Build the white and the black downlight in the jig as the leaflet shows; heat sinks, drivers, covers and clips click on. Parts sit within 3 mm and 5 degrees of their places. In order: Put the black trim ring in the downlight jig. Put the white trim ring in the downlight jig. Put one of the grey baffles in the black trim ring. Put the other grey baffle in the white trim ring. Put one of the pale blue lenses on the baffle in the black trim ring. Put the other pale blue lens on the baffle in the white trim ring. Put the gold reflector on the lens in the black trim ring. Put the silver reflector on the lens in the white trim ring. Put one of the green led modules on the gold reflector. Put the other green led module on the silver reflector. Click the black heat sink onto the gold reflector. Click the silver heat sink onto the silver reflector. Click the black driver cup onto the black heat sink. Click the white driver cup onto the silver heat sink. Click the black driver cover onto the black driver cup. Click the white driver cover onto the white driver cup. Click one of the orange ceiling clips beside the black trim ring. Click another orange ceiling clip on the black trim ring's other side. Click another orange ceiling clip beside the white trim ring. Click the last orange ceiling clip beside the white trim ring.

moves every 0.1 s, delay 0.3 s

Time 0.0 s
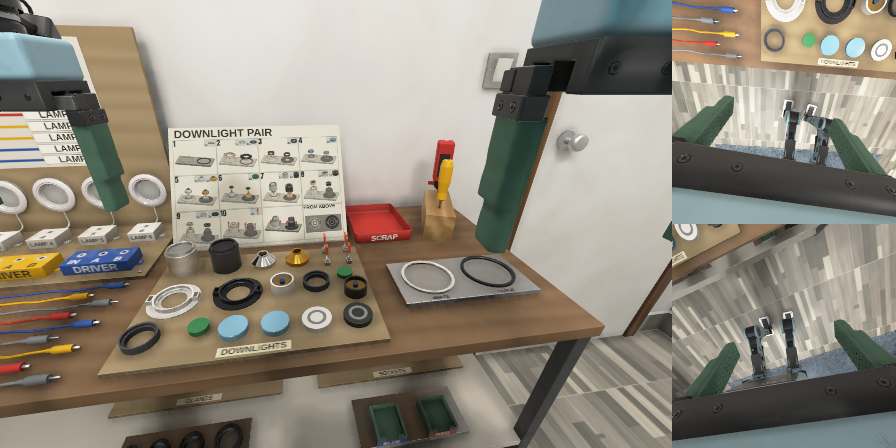C527 R541518288499600500600501500110e606500268 L437521310500600500600500500110e388503261 E500527

hold
R500497500 L500497500
R500491499e500492498 L500491499e501491498
R500484498e500483496 L500483498e501482496
R500478498501500500500e499478495 L500477498501500500500e502477496
R500475500e497478496 L500475500e503478498
R500476501e497478497 L500476501e504479498
R500479501e499479496 L500479501e503479498
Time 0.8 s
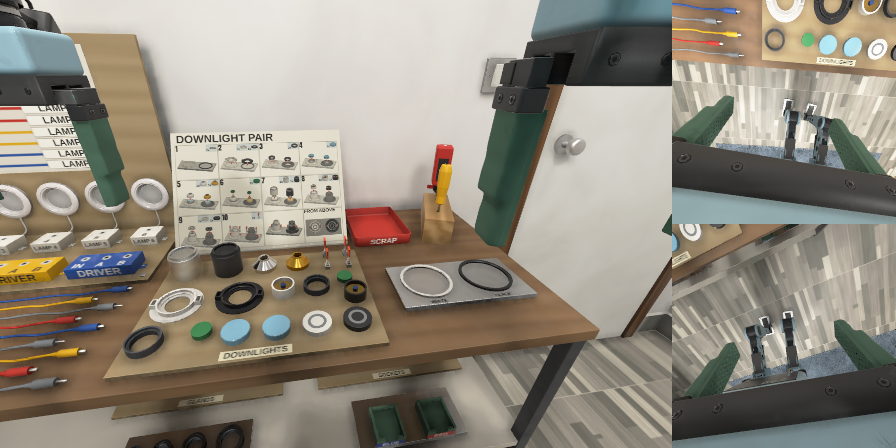C527 R541517289500600500600500500110e605499269 L437520311500600501600500500110e389502262 E500527

R500480500e499480496 L500480500e502480498
R500480500e499480497 L500481500e502480498
R500479500e499479497 L500480500e502479498
R500479500e499479497 L500479501e502479498
R500481501e499479497 L500480501e502479498
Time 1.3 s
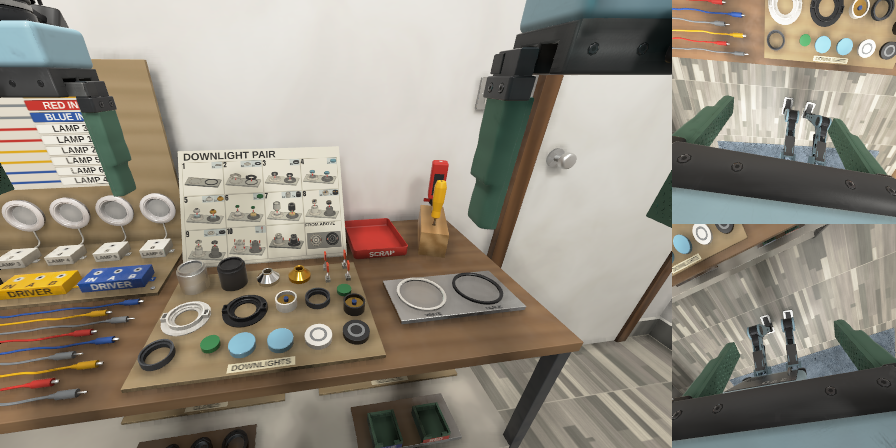C527 R541516292500600501600500500110e604499270 L437519314500600501600500500110e391502264 E500527

R500486501e500481497 L500485501e500481498
R500493501499500500500e501488499 L500493501e499488499
L500500501499500500500
R500500501
hold
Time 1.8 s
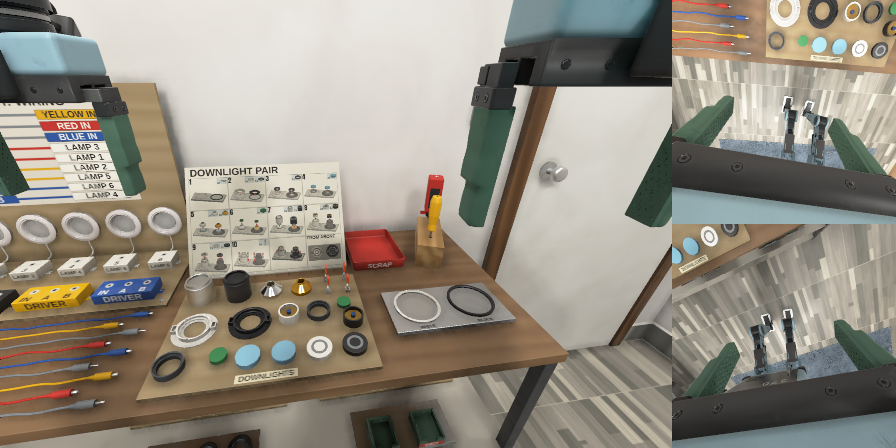C527 R541518295500600500600500500110e604500271 L437521317500600501600500500110e391503266 E500527

L500498499
hold
B501499499
B505495497
B510489494
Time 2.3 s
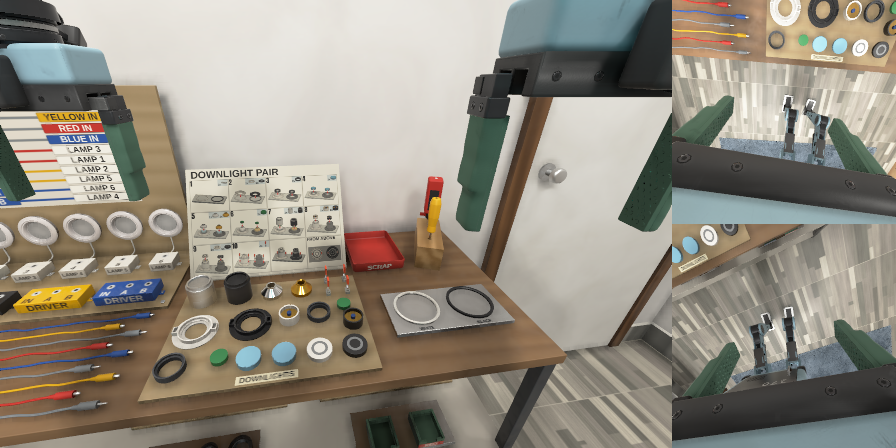C527 R541518295500600500600500500110e604500271 L437522317500600500600500500110e391503266 E500527

B515484492
B519479489
B523474486
B526471484
B529468483
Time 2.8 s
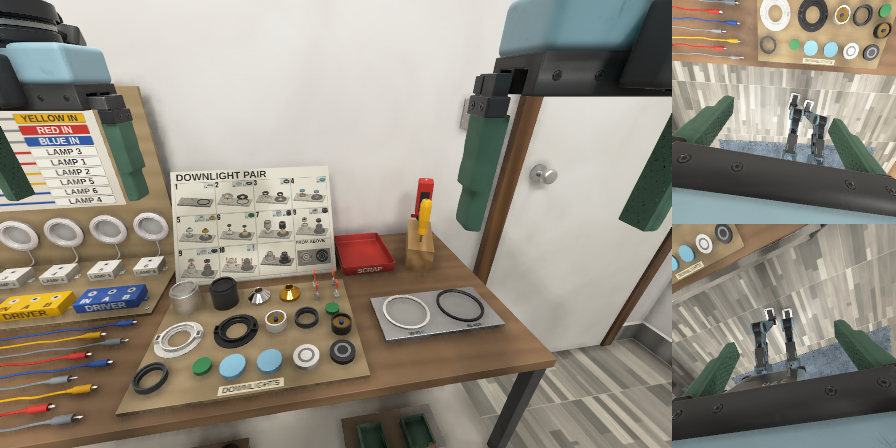C527 R541518295500600500600500500110e604500271 L437522317500600500600500500110e391503266 E500527

B531465481
B532463480
B533463480
B533463481
B532464481
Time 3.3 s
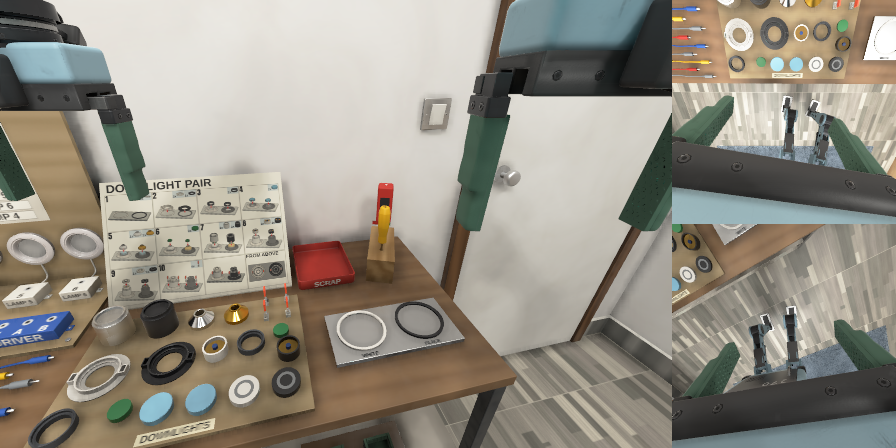C527 R541518295500600500600500500110e604500271 L437522317500600500600500500110e391503266 E500527

B531465481
B529467482
B526471484
B522475486
B519479489
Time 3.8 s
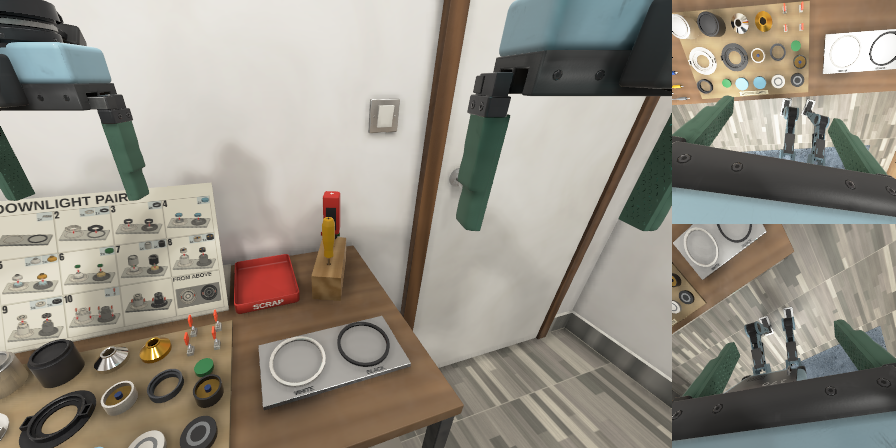C527 R541518295499600500600501500110e604500271 L437522317500600500600500500110e391503266 E500527

B515484491
B510489494
B505494497
hold
hold
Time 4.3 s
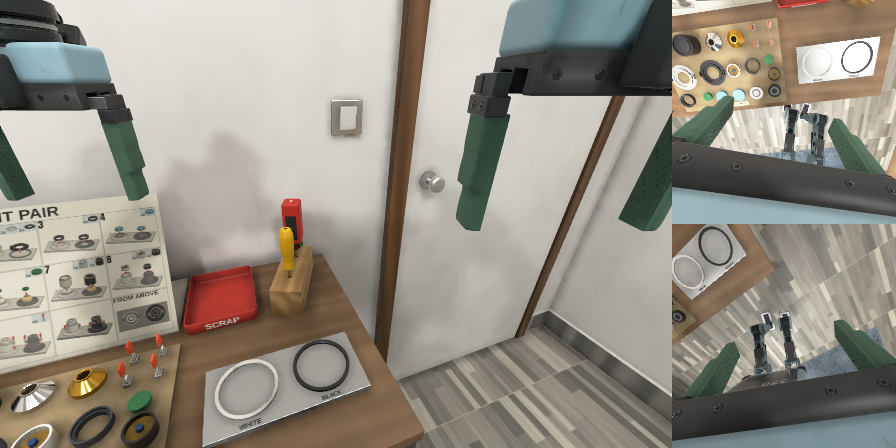C527 R541518295499600499600501500110e604500271 L437522317500600500600500500110e391503265 E500527

hold
hold
hold
E508503
E532511
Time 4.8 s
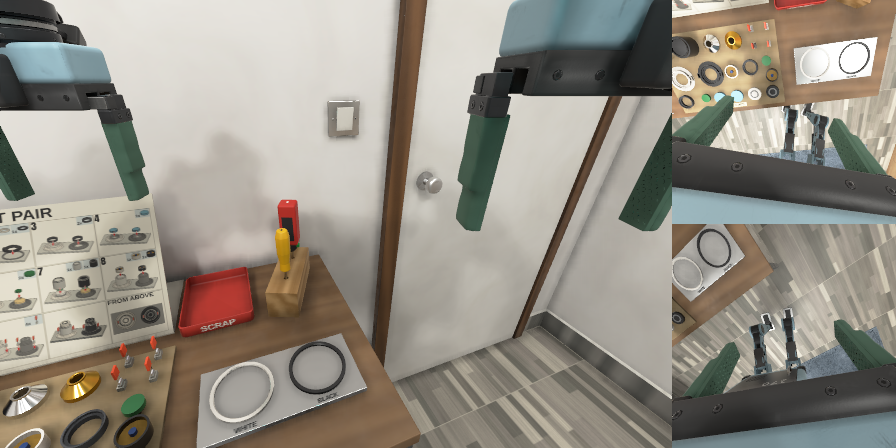C527 R541518295500600500600500500110e604500271 L437522317500600500600500500110e391503266 E500527

E565523
E596535
E615542
E617543
E601536
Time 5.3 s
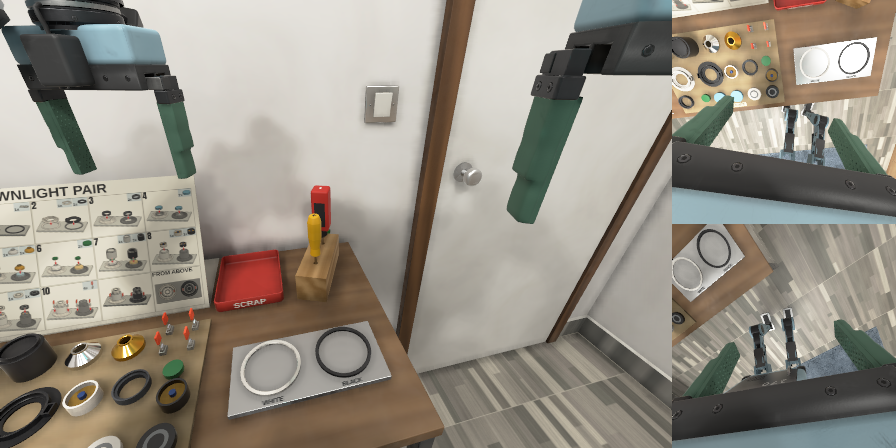C532 R555517286499600500598500478110e611498249 L459520330500600500598500478110e402501290 E513532

E568525
hold
hold
hold
hold
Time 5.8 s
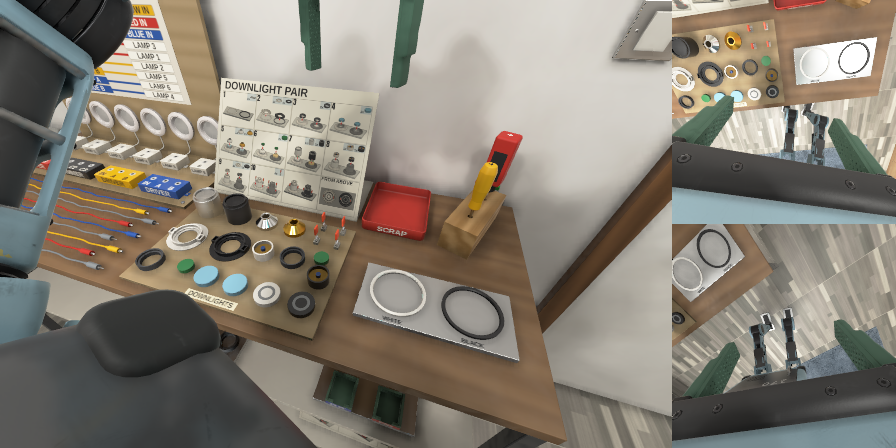C542 R576513257499600500576500435110e608495198 L511516341500600500576500435110e443497332 E540542

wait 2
R510500496e502500492 L492509503500495500464
R521500492e504500483 L483519506500490500500
R532500488e505500476 L475527509500486500500
R538499485e504499472 L472531510500483500500
R542499484e503499471 L470533511500482500500
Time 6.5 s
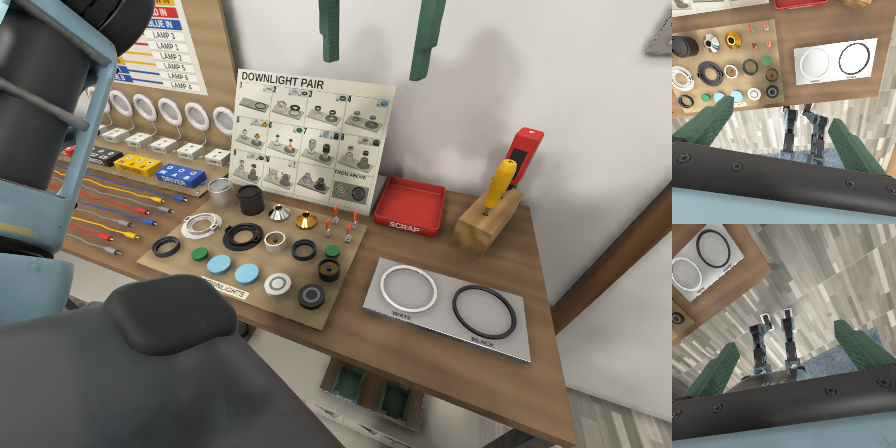C542 R579513255499600500575500434110e609494193 L510519342500600500578500438097e440499334 E541542

R543500484e501499474 L470532511500482500500
R543500484e500499477 L471532511499483500500
R540500485e499499480 L471532511499483500500
R531499488e499498486 L471532511500482500500
R522499491e499499491 L469533511500482500500
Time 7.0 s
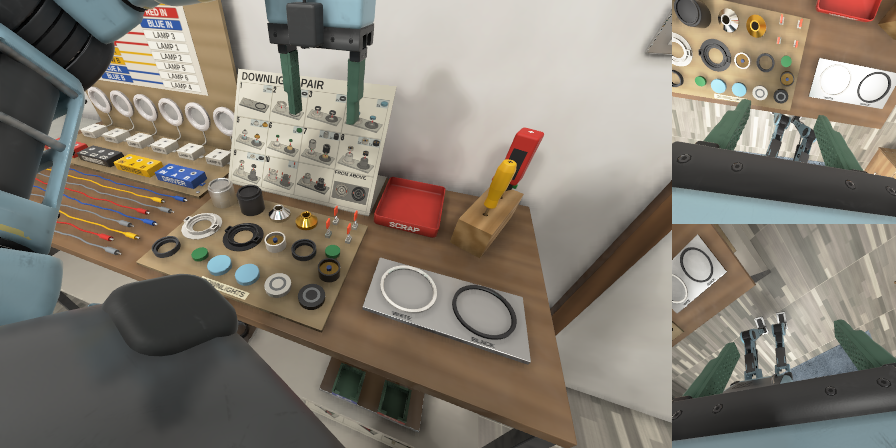C542 R598513248499600500575501434110e610494181 L497534347500600501593500462074e425508336 E541542

R512500495e499498496 L470532511500483500500
Re500500499 L470533511500483500500
L470532510500482500500
L470533510500482500500
L471532511500483500500
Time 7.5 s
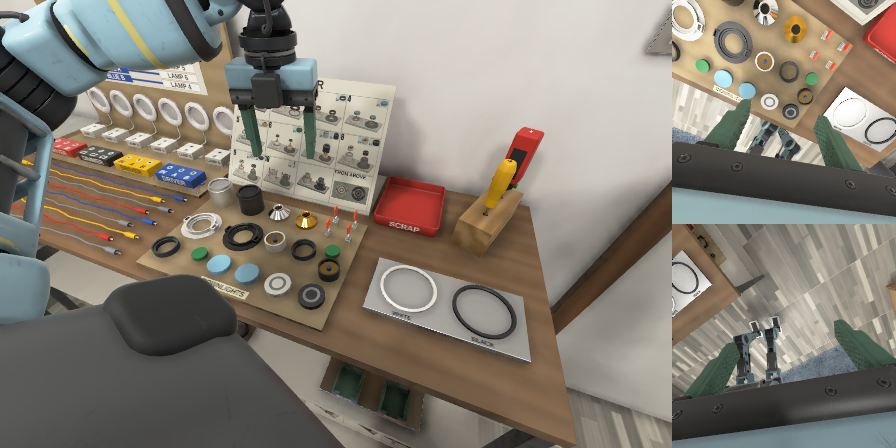C542 R613513242499600500575501434110e610494174 L479553354500600500600500498074e406522332 E541542

L471532511500483500500
L470532511500482500500
L471533511500482500500
L474534509500483501500
L478535508500484501500
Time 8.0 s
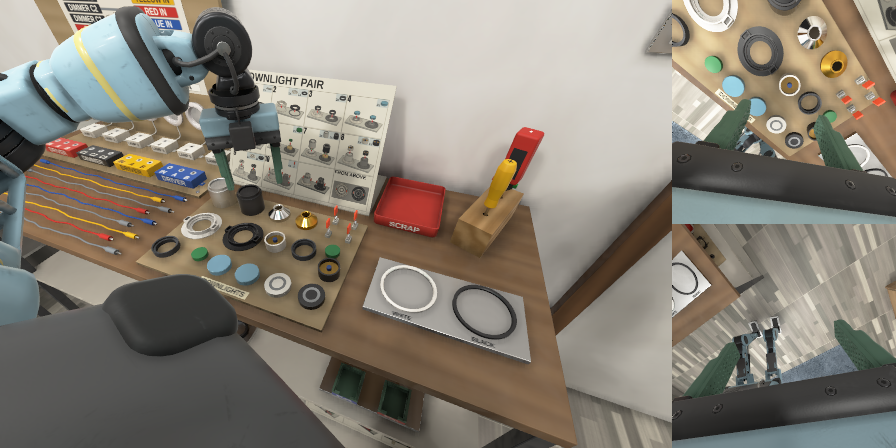C542 R613513242499600500575501434110e610494174 L463571360500600500595500531074e393534326 E541542

L484538506500490500500
L490539503
L496535501
L499527501
L500515500
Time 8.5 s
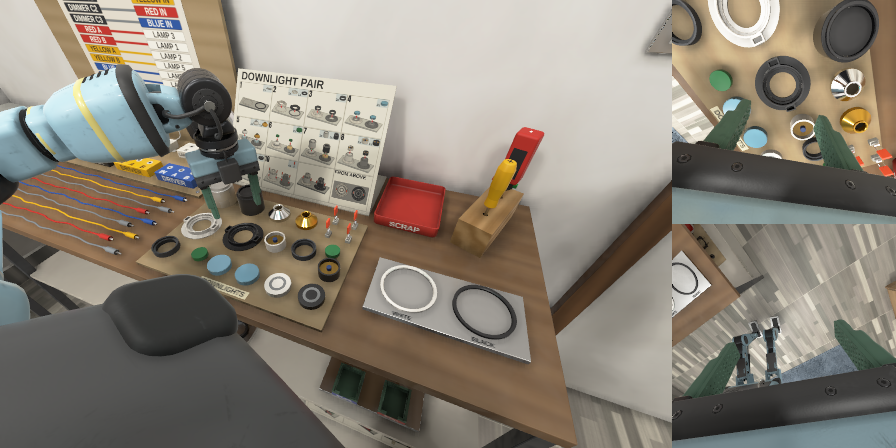C542 R613513242499600500575501434110e610494174 L451591364500600500584500554074e386540320 E541542

hold
hold
hold
hold
hold
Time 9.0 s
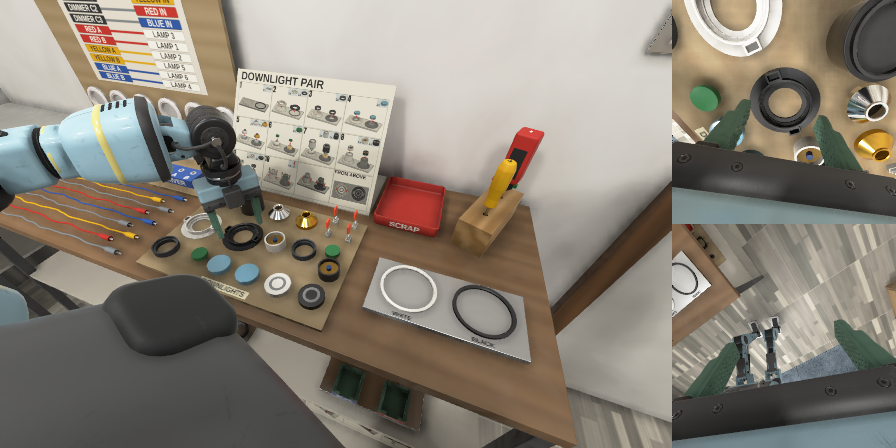C542 R613513242499600500575501434110e610494174 L450600364500600500584500554074e386540320 E541542

L499507502500499500500
L499513503
L500514502
L500510501
L500505500
hold
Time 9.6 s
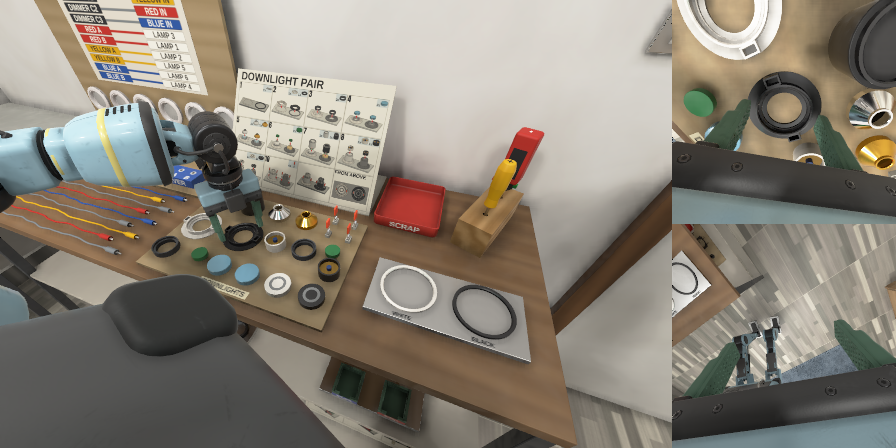C542 R613513242499600500575501434110e610494174 L450604365500600500584500554074e387540321 E541542

hold
L500500500500500500487
hold
hold
hold
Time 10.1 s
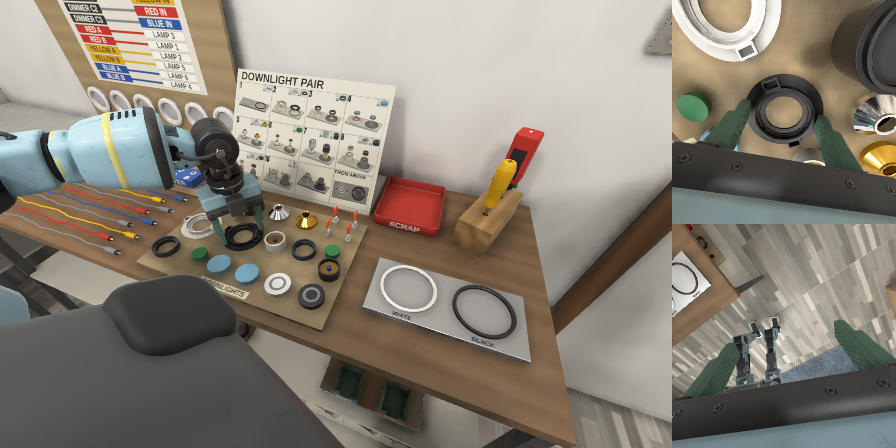C542 R613513242499600500575501434110e610494174 L450606365500600500584500554069e387541321 E541542

L500499500
L500491500500500500494
L502482500
L509476496
L520475492500499500500
L534482487
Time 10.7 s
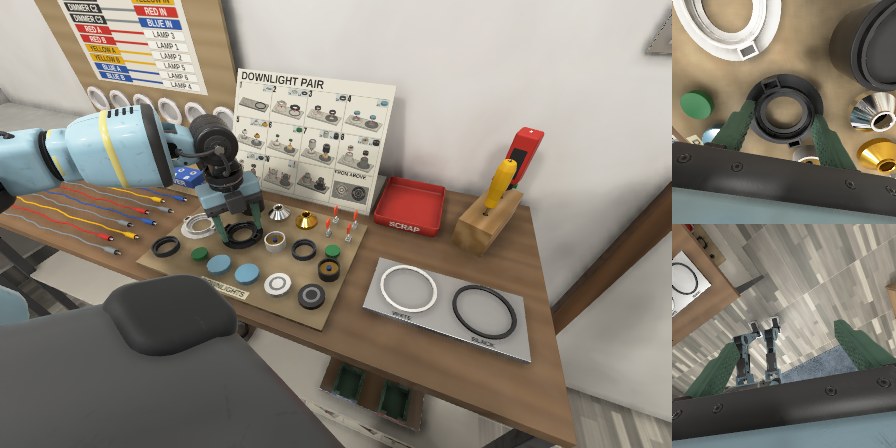C542 R613513242499600500575501434110e610494174 L450602365500600500584500555065e387540321 E541542

Re500500499 L545491482e525486520
L550497480e531483523
L550498480500499500500e534483522
L549501479
L550500480500499499500
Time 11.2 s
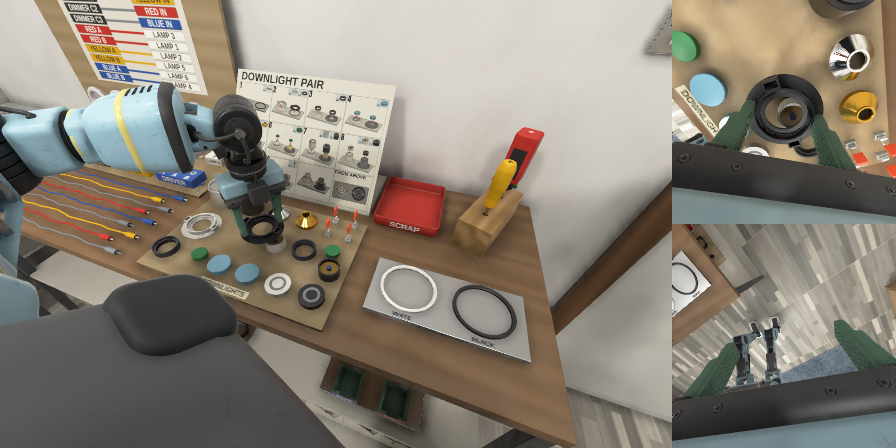C542 R613513242499600500575501434110e610494174 L469594358500600500583500555065e397535329 E541542

L551500480500499499500
L551499480500499500500e547487516
L550500480500499500500e550488513
L550500480e549492510
L550500480e550494507
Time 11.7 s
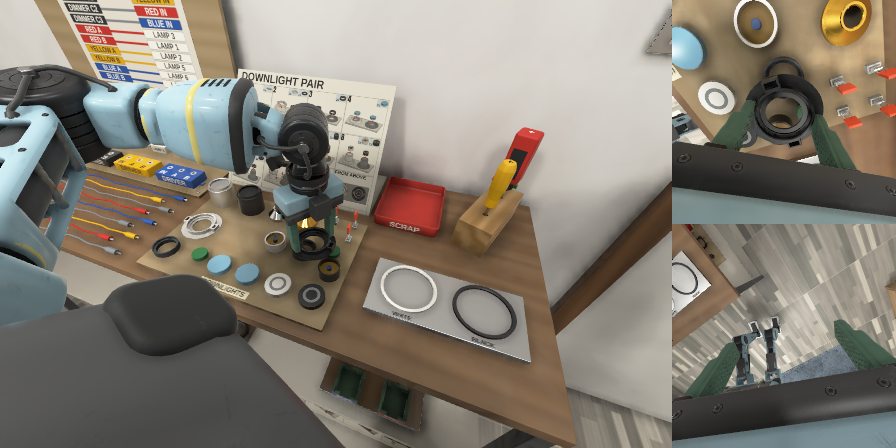C542 R613513242499600500575500434110e610494174 L497594346500600500582500557065e420528340 E541542

L550499480500499499500e551493503
L550500480
L550500480500499500500
L551499480
L550500481
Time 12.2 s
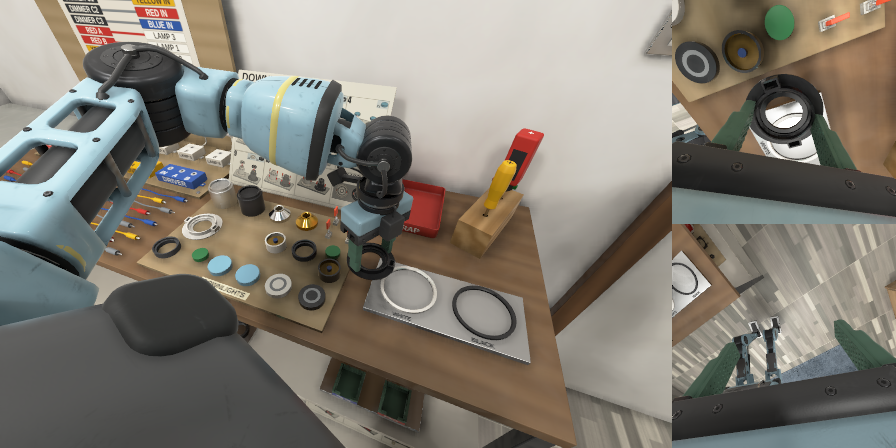C542 R613513242499600500575500434110e610494174 L524594335500600500581500558065e448524343 E541542

L550500481501499499500e551499486
L551500480e549500483
L550501480e549504480
L547505482e546506478
L534512487e532511483
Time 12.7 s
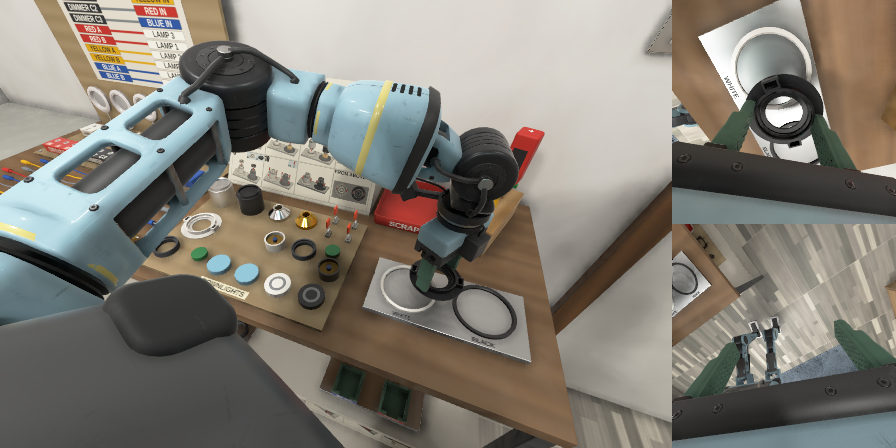C542 R613513242499600500575500434110e610494174 L552594324500600500580500559065e476524336 E541542

L519516493500499499500e518513491
L507512498e507509497
Le502501499
L500500500
hold
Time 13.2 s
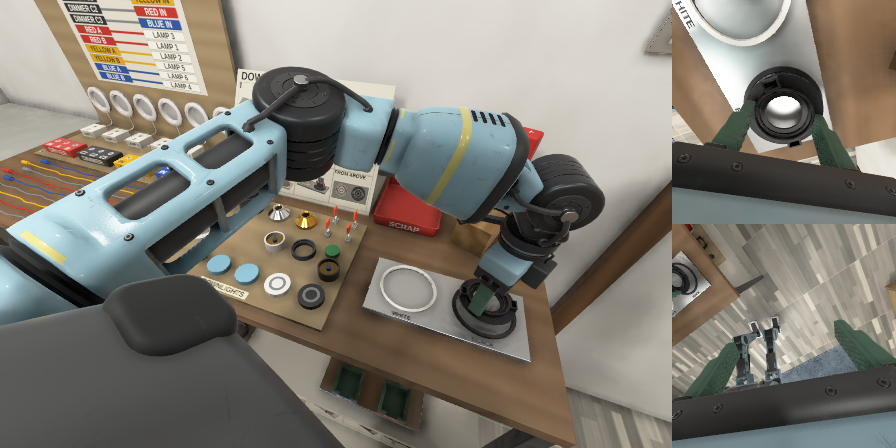C542 R613513242499600500575501434110e610494174 L567600317500600500580500560065e492529329 E541542

hold
hold
L499500501
hold
hold
hold
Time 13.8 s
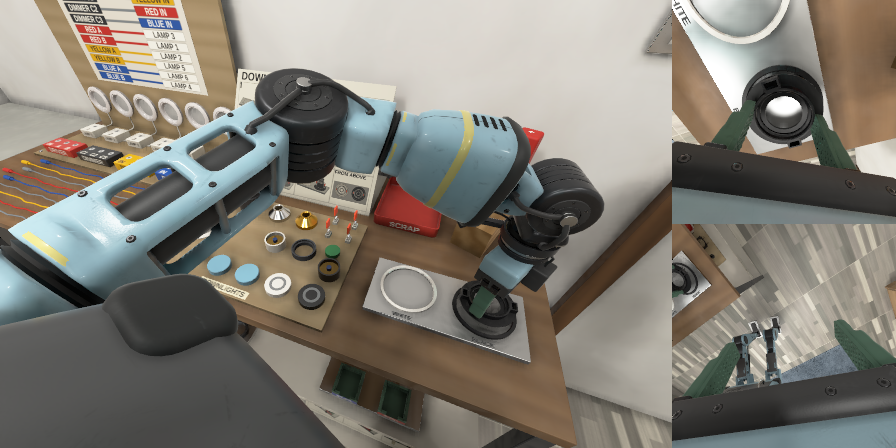C542 R613513242499600500575501434110e610494174 L567600317500600500580500560065e492529329 E541542

L500504499
L500508498
L500511498
L501510499
L500509500
L500507500
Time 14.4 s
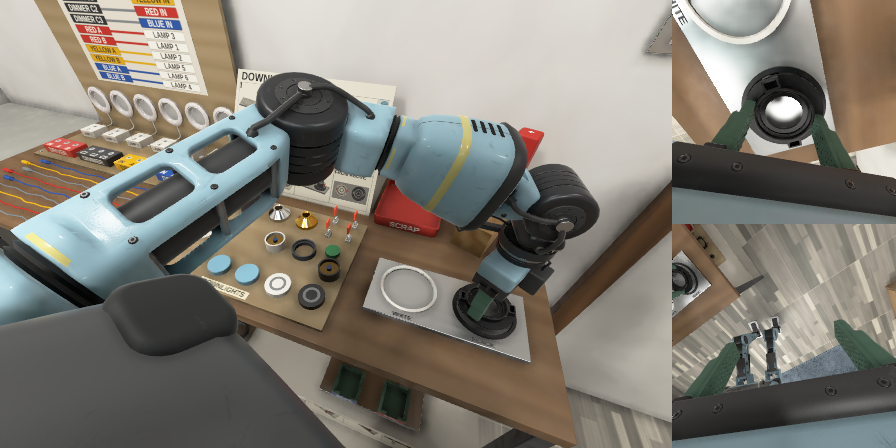C542 R613513242499600500575501434110e610494174 L567603317500600500580500560065e492531329 E541542

L500504500500501500500
hold
hold
L500500500500500500500
hold
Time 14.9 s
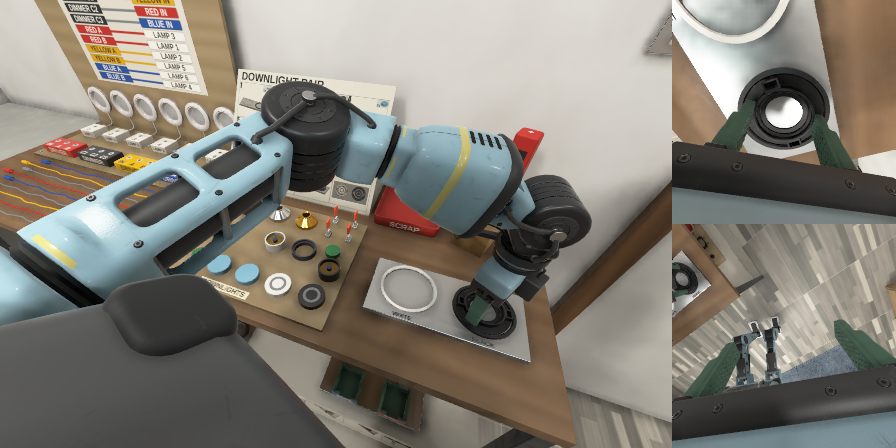C542 R613513242499600500575501434110e610494174 L567605317500600499580500560065e492532329 E541542

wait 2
L500500500500500500510
L500500500500500500509
L500499500
L498491501501500500500
L495480502
L481477507
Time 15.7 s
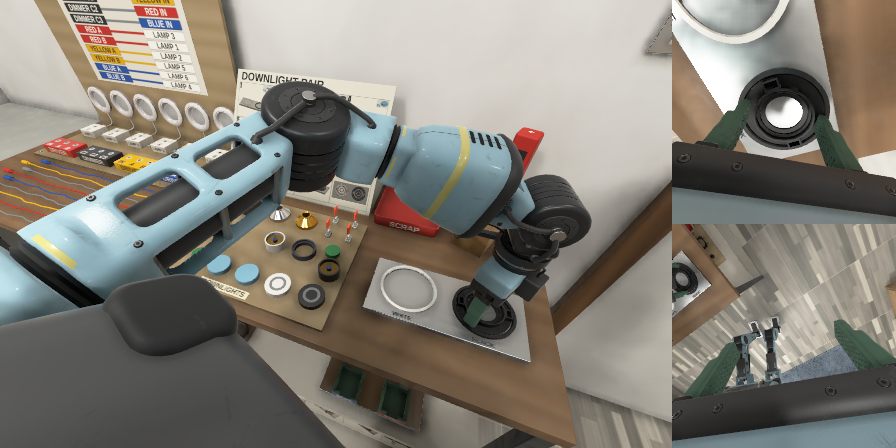C542 R613513242499600500575501434110e610494174 L567605317500600499580500560074e492532329 E541542

L464481513
L453489518
L450496520
L450500519e452494516
L450500519
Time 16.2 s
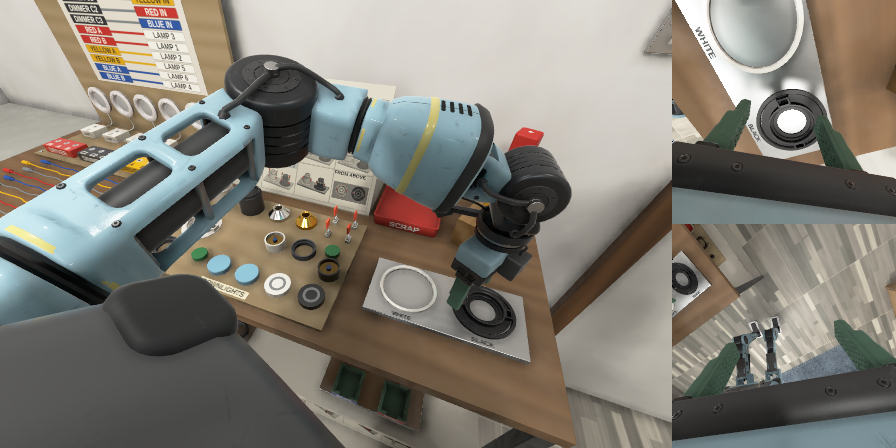C542 R613513242499600500575501434110e610494174 L554596322501600501580499560074e478526336 E541542

R500500500 L450500519499500501500
L450501519
L450501520
L450501520
L450500519e449501496
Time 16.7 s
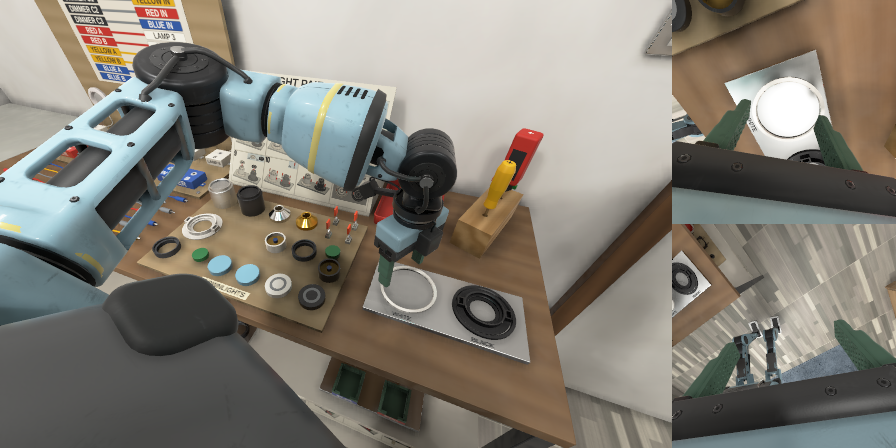C542 R613513242499600500575501434110e610494174 L527596333500600500580500560074e451525343 E541542

L451500519
L450500519500499500500
L451499520
L450501519
L451500519e456508482
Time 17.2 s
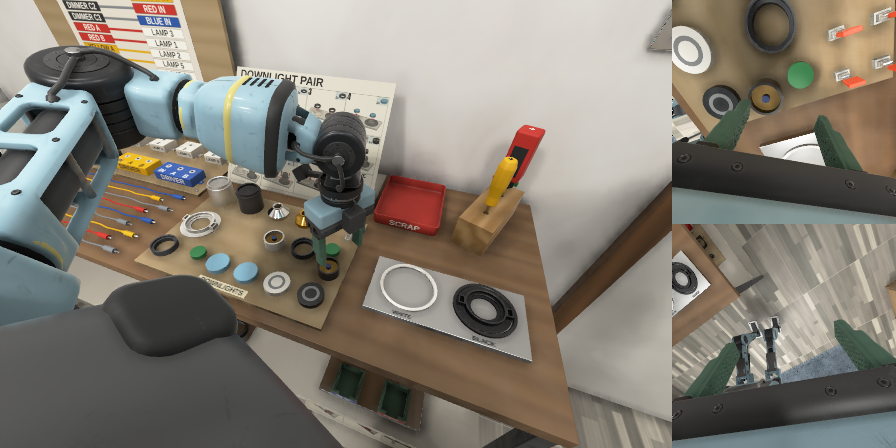C542 R613511242499600500575501434110e609493174 L499595344501600500580499560074e422527340 E541542

L451500519
L451501520
L450502520
L451500520
L451500519
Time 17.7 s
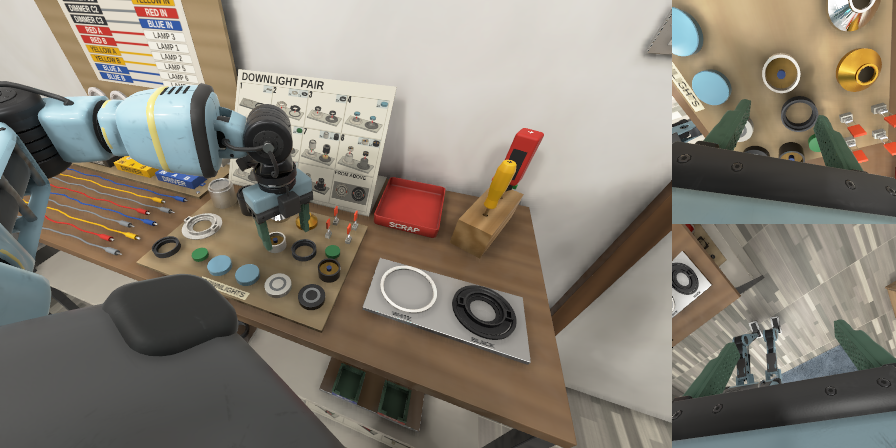C542 R613513242499600500575501434110e610494174 L472596355500600500580499560074e398534330 E541542

L450500519
L450500520
L451500520
L451502520e487511483
L452504519e489510486
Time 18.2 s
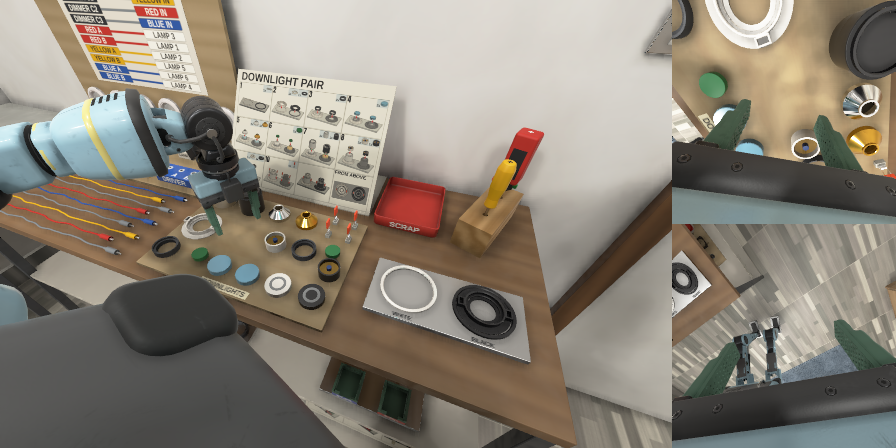C542 R613513242499600500575501434110e610494174 L445596366500600500580499560074e384542317 E541542

L464510515e493508490
L478516508
L491513504
L497506501
hold
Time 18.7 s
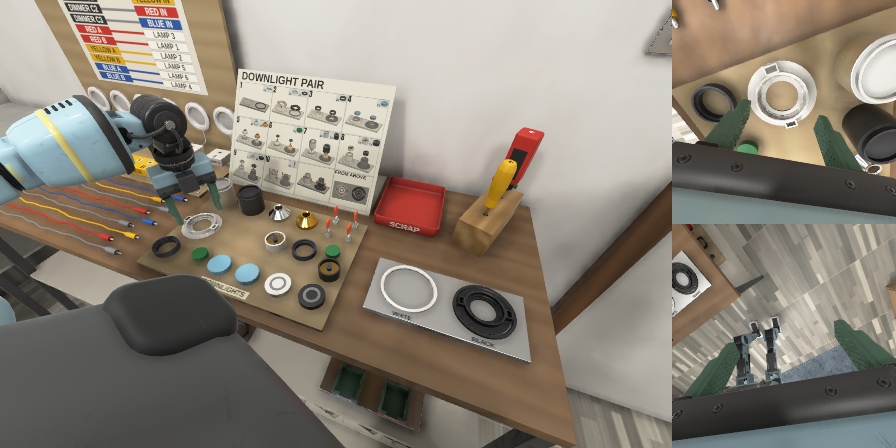C542 R613513242499600500575501434110e610494174 L424600374500600500580500561074e378546311 E541542

hold
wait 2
L501500500
L502500500
hold
hold
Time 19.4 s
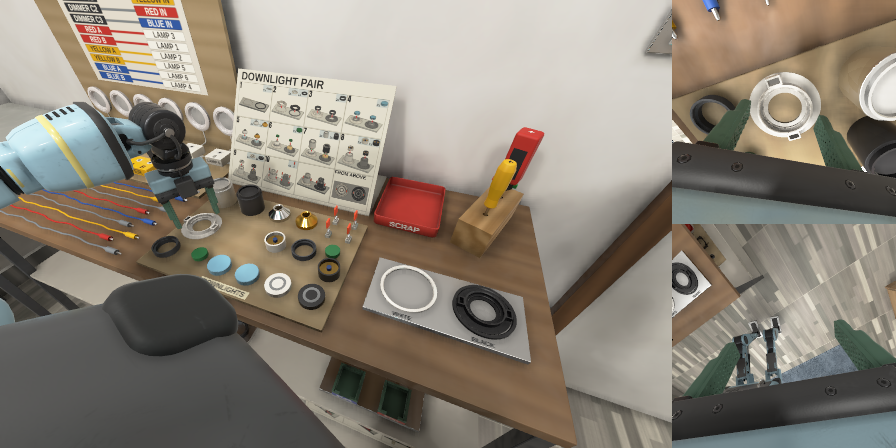C542 R613513242499600500575501434110e610494174 L423601374500600500580500561074e378546310 E541542

hold
L500505500
L500510500
L500510500
L500508500
hold
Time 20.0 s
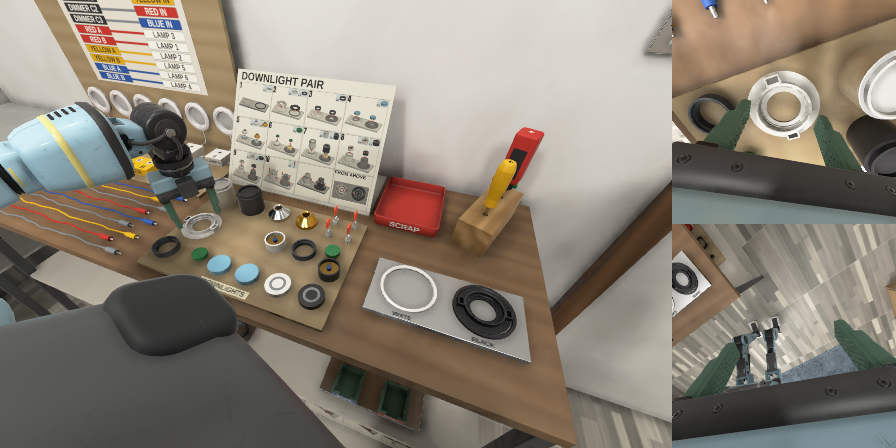C542 R613513242499600500575501434110e610494174 L423603374500600500580500561074e378546311 E541542

hold
L500500501500501500487
hold
L500500500
hold
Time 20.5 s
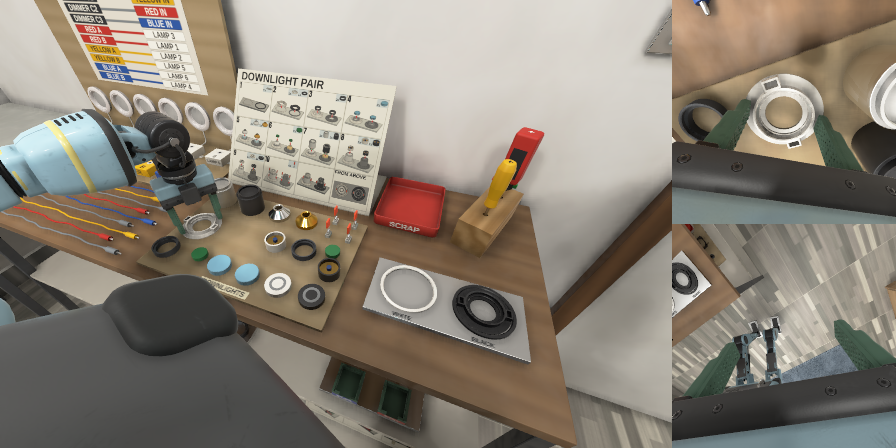C542 R613513242499600500575501434110e610494174 L423606374500600500580500560074e378546311 E541542

L500498499
L505488498500500500494
L512479495
L528479489
L542486484
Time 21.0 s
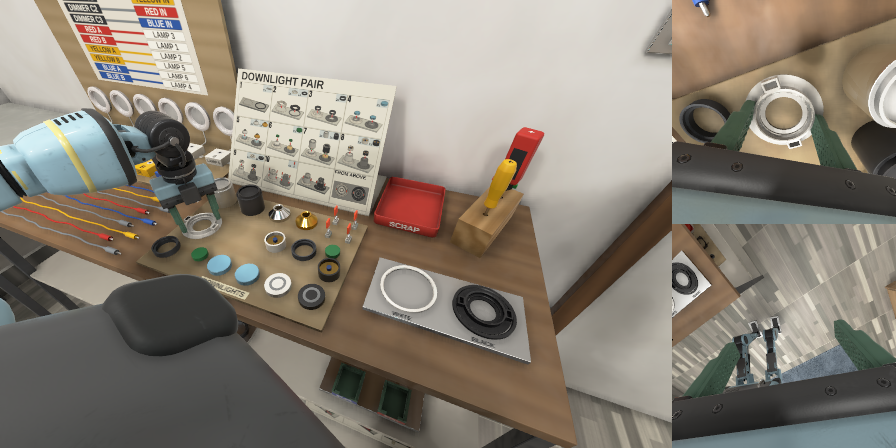C542 R613513242499600500575501434110e610494174 L424604374500600500580500560065e378545311 E541542

L548493481499500500500
L549498480
L550500480
L550500480
L550499480
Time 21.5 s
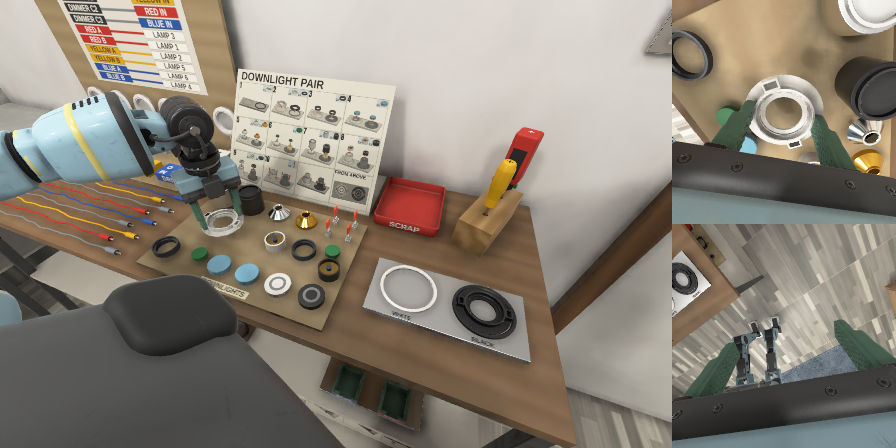C542 R613513242499600500575500434110e610494174 L445597365500600500580500560065e384541318 E541542

Re500500499 L550499480e529484523
L549500480
L549499481
L549500480
L550499481
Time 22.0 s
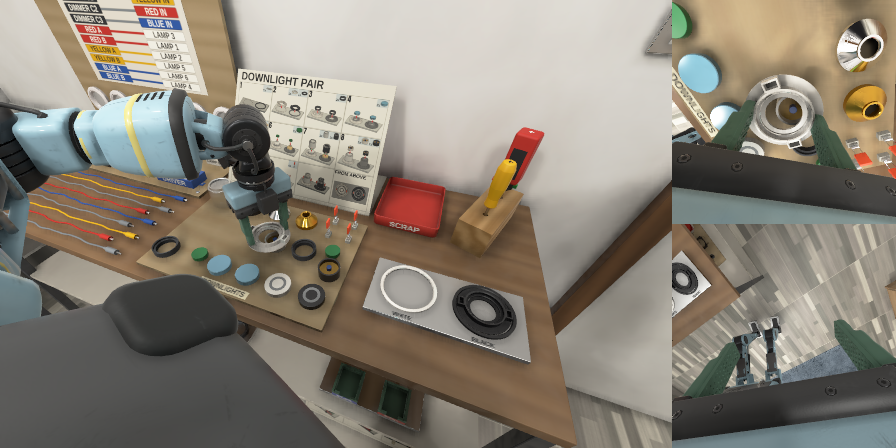C542 R613513242499600500575500434110e610494174 L473597355500600500580500560065e399534330 E541542

L550500481e547486517
L550500481
L549499481
L549499481
L549500480500500500500
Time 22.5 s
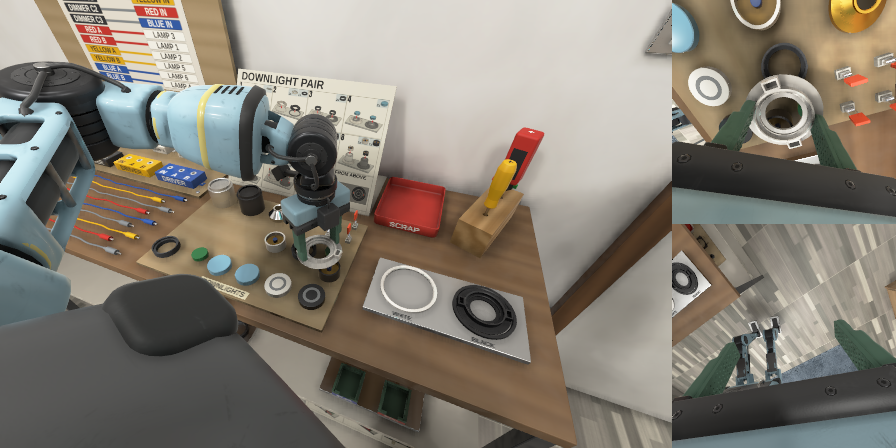C542 R613513242499600500575500434110e610494174 L497597345500600500580500560065e418529339 E541542

L550500480e554493501
L550502481
L546504482
L532512487
L518517493
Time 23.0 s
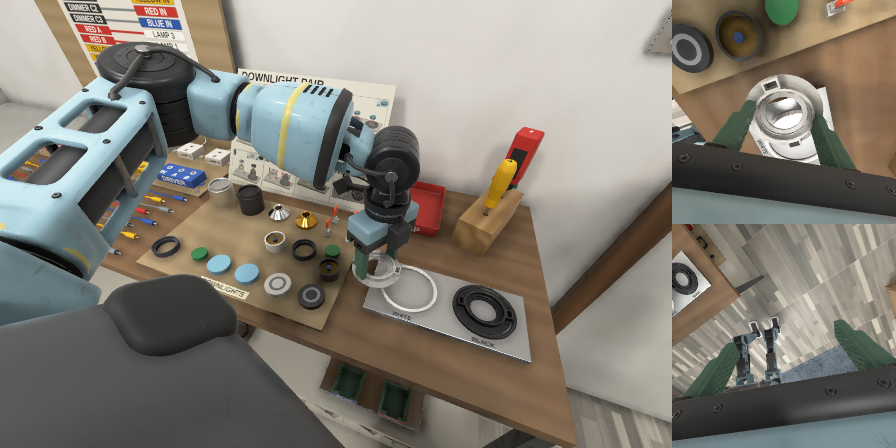C542 R613512242499600500575500434110e610494174 L524597334499600500580501560065e446525343 E541542

L507512498
hold
L500500500501500500500
hold
hold
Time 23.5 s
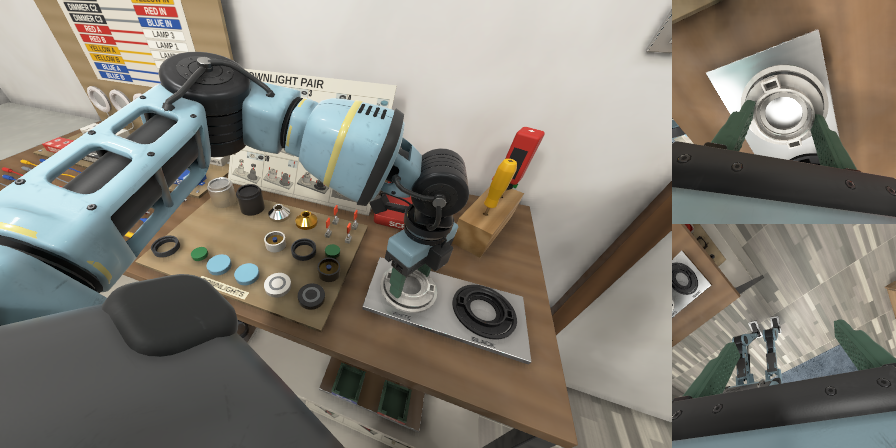C542 R613512242499600500575500434110e610494174 L537603329500600499580500560065e462527341 E541542

L499503501
L499505502
L500506501
L500506500
L500504500
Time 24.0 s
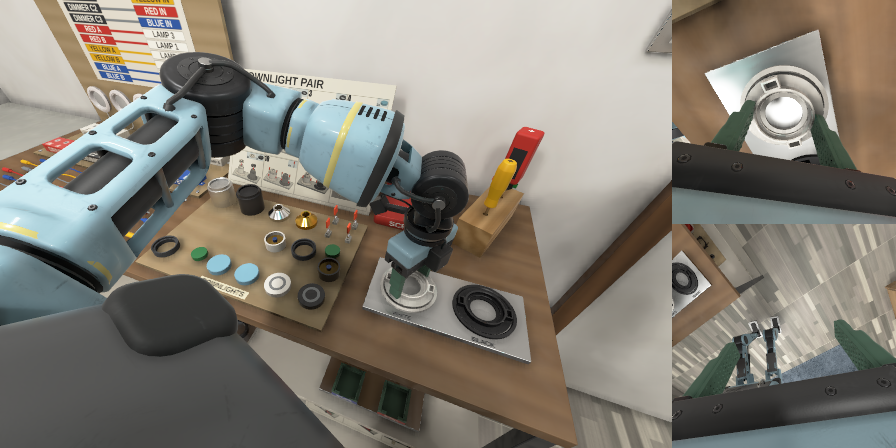C542 R613512242499600500575501434110e610494174 L536604329500600500580500560065e463528341 E541542

hold
hold
L500501500500500500510
L500501500500500500509
hold
hold
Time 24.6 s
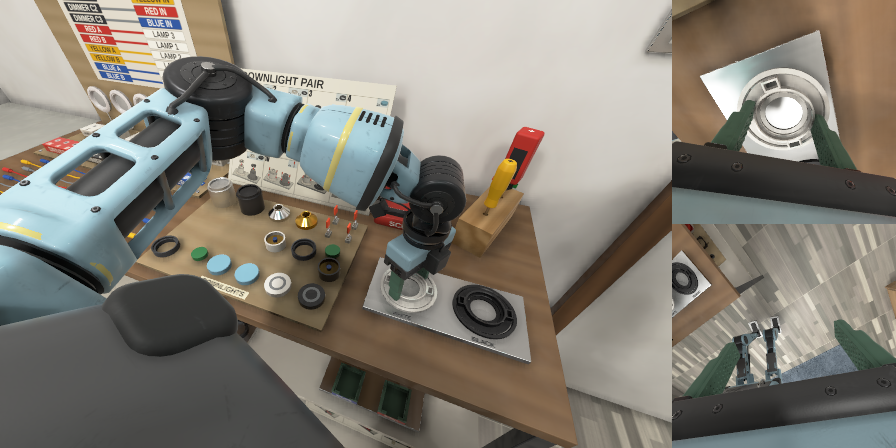C542 R613512242499600500575501434110e610494174 L537605329500600500580500560065e463529342 E541542

L499494500
L498483501
L489476505500500500486
L474477512e470488503
L462484518e459490503
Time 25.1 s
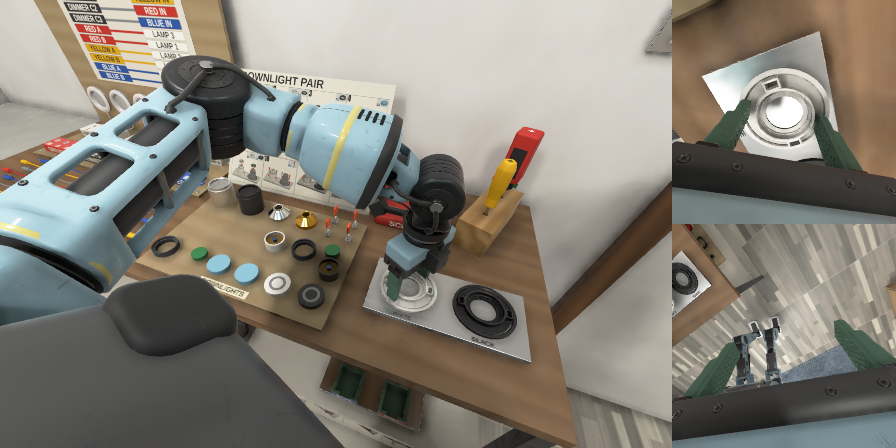C542 R613512242499600500575501434110e610494174 L536603329500600500580500560074e462528342 E541542

L456492521e454496502
L454499521e451504501
L455499521e452503498
L455501521
L454501521
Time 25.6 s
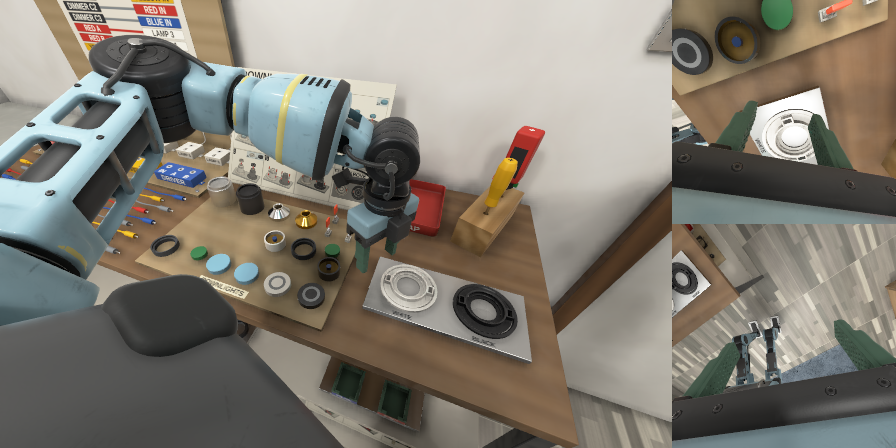C542 R613512242499600500575501434110e610494174 L516595339500600501580499560060e440524343 E541542

L455501521
L456503521499500500500
L464508517
L477515511
L489515505
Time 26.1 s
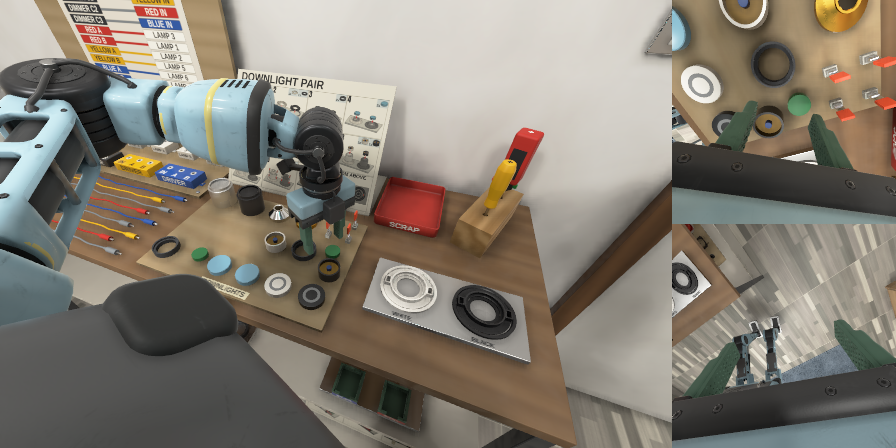C542 R613513242499600500575501434110e610494174 L492596350500600500580500560060e416529338 E541542

hold
L499501501
L500500500
hold
L500503499
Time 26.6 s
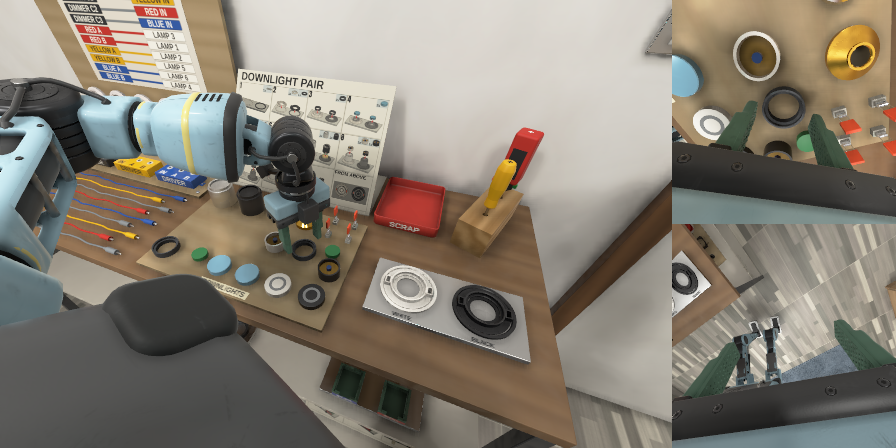C542 R613513242499600500575501434110e610494174 L485601354500600500580500560060e411532337 E541542

L500508499
L500511499e501499500
L501510500
L501506501
hold
hold
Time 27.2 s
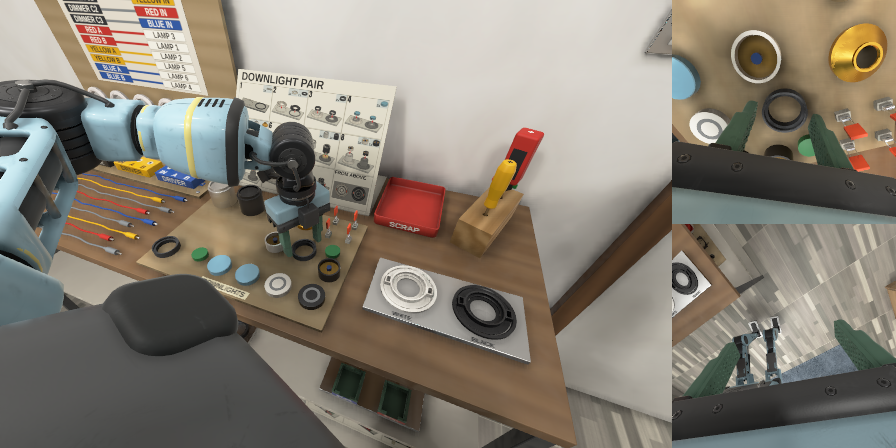C542 R613513242499600500575501434110e610494174 L485604353500600500580500560060e411532337 E541542

L500500500500500500487
hold
hold
hold
L500498499
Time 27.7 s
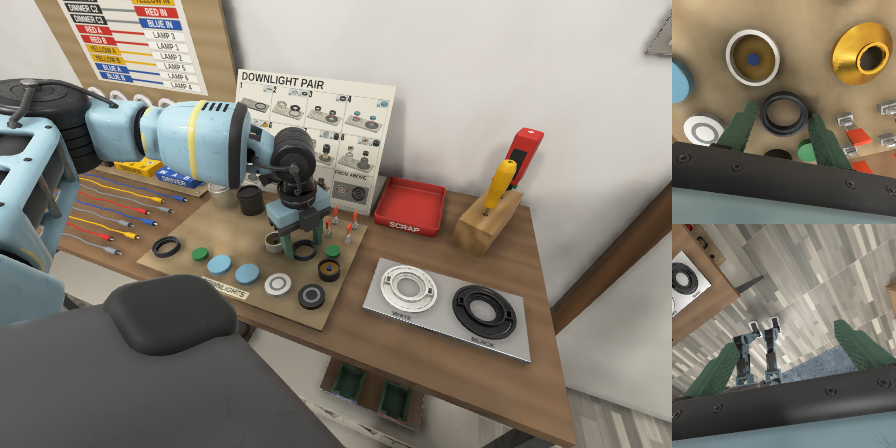C542 R613513242499600500575501434110e610494174 L486606354500600500580500560052e412533337 E541542

L503489498500500500493
L508479497500500500504
L522476491
L535479485
L542487482e537485510
L545494481
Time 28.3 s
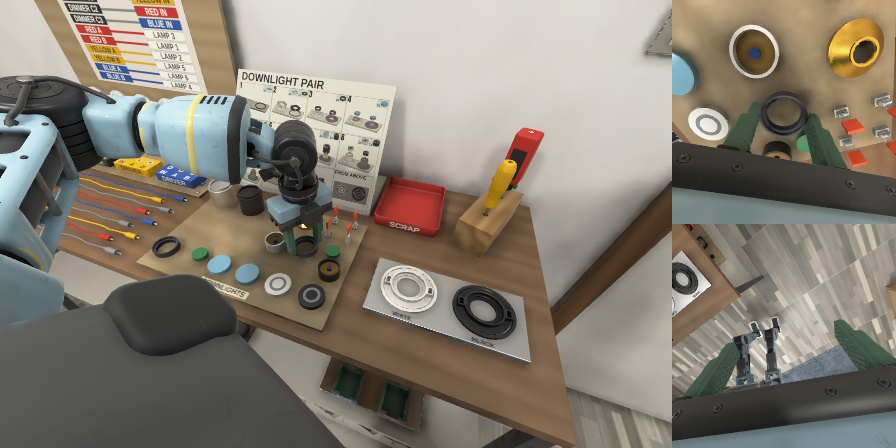C542 R613513242499600500575501434110e610494174 L488600352500600500580500560052e415530338 E541542

L546497480
L545499480
L546500481
L546501481501500499500e547496500
L546500480e546495497
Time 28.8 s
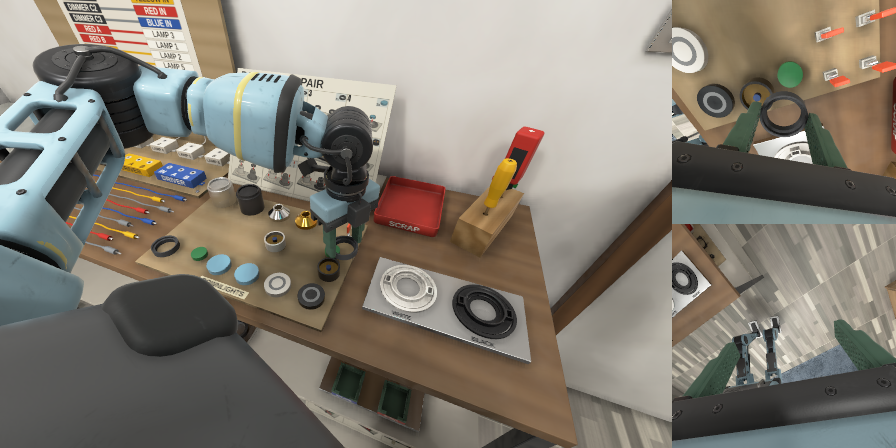C542 R613512242499600500575500434110e610494174 L511594342499600499580501560052e438524342 E541542

L545500480e547497494
L546500480e548498491
L546499481
L546499481
L545502481
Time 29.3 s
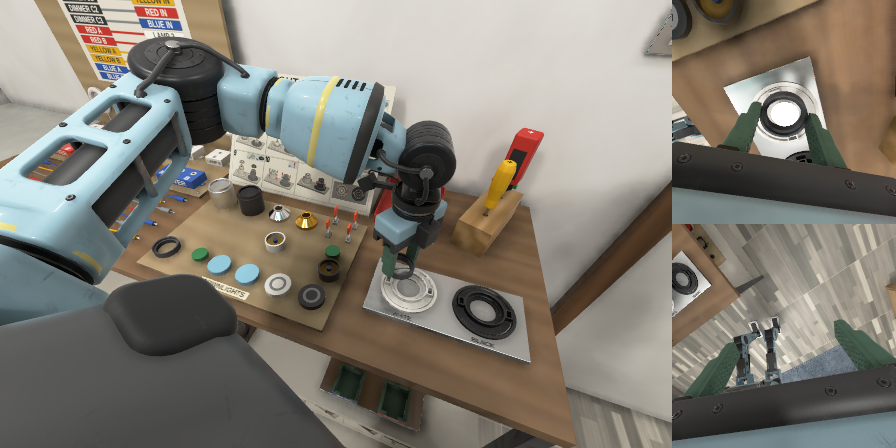C542 R613513242499600500575500434110e610494174 L536595331500600500580500560052e464523340 E541542

L545502481
L541506482
L529512488
L516516494
L506511498
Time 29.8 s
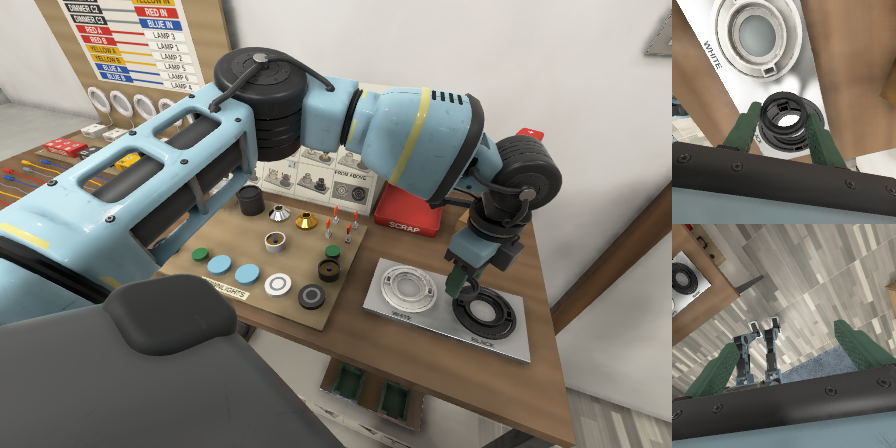C542 R613513242499600500575500434110e610494174 L561596320500600500580500560052e488527331 E541542

hold
hold
hold
L499504500
L499508500
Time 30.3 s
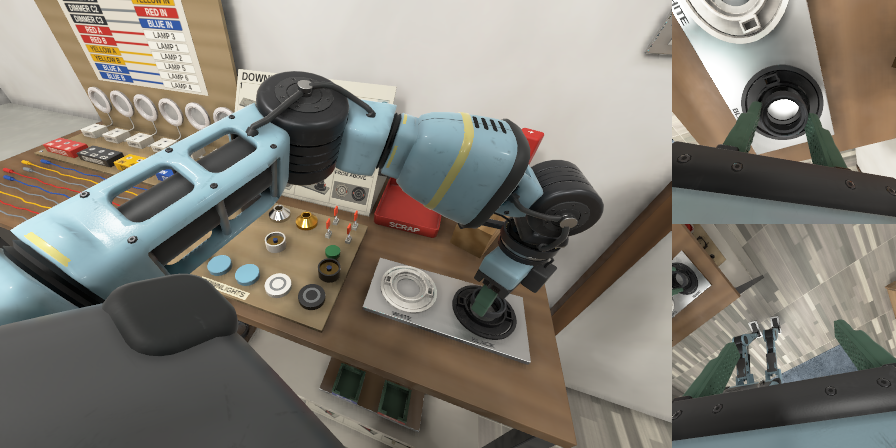C542 R613513242499600500575501434110e610494174 L567601317500600500580500560052e492530329 E541542

L499510500
L499508500
L499505500
L500502500
hold
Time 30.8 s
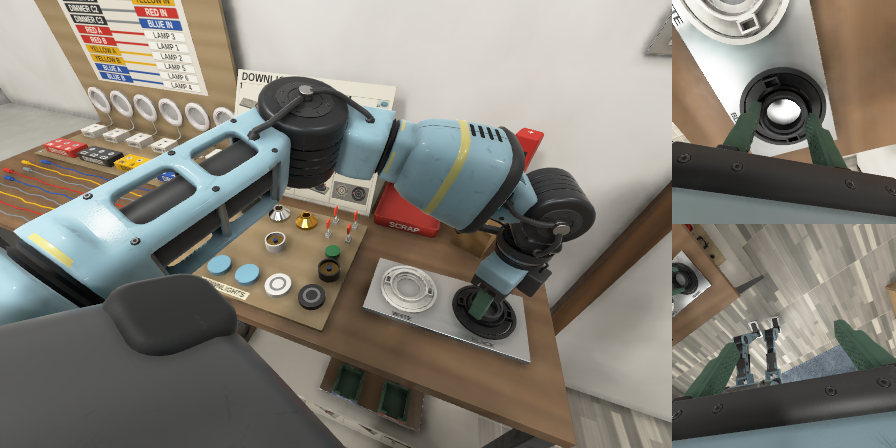C542 R613513242499600500575501434110e610494174 L567604317500600500580500560052e492531329 E541542

hold
L500501500500500500510
L500501500500500500508
hold
hold
L498494500
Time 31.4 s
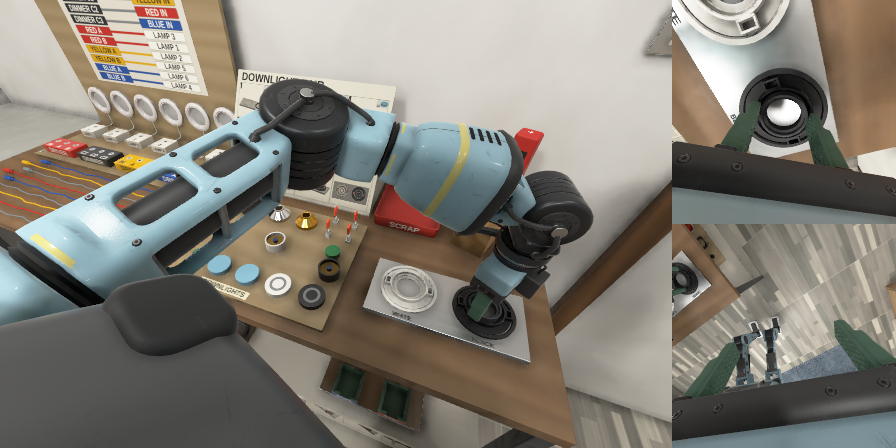C542 R613513242499600500575501434110e610494174 L567604317500600500580500560060e492532329 E541542

L495482501
L483477505e483482509
L464483508e467481516
L451491512
L446496513
L446498513
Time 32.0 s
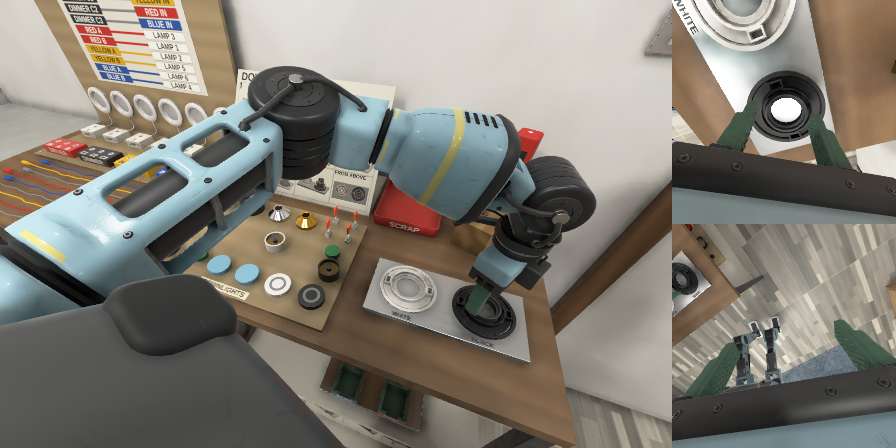C542 R613513242499600500575501434110e610494174 L563598318500600500580500560060e488527331 E541542

L446500513
L446501513
L446501513e448499506
L446500512
L446500512
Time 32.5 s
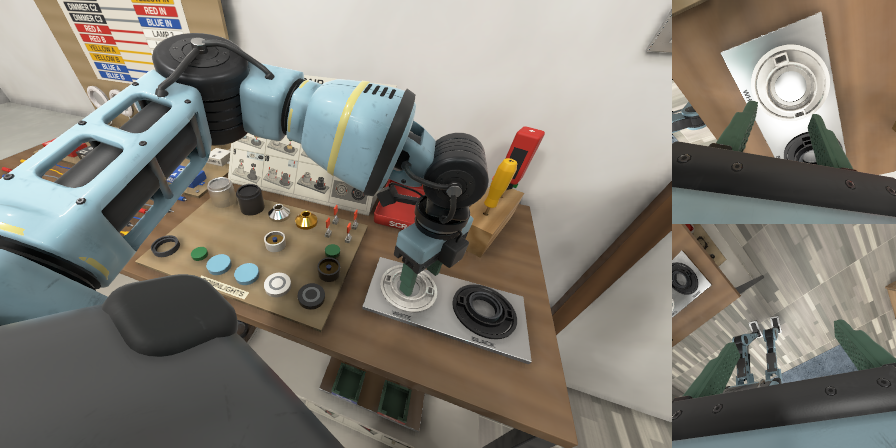C542 R613512242499600500575501434110e610494174 L536595325501600500580499560060e461523341 E541542

L446501512
L447501513
L447500513e446510487
L447500513e446510482
L447500512
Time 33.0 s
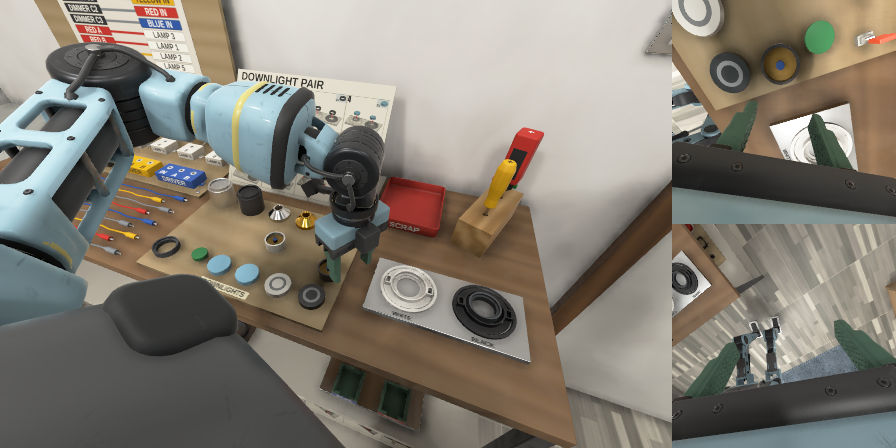C542 R613513242499600500575501434110e610494174 L503596333501600500580499560060e424526341 E541542

L447501512
L447499513
L447501513
L447501514
L447500514
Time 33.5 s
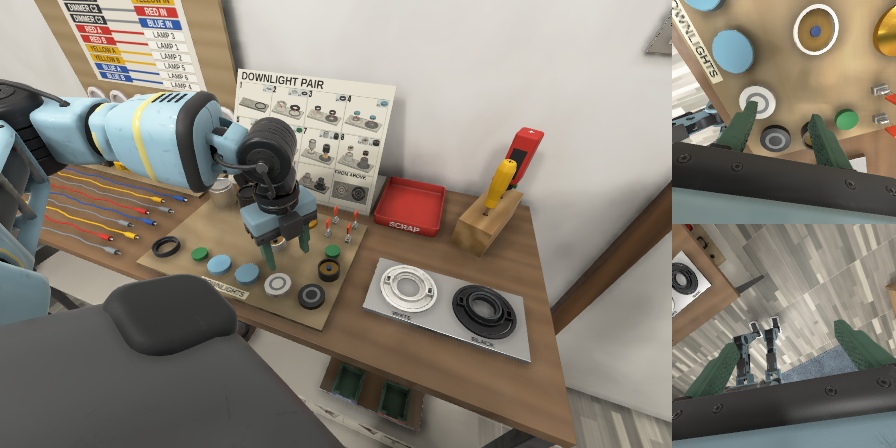C542 R613513242499600500575501434110e610494174 L474596340501600501580499560060e395536327 E541542

L447500513499500500500e471523464
L447500513e475519465
L447500514
L447500514501500501500
L447501514
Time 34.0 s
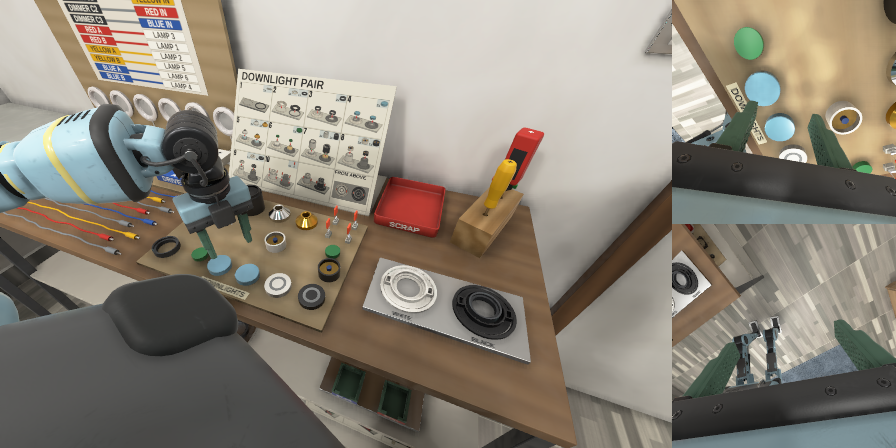C542 R613513242499600500575501434110e610494174 L445596347501600499580500560060e376547307 E541542

L448503514e489510475
L456508511e492508480
L472515507e495505487
L485515504
L495508502
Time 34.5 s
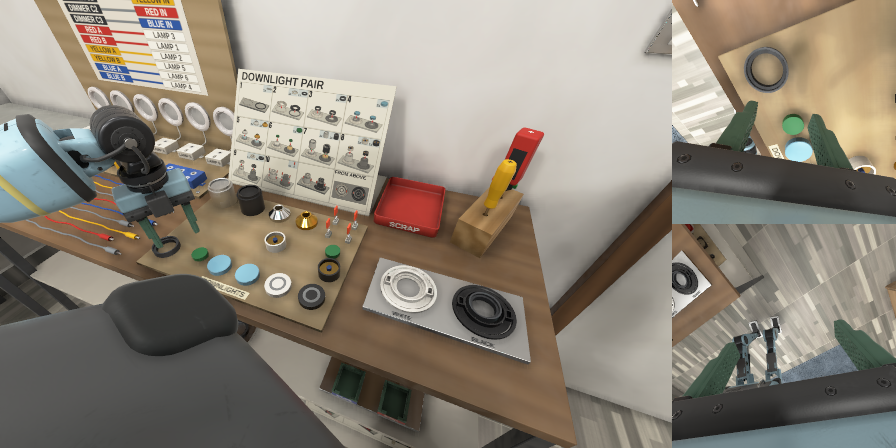C542 R613513242499600500575501434110e610494174 L417597355501600500580499560060e369553293 E541542

hold
hold
L500505500
L500509500
L500509500
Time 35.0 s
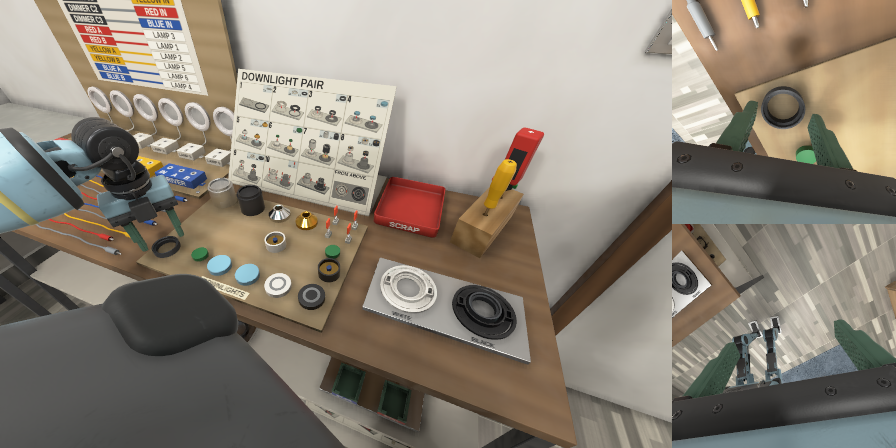C542 R613513242499600500575501434110e610494174 L411601356500600500580500560060e368553291 E541542

L500507500
hold
hold
L501500500
L501500500500500500487
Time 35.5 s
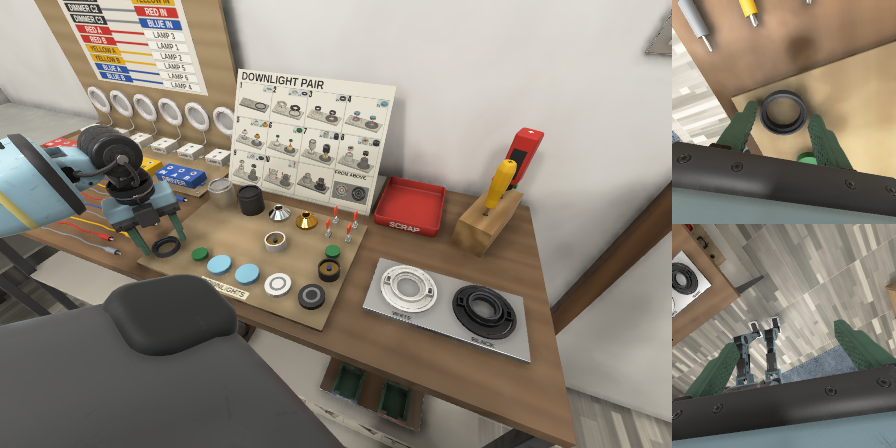C542 R613513242499600500575501434110e610494174 L411605356500600500580500560060e368553291 E541542

hold
hold
hold
L502494499500500500493
L506483499500500500504e502501504
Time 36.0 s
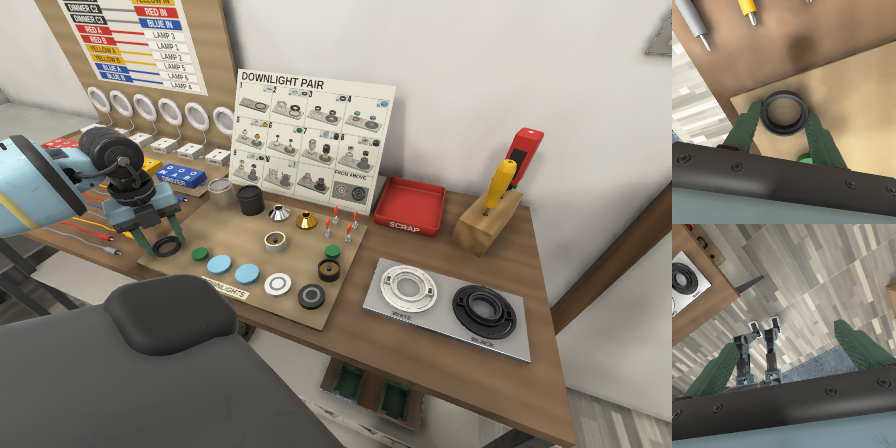C542 R613513242499600500575501434110e610494174 L411605356500600500580500560052e368553291 E541542

L517477496e503499508
L533477493e506495516
L545484490e509493522
L549492490e513491527
L550498489
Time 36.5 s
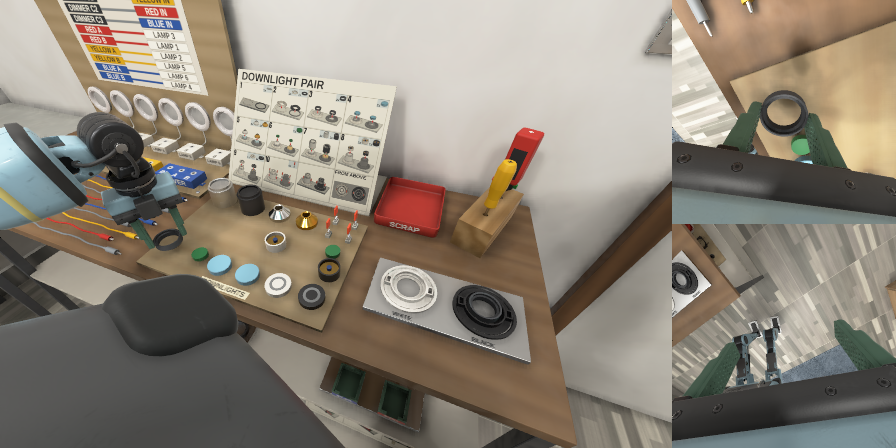C542 R613513242499600500575500434110e610494174 L416598355500600500580500560051e369553293 E541542

L551499489
L551500489
L551500489
L550500489
L550500489
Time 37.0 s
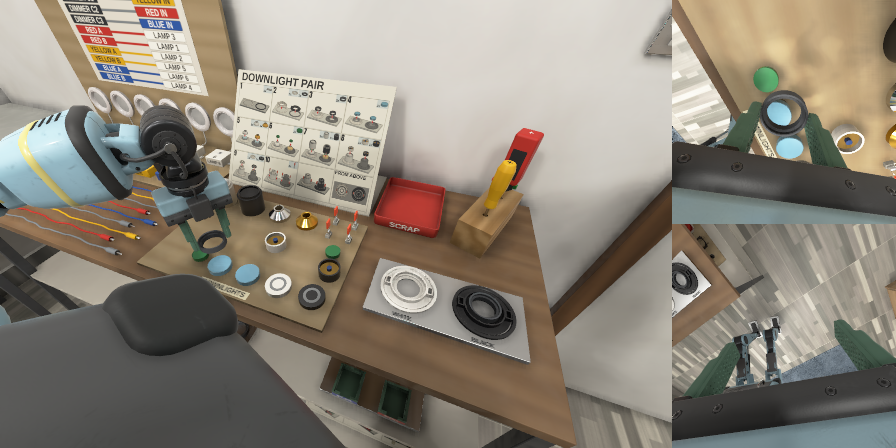C542 R613513242499600500575500434110e610494174 L446595349499600500580500560051e379545311 E541542

L551499489
L550499490
Re500501500 L550500490e544482528
L550500490
L550499490500500500500
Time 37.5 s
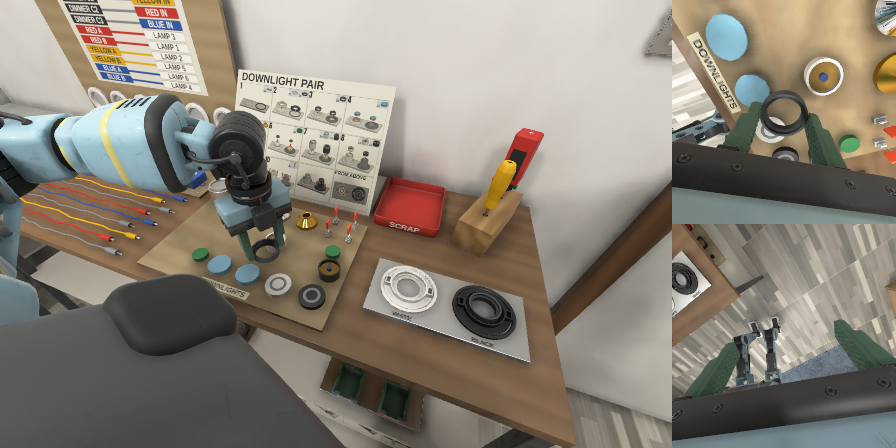C542 R613513242499600500575500434110e610494174 L474595342500600500580500560051e398536329 E541542

L551500489
L551499489e552489515
L551500489e552490511
L551500490e553492507
L550500490e553494503
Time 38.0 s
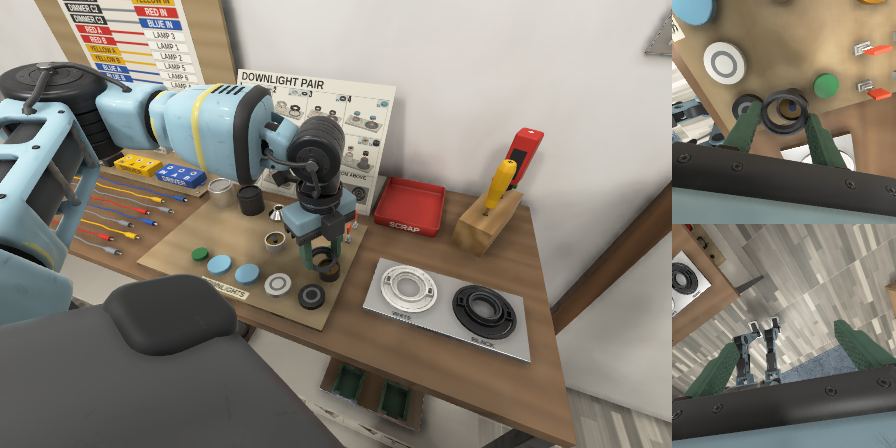C542 R613513242499600500575500434110e610494174 L502595336499600500580501560051e425528341 E541542

L550500490
L550503490
L541508492
L525515495
L511515498
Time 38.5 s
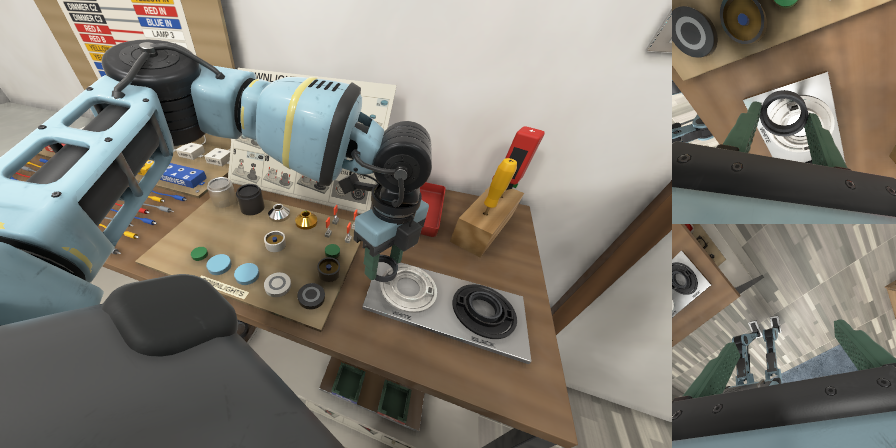C542 R613512242499600500575500434110e610494174 L529595330500600499580501560051e454525342 E541542

L503508500
hold
L500500500501500500500
hold
hold
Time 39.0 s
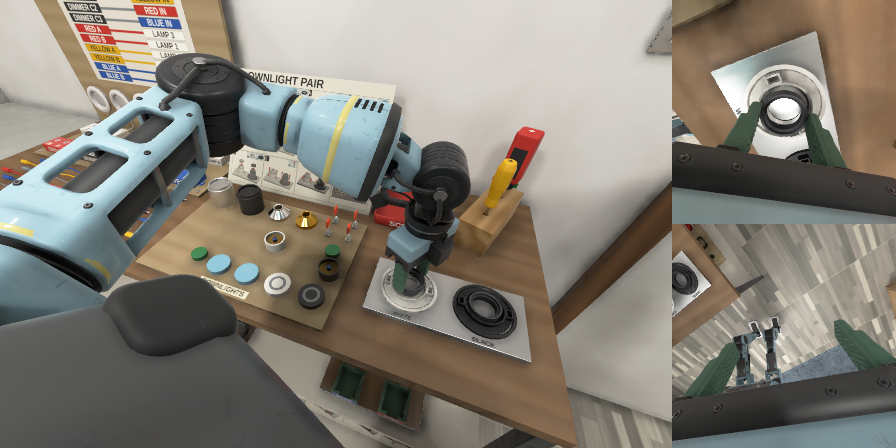C542 R613512242499600500575500434110e610494174 L536600329500600500580500560051e462528342 E541542

L500503500
L501507500
L501509500
L500508501
L499505500
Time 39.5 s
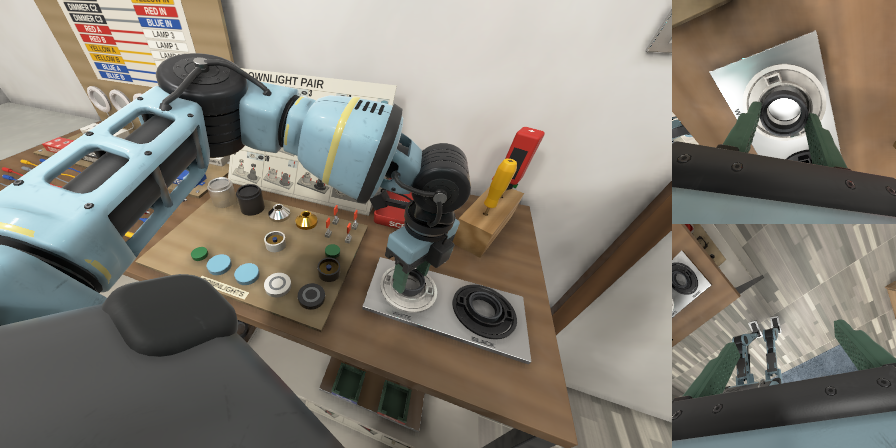C542 R613512242499600500575501434110e610494174 L537601329500600500580500560051e462528342 E541542

L499502500
hold
L500501500
L500501500500500500510
L500501500500500500509
hold
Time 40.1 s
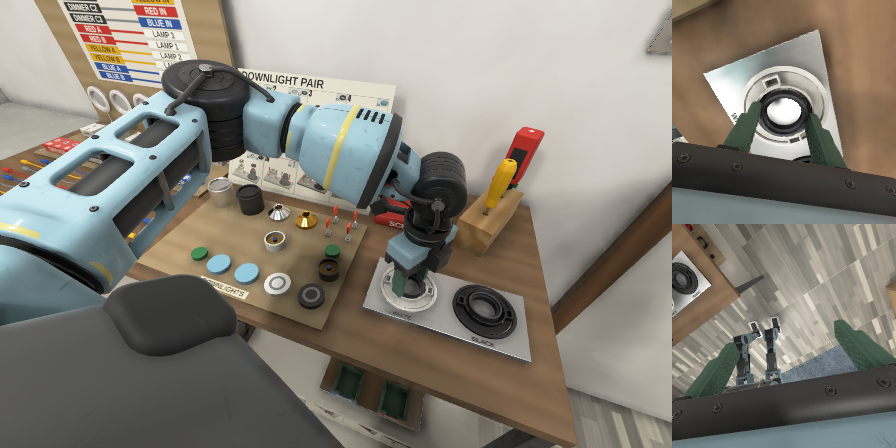C542 R613512242499600500575501434110e610494174 L537603329500600500580500560051e462529342 E541542

hold
L500499500
L498490500
L493480501500500500493
L477480503e476486502
L462486504
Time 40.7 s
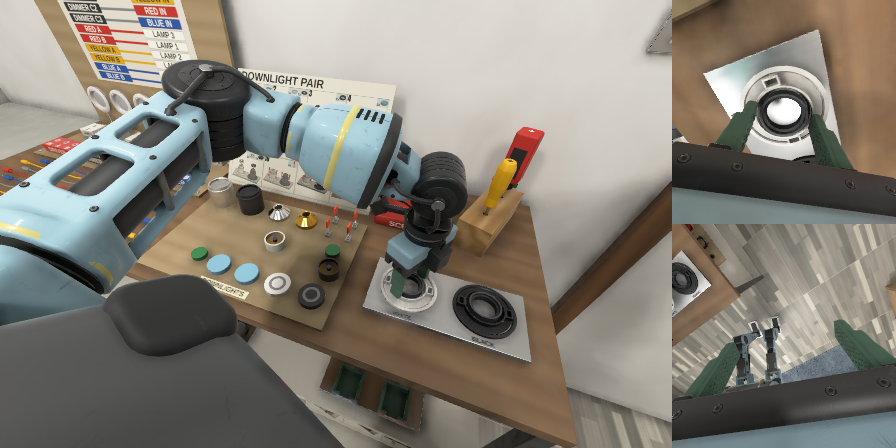C542 R613512242499600500575501434110e610494174 L536603329500600500580500560060e462529342 E541542

L453493504
L450499505
L451500505
L451500505
L451500505
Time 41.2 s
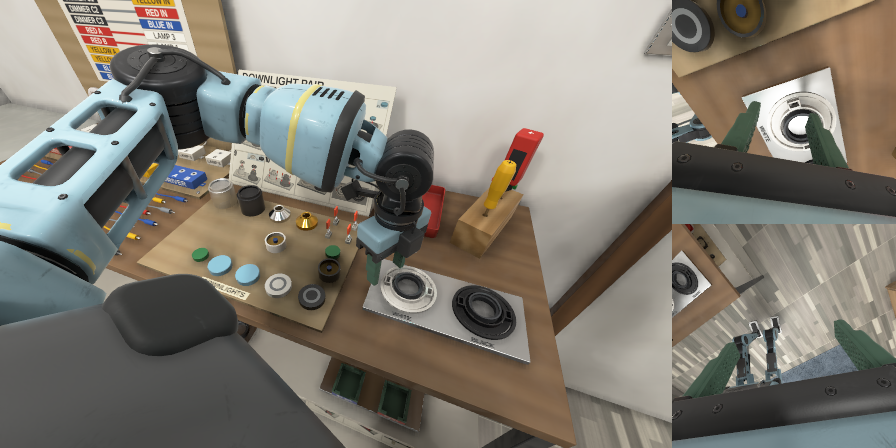C542 R613513242499600500575501434110e610494174 L519596331500600501580499560053e441526343 E541542

L451501505499500500500
L451501505
L452500505
L452500504
L452500505
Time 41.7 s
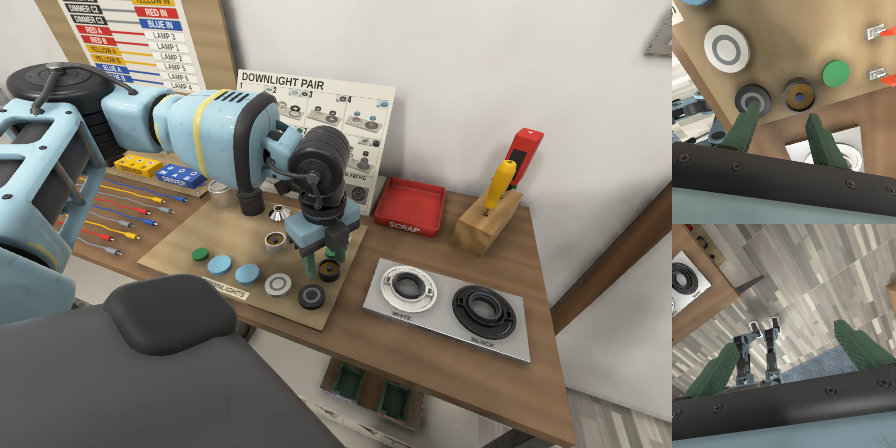C542 R613513242499600500575501434110e610494174 L493596334501600500580499560053e412531337 E541542

L452503505
L456506505
L469512503
L483515502
L493511501
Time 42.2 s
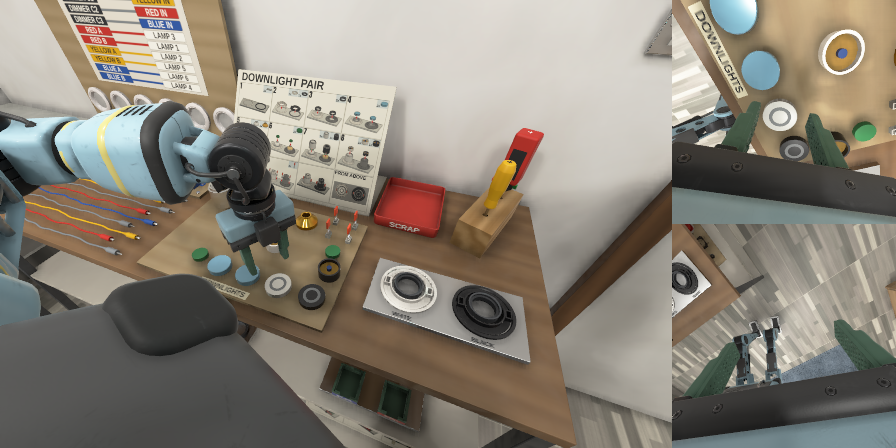C542 R613513242499600500575501434110e610494174 L466597337501600500580500560053e388540321 E541542

hold
hold
hold
L500506500
L499511500
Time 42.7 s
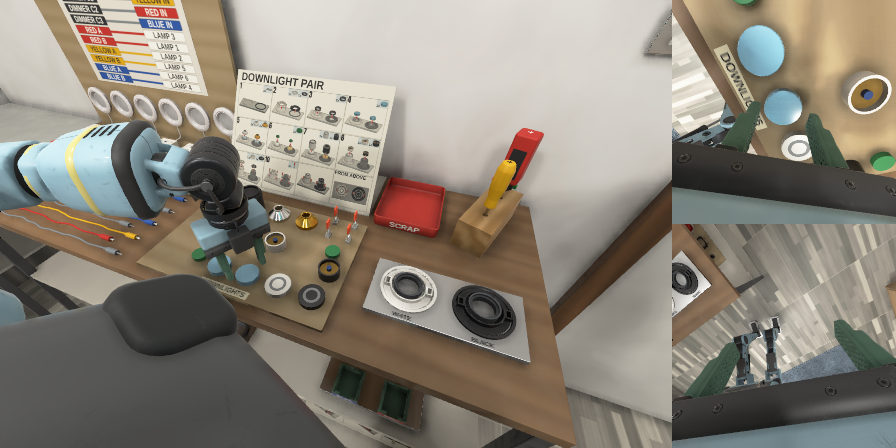C542 R613513242499600500575501434110e610494174 L459602338500600500580500560053e384541318 E541542

L499511500
L499508500
L500505500
hold
hold
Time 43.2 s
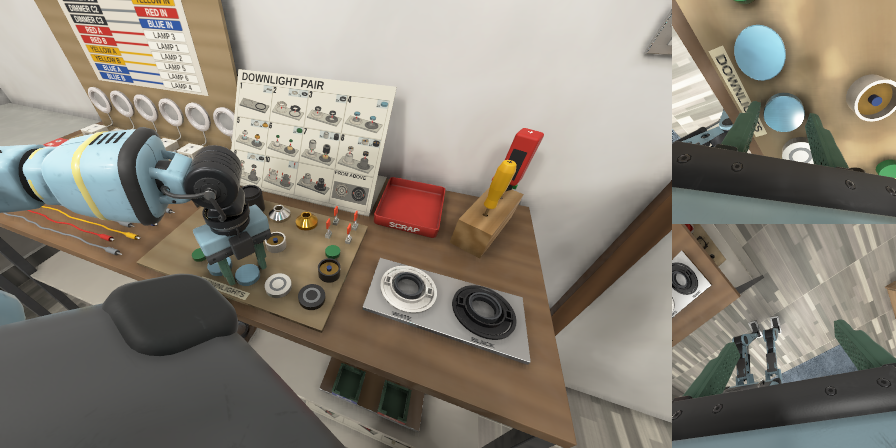C542 R613513242499600500575501434110e610494174 L459606338500600500580500560053e384542318 E541542

L500500500500500500487
hold
hold
hold
L501497500
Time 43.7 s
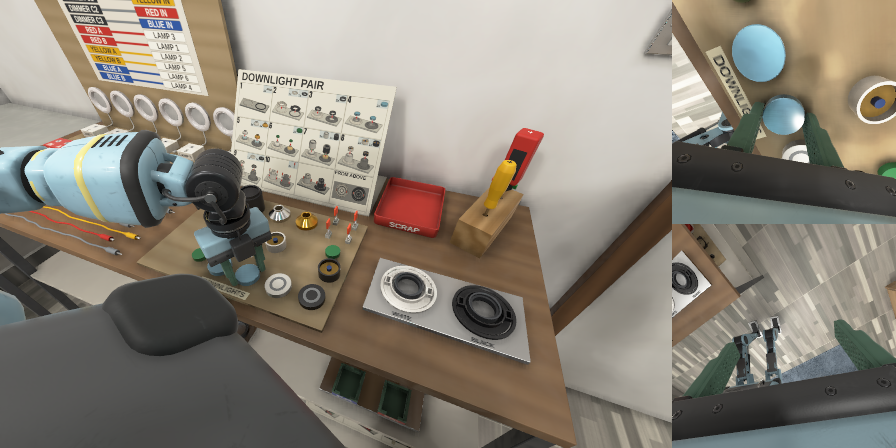C542 R613513242499600500575501434110e610494174 L459607338500600500580500560045e384542318 E541542

L504487499500500500493
L511476498500500500504
L526474496
Re500501500 L541478493e534482530
L549486492
L552492492
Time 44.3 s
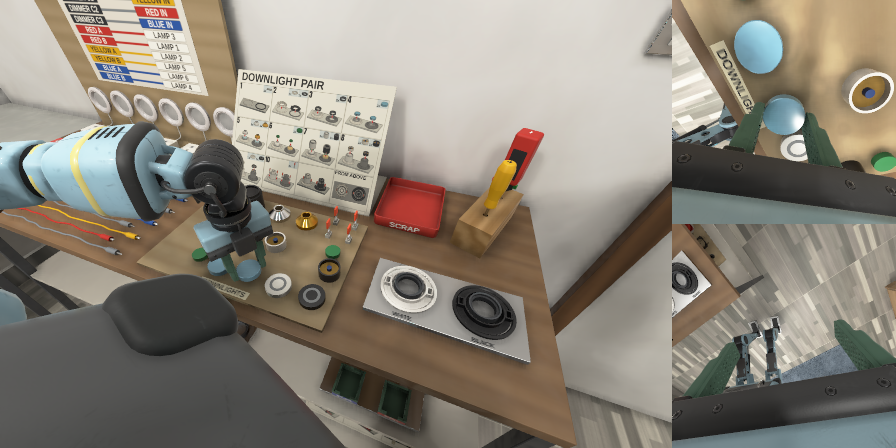C542 R613513242499600500575500434110e610494174 L463600337500600500580500560044e389540322 E541542

L553498490
L553500490e556483523
L553500491e556485518
L553500491e558487513
L553500491
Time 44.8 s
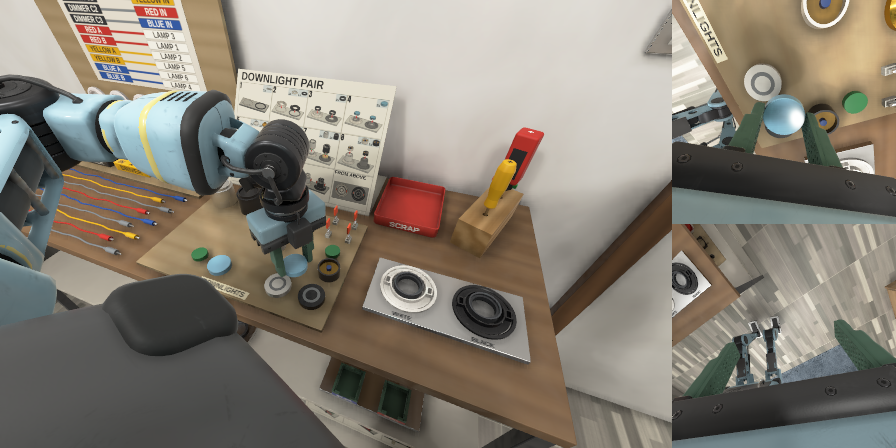C542 R613513242499600500575500434110e610494174 L490594332500600500580500560044e416528338 E541542

L554499491
L553500490
L553500490
L553500491501500500500e555497493
L554499491e552498490
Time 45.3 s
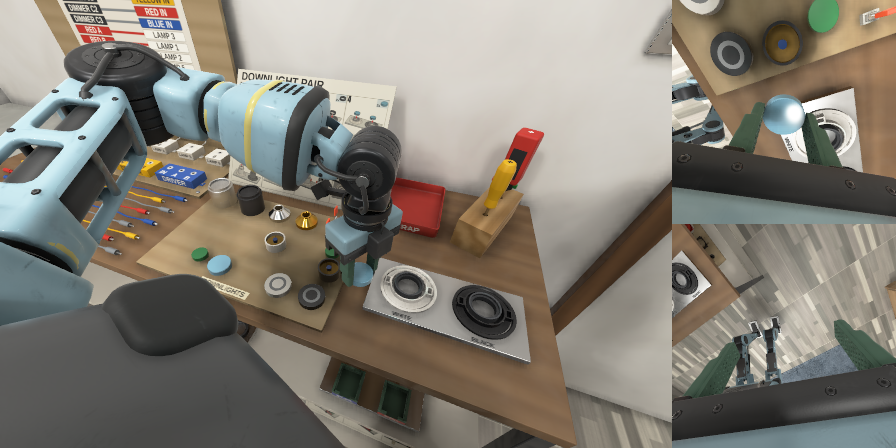C542 R613513242499600500575500434110e610494174 L519594327500600500580500560044e447524343 E541542

L554500491e550502487
L553501491e548504484
L552502491e547506481
L550503492e545507479
L536512494
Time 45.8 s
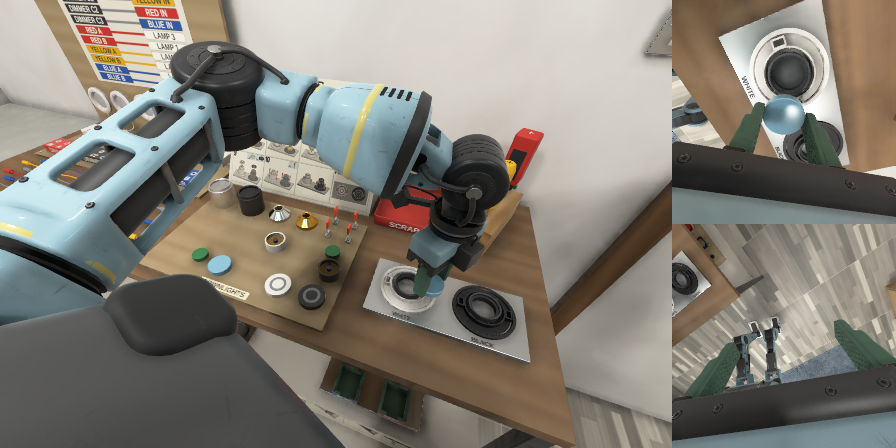C542 R613513242499600500575500434110e610494174 L548594321499600500580501560044e476525337 E541542

L520517497
L508512501
L501505501
hold
hold
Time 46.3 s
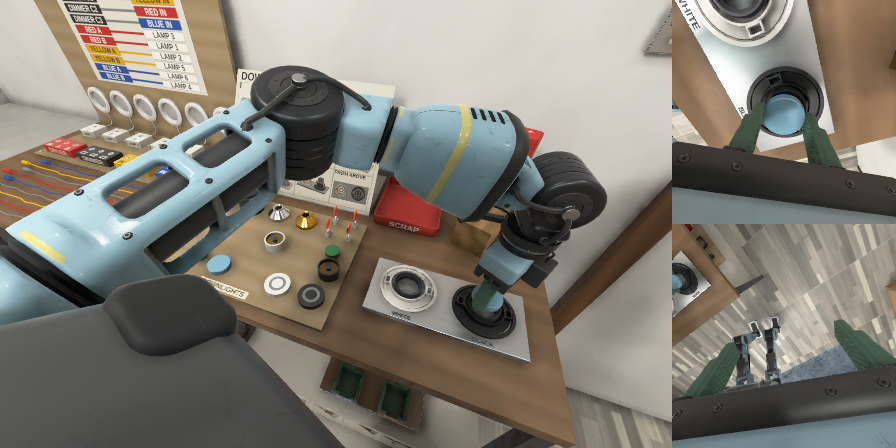C542 R613513242499600500575501434110e610494174 L567599317499600500580501560044e492530329 E541542

hold
hold
hold
L500499501
hold
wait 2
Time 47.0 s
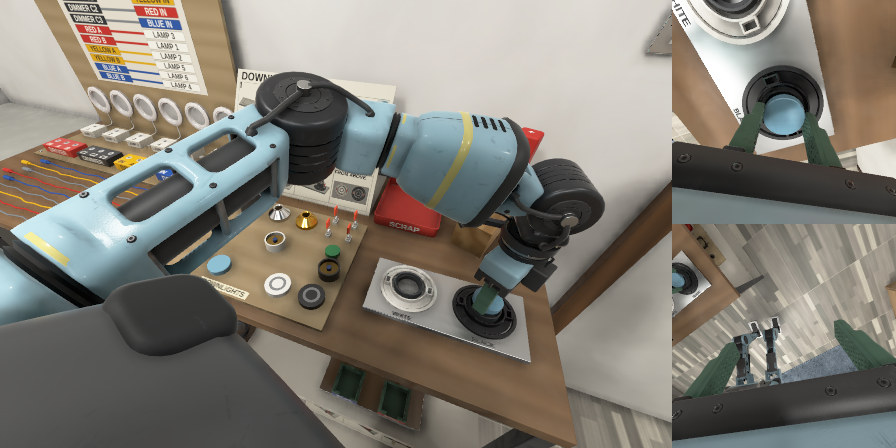C542 R613513242499600500575501434110e610494174 L567600317500600500580500560044e492530329 E541542

L499503499
L499506498
L500508498
L500506499
L500504500
hold
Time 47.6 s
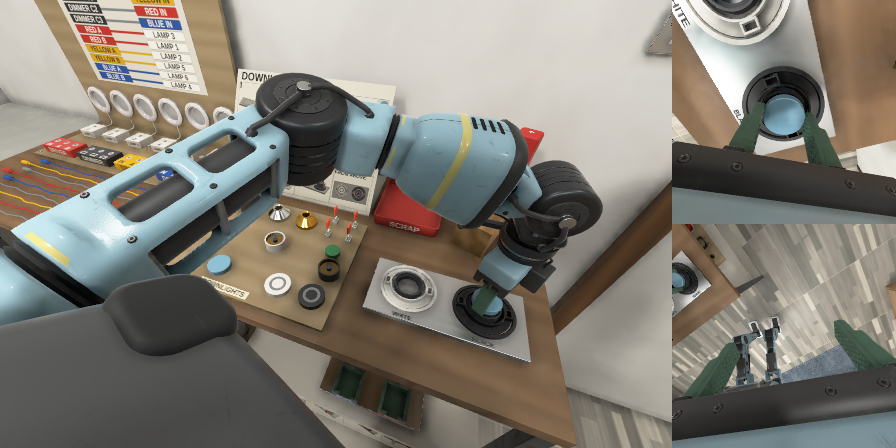C542 R613513242499600500575501434110e610494174 L567601317500600500580500560044e492531329 E541542

hold
hold
hold
L500500500500500500510
L500500500500500500509
hold
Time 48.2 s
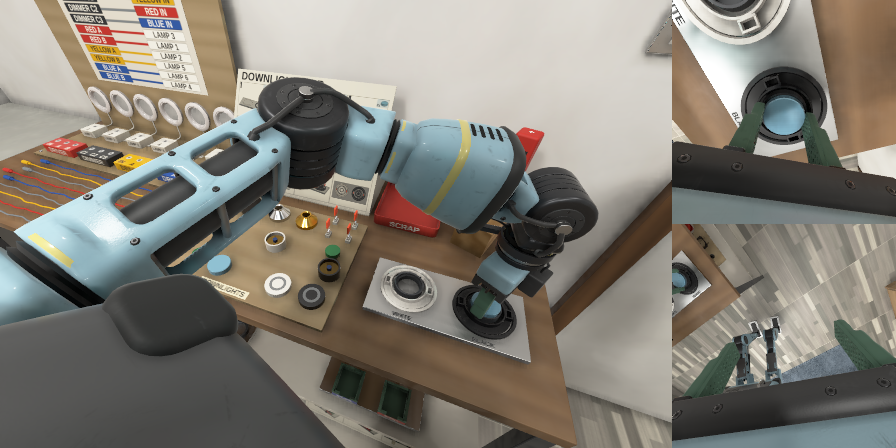C542 R613513242499600500575501434110e610494174 L567603317500600500580500560044e492531329 E541542

hold
L499494500
L496483500
L484479503
L467484507
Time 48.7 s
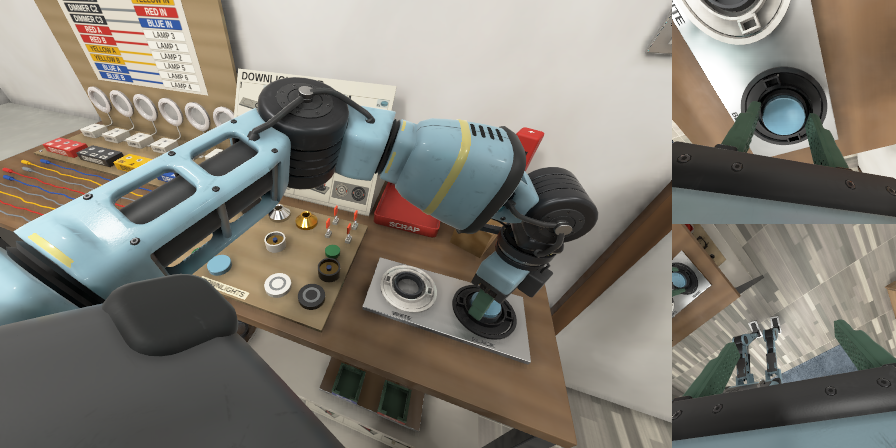C542 R613513242499600500575501434110e610494174 L567602317500600500580500560053e492531329 E541542

L454492510
L449497511
L449500510e451494517
L449500510e453495513
L449500510e452496510
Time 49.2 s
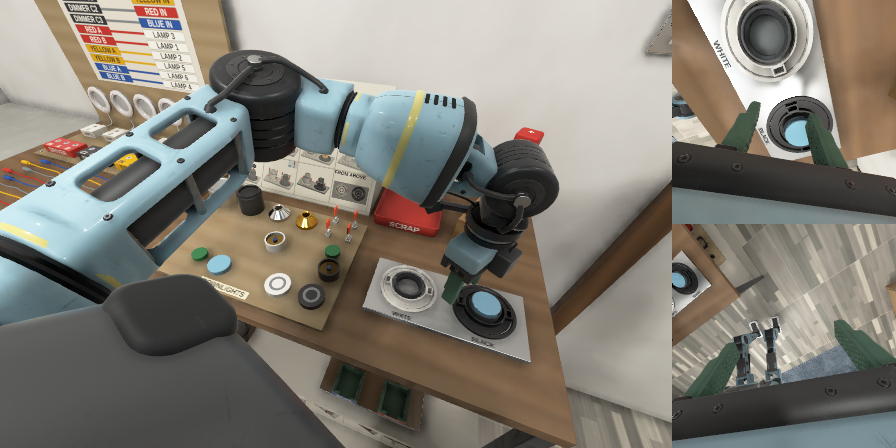C542 R613513242499600500575501434110e610494174 L549595321500600500580500560053e474525338 E541542

L449501510
L449501510
L449500511
L450500511
L450500510
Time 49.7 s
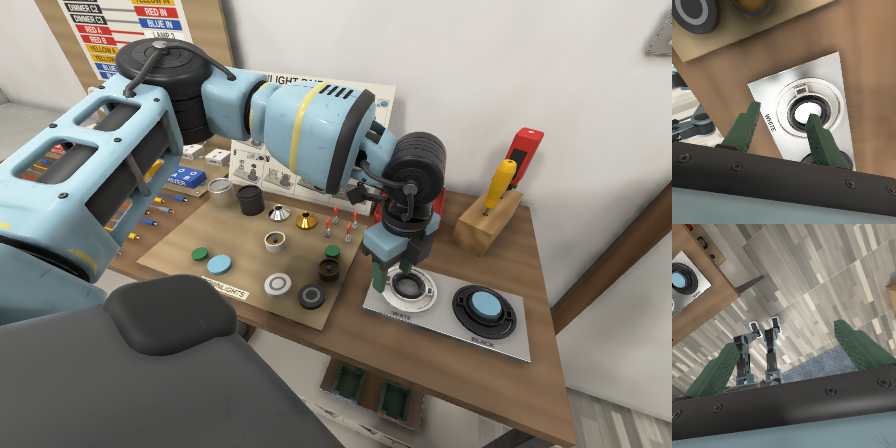C542 R613513242499600500575501434110e610494174 L521595327500600501580499560053e447524343 E541542

L450500510499500500500e446507490
L450500510e446508486
L450501510e449512482
L450501510e448515478
L450500511e450517474
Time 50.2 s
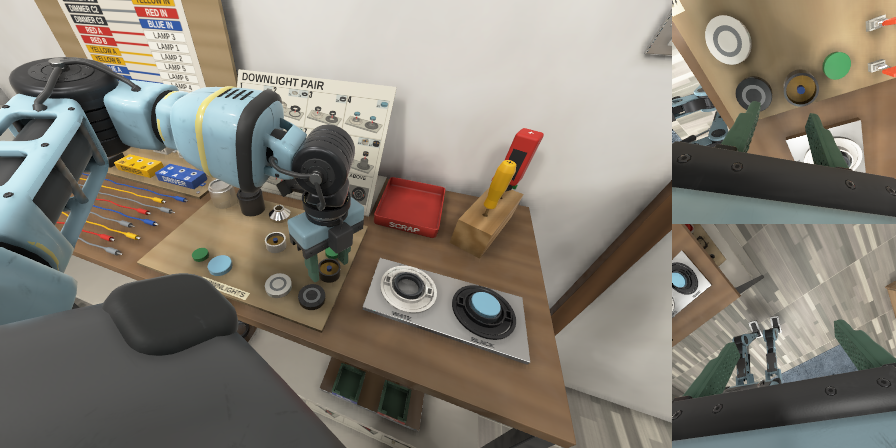C542 R613514242499600500575501434110e610494174 L494596333501600500580499560053e417529339 E541542

L450499511e453518470
L450500510
L450501510
L451503511
L452506511
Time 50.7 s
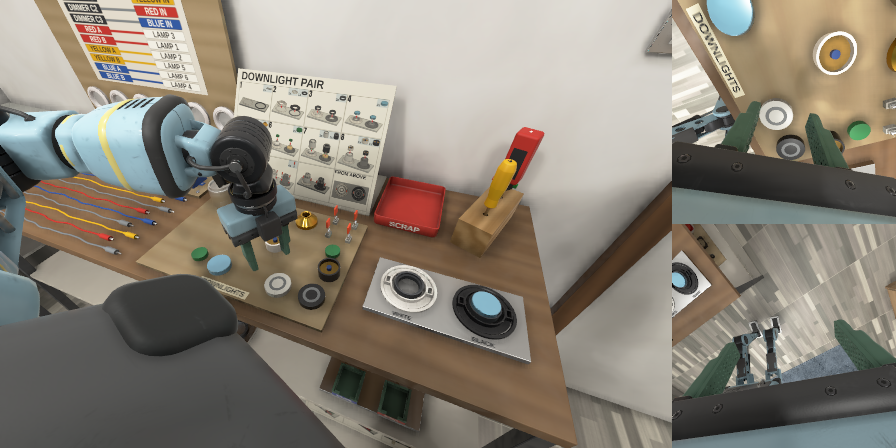C542 R613513242499600500575501434110e610494174 L466595339501600500580500560053e390538323 E541542

L460511508
L475517505
L489516503
hold
hold
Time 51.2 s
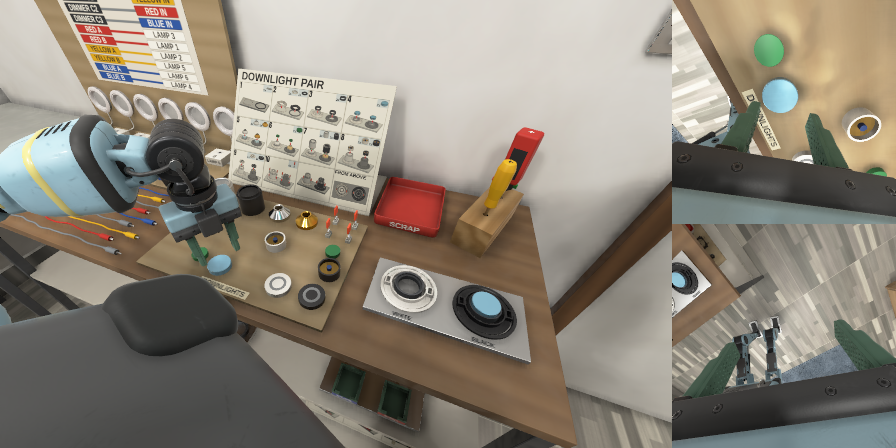C542 R613513242499600500575501434110e610494174 L444600343500600500580500560053e376547307 E541542

hold
hold
hold
L500506500e501504500
L500511500
L500511500
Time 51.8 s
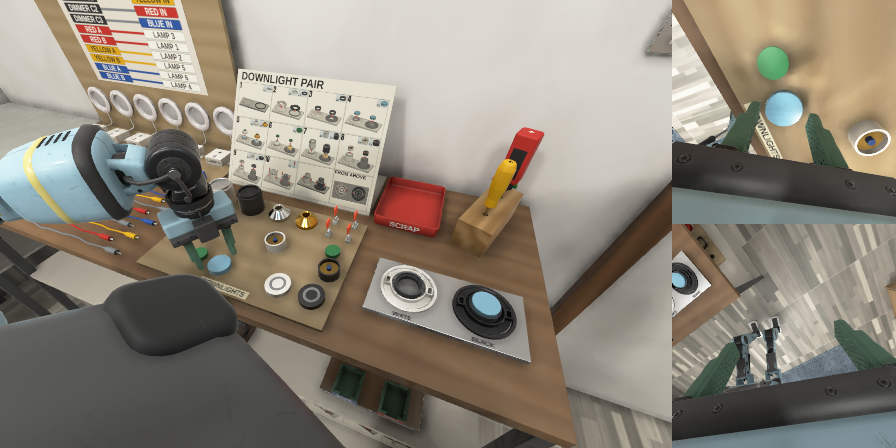C542 R613513242499600500575501434110e610494174 L443602344500600500580500560053e375547306 E541542

L500508499
L500504500
L500501500
hold
L500500500500500500487
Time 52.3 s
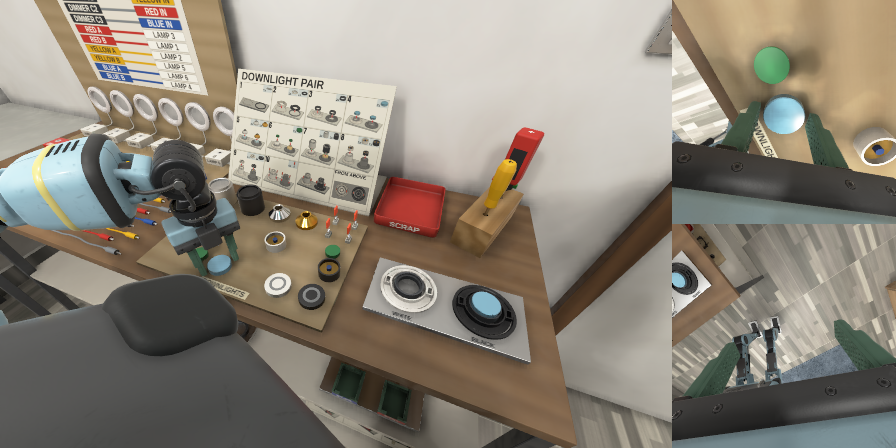C542 R613513242499600500575501434110e610494174 L443606344500600500580500560053e375548306 E541542

hold
hold
hold
L501498500
L504488499500500500493
L510477499500500500504
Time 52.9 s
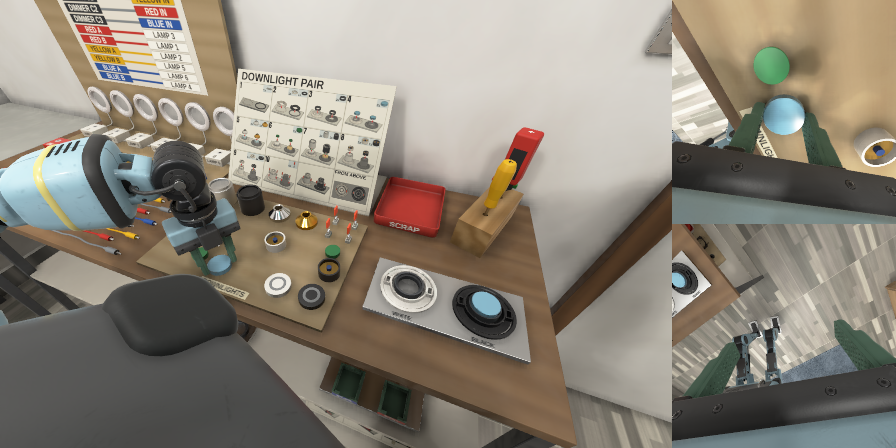C542 R613513242499600500575501434110e610494174 L443606344500600500580500560045e375548306 E541542

L524474496
L538478494
L547486493
L551493493
L551497492
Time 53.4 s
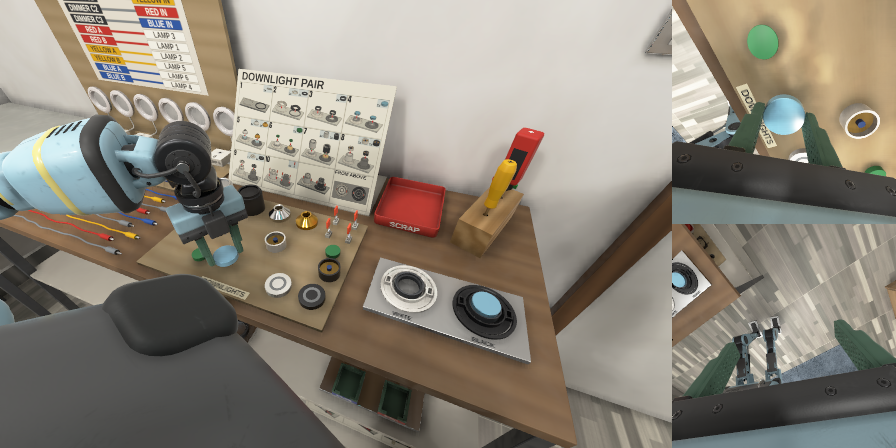C542 R613513242499600500575500434110e610494174 L453596342500600500580500560044e381543314 E541542

L551499492e545478532
L551500493e548477529
L551499493
L551500492
L552500492
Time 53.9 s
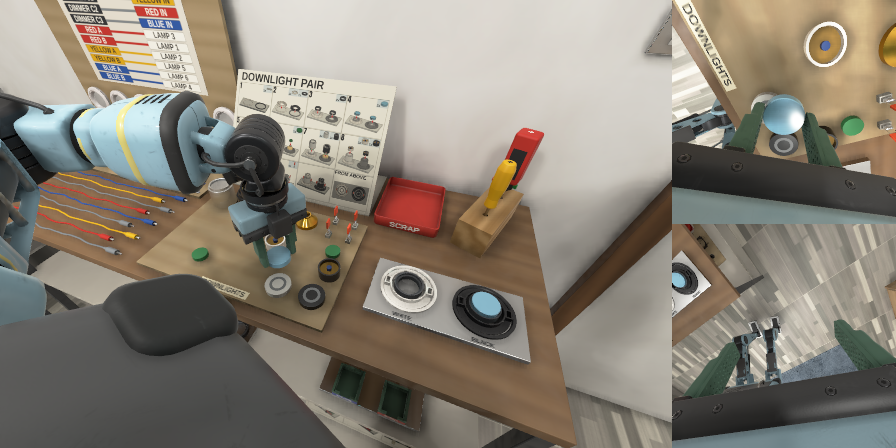C542 R613513242500600500575500434110e610494174 L481594338500600500580500560044e404531333 E541542

L552499493
L551499493e553490509
L551500492e554491505
L551500492501500500500e552494502
L551502492e553499499
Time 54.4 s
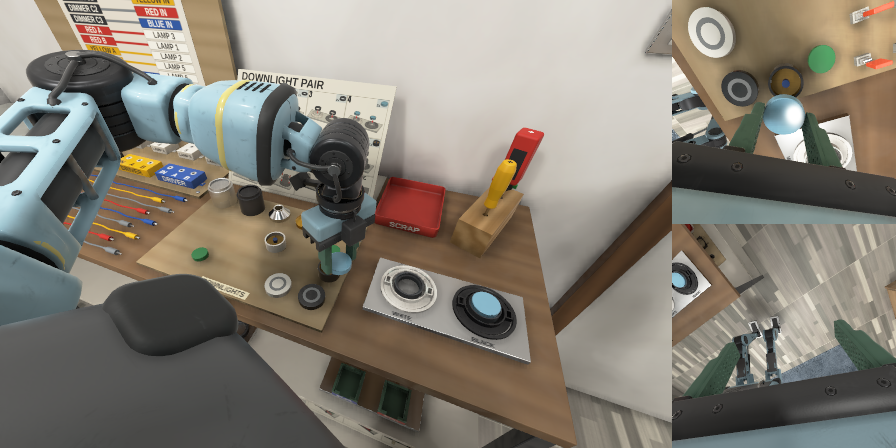C542 R613513242499600500575500434110e610494174 L510594333500600499580500560044e434525342 E541542

L548505494e548500496
L534512496
L518517497
L506511499
L501504500
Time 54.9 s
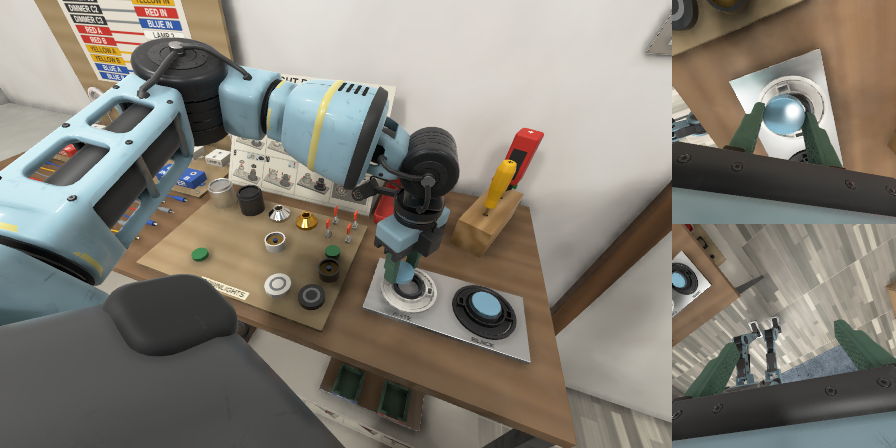C542 R613513242499600500575501434110e610494174 L534597329499600500580501560044e460524341 E541542

hold
hold
L500503501
L500506501
L500507501
L500505500
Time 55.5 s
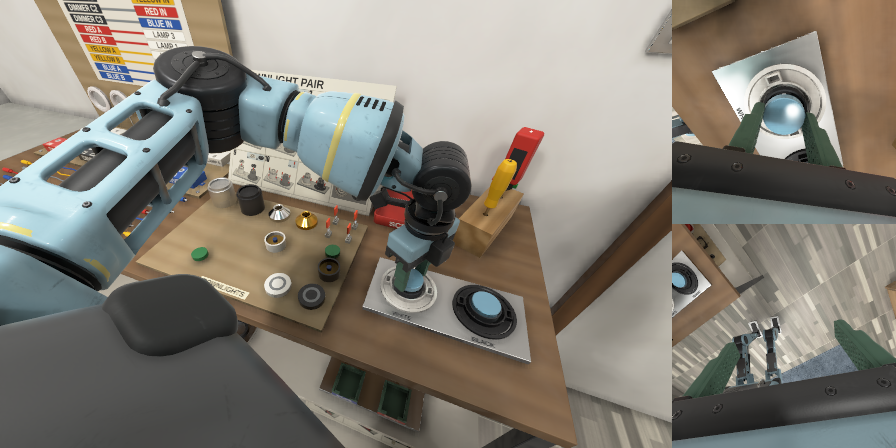C542 R613513242499600500575501434110e610494174 L536600329500600500580500560044e462526341 E541542

L500503500
hold
hold
L500501500500500500510
L500501500500500500509
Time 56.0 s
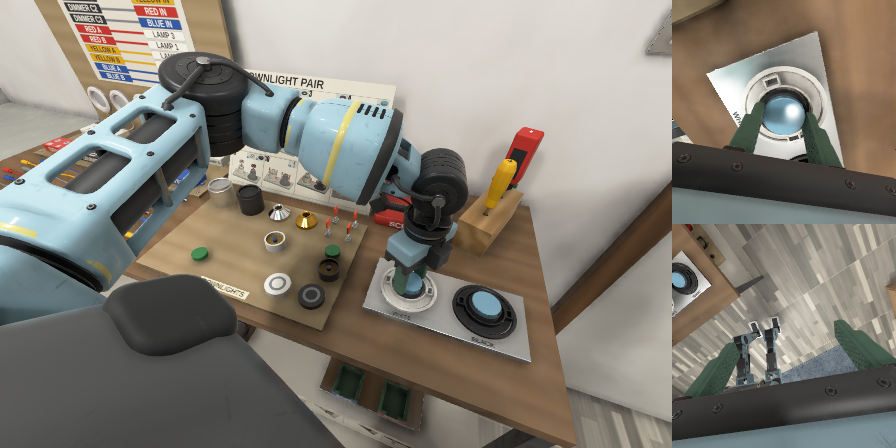C542 R613513242499600500575501434110e610494174 L536602329500600500580500560044e462527342 E541542

hold
hold
L500494501
L499482502
L491473509500500500506
L478473520
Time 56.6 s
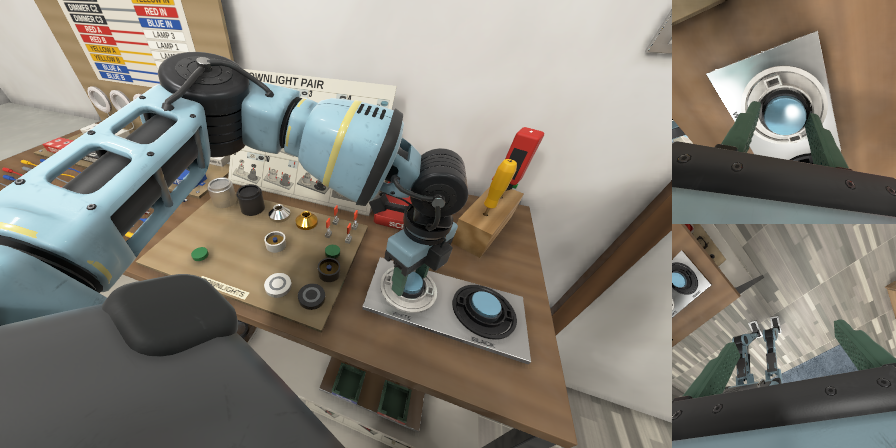C542 R613513242499600500575501434110e610494174 L536602329500600500580500560053e462527342 E541542

L468481529
L462491534e459499503
L461497536e459501501
L461499536e461502499
L461501536e463506498
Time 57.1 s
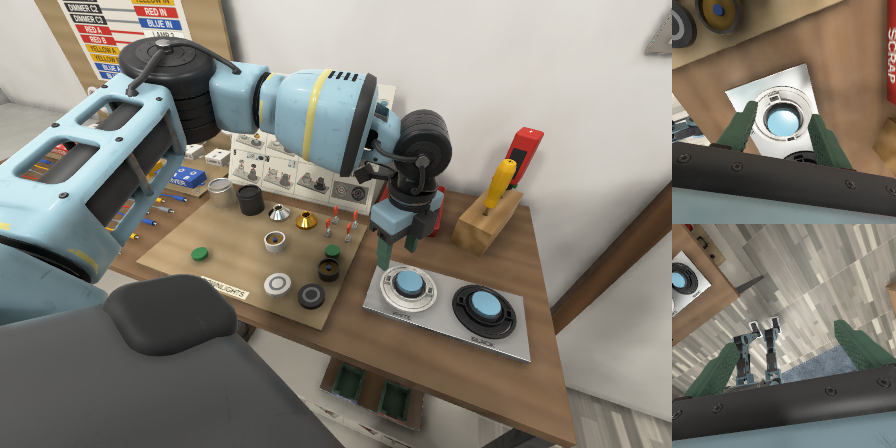C542 R613513242499600500575501434110e610494174 L526591339500600500580500560059e447524343 E541542

L462499536e468505497
L461501536e470507496
L461501536500500500500e472506495
L462503535e476506495
L462506535e479506495
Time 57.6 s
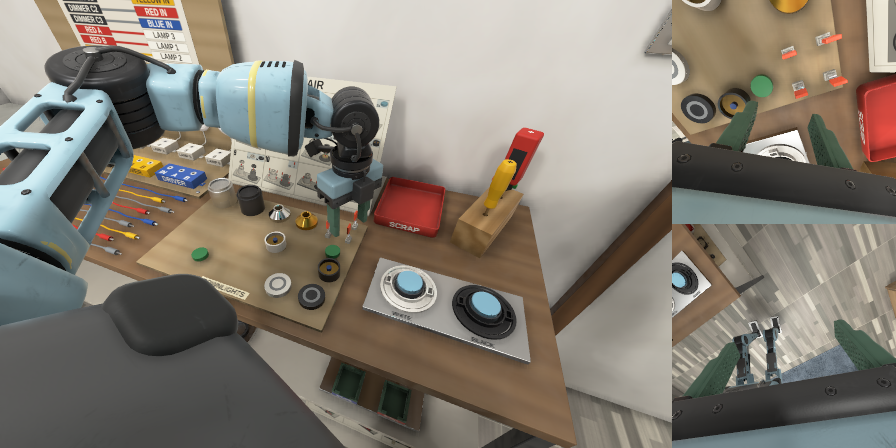C542 R613513242499600500575501434110e610494174 L505591359500600500580500560059e428527341 E541542

L469513529
L481518517
L492517508
hold
hold
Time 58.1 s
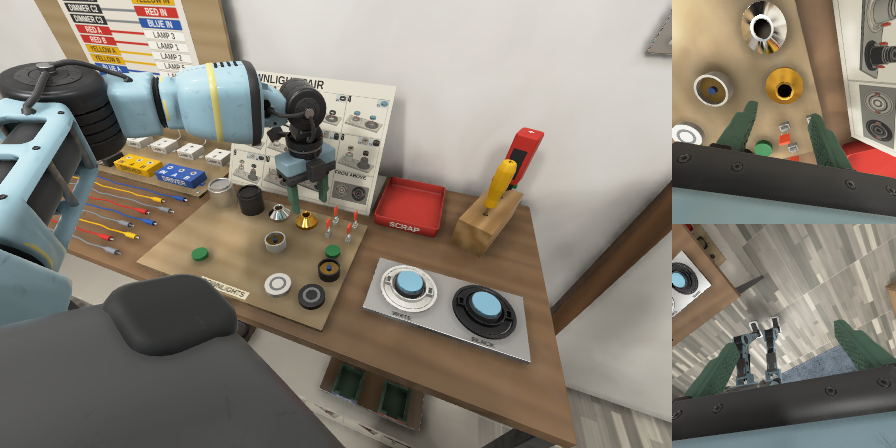C542 R613513242499600500575501434110e610494174 L486595376500600500580500560059e418530339 E541542

hold
L500500500
L500506499
L501517498
L502522498
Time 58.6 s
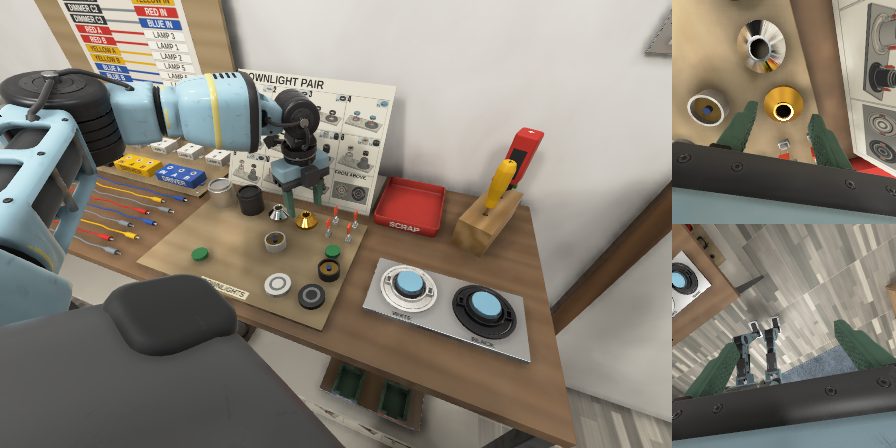C542 R613513242499600500575501434110e610494174 L485598377500600500580500560059e418531339 E541542

L501519499
L500512500
L500506500
hold
hold
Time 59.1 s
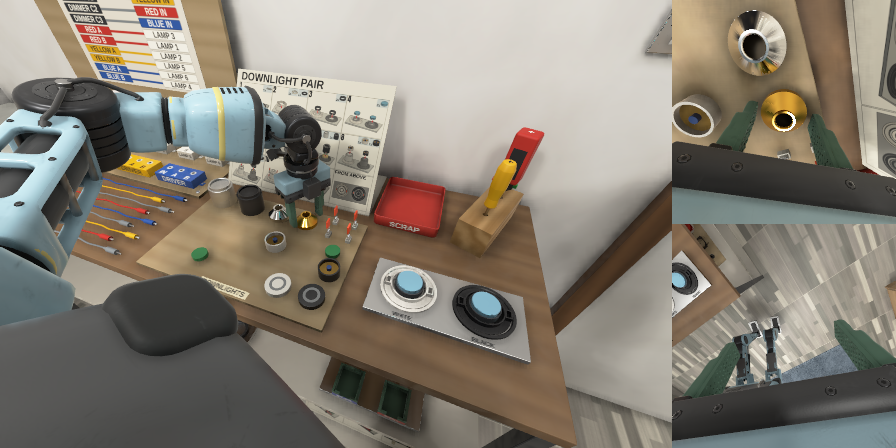C542 R613513242499600500575501434110e610494174 L485606377500600500580500560059e419534340 E541542

L500500500500500500487
hold
hold
hold
L500495500
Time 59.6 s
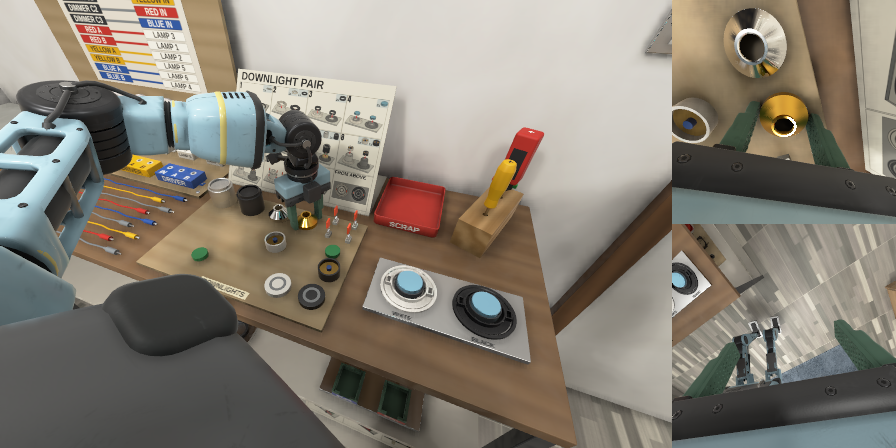C542 R613513242499600500575501434110e610494174 L485607377500600500580500560052e419534340 E541542

L500487500500500500492
L500480500
L501477499
L508475494
L520472486e509486501
L531477478e519485504
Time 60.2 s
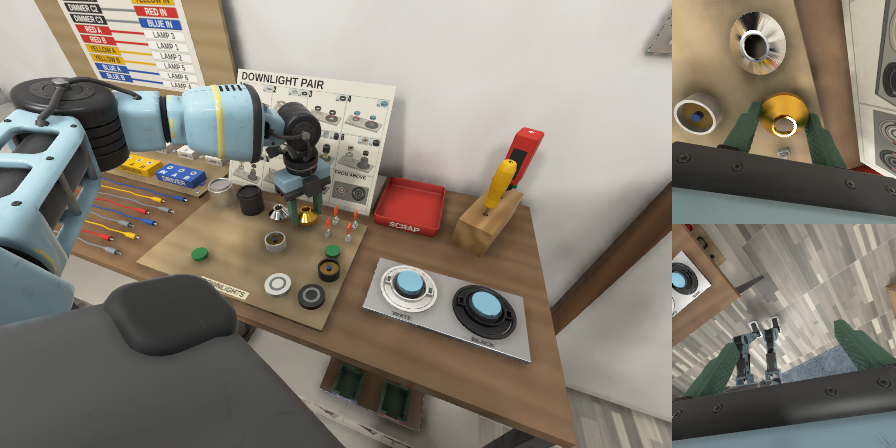C542 R613513242499600500575501434110e610494174 L485601377500600500580500560051e418532339 E541542

L539486472e524489505
L542494470e530493506
L543498470e532493505
L543500469
L543501469
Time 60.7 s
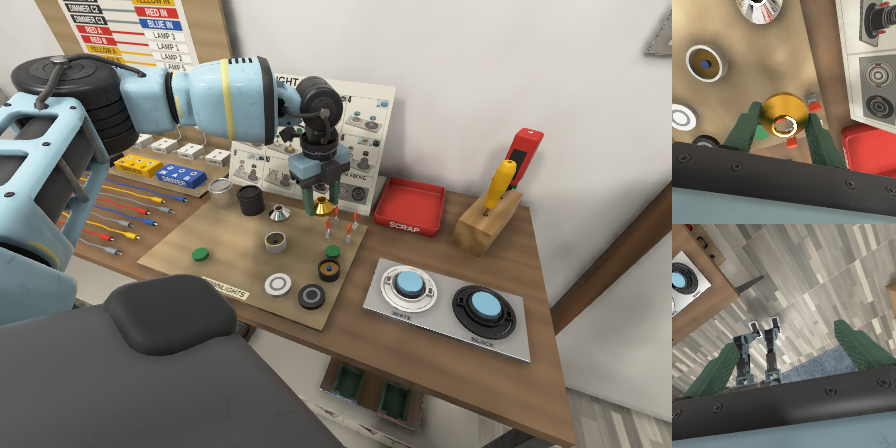C542 R613513242499600500575501434110e610494174 L500590366500600500580500560051e428526342 E541542

L542500470
L543499470
L542500470e540495497
L543500469e543494494
L543499469e542496492
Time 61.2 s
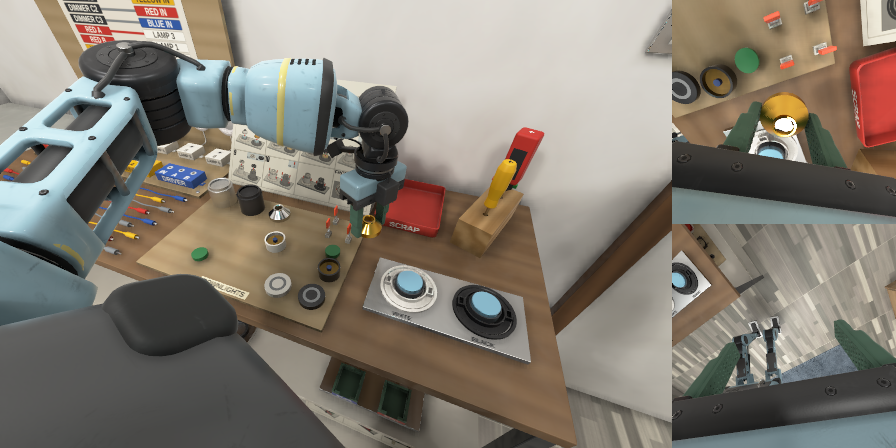C542 R613513242499600500575500434110e610494174 L523590349500600500580500560051e448524343 E541542

L543500470e542500490
L543499470e543499487
L542502469
L542505471
L540511472
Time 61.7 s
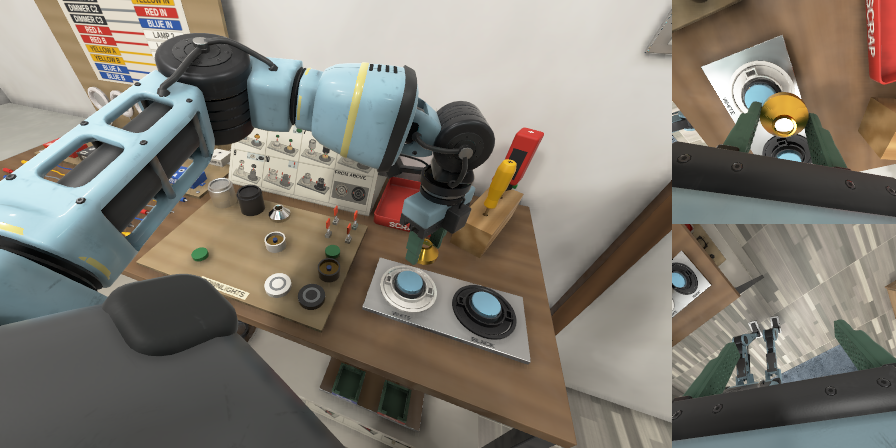C542 R613513242499600500575500434110e610494174 L546590332500600500580500560051e472522338 E541542

L532517477
L518522487501500500500
L507518496
L501509499
L500502500
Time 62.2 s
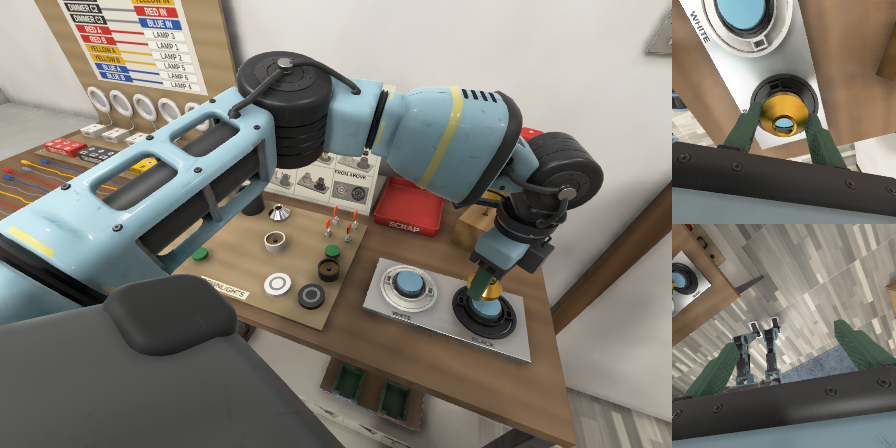C542 R613513242499600500575501434110e610494174 L566595318500600500580501560051e491527329 E541542

hold
hold
L500503499
L500507499
L500508499
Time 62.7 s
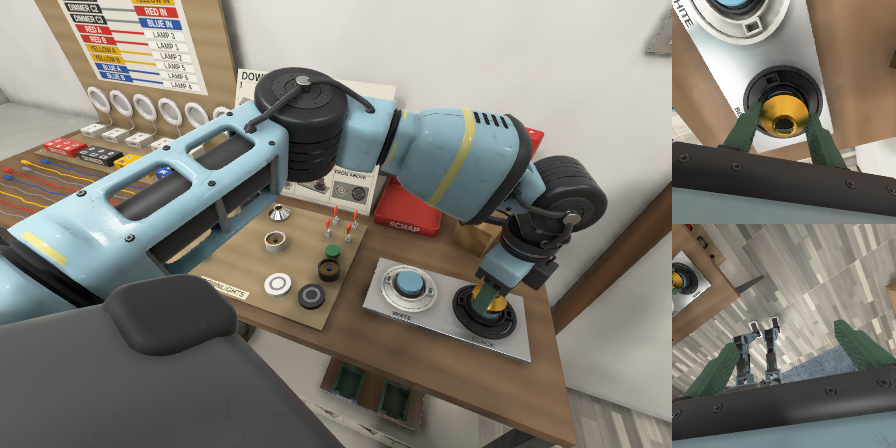C542 R613513242499600500575501434110e610494174 L567599317500600500580500560051e492529329 E541542

L500507500
L500504500
hold
hold
hold
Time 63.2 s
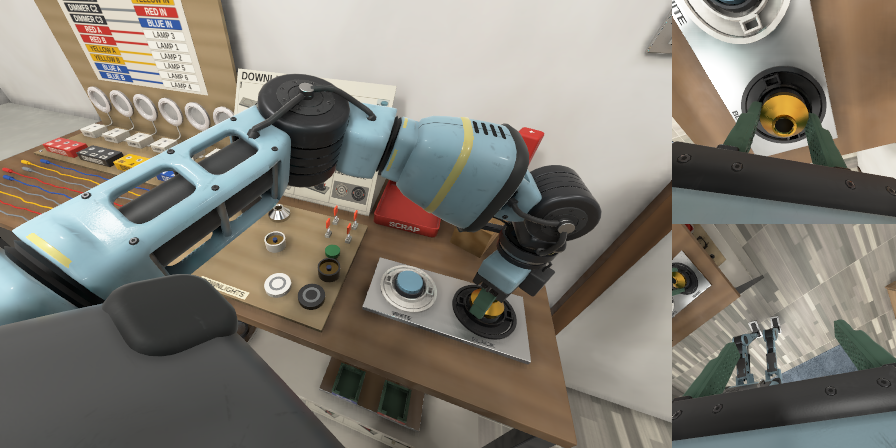C542 R613513242499600500575501434110e610494174 L567602317500600500580500560051e492530329 E541542

L500501500500500500510
L500501500500500500508
hold
hold
L500498500
L500489500
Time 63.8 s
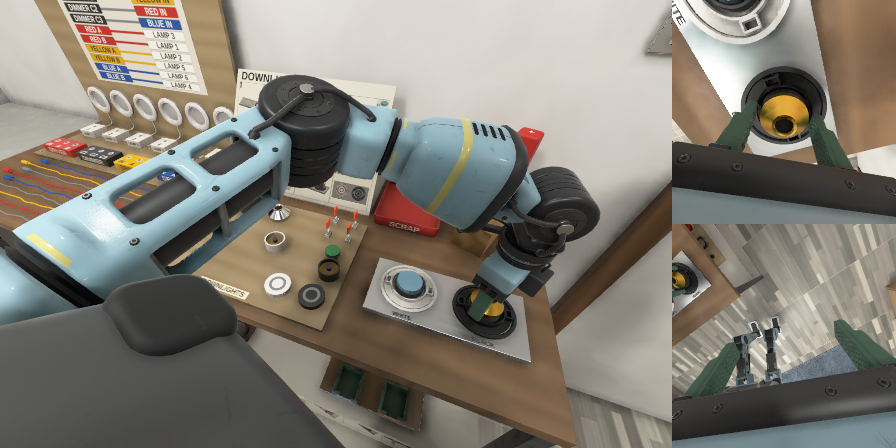C542 R613513242499600500575501434110e610494174 L567602317500600500580500560059e492531329 E541542

L499479501
Re500500499 L493472505e490482503
L484473510e481481508
L472482518e470488515
L462493525e461494519
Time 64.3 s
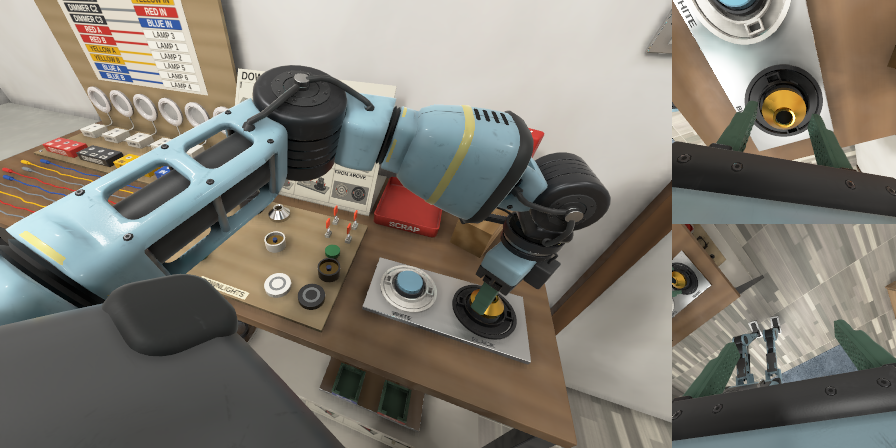C542 R613513242499600500575501434110e610494174 L566595318500600500580500560059e490526330 E541542

L456499529e457496519
L456500529e454499517
L457499529e455500514
L456502528e456501511
L457500529e456500508
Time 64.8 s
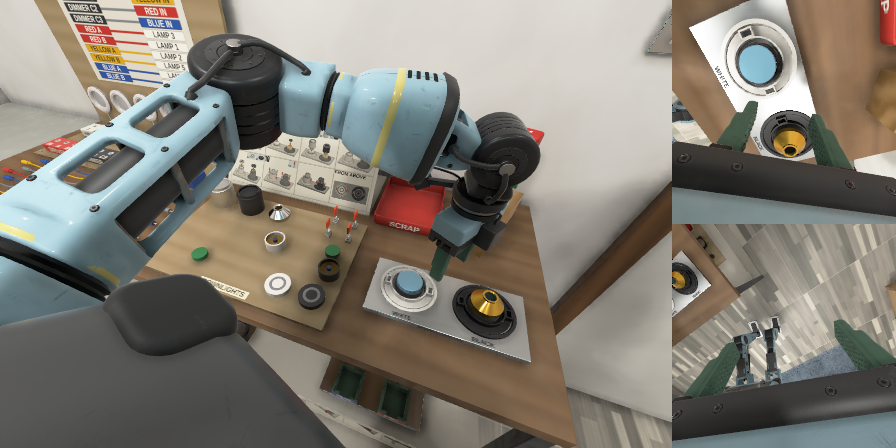C542 R613513242499600500575501434110e610494174 L546590331500600501580499560059e470522339 E541542

L457501528499500500500e457504506
L457500528e457502503
L456500529
L457500528
L457500528
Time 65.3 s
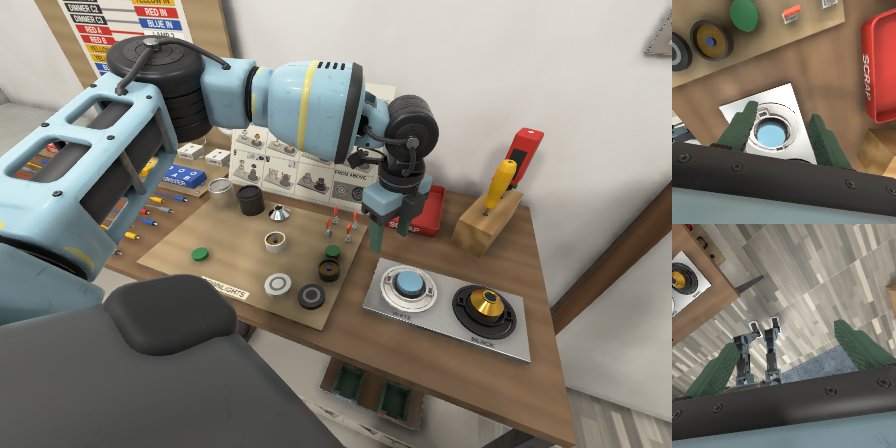C542 R613513242499600500575501434110e610494174 L523590347500600500580500560059e445523343 E541542

L457500529
L457500529
L457500529e470504493
L457500529
L457500529
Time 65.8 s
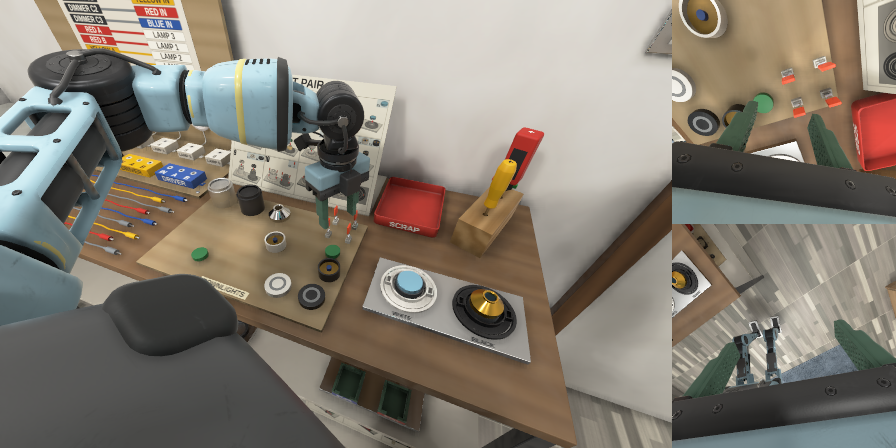C542 R613513242499600500575501434110e610494174 L499590363500600500580500560059e424527341 E541542

L457502528
L458507528
L461512526
L474517518
L486519509e497504499
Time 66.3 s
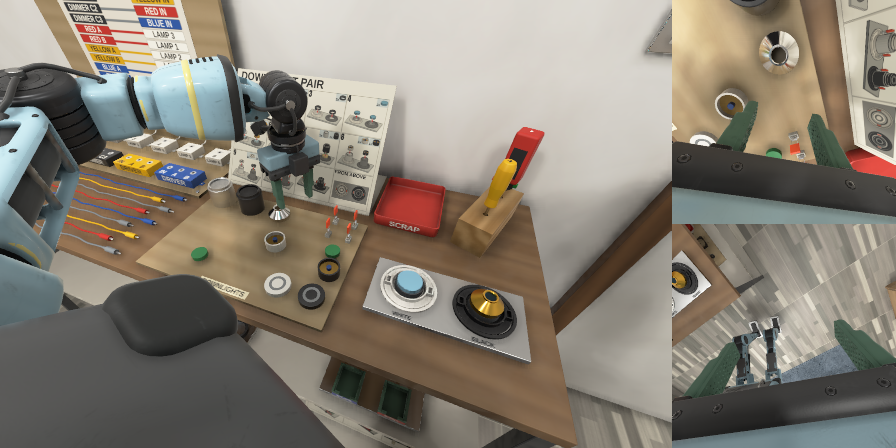C542 R613512242499600500575501434110e610494174 L476591378500600500580500560059e410531336 E541542

L495513503
hold
hold
hold
hold
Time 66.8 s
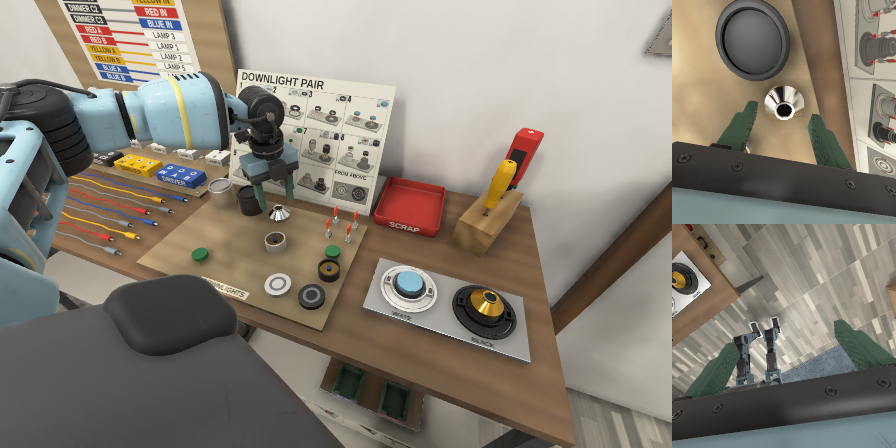C542 R613513242499600500575501434110e610494174 L468598384500600500580500560059e408533335 E541542

L501500500
hold
L501500499
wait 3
L500511501
L500521501
L500522500
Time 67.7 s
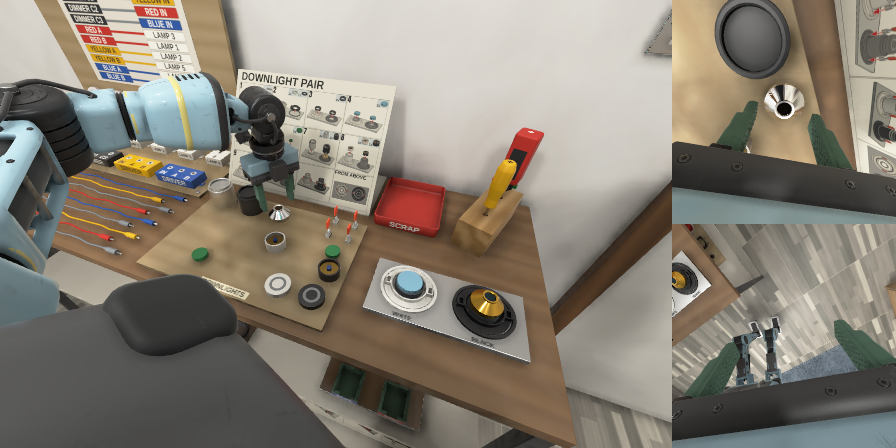C542 R613513242499600500575501434110e610494174 L468598383500600500580500560059e408533335 E541542

L500516500
L500509500
hold
hold
L499500501500500500487
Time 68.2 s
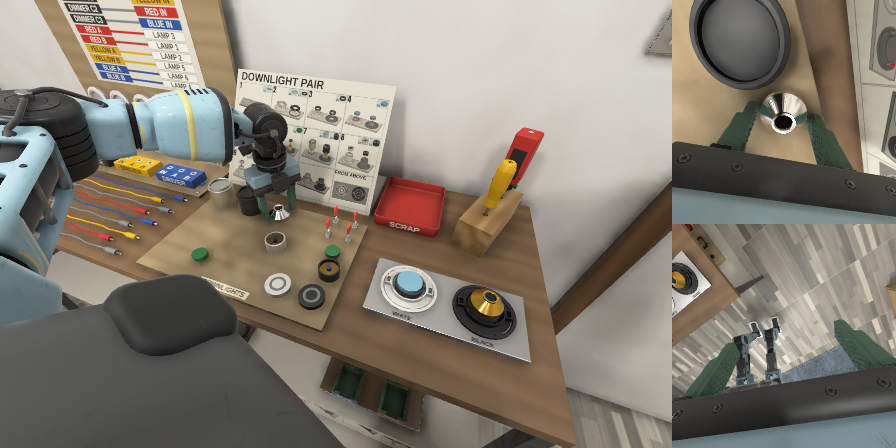C542 R613513242499600500575501434110e610494174 L468607383500600500580500560059e409536336 E541542

hold
L500500500
hold
L501498499
L502488498500500500492
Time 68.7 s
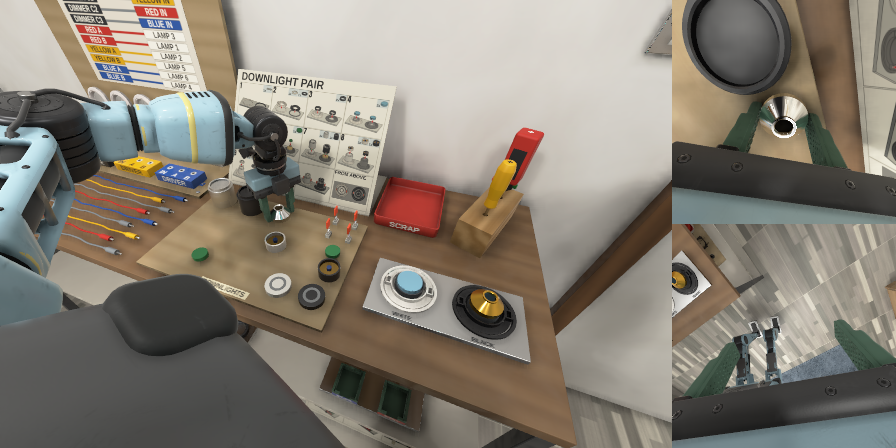C542 R613513242499600500575501434110e610494174 L468607384500600500580500560051e409536336 E541542

L505477496
Re500500501 L515471488e502489500
L526471479e507487502
L534478473e513490505
L538486470e517490506
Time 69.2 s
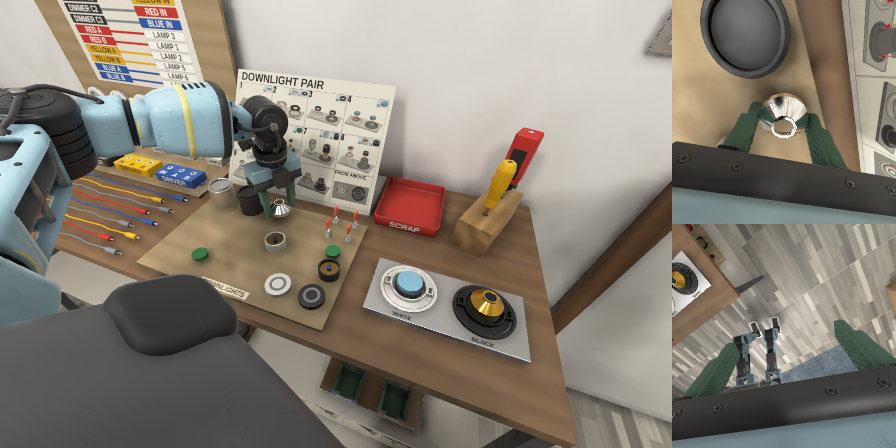C542 R613513242499600500575500434110e610494174 L471599381500600500580500560051e409533336 E541542

L539493469
L539497469
L540499469
L539500469
L539500468e531491506
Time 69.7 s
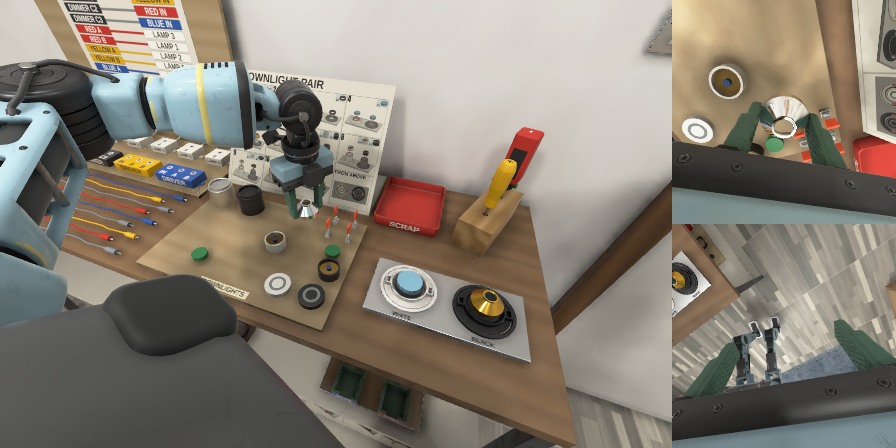C542 R613513242499600500575500434110e610494174 L491592365500600500580500560051e418528339 E541542

L540500468
L540499469
L539500469
L539500469
L539501469e540495499
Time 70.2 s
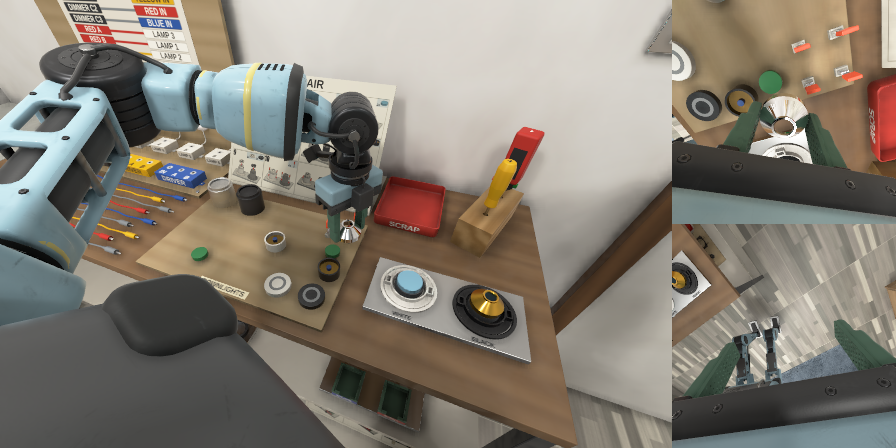C542 R613512242499600500575500434110e610494174 L513591348500600500580500560051e436524342 E541542

L538505470e540496497
L535511472e538501496
L524516481
L512518491
L504512497
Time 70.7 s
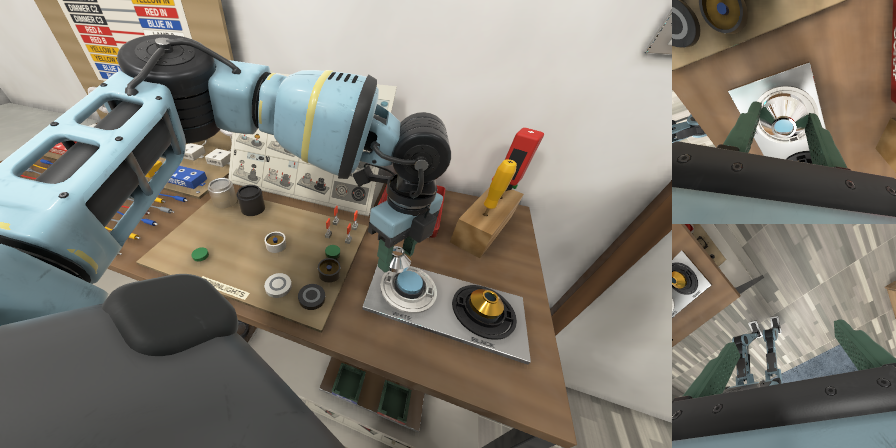C542 R613513242499600500575501434110e610494174 L533594331500600500580500560051e458523342 E541542

hold
L500500500
hold
L500501501
L499503502
L499506503
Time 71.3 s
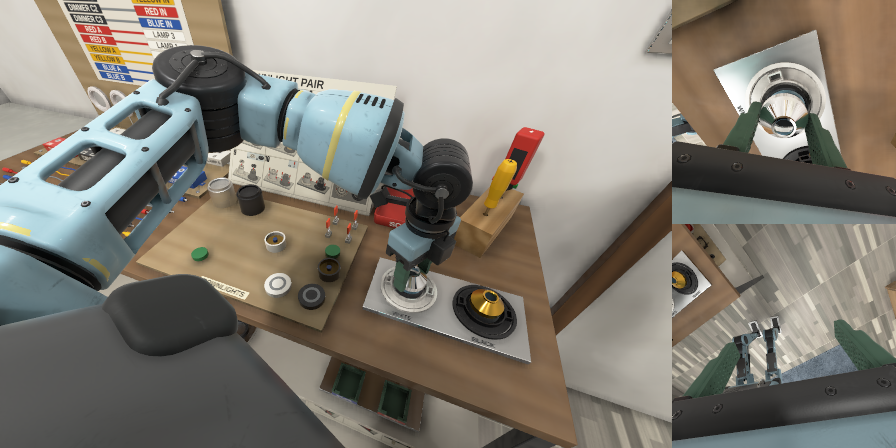C542 R613513242499600500575501434110e610494174 L536599328500600500580500560051e462526341 E541542

L500508502
L501508501
hold
L500501499
hold
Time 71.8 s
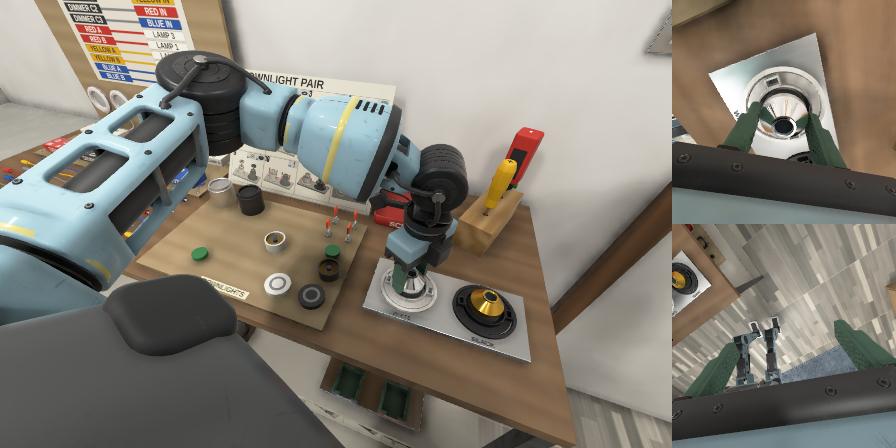C542 R613513242499600500575501434110e610494174 L536602329500600500580500560051e462527342 E541542

hold
L500501500500500500510
L500501500500500500508
hold
hold
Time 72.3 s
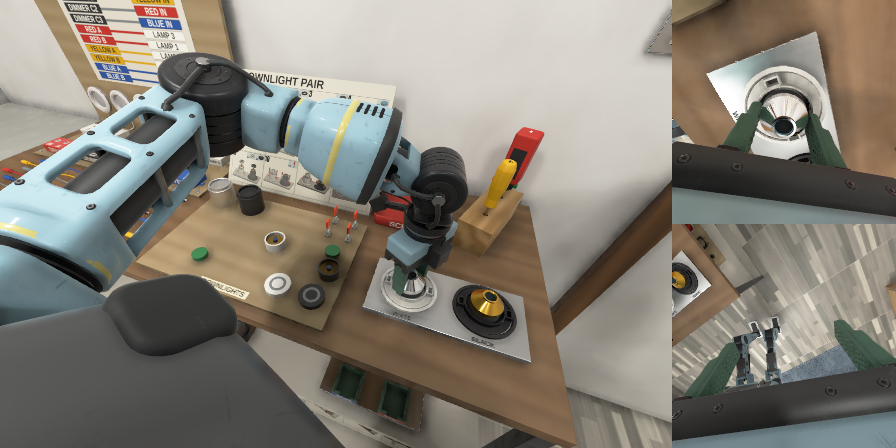C542 R613513242499600500575501434110e610494174 L536602329500600500580500560058e462527342 E541542

L500498500
L500488500
L498477501500500500480
L490472506
L480474512
L468483520e465490502
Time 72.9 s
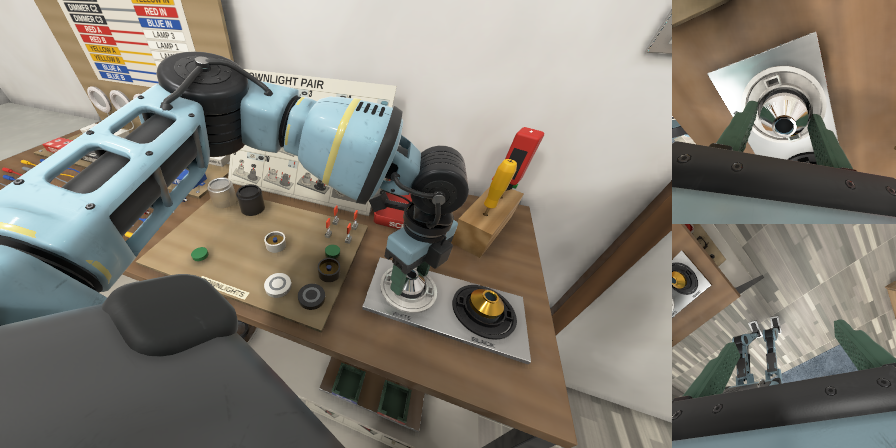C542 R613513242499600500575501434110e610494174 L536599329500600500580500560052e461525341 E541542

L458494526
L453501529
L453503529
L456511527
L461518524e465509496
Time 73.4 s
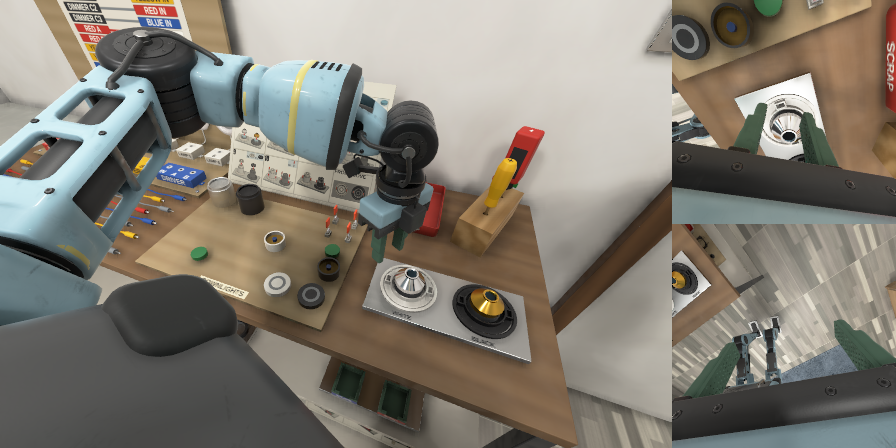C542 R613512242499600500575501434110e610494174 L523589337500600500580500560039e446521342 E541542

L473524517e477508497
L487524508e490508499
L495516503e499508501
L499504501
hold
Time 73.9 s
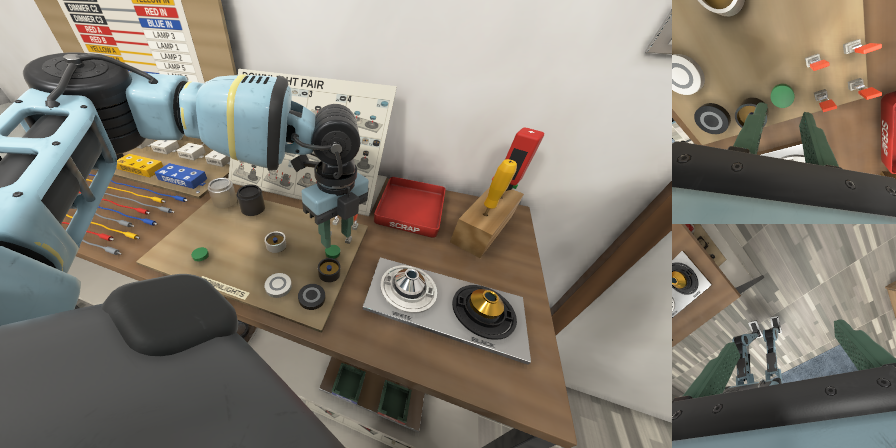C542 R613513242499600500575501434110e610494174 L501599351500600500580500560039e426529341 E541542

hold
L501507499
L501514498
L501514499
L500510500
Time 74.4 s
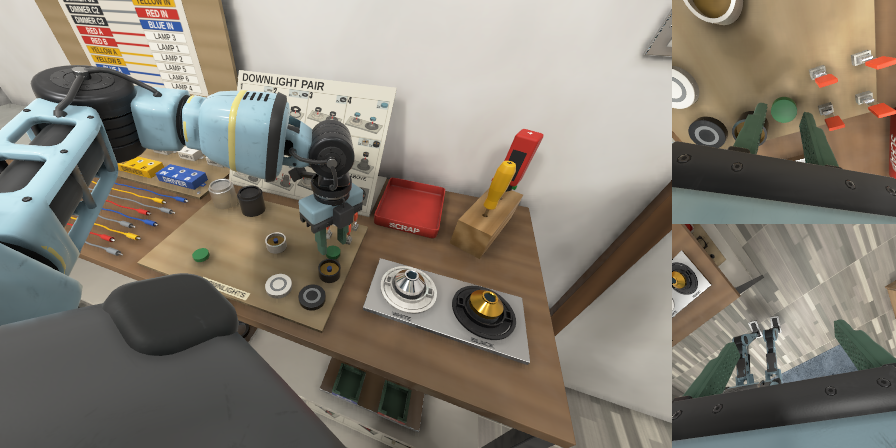C542 R613514242499600500575501434110e610494174 L501602352500600500580500560039e425530341 E541542

L500506500
hold
hold
L500499500500500500487
hold
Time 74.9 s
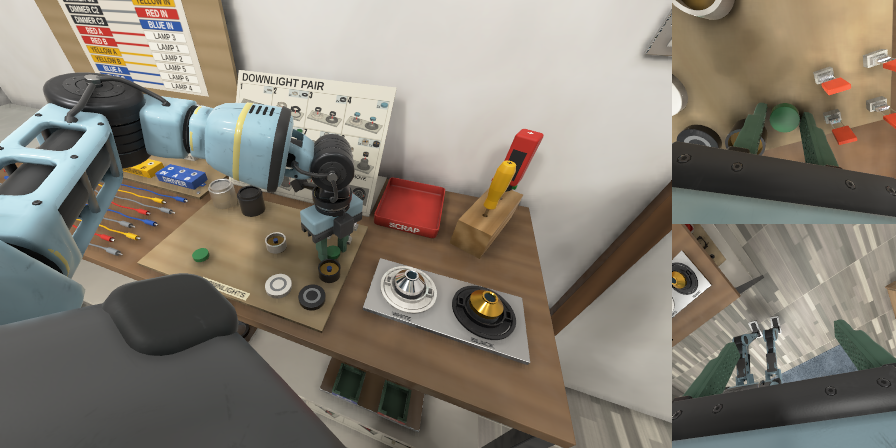C542 R613513242499600500575501434110e610494174 L501608351500600500580500560039e426533342 E541542

hold
hold
L500498500
L502488499500500500493
L505477497500500500504
L515469492
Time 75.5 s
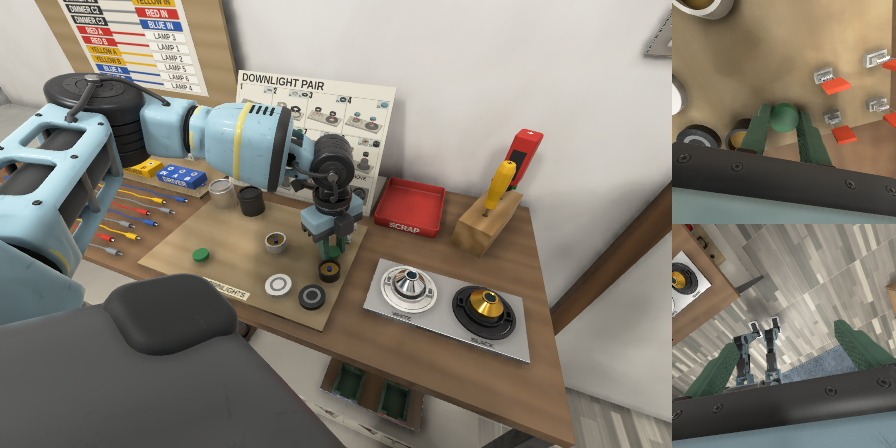C542 R613514242499600500575501434110e610494174 L501607351500600500580500560031e426532342 E541542

L525468487e521481501
L535472483e531481502
L540479481
L543487479
L543494478
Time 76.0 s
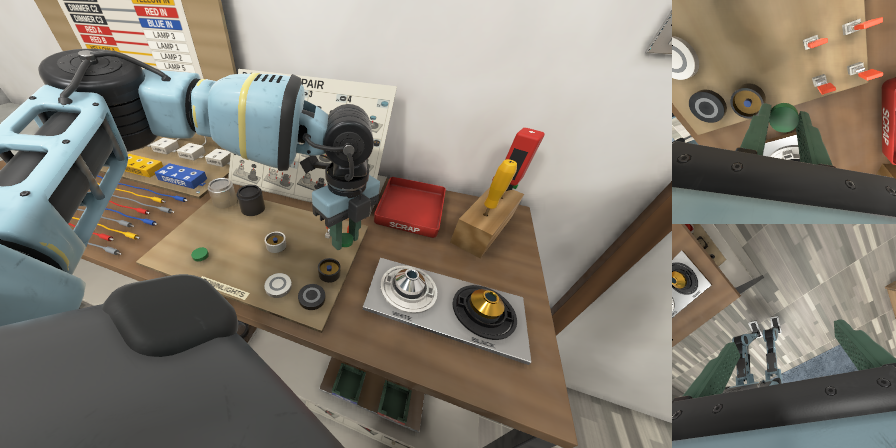C542 R613512242499600500575500434110e610494174 L511591346500600500580500560030e434524342 E541542

L544496478
L545498477e544495494
L545499478e546496491
L544500478e546497488
L544501478
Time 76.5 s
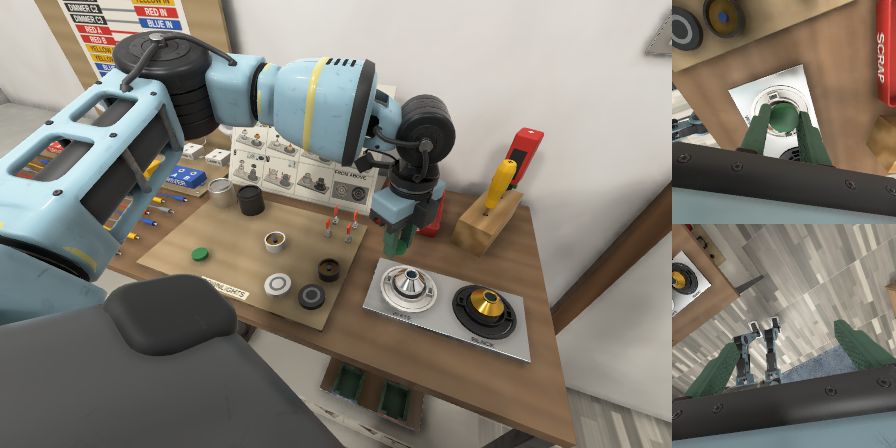C542 R613513242499600500575500434110e610494174 L535588334500600500580501560030e458521341 E541542

L544500478501500499500
L544502478
L541505480
L529512486
L515516493
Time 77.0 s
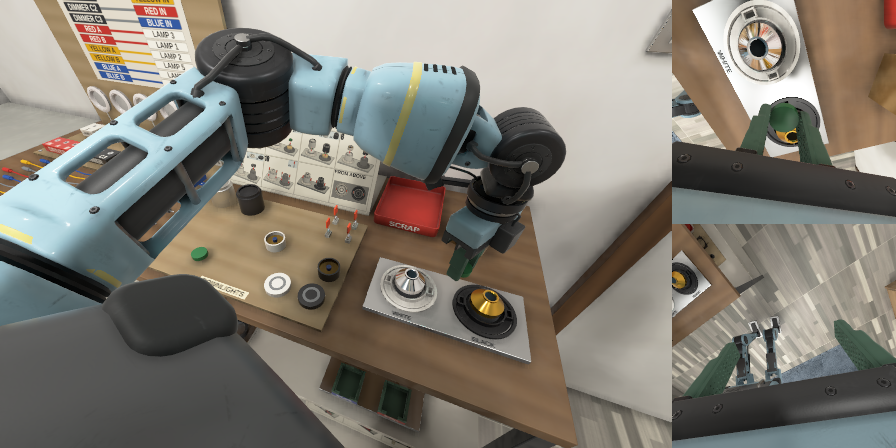C542 R613512242499600500575500434110e610494174 L559588321500600500580500560030e483521333 E541542

L505512498
hold
hold
hold
L500503499
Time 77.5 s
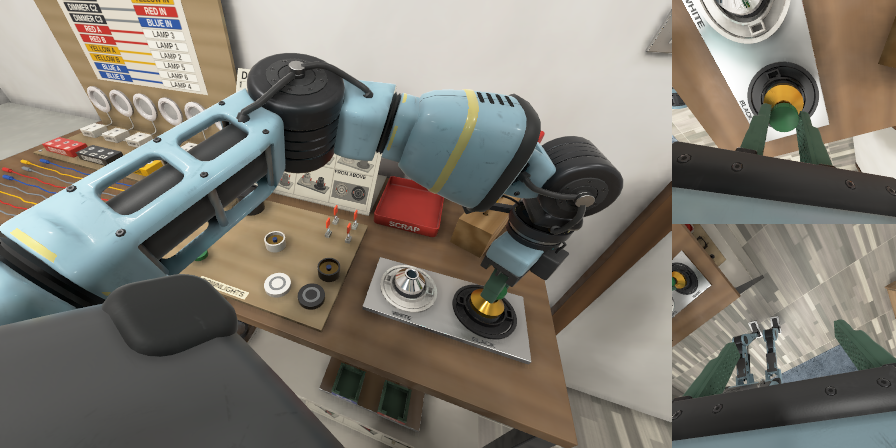C542 R613512242499600500575500434110e610494174 L567593317500600500580500560030e491525329 E541542

L500506499
L500508499
L500507499
hold
L500501500
hold
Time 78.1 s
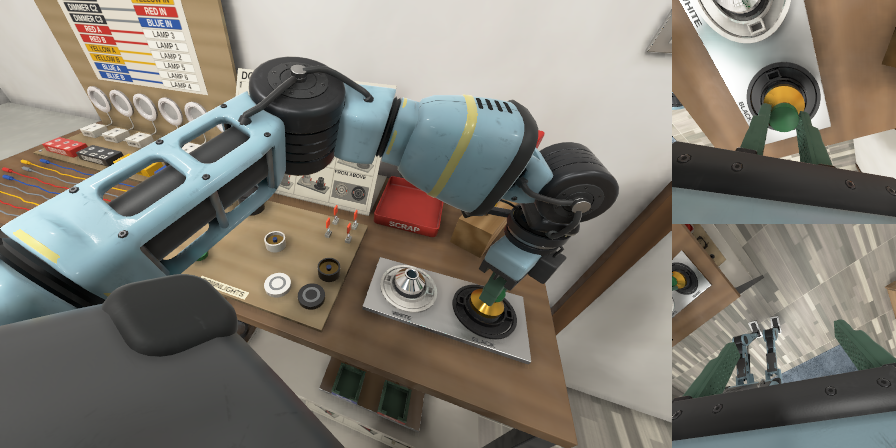C542 R613512242499600500575501434110e610494174 L567596317500600500580500560030e491527329 E541542

hold
L500500500500500500510
L500500500500500500509
hold
hold
L499493500
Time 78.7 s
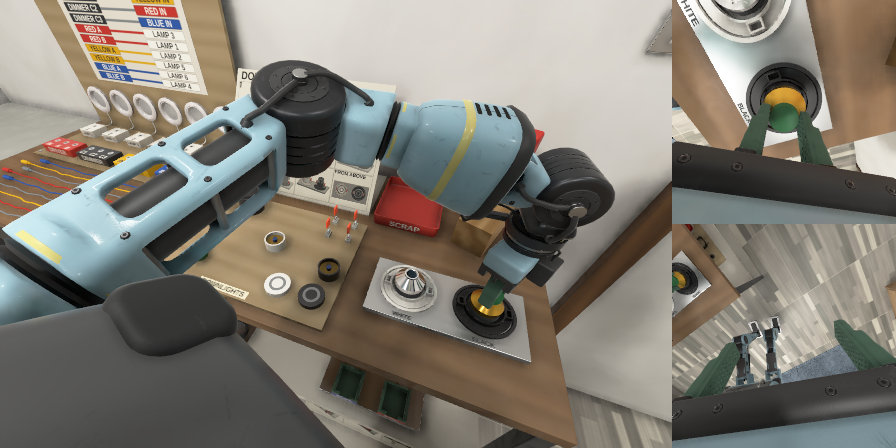C542 R613512242499600500575501434110e610494174 L567596317500600500580500560040e491527329 E541542

L497482501
L485477504
L466483508e469483515
L453491511
L448497512
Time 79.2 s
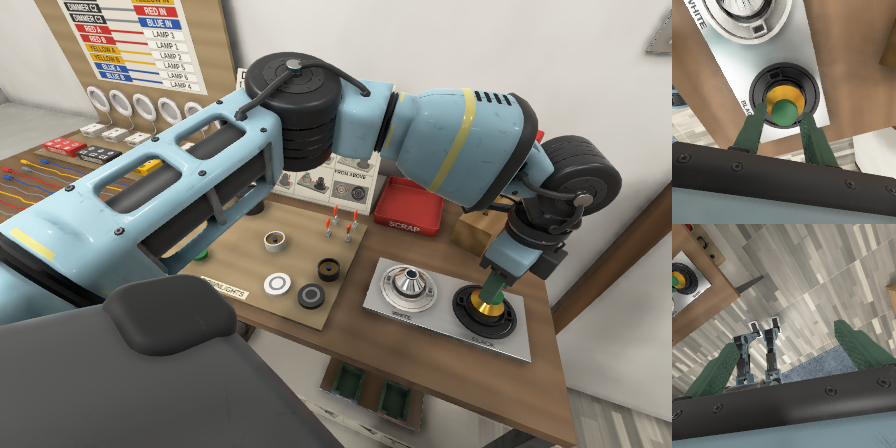C542 R613512242499600500575501434110e610494174 L564590317500600500580500560039e488524330 E541542

L447501512
L447500512
L447500512
L447500512e448501507
L447500512499500501500e447501503
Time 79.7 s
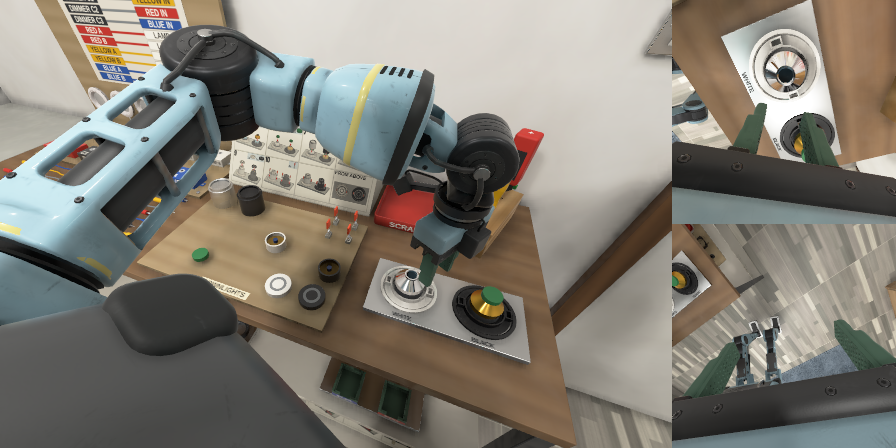C542 R613513242499600500575501434110e610494174 L537588324501600501580499560039e462520340 E541542

L448501512e446503500
L448501513
L448500513
L447500512
L448500512
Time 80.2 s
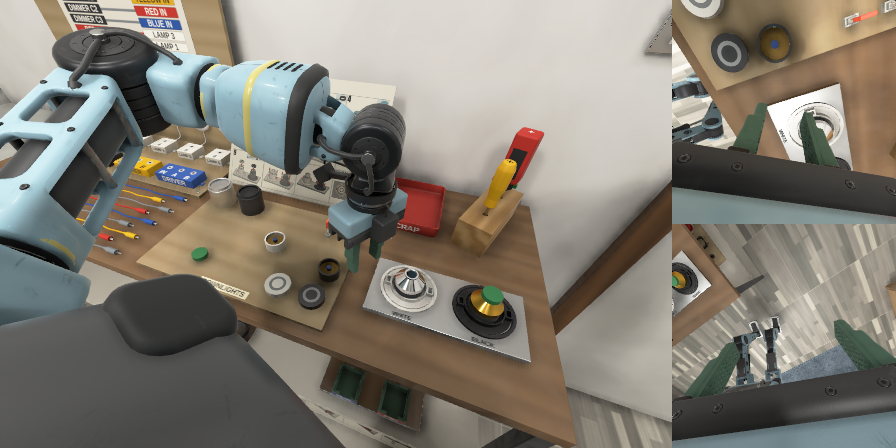C542 R613513242499600500575501434110e610494174 L509588331501600500580499560039e432522341 E541542

L448501512
L448500512
L448500513
L449500512
L448501513500500500500
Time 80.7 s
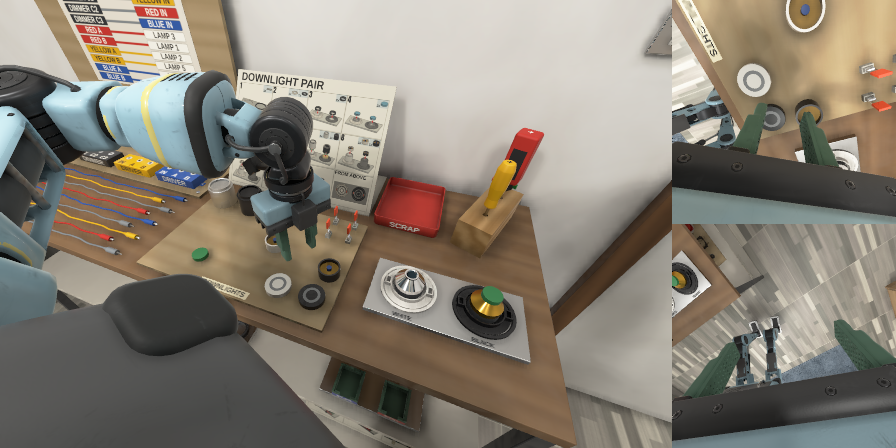C542 R613513242499600500575501434110e610494174 L480588338500600500580500560039e402531332 E541542

L448501513
L448502512
L449505513e473520466
L452512512e478519468
L456521511e483517471
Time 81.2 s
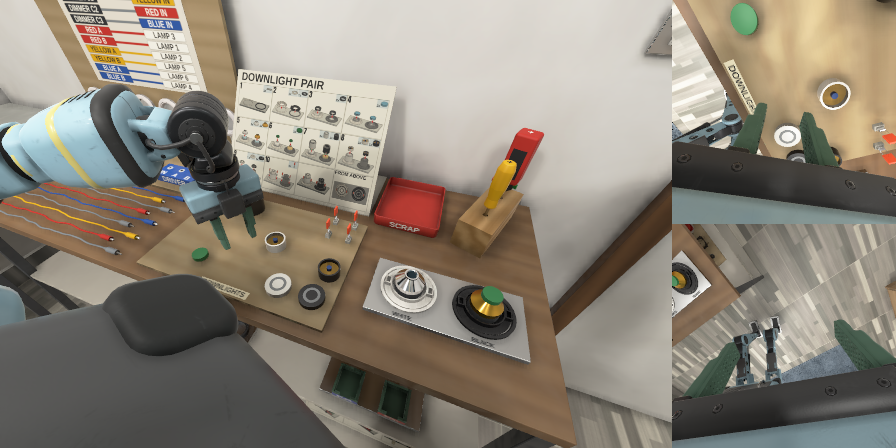C542 R613513242499600500575501434110e610494174 L452589345501600500580499560039e381543314 E541542

L466526508
L482526505
L493520502
L498509500
hold
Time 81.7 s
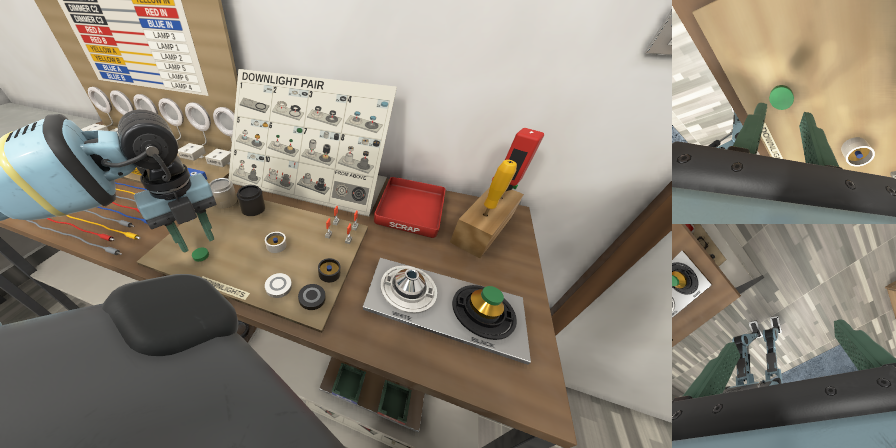C542 R613513242499600500575501434110e610494174 L432599350500600500580500560039e372550300 E541542

hold
hold
L501506501
L501511501
L501511500
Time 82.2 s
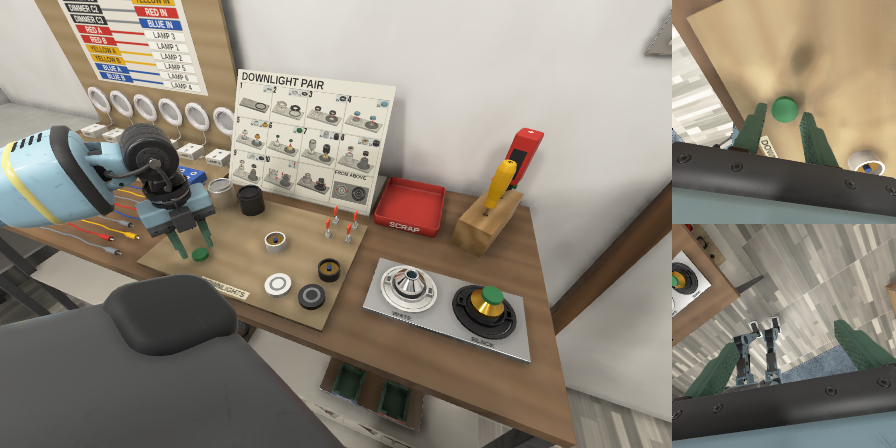C542 R613513242499600500575501434110e610494174 L431602350500600500580500560039e372550300 E541542

L501508500
L500504500
hold
hold
L500500500500501500487
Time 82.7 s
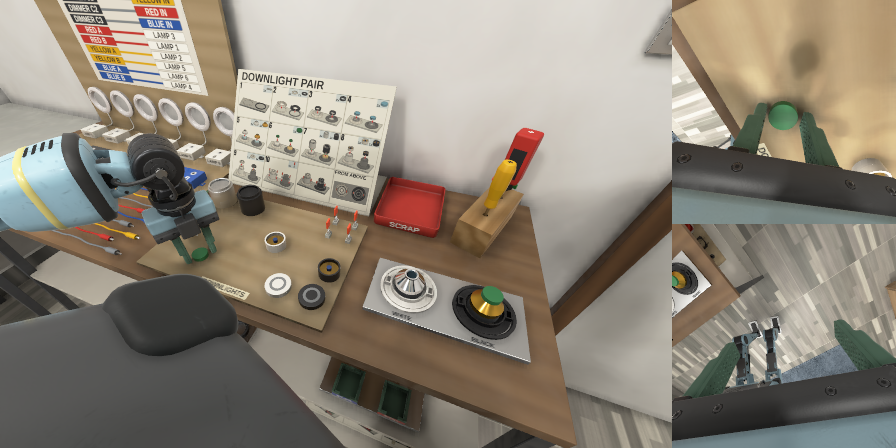C542 R613513242499600500575501434110e610494174 L432606350500600500580500560039e372549300 E541542

hold
L500500500500500500500
hold
hold
hold
L500500500500500500493
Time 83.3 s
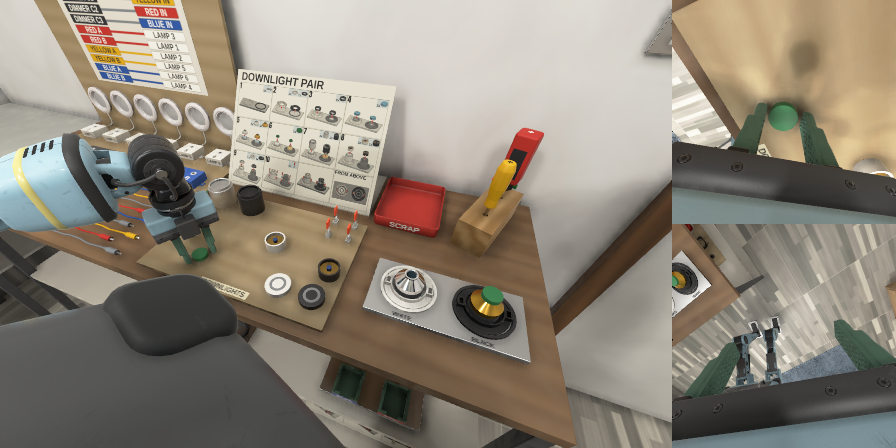C542 R613513242499600500575501434110e610494174 L432606350500600500580500560037e372549300 E541542

hold
L501493500
L504480499e501501502
L513470497e505500509
L527466495e511494520
L540470493
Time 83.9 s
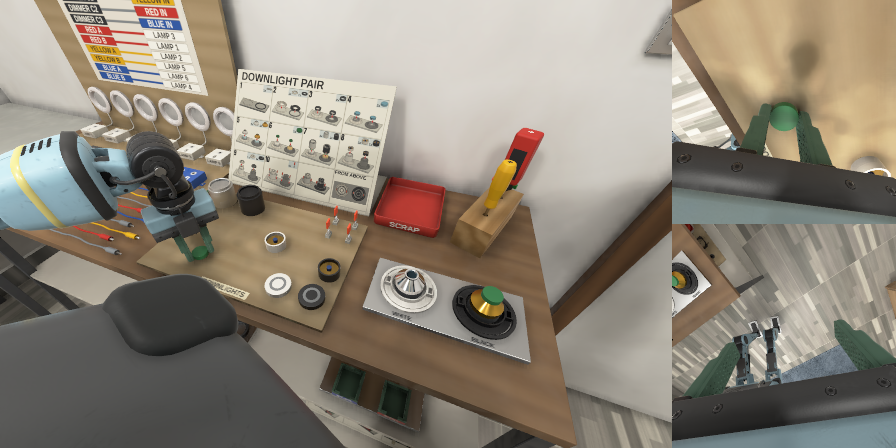C542 R613513242499600500575501434110e610494174 L432602350500600500580500560031e372549300 E541542

L547479491
L551487489
L552493489
L553496489
L553499490
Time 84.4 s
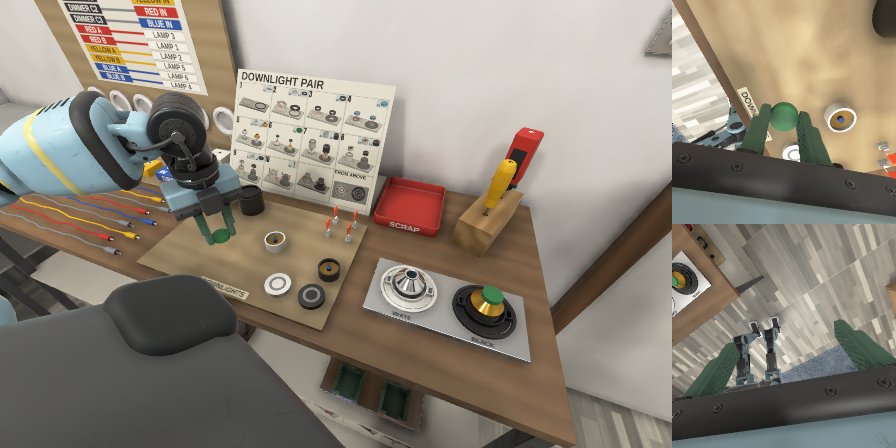C542 R613513242499600500575500434110e610494174 L453589346500600500580500560031e382542316 E541542

L553500490e544478530
L553500490
L553499490
L553500489500500500500
L553500490
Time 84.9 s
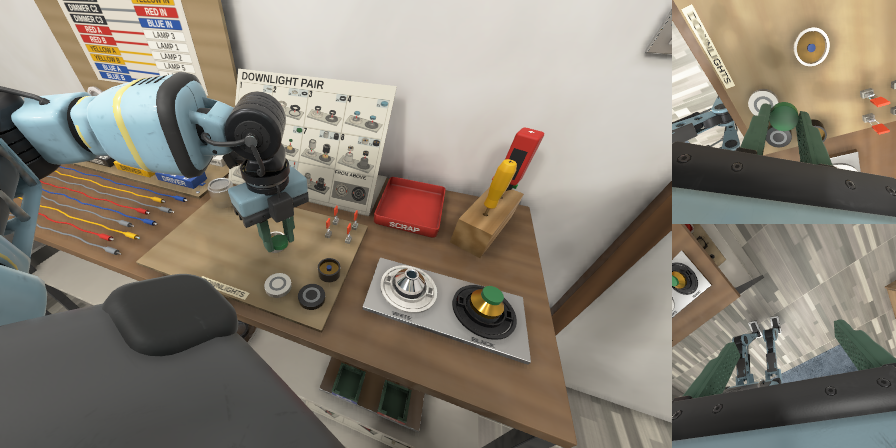C542 R613513242500600500575500434110e610494174 L482588340500600500580500559031e405530333 E541542

L553499490e555486512
L553499490
L553499490
L553501490
L552503490
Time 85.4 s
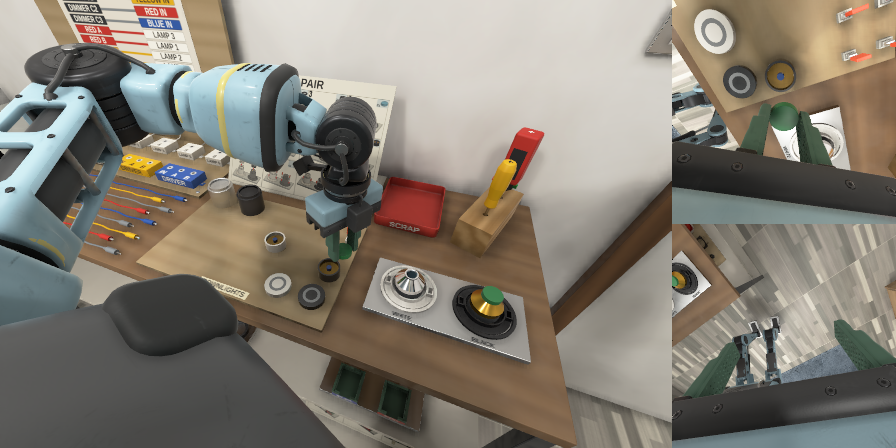C542 R613513242499600500575500434110e610494174 L511588334499600500580501559031e435523342 E541542

L543508492e544501496
L527516495e528504497
L513515498
L504508500
hold
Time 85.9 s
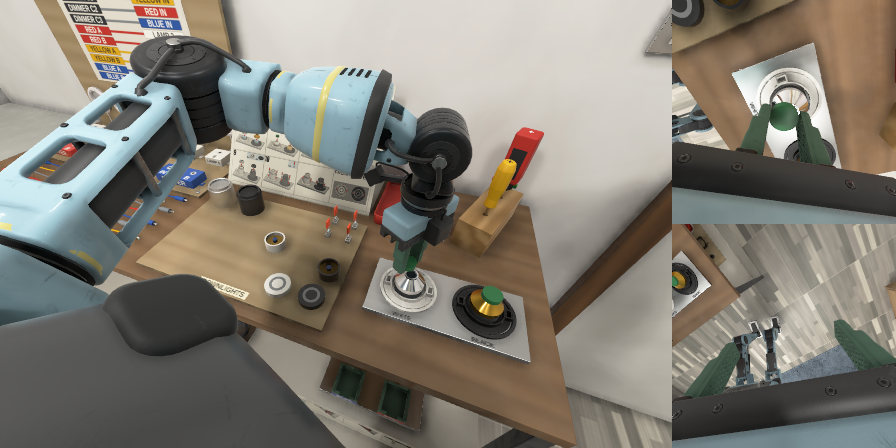C542 R613513242499600500575501434110e610494174 L535592329499600500580501559031e460524342 E541542

hold
hold
L500503501
L500506501
L500507501
L500505500
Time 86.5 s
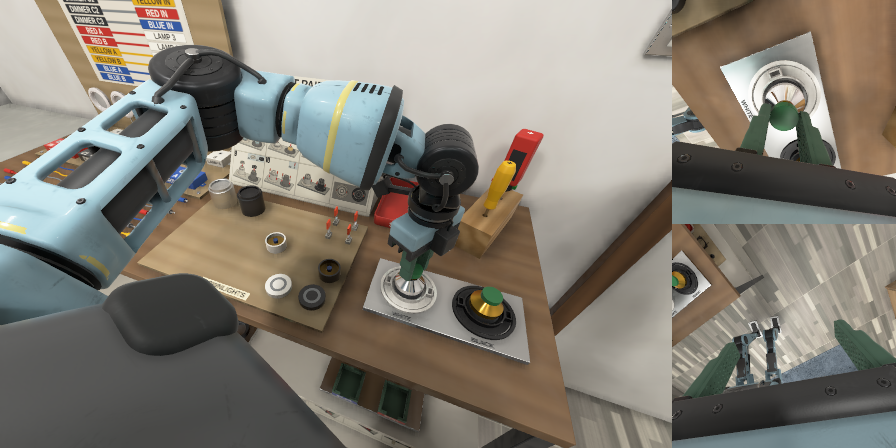C542 R613514242499600500575501434110e610494174 L537594329500600500580500559031e461526342 E541542

L500503500
hold
hold
L500501500500500500510
L500501500500500500509
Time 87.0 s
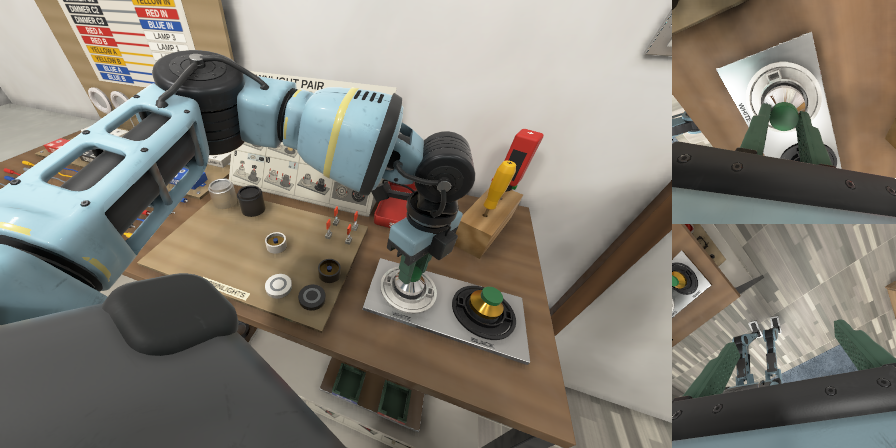C542 R613513242499600500575501434110e610494174 L537597329500600500580500559031e461527342 E541542

hold
hold
L499493501
L498481501
L491475507500500500519
L476475517
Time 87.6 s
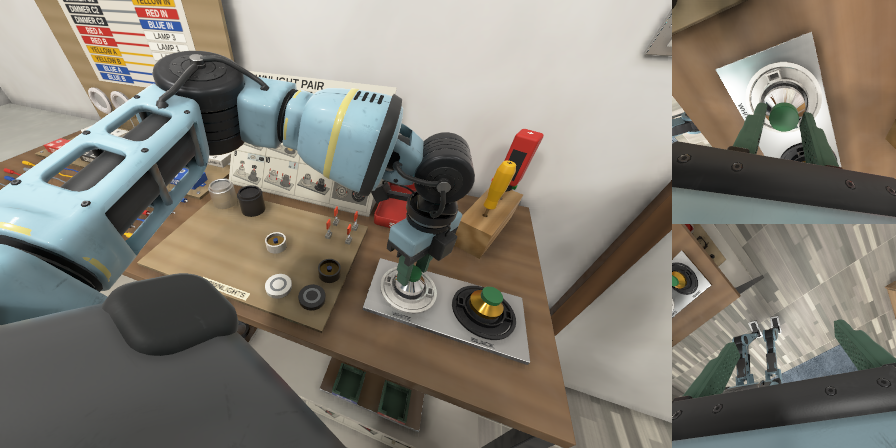C542 R613514242499600500575501434110e610494174 L537597329500600500580500559040e461526342 E541542

L464482525
L458492528e456499502
L457498530e456502500
L457500531e456504498
L457499531
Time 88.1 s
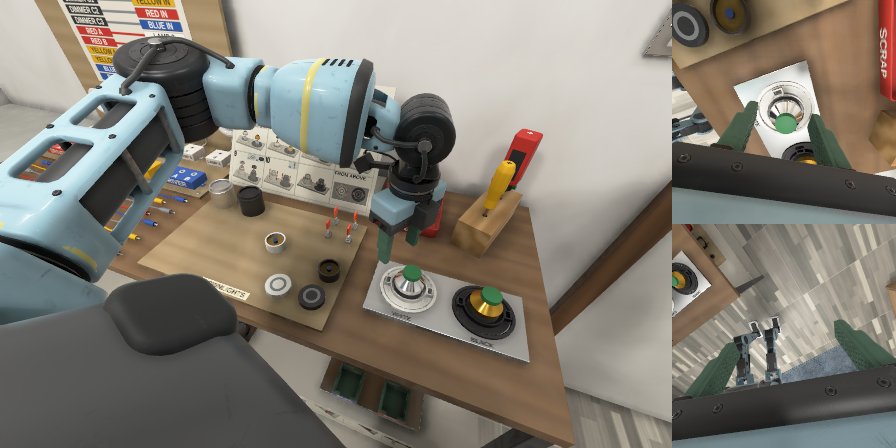C542 R613513242499600500575501434110e610494174 L525586337500600500580500559059e445523343 E541542

L456500530
L457501530
L457501531
L457500530e467506490
L456500531e469506489
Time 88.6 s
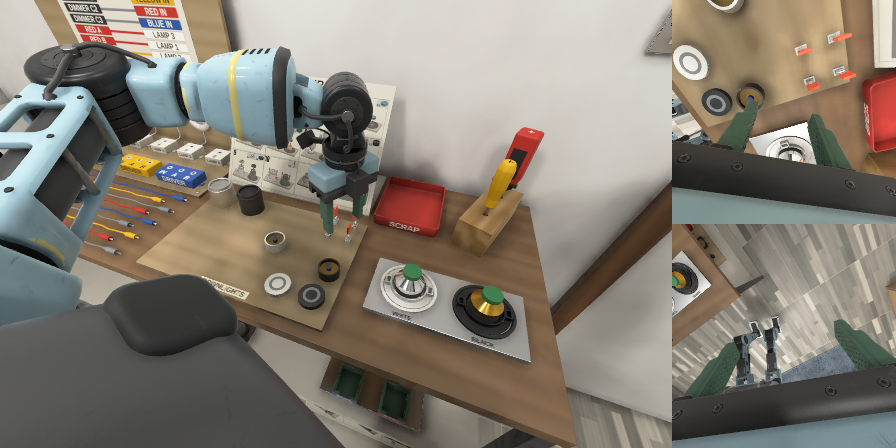C542 R613513242499600500575501434110e610494174 L501585354500600500580500559059e423526340 E541542

L457500531e475505490
L457501531
L457500531
L456501530
L456501530
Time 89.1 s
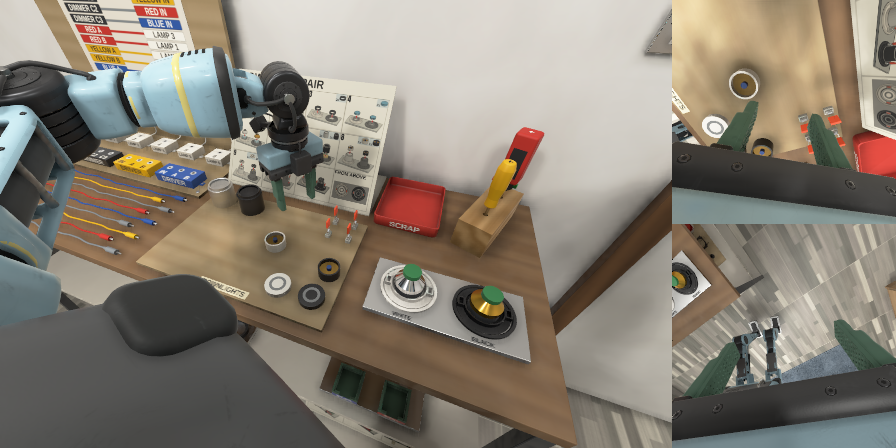C542 R613513242499600500575501434110e610494174 L478585371500600500580500559059e407530335 E541542

L457503530
L465508526
L477515517
L489514508
L496507502
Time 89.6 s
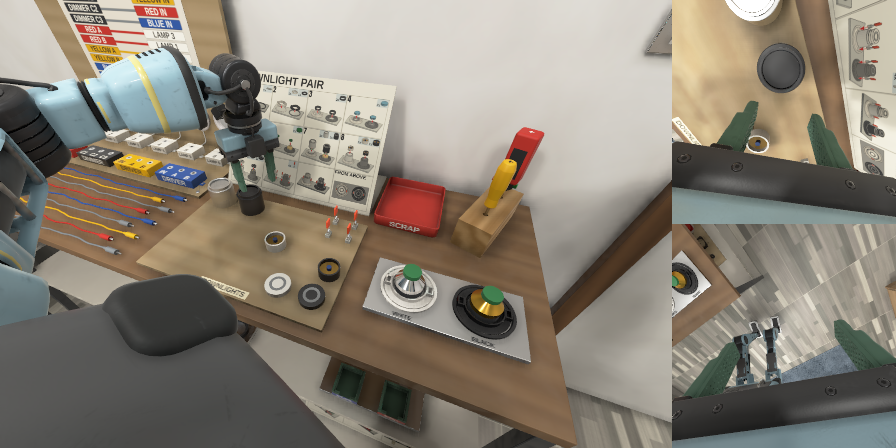C542 R613513242499600500575501434110e610494174 L454586387500600500580500560059e400534331 E541542

hold
hold
hold
L501505500
L502511499
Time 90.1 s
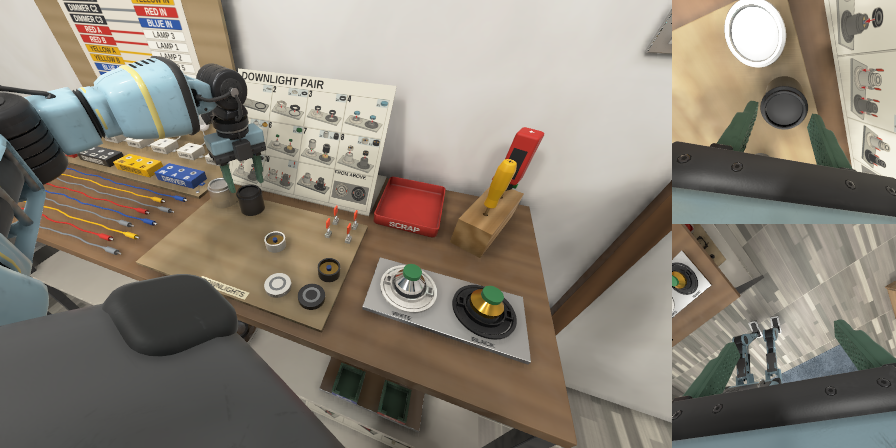C542 R613513242499600500575501434110e610494174 L450590391500600500580500559059e400535331 E541542

L502511499
L501508500
hold
hold
L500500500500500500460
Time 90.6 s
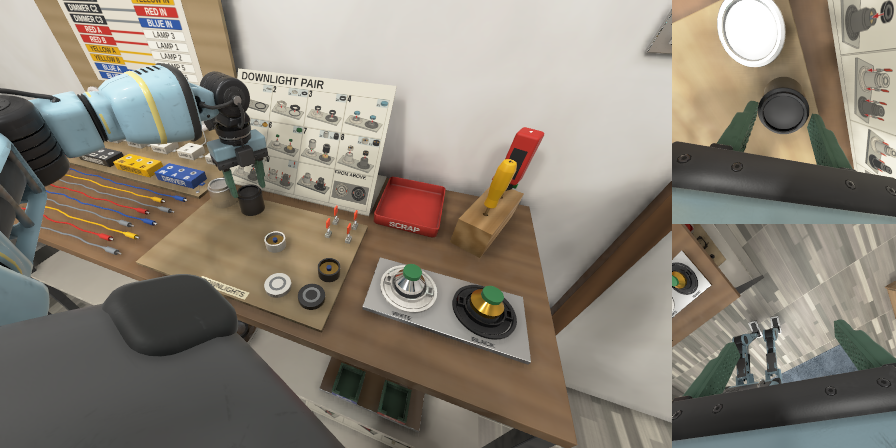C542 R613513242499600500575501434110e610494174 L450594390500600500580500559059e400535331 E541542

L500500500500500500460
L500500500500500500460
L500500500500500500490
L500498499500500500490
L502487498500500500490
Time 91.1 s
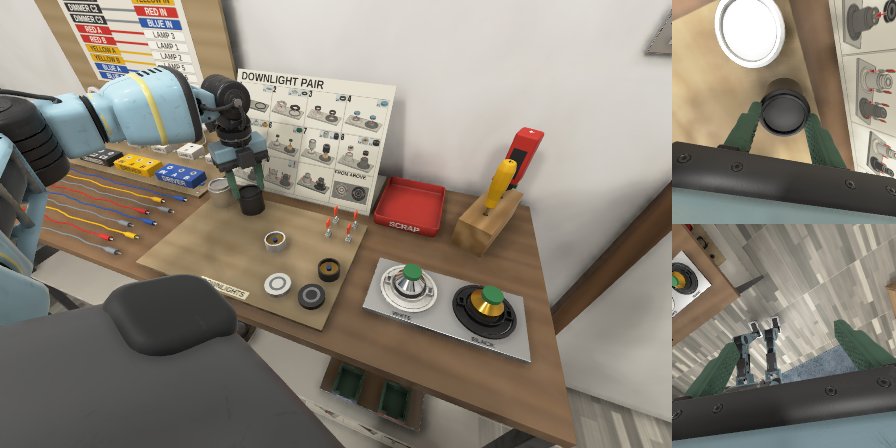C542 R613513242499600500575501434110e610494174 L450595390500600500580500559051e400535331 E541542

L507474496e501492499
L519467489e504489501
L530467482e509487504
L539475476
L543483473
L545491472
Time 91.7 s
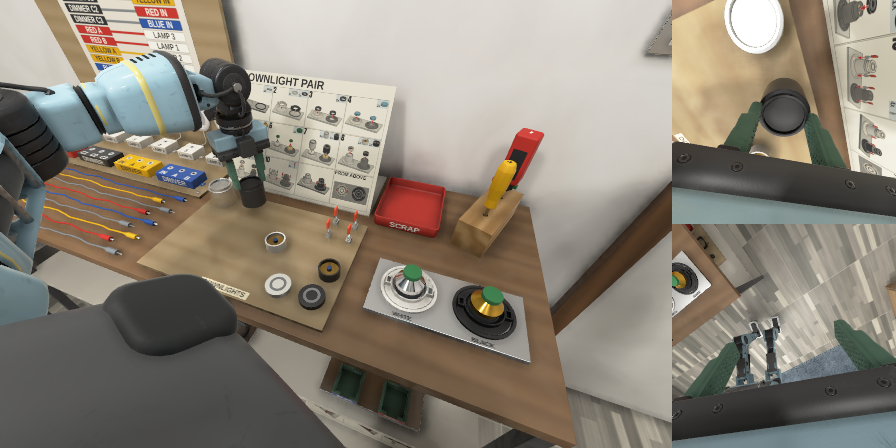C542 R613513242499600500575501434110e610494174 L456584387500600500580500560050e402532332 E541542

L546495472
L546498472
L546500471e526489509
L546500471
L546499471
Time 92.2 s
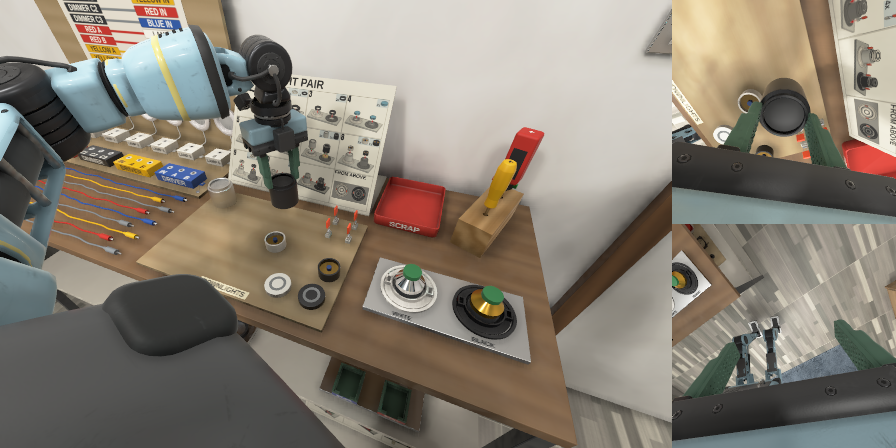C542 R613513242499600500575500434110e610494174 L480577372499600500580500560050e412527337 E541542

L546500472
L547499472e537490506
L546499472e539489504
L546499472
L546500471
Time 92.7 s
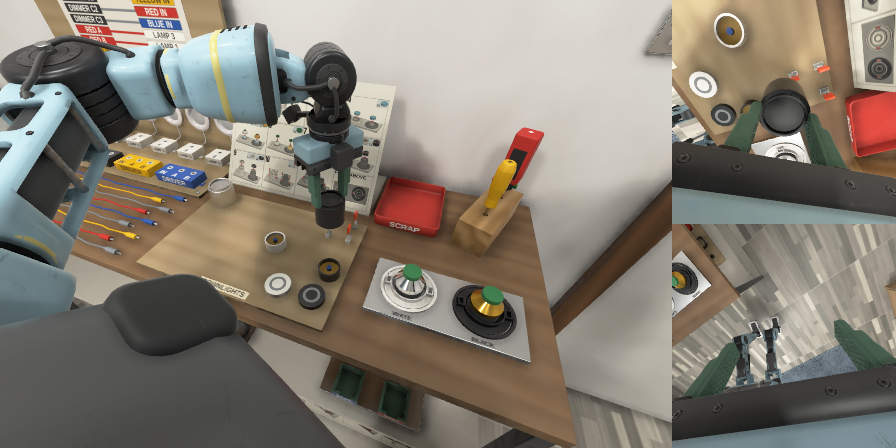C542 R613513242499600500575500434110e610494174 L505577356499600500580500559050e431522341 E541542

L546500472
L546500472e545493495
L546499471
L546499471
L546500472
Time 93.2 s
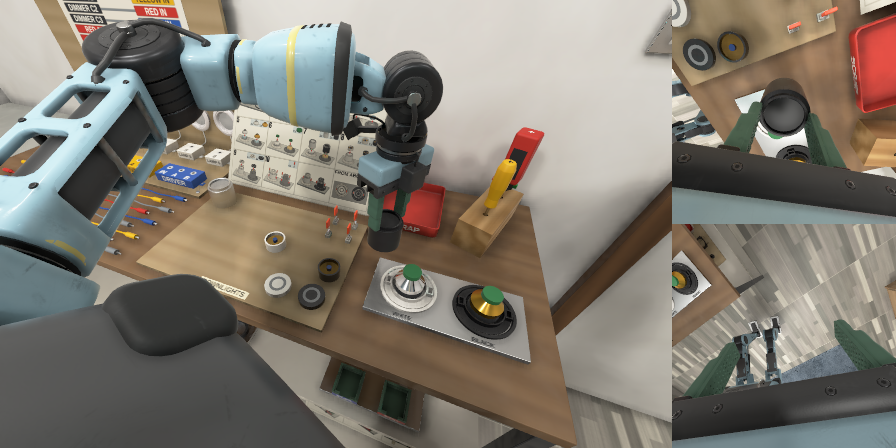C542 R613513242499600500575500434110e610494174 L530577341499600500580501559050e455518341 E541542

L546500472
L546500472501500499500
L542505474e543500479
L535513479
L521520488
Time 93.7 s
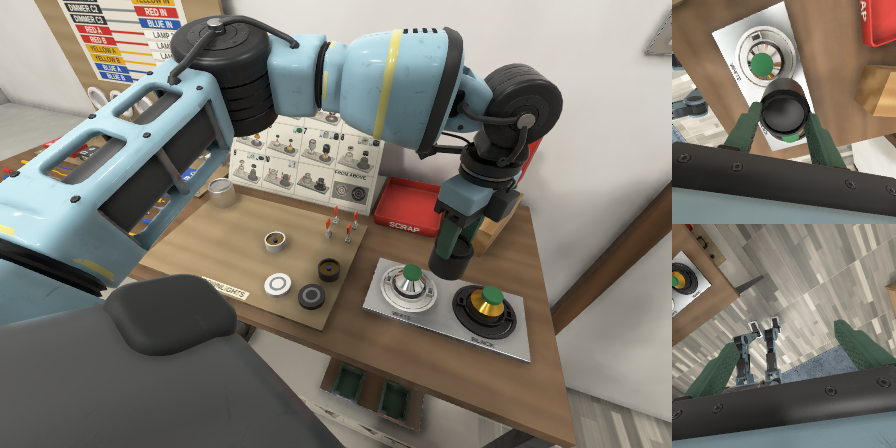C542 R613513242499600500575500434110e610494174 L555577325499600499580501559050e481518333 E541542

L507523496
L500515500
L498506501
hold
hold
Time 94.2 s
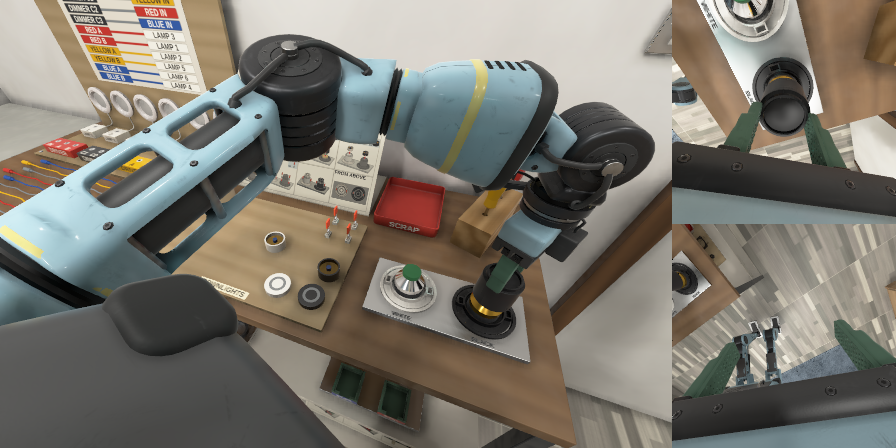C542 R613513242499600500575501434110e610494174 L567586317500600500580500559050e491522328 E541542

L500504500
L500509499
L500511499
L500511500
L500511500
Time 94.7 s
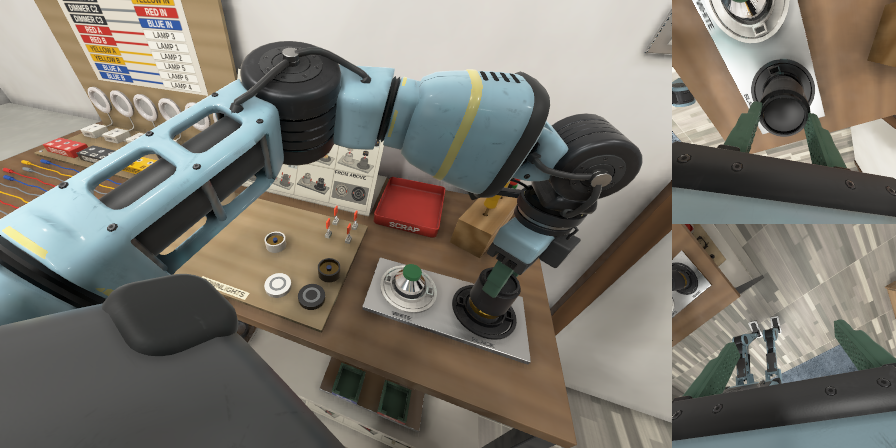C542 R613513242499600500575501434110e610494174 L567588317500600500580500559050e491524329 E541542

L500511500
L500511500
L500513500
hold
hold
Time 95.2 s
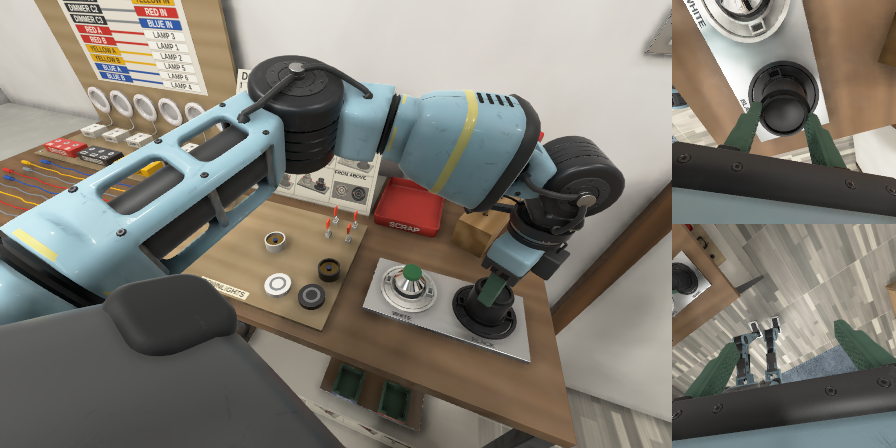C542 R613513242499600500575501434110e610494174 L567593317500600500580500559050e491526329 E541542

L499507500
L499502500
L499501500
hold
hold
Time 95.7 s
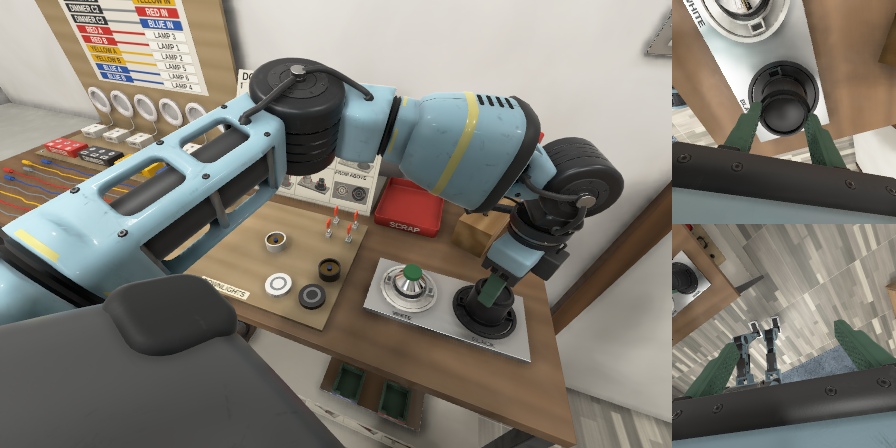C542 R613513242499600500575501434110e610494174 L567593317500600500580500559050e491526329 E541542

L500501500500500500517
hold
hold
hold
L498493501
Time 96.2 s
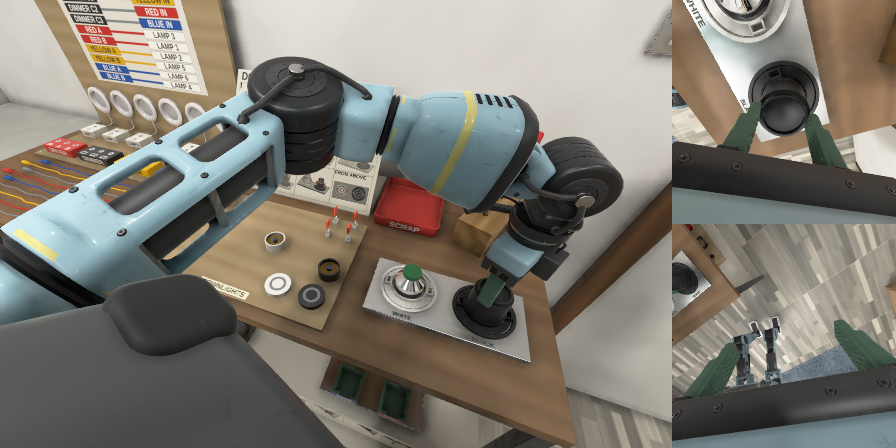C542 R613513242499600500575501434110e610494174 L567593317501600500580500560066e491526329 E541542

L495481503
L484477509500500500492
L468484518
L457492526e457492520
L453497528e453494519
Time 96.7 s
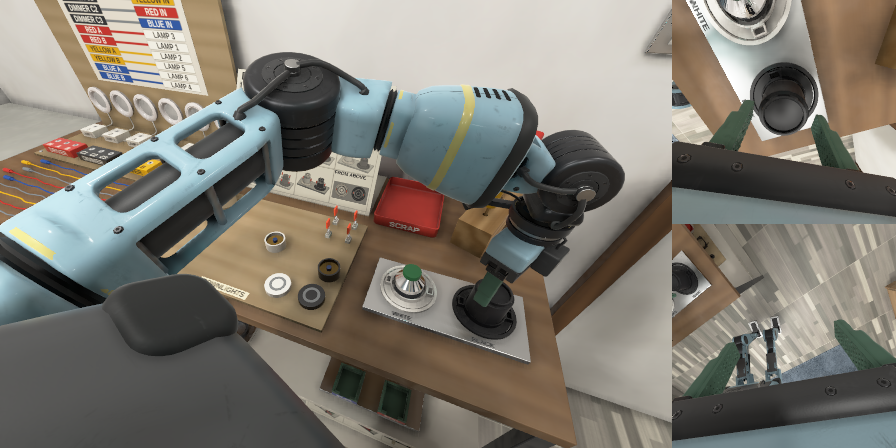C542 R613513242499600500575501434110e610494174 L565588318501600500580500559067e487523331 E541542

L453500527e452496516
L453500527
L453500528
L453501528
L453500527
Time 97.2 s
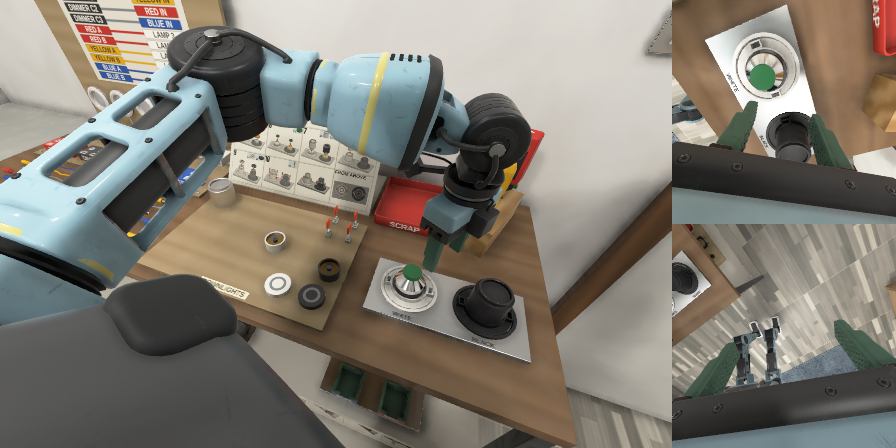C542 R613513242499600500575501434110e610494174 L542585332501600500580499559059e462520340 E541542

L453500527
L453500527e457505499
L453500527e457504496
L453500527e459505494
L453501528e460507492
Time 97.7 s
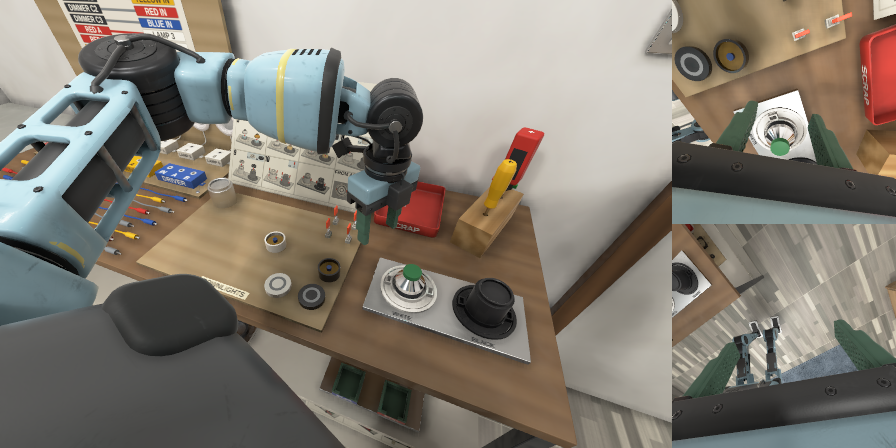C542 R613513242499600500575501434110e610494174 L516585347501600500580499559059e436524342 E541542

L453500528
L454500527
L454500527
L453501527
L453501528
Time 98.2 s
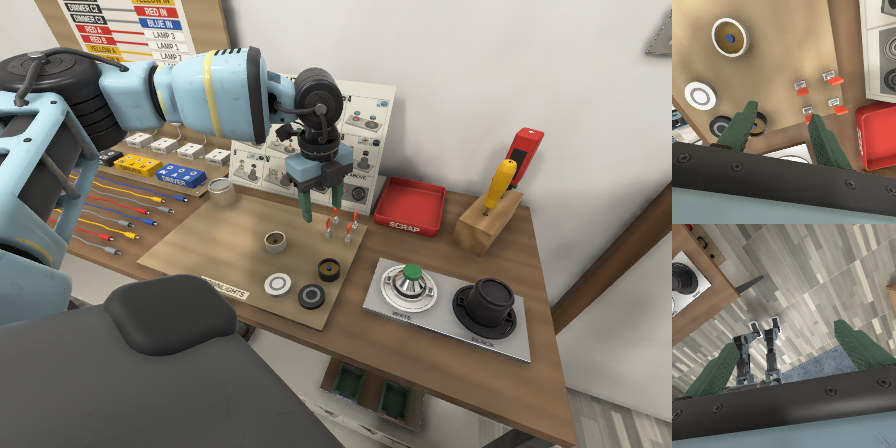C542 R613513242499600500575501434110e610494174 L491585362501600500580499559059e415528338 E541542

L454500528
L453500528
L453500527e485503490
L453501527
L453500528500500500500
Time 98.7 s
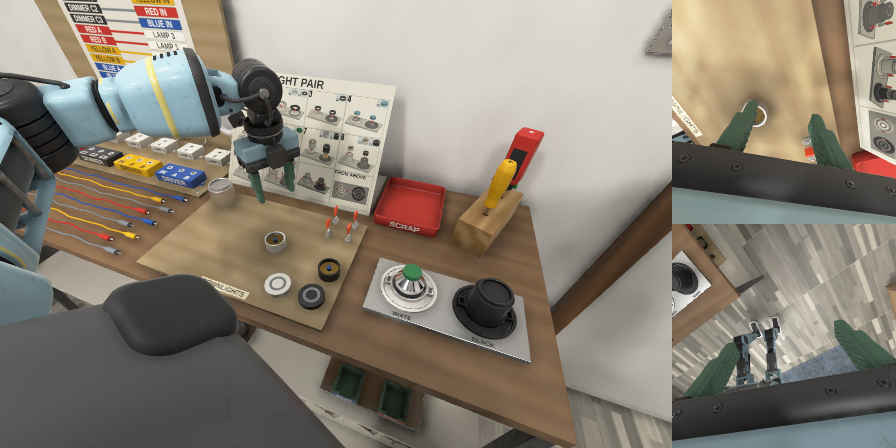C542 R613513242499600500575501434110e610494174 L468585376500600500580499560059e403532332 E541542

L453501528
L454503527
L462508523
L475515515
L487515508
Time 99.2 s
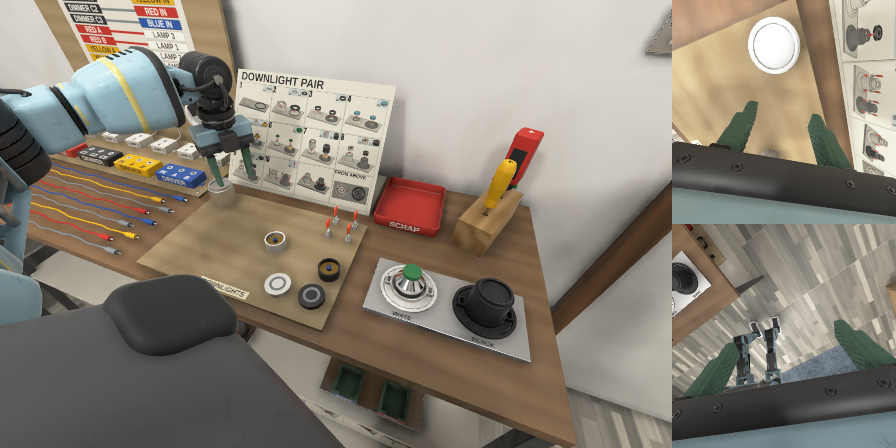C542 R613513242499600500575501434110e610494174 L440585392501600500580500559059e396535328 E541542

hold
hold
hold
hold
L501506500
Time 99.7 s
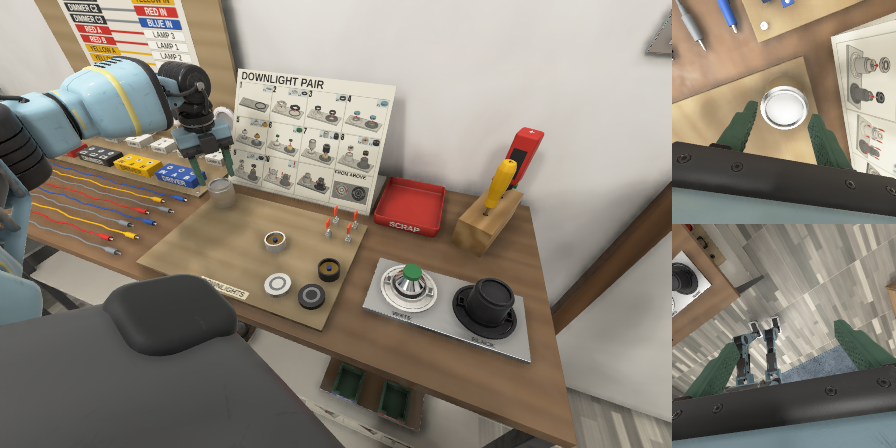C542 R613513242499600500575501434110e610494174 L430590398500600500580500559059e396536328 E541542

L501510500
L501510500
L501508500
hold
L500501500
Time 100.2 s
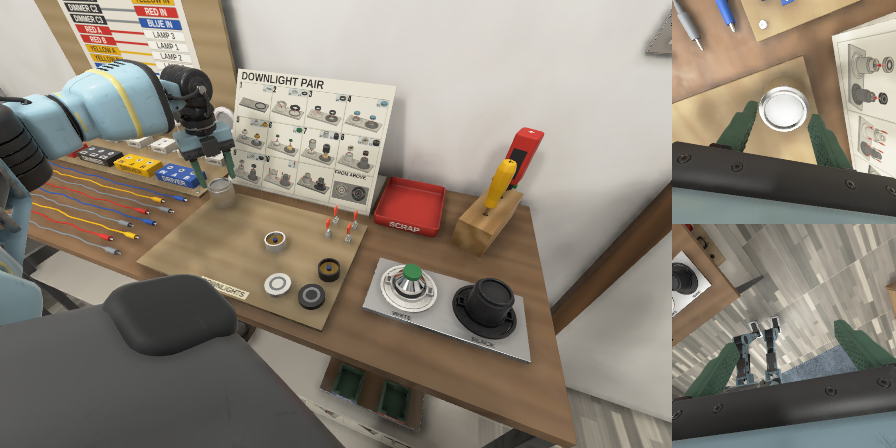C542 R613513242499600500575501434110e610494174 L430593398500600500580500560059e396536328 E541542

L500500500500500500460
L500500500500500500460
L500500500500500500460
L500500500500500500490
L500498500500500500490
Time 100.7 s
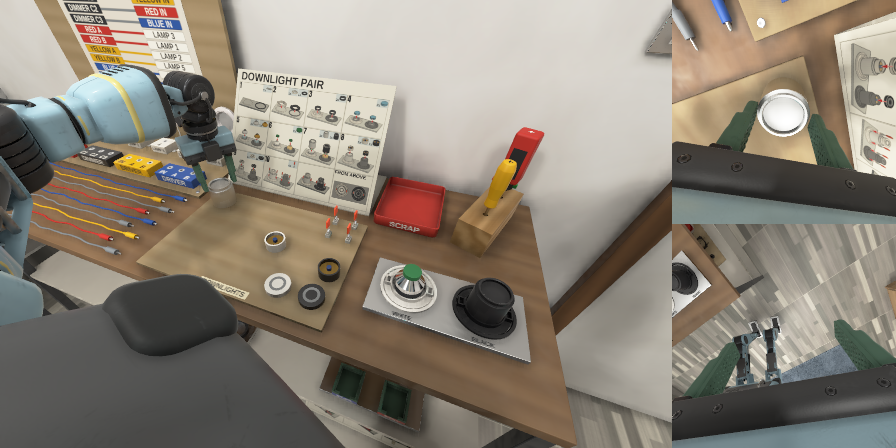C542 R613513242499600500575501434110e610494174 L431595398500600500580500559051e396537328 E541542

L502487499500500500490
L507474496
L519467488
L530468480
L538475475e503492501
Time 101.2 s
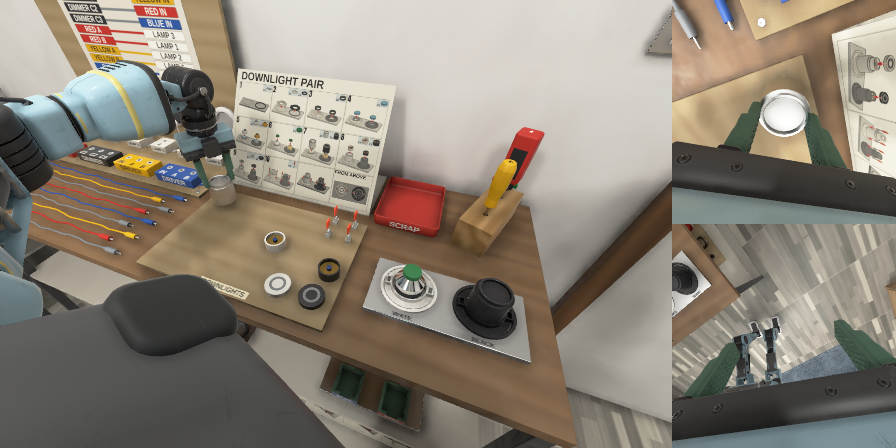C542 R613513242499600500575500434110e610494174 L432589397500600500580500559050e396536328 E541542

L543484472e506491503
L545492470e508493505
L546496470e510494506
L546498470
L546499470
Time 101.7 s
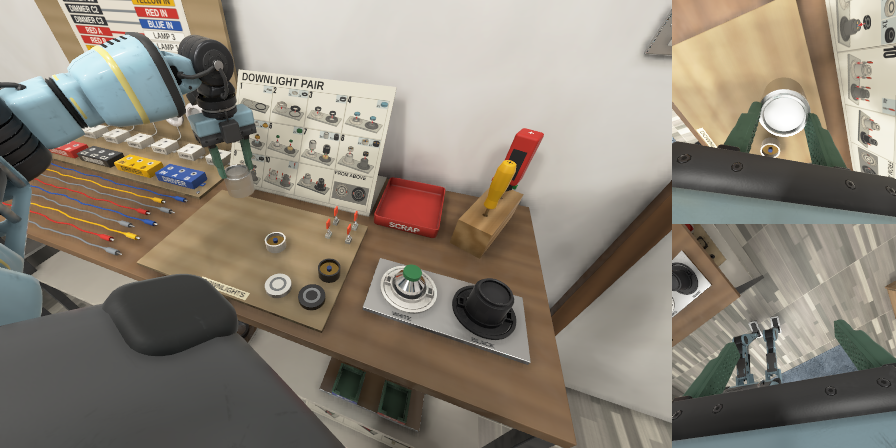C542 R613513242499600500575500434110e610494174 L452578384500600501580500560050e397532329 E541542

L546500470
L546500470
L546500470e526487511
L546499470
L545499470
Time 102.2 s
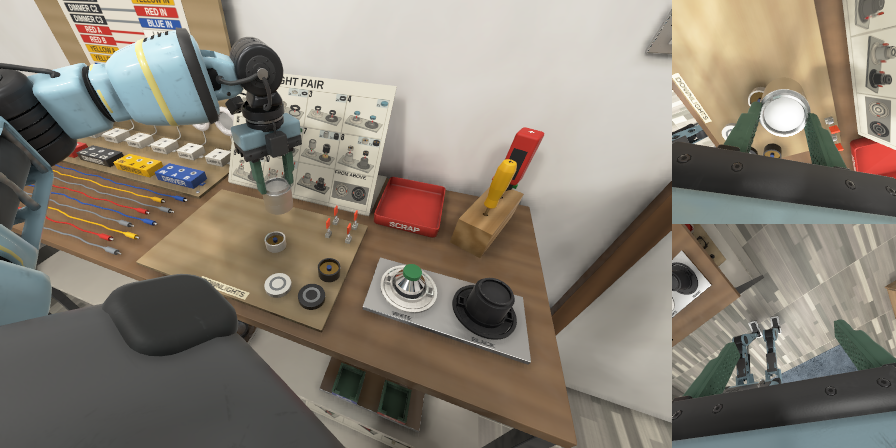C542 R613513242499600500575500434110e610494174 L477577367500600501580500560050e407529334 E541542

L545500470
L546499471
L546500470e542487507
L545499470
L545499470
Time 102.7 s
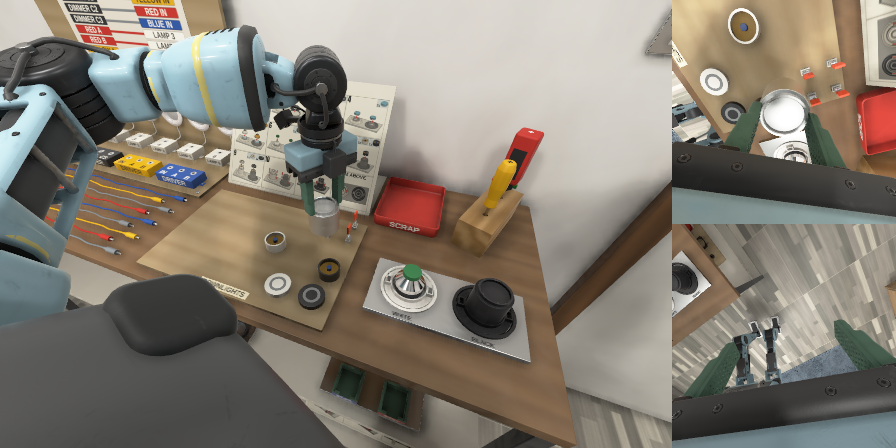C542 R613513242499600500575500434110e610494174 L502577351500600500580500559050e425523340 E541542

L546500471
L545501472
L541506473500500500500e544495496
L536512477
L521519487
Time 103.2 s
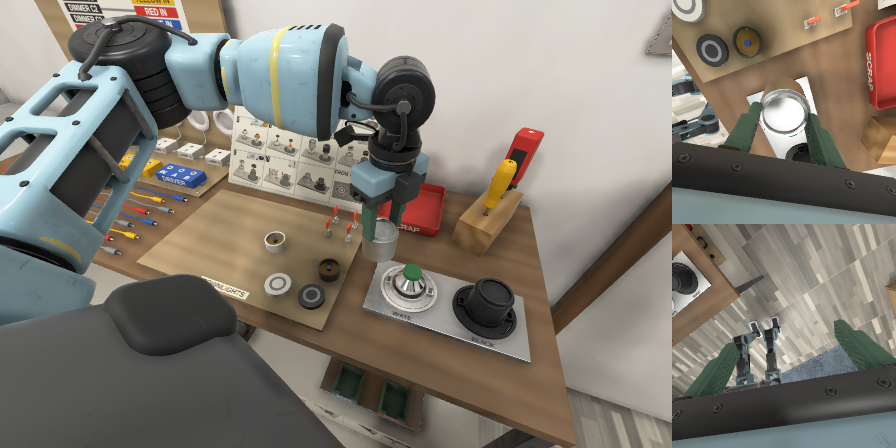C542 R613513242499600500575500434110e610494174 L527578335500600500580500559050e449518341 E541542

L506523496
L499516500
hold
hold
hold
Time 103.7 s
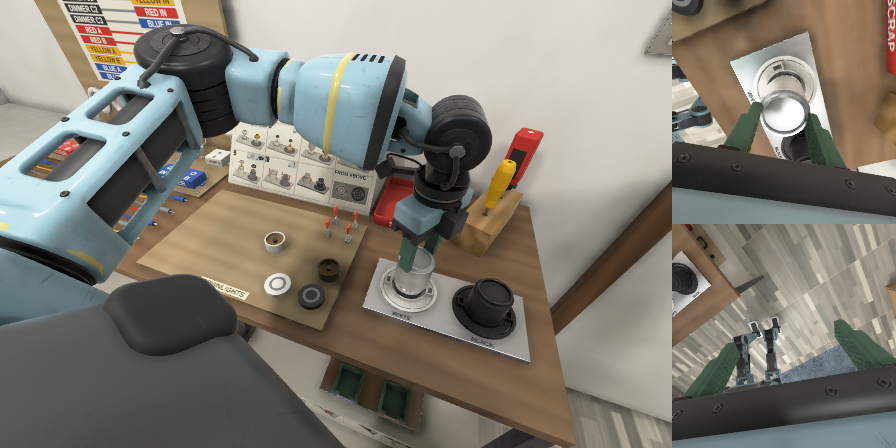C542 R613513242499600500575500434110e610494174 L537587328500600500580500559050e460521341 E541542

L500504501
L501508502
L501510502
L501510501
L500511500
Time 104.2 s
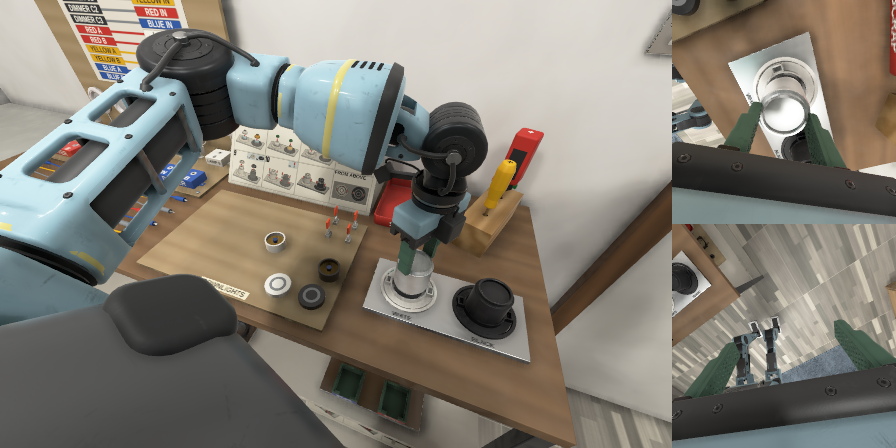C542 R613513242499600500575501434110e610494174 L537589329500600500580500559051e461522341 E541542

L500511500
L500511500
L500512500
hold
hold
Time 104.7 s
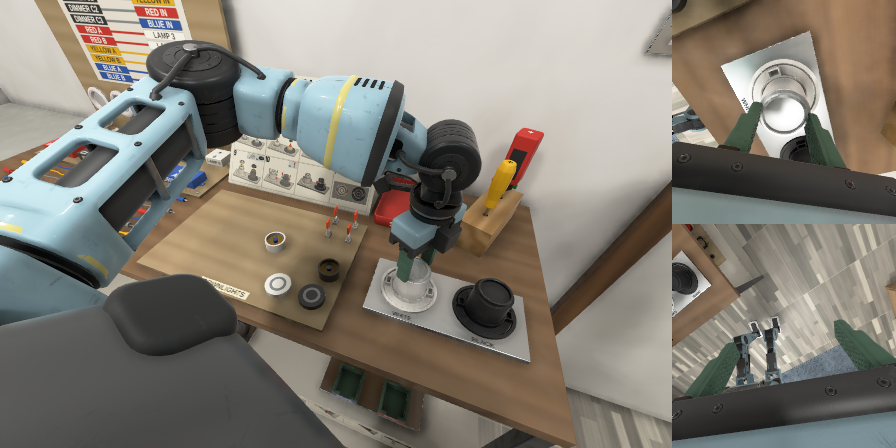C542 R613513242500600500575501434110e610494174 L537593329500600500580500559050e461524342 E541542

L500506500
L500501500
L500500500
hold
hold
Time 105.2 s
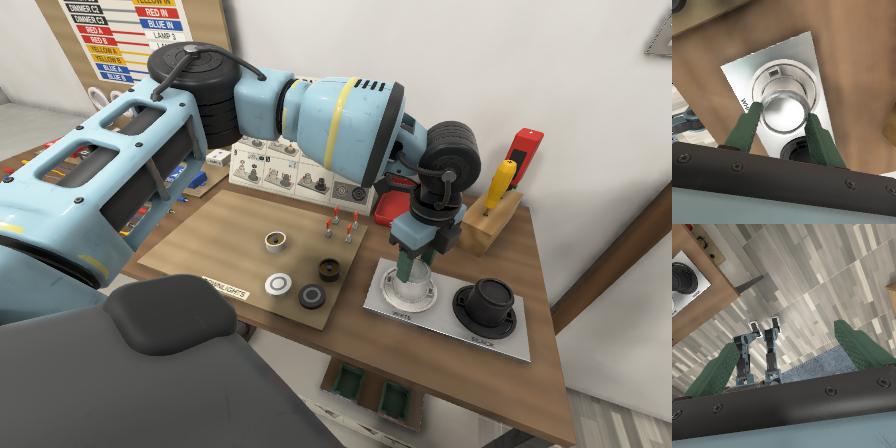C542 R613513242499600500575501434110e610494174 L537593329500600500580500559050e461524341 E541542

L500500500500500500517
hold
hold
hold
L499494501
L497484501e495490499
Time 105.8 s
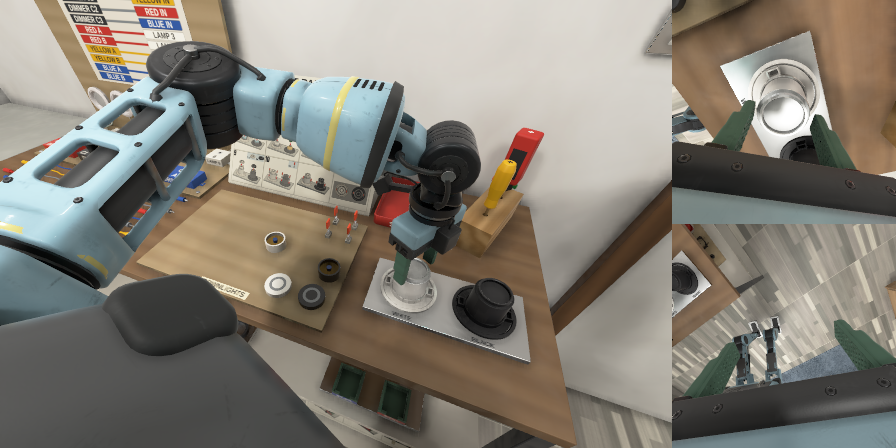C542 R613513242499600500575501434110e610494174 L537593329500600500580500559067e461524341 E541542

L487480503500502500484e484487500
L470485507500505500500
L458492511500506500500
L455497512500506500500
L455504511499507501500
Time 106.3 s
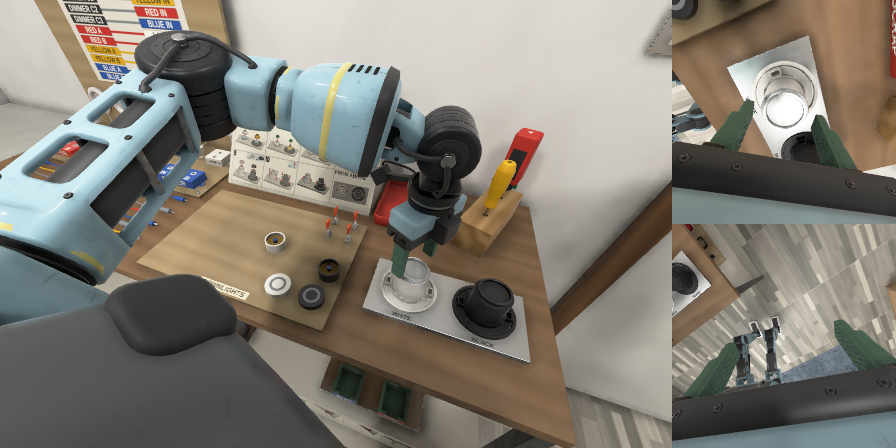C542 R613513242499600500575501434110e610494174 L534588329500600500581500558061e458521341 E541542

L455508511499508501500
L458515511500507500500e458511496
L464522509500506500500e465510495
L475525506500505500500
L487524503
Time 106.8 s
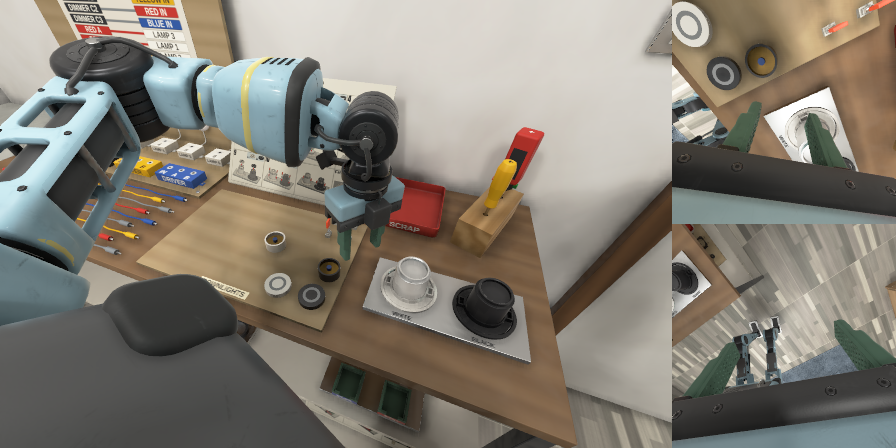C542 R613513242499600500575501434110e610494174 L508588336500600500589500546051e429525341 E541542

L495518501
hold
hold
hold
L501509501
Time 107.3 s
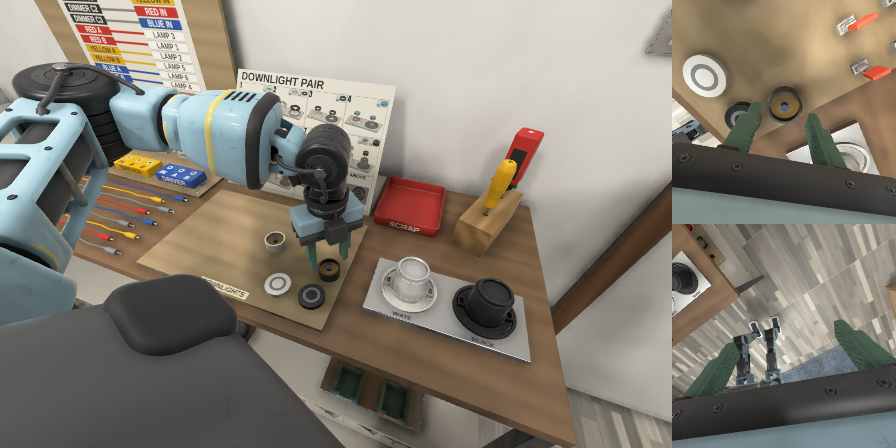C542 R613513242499600500575501434110e610494174 L499599339500600500591500541051e422530340 E541542

L502517501
L501517500
L500512500
L500506500
hold
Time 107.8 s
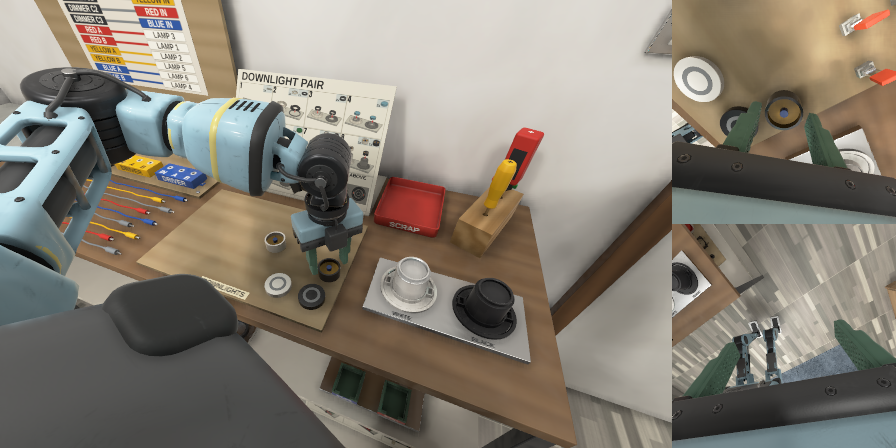C542 R613513242499600500575501434110e610494174 L499603339500600500591500541051e423532341 E541542

hold
L499500500500500500460
L499500500500500500460
L500500500500500500460
L500500500500500500490
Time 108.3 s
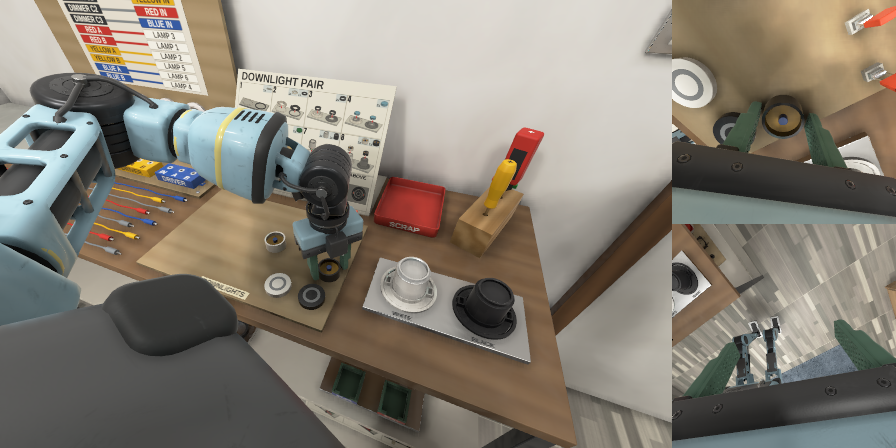C542 R613513242499600500575501434110e610494174 L499606339500600500591500542047e423532341 E541542

L500498500500500500490
L501489500500500500490
L505477499
L513467496e511483500
L523463493
L532467490500500501500
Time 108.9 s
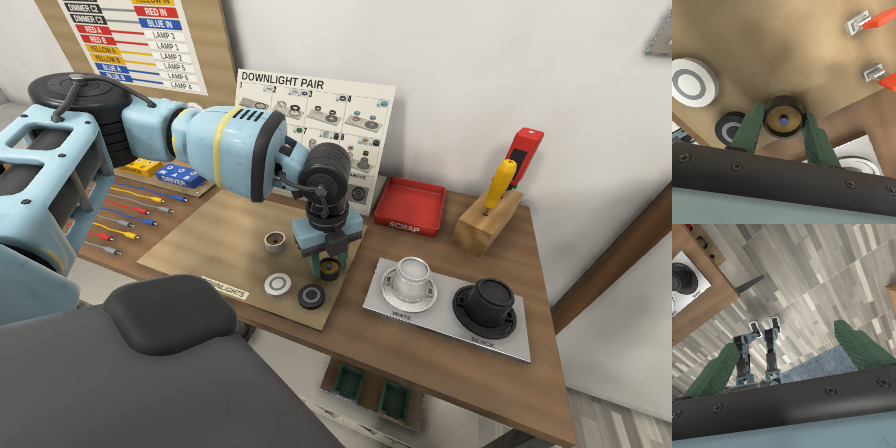C542 R613513242499600500575501434110e610494174 L500603339500600500591500542043e423531341 E541542

L539473488
L543481487
L546487486
L547492486
L547494486e547491494
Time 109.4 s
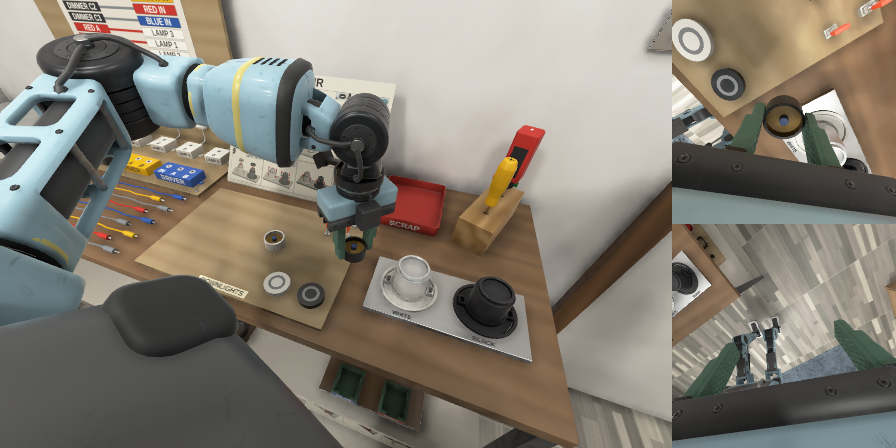C542 R613511242499600500575500434110e609493174 L515585334500600500591500542043e441520342 E541542

L547497486
L547498486
L547501485
L547500486501500499500
L546503486
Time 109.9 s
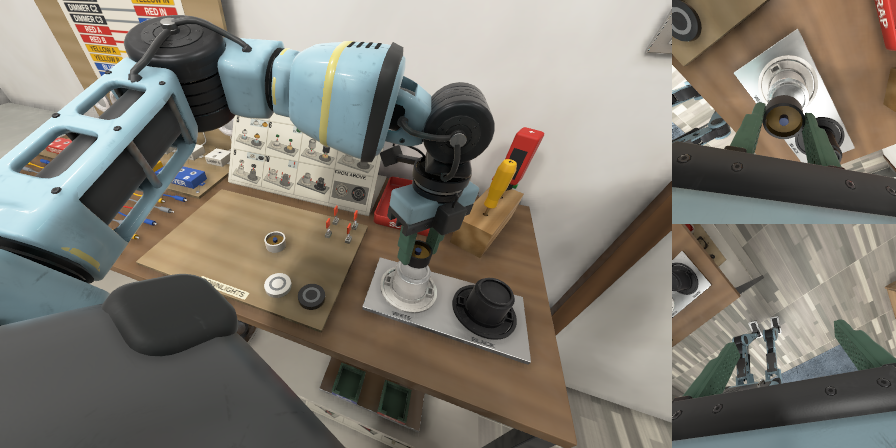C542 R613513242499600500575501434110e610494174 L541582326499600500591501542043e467519339 E541542

L543506487
L530512491
L516516496
L506511500
L501504500
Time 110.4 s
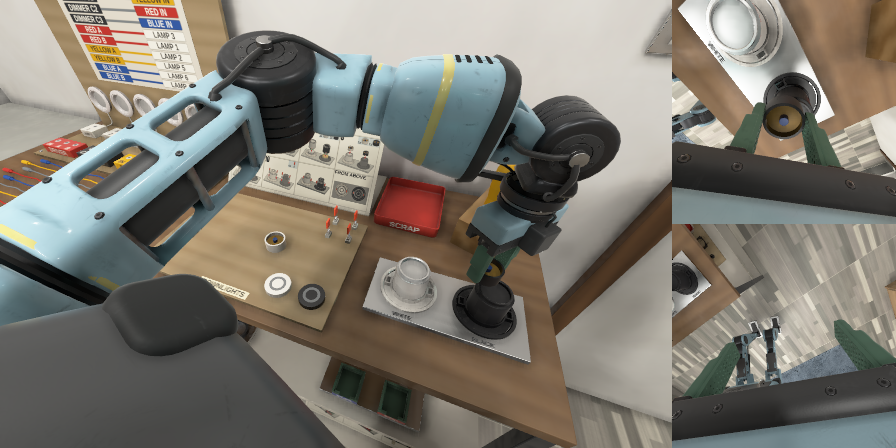C542 R613513242499600500575501434110e610494174 L565584318499600500591501542043e489522329 E541542

hold
hold
L499504499
L499507498
L499509499e501502500
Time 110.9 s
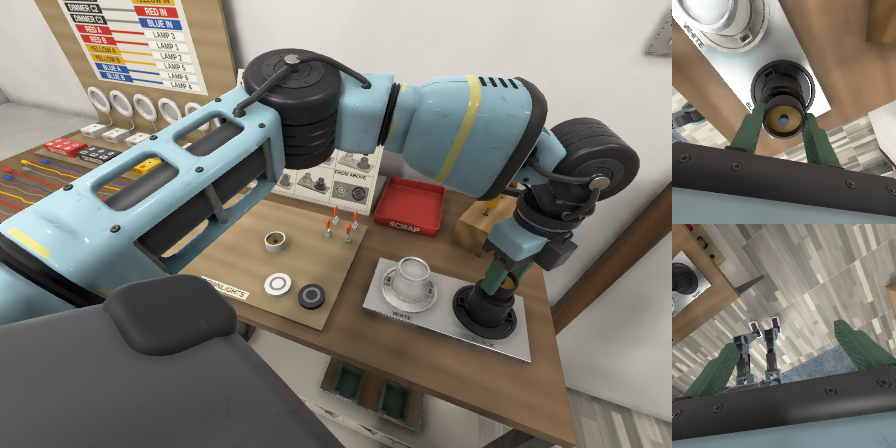C542 R613513242499600500575501434110e610494174 L567588317500600500591500542043e491524329 E541542

L500509499e502500499
L500509499
L500510500
hold
hold
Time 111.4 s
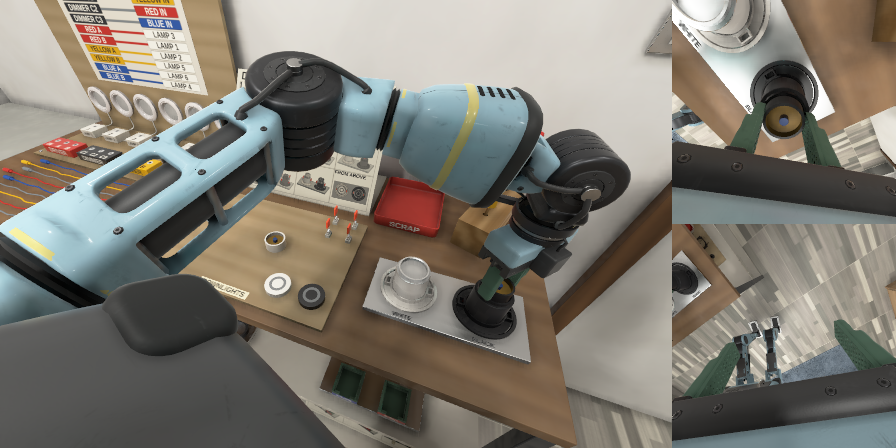C542 R613513242499600500575501434110e610494174 L567591317500600500591500542043e491525329 E541542

L500505500
L500501500
L500500500
hold
hold
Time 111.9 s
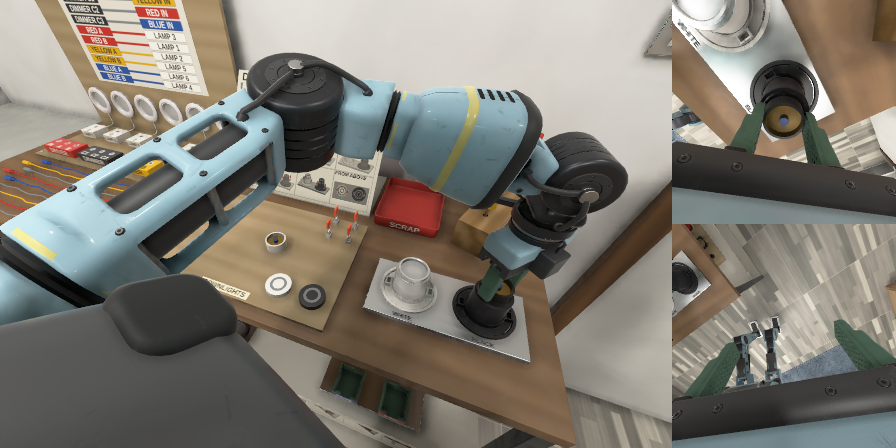C542 R613513242499600500575501434110e610494174 L567591317500600500591500542043e491525329 E541542

L500500500500500500510
L500500500500500500508
hold
hold
L499494500
L499484500
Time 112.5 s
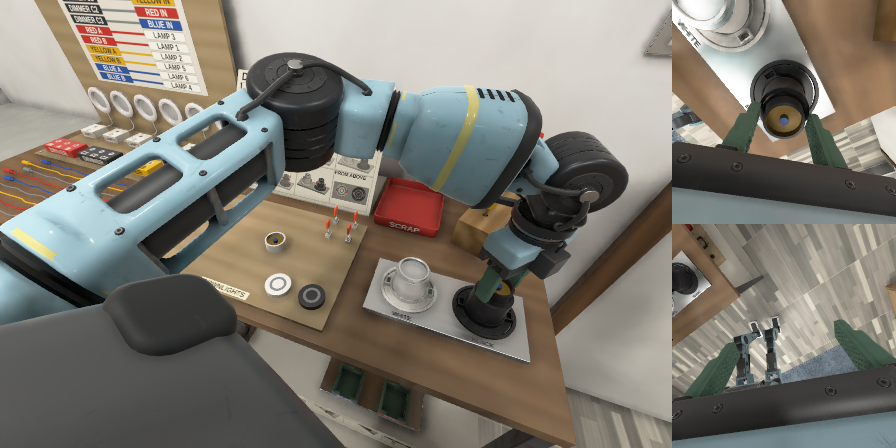C542 R613513242499600500575501434110e610494174 L567591317500600500591500542051e491525329 E541542

L491478504500499500500
L476479510
L463485515500498500500
L455493519500497500500
L452499520499497501500
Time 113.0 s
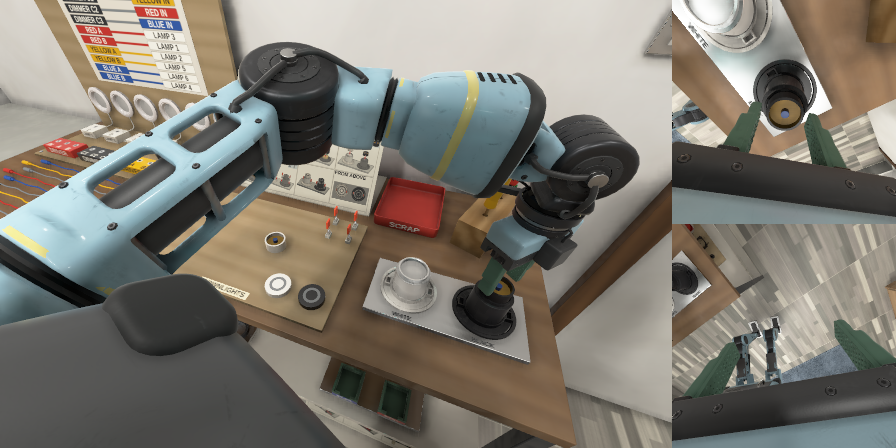C542 R613513242499600500575501434110e610494174 L564585318500600500591500542051e485521331 E541542

L452501520499497501500e452498515
L453501519500497501500e454497511
L453500519500497500500
L452500520500497500500
L452500520500497501500
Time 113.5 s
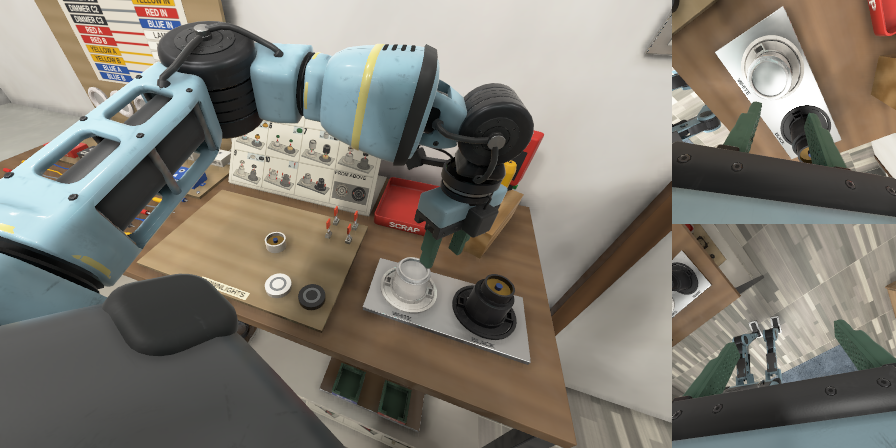C542 R613513242499600500575501434110e610494174 L540582328500600500588500547051e460519340 E541542

L453500519499497501500
L453500520499497500500e452505497
L453501520500497500500e453505494
L453501520500497501500
L452502520500497501500
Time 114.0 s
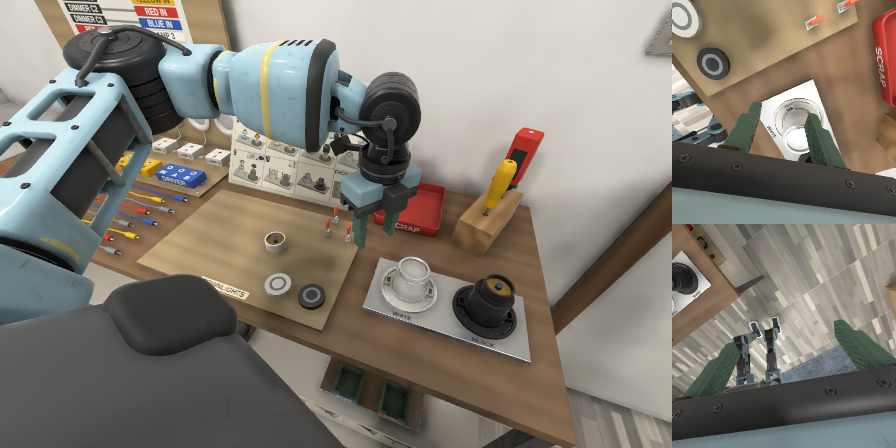C542 R613513242499600500575501434110e610494174 L514582339500600500586500552051e433522341 E541542

L453504519
L454508519500498500500
L455514519500496500500
L460521517
L467528514500498501500
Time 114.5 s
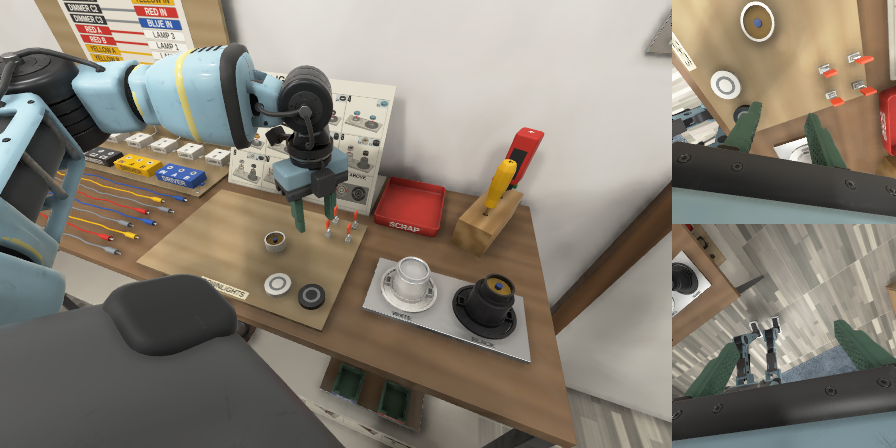C542 R613513242499600500575501434110e610494174 L488583350500600500583500556051e409529335 E541542

L477530509500498501500
L488528505
L496520502
hold
hold
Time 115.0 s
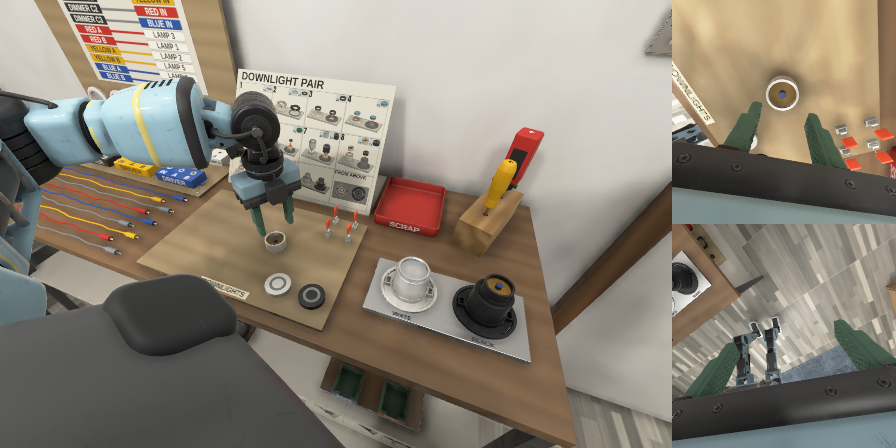C542 R613513242499600500575501434110e610494174 L470596358500600500580500560051e398536330 E541542

hold
L500507500e501498501
L500514501e501500502
L499515501e502501502
L499511500
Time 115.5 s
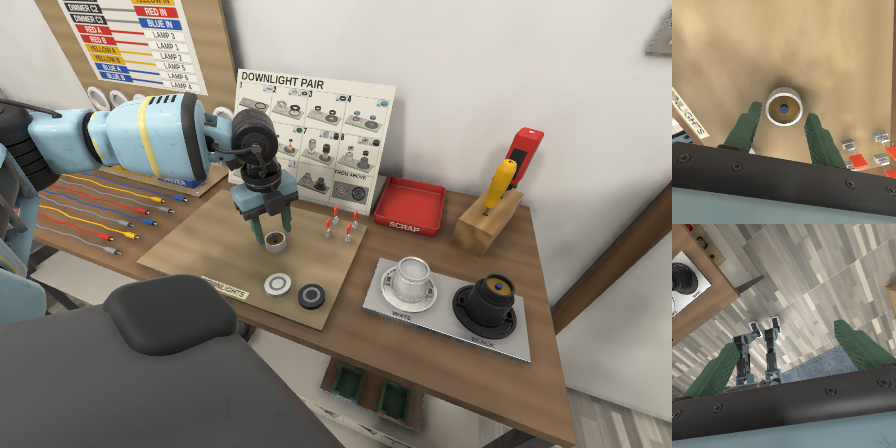C542 R613513242499600500575501434110e610494174 L470600358500600500580500560051e398536330 E541542

L500505500
hold
hold
L500499500500500500460
L500500500500500500460
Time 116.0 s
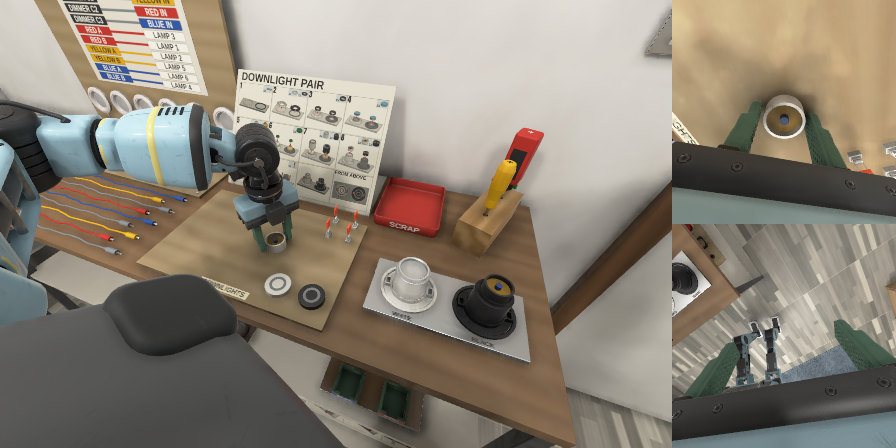C542 R613513242499600500575501434110e610494174 L470606358500600500580500560051e399537330 E541542

L500500500500500500460
L500500500500500500490
L501498500500500500490
L502488499500500500490
L504476498
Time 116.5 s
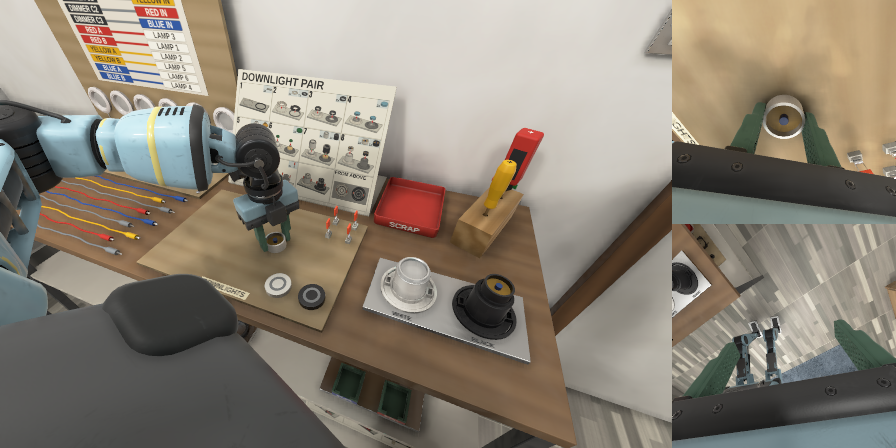C542 R613513242499600500575501434110e610494174 L470606358500600500580500560043e399537330 E541542

L513467495
L523463491
L532467486e524483512
L538475483e530481514
L542482482e534481514
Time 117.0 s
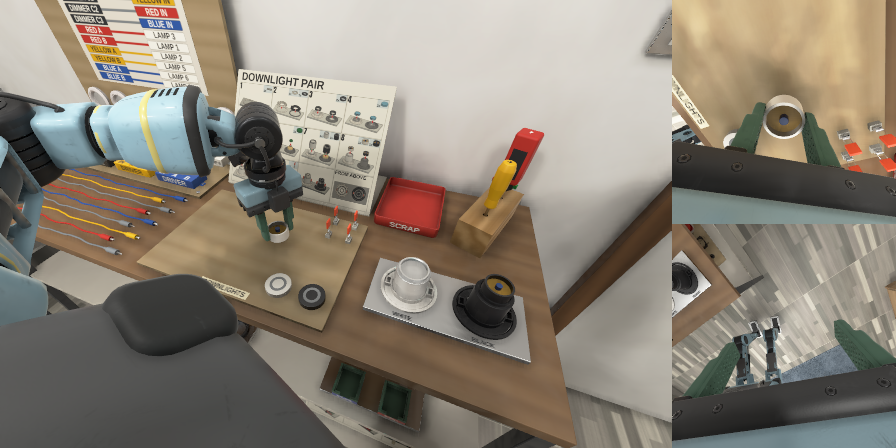C542 R613513242499600500575500434110e610494174 L475593356500600500580500560043e402534332 E541542

L544487481
L545492481
L546495480
L546497480
L546498480
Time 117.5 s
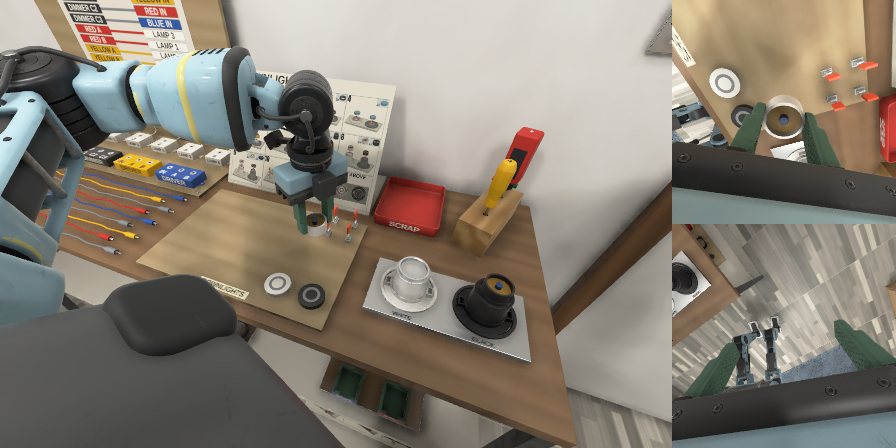C542 R613512242499600500575500434110e610494174 L498583346500600500580500560043e421524339 E541542

L545500480e545491503
L545500481e548492500
L545502481e546495498
L542507481e544499496
L529512487
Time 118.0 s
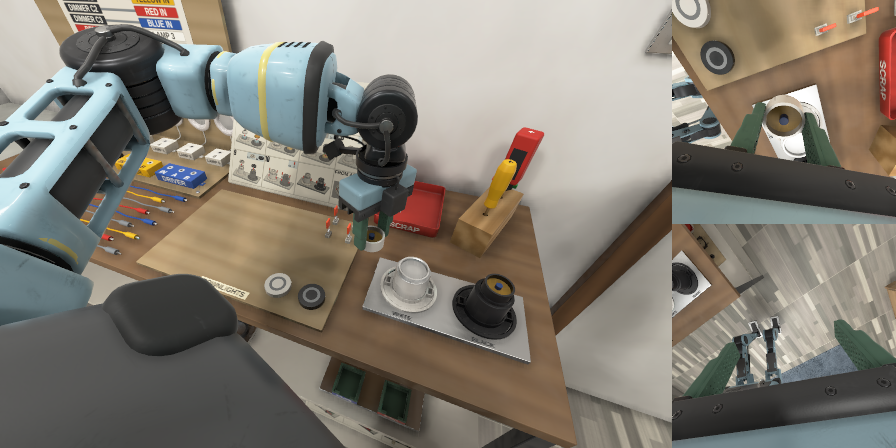C542 R613513242500600500575500434110e610494174 L523582335500600500580500560043e446520342 E541542

L515516494
L506510499
L501504500
hold
hold
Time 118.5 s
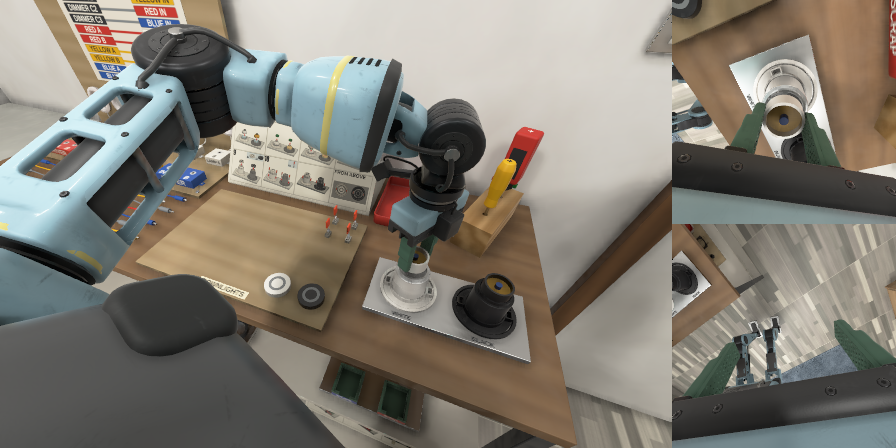C542 R613512242499600500575501434110e610494174 L536588329500600500580500560043e460521341 E541542

L500503500
L501507499
L501509499
L500509500
L500508500
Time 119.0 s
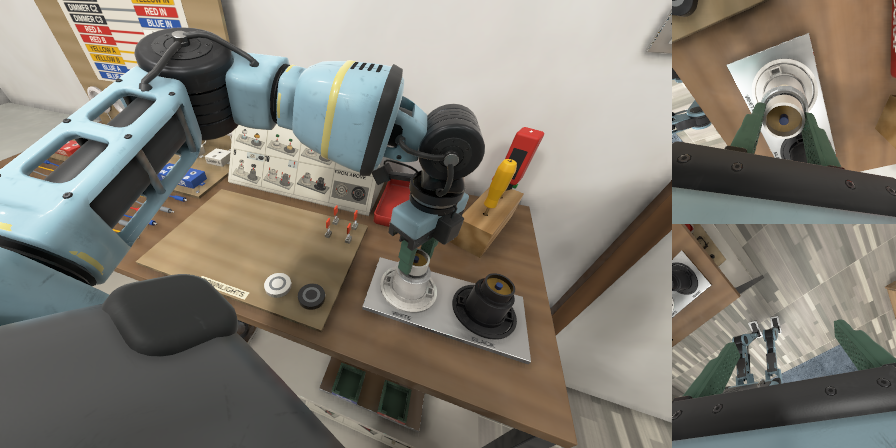C542 R613513242499600500575501434110e610494174 L536589329500600500580500560043e460522341 E541542

L500510500
L499511500
L499509500
L499505500
L500501500
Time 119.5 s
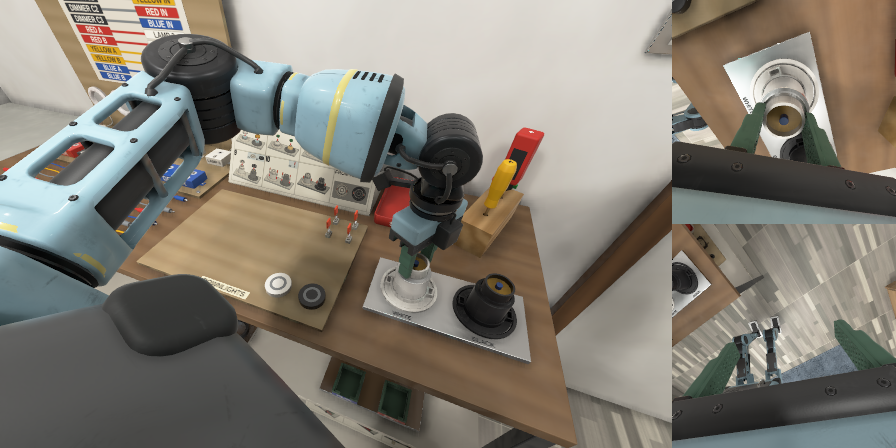C542 R613513242499600500575501434110e610494174 L537591329500600500580500560043e461523341 E541542

hold
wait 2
L500500500
L500500500501500500510
L500500500501500500509
L500500500500500500500
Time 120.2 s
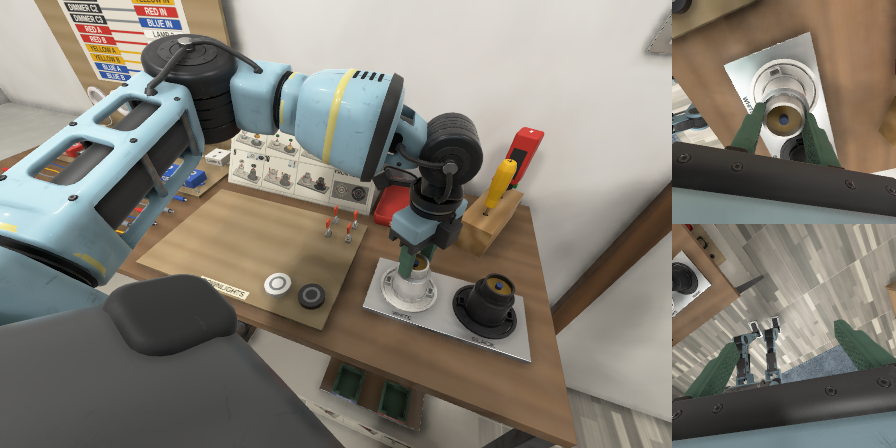C542 R613512242499600500575501434110e610494174 L537591329500600500580500560043e461523341 E541542

hold
L500499500
L499490500
L497480500500500500505
L484477498
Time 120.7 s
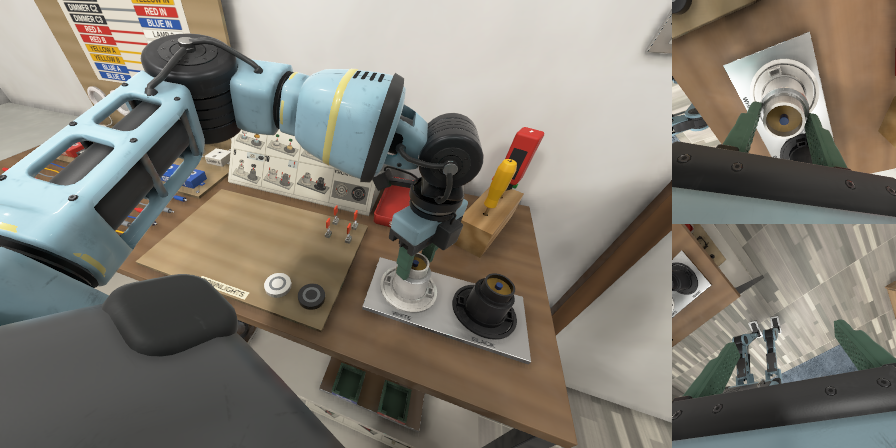C542 R613513242499600500575501434110e610494174 L537591329500600500580500560052e461523341 E541542

L468481497e467489502
L456490496e458493502
L451499495e454499501
L450506495
L451509495
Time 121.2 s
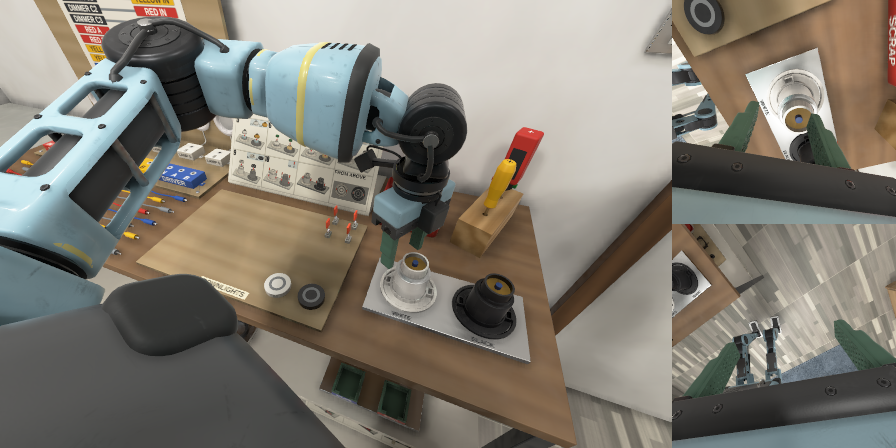C542 R613513242499600500575501434110e610494174 L524582328500600500580499560057e448518341 E541542

L453516496
L456522496
L465529497
L475533497
L486531498
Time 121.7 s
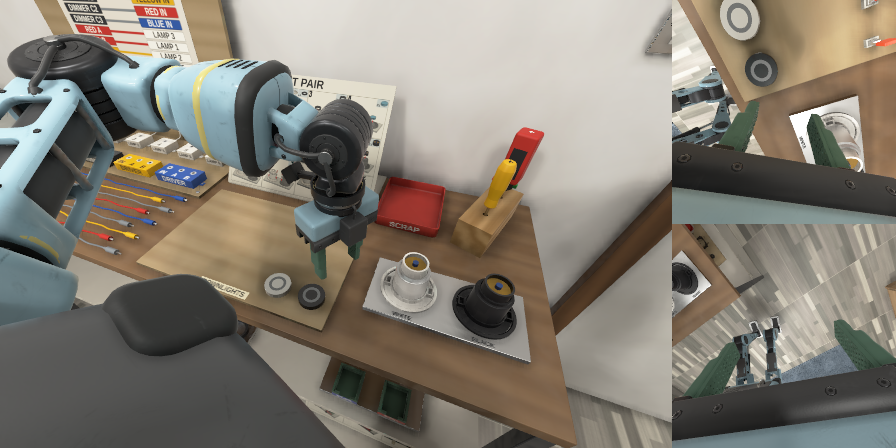C542 R613513242499600500575501434110e610494174 L499588326500600501580499560057e422525340 E541542

L494525500e498507500
L499514500
L500504500
hold
hold
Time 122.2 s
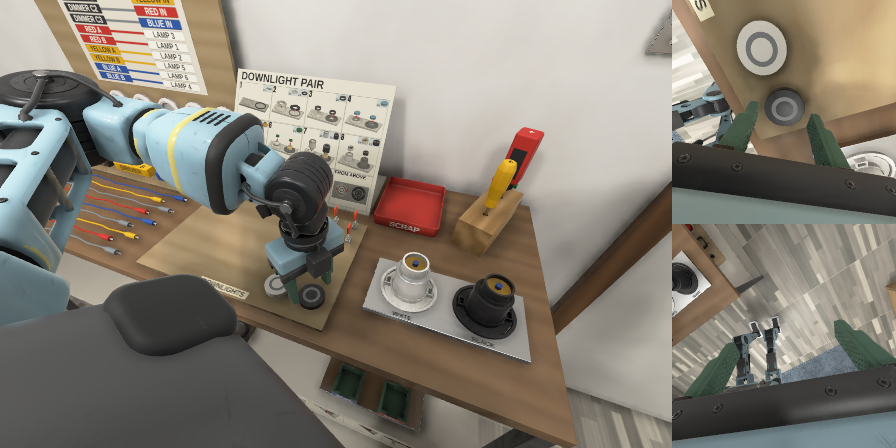C542 R613513242499600500575501434110e610494174 L491602325500600500580500560057e417531339 E541542

L500506500
L501512501
L500513501
L500509500
hold
L500501500
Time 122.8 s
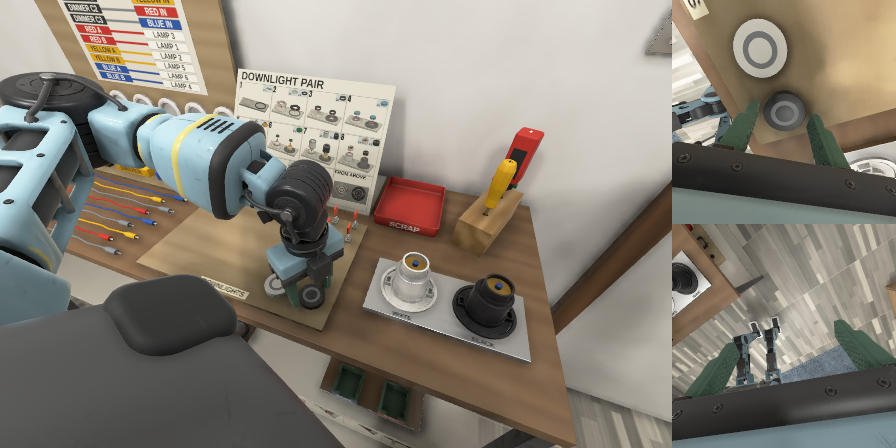C542 R613513242499600500575501434110e610494174 L491605325500600500580500560057e417532339 E541542

hold
L500501500500500500460
L500501500500500500460
L500500500500500500460
L500500500500500500490
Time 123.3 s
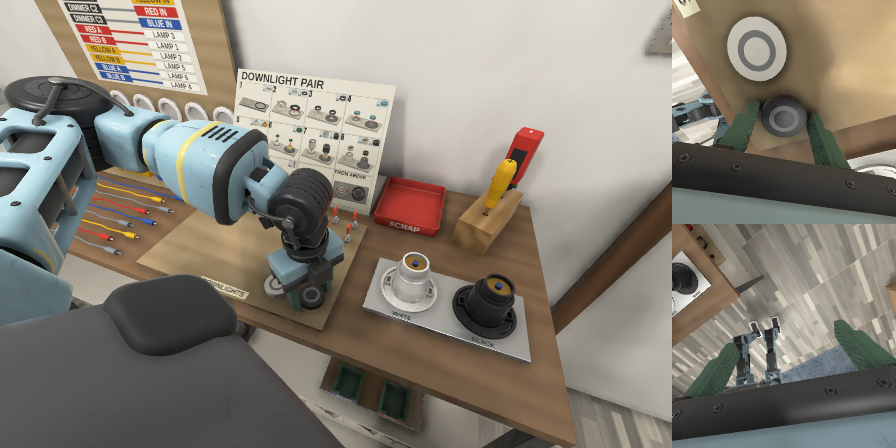C542 R613513242499600500575501434110e610494174 L491607325500600500580500560050e417533339 E541542

L501493500500500500490
L502480500500500500490
L509468499
L519461498e516481503
L530461497e529476505
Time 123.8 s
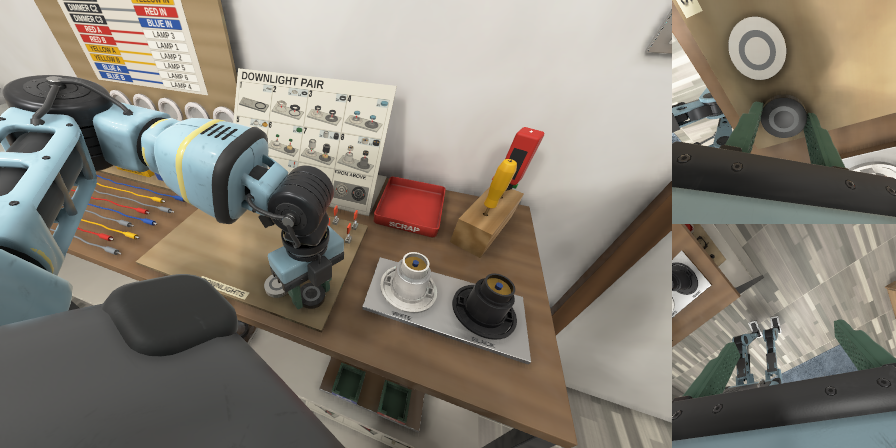C542 R613513242499600500575501434110e610494174 L492603325500600500580500560048e417531339 E541542

L539466497e539475505
L545475496
L549481496
L551487495
L552490495
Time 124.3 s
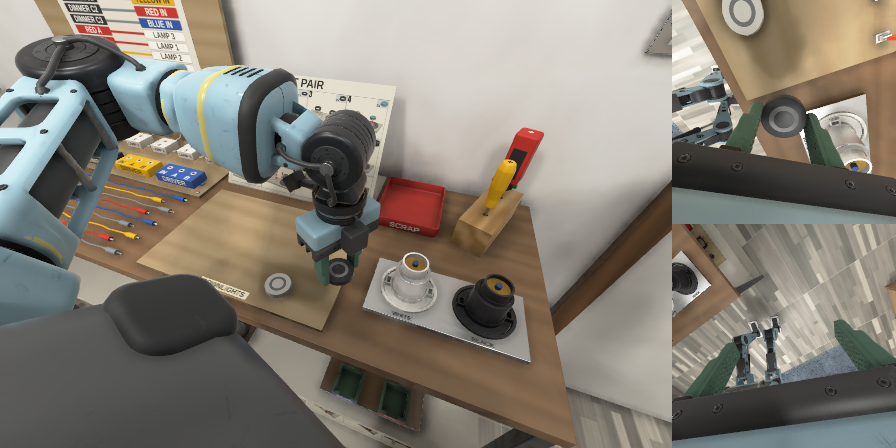C542 R613513242499600500575500434110e610494174 L509585323500600500580500560048e434520341 E541542

L552493495e551494494
L552496496e549495491
L553498495e550498488
L553499495e549500485
L552501496
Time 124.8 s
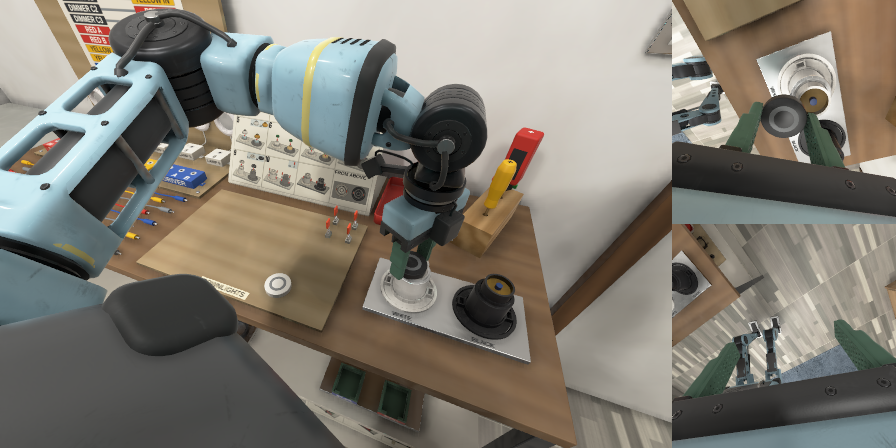C542 R613513242499600500575500434110e610494174 L537580320499600500580501560048e462516339 E541542

L552503496
L543509497
L527516498501500499500
L512516500
L503508501
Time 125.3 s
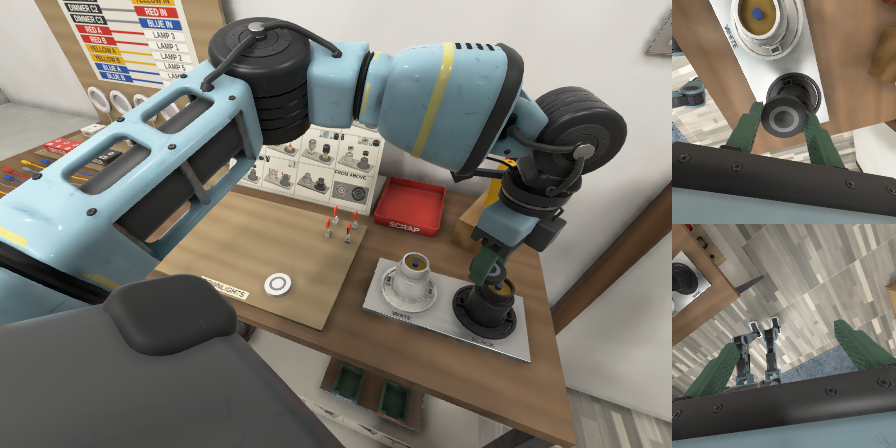C542 R613513242499600500575500434110e610494174 L564581317499600499580501560048e487519330 E541542

hold
hold
hold
L500504500
L501508500
L501510500
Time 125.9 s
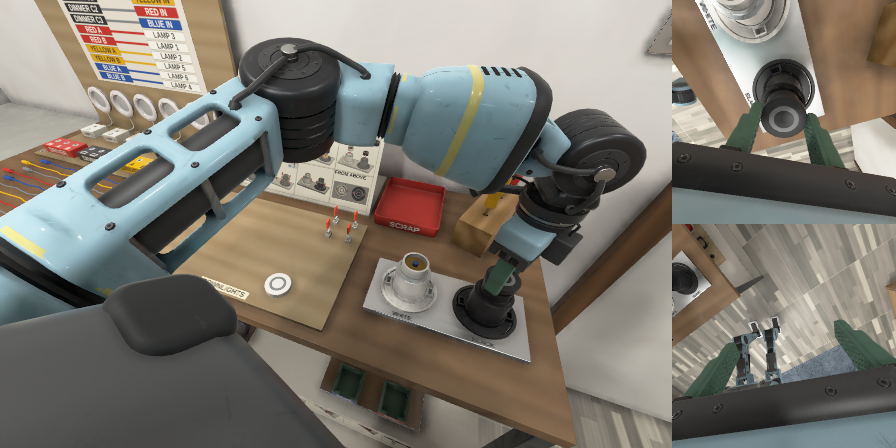C542 R613513242499600500575501434110e610494174 L567585317500600500580500560048e490522329 E541542

L500509500
L500512500
L500515500
L500515500
L500512500
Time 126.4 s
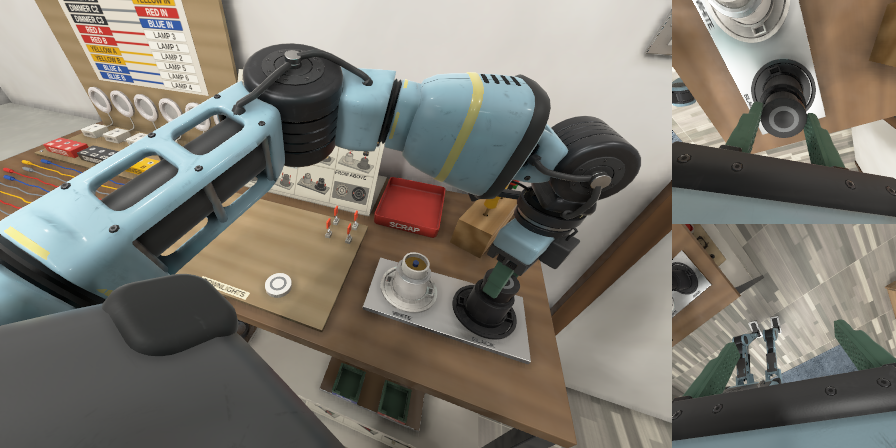C542 R613513242500600500575501434110e610494174 L568588317500600500580500560049e491523329 E541542

L500508500
L500505500
L500504500
hold
hold
L500497500
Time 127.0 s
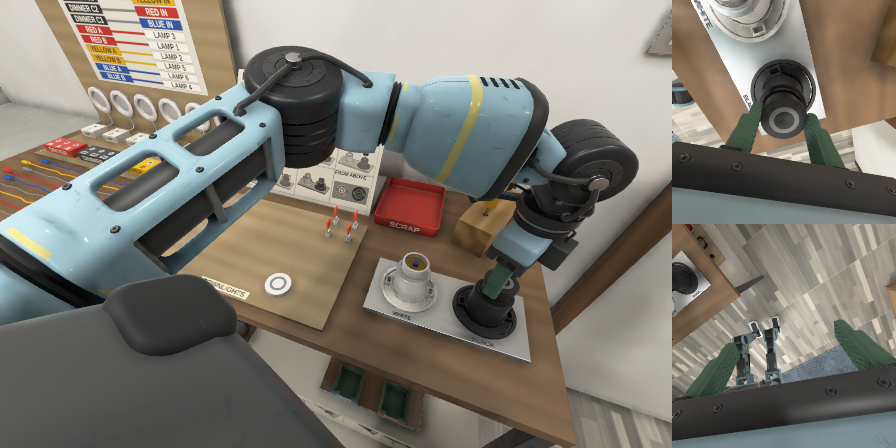C542 R613513242499600500575501434110e610494174 L567588317500600500580500560049e491524329 E541542

L500491500
L500491500
hold
hold
hold
L499504500
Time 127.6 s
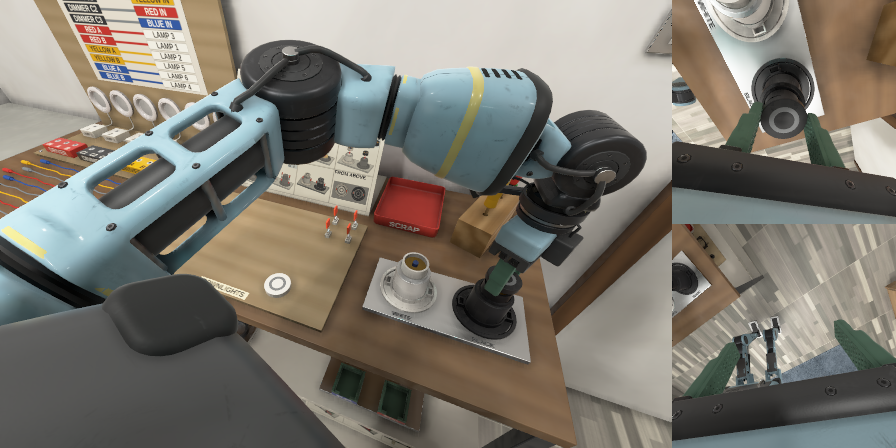C542 R613513242499600500575501434110e610494174 L567586317500600500580500560049e491522329 E541542

L498509499
L499511499
L500510500
L500509500
L499510500
L499511500
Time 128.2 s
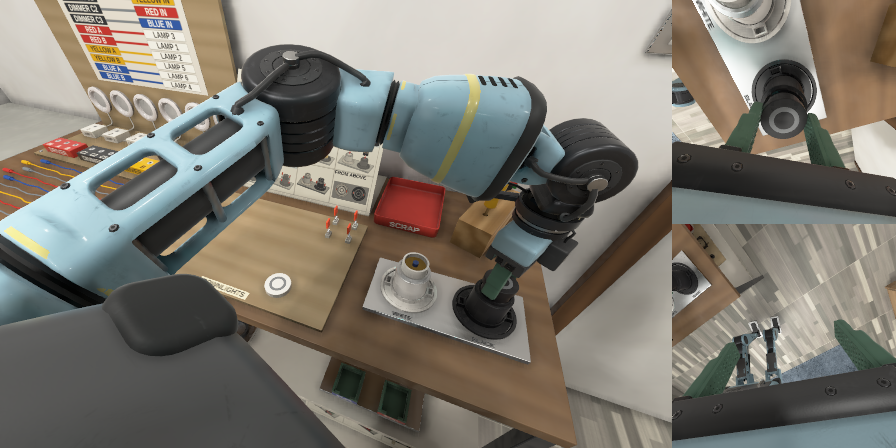C542 R613513242499600500575501434110e610494174 L567589317500600500580500560049e491524329 E541542

L499509500
L499504500
L499501500
L499500500
hold
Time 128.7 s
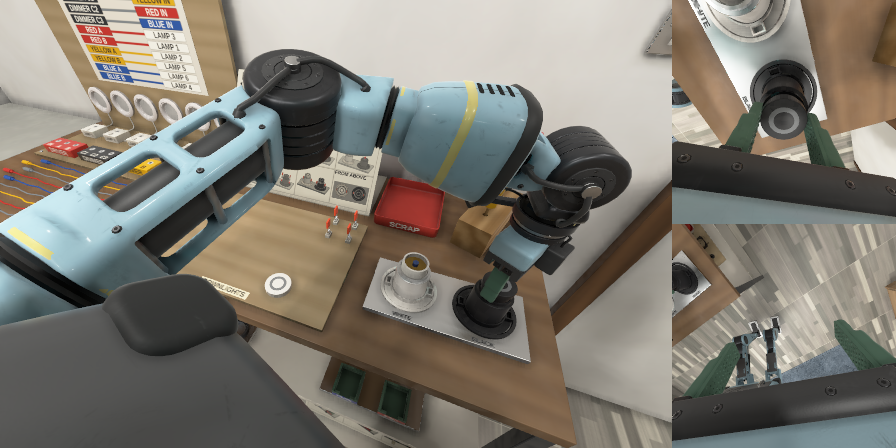C542 R613513242499600500575501434110e610494174 L567590317501600501580499560049e491524329 E541542

hold
L499500500500500501510
L499500500500500501509
L500500500
hold
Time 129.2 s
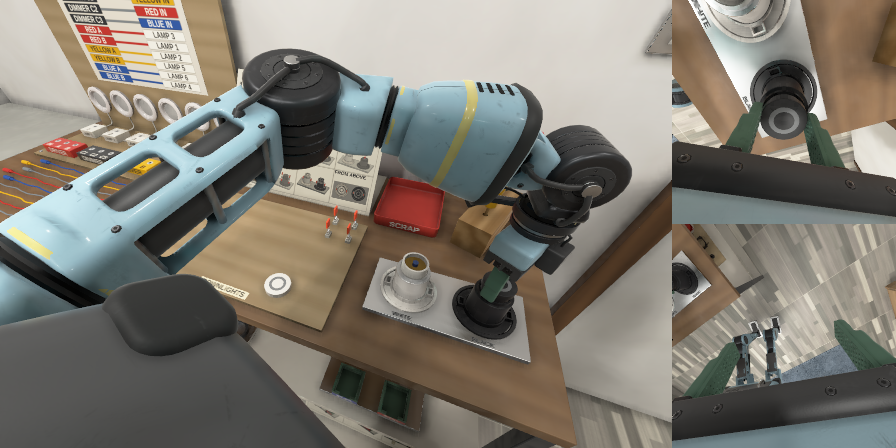C542 R613513242499600500575501434110e610494174 L567590317500600500580499560058e490524329 E541542

L499494500
L498483500
L487478502e487483504
L469483504
L456490507
L450496508499500500500
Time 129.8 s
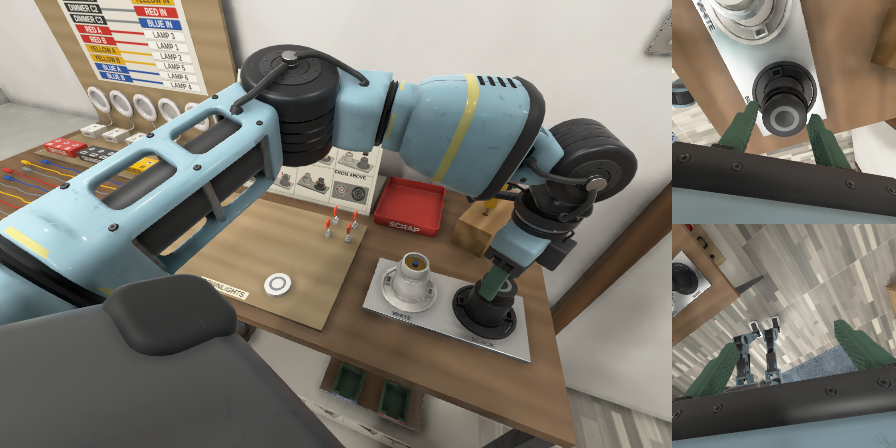C542 R613513242499600500575501434110e610494174 L566585317500600500580500560057e488521330 E541542

L449500508
L449501507
L449500507
L450500507e451498507
L449500507
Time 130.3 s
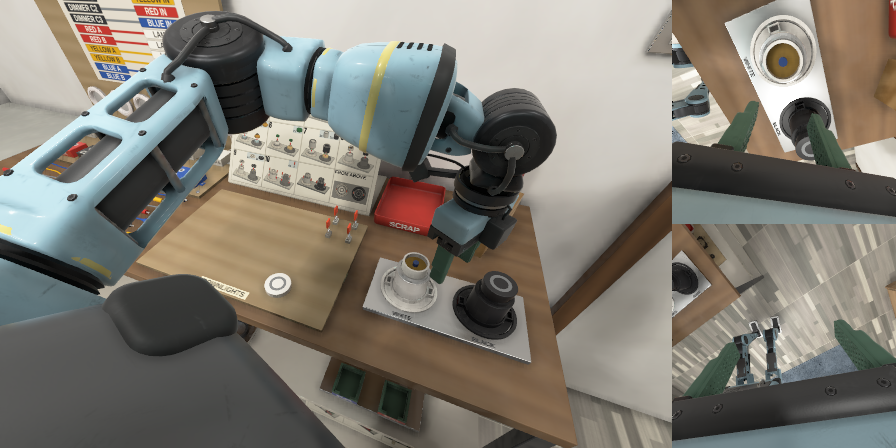C542 R613513242499600500575501434110e610494174 L541581321501600500580499559057e463517339 E541542

L449501507
L449501508
L450503508
L450505507
L451508507e448515489
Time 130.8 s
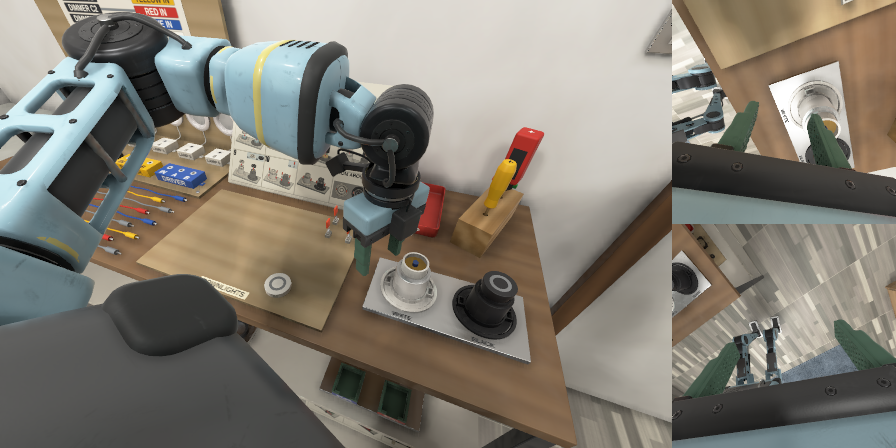C542 R613513242499600500575501434110e610494174 L514581325501600501580499560057e435519341 E541542

L452513507e449515485
L454518507
L460524506
L469530504
L479533503
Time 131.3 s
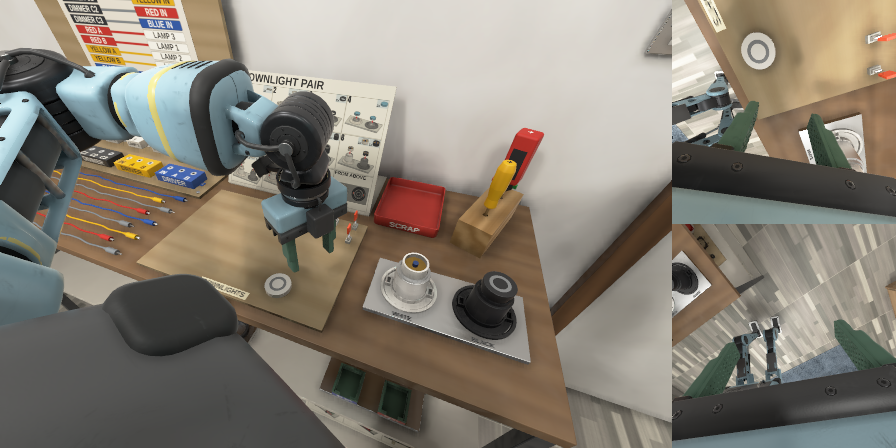C542 R613513242499600500575501434110e610494174 L487586329500600501580499560057e407528334 E541542

L490529502
L496520500
hold
L500501500
hold
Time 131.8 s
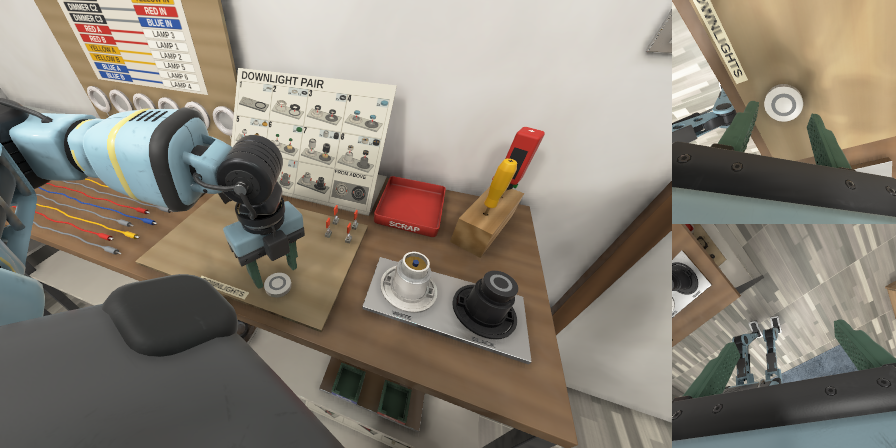C542 R613512242499600500575501434110e610494174 L475601331500600500580500560057e398536329 E541542

L501500500499500500500
hold
L500500500
L500503500
L501509501
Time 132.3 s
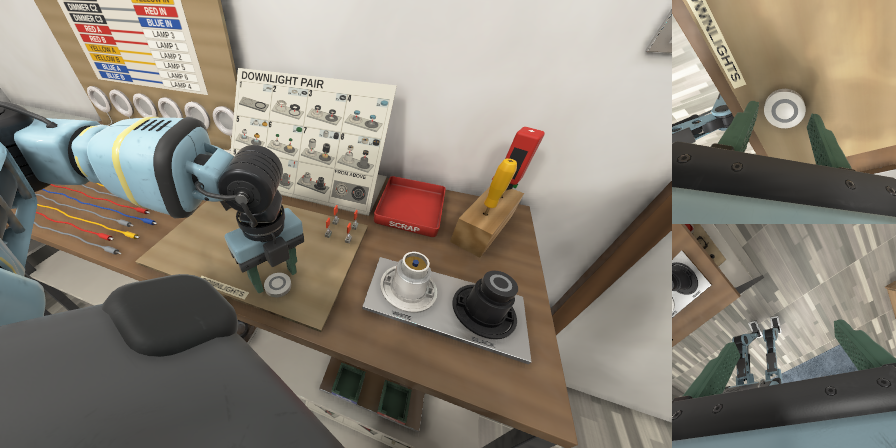C542 R613512242499600500575501434110e610494174 L475602331500600500580500560057e398536330 E541542

L501512501
L500510500
L500506500
L500503500
L500501500
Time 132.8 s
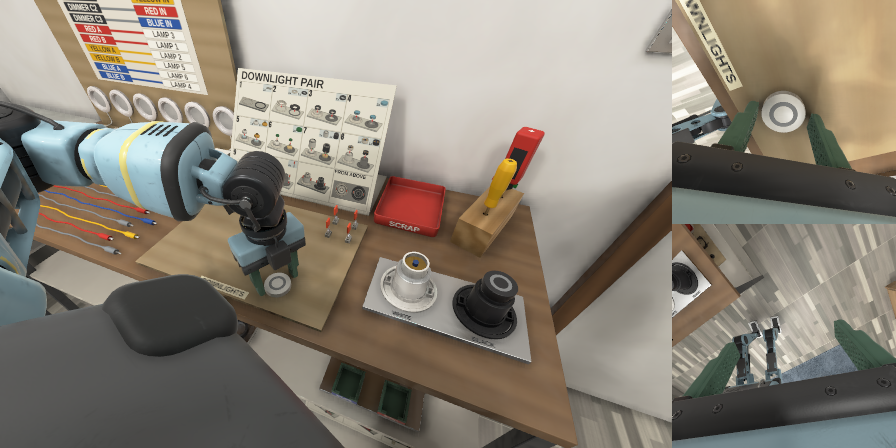C542 R613512242499600500575501434110e610494174 L475606331500600500580500560057e399537330 E541542

hold
L500500500500500500460
L500500500500500500460
L500500500500500500460
L500500500500500500490
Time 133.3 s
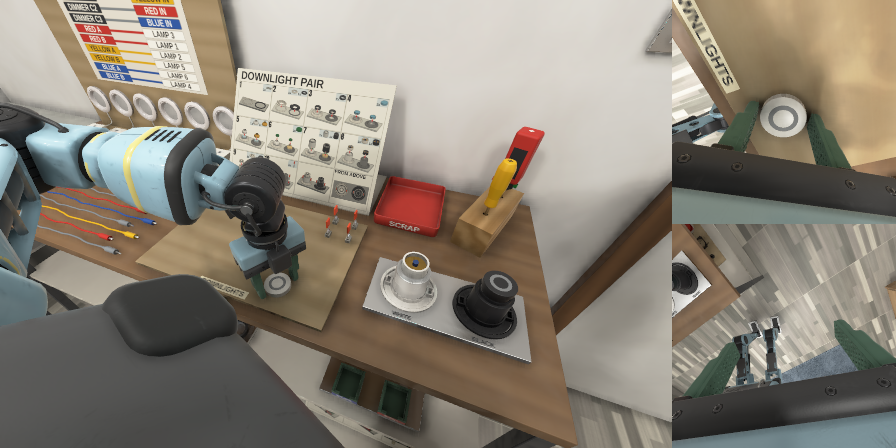C542 R613512242499600500575501434110e610494174 L475607331500600500580500560052e399537330 E541542

L501493500500500500490
L502481500500500500490
L508470500e505490502
L517462499e515483508
L527461499e526478513
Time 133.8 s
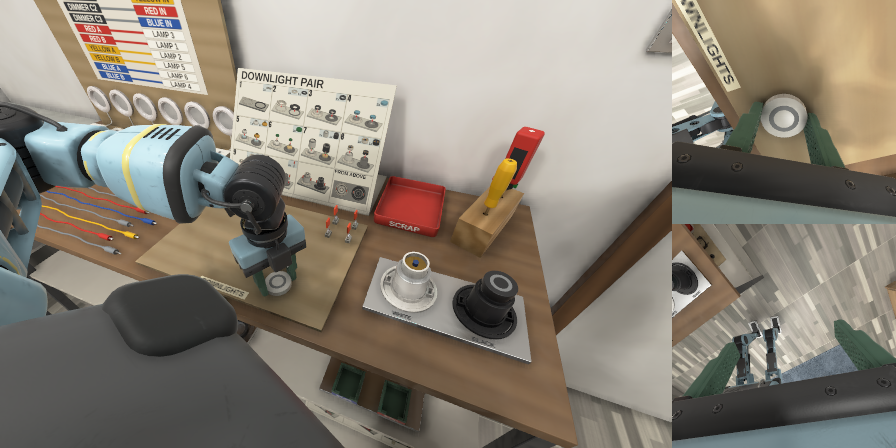C542 R613512242499600500575501434110e610494174 L475603331500600500580500560048e399536330 E541542

L537467499e535476516
L543474498
L547480498
L549486498
L550491498
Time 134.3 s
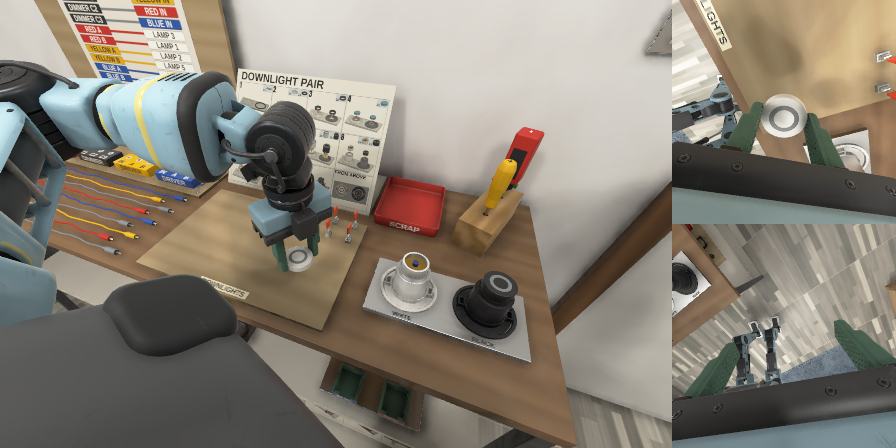C542 R613512242499600500575500434110e610494174 L491585330499600500580501560048e414525337 E541542

L550494498501500499500
L551495498
L550499498e552491499
L550502498
L540509499
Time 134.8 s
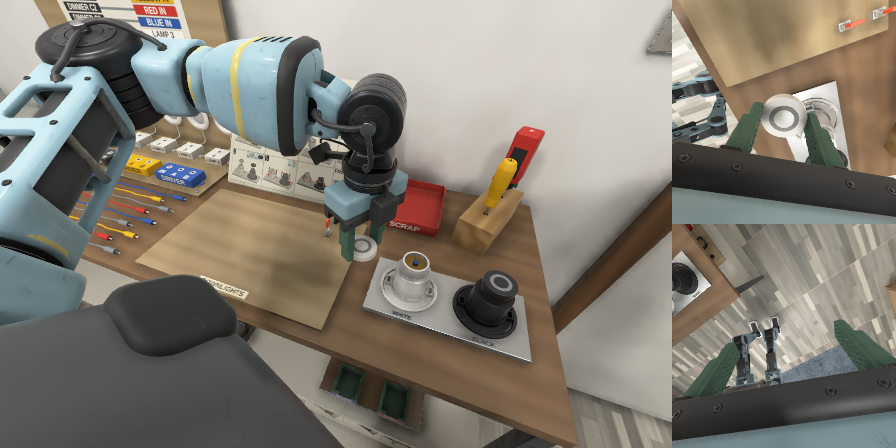C542 R613512242499600500575500434110e610494174 L518580329500600500580500560048e442518341 E541542

L525516499
L511515500
hold
L500502500
L500500500
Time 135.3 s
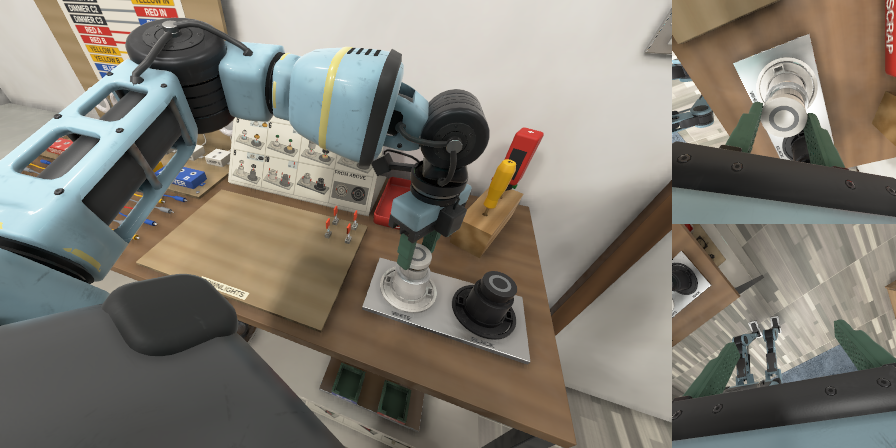C542 R613513242499600500575501434110e610494174 L536585328500600500580500560048e460520340 E541542

hold
L500502501
L501505501
L501507501
L500508501
L500509501
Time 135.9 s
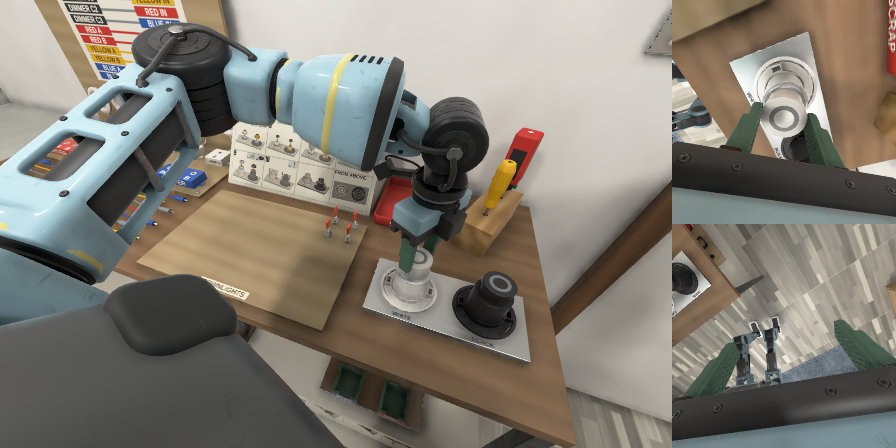C542 R613513242499600500575501434110e610494174 L537587328500600500580500560048e460521341 E541542

L500509500
L500509500
L500509500500500501500
L500506500
L500502500
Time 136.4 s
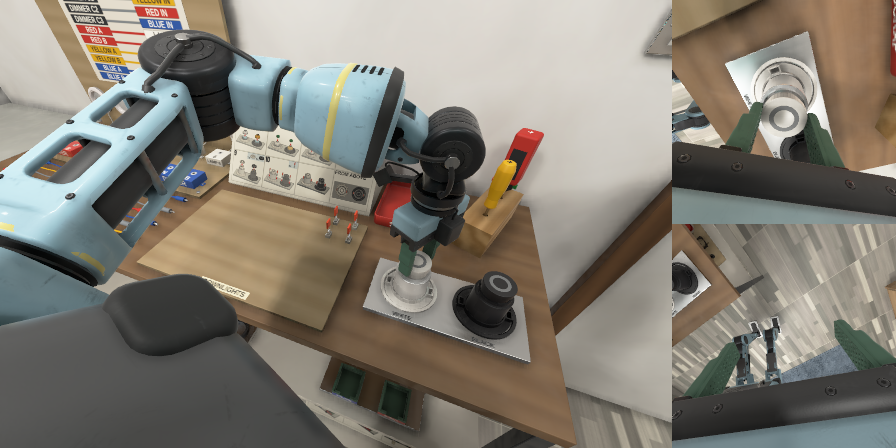C542 R613513242500600500575501434110e610494174 L537589329501600500580499560048e461522341 E541542

L500500500
hold
hold
L500500500500500500510
L500500500500500500509
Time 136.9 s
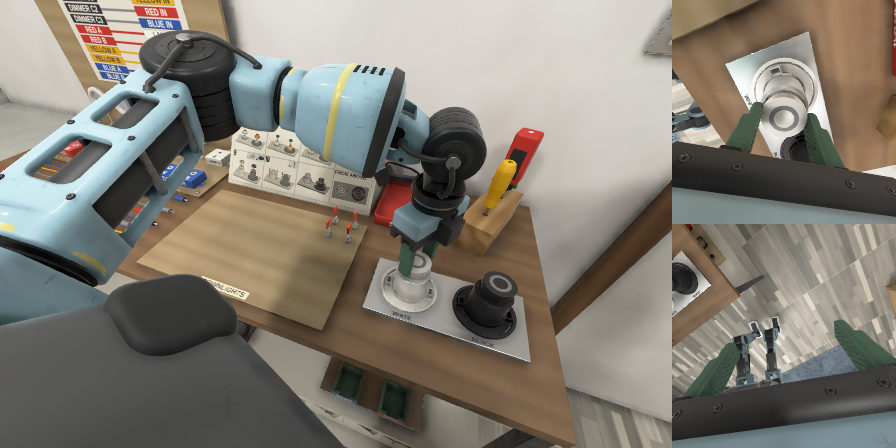C542 R613513242499600500575501434110e610494174 L537589329500600500580500560048e461522341 E541542

hold
hold
L500498500
L499490501
L497481504500499500466
L490480513500494500500
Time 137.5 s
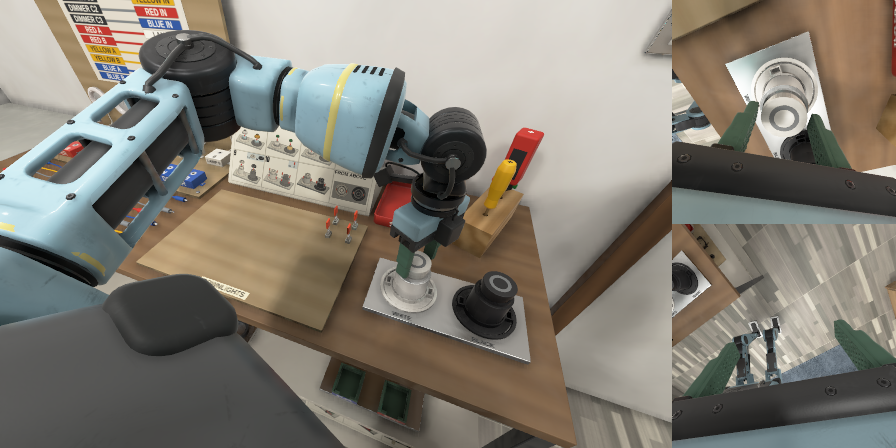C542 R613513242499600500575501434110e610494174 L537589329500600500580500560057e461522341 E541542

L481485522500488500500e478491501
L475493530500485500500
L472498533500484500500
L470502535500484500500
L469503536500484500500
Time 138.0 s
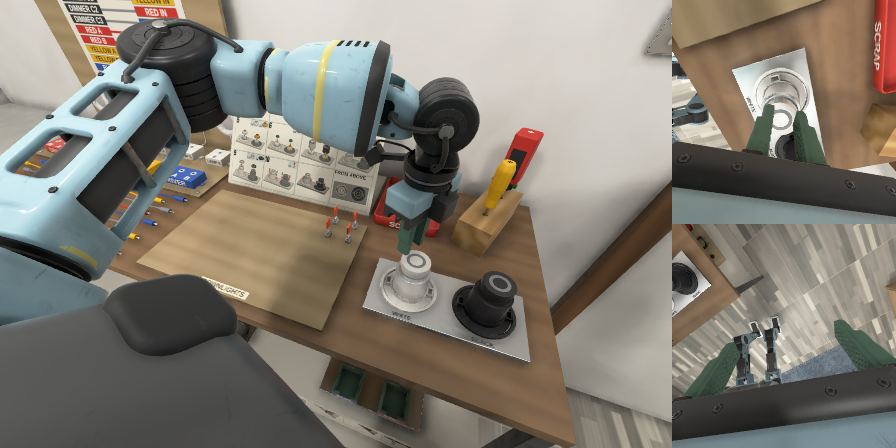C542 R613513242499600500575501434110e610494174 L531581336500600500573500569023e452518341 E541542

L471506534500483500500
L475510530500484500500e481505500
L480516525500486501500
L484519519500489501500
L490522512500494500500
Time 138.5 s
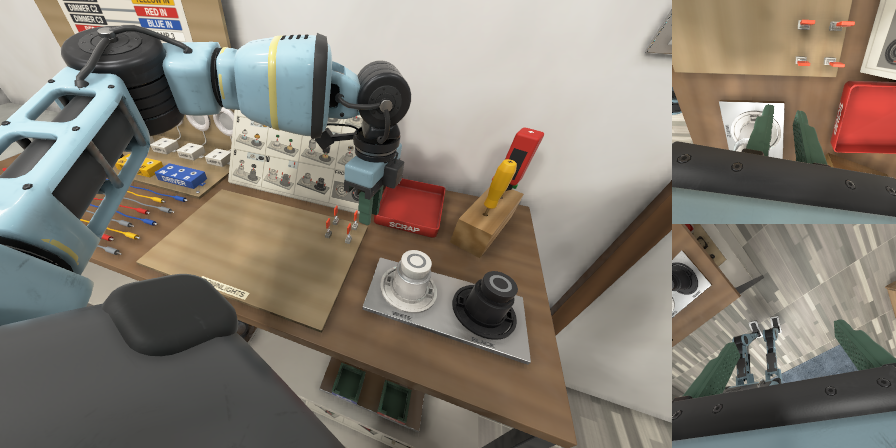C542 R613513242499600500575501434110e610494174 L515583354501600500548500588023e438522342 E541542

L495521506
L498513502
L500504500501500500500
hold
hold
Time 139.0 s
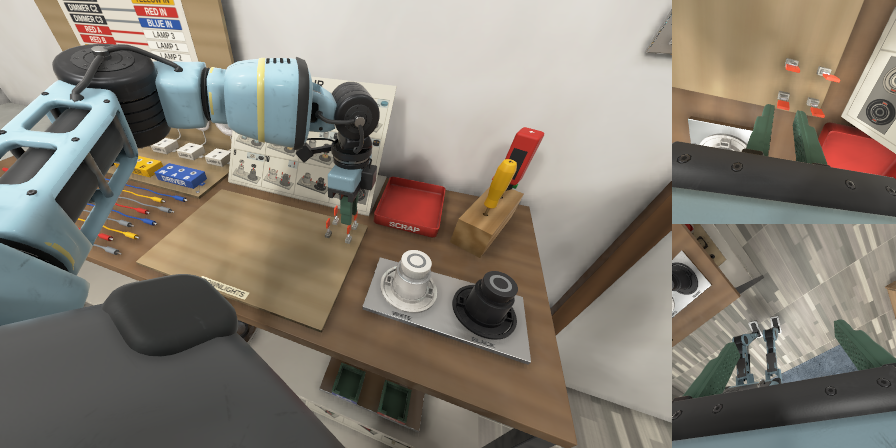C542 R613513242499600500575501434110e610494174 L509593362500600499536501593023e435526342 E541542

L499508500
L499516500
L499517500
L500512500
L500507500
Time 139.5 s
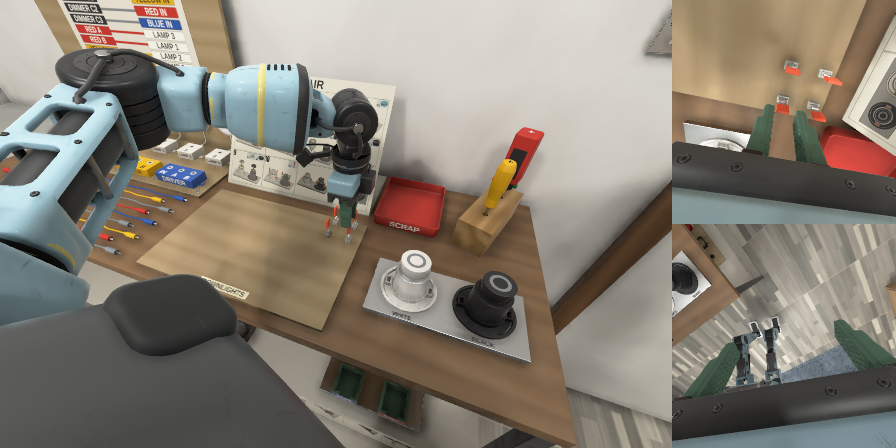C542 R613513242499600500575501434110e610494174 L509595362500600500536500593023e435527343 E541542

hold
hold
L500500500500499500477
hold
hold
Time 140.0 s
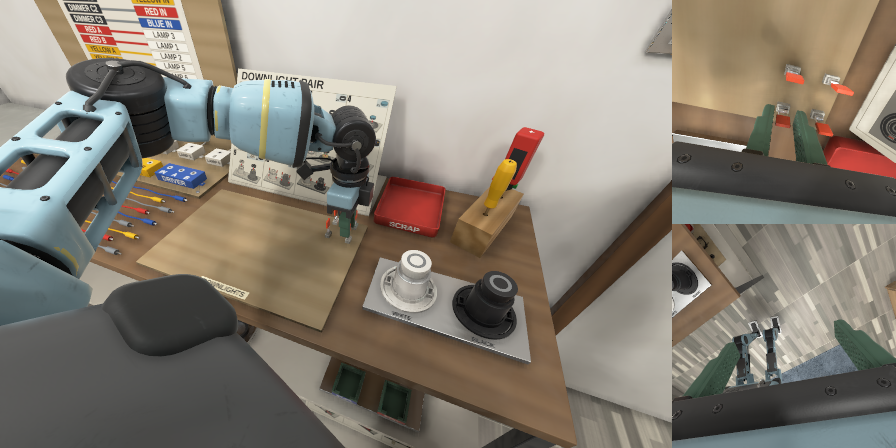C542 R613513242499600500575501434110e610494174 L509600362500600500536500593023e435529343 E541542

hold
L500498500
L500490499
L501480499
L506469495e504484498
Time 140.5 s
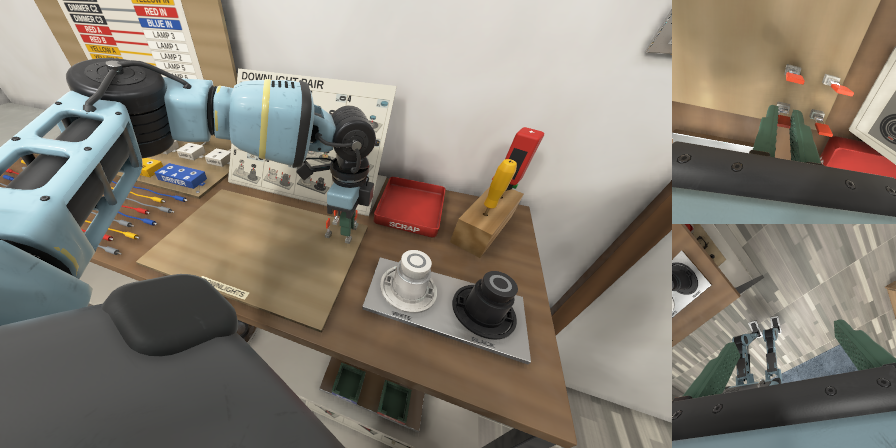C542 R613513242499600500575501434110e610494174 L509600362500600500535500594015e435529343 E541542

L513462490
L523464482500501500500
L530470475
L535478471500501501500
L537484469e535486496
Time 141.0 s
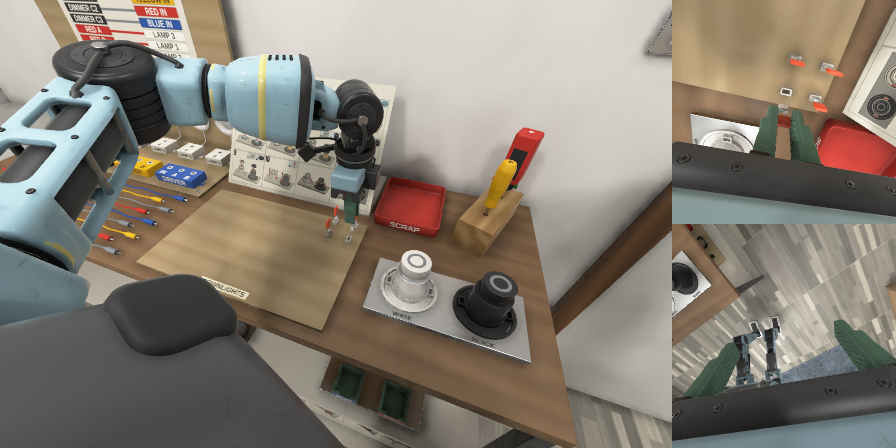C542 R613513242499600500575501434110e610494174 L513586358500600500535499594015e438522342 E541542

L539490468500501500500e537489495
L540493468e538491493
L540497468
L539499468500501500500
L539503467
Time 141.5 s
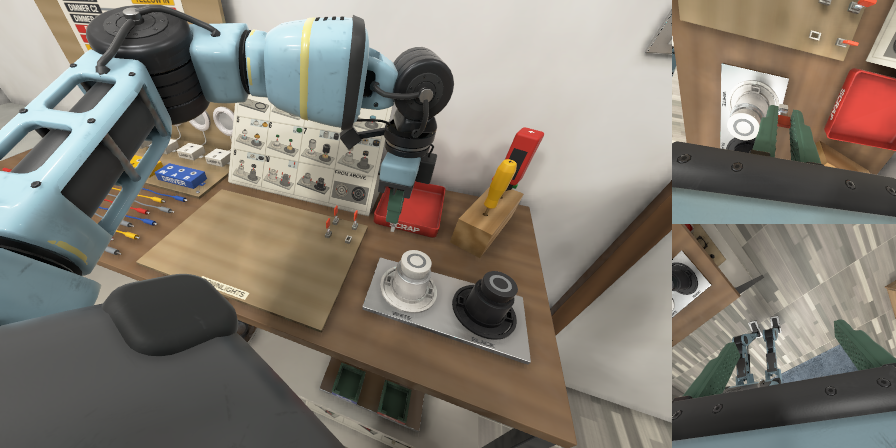C542 R613513242499600500575500434110e610494174 L533576342500600501537500593015e457515340 E541542

L538508468500501499500
L531518475
L522528483e523511493
L511530492e513511497
L503525498
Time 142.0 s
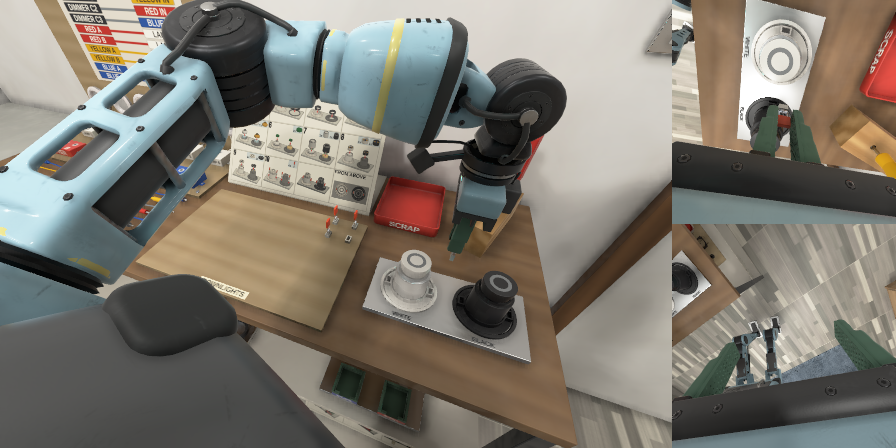C542 R613512242499600500575501434110e610494174 L553578324500600500538500592015e478516334 E541542

L499515500
L499506500
hold
hold
L500504499
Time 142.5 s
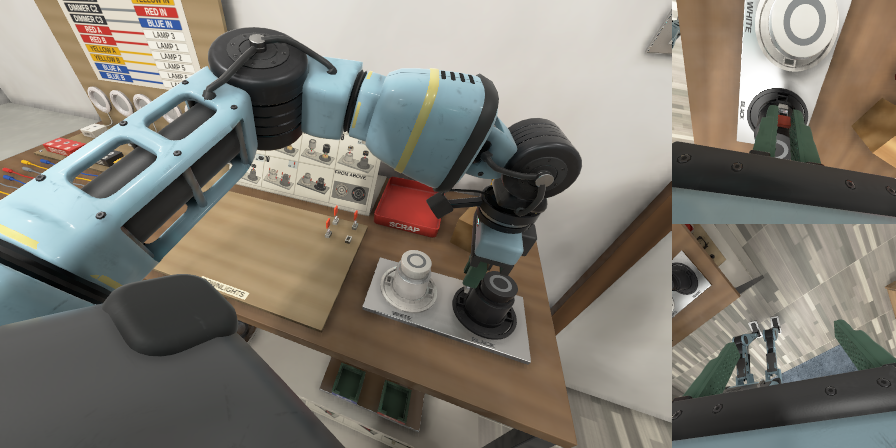C542 R613513242499600500575501434110e610494174 L557590321500600500538500592015e482521333 E541542

L500510499
L500514499
L500514499
L501512500
L500508500
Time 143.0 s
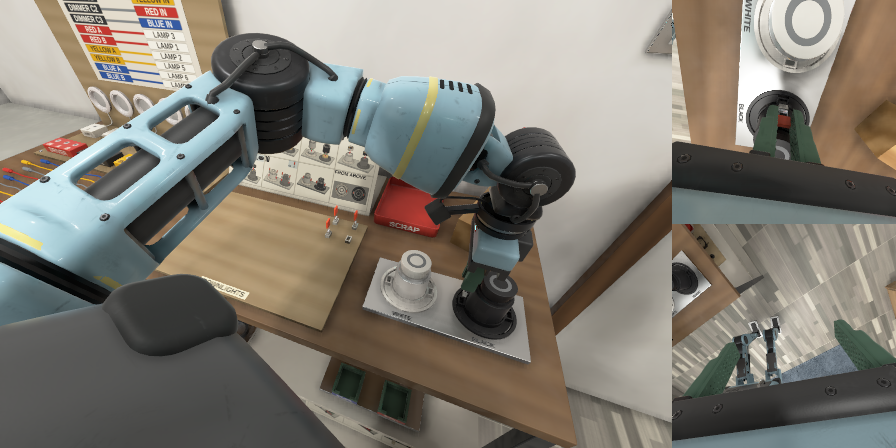C542 R613513242499600500575501434110e610494174 L557594321500600500538500592015e482523334 E541542

L500504500
L500502500
hold
hold
L500503500
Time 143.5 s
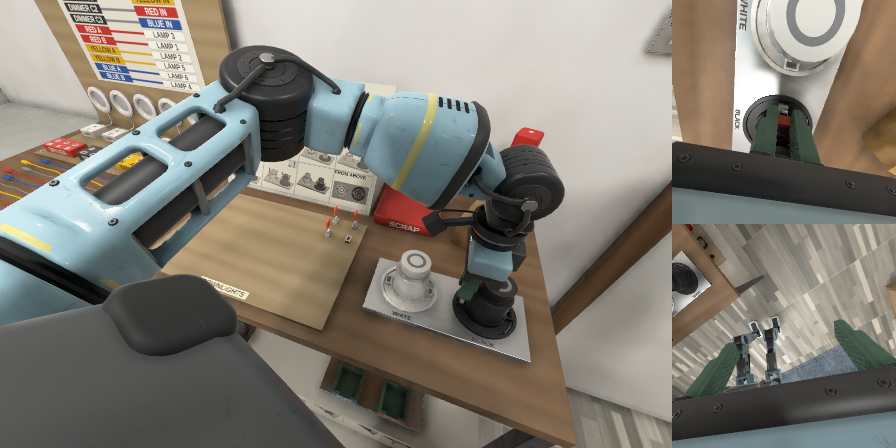C542 R613513242499600500575501434110e610494174 L558597321500600500538500592015e483525334 E541542

L500506500
L500507500
L500508500
L500509500
L500508500
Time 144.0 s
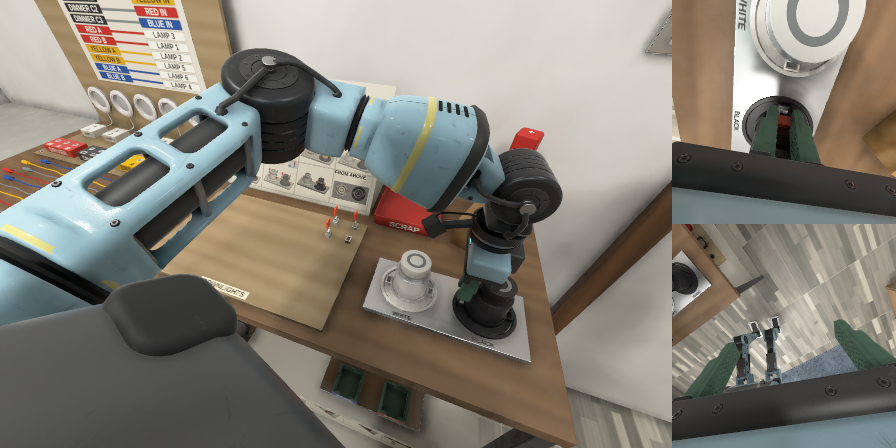C542 R613513242499600500575501434110e610494174 L558598321500600500538499592015e483525334 E541542

L500504500
L500501500
L500500500
hold
hold
L500500500500501500510
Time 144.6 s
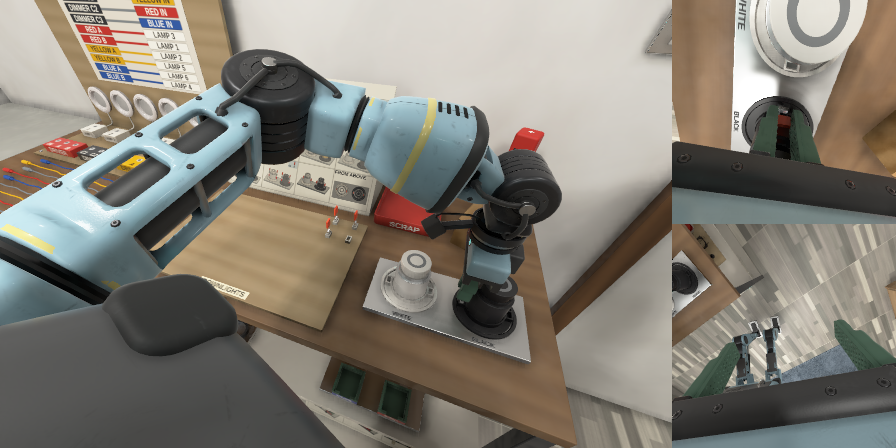C542 R613513242499600500575501434110e610494174 L557599321500600500538500592015e483525334 E541542

L500500500500501500508
hold
hold
L500494500
L500485500
L497475504
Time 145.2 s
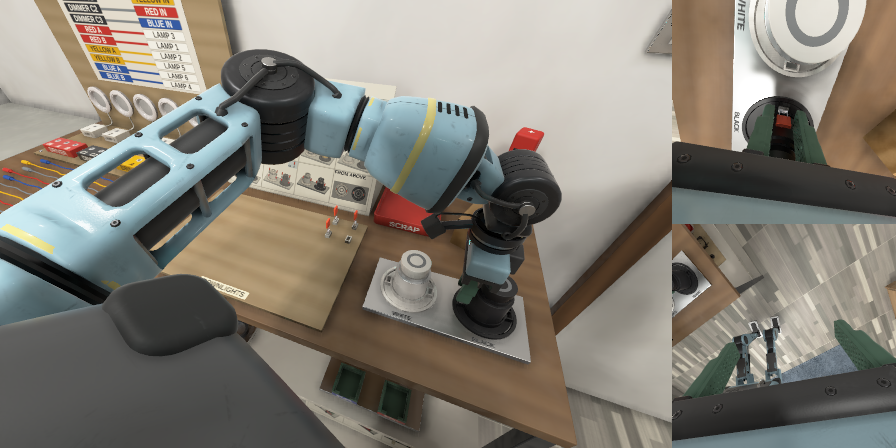C542 R613513242499600500575501434110e610494174 L557599321500600500539500592023e483525334 E541542

L491468510
L484470519500499500500e481484505
L476479528e474488508
L470488534499499501500e467493510
L468494537e467501511
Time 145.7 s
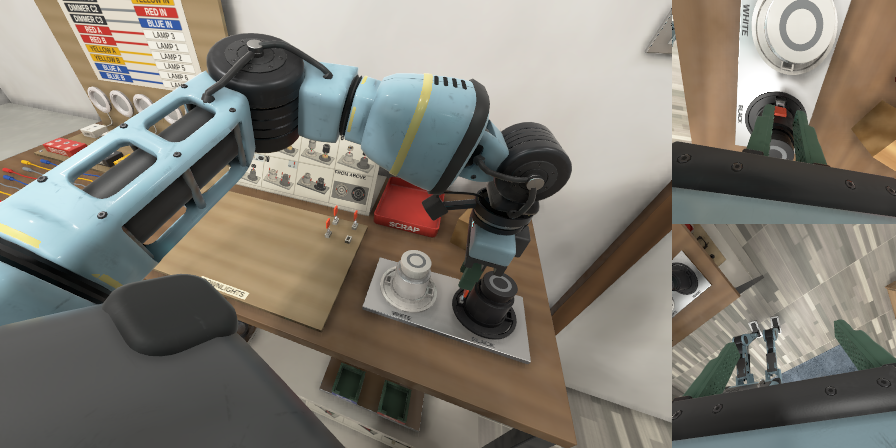C542 R613513242499600500575501434110e610494174 L555587324501600501539499592023e477519335 E541542

L468498537500499500500e467503510
L468500537e468503508
L468500537e470502506
L468500538
L468501538500499500500
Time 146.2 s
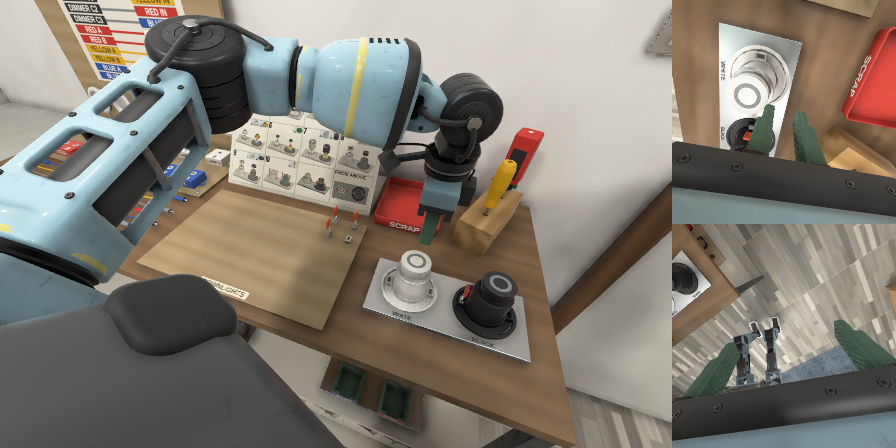C542 R613513242499600500575501434110e610494174 L539582343500600500537500593023e460519340 E541542

L468504538
L469508535500499501500
L472516533
L479521525500499500500
L489522513
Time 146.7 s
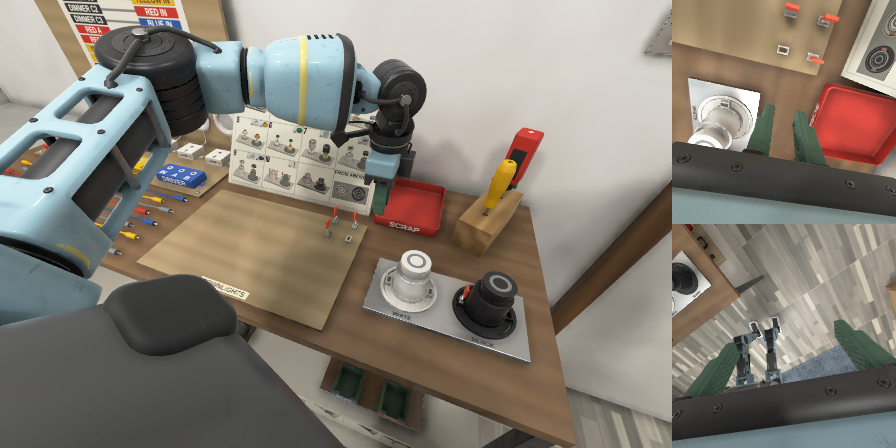C542 R613513242499600500575501434110e610494174 L521583363500600500536500593023e446522342 E541542

L495517505
L499509501
L500502500
hold
hold
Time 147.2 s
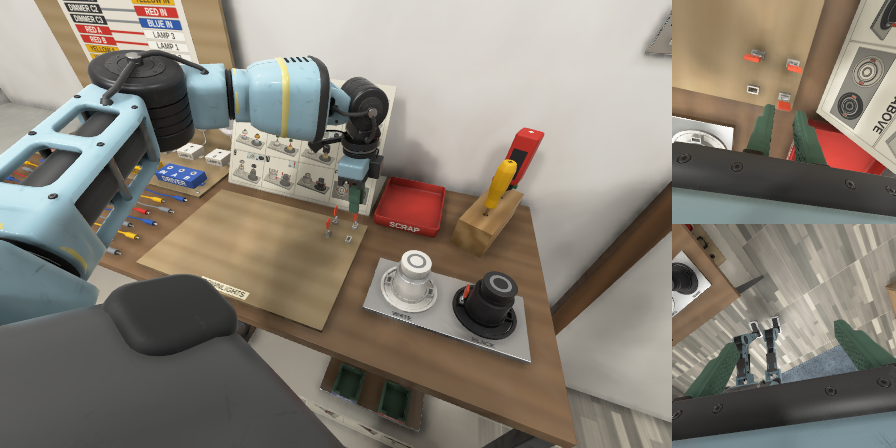C542 R613513242499600500575501434110e610494174 L514593372500600500535500594023e442527343 E541542

L503508499
L505516498e505503500
L504517498
L501512499
L499507500
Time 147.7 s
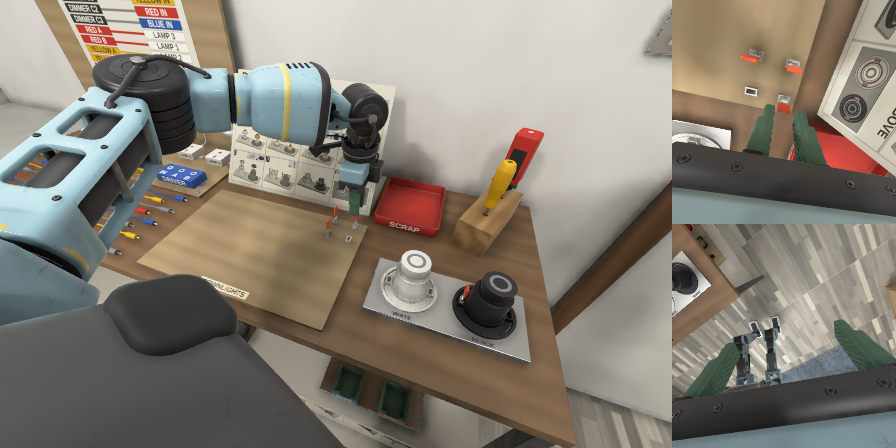C542 R613513242499600500575501434110e610494174 L515597372500600500535500594023e444528343 E541542

hold
hold
L500500500500500500477
hold
hold
hold
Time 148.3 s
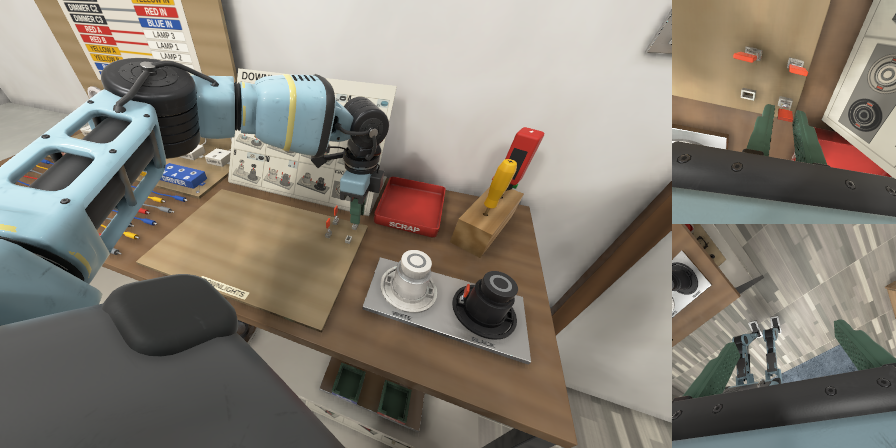C542 R613513242499600500575501434110e610494174 L515600372500600500535500594023e444529344 E541542

L500498500
L501491500
L502481499
L505469495
L511461490
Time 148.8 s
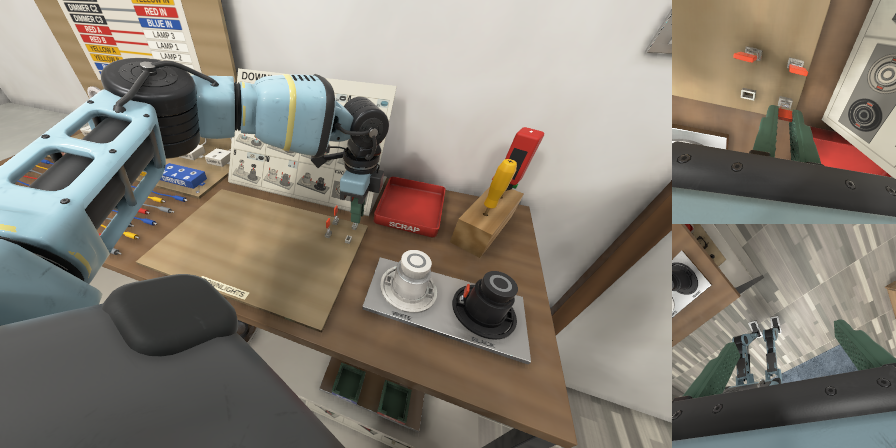C542 R613513242499600500575501434110e610494174 L515599372500600500535500594015e444529343 E541542

L520462482
L527468475500501500500e520482496
L532475470e524483495
L534482467e526486494
L536488466500501500500
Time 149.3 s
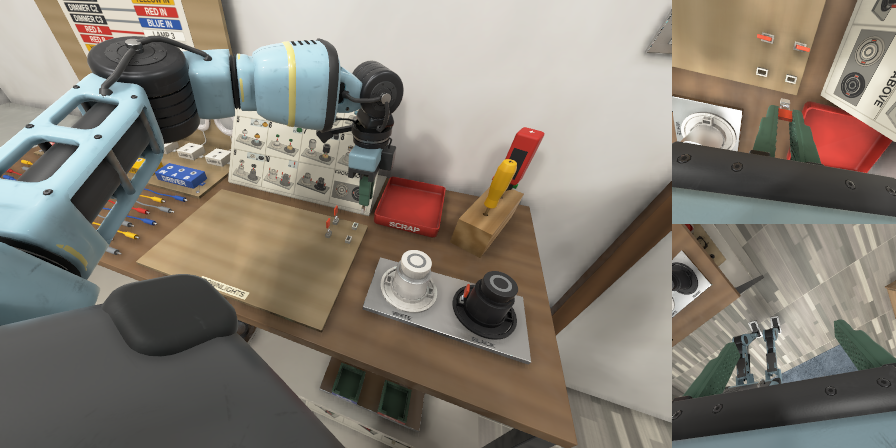C542 R613513242499600500575500434110e610494174 L521582366500600500535500593015e448520342 E541542

L537492466
L537494466
L537497465
L537499465
L538500465500501500500e537495484
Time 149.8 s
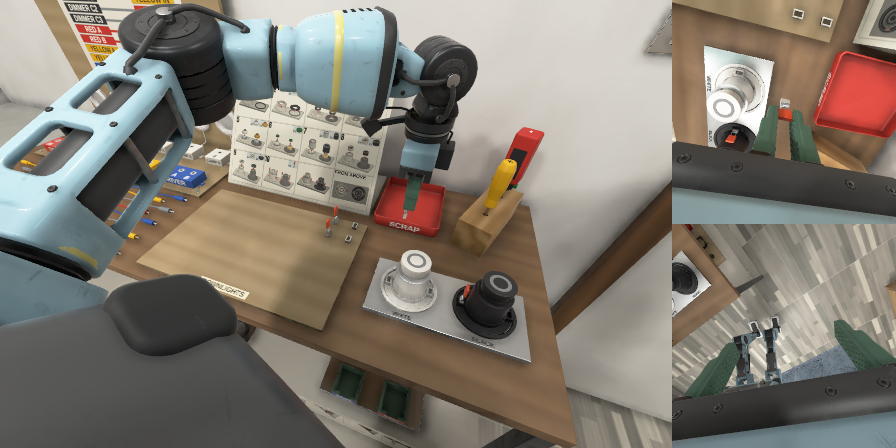C542 R613513242499600500575500434110e610494174 L540574348500600500537500593015e465515338 E541542

L537500465e536495482
L537500465
L537501465
L536503467
L531513471500501499500
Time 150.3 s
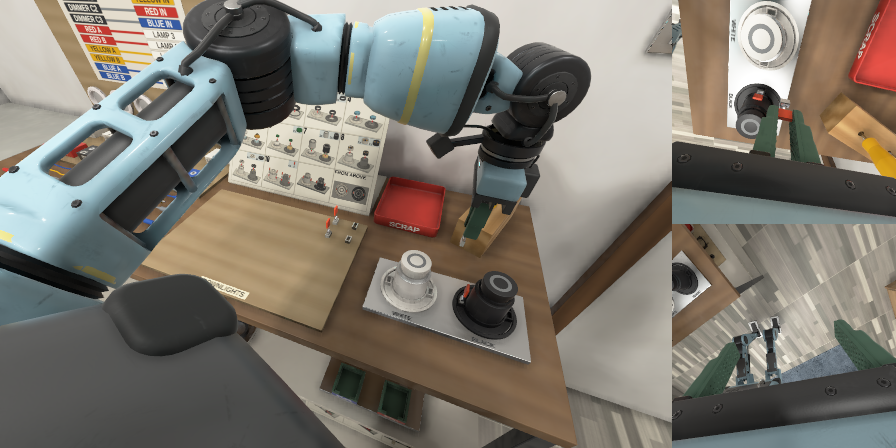C542 R613513242499600500575501434110e610494174 L560573328500600500538500593015e485514330 E541542

L524525477
L513535488
L504539497
L500535501
L499526501
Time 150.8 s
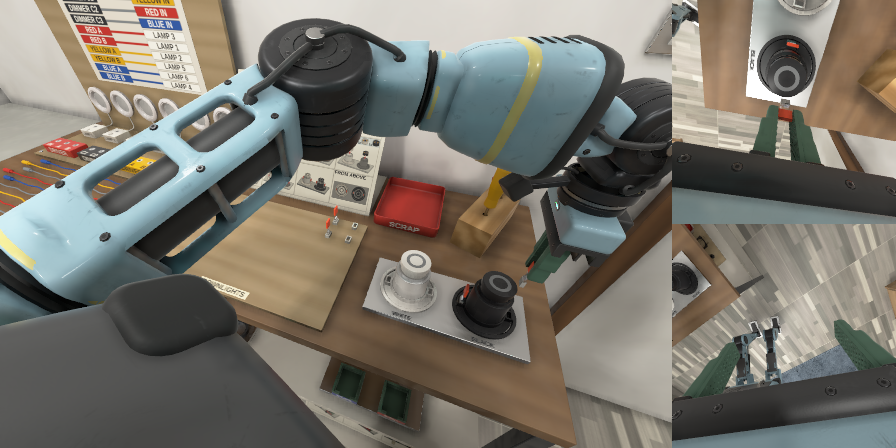C542 R613513242499600500575501434110e610494174 L576581313500600500539500592015e500521321 E541542

L500514500
hold
hold
L500500500
hold
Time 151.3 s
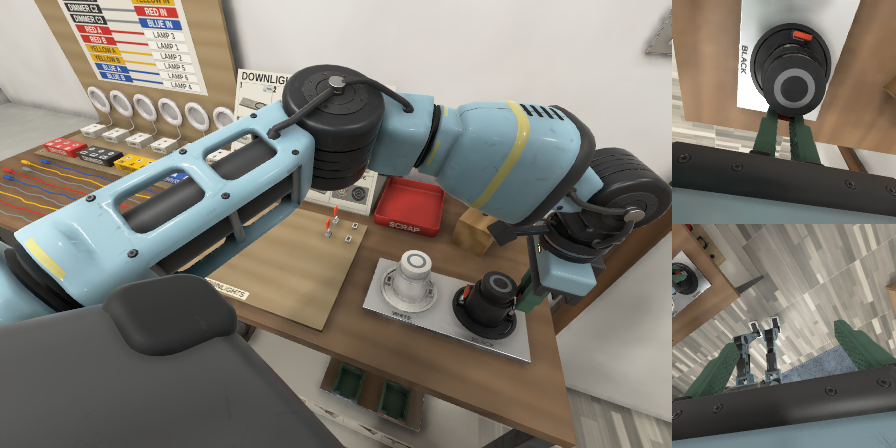C542 R613513242499600500575501434110e610494174 L577595313500600500538500592015e500527322 E541542

L500503499
L500506499501501500500
L500507499
L500505500
L499503500
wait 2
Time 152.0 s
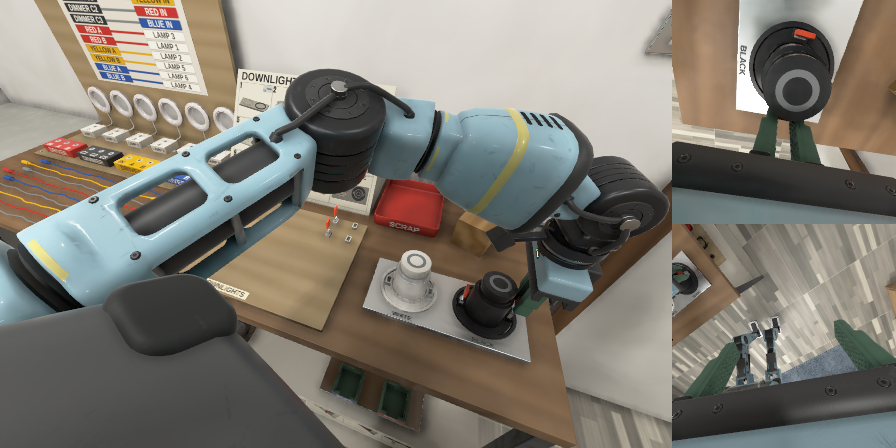C542 R613513242499600500575501434110e610494174 L577597312500600500539499592015e501528322 E541542

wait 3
L499501501
hold
L499500501500500501500
hold
hold
L499504500
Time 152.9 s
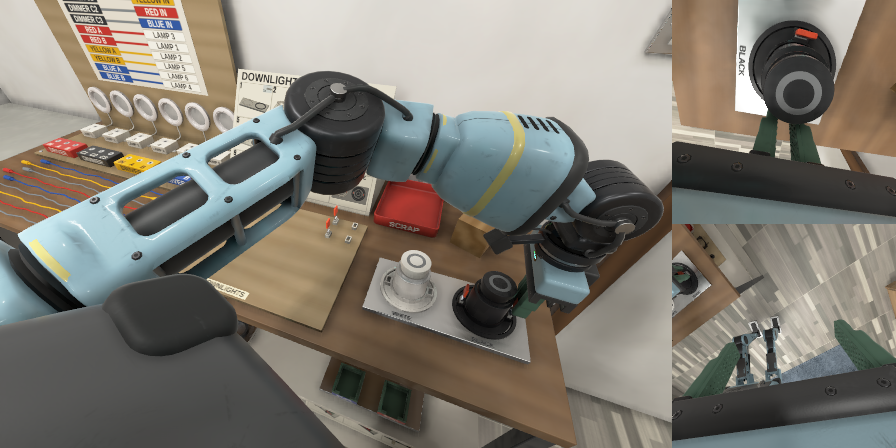C542 R613513242499600500575501434110e610494174 L577598312501600500539500592015e500528322 E541542

L499507500
L499508500
L499510500
hold
hold
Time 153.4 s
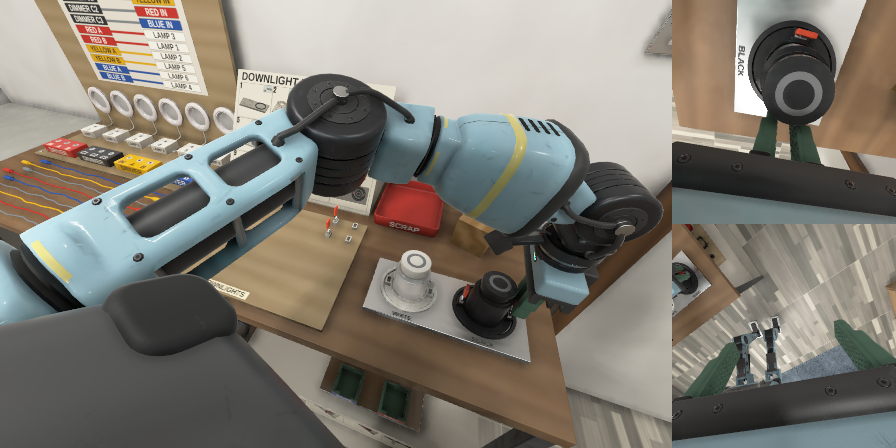C542 R613513242499600500575501434110e610494174 L577598313500600500539499592015e501529322 E541542

L498506500
L498503500
L498502500
hold
hold
L500500500500500500500
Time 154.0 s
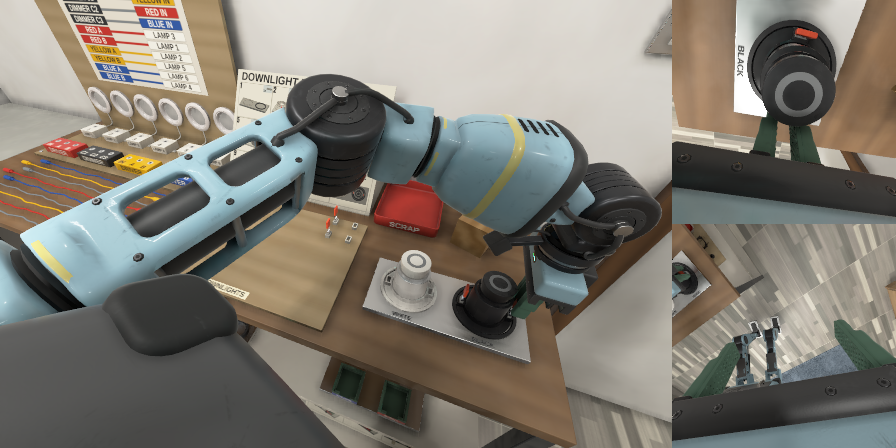C542 R613513242499600500575501434110e610494174 L577599313501600500539499592015e501529322 E541542

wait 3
L499500500500500500510
L499500500500500500508
hold
hold
L501496500
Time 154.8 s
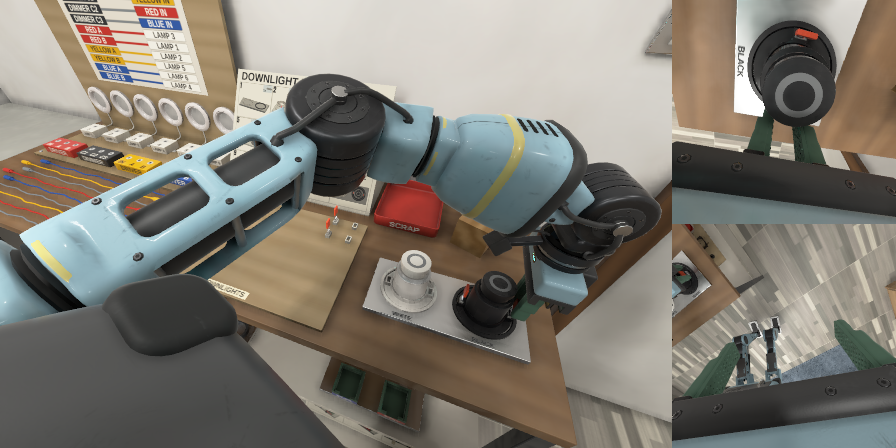C542 R613513242499600500575501434110e610494174 L577599313501600500539499592023e500529322 E541542

L500486500500500501500
L498476500
L497470501
L490470506
L476476516
L462485526499499500500
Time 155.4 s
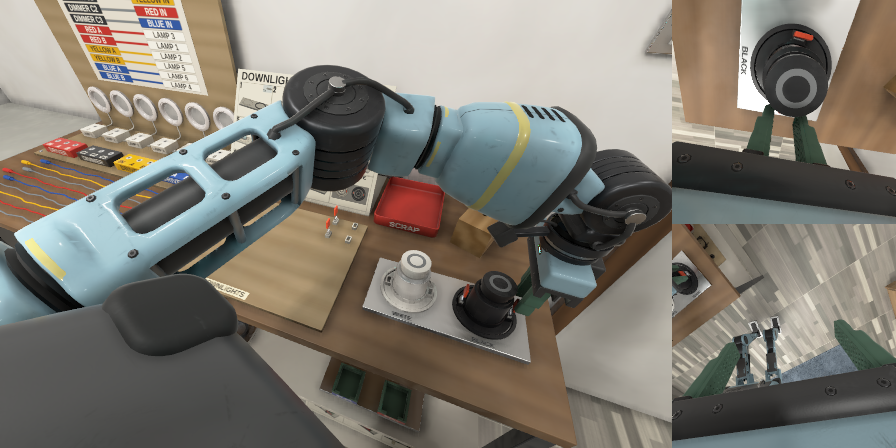C542 R613513242499600500575501434110e610494174 L576591313500600501539500592023e499524322 E541542

L456493530
L455499530
L455500529e455496520
L455500529500499501500e455495516
L455500530
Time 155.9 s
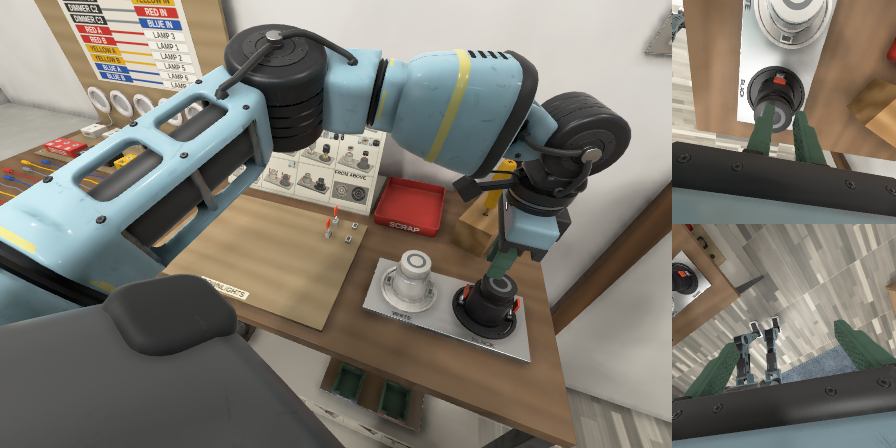C542 R613513242499600500575501434110e610494174 L560582324500600500538500592023e480519334 E541542

L455500530500499500500
L455501530
L455501530
L455500530499499501500e457502503
L455500530
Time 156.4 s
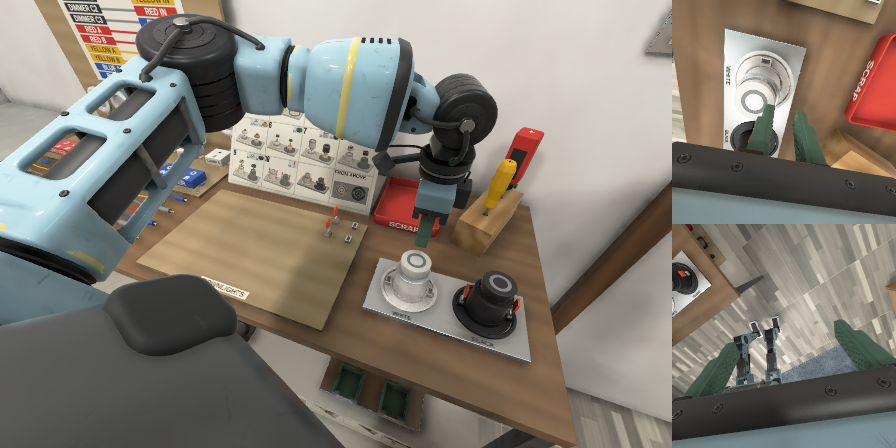C542 R613513242499600500575501434110e610494174 L535582340501600501537499593023e455519341 E541542

L455502530
L456506529
L459513528500499500500
L466520523
L479524514e485508498
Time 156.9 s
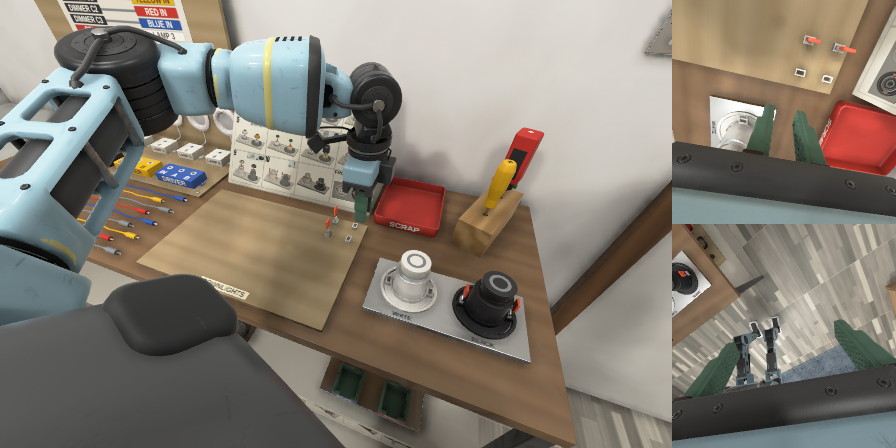C542 R613513242499600500575501434110e610494174 L511583357500600500536500593023e432523342 E541542

L491521507
L497510502
L499503500
hold
hold
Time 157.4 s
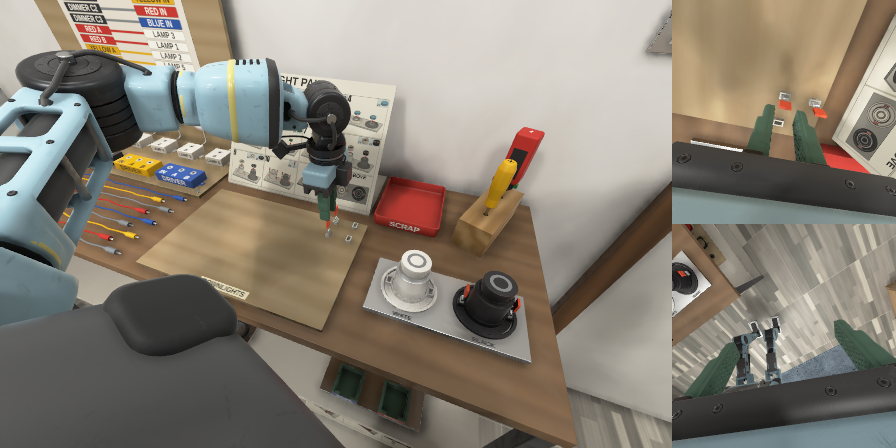C542 R613513242499600500575501434110e610494174 L498593366500600500536500593023e425527341 E541542

hold
hold
L501500500
hold
L501500500
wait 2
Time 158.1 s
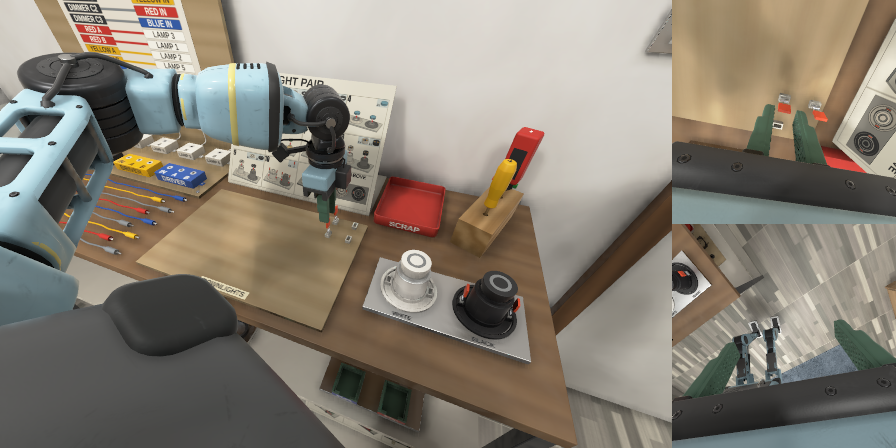C542 R613513242499600500575501434110e610494174 L498593366500600500536500593023e425527341 E541542

L498508500
L497516501
L498517501
L499513501
L500507500
hold
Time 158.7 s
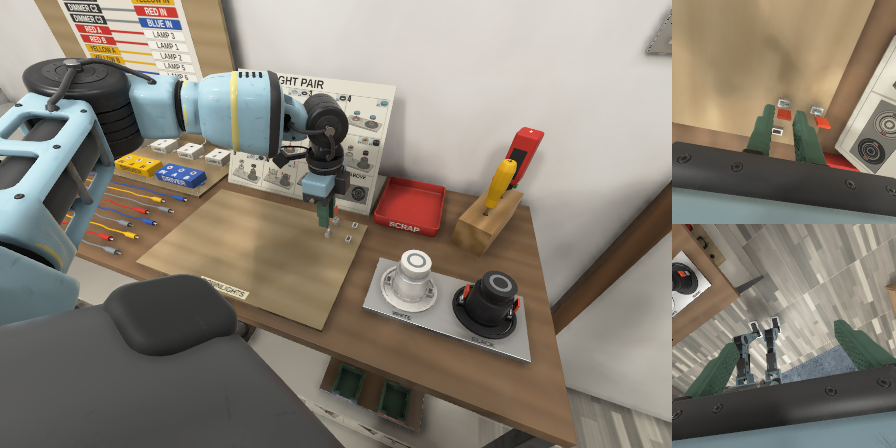C542 R613513242499600500575501434110e610494174 L498598366500600500536500593023e425529341 E541542

hold
L500500500500500500477
hold
hold
hold
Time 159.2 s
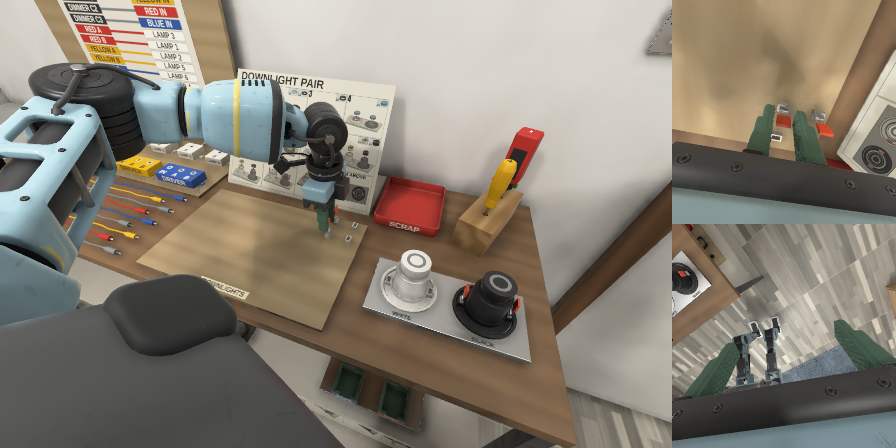C542 R613513242499600500575501434110e610494174 L498600366500600500536500593016e425530341 E541542

L500498500
L500490499
L502480498
L510472489
L519468479
L527475470e518484501
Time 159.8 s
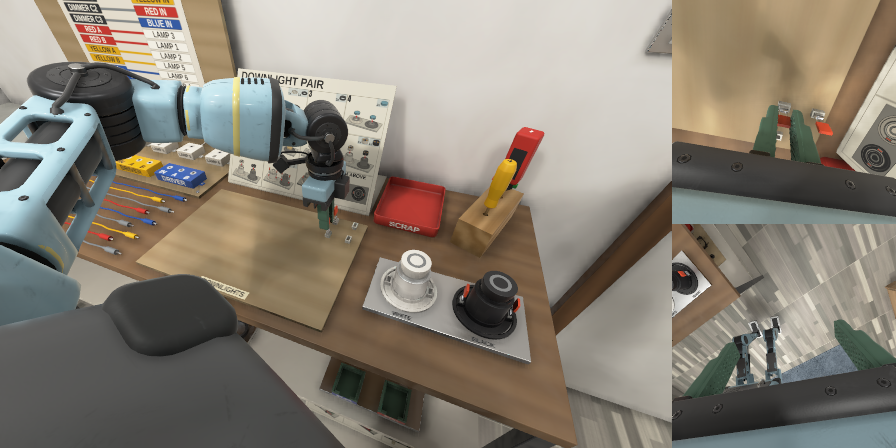C542 R613513242499600500575501434110e610494174 L498597366500600500536500593015e425528341 E541542

L532484464e525486502
L534493461e529489502
L535498460e532490501
L535501460
L533505462500501500500
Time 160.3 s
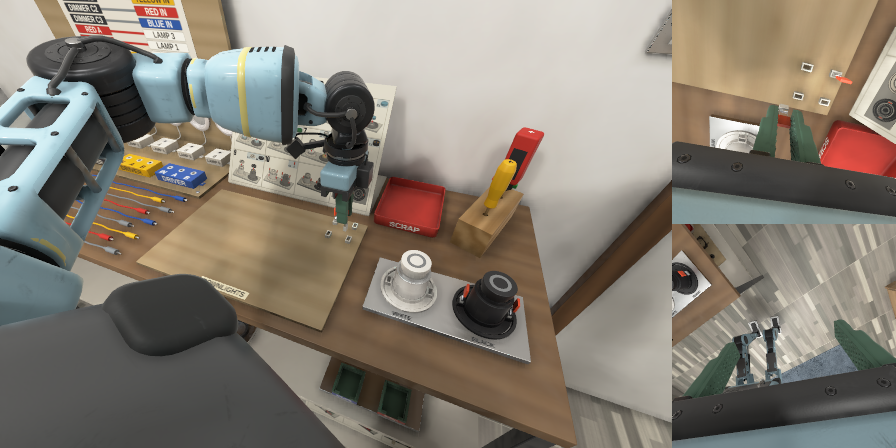C542 R613513242499600500575501434110e610494174 L510585351500600500536500593015e435521342 E541542

L523512473
L513517485
L505512494
L501504499
hold
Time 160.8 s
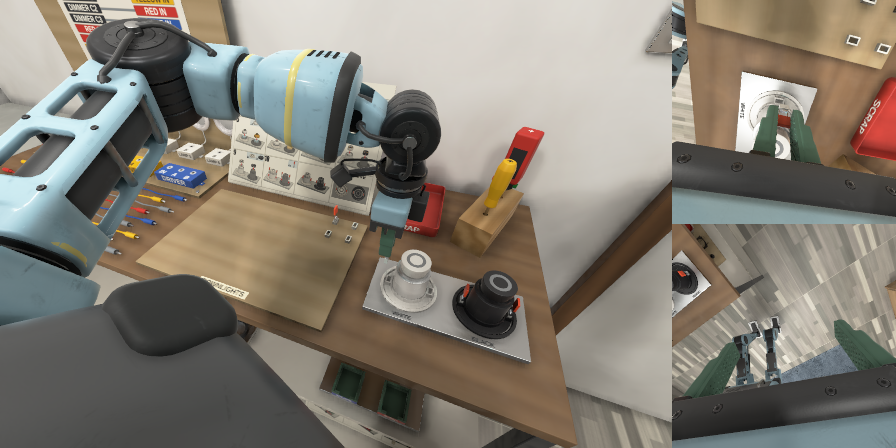C542 R613512242499600500575501434110e610494174 L526588333499600500536500593015e450520342 E541542

hold
L500505501
L500510501500499500500
L500513501
L500513501
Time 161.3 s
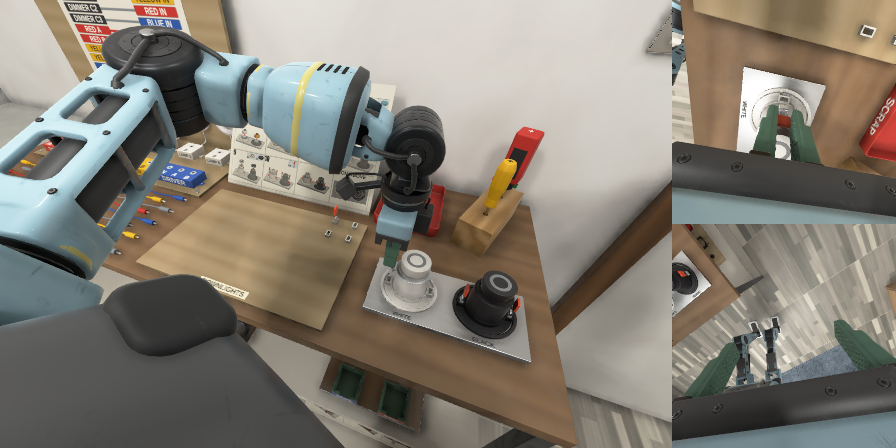C542 R613512242499600500575501434110e610494174 L527590332500600500536500593015e451521342 E541542

L500511500
L500509500
L500505500
hold
hold
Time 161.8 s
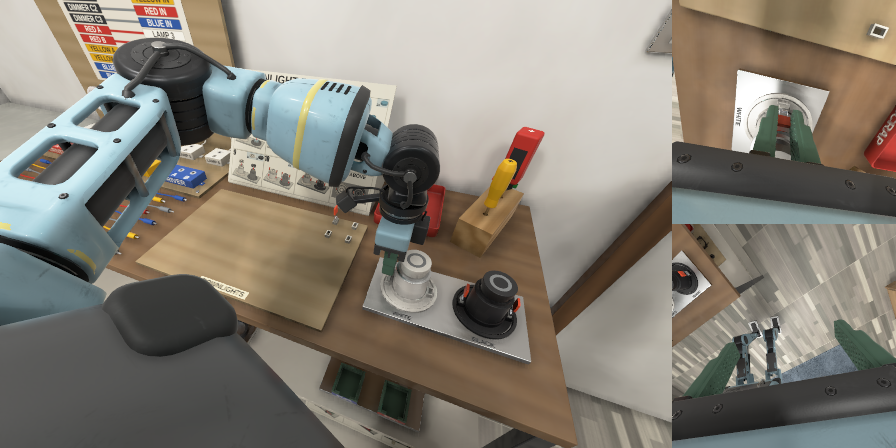C542 R613512242499600500575501434110e610494174 L527597333500600500536500593015e452524343 E541542

L500503500
L500506500
L500508500
L500509500
hold
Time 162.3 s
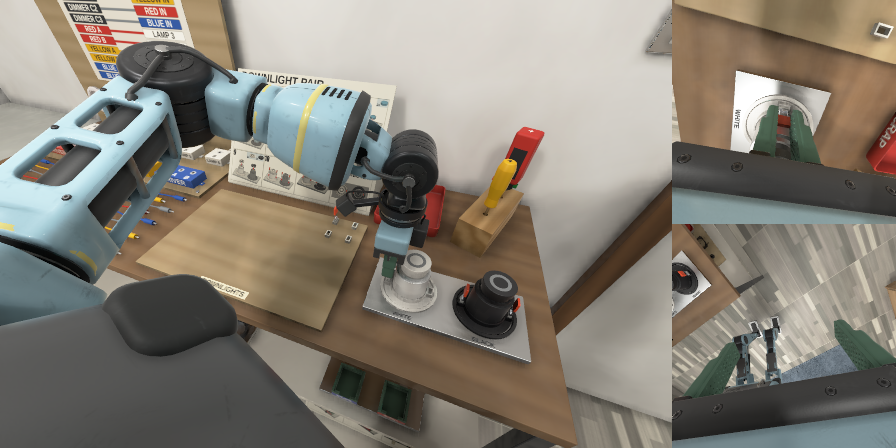C542 R613512242499600500575501434110e610494174 L527598333500600500536500593015e452525343 E541542

hold
L500504500
L500501500
L500500500
hold
hold
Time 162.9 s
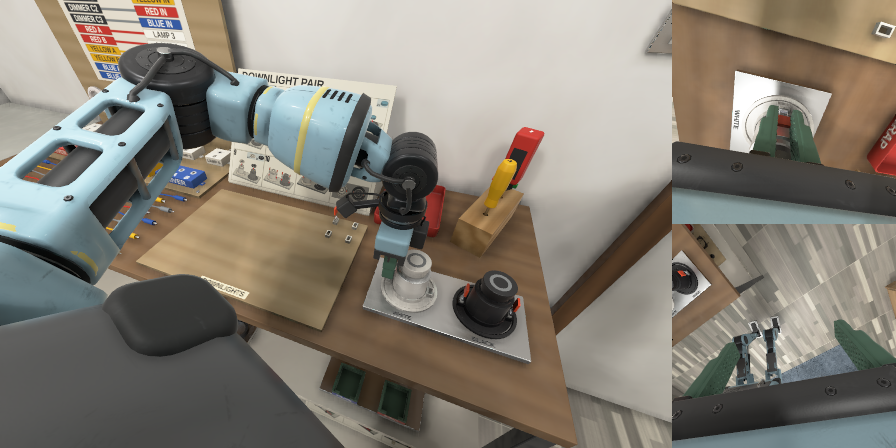C542 R613512242499600500575501434110e610494174 L527598333500600500536500593015e452525343 E541542

L500500500500500500510
L500500500500500500508
hold
hold
L500495500e500494499
L500485500
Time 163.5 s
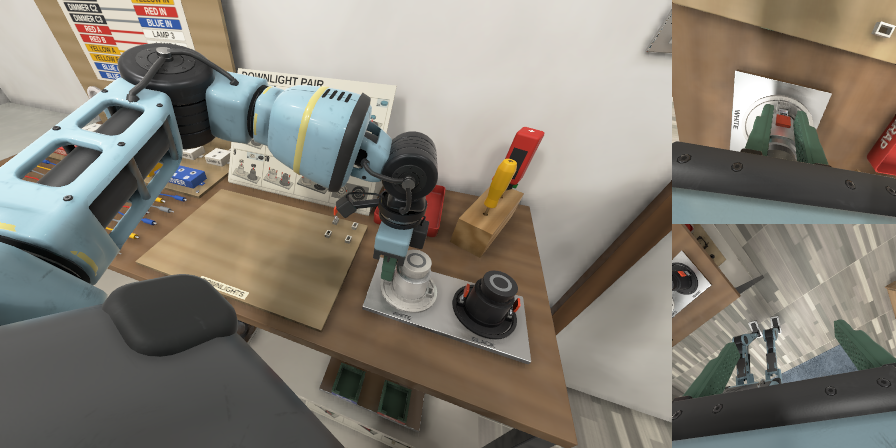C542 R613512242499600500575501434110e610494174 L527598333500600500536500593023e452525343 E541542

L497478506
L491475516
L485480527
L480489536
L477497541
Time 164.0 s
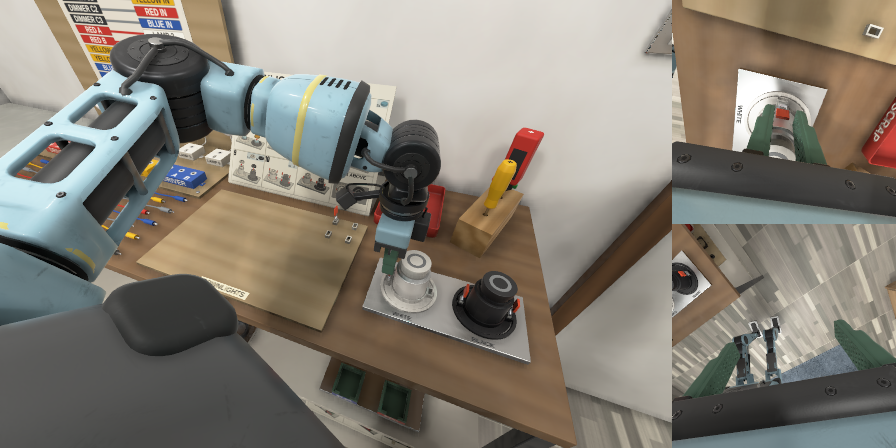C542 R613513242499600500575501434110e610494174 L526592335500600500536500593023e449522342 E541542

L476500542e480504500
L476501542e483501499
L477500542
L477501542
L477504541
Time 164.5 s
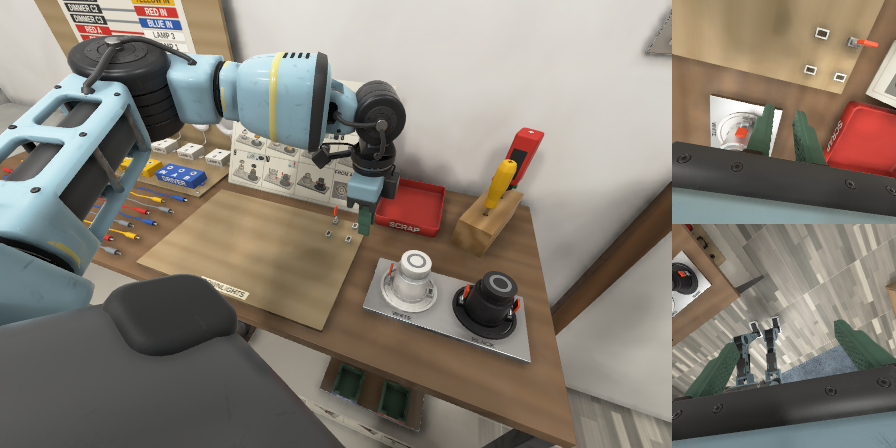C542 R613513242499600500575501434110e610494174 L514588355500600500536500593023e437523342 E541542

L481509534
L488515520
L495513509
L498507503
hold
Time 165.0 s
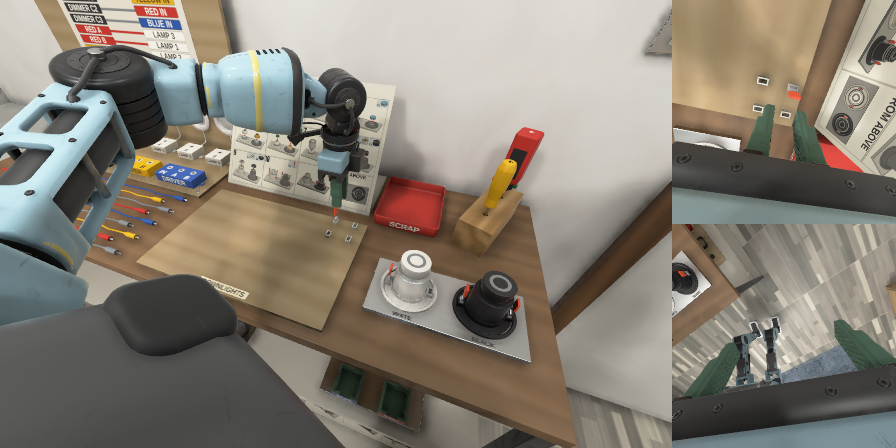C542 R613513242499600500575501434110e610494174 L503590375500600500536500593023e433527342 E541542

hold
hold
L503508499
L505516499
L504517499
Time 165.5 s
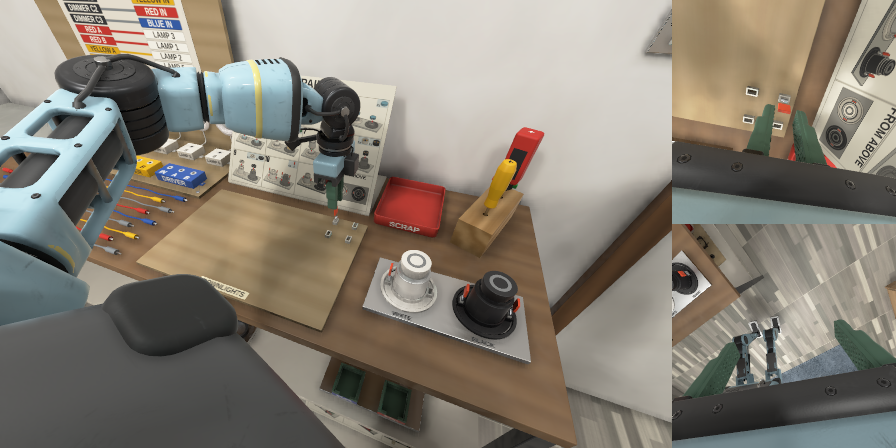C542 R613513242499600500575501434110e610494174 L502593376500600500536500593023e433528343 E541542

L501513499
L500507499
hold
hold
L500500500500500500477
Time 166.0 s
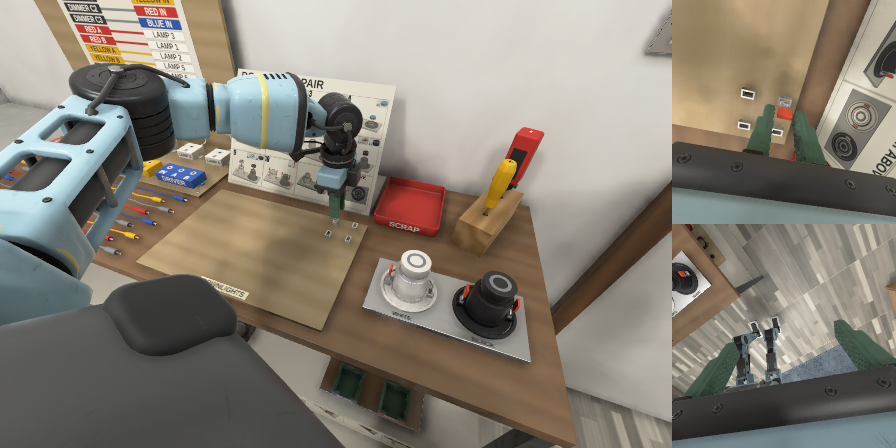C542 R613513242499600500575501434110e610494174 L504600376500600500536500593023e435530343 E541542

hold
hold
hold
L500498500
L500490500
L501480499e499488498
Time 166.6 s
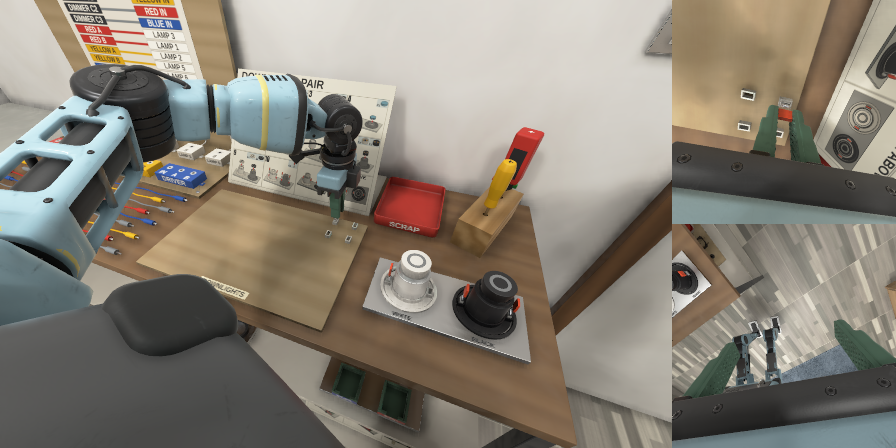C542 R613513242499600500575501434110e610494174 L504600376500600500536500593015e435530343 E541542

L506468494
L511460488
L518462478
L525468470
L530476465
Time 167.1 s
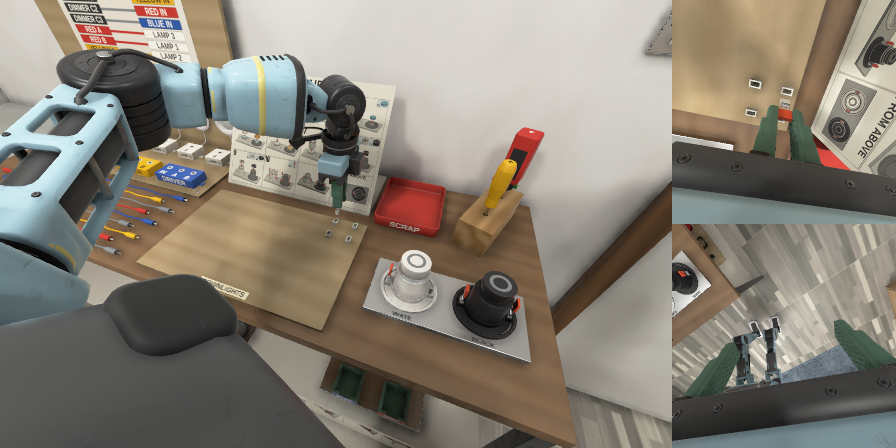C542 R613513242499600500575501434110e610494174 L506587373500600500536500593015e435525342 E541542

L532482462e523486498
L533488461e524487497
L534492461e528490497
L534496460e529492496
L534498460e531493495
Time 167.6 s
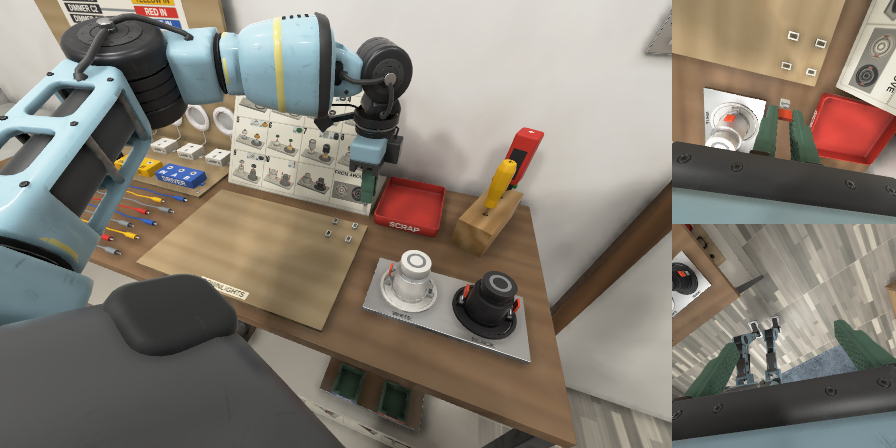C542 R613513242499600500575500434110e610494174 L522575355500600500536500593015e445517341 E541542

L534500460e533493493
L533502461
L529512465
L524523473
L513534485
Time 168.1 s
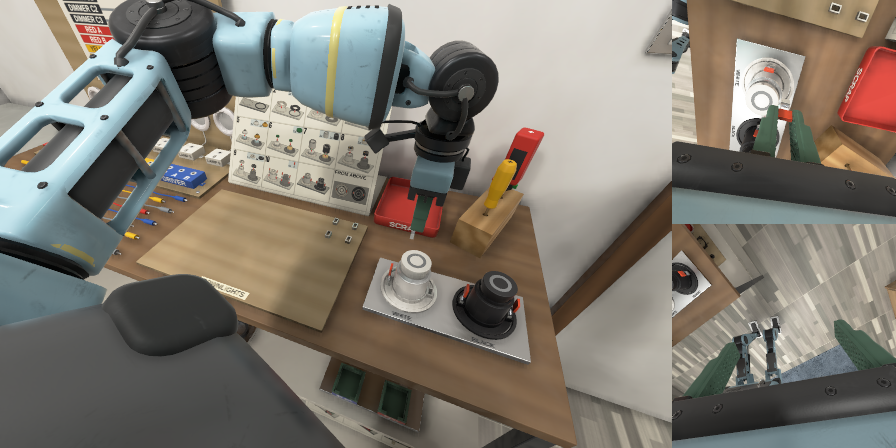C542 R613513242499600500575500434110e610494174 L540574333499600500536500593015e463513338 E541542

L504539496
L499537500
L499528500
L500515500
L500505500
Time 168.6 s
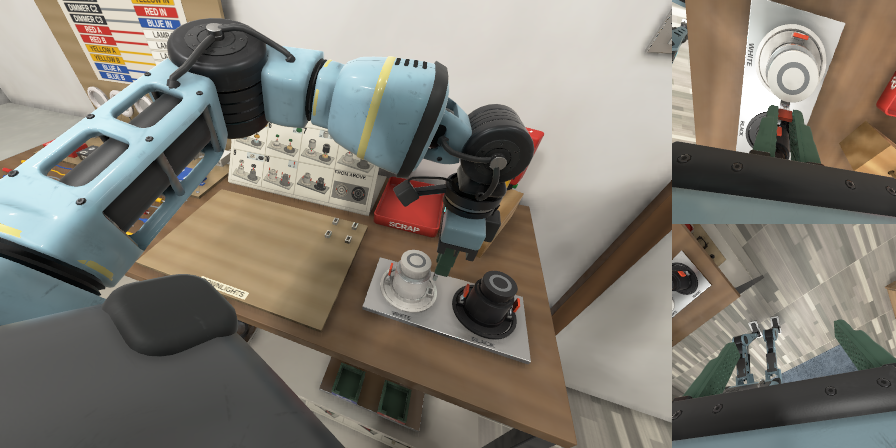C542 R613513242499600500575500434110e610494174 L546591325500600500536500593015e471521338 E541542

hold
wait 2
L500503499
L501505498
L501506499
L500505500
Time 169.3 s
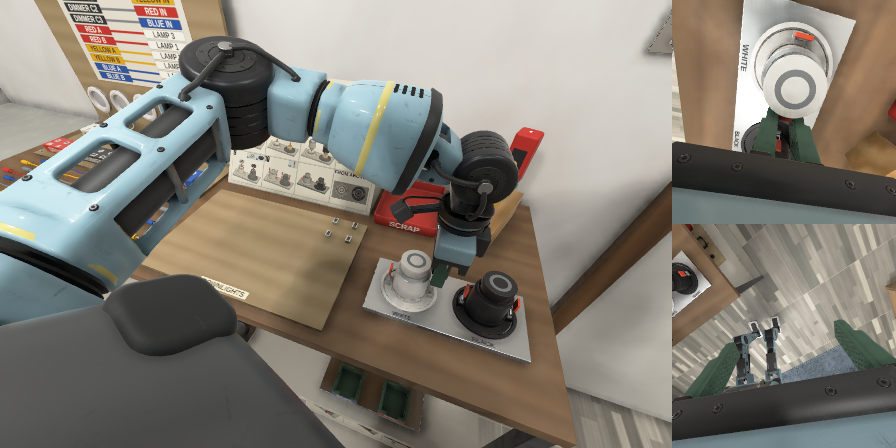C542 R613513242499600500575501434110e610494174 L546595325500600500536500593015e471523338 E541542

L500503500
L500501500
L500500500500501500500
hold
hold
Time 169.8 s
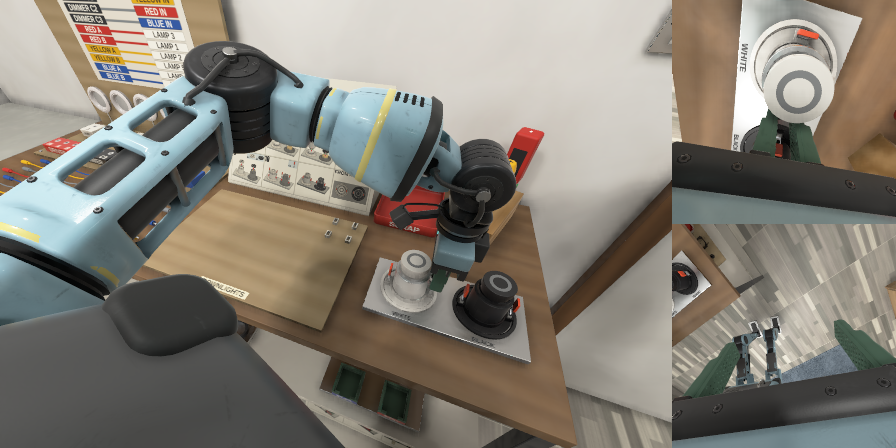C542 R613513242499600500575501434110e610494174 L547597325500600500536500593015e472524338 E541542

L500503500e502498499
L500507500
L500508500
L500509500
hold
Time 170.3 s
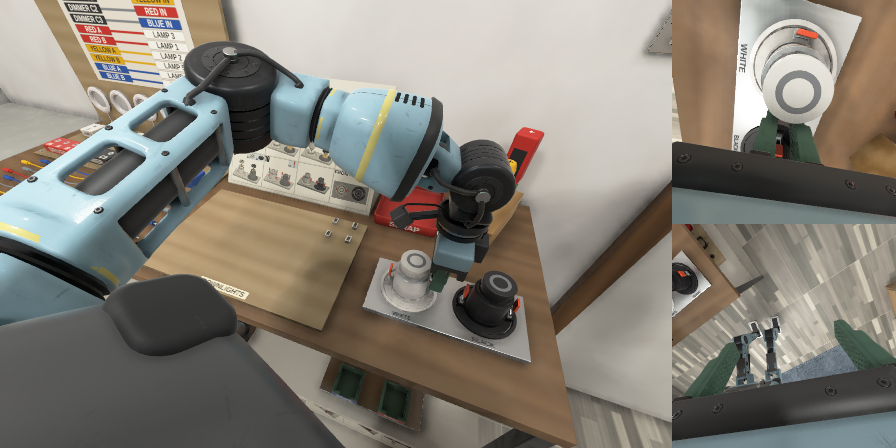C542 R613513242499600500575501434110e610494174 L547598325500600500536500593015e472524338 E541542

hold
L500505500
L500501500
hold
hold
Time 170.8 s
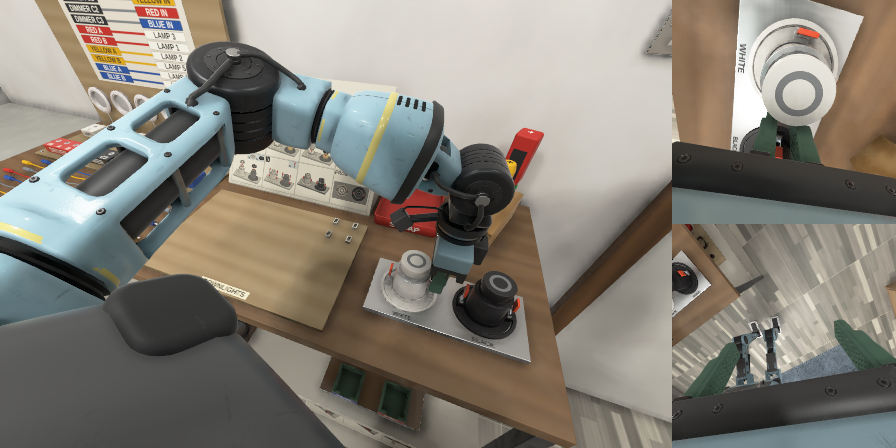C542 R613513242499600500575501434110e610494174 L547599325500600500536500593015e473524338 E541542

hold
L500501500500500500510
L500501500500500500508
hold
hold
L500493500
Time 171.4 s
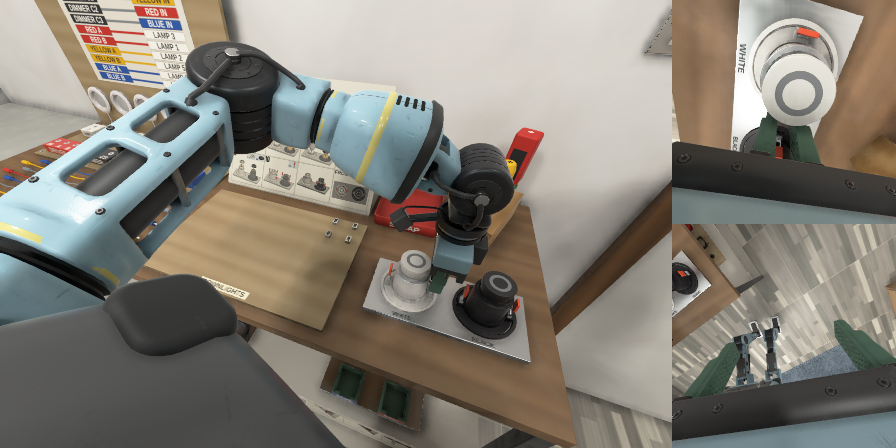C542 R613513242499600500575501434110e610494174 L547599325500600500536500593023e472524338 E541542

L500481500
L500471500
L500466500
L496466499500501500540
L490467498500503500540
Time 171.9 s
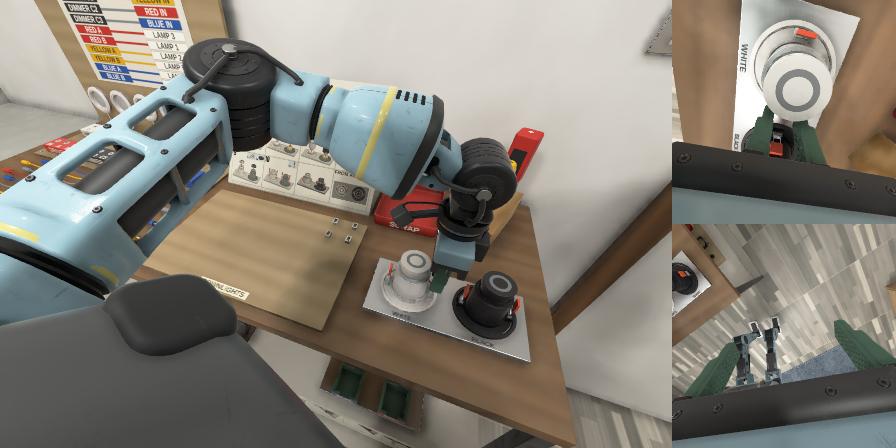C542 R613513242499600500575501434110e610494174 L547594325500600500536500593023e471521338 E541542

L478473496500508500540e477485502
L463482493500513500540e464488505
L452490491500517500540e455495507
L448494491499518501538e453500506
L447495491499518501500e451503504
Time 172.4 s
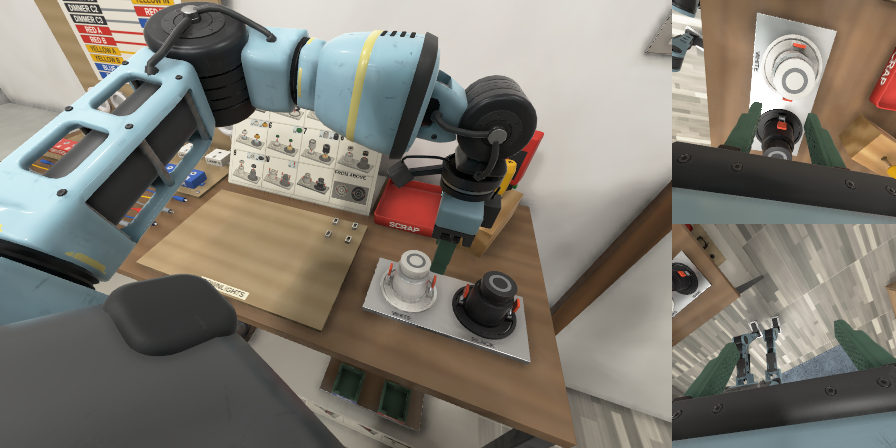C542 R613513242499600500575501434110e610494174 L539577323500600500544499590064e461513339 E541542

L447496490500518501500e450504501
L453496491500517500500e456505498
L464497493499513501500
L477499496499508501500
L491500498
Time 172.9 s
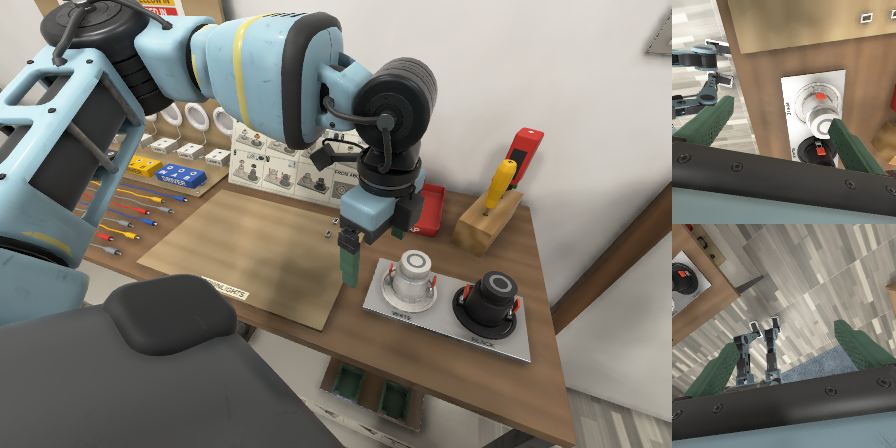C542 R613513242499600500575501434110e610494174 L512574319500600501571499570110e434515340 E541542

hold
L500500500500500500500
hold
hold
hold
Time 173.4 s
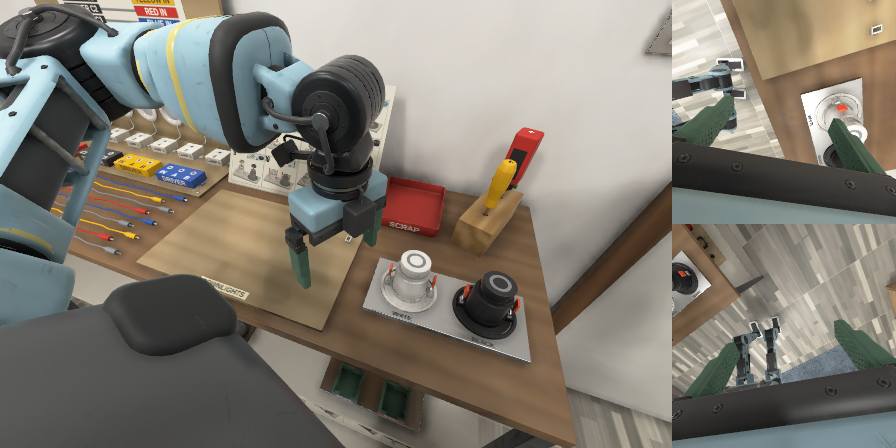C542 R613513242499600500575501434110e610494174 L504573317500600500578500563110e429516339 E541542

hold
hold
hold
hold
hold
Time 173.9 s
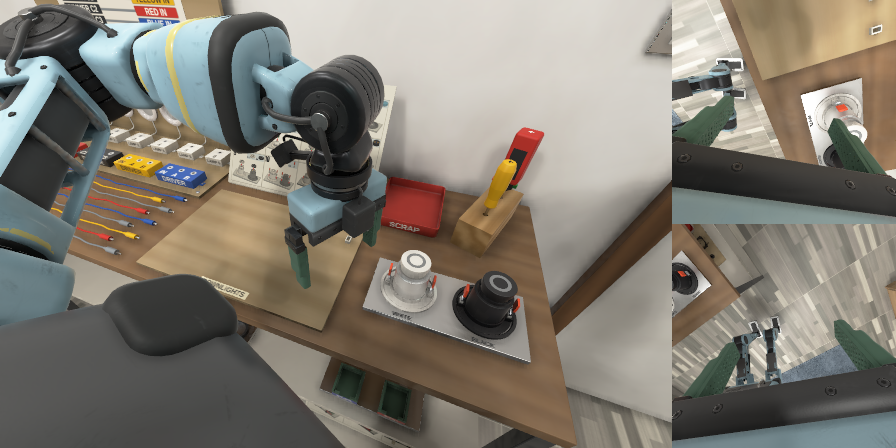C542 R613513242499600500575501434110e610494174 L503573317500600500578500563110e429516339 E541542

hold
hold
hold
hold
hold
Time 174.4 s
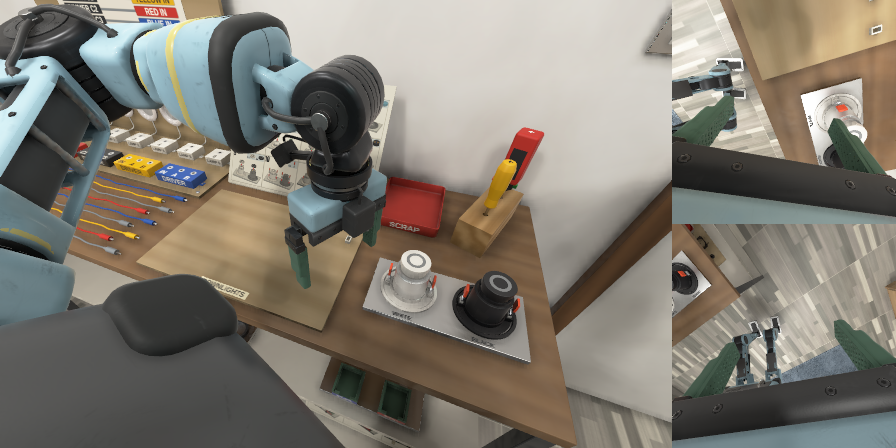C542 R613513242499600500575501434110e610494174 L503573317500600500578500563110e429516339 E541542

done
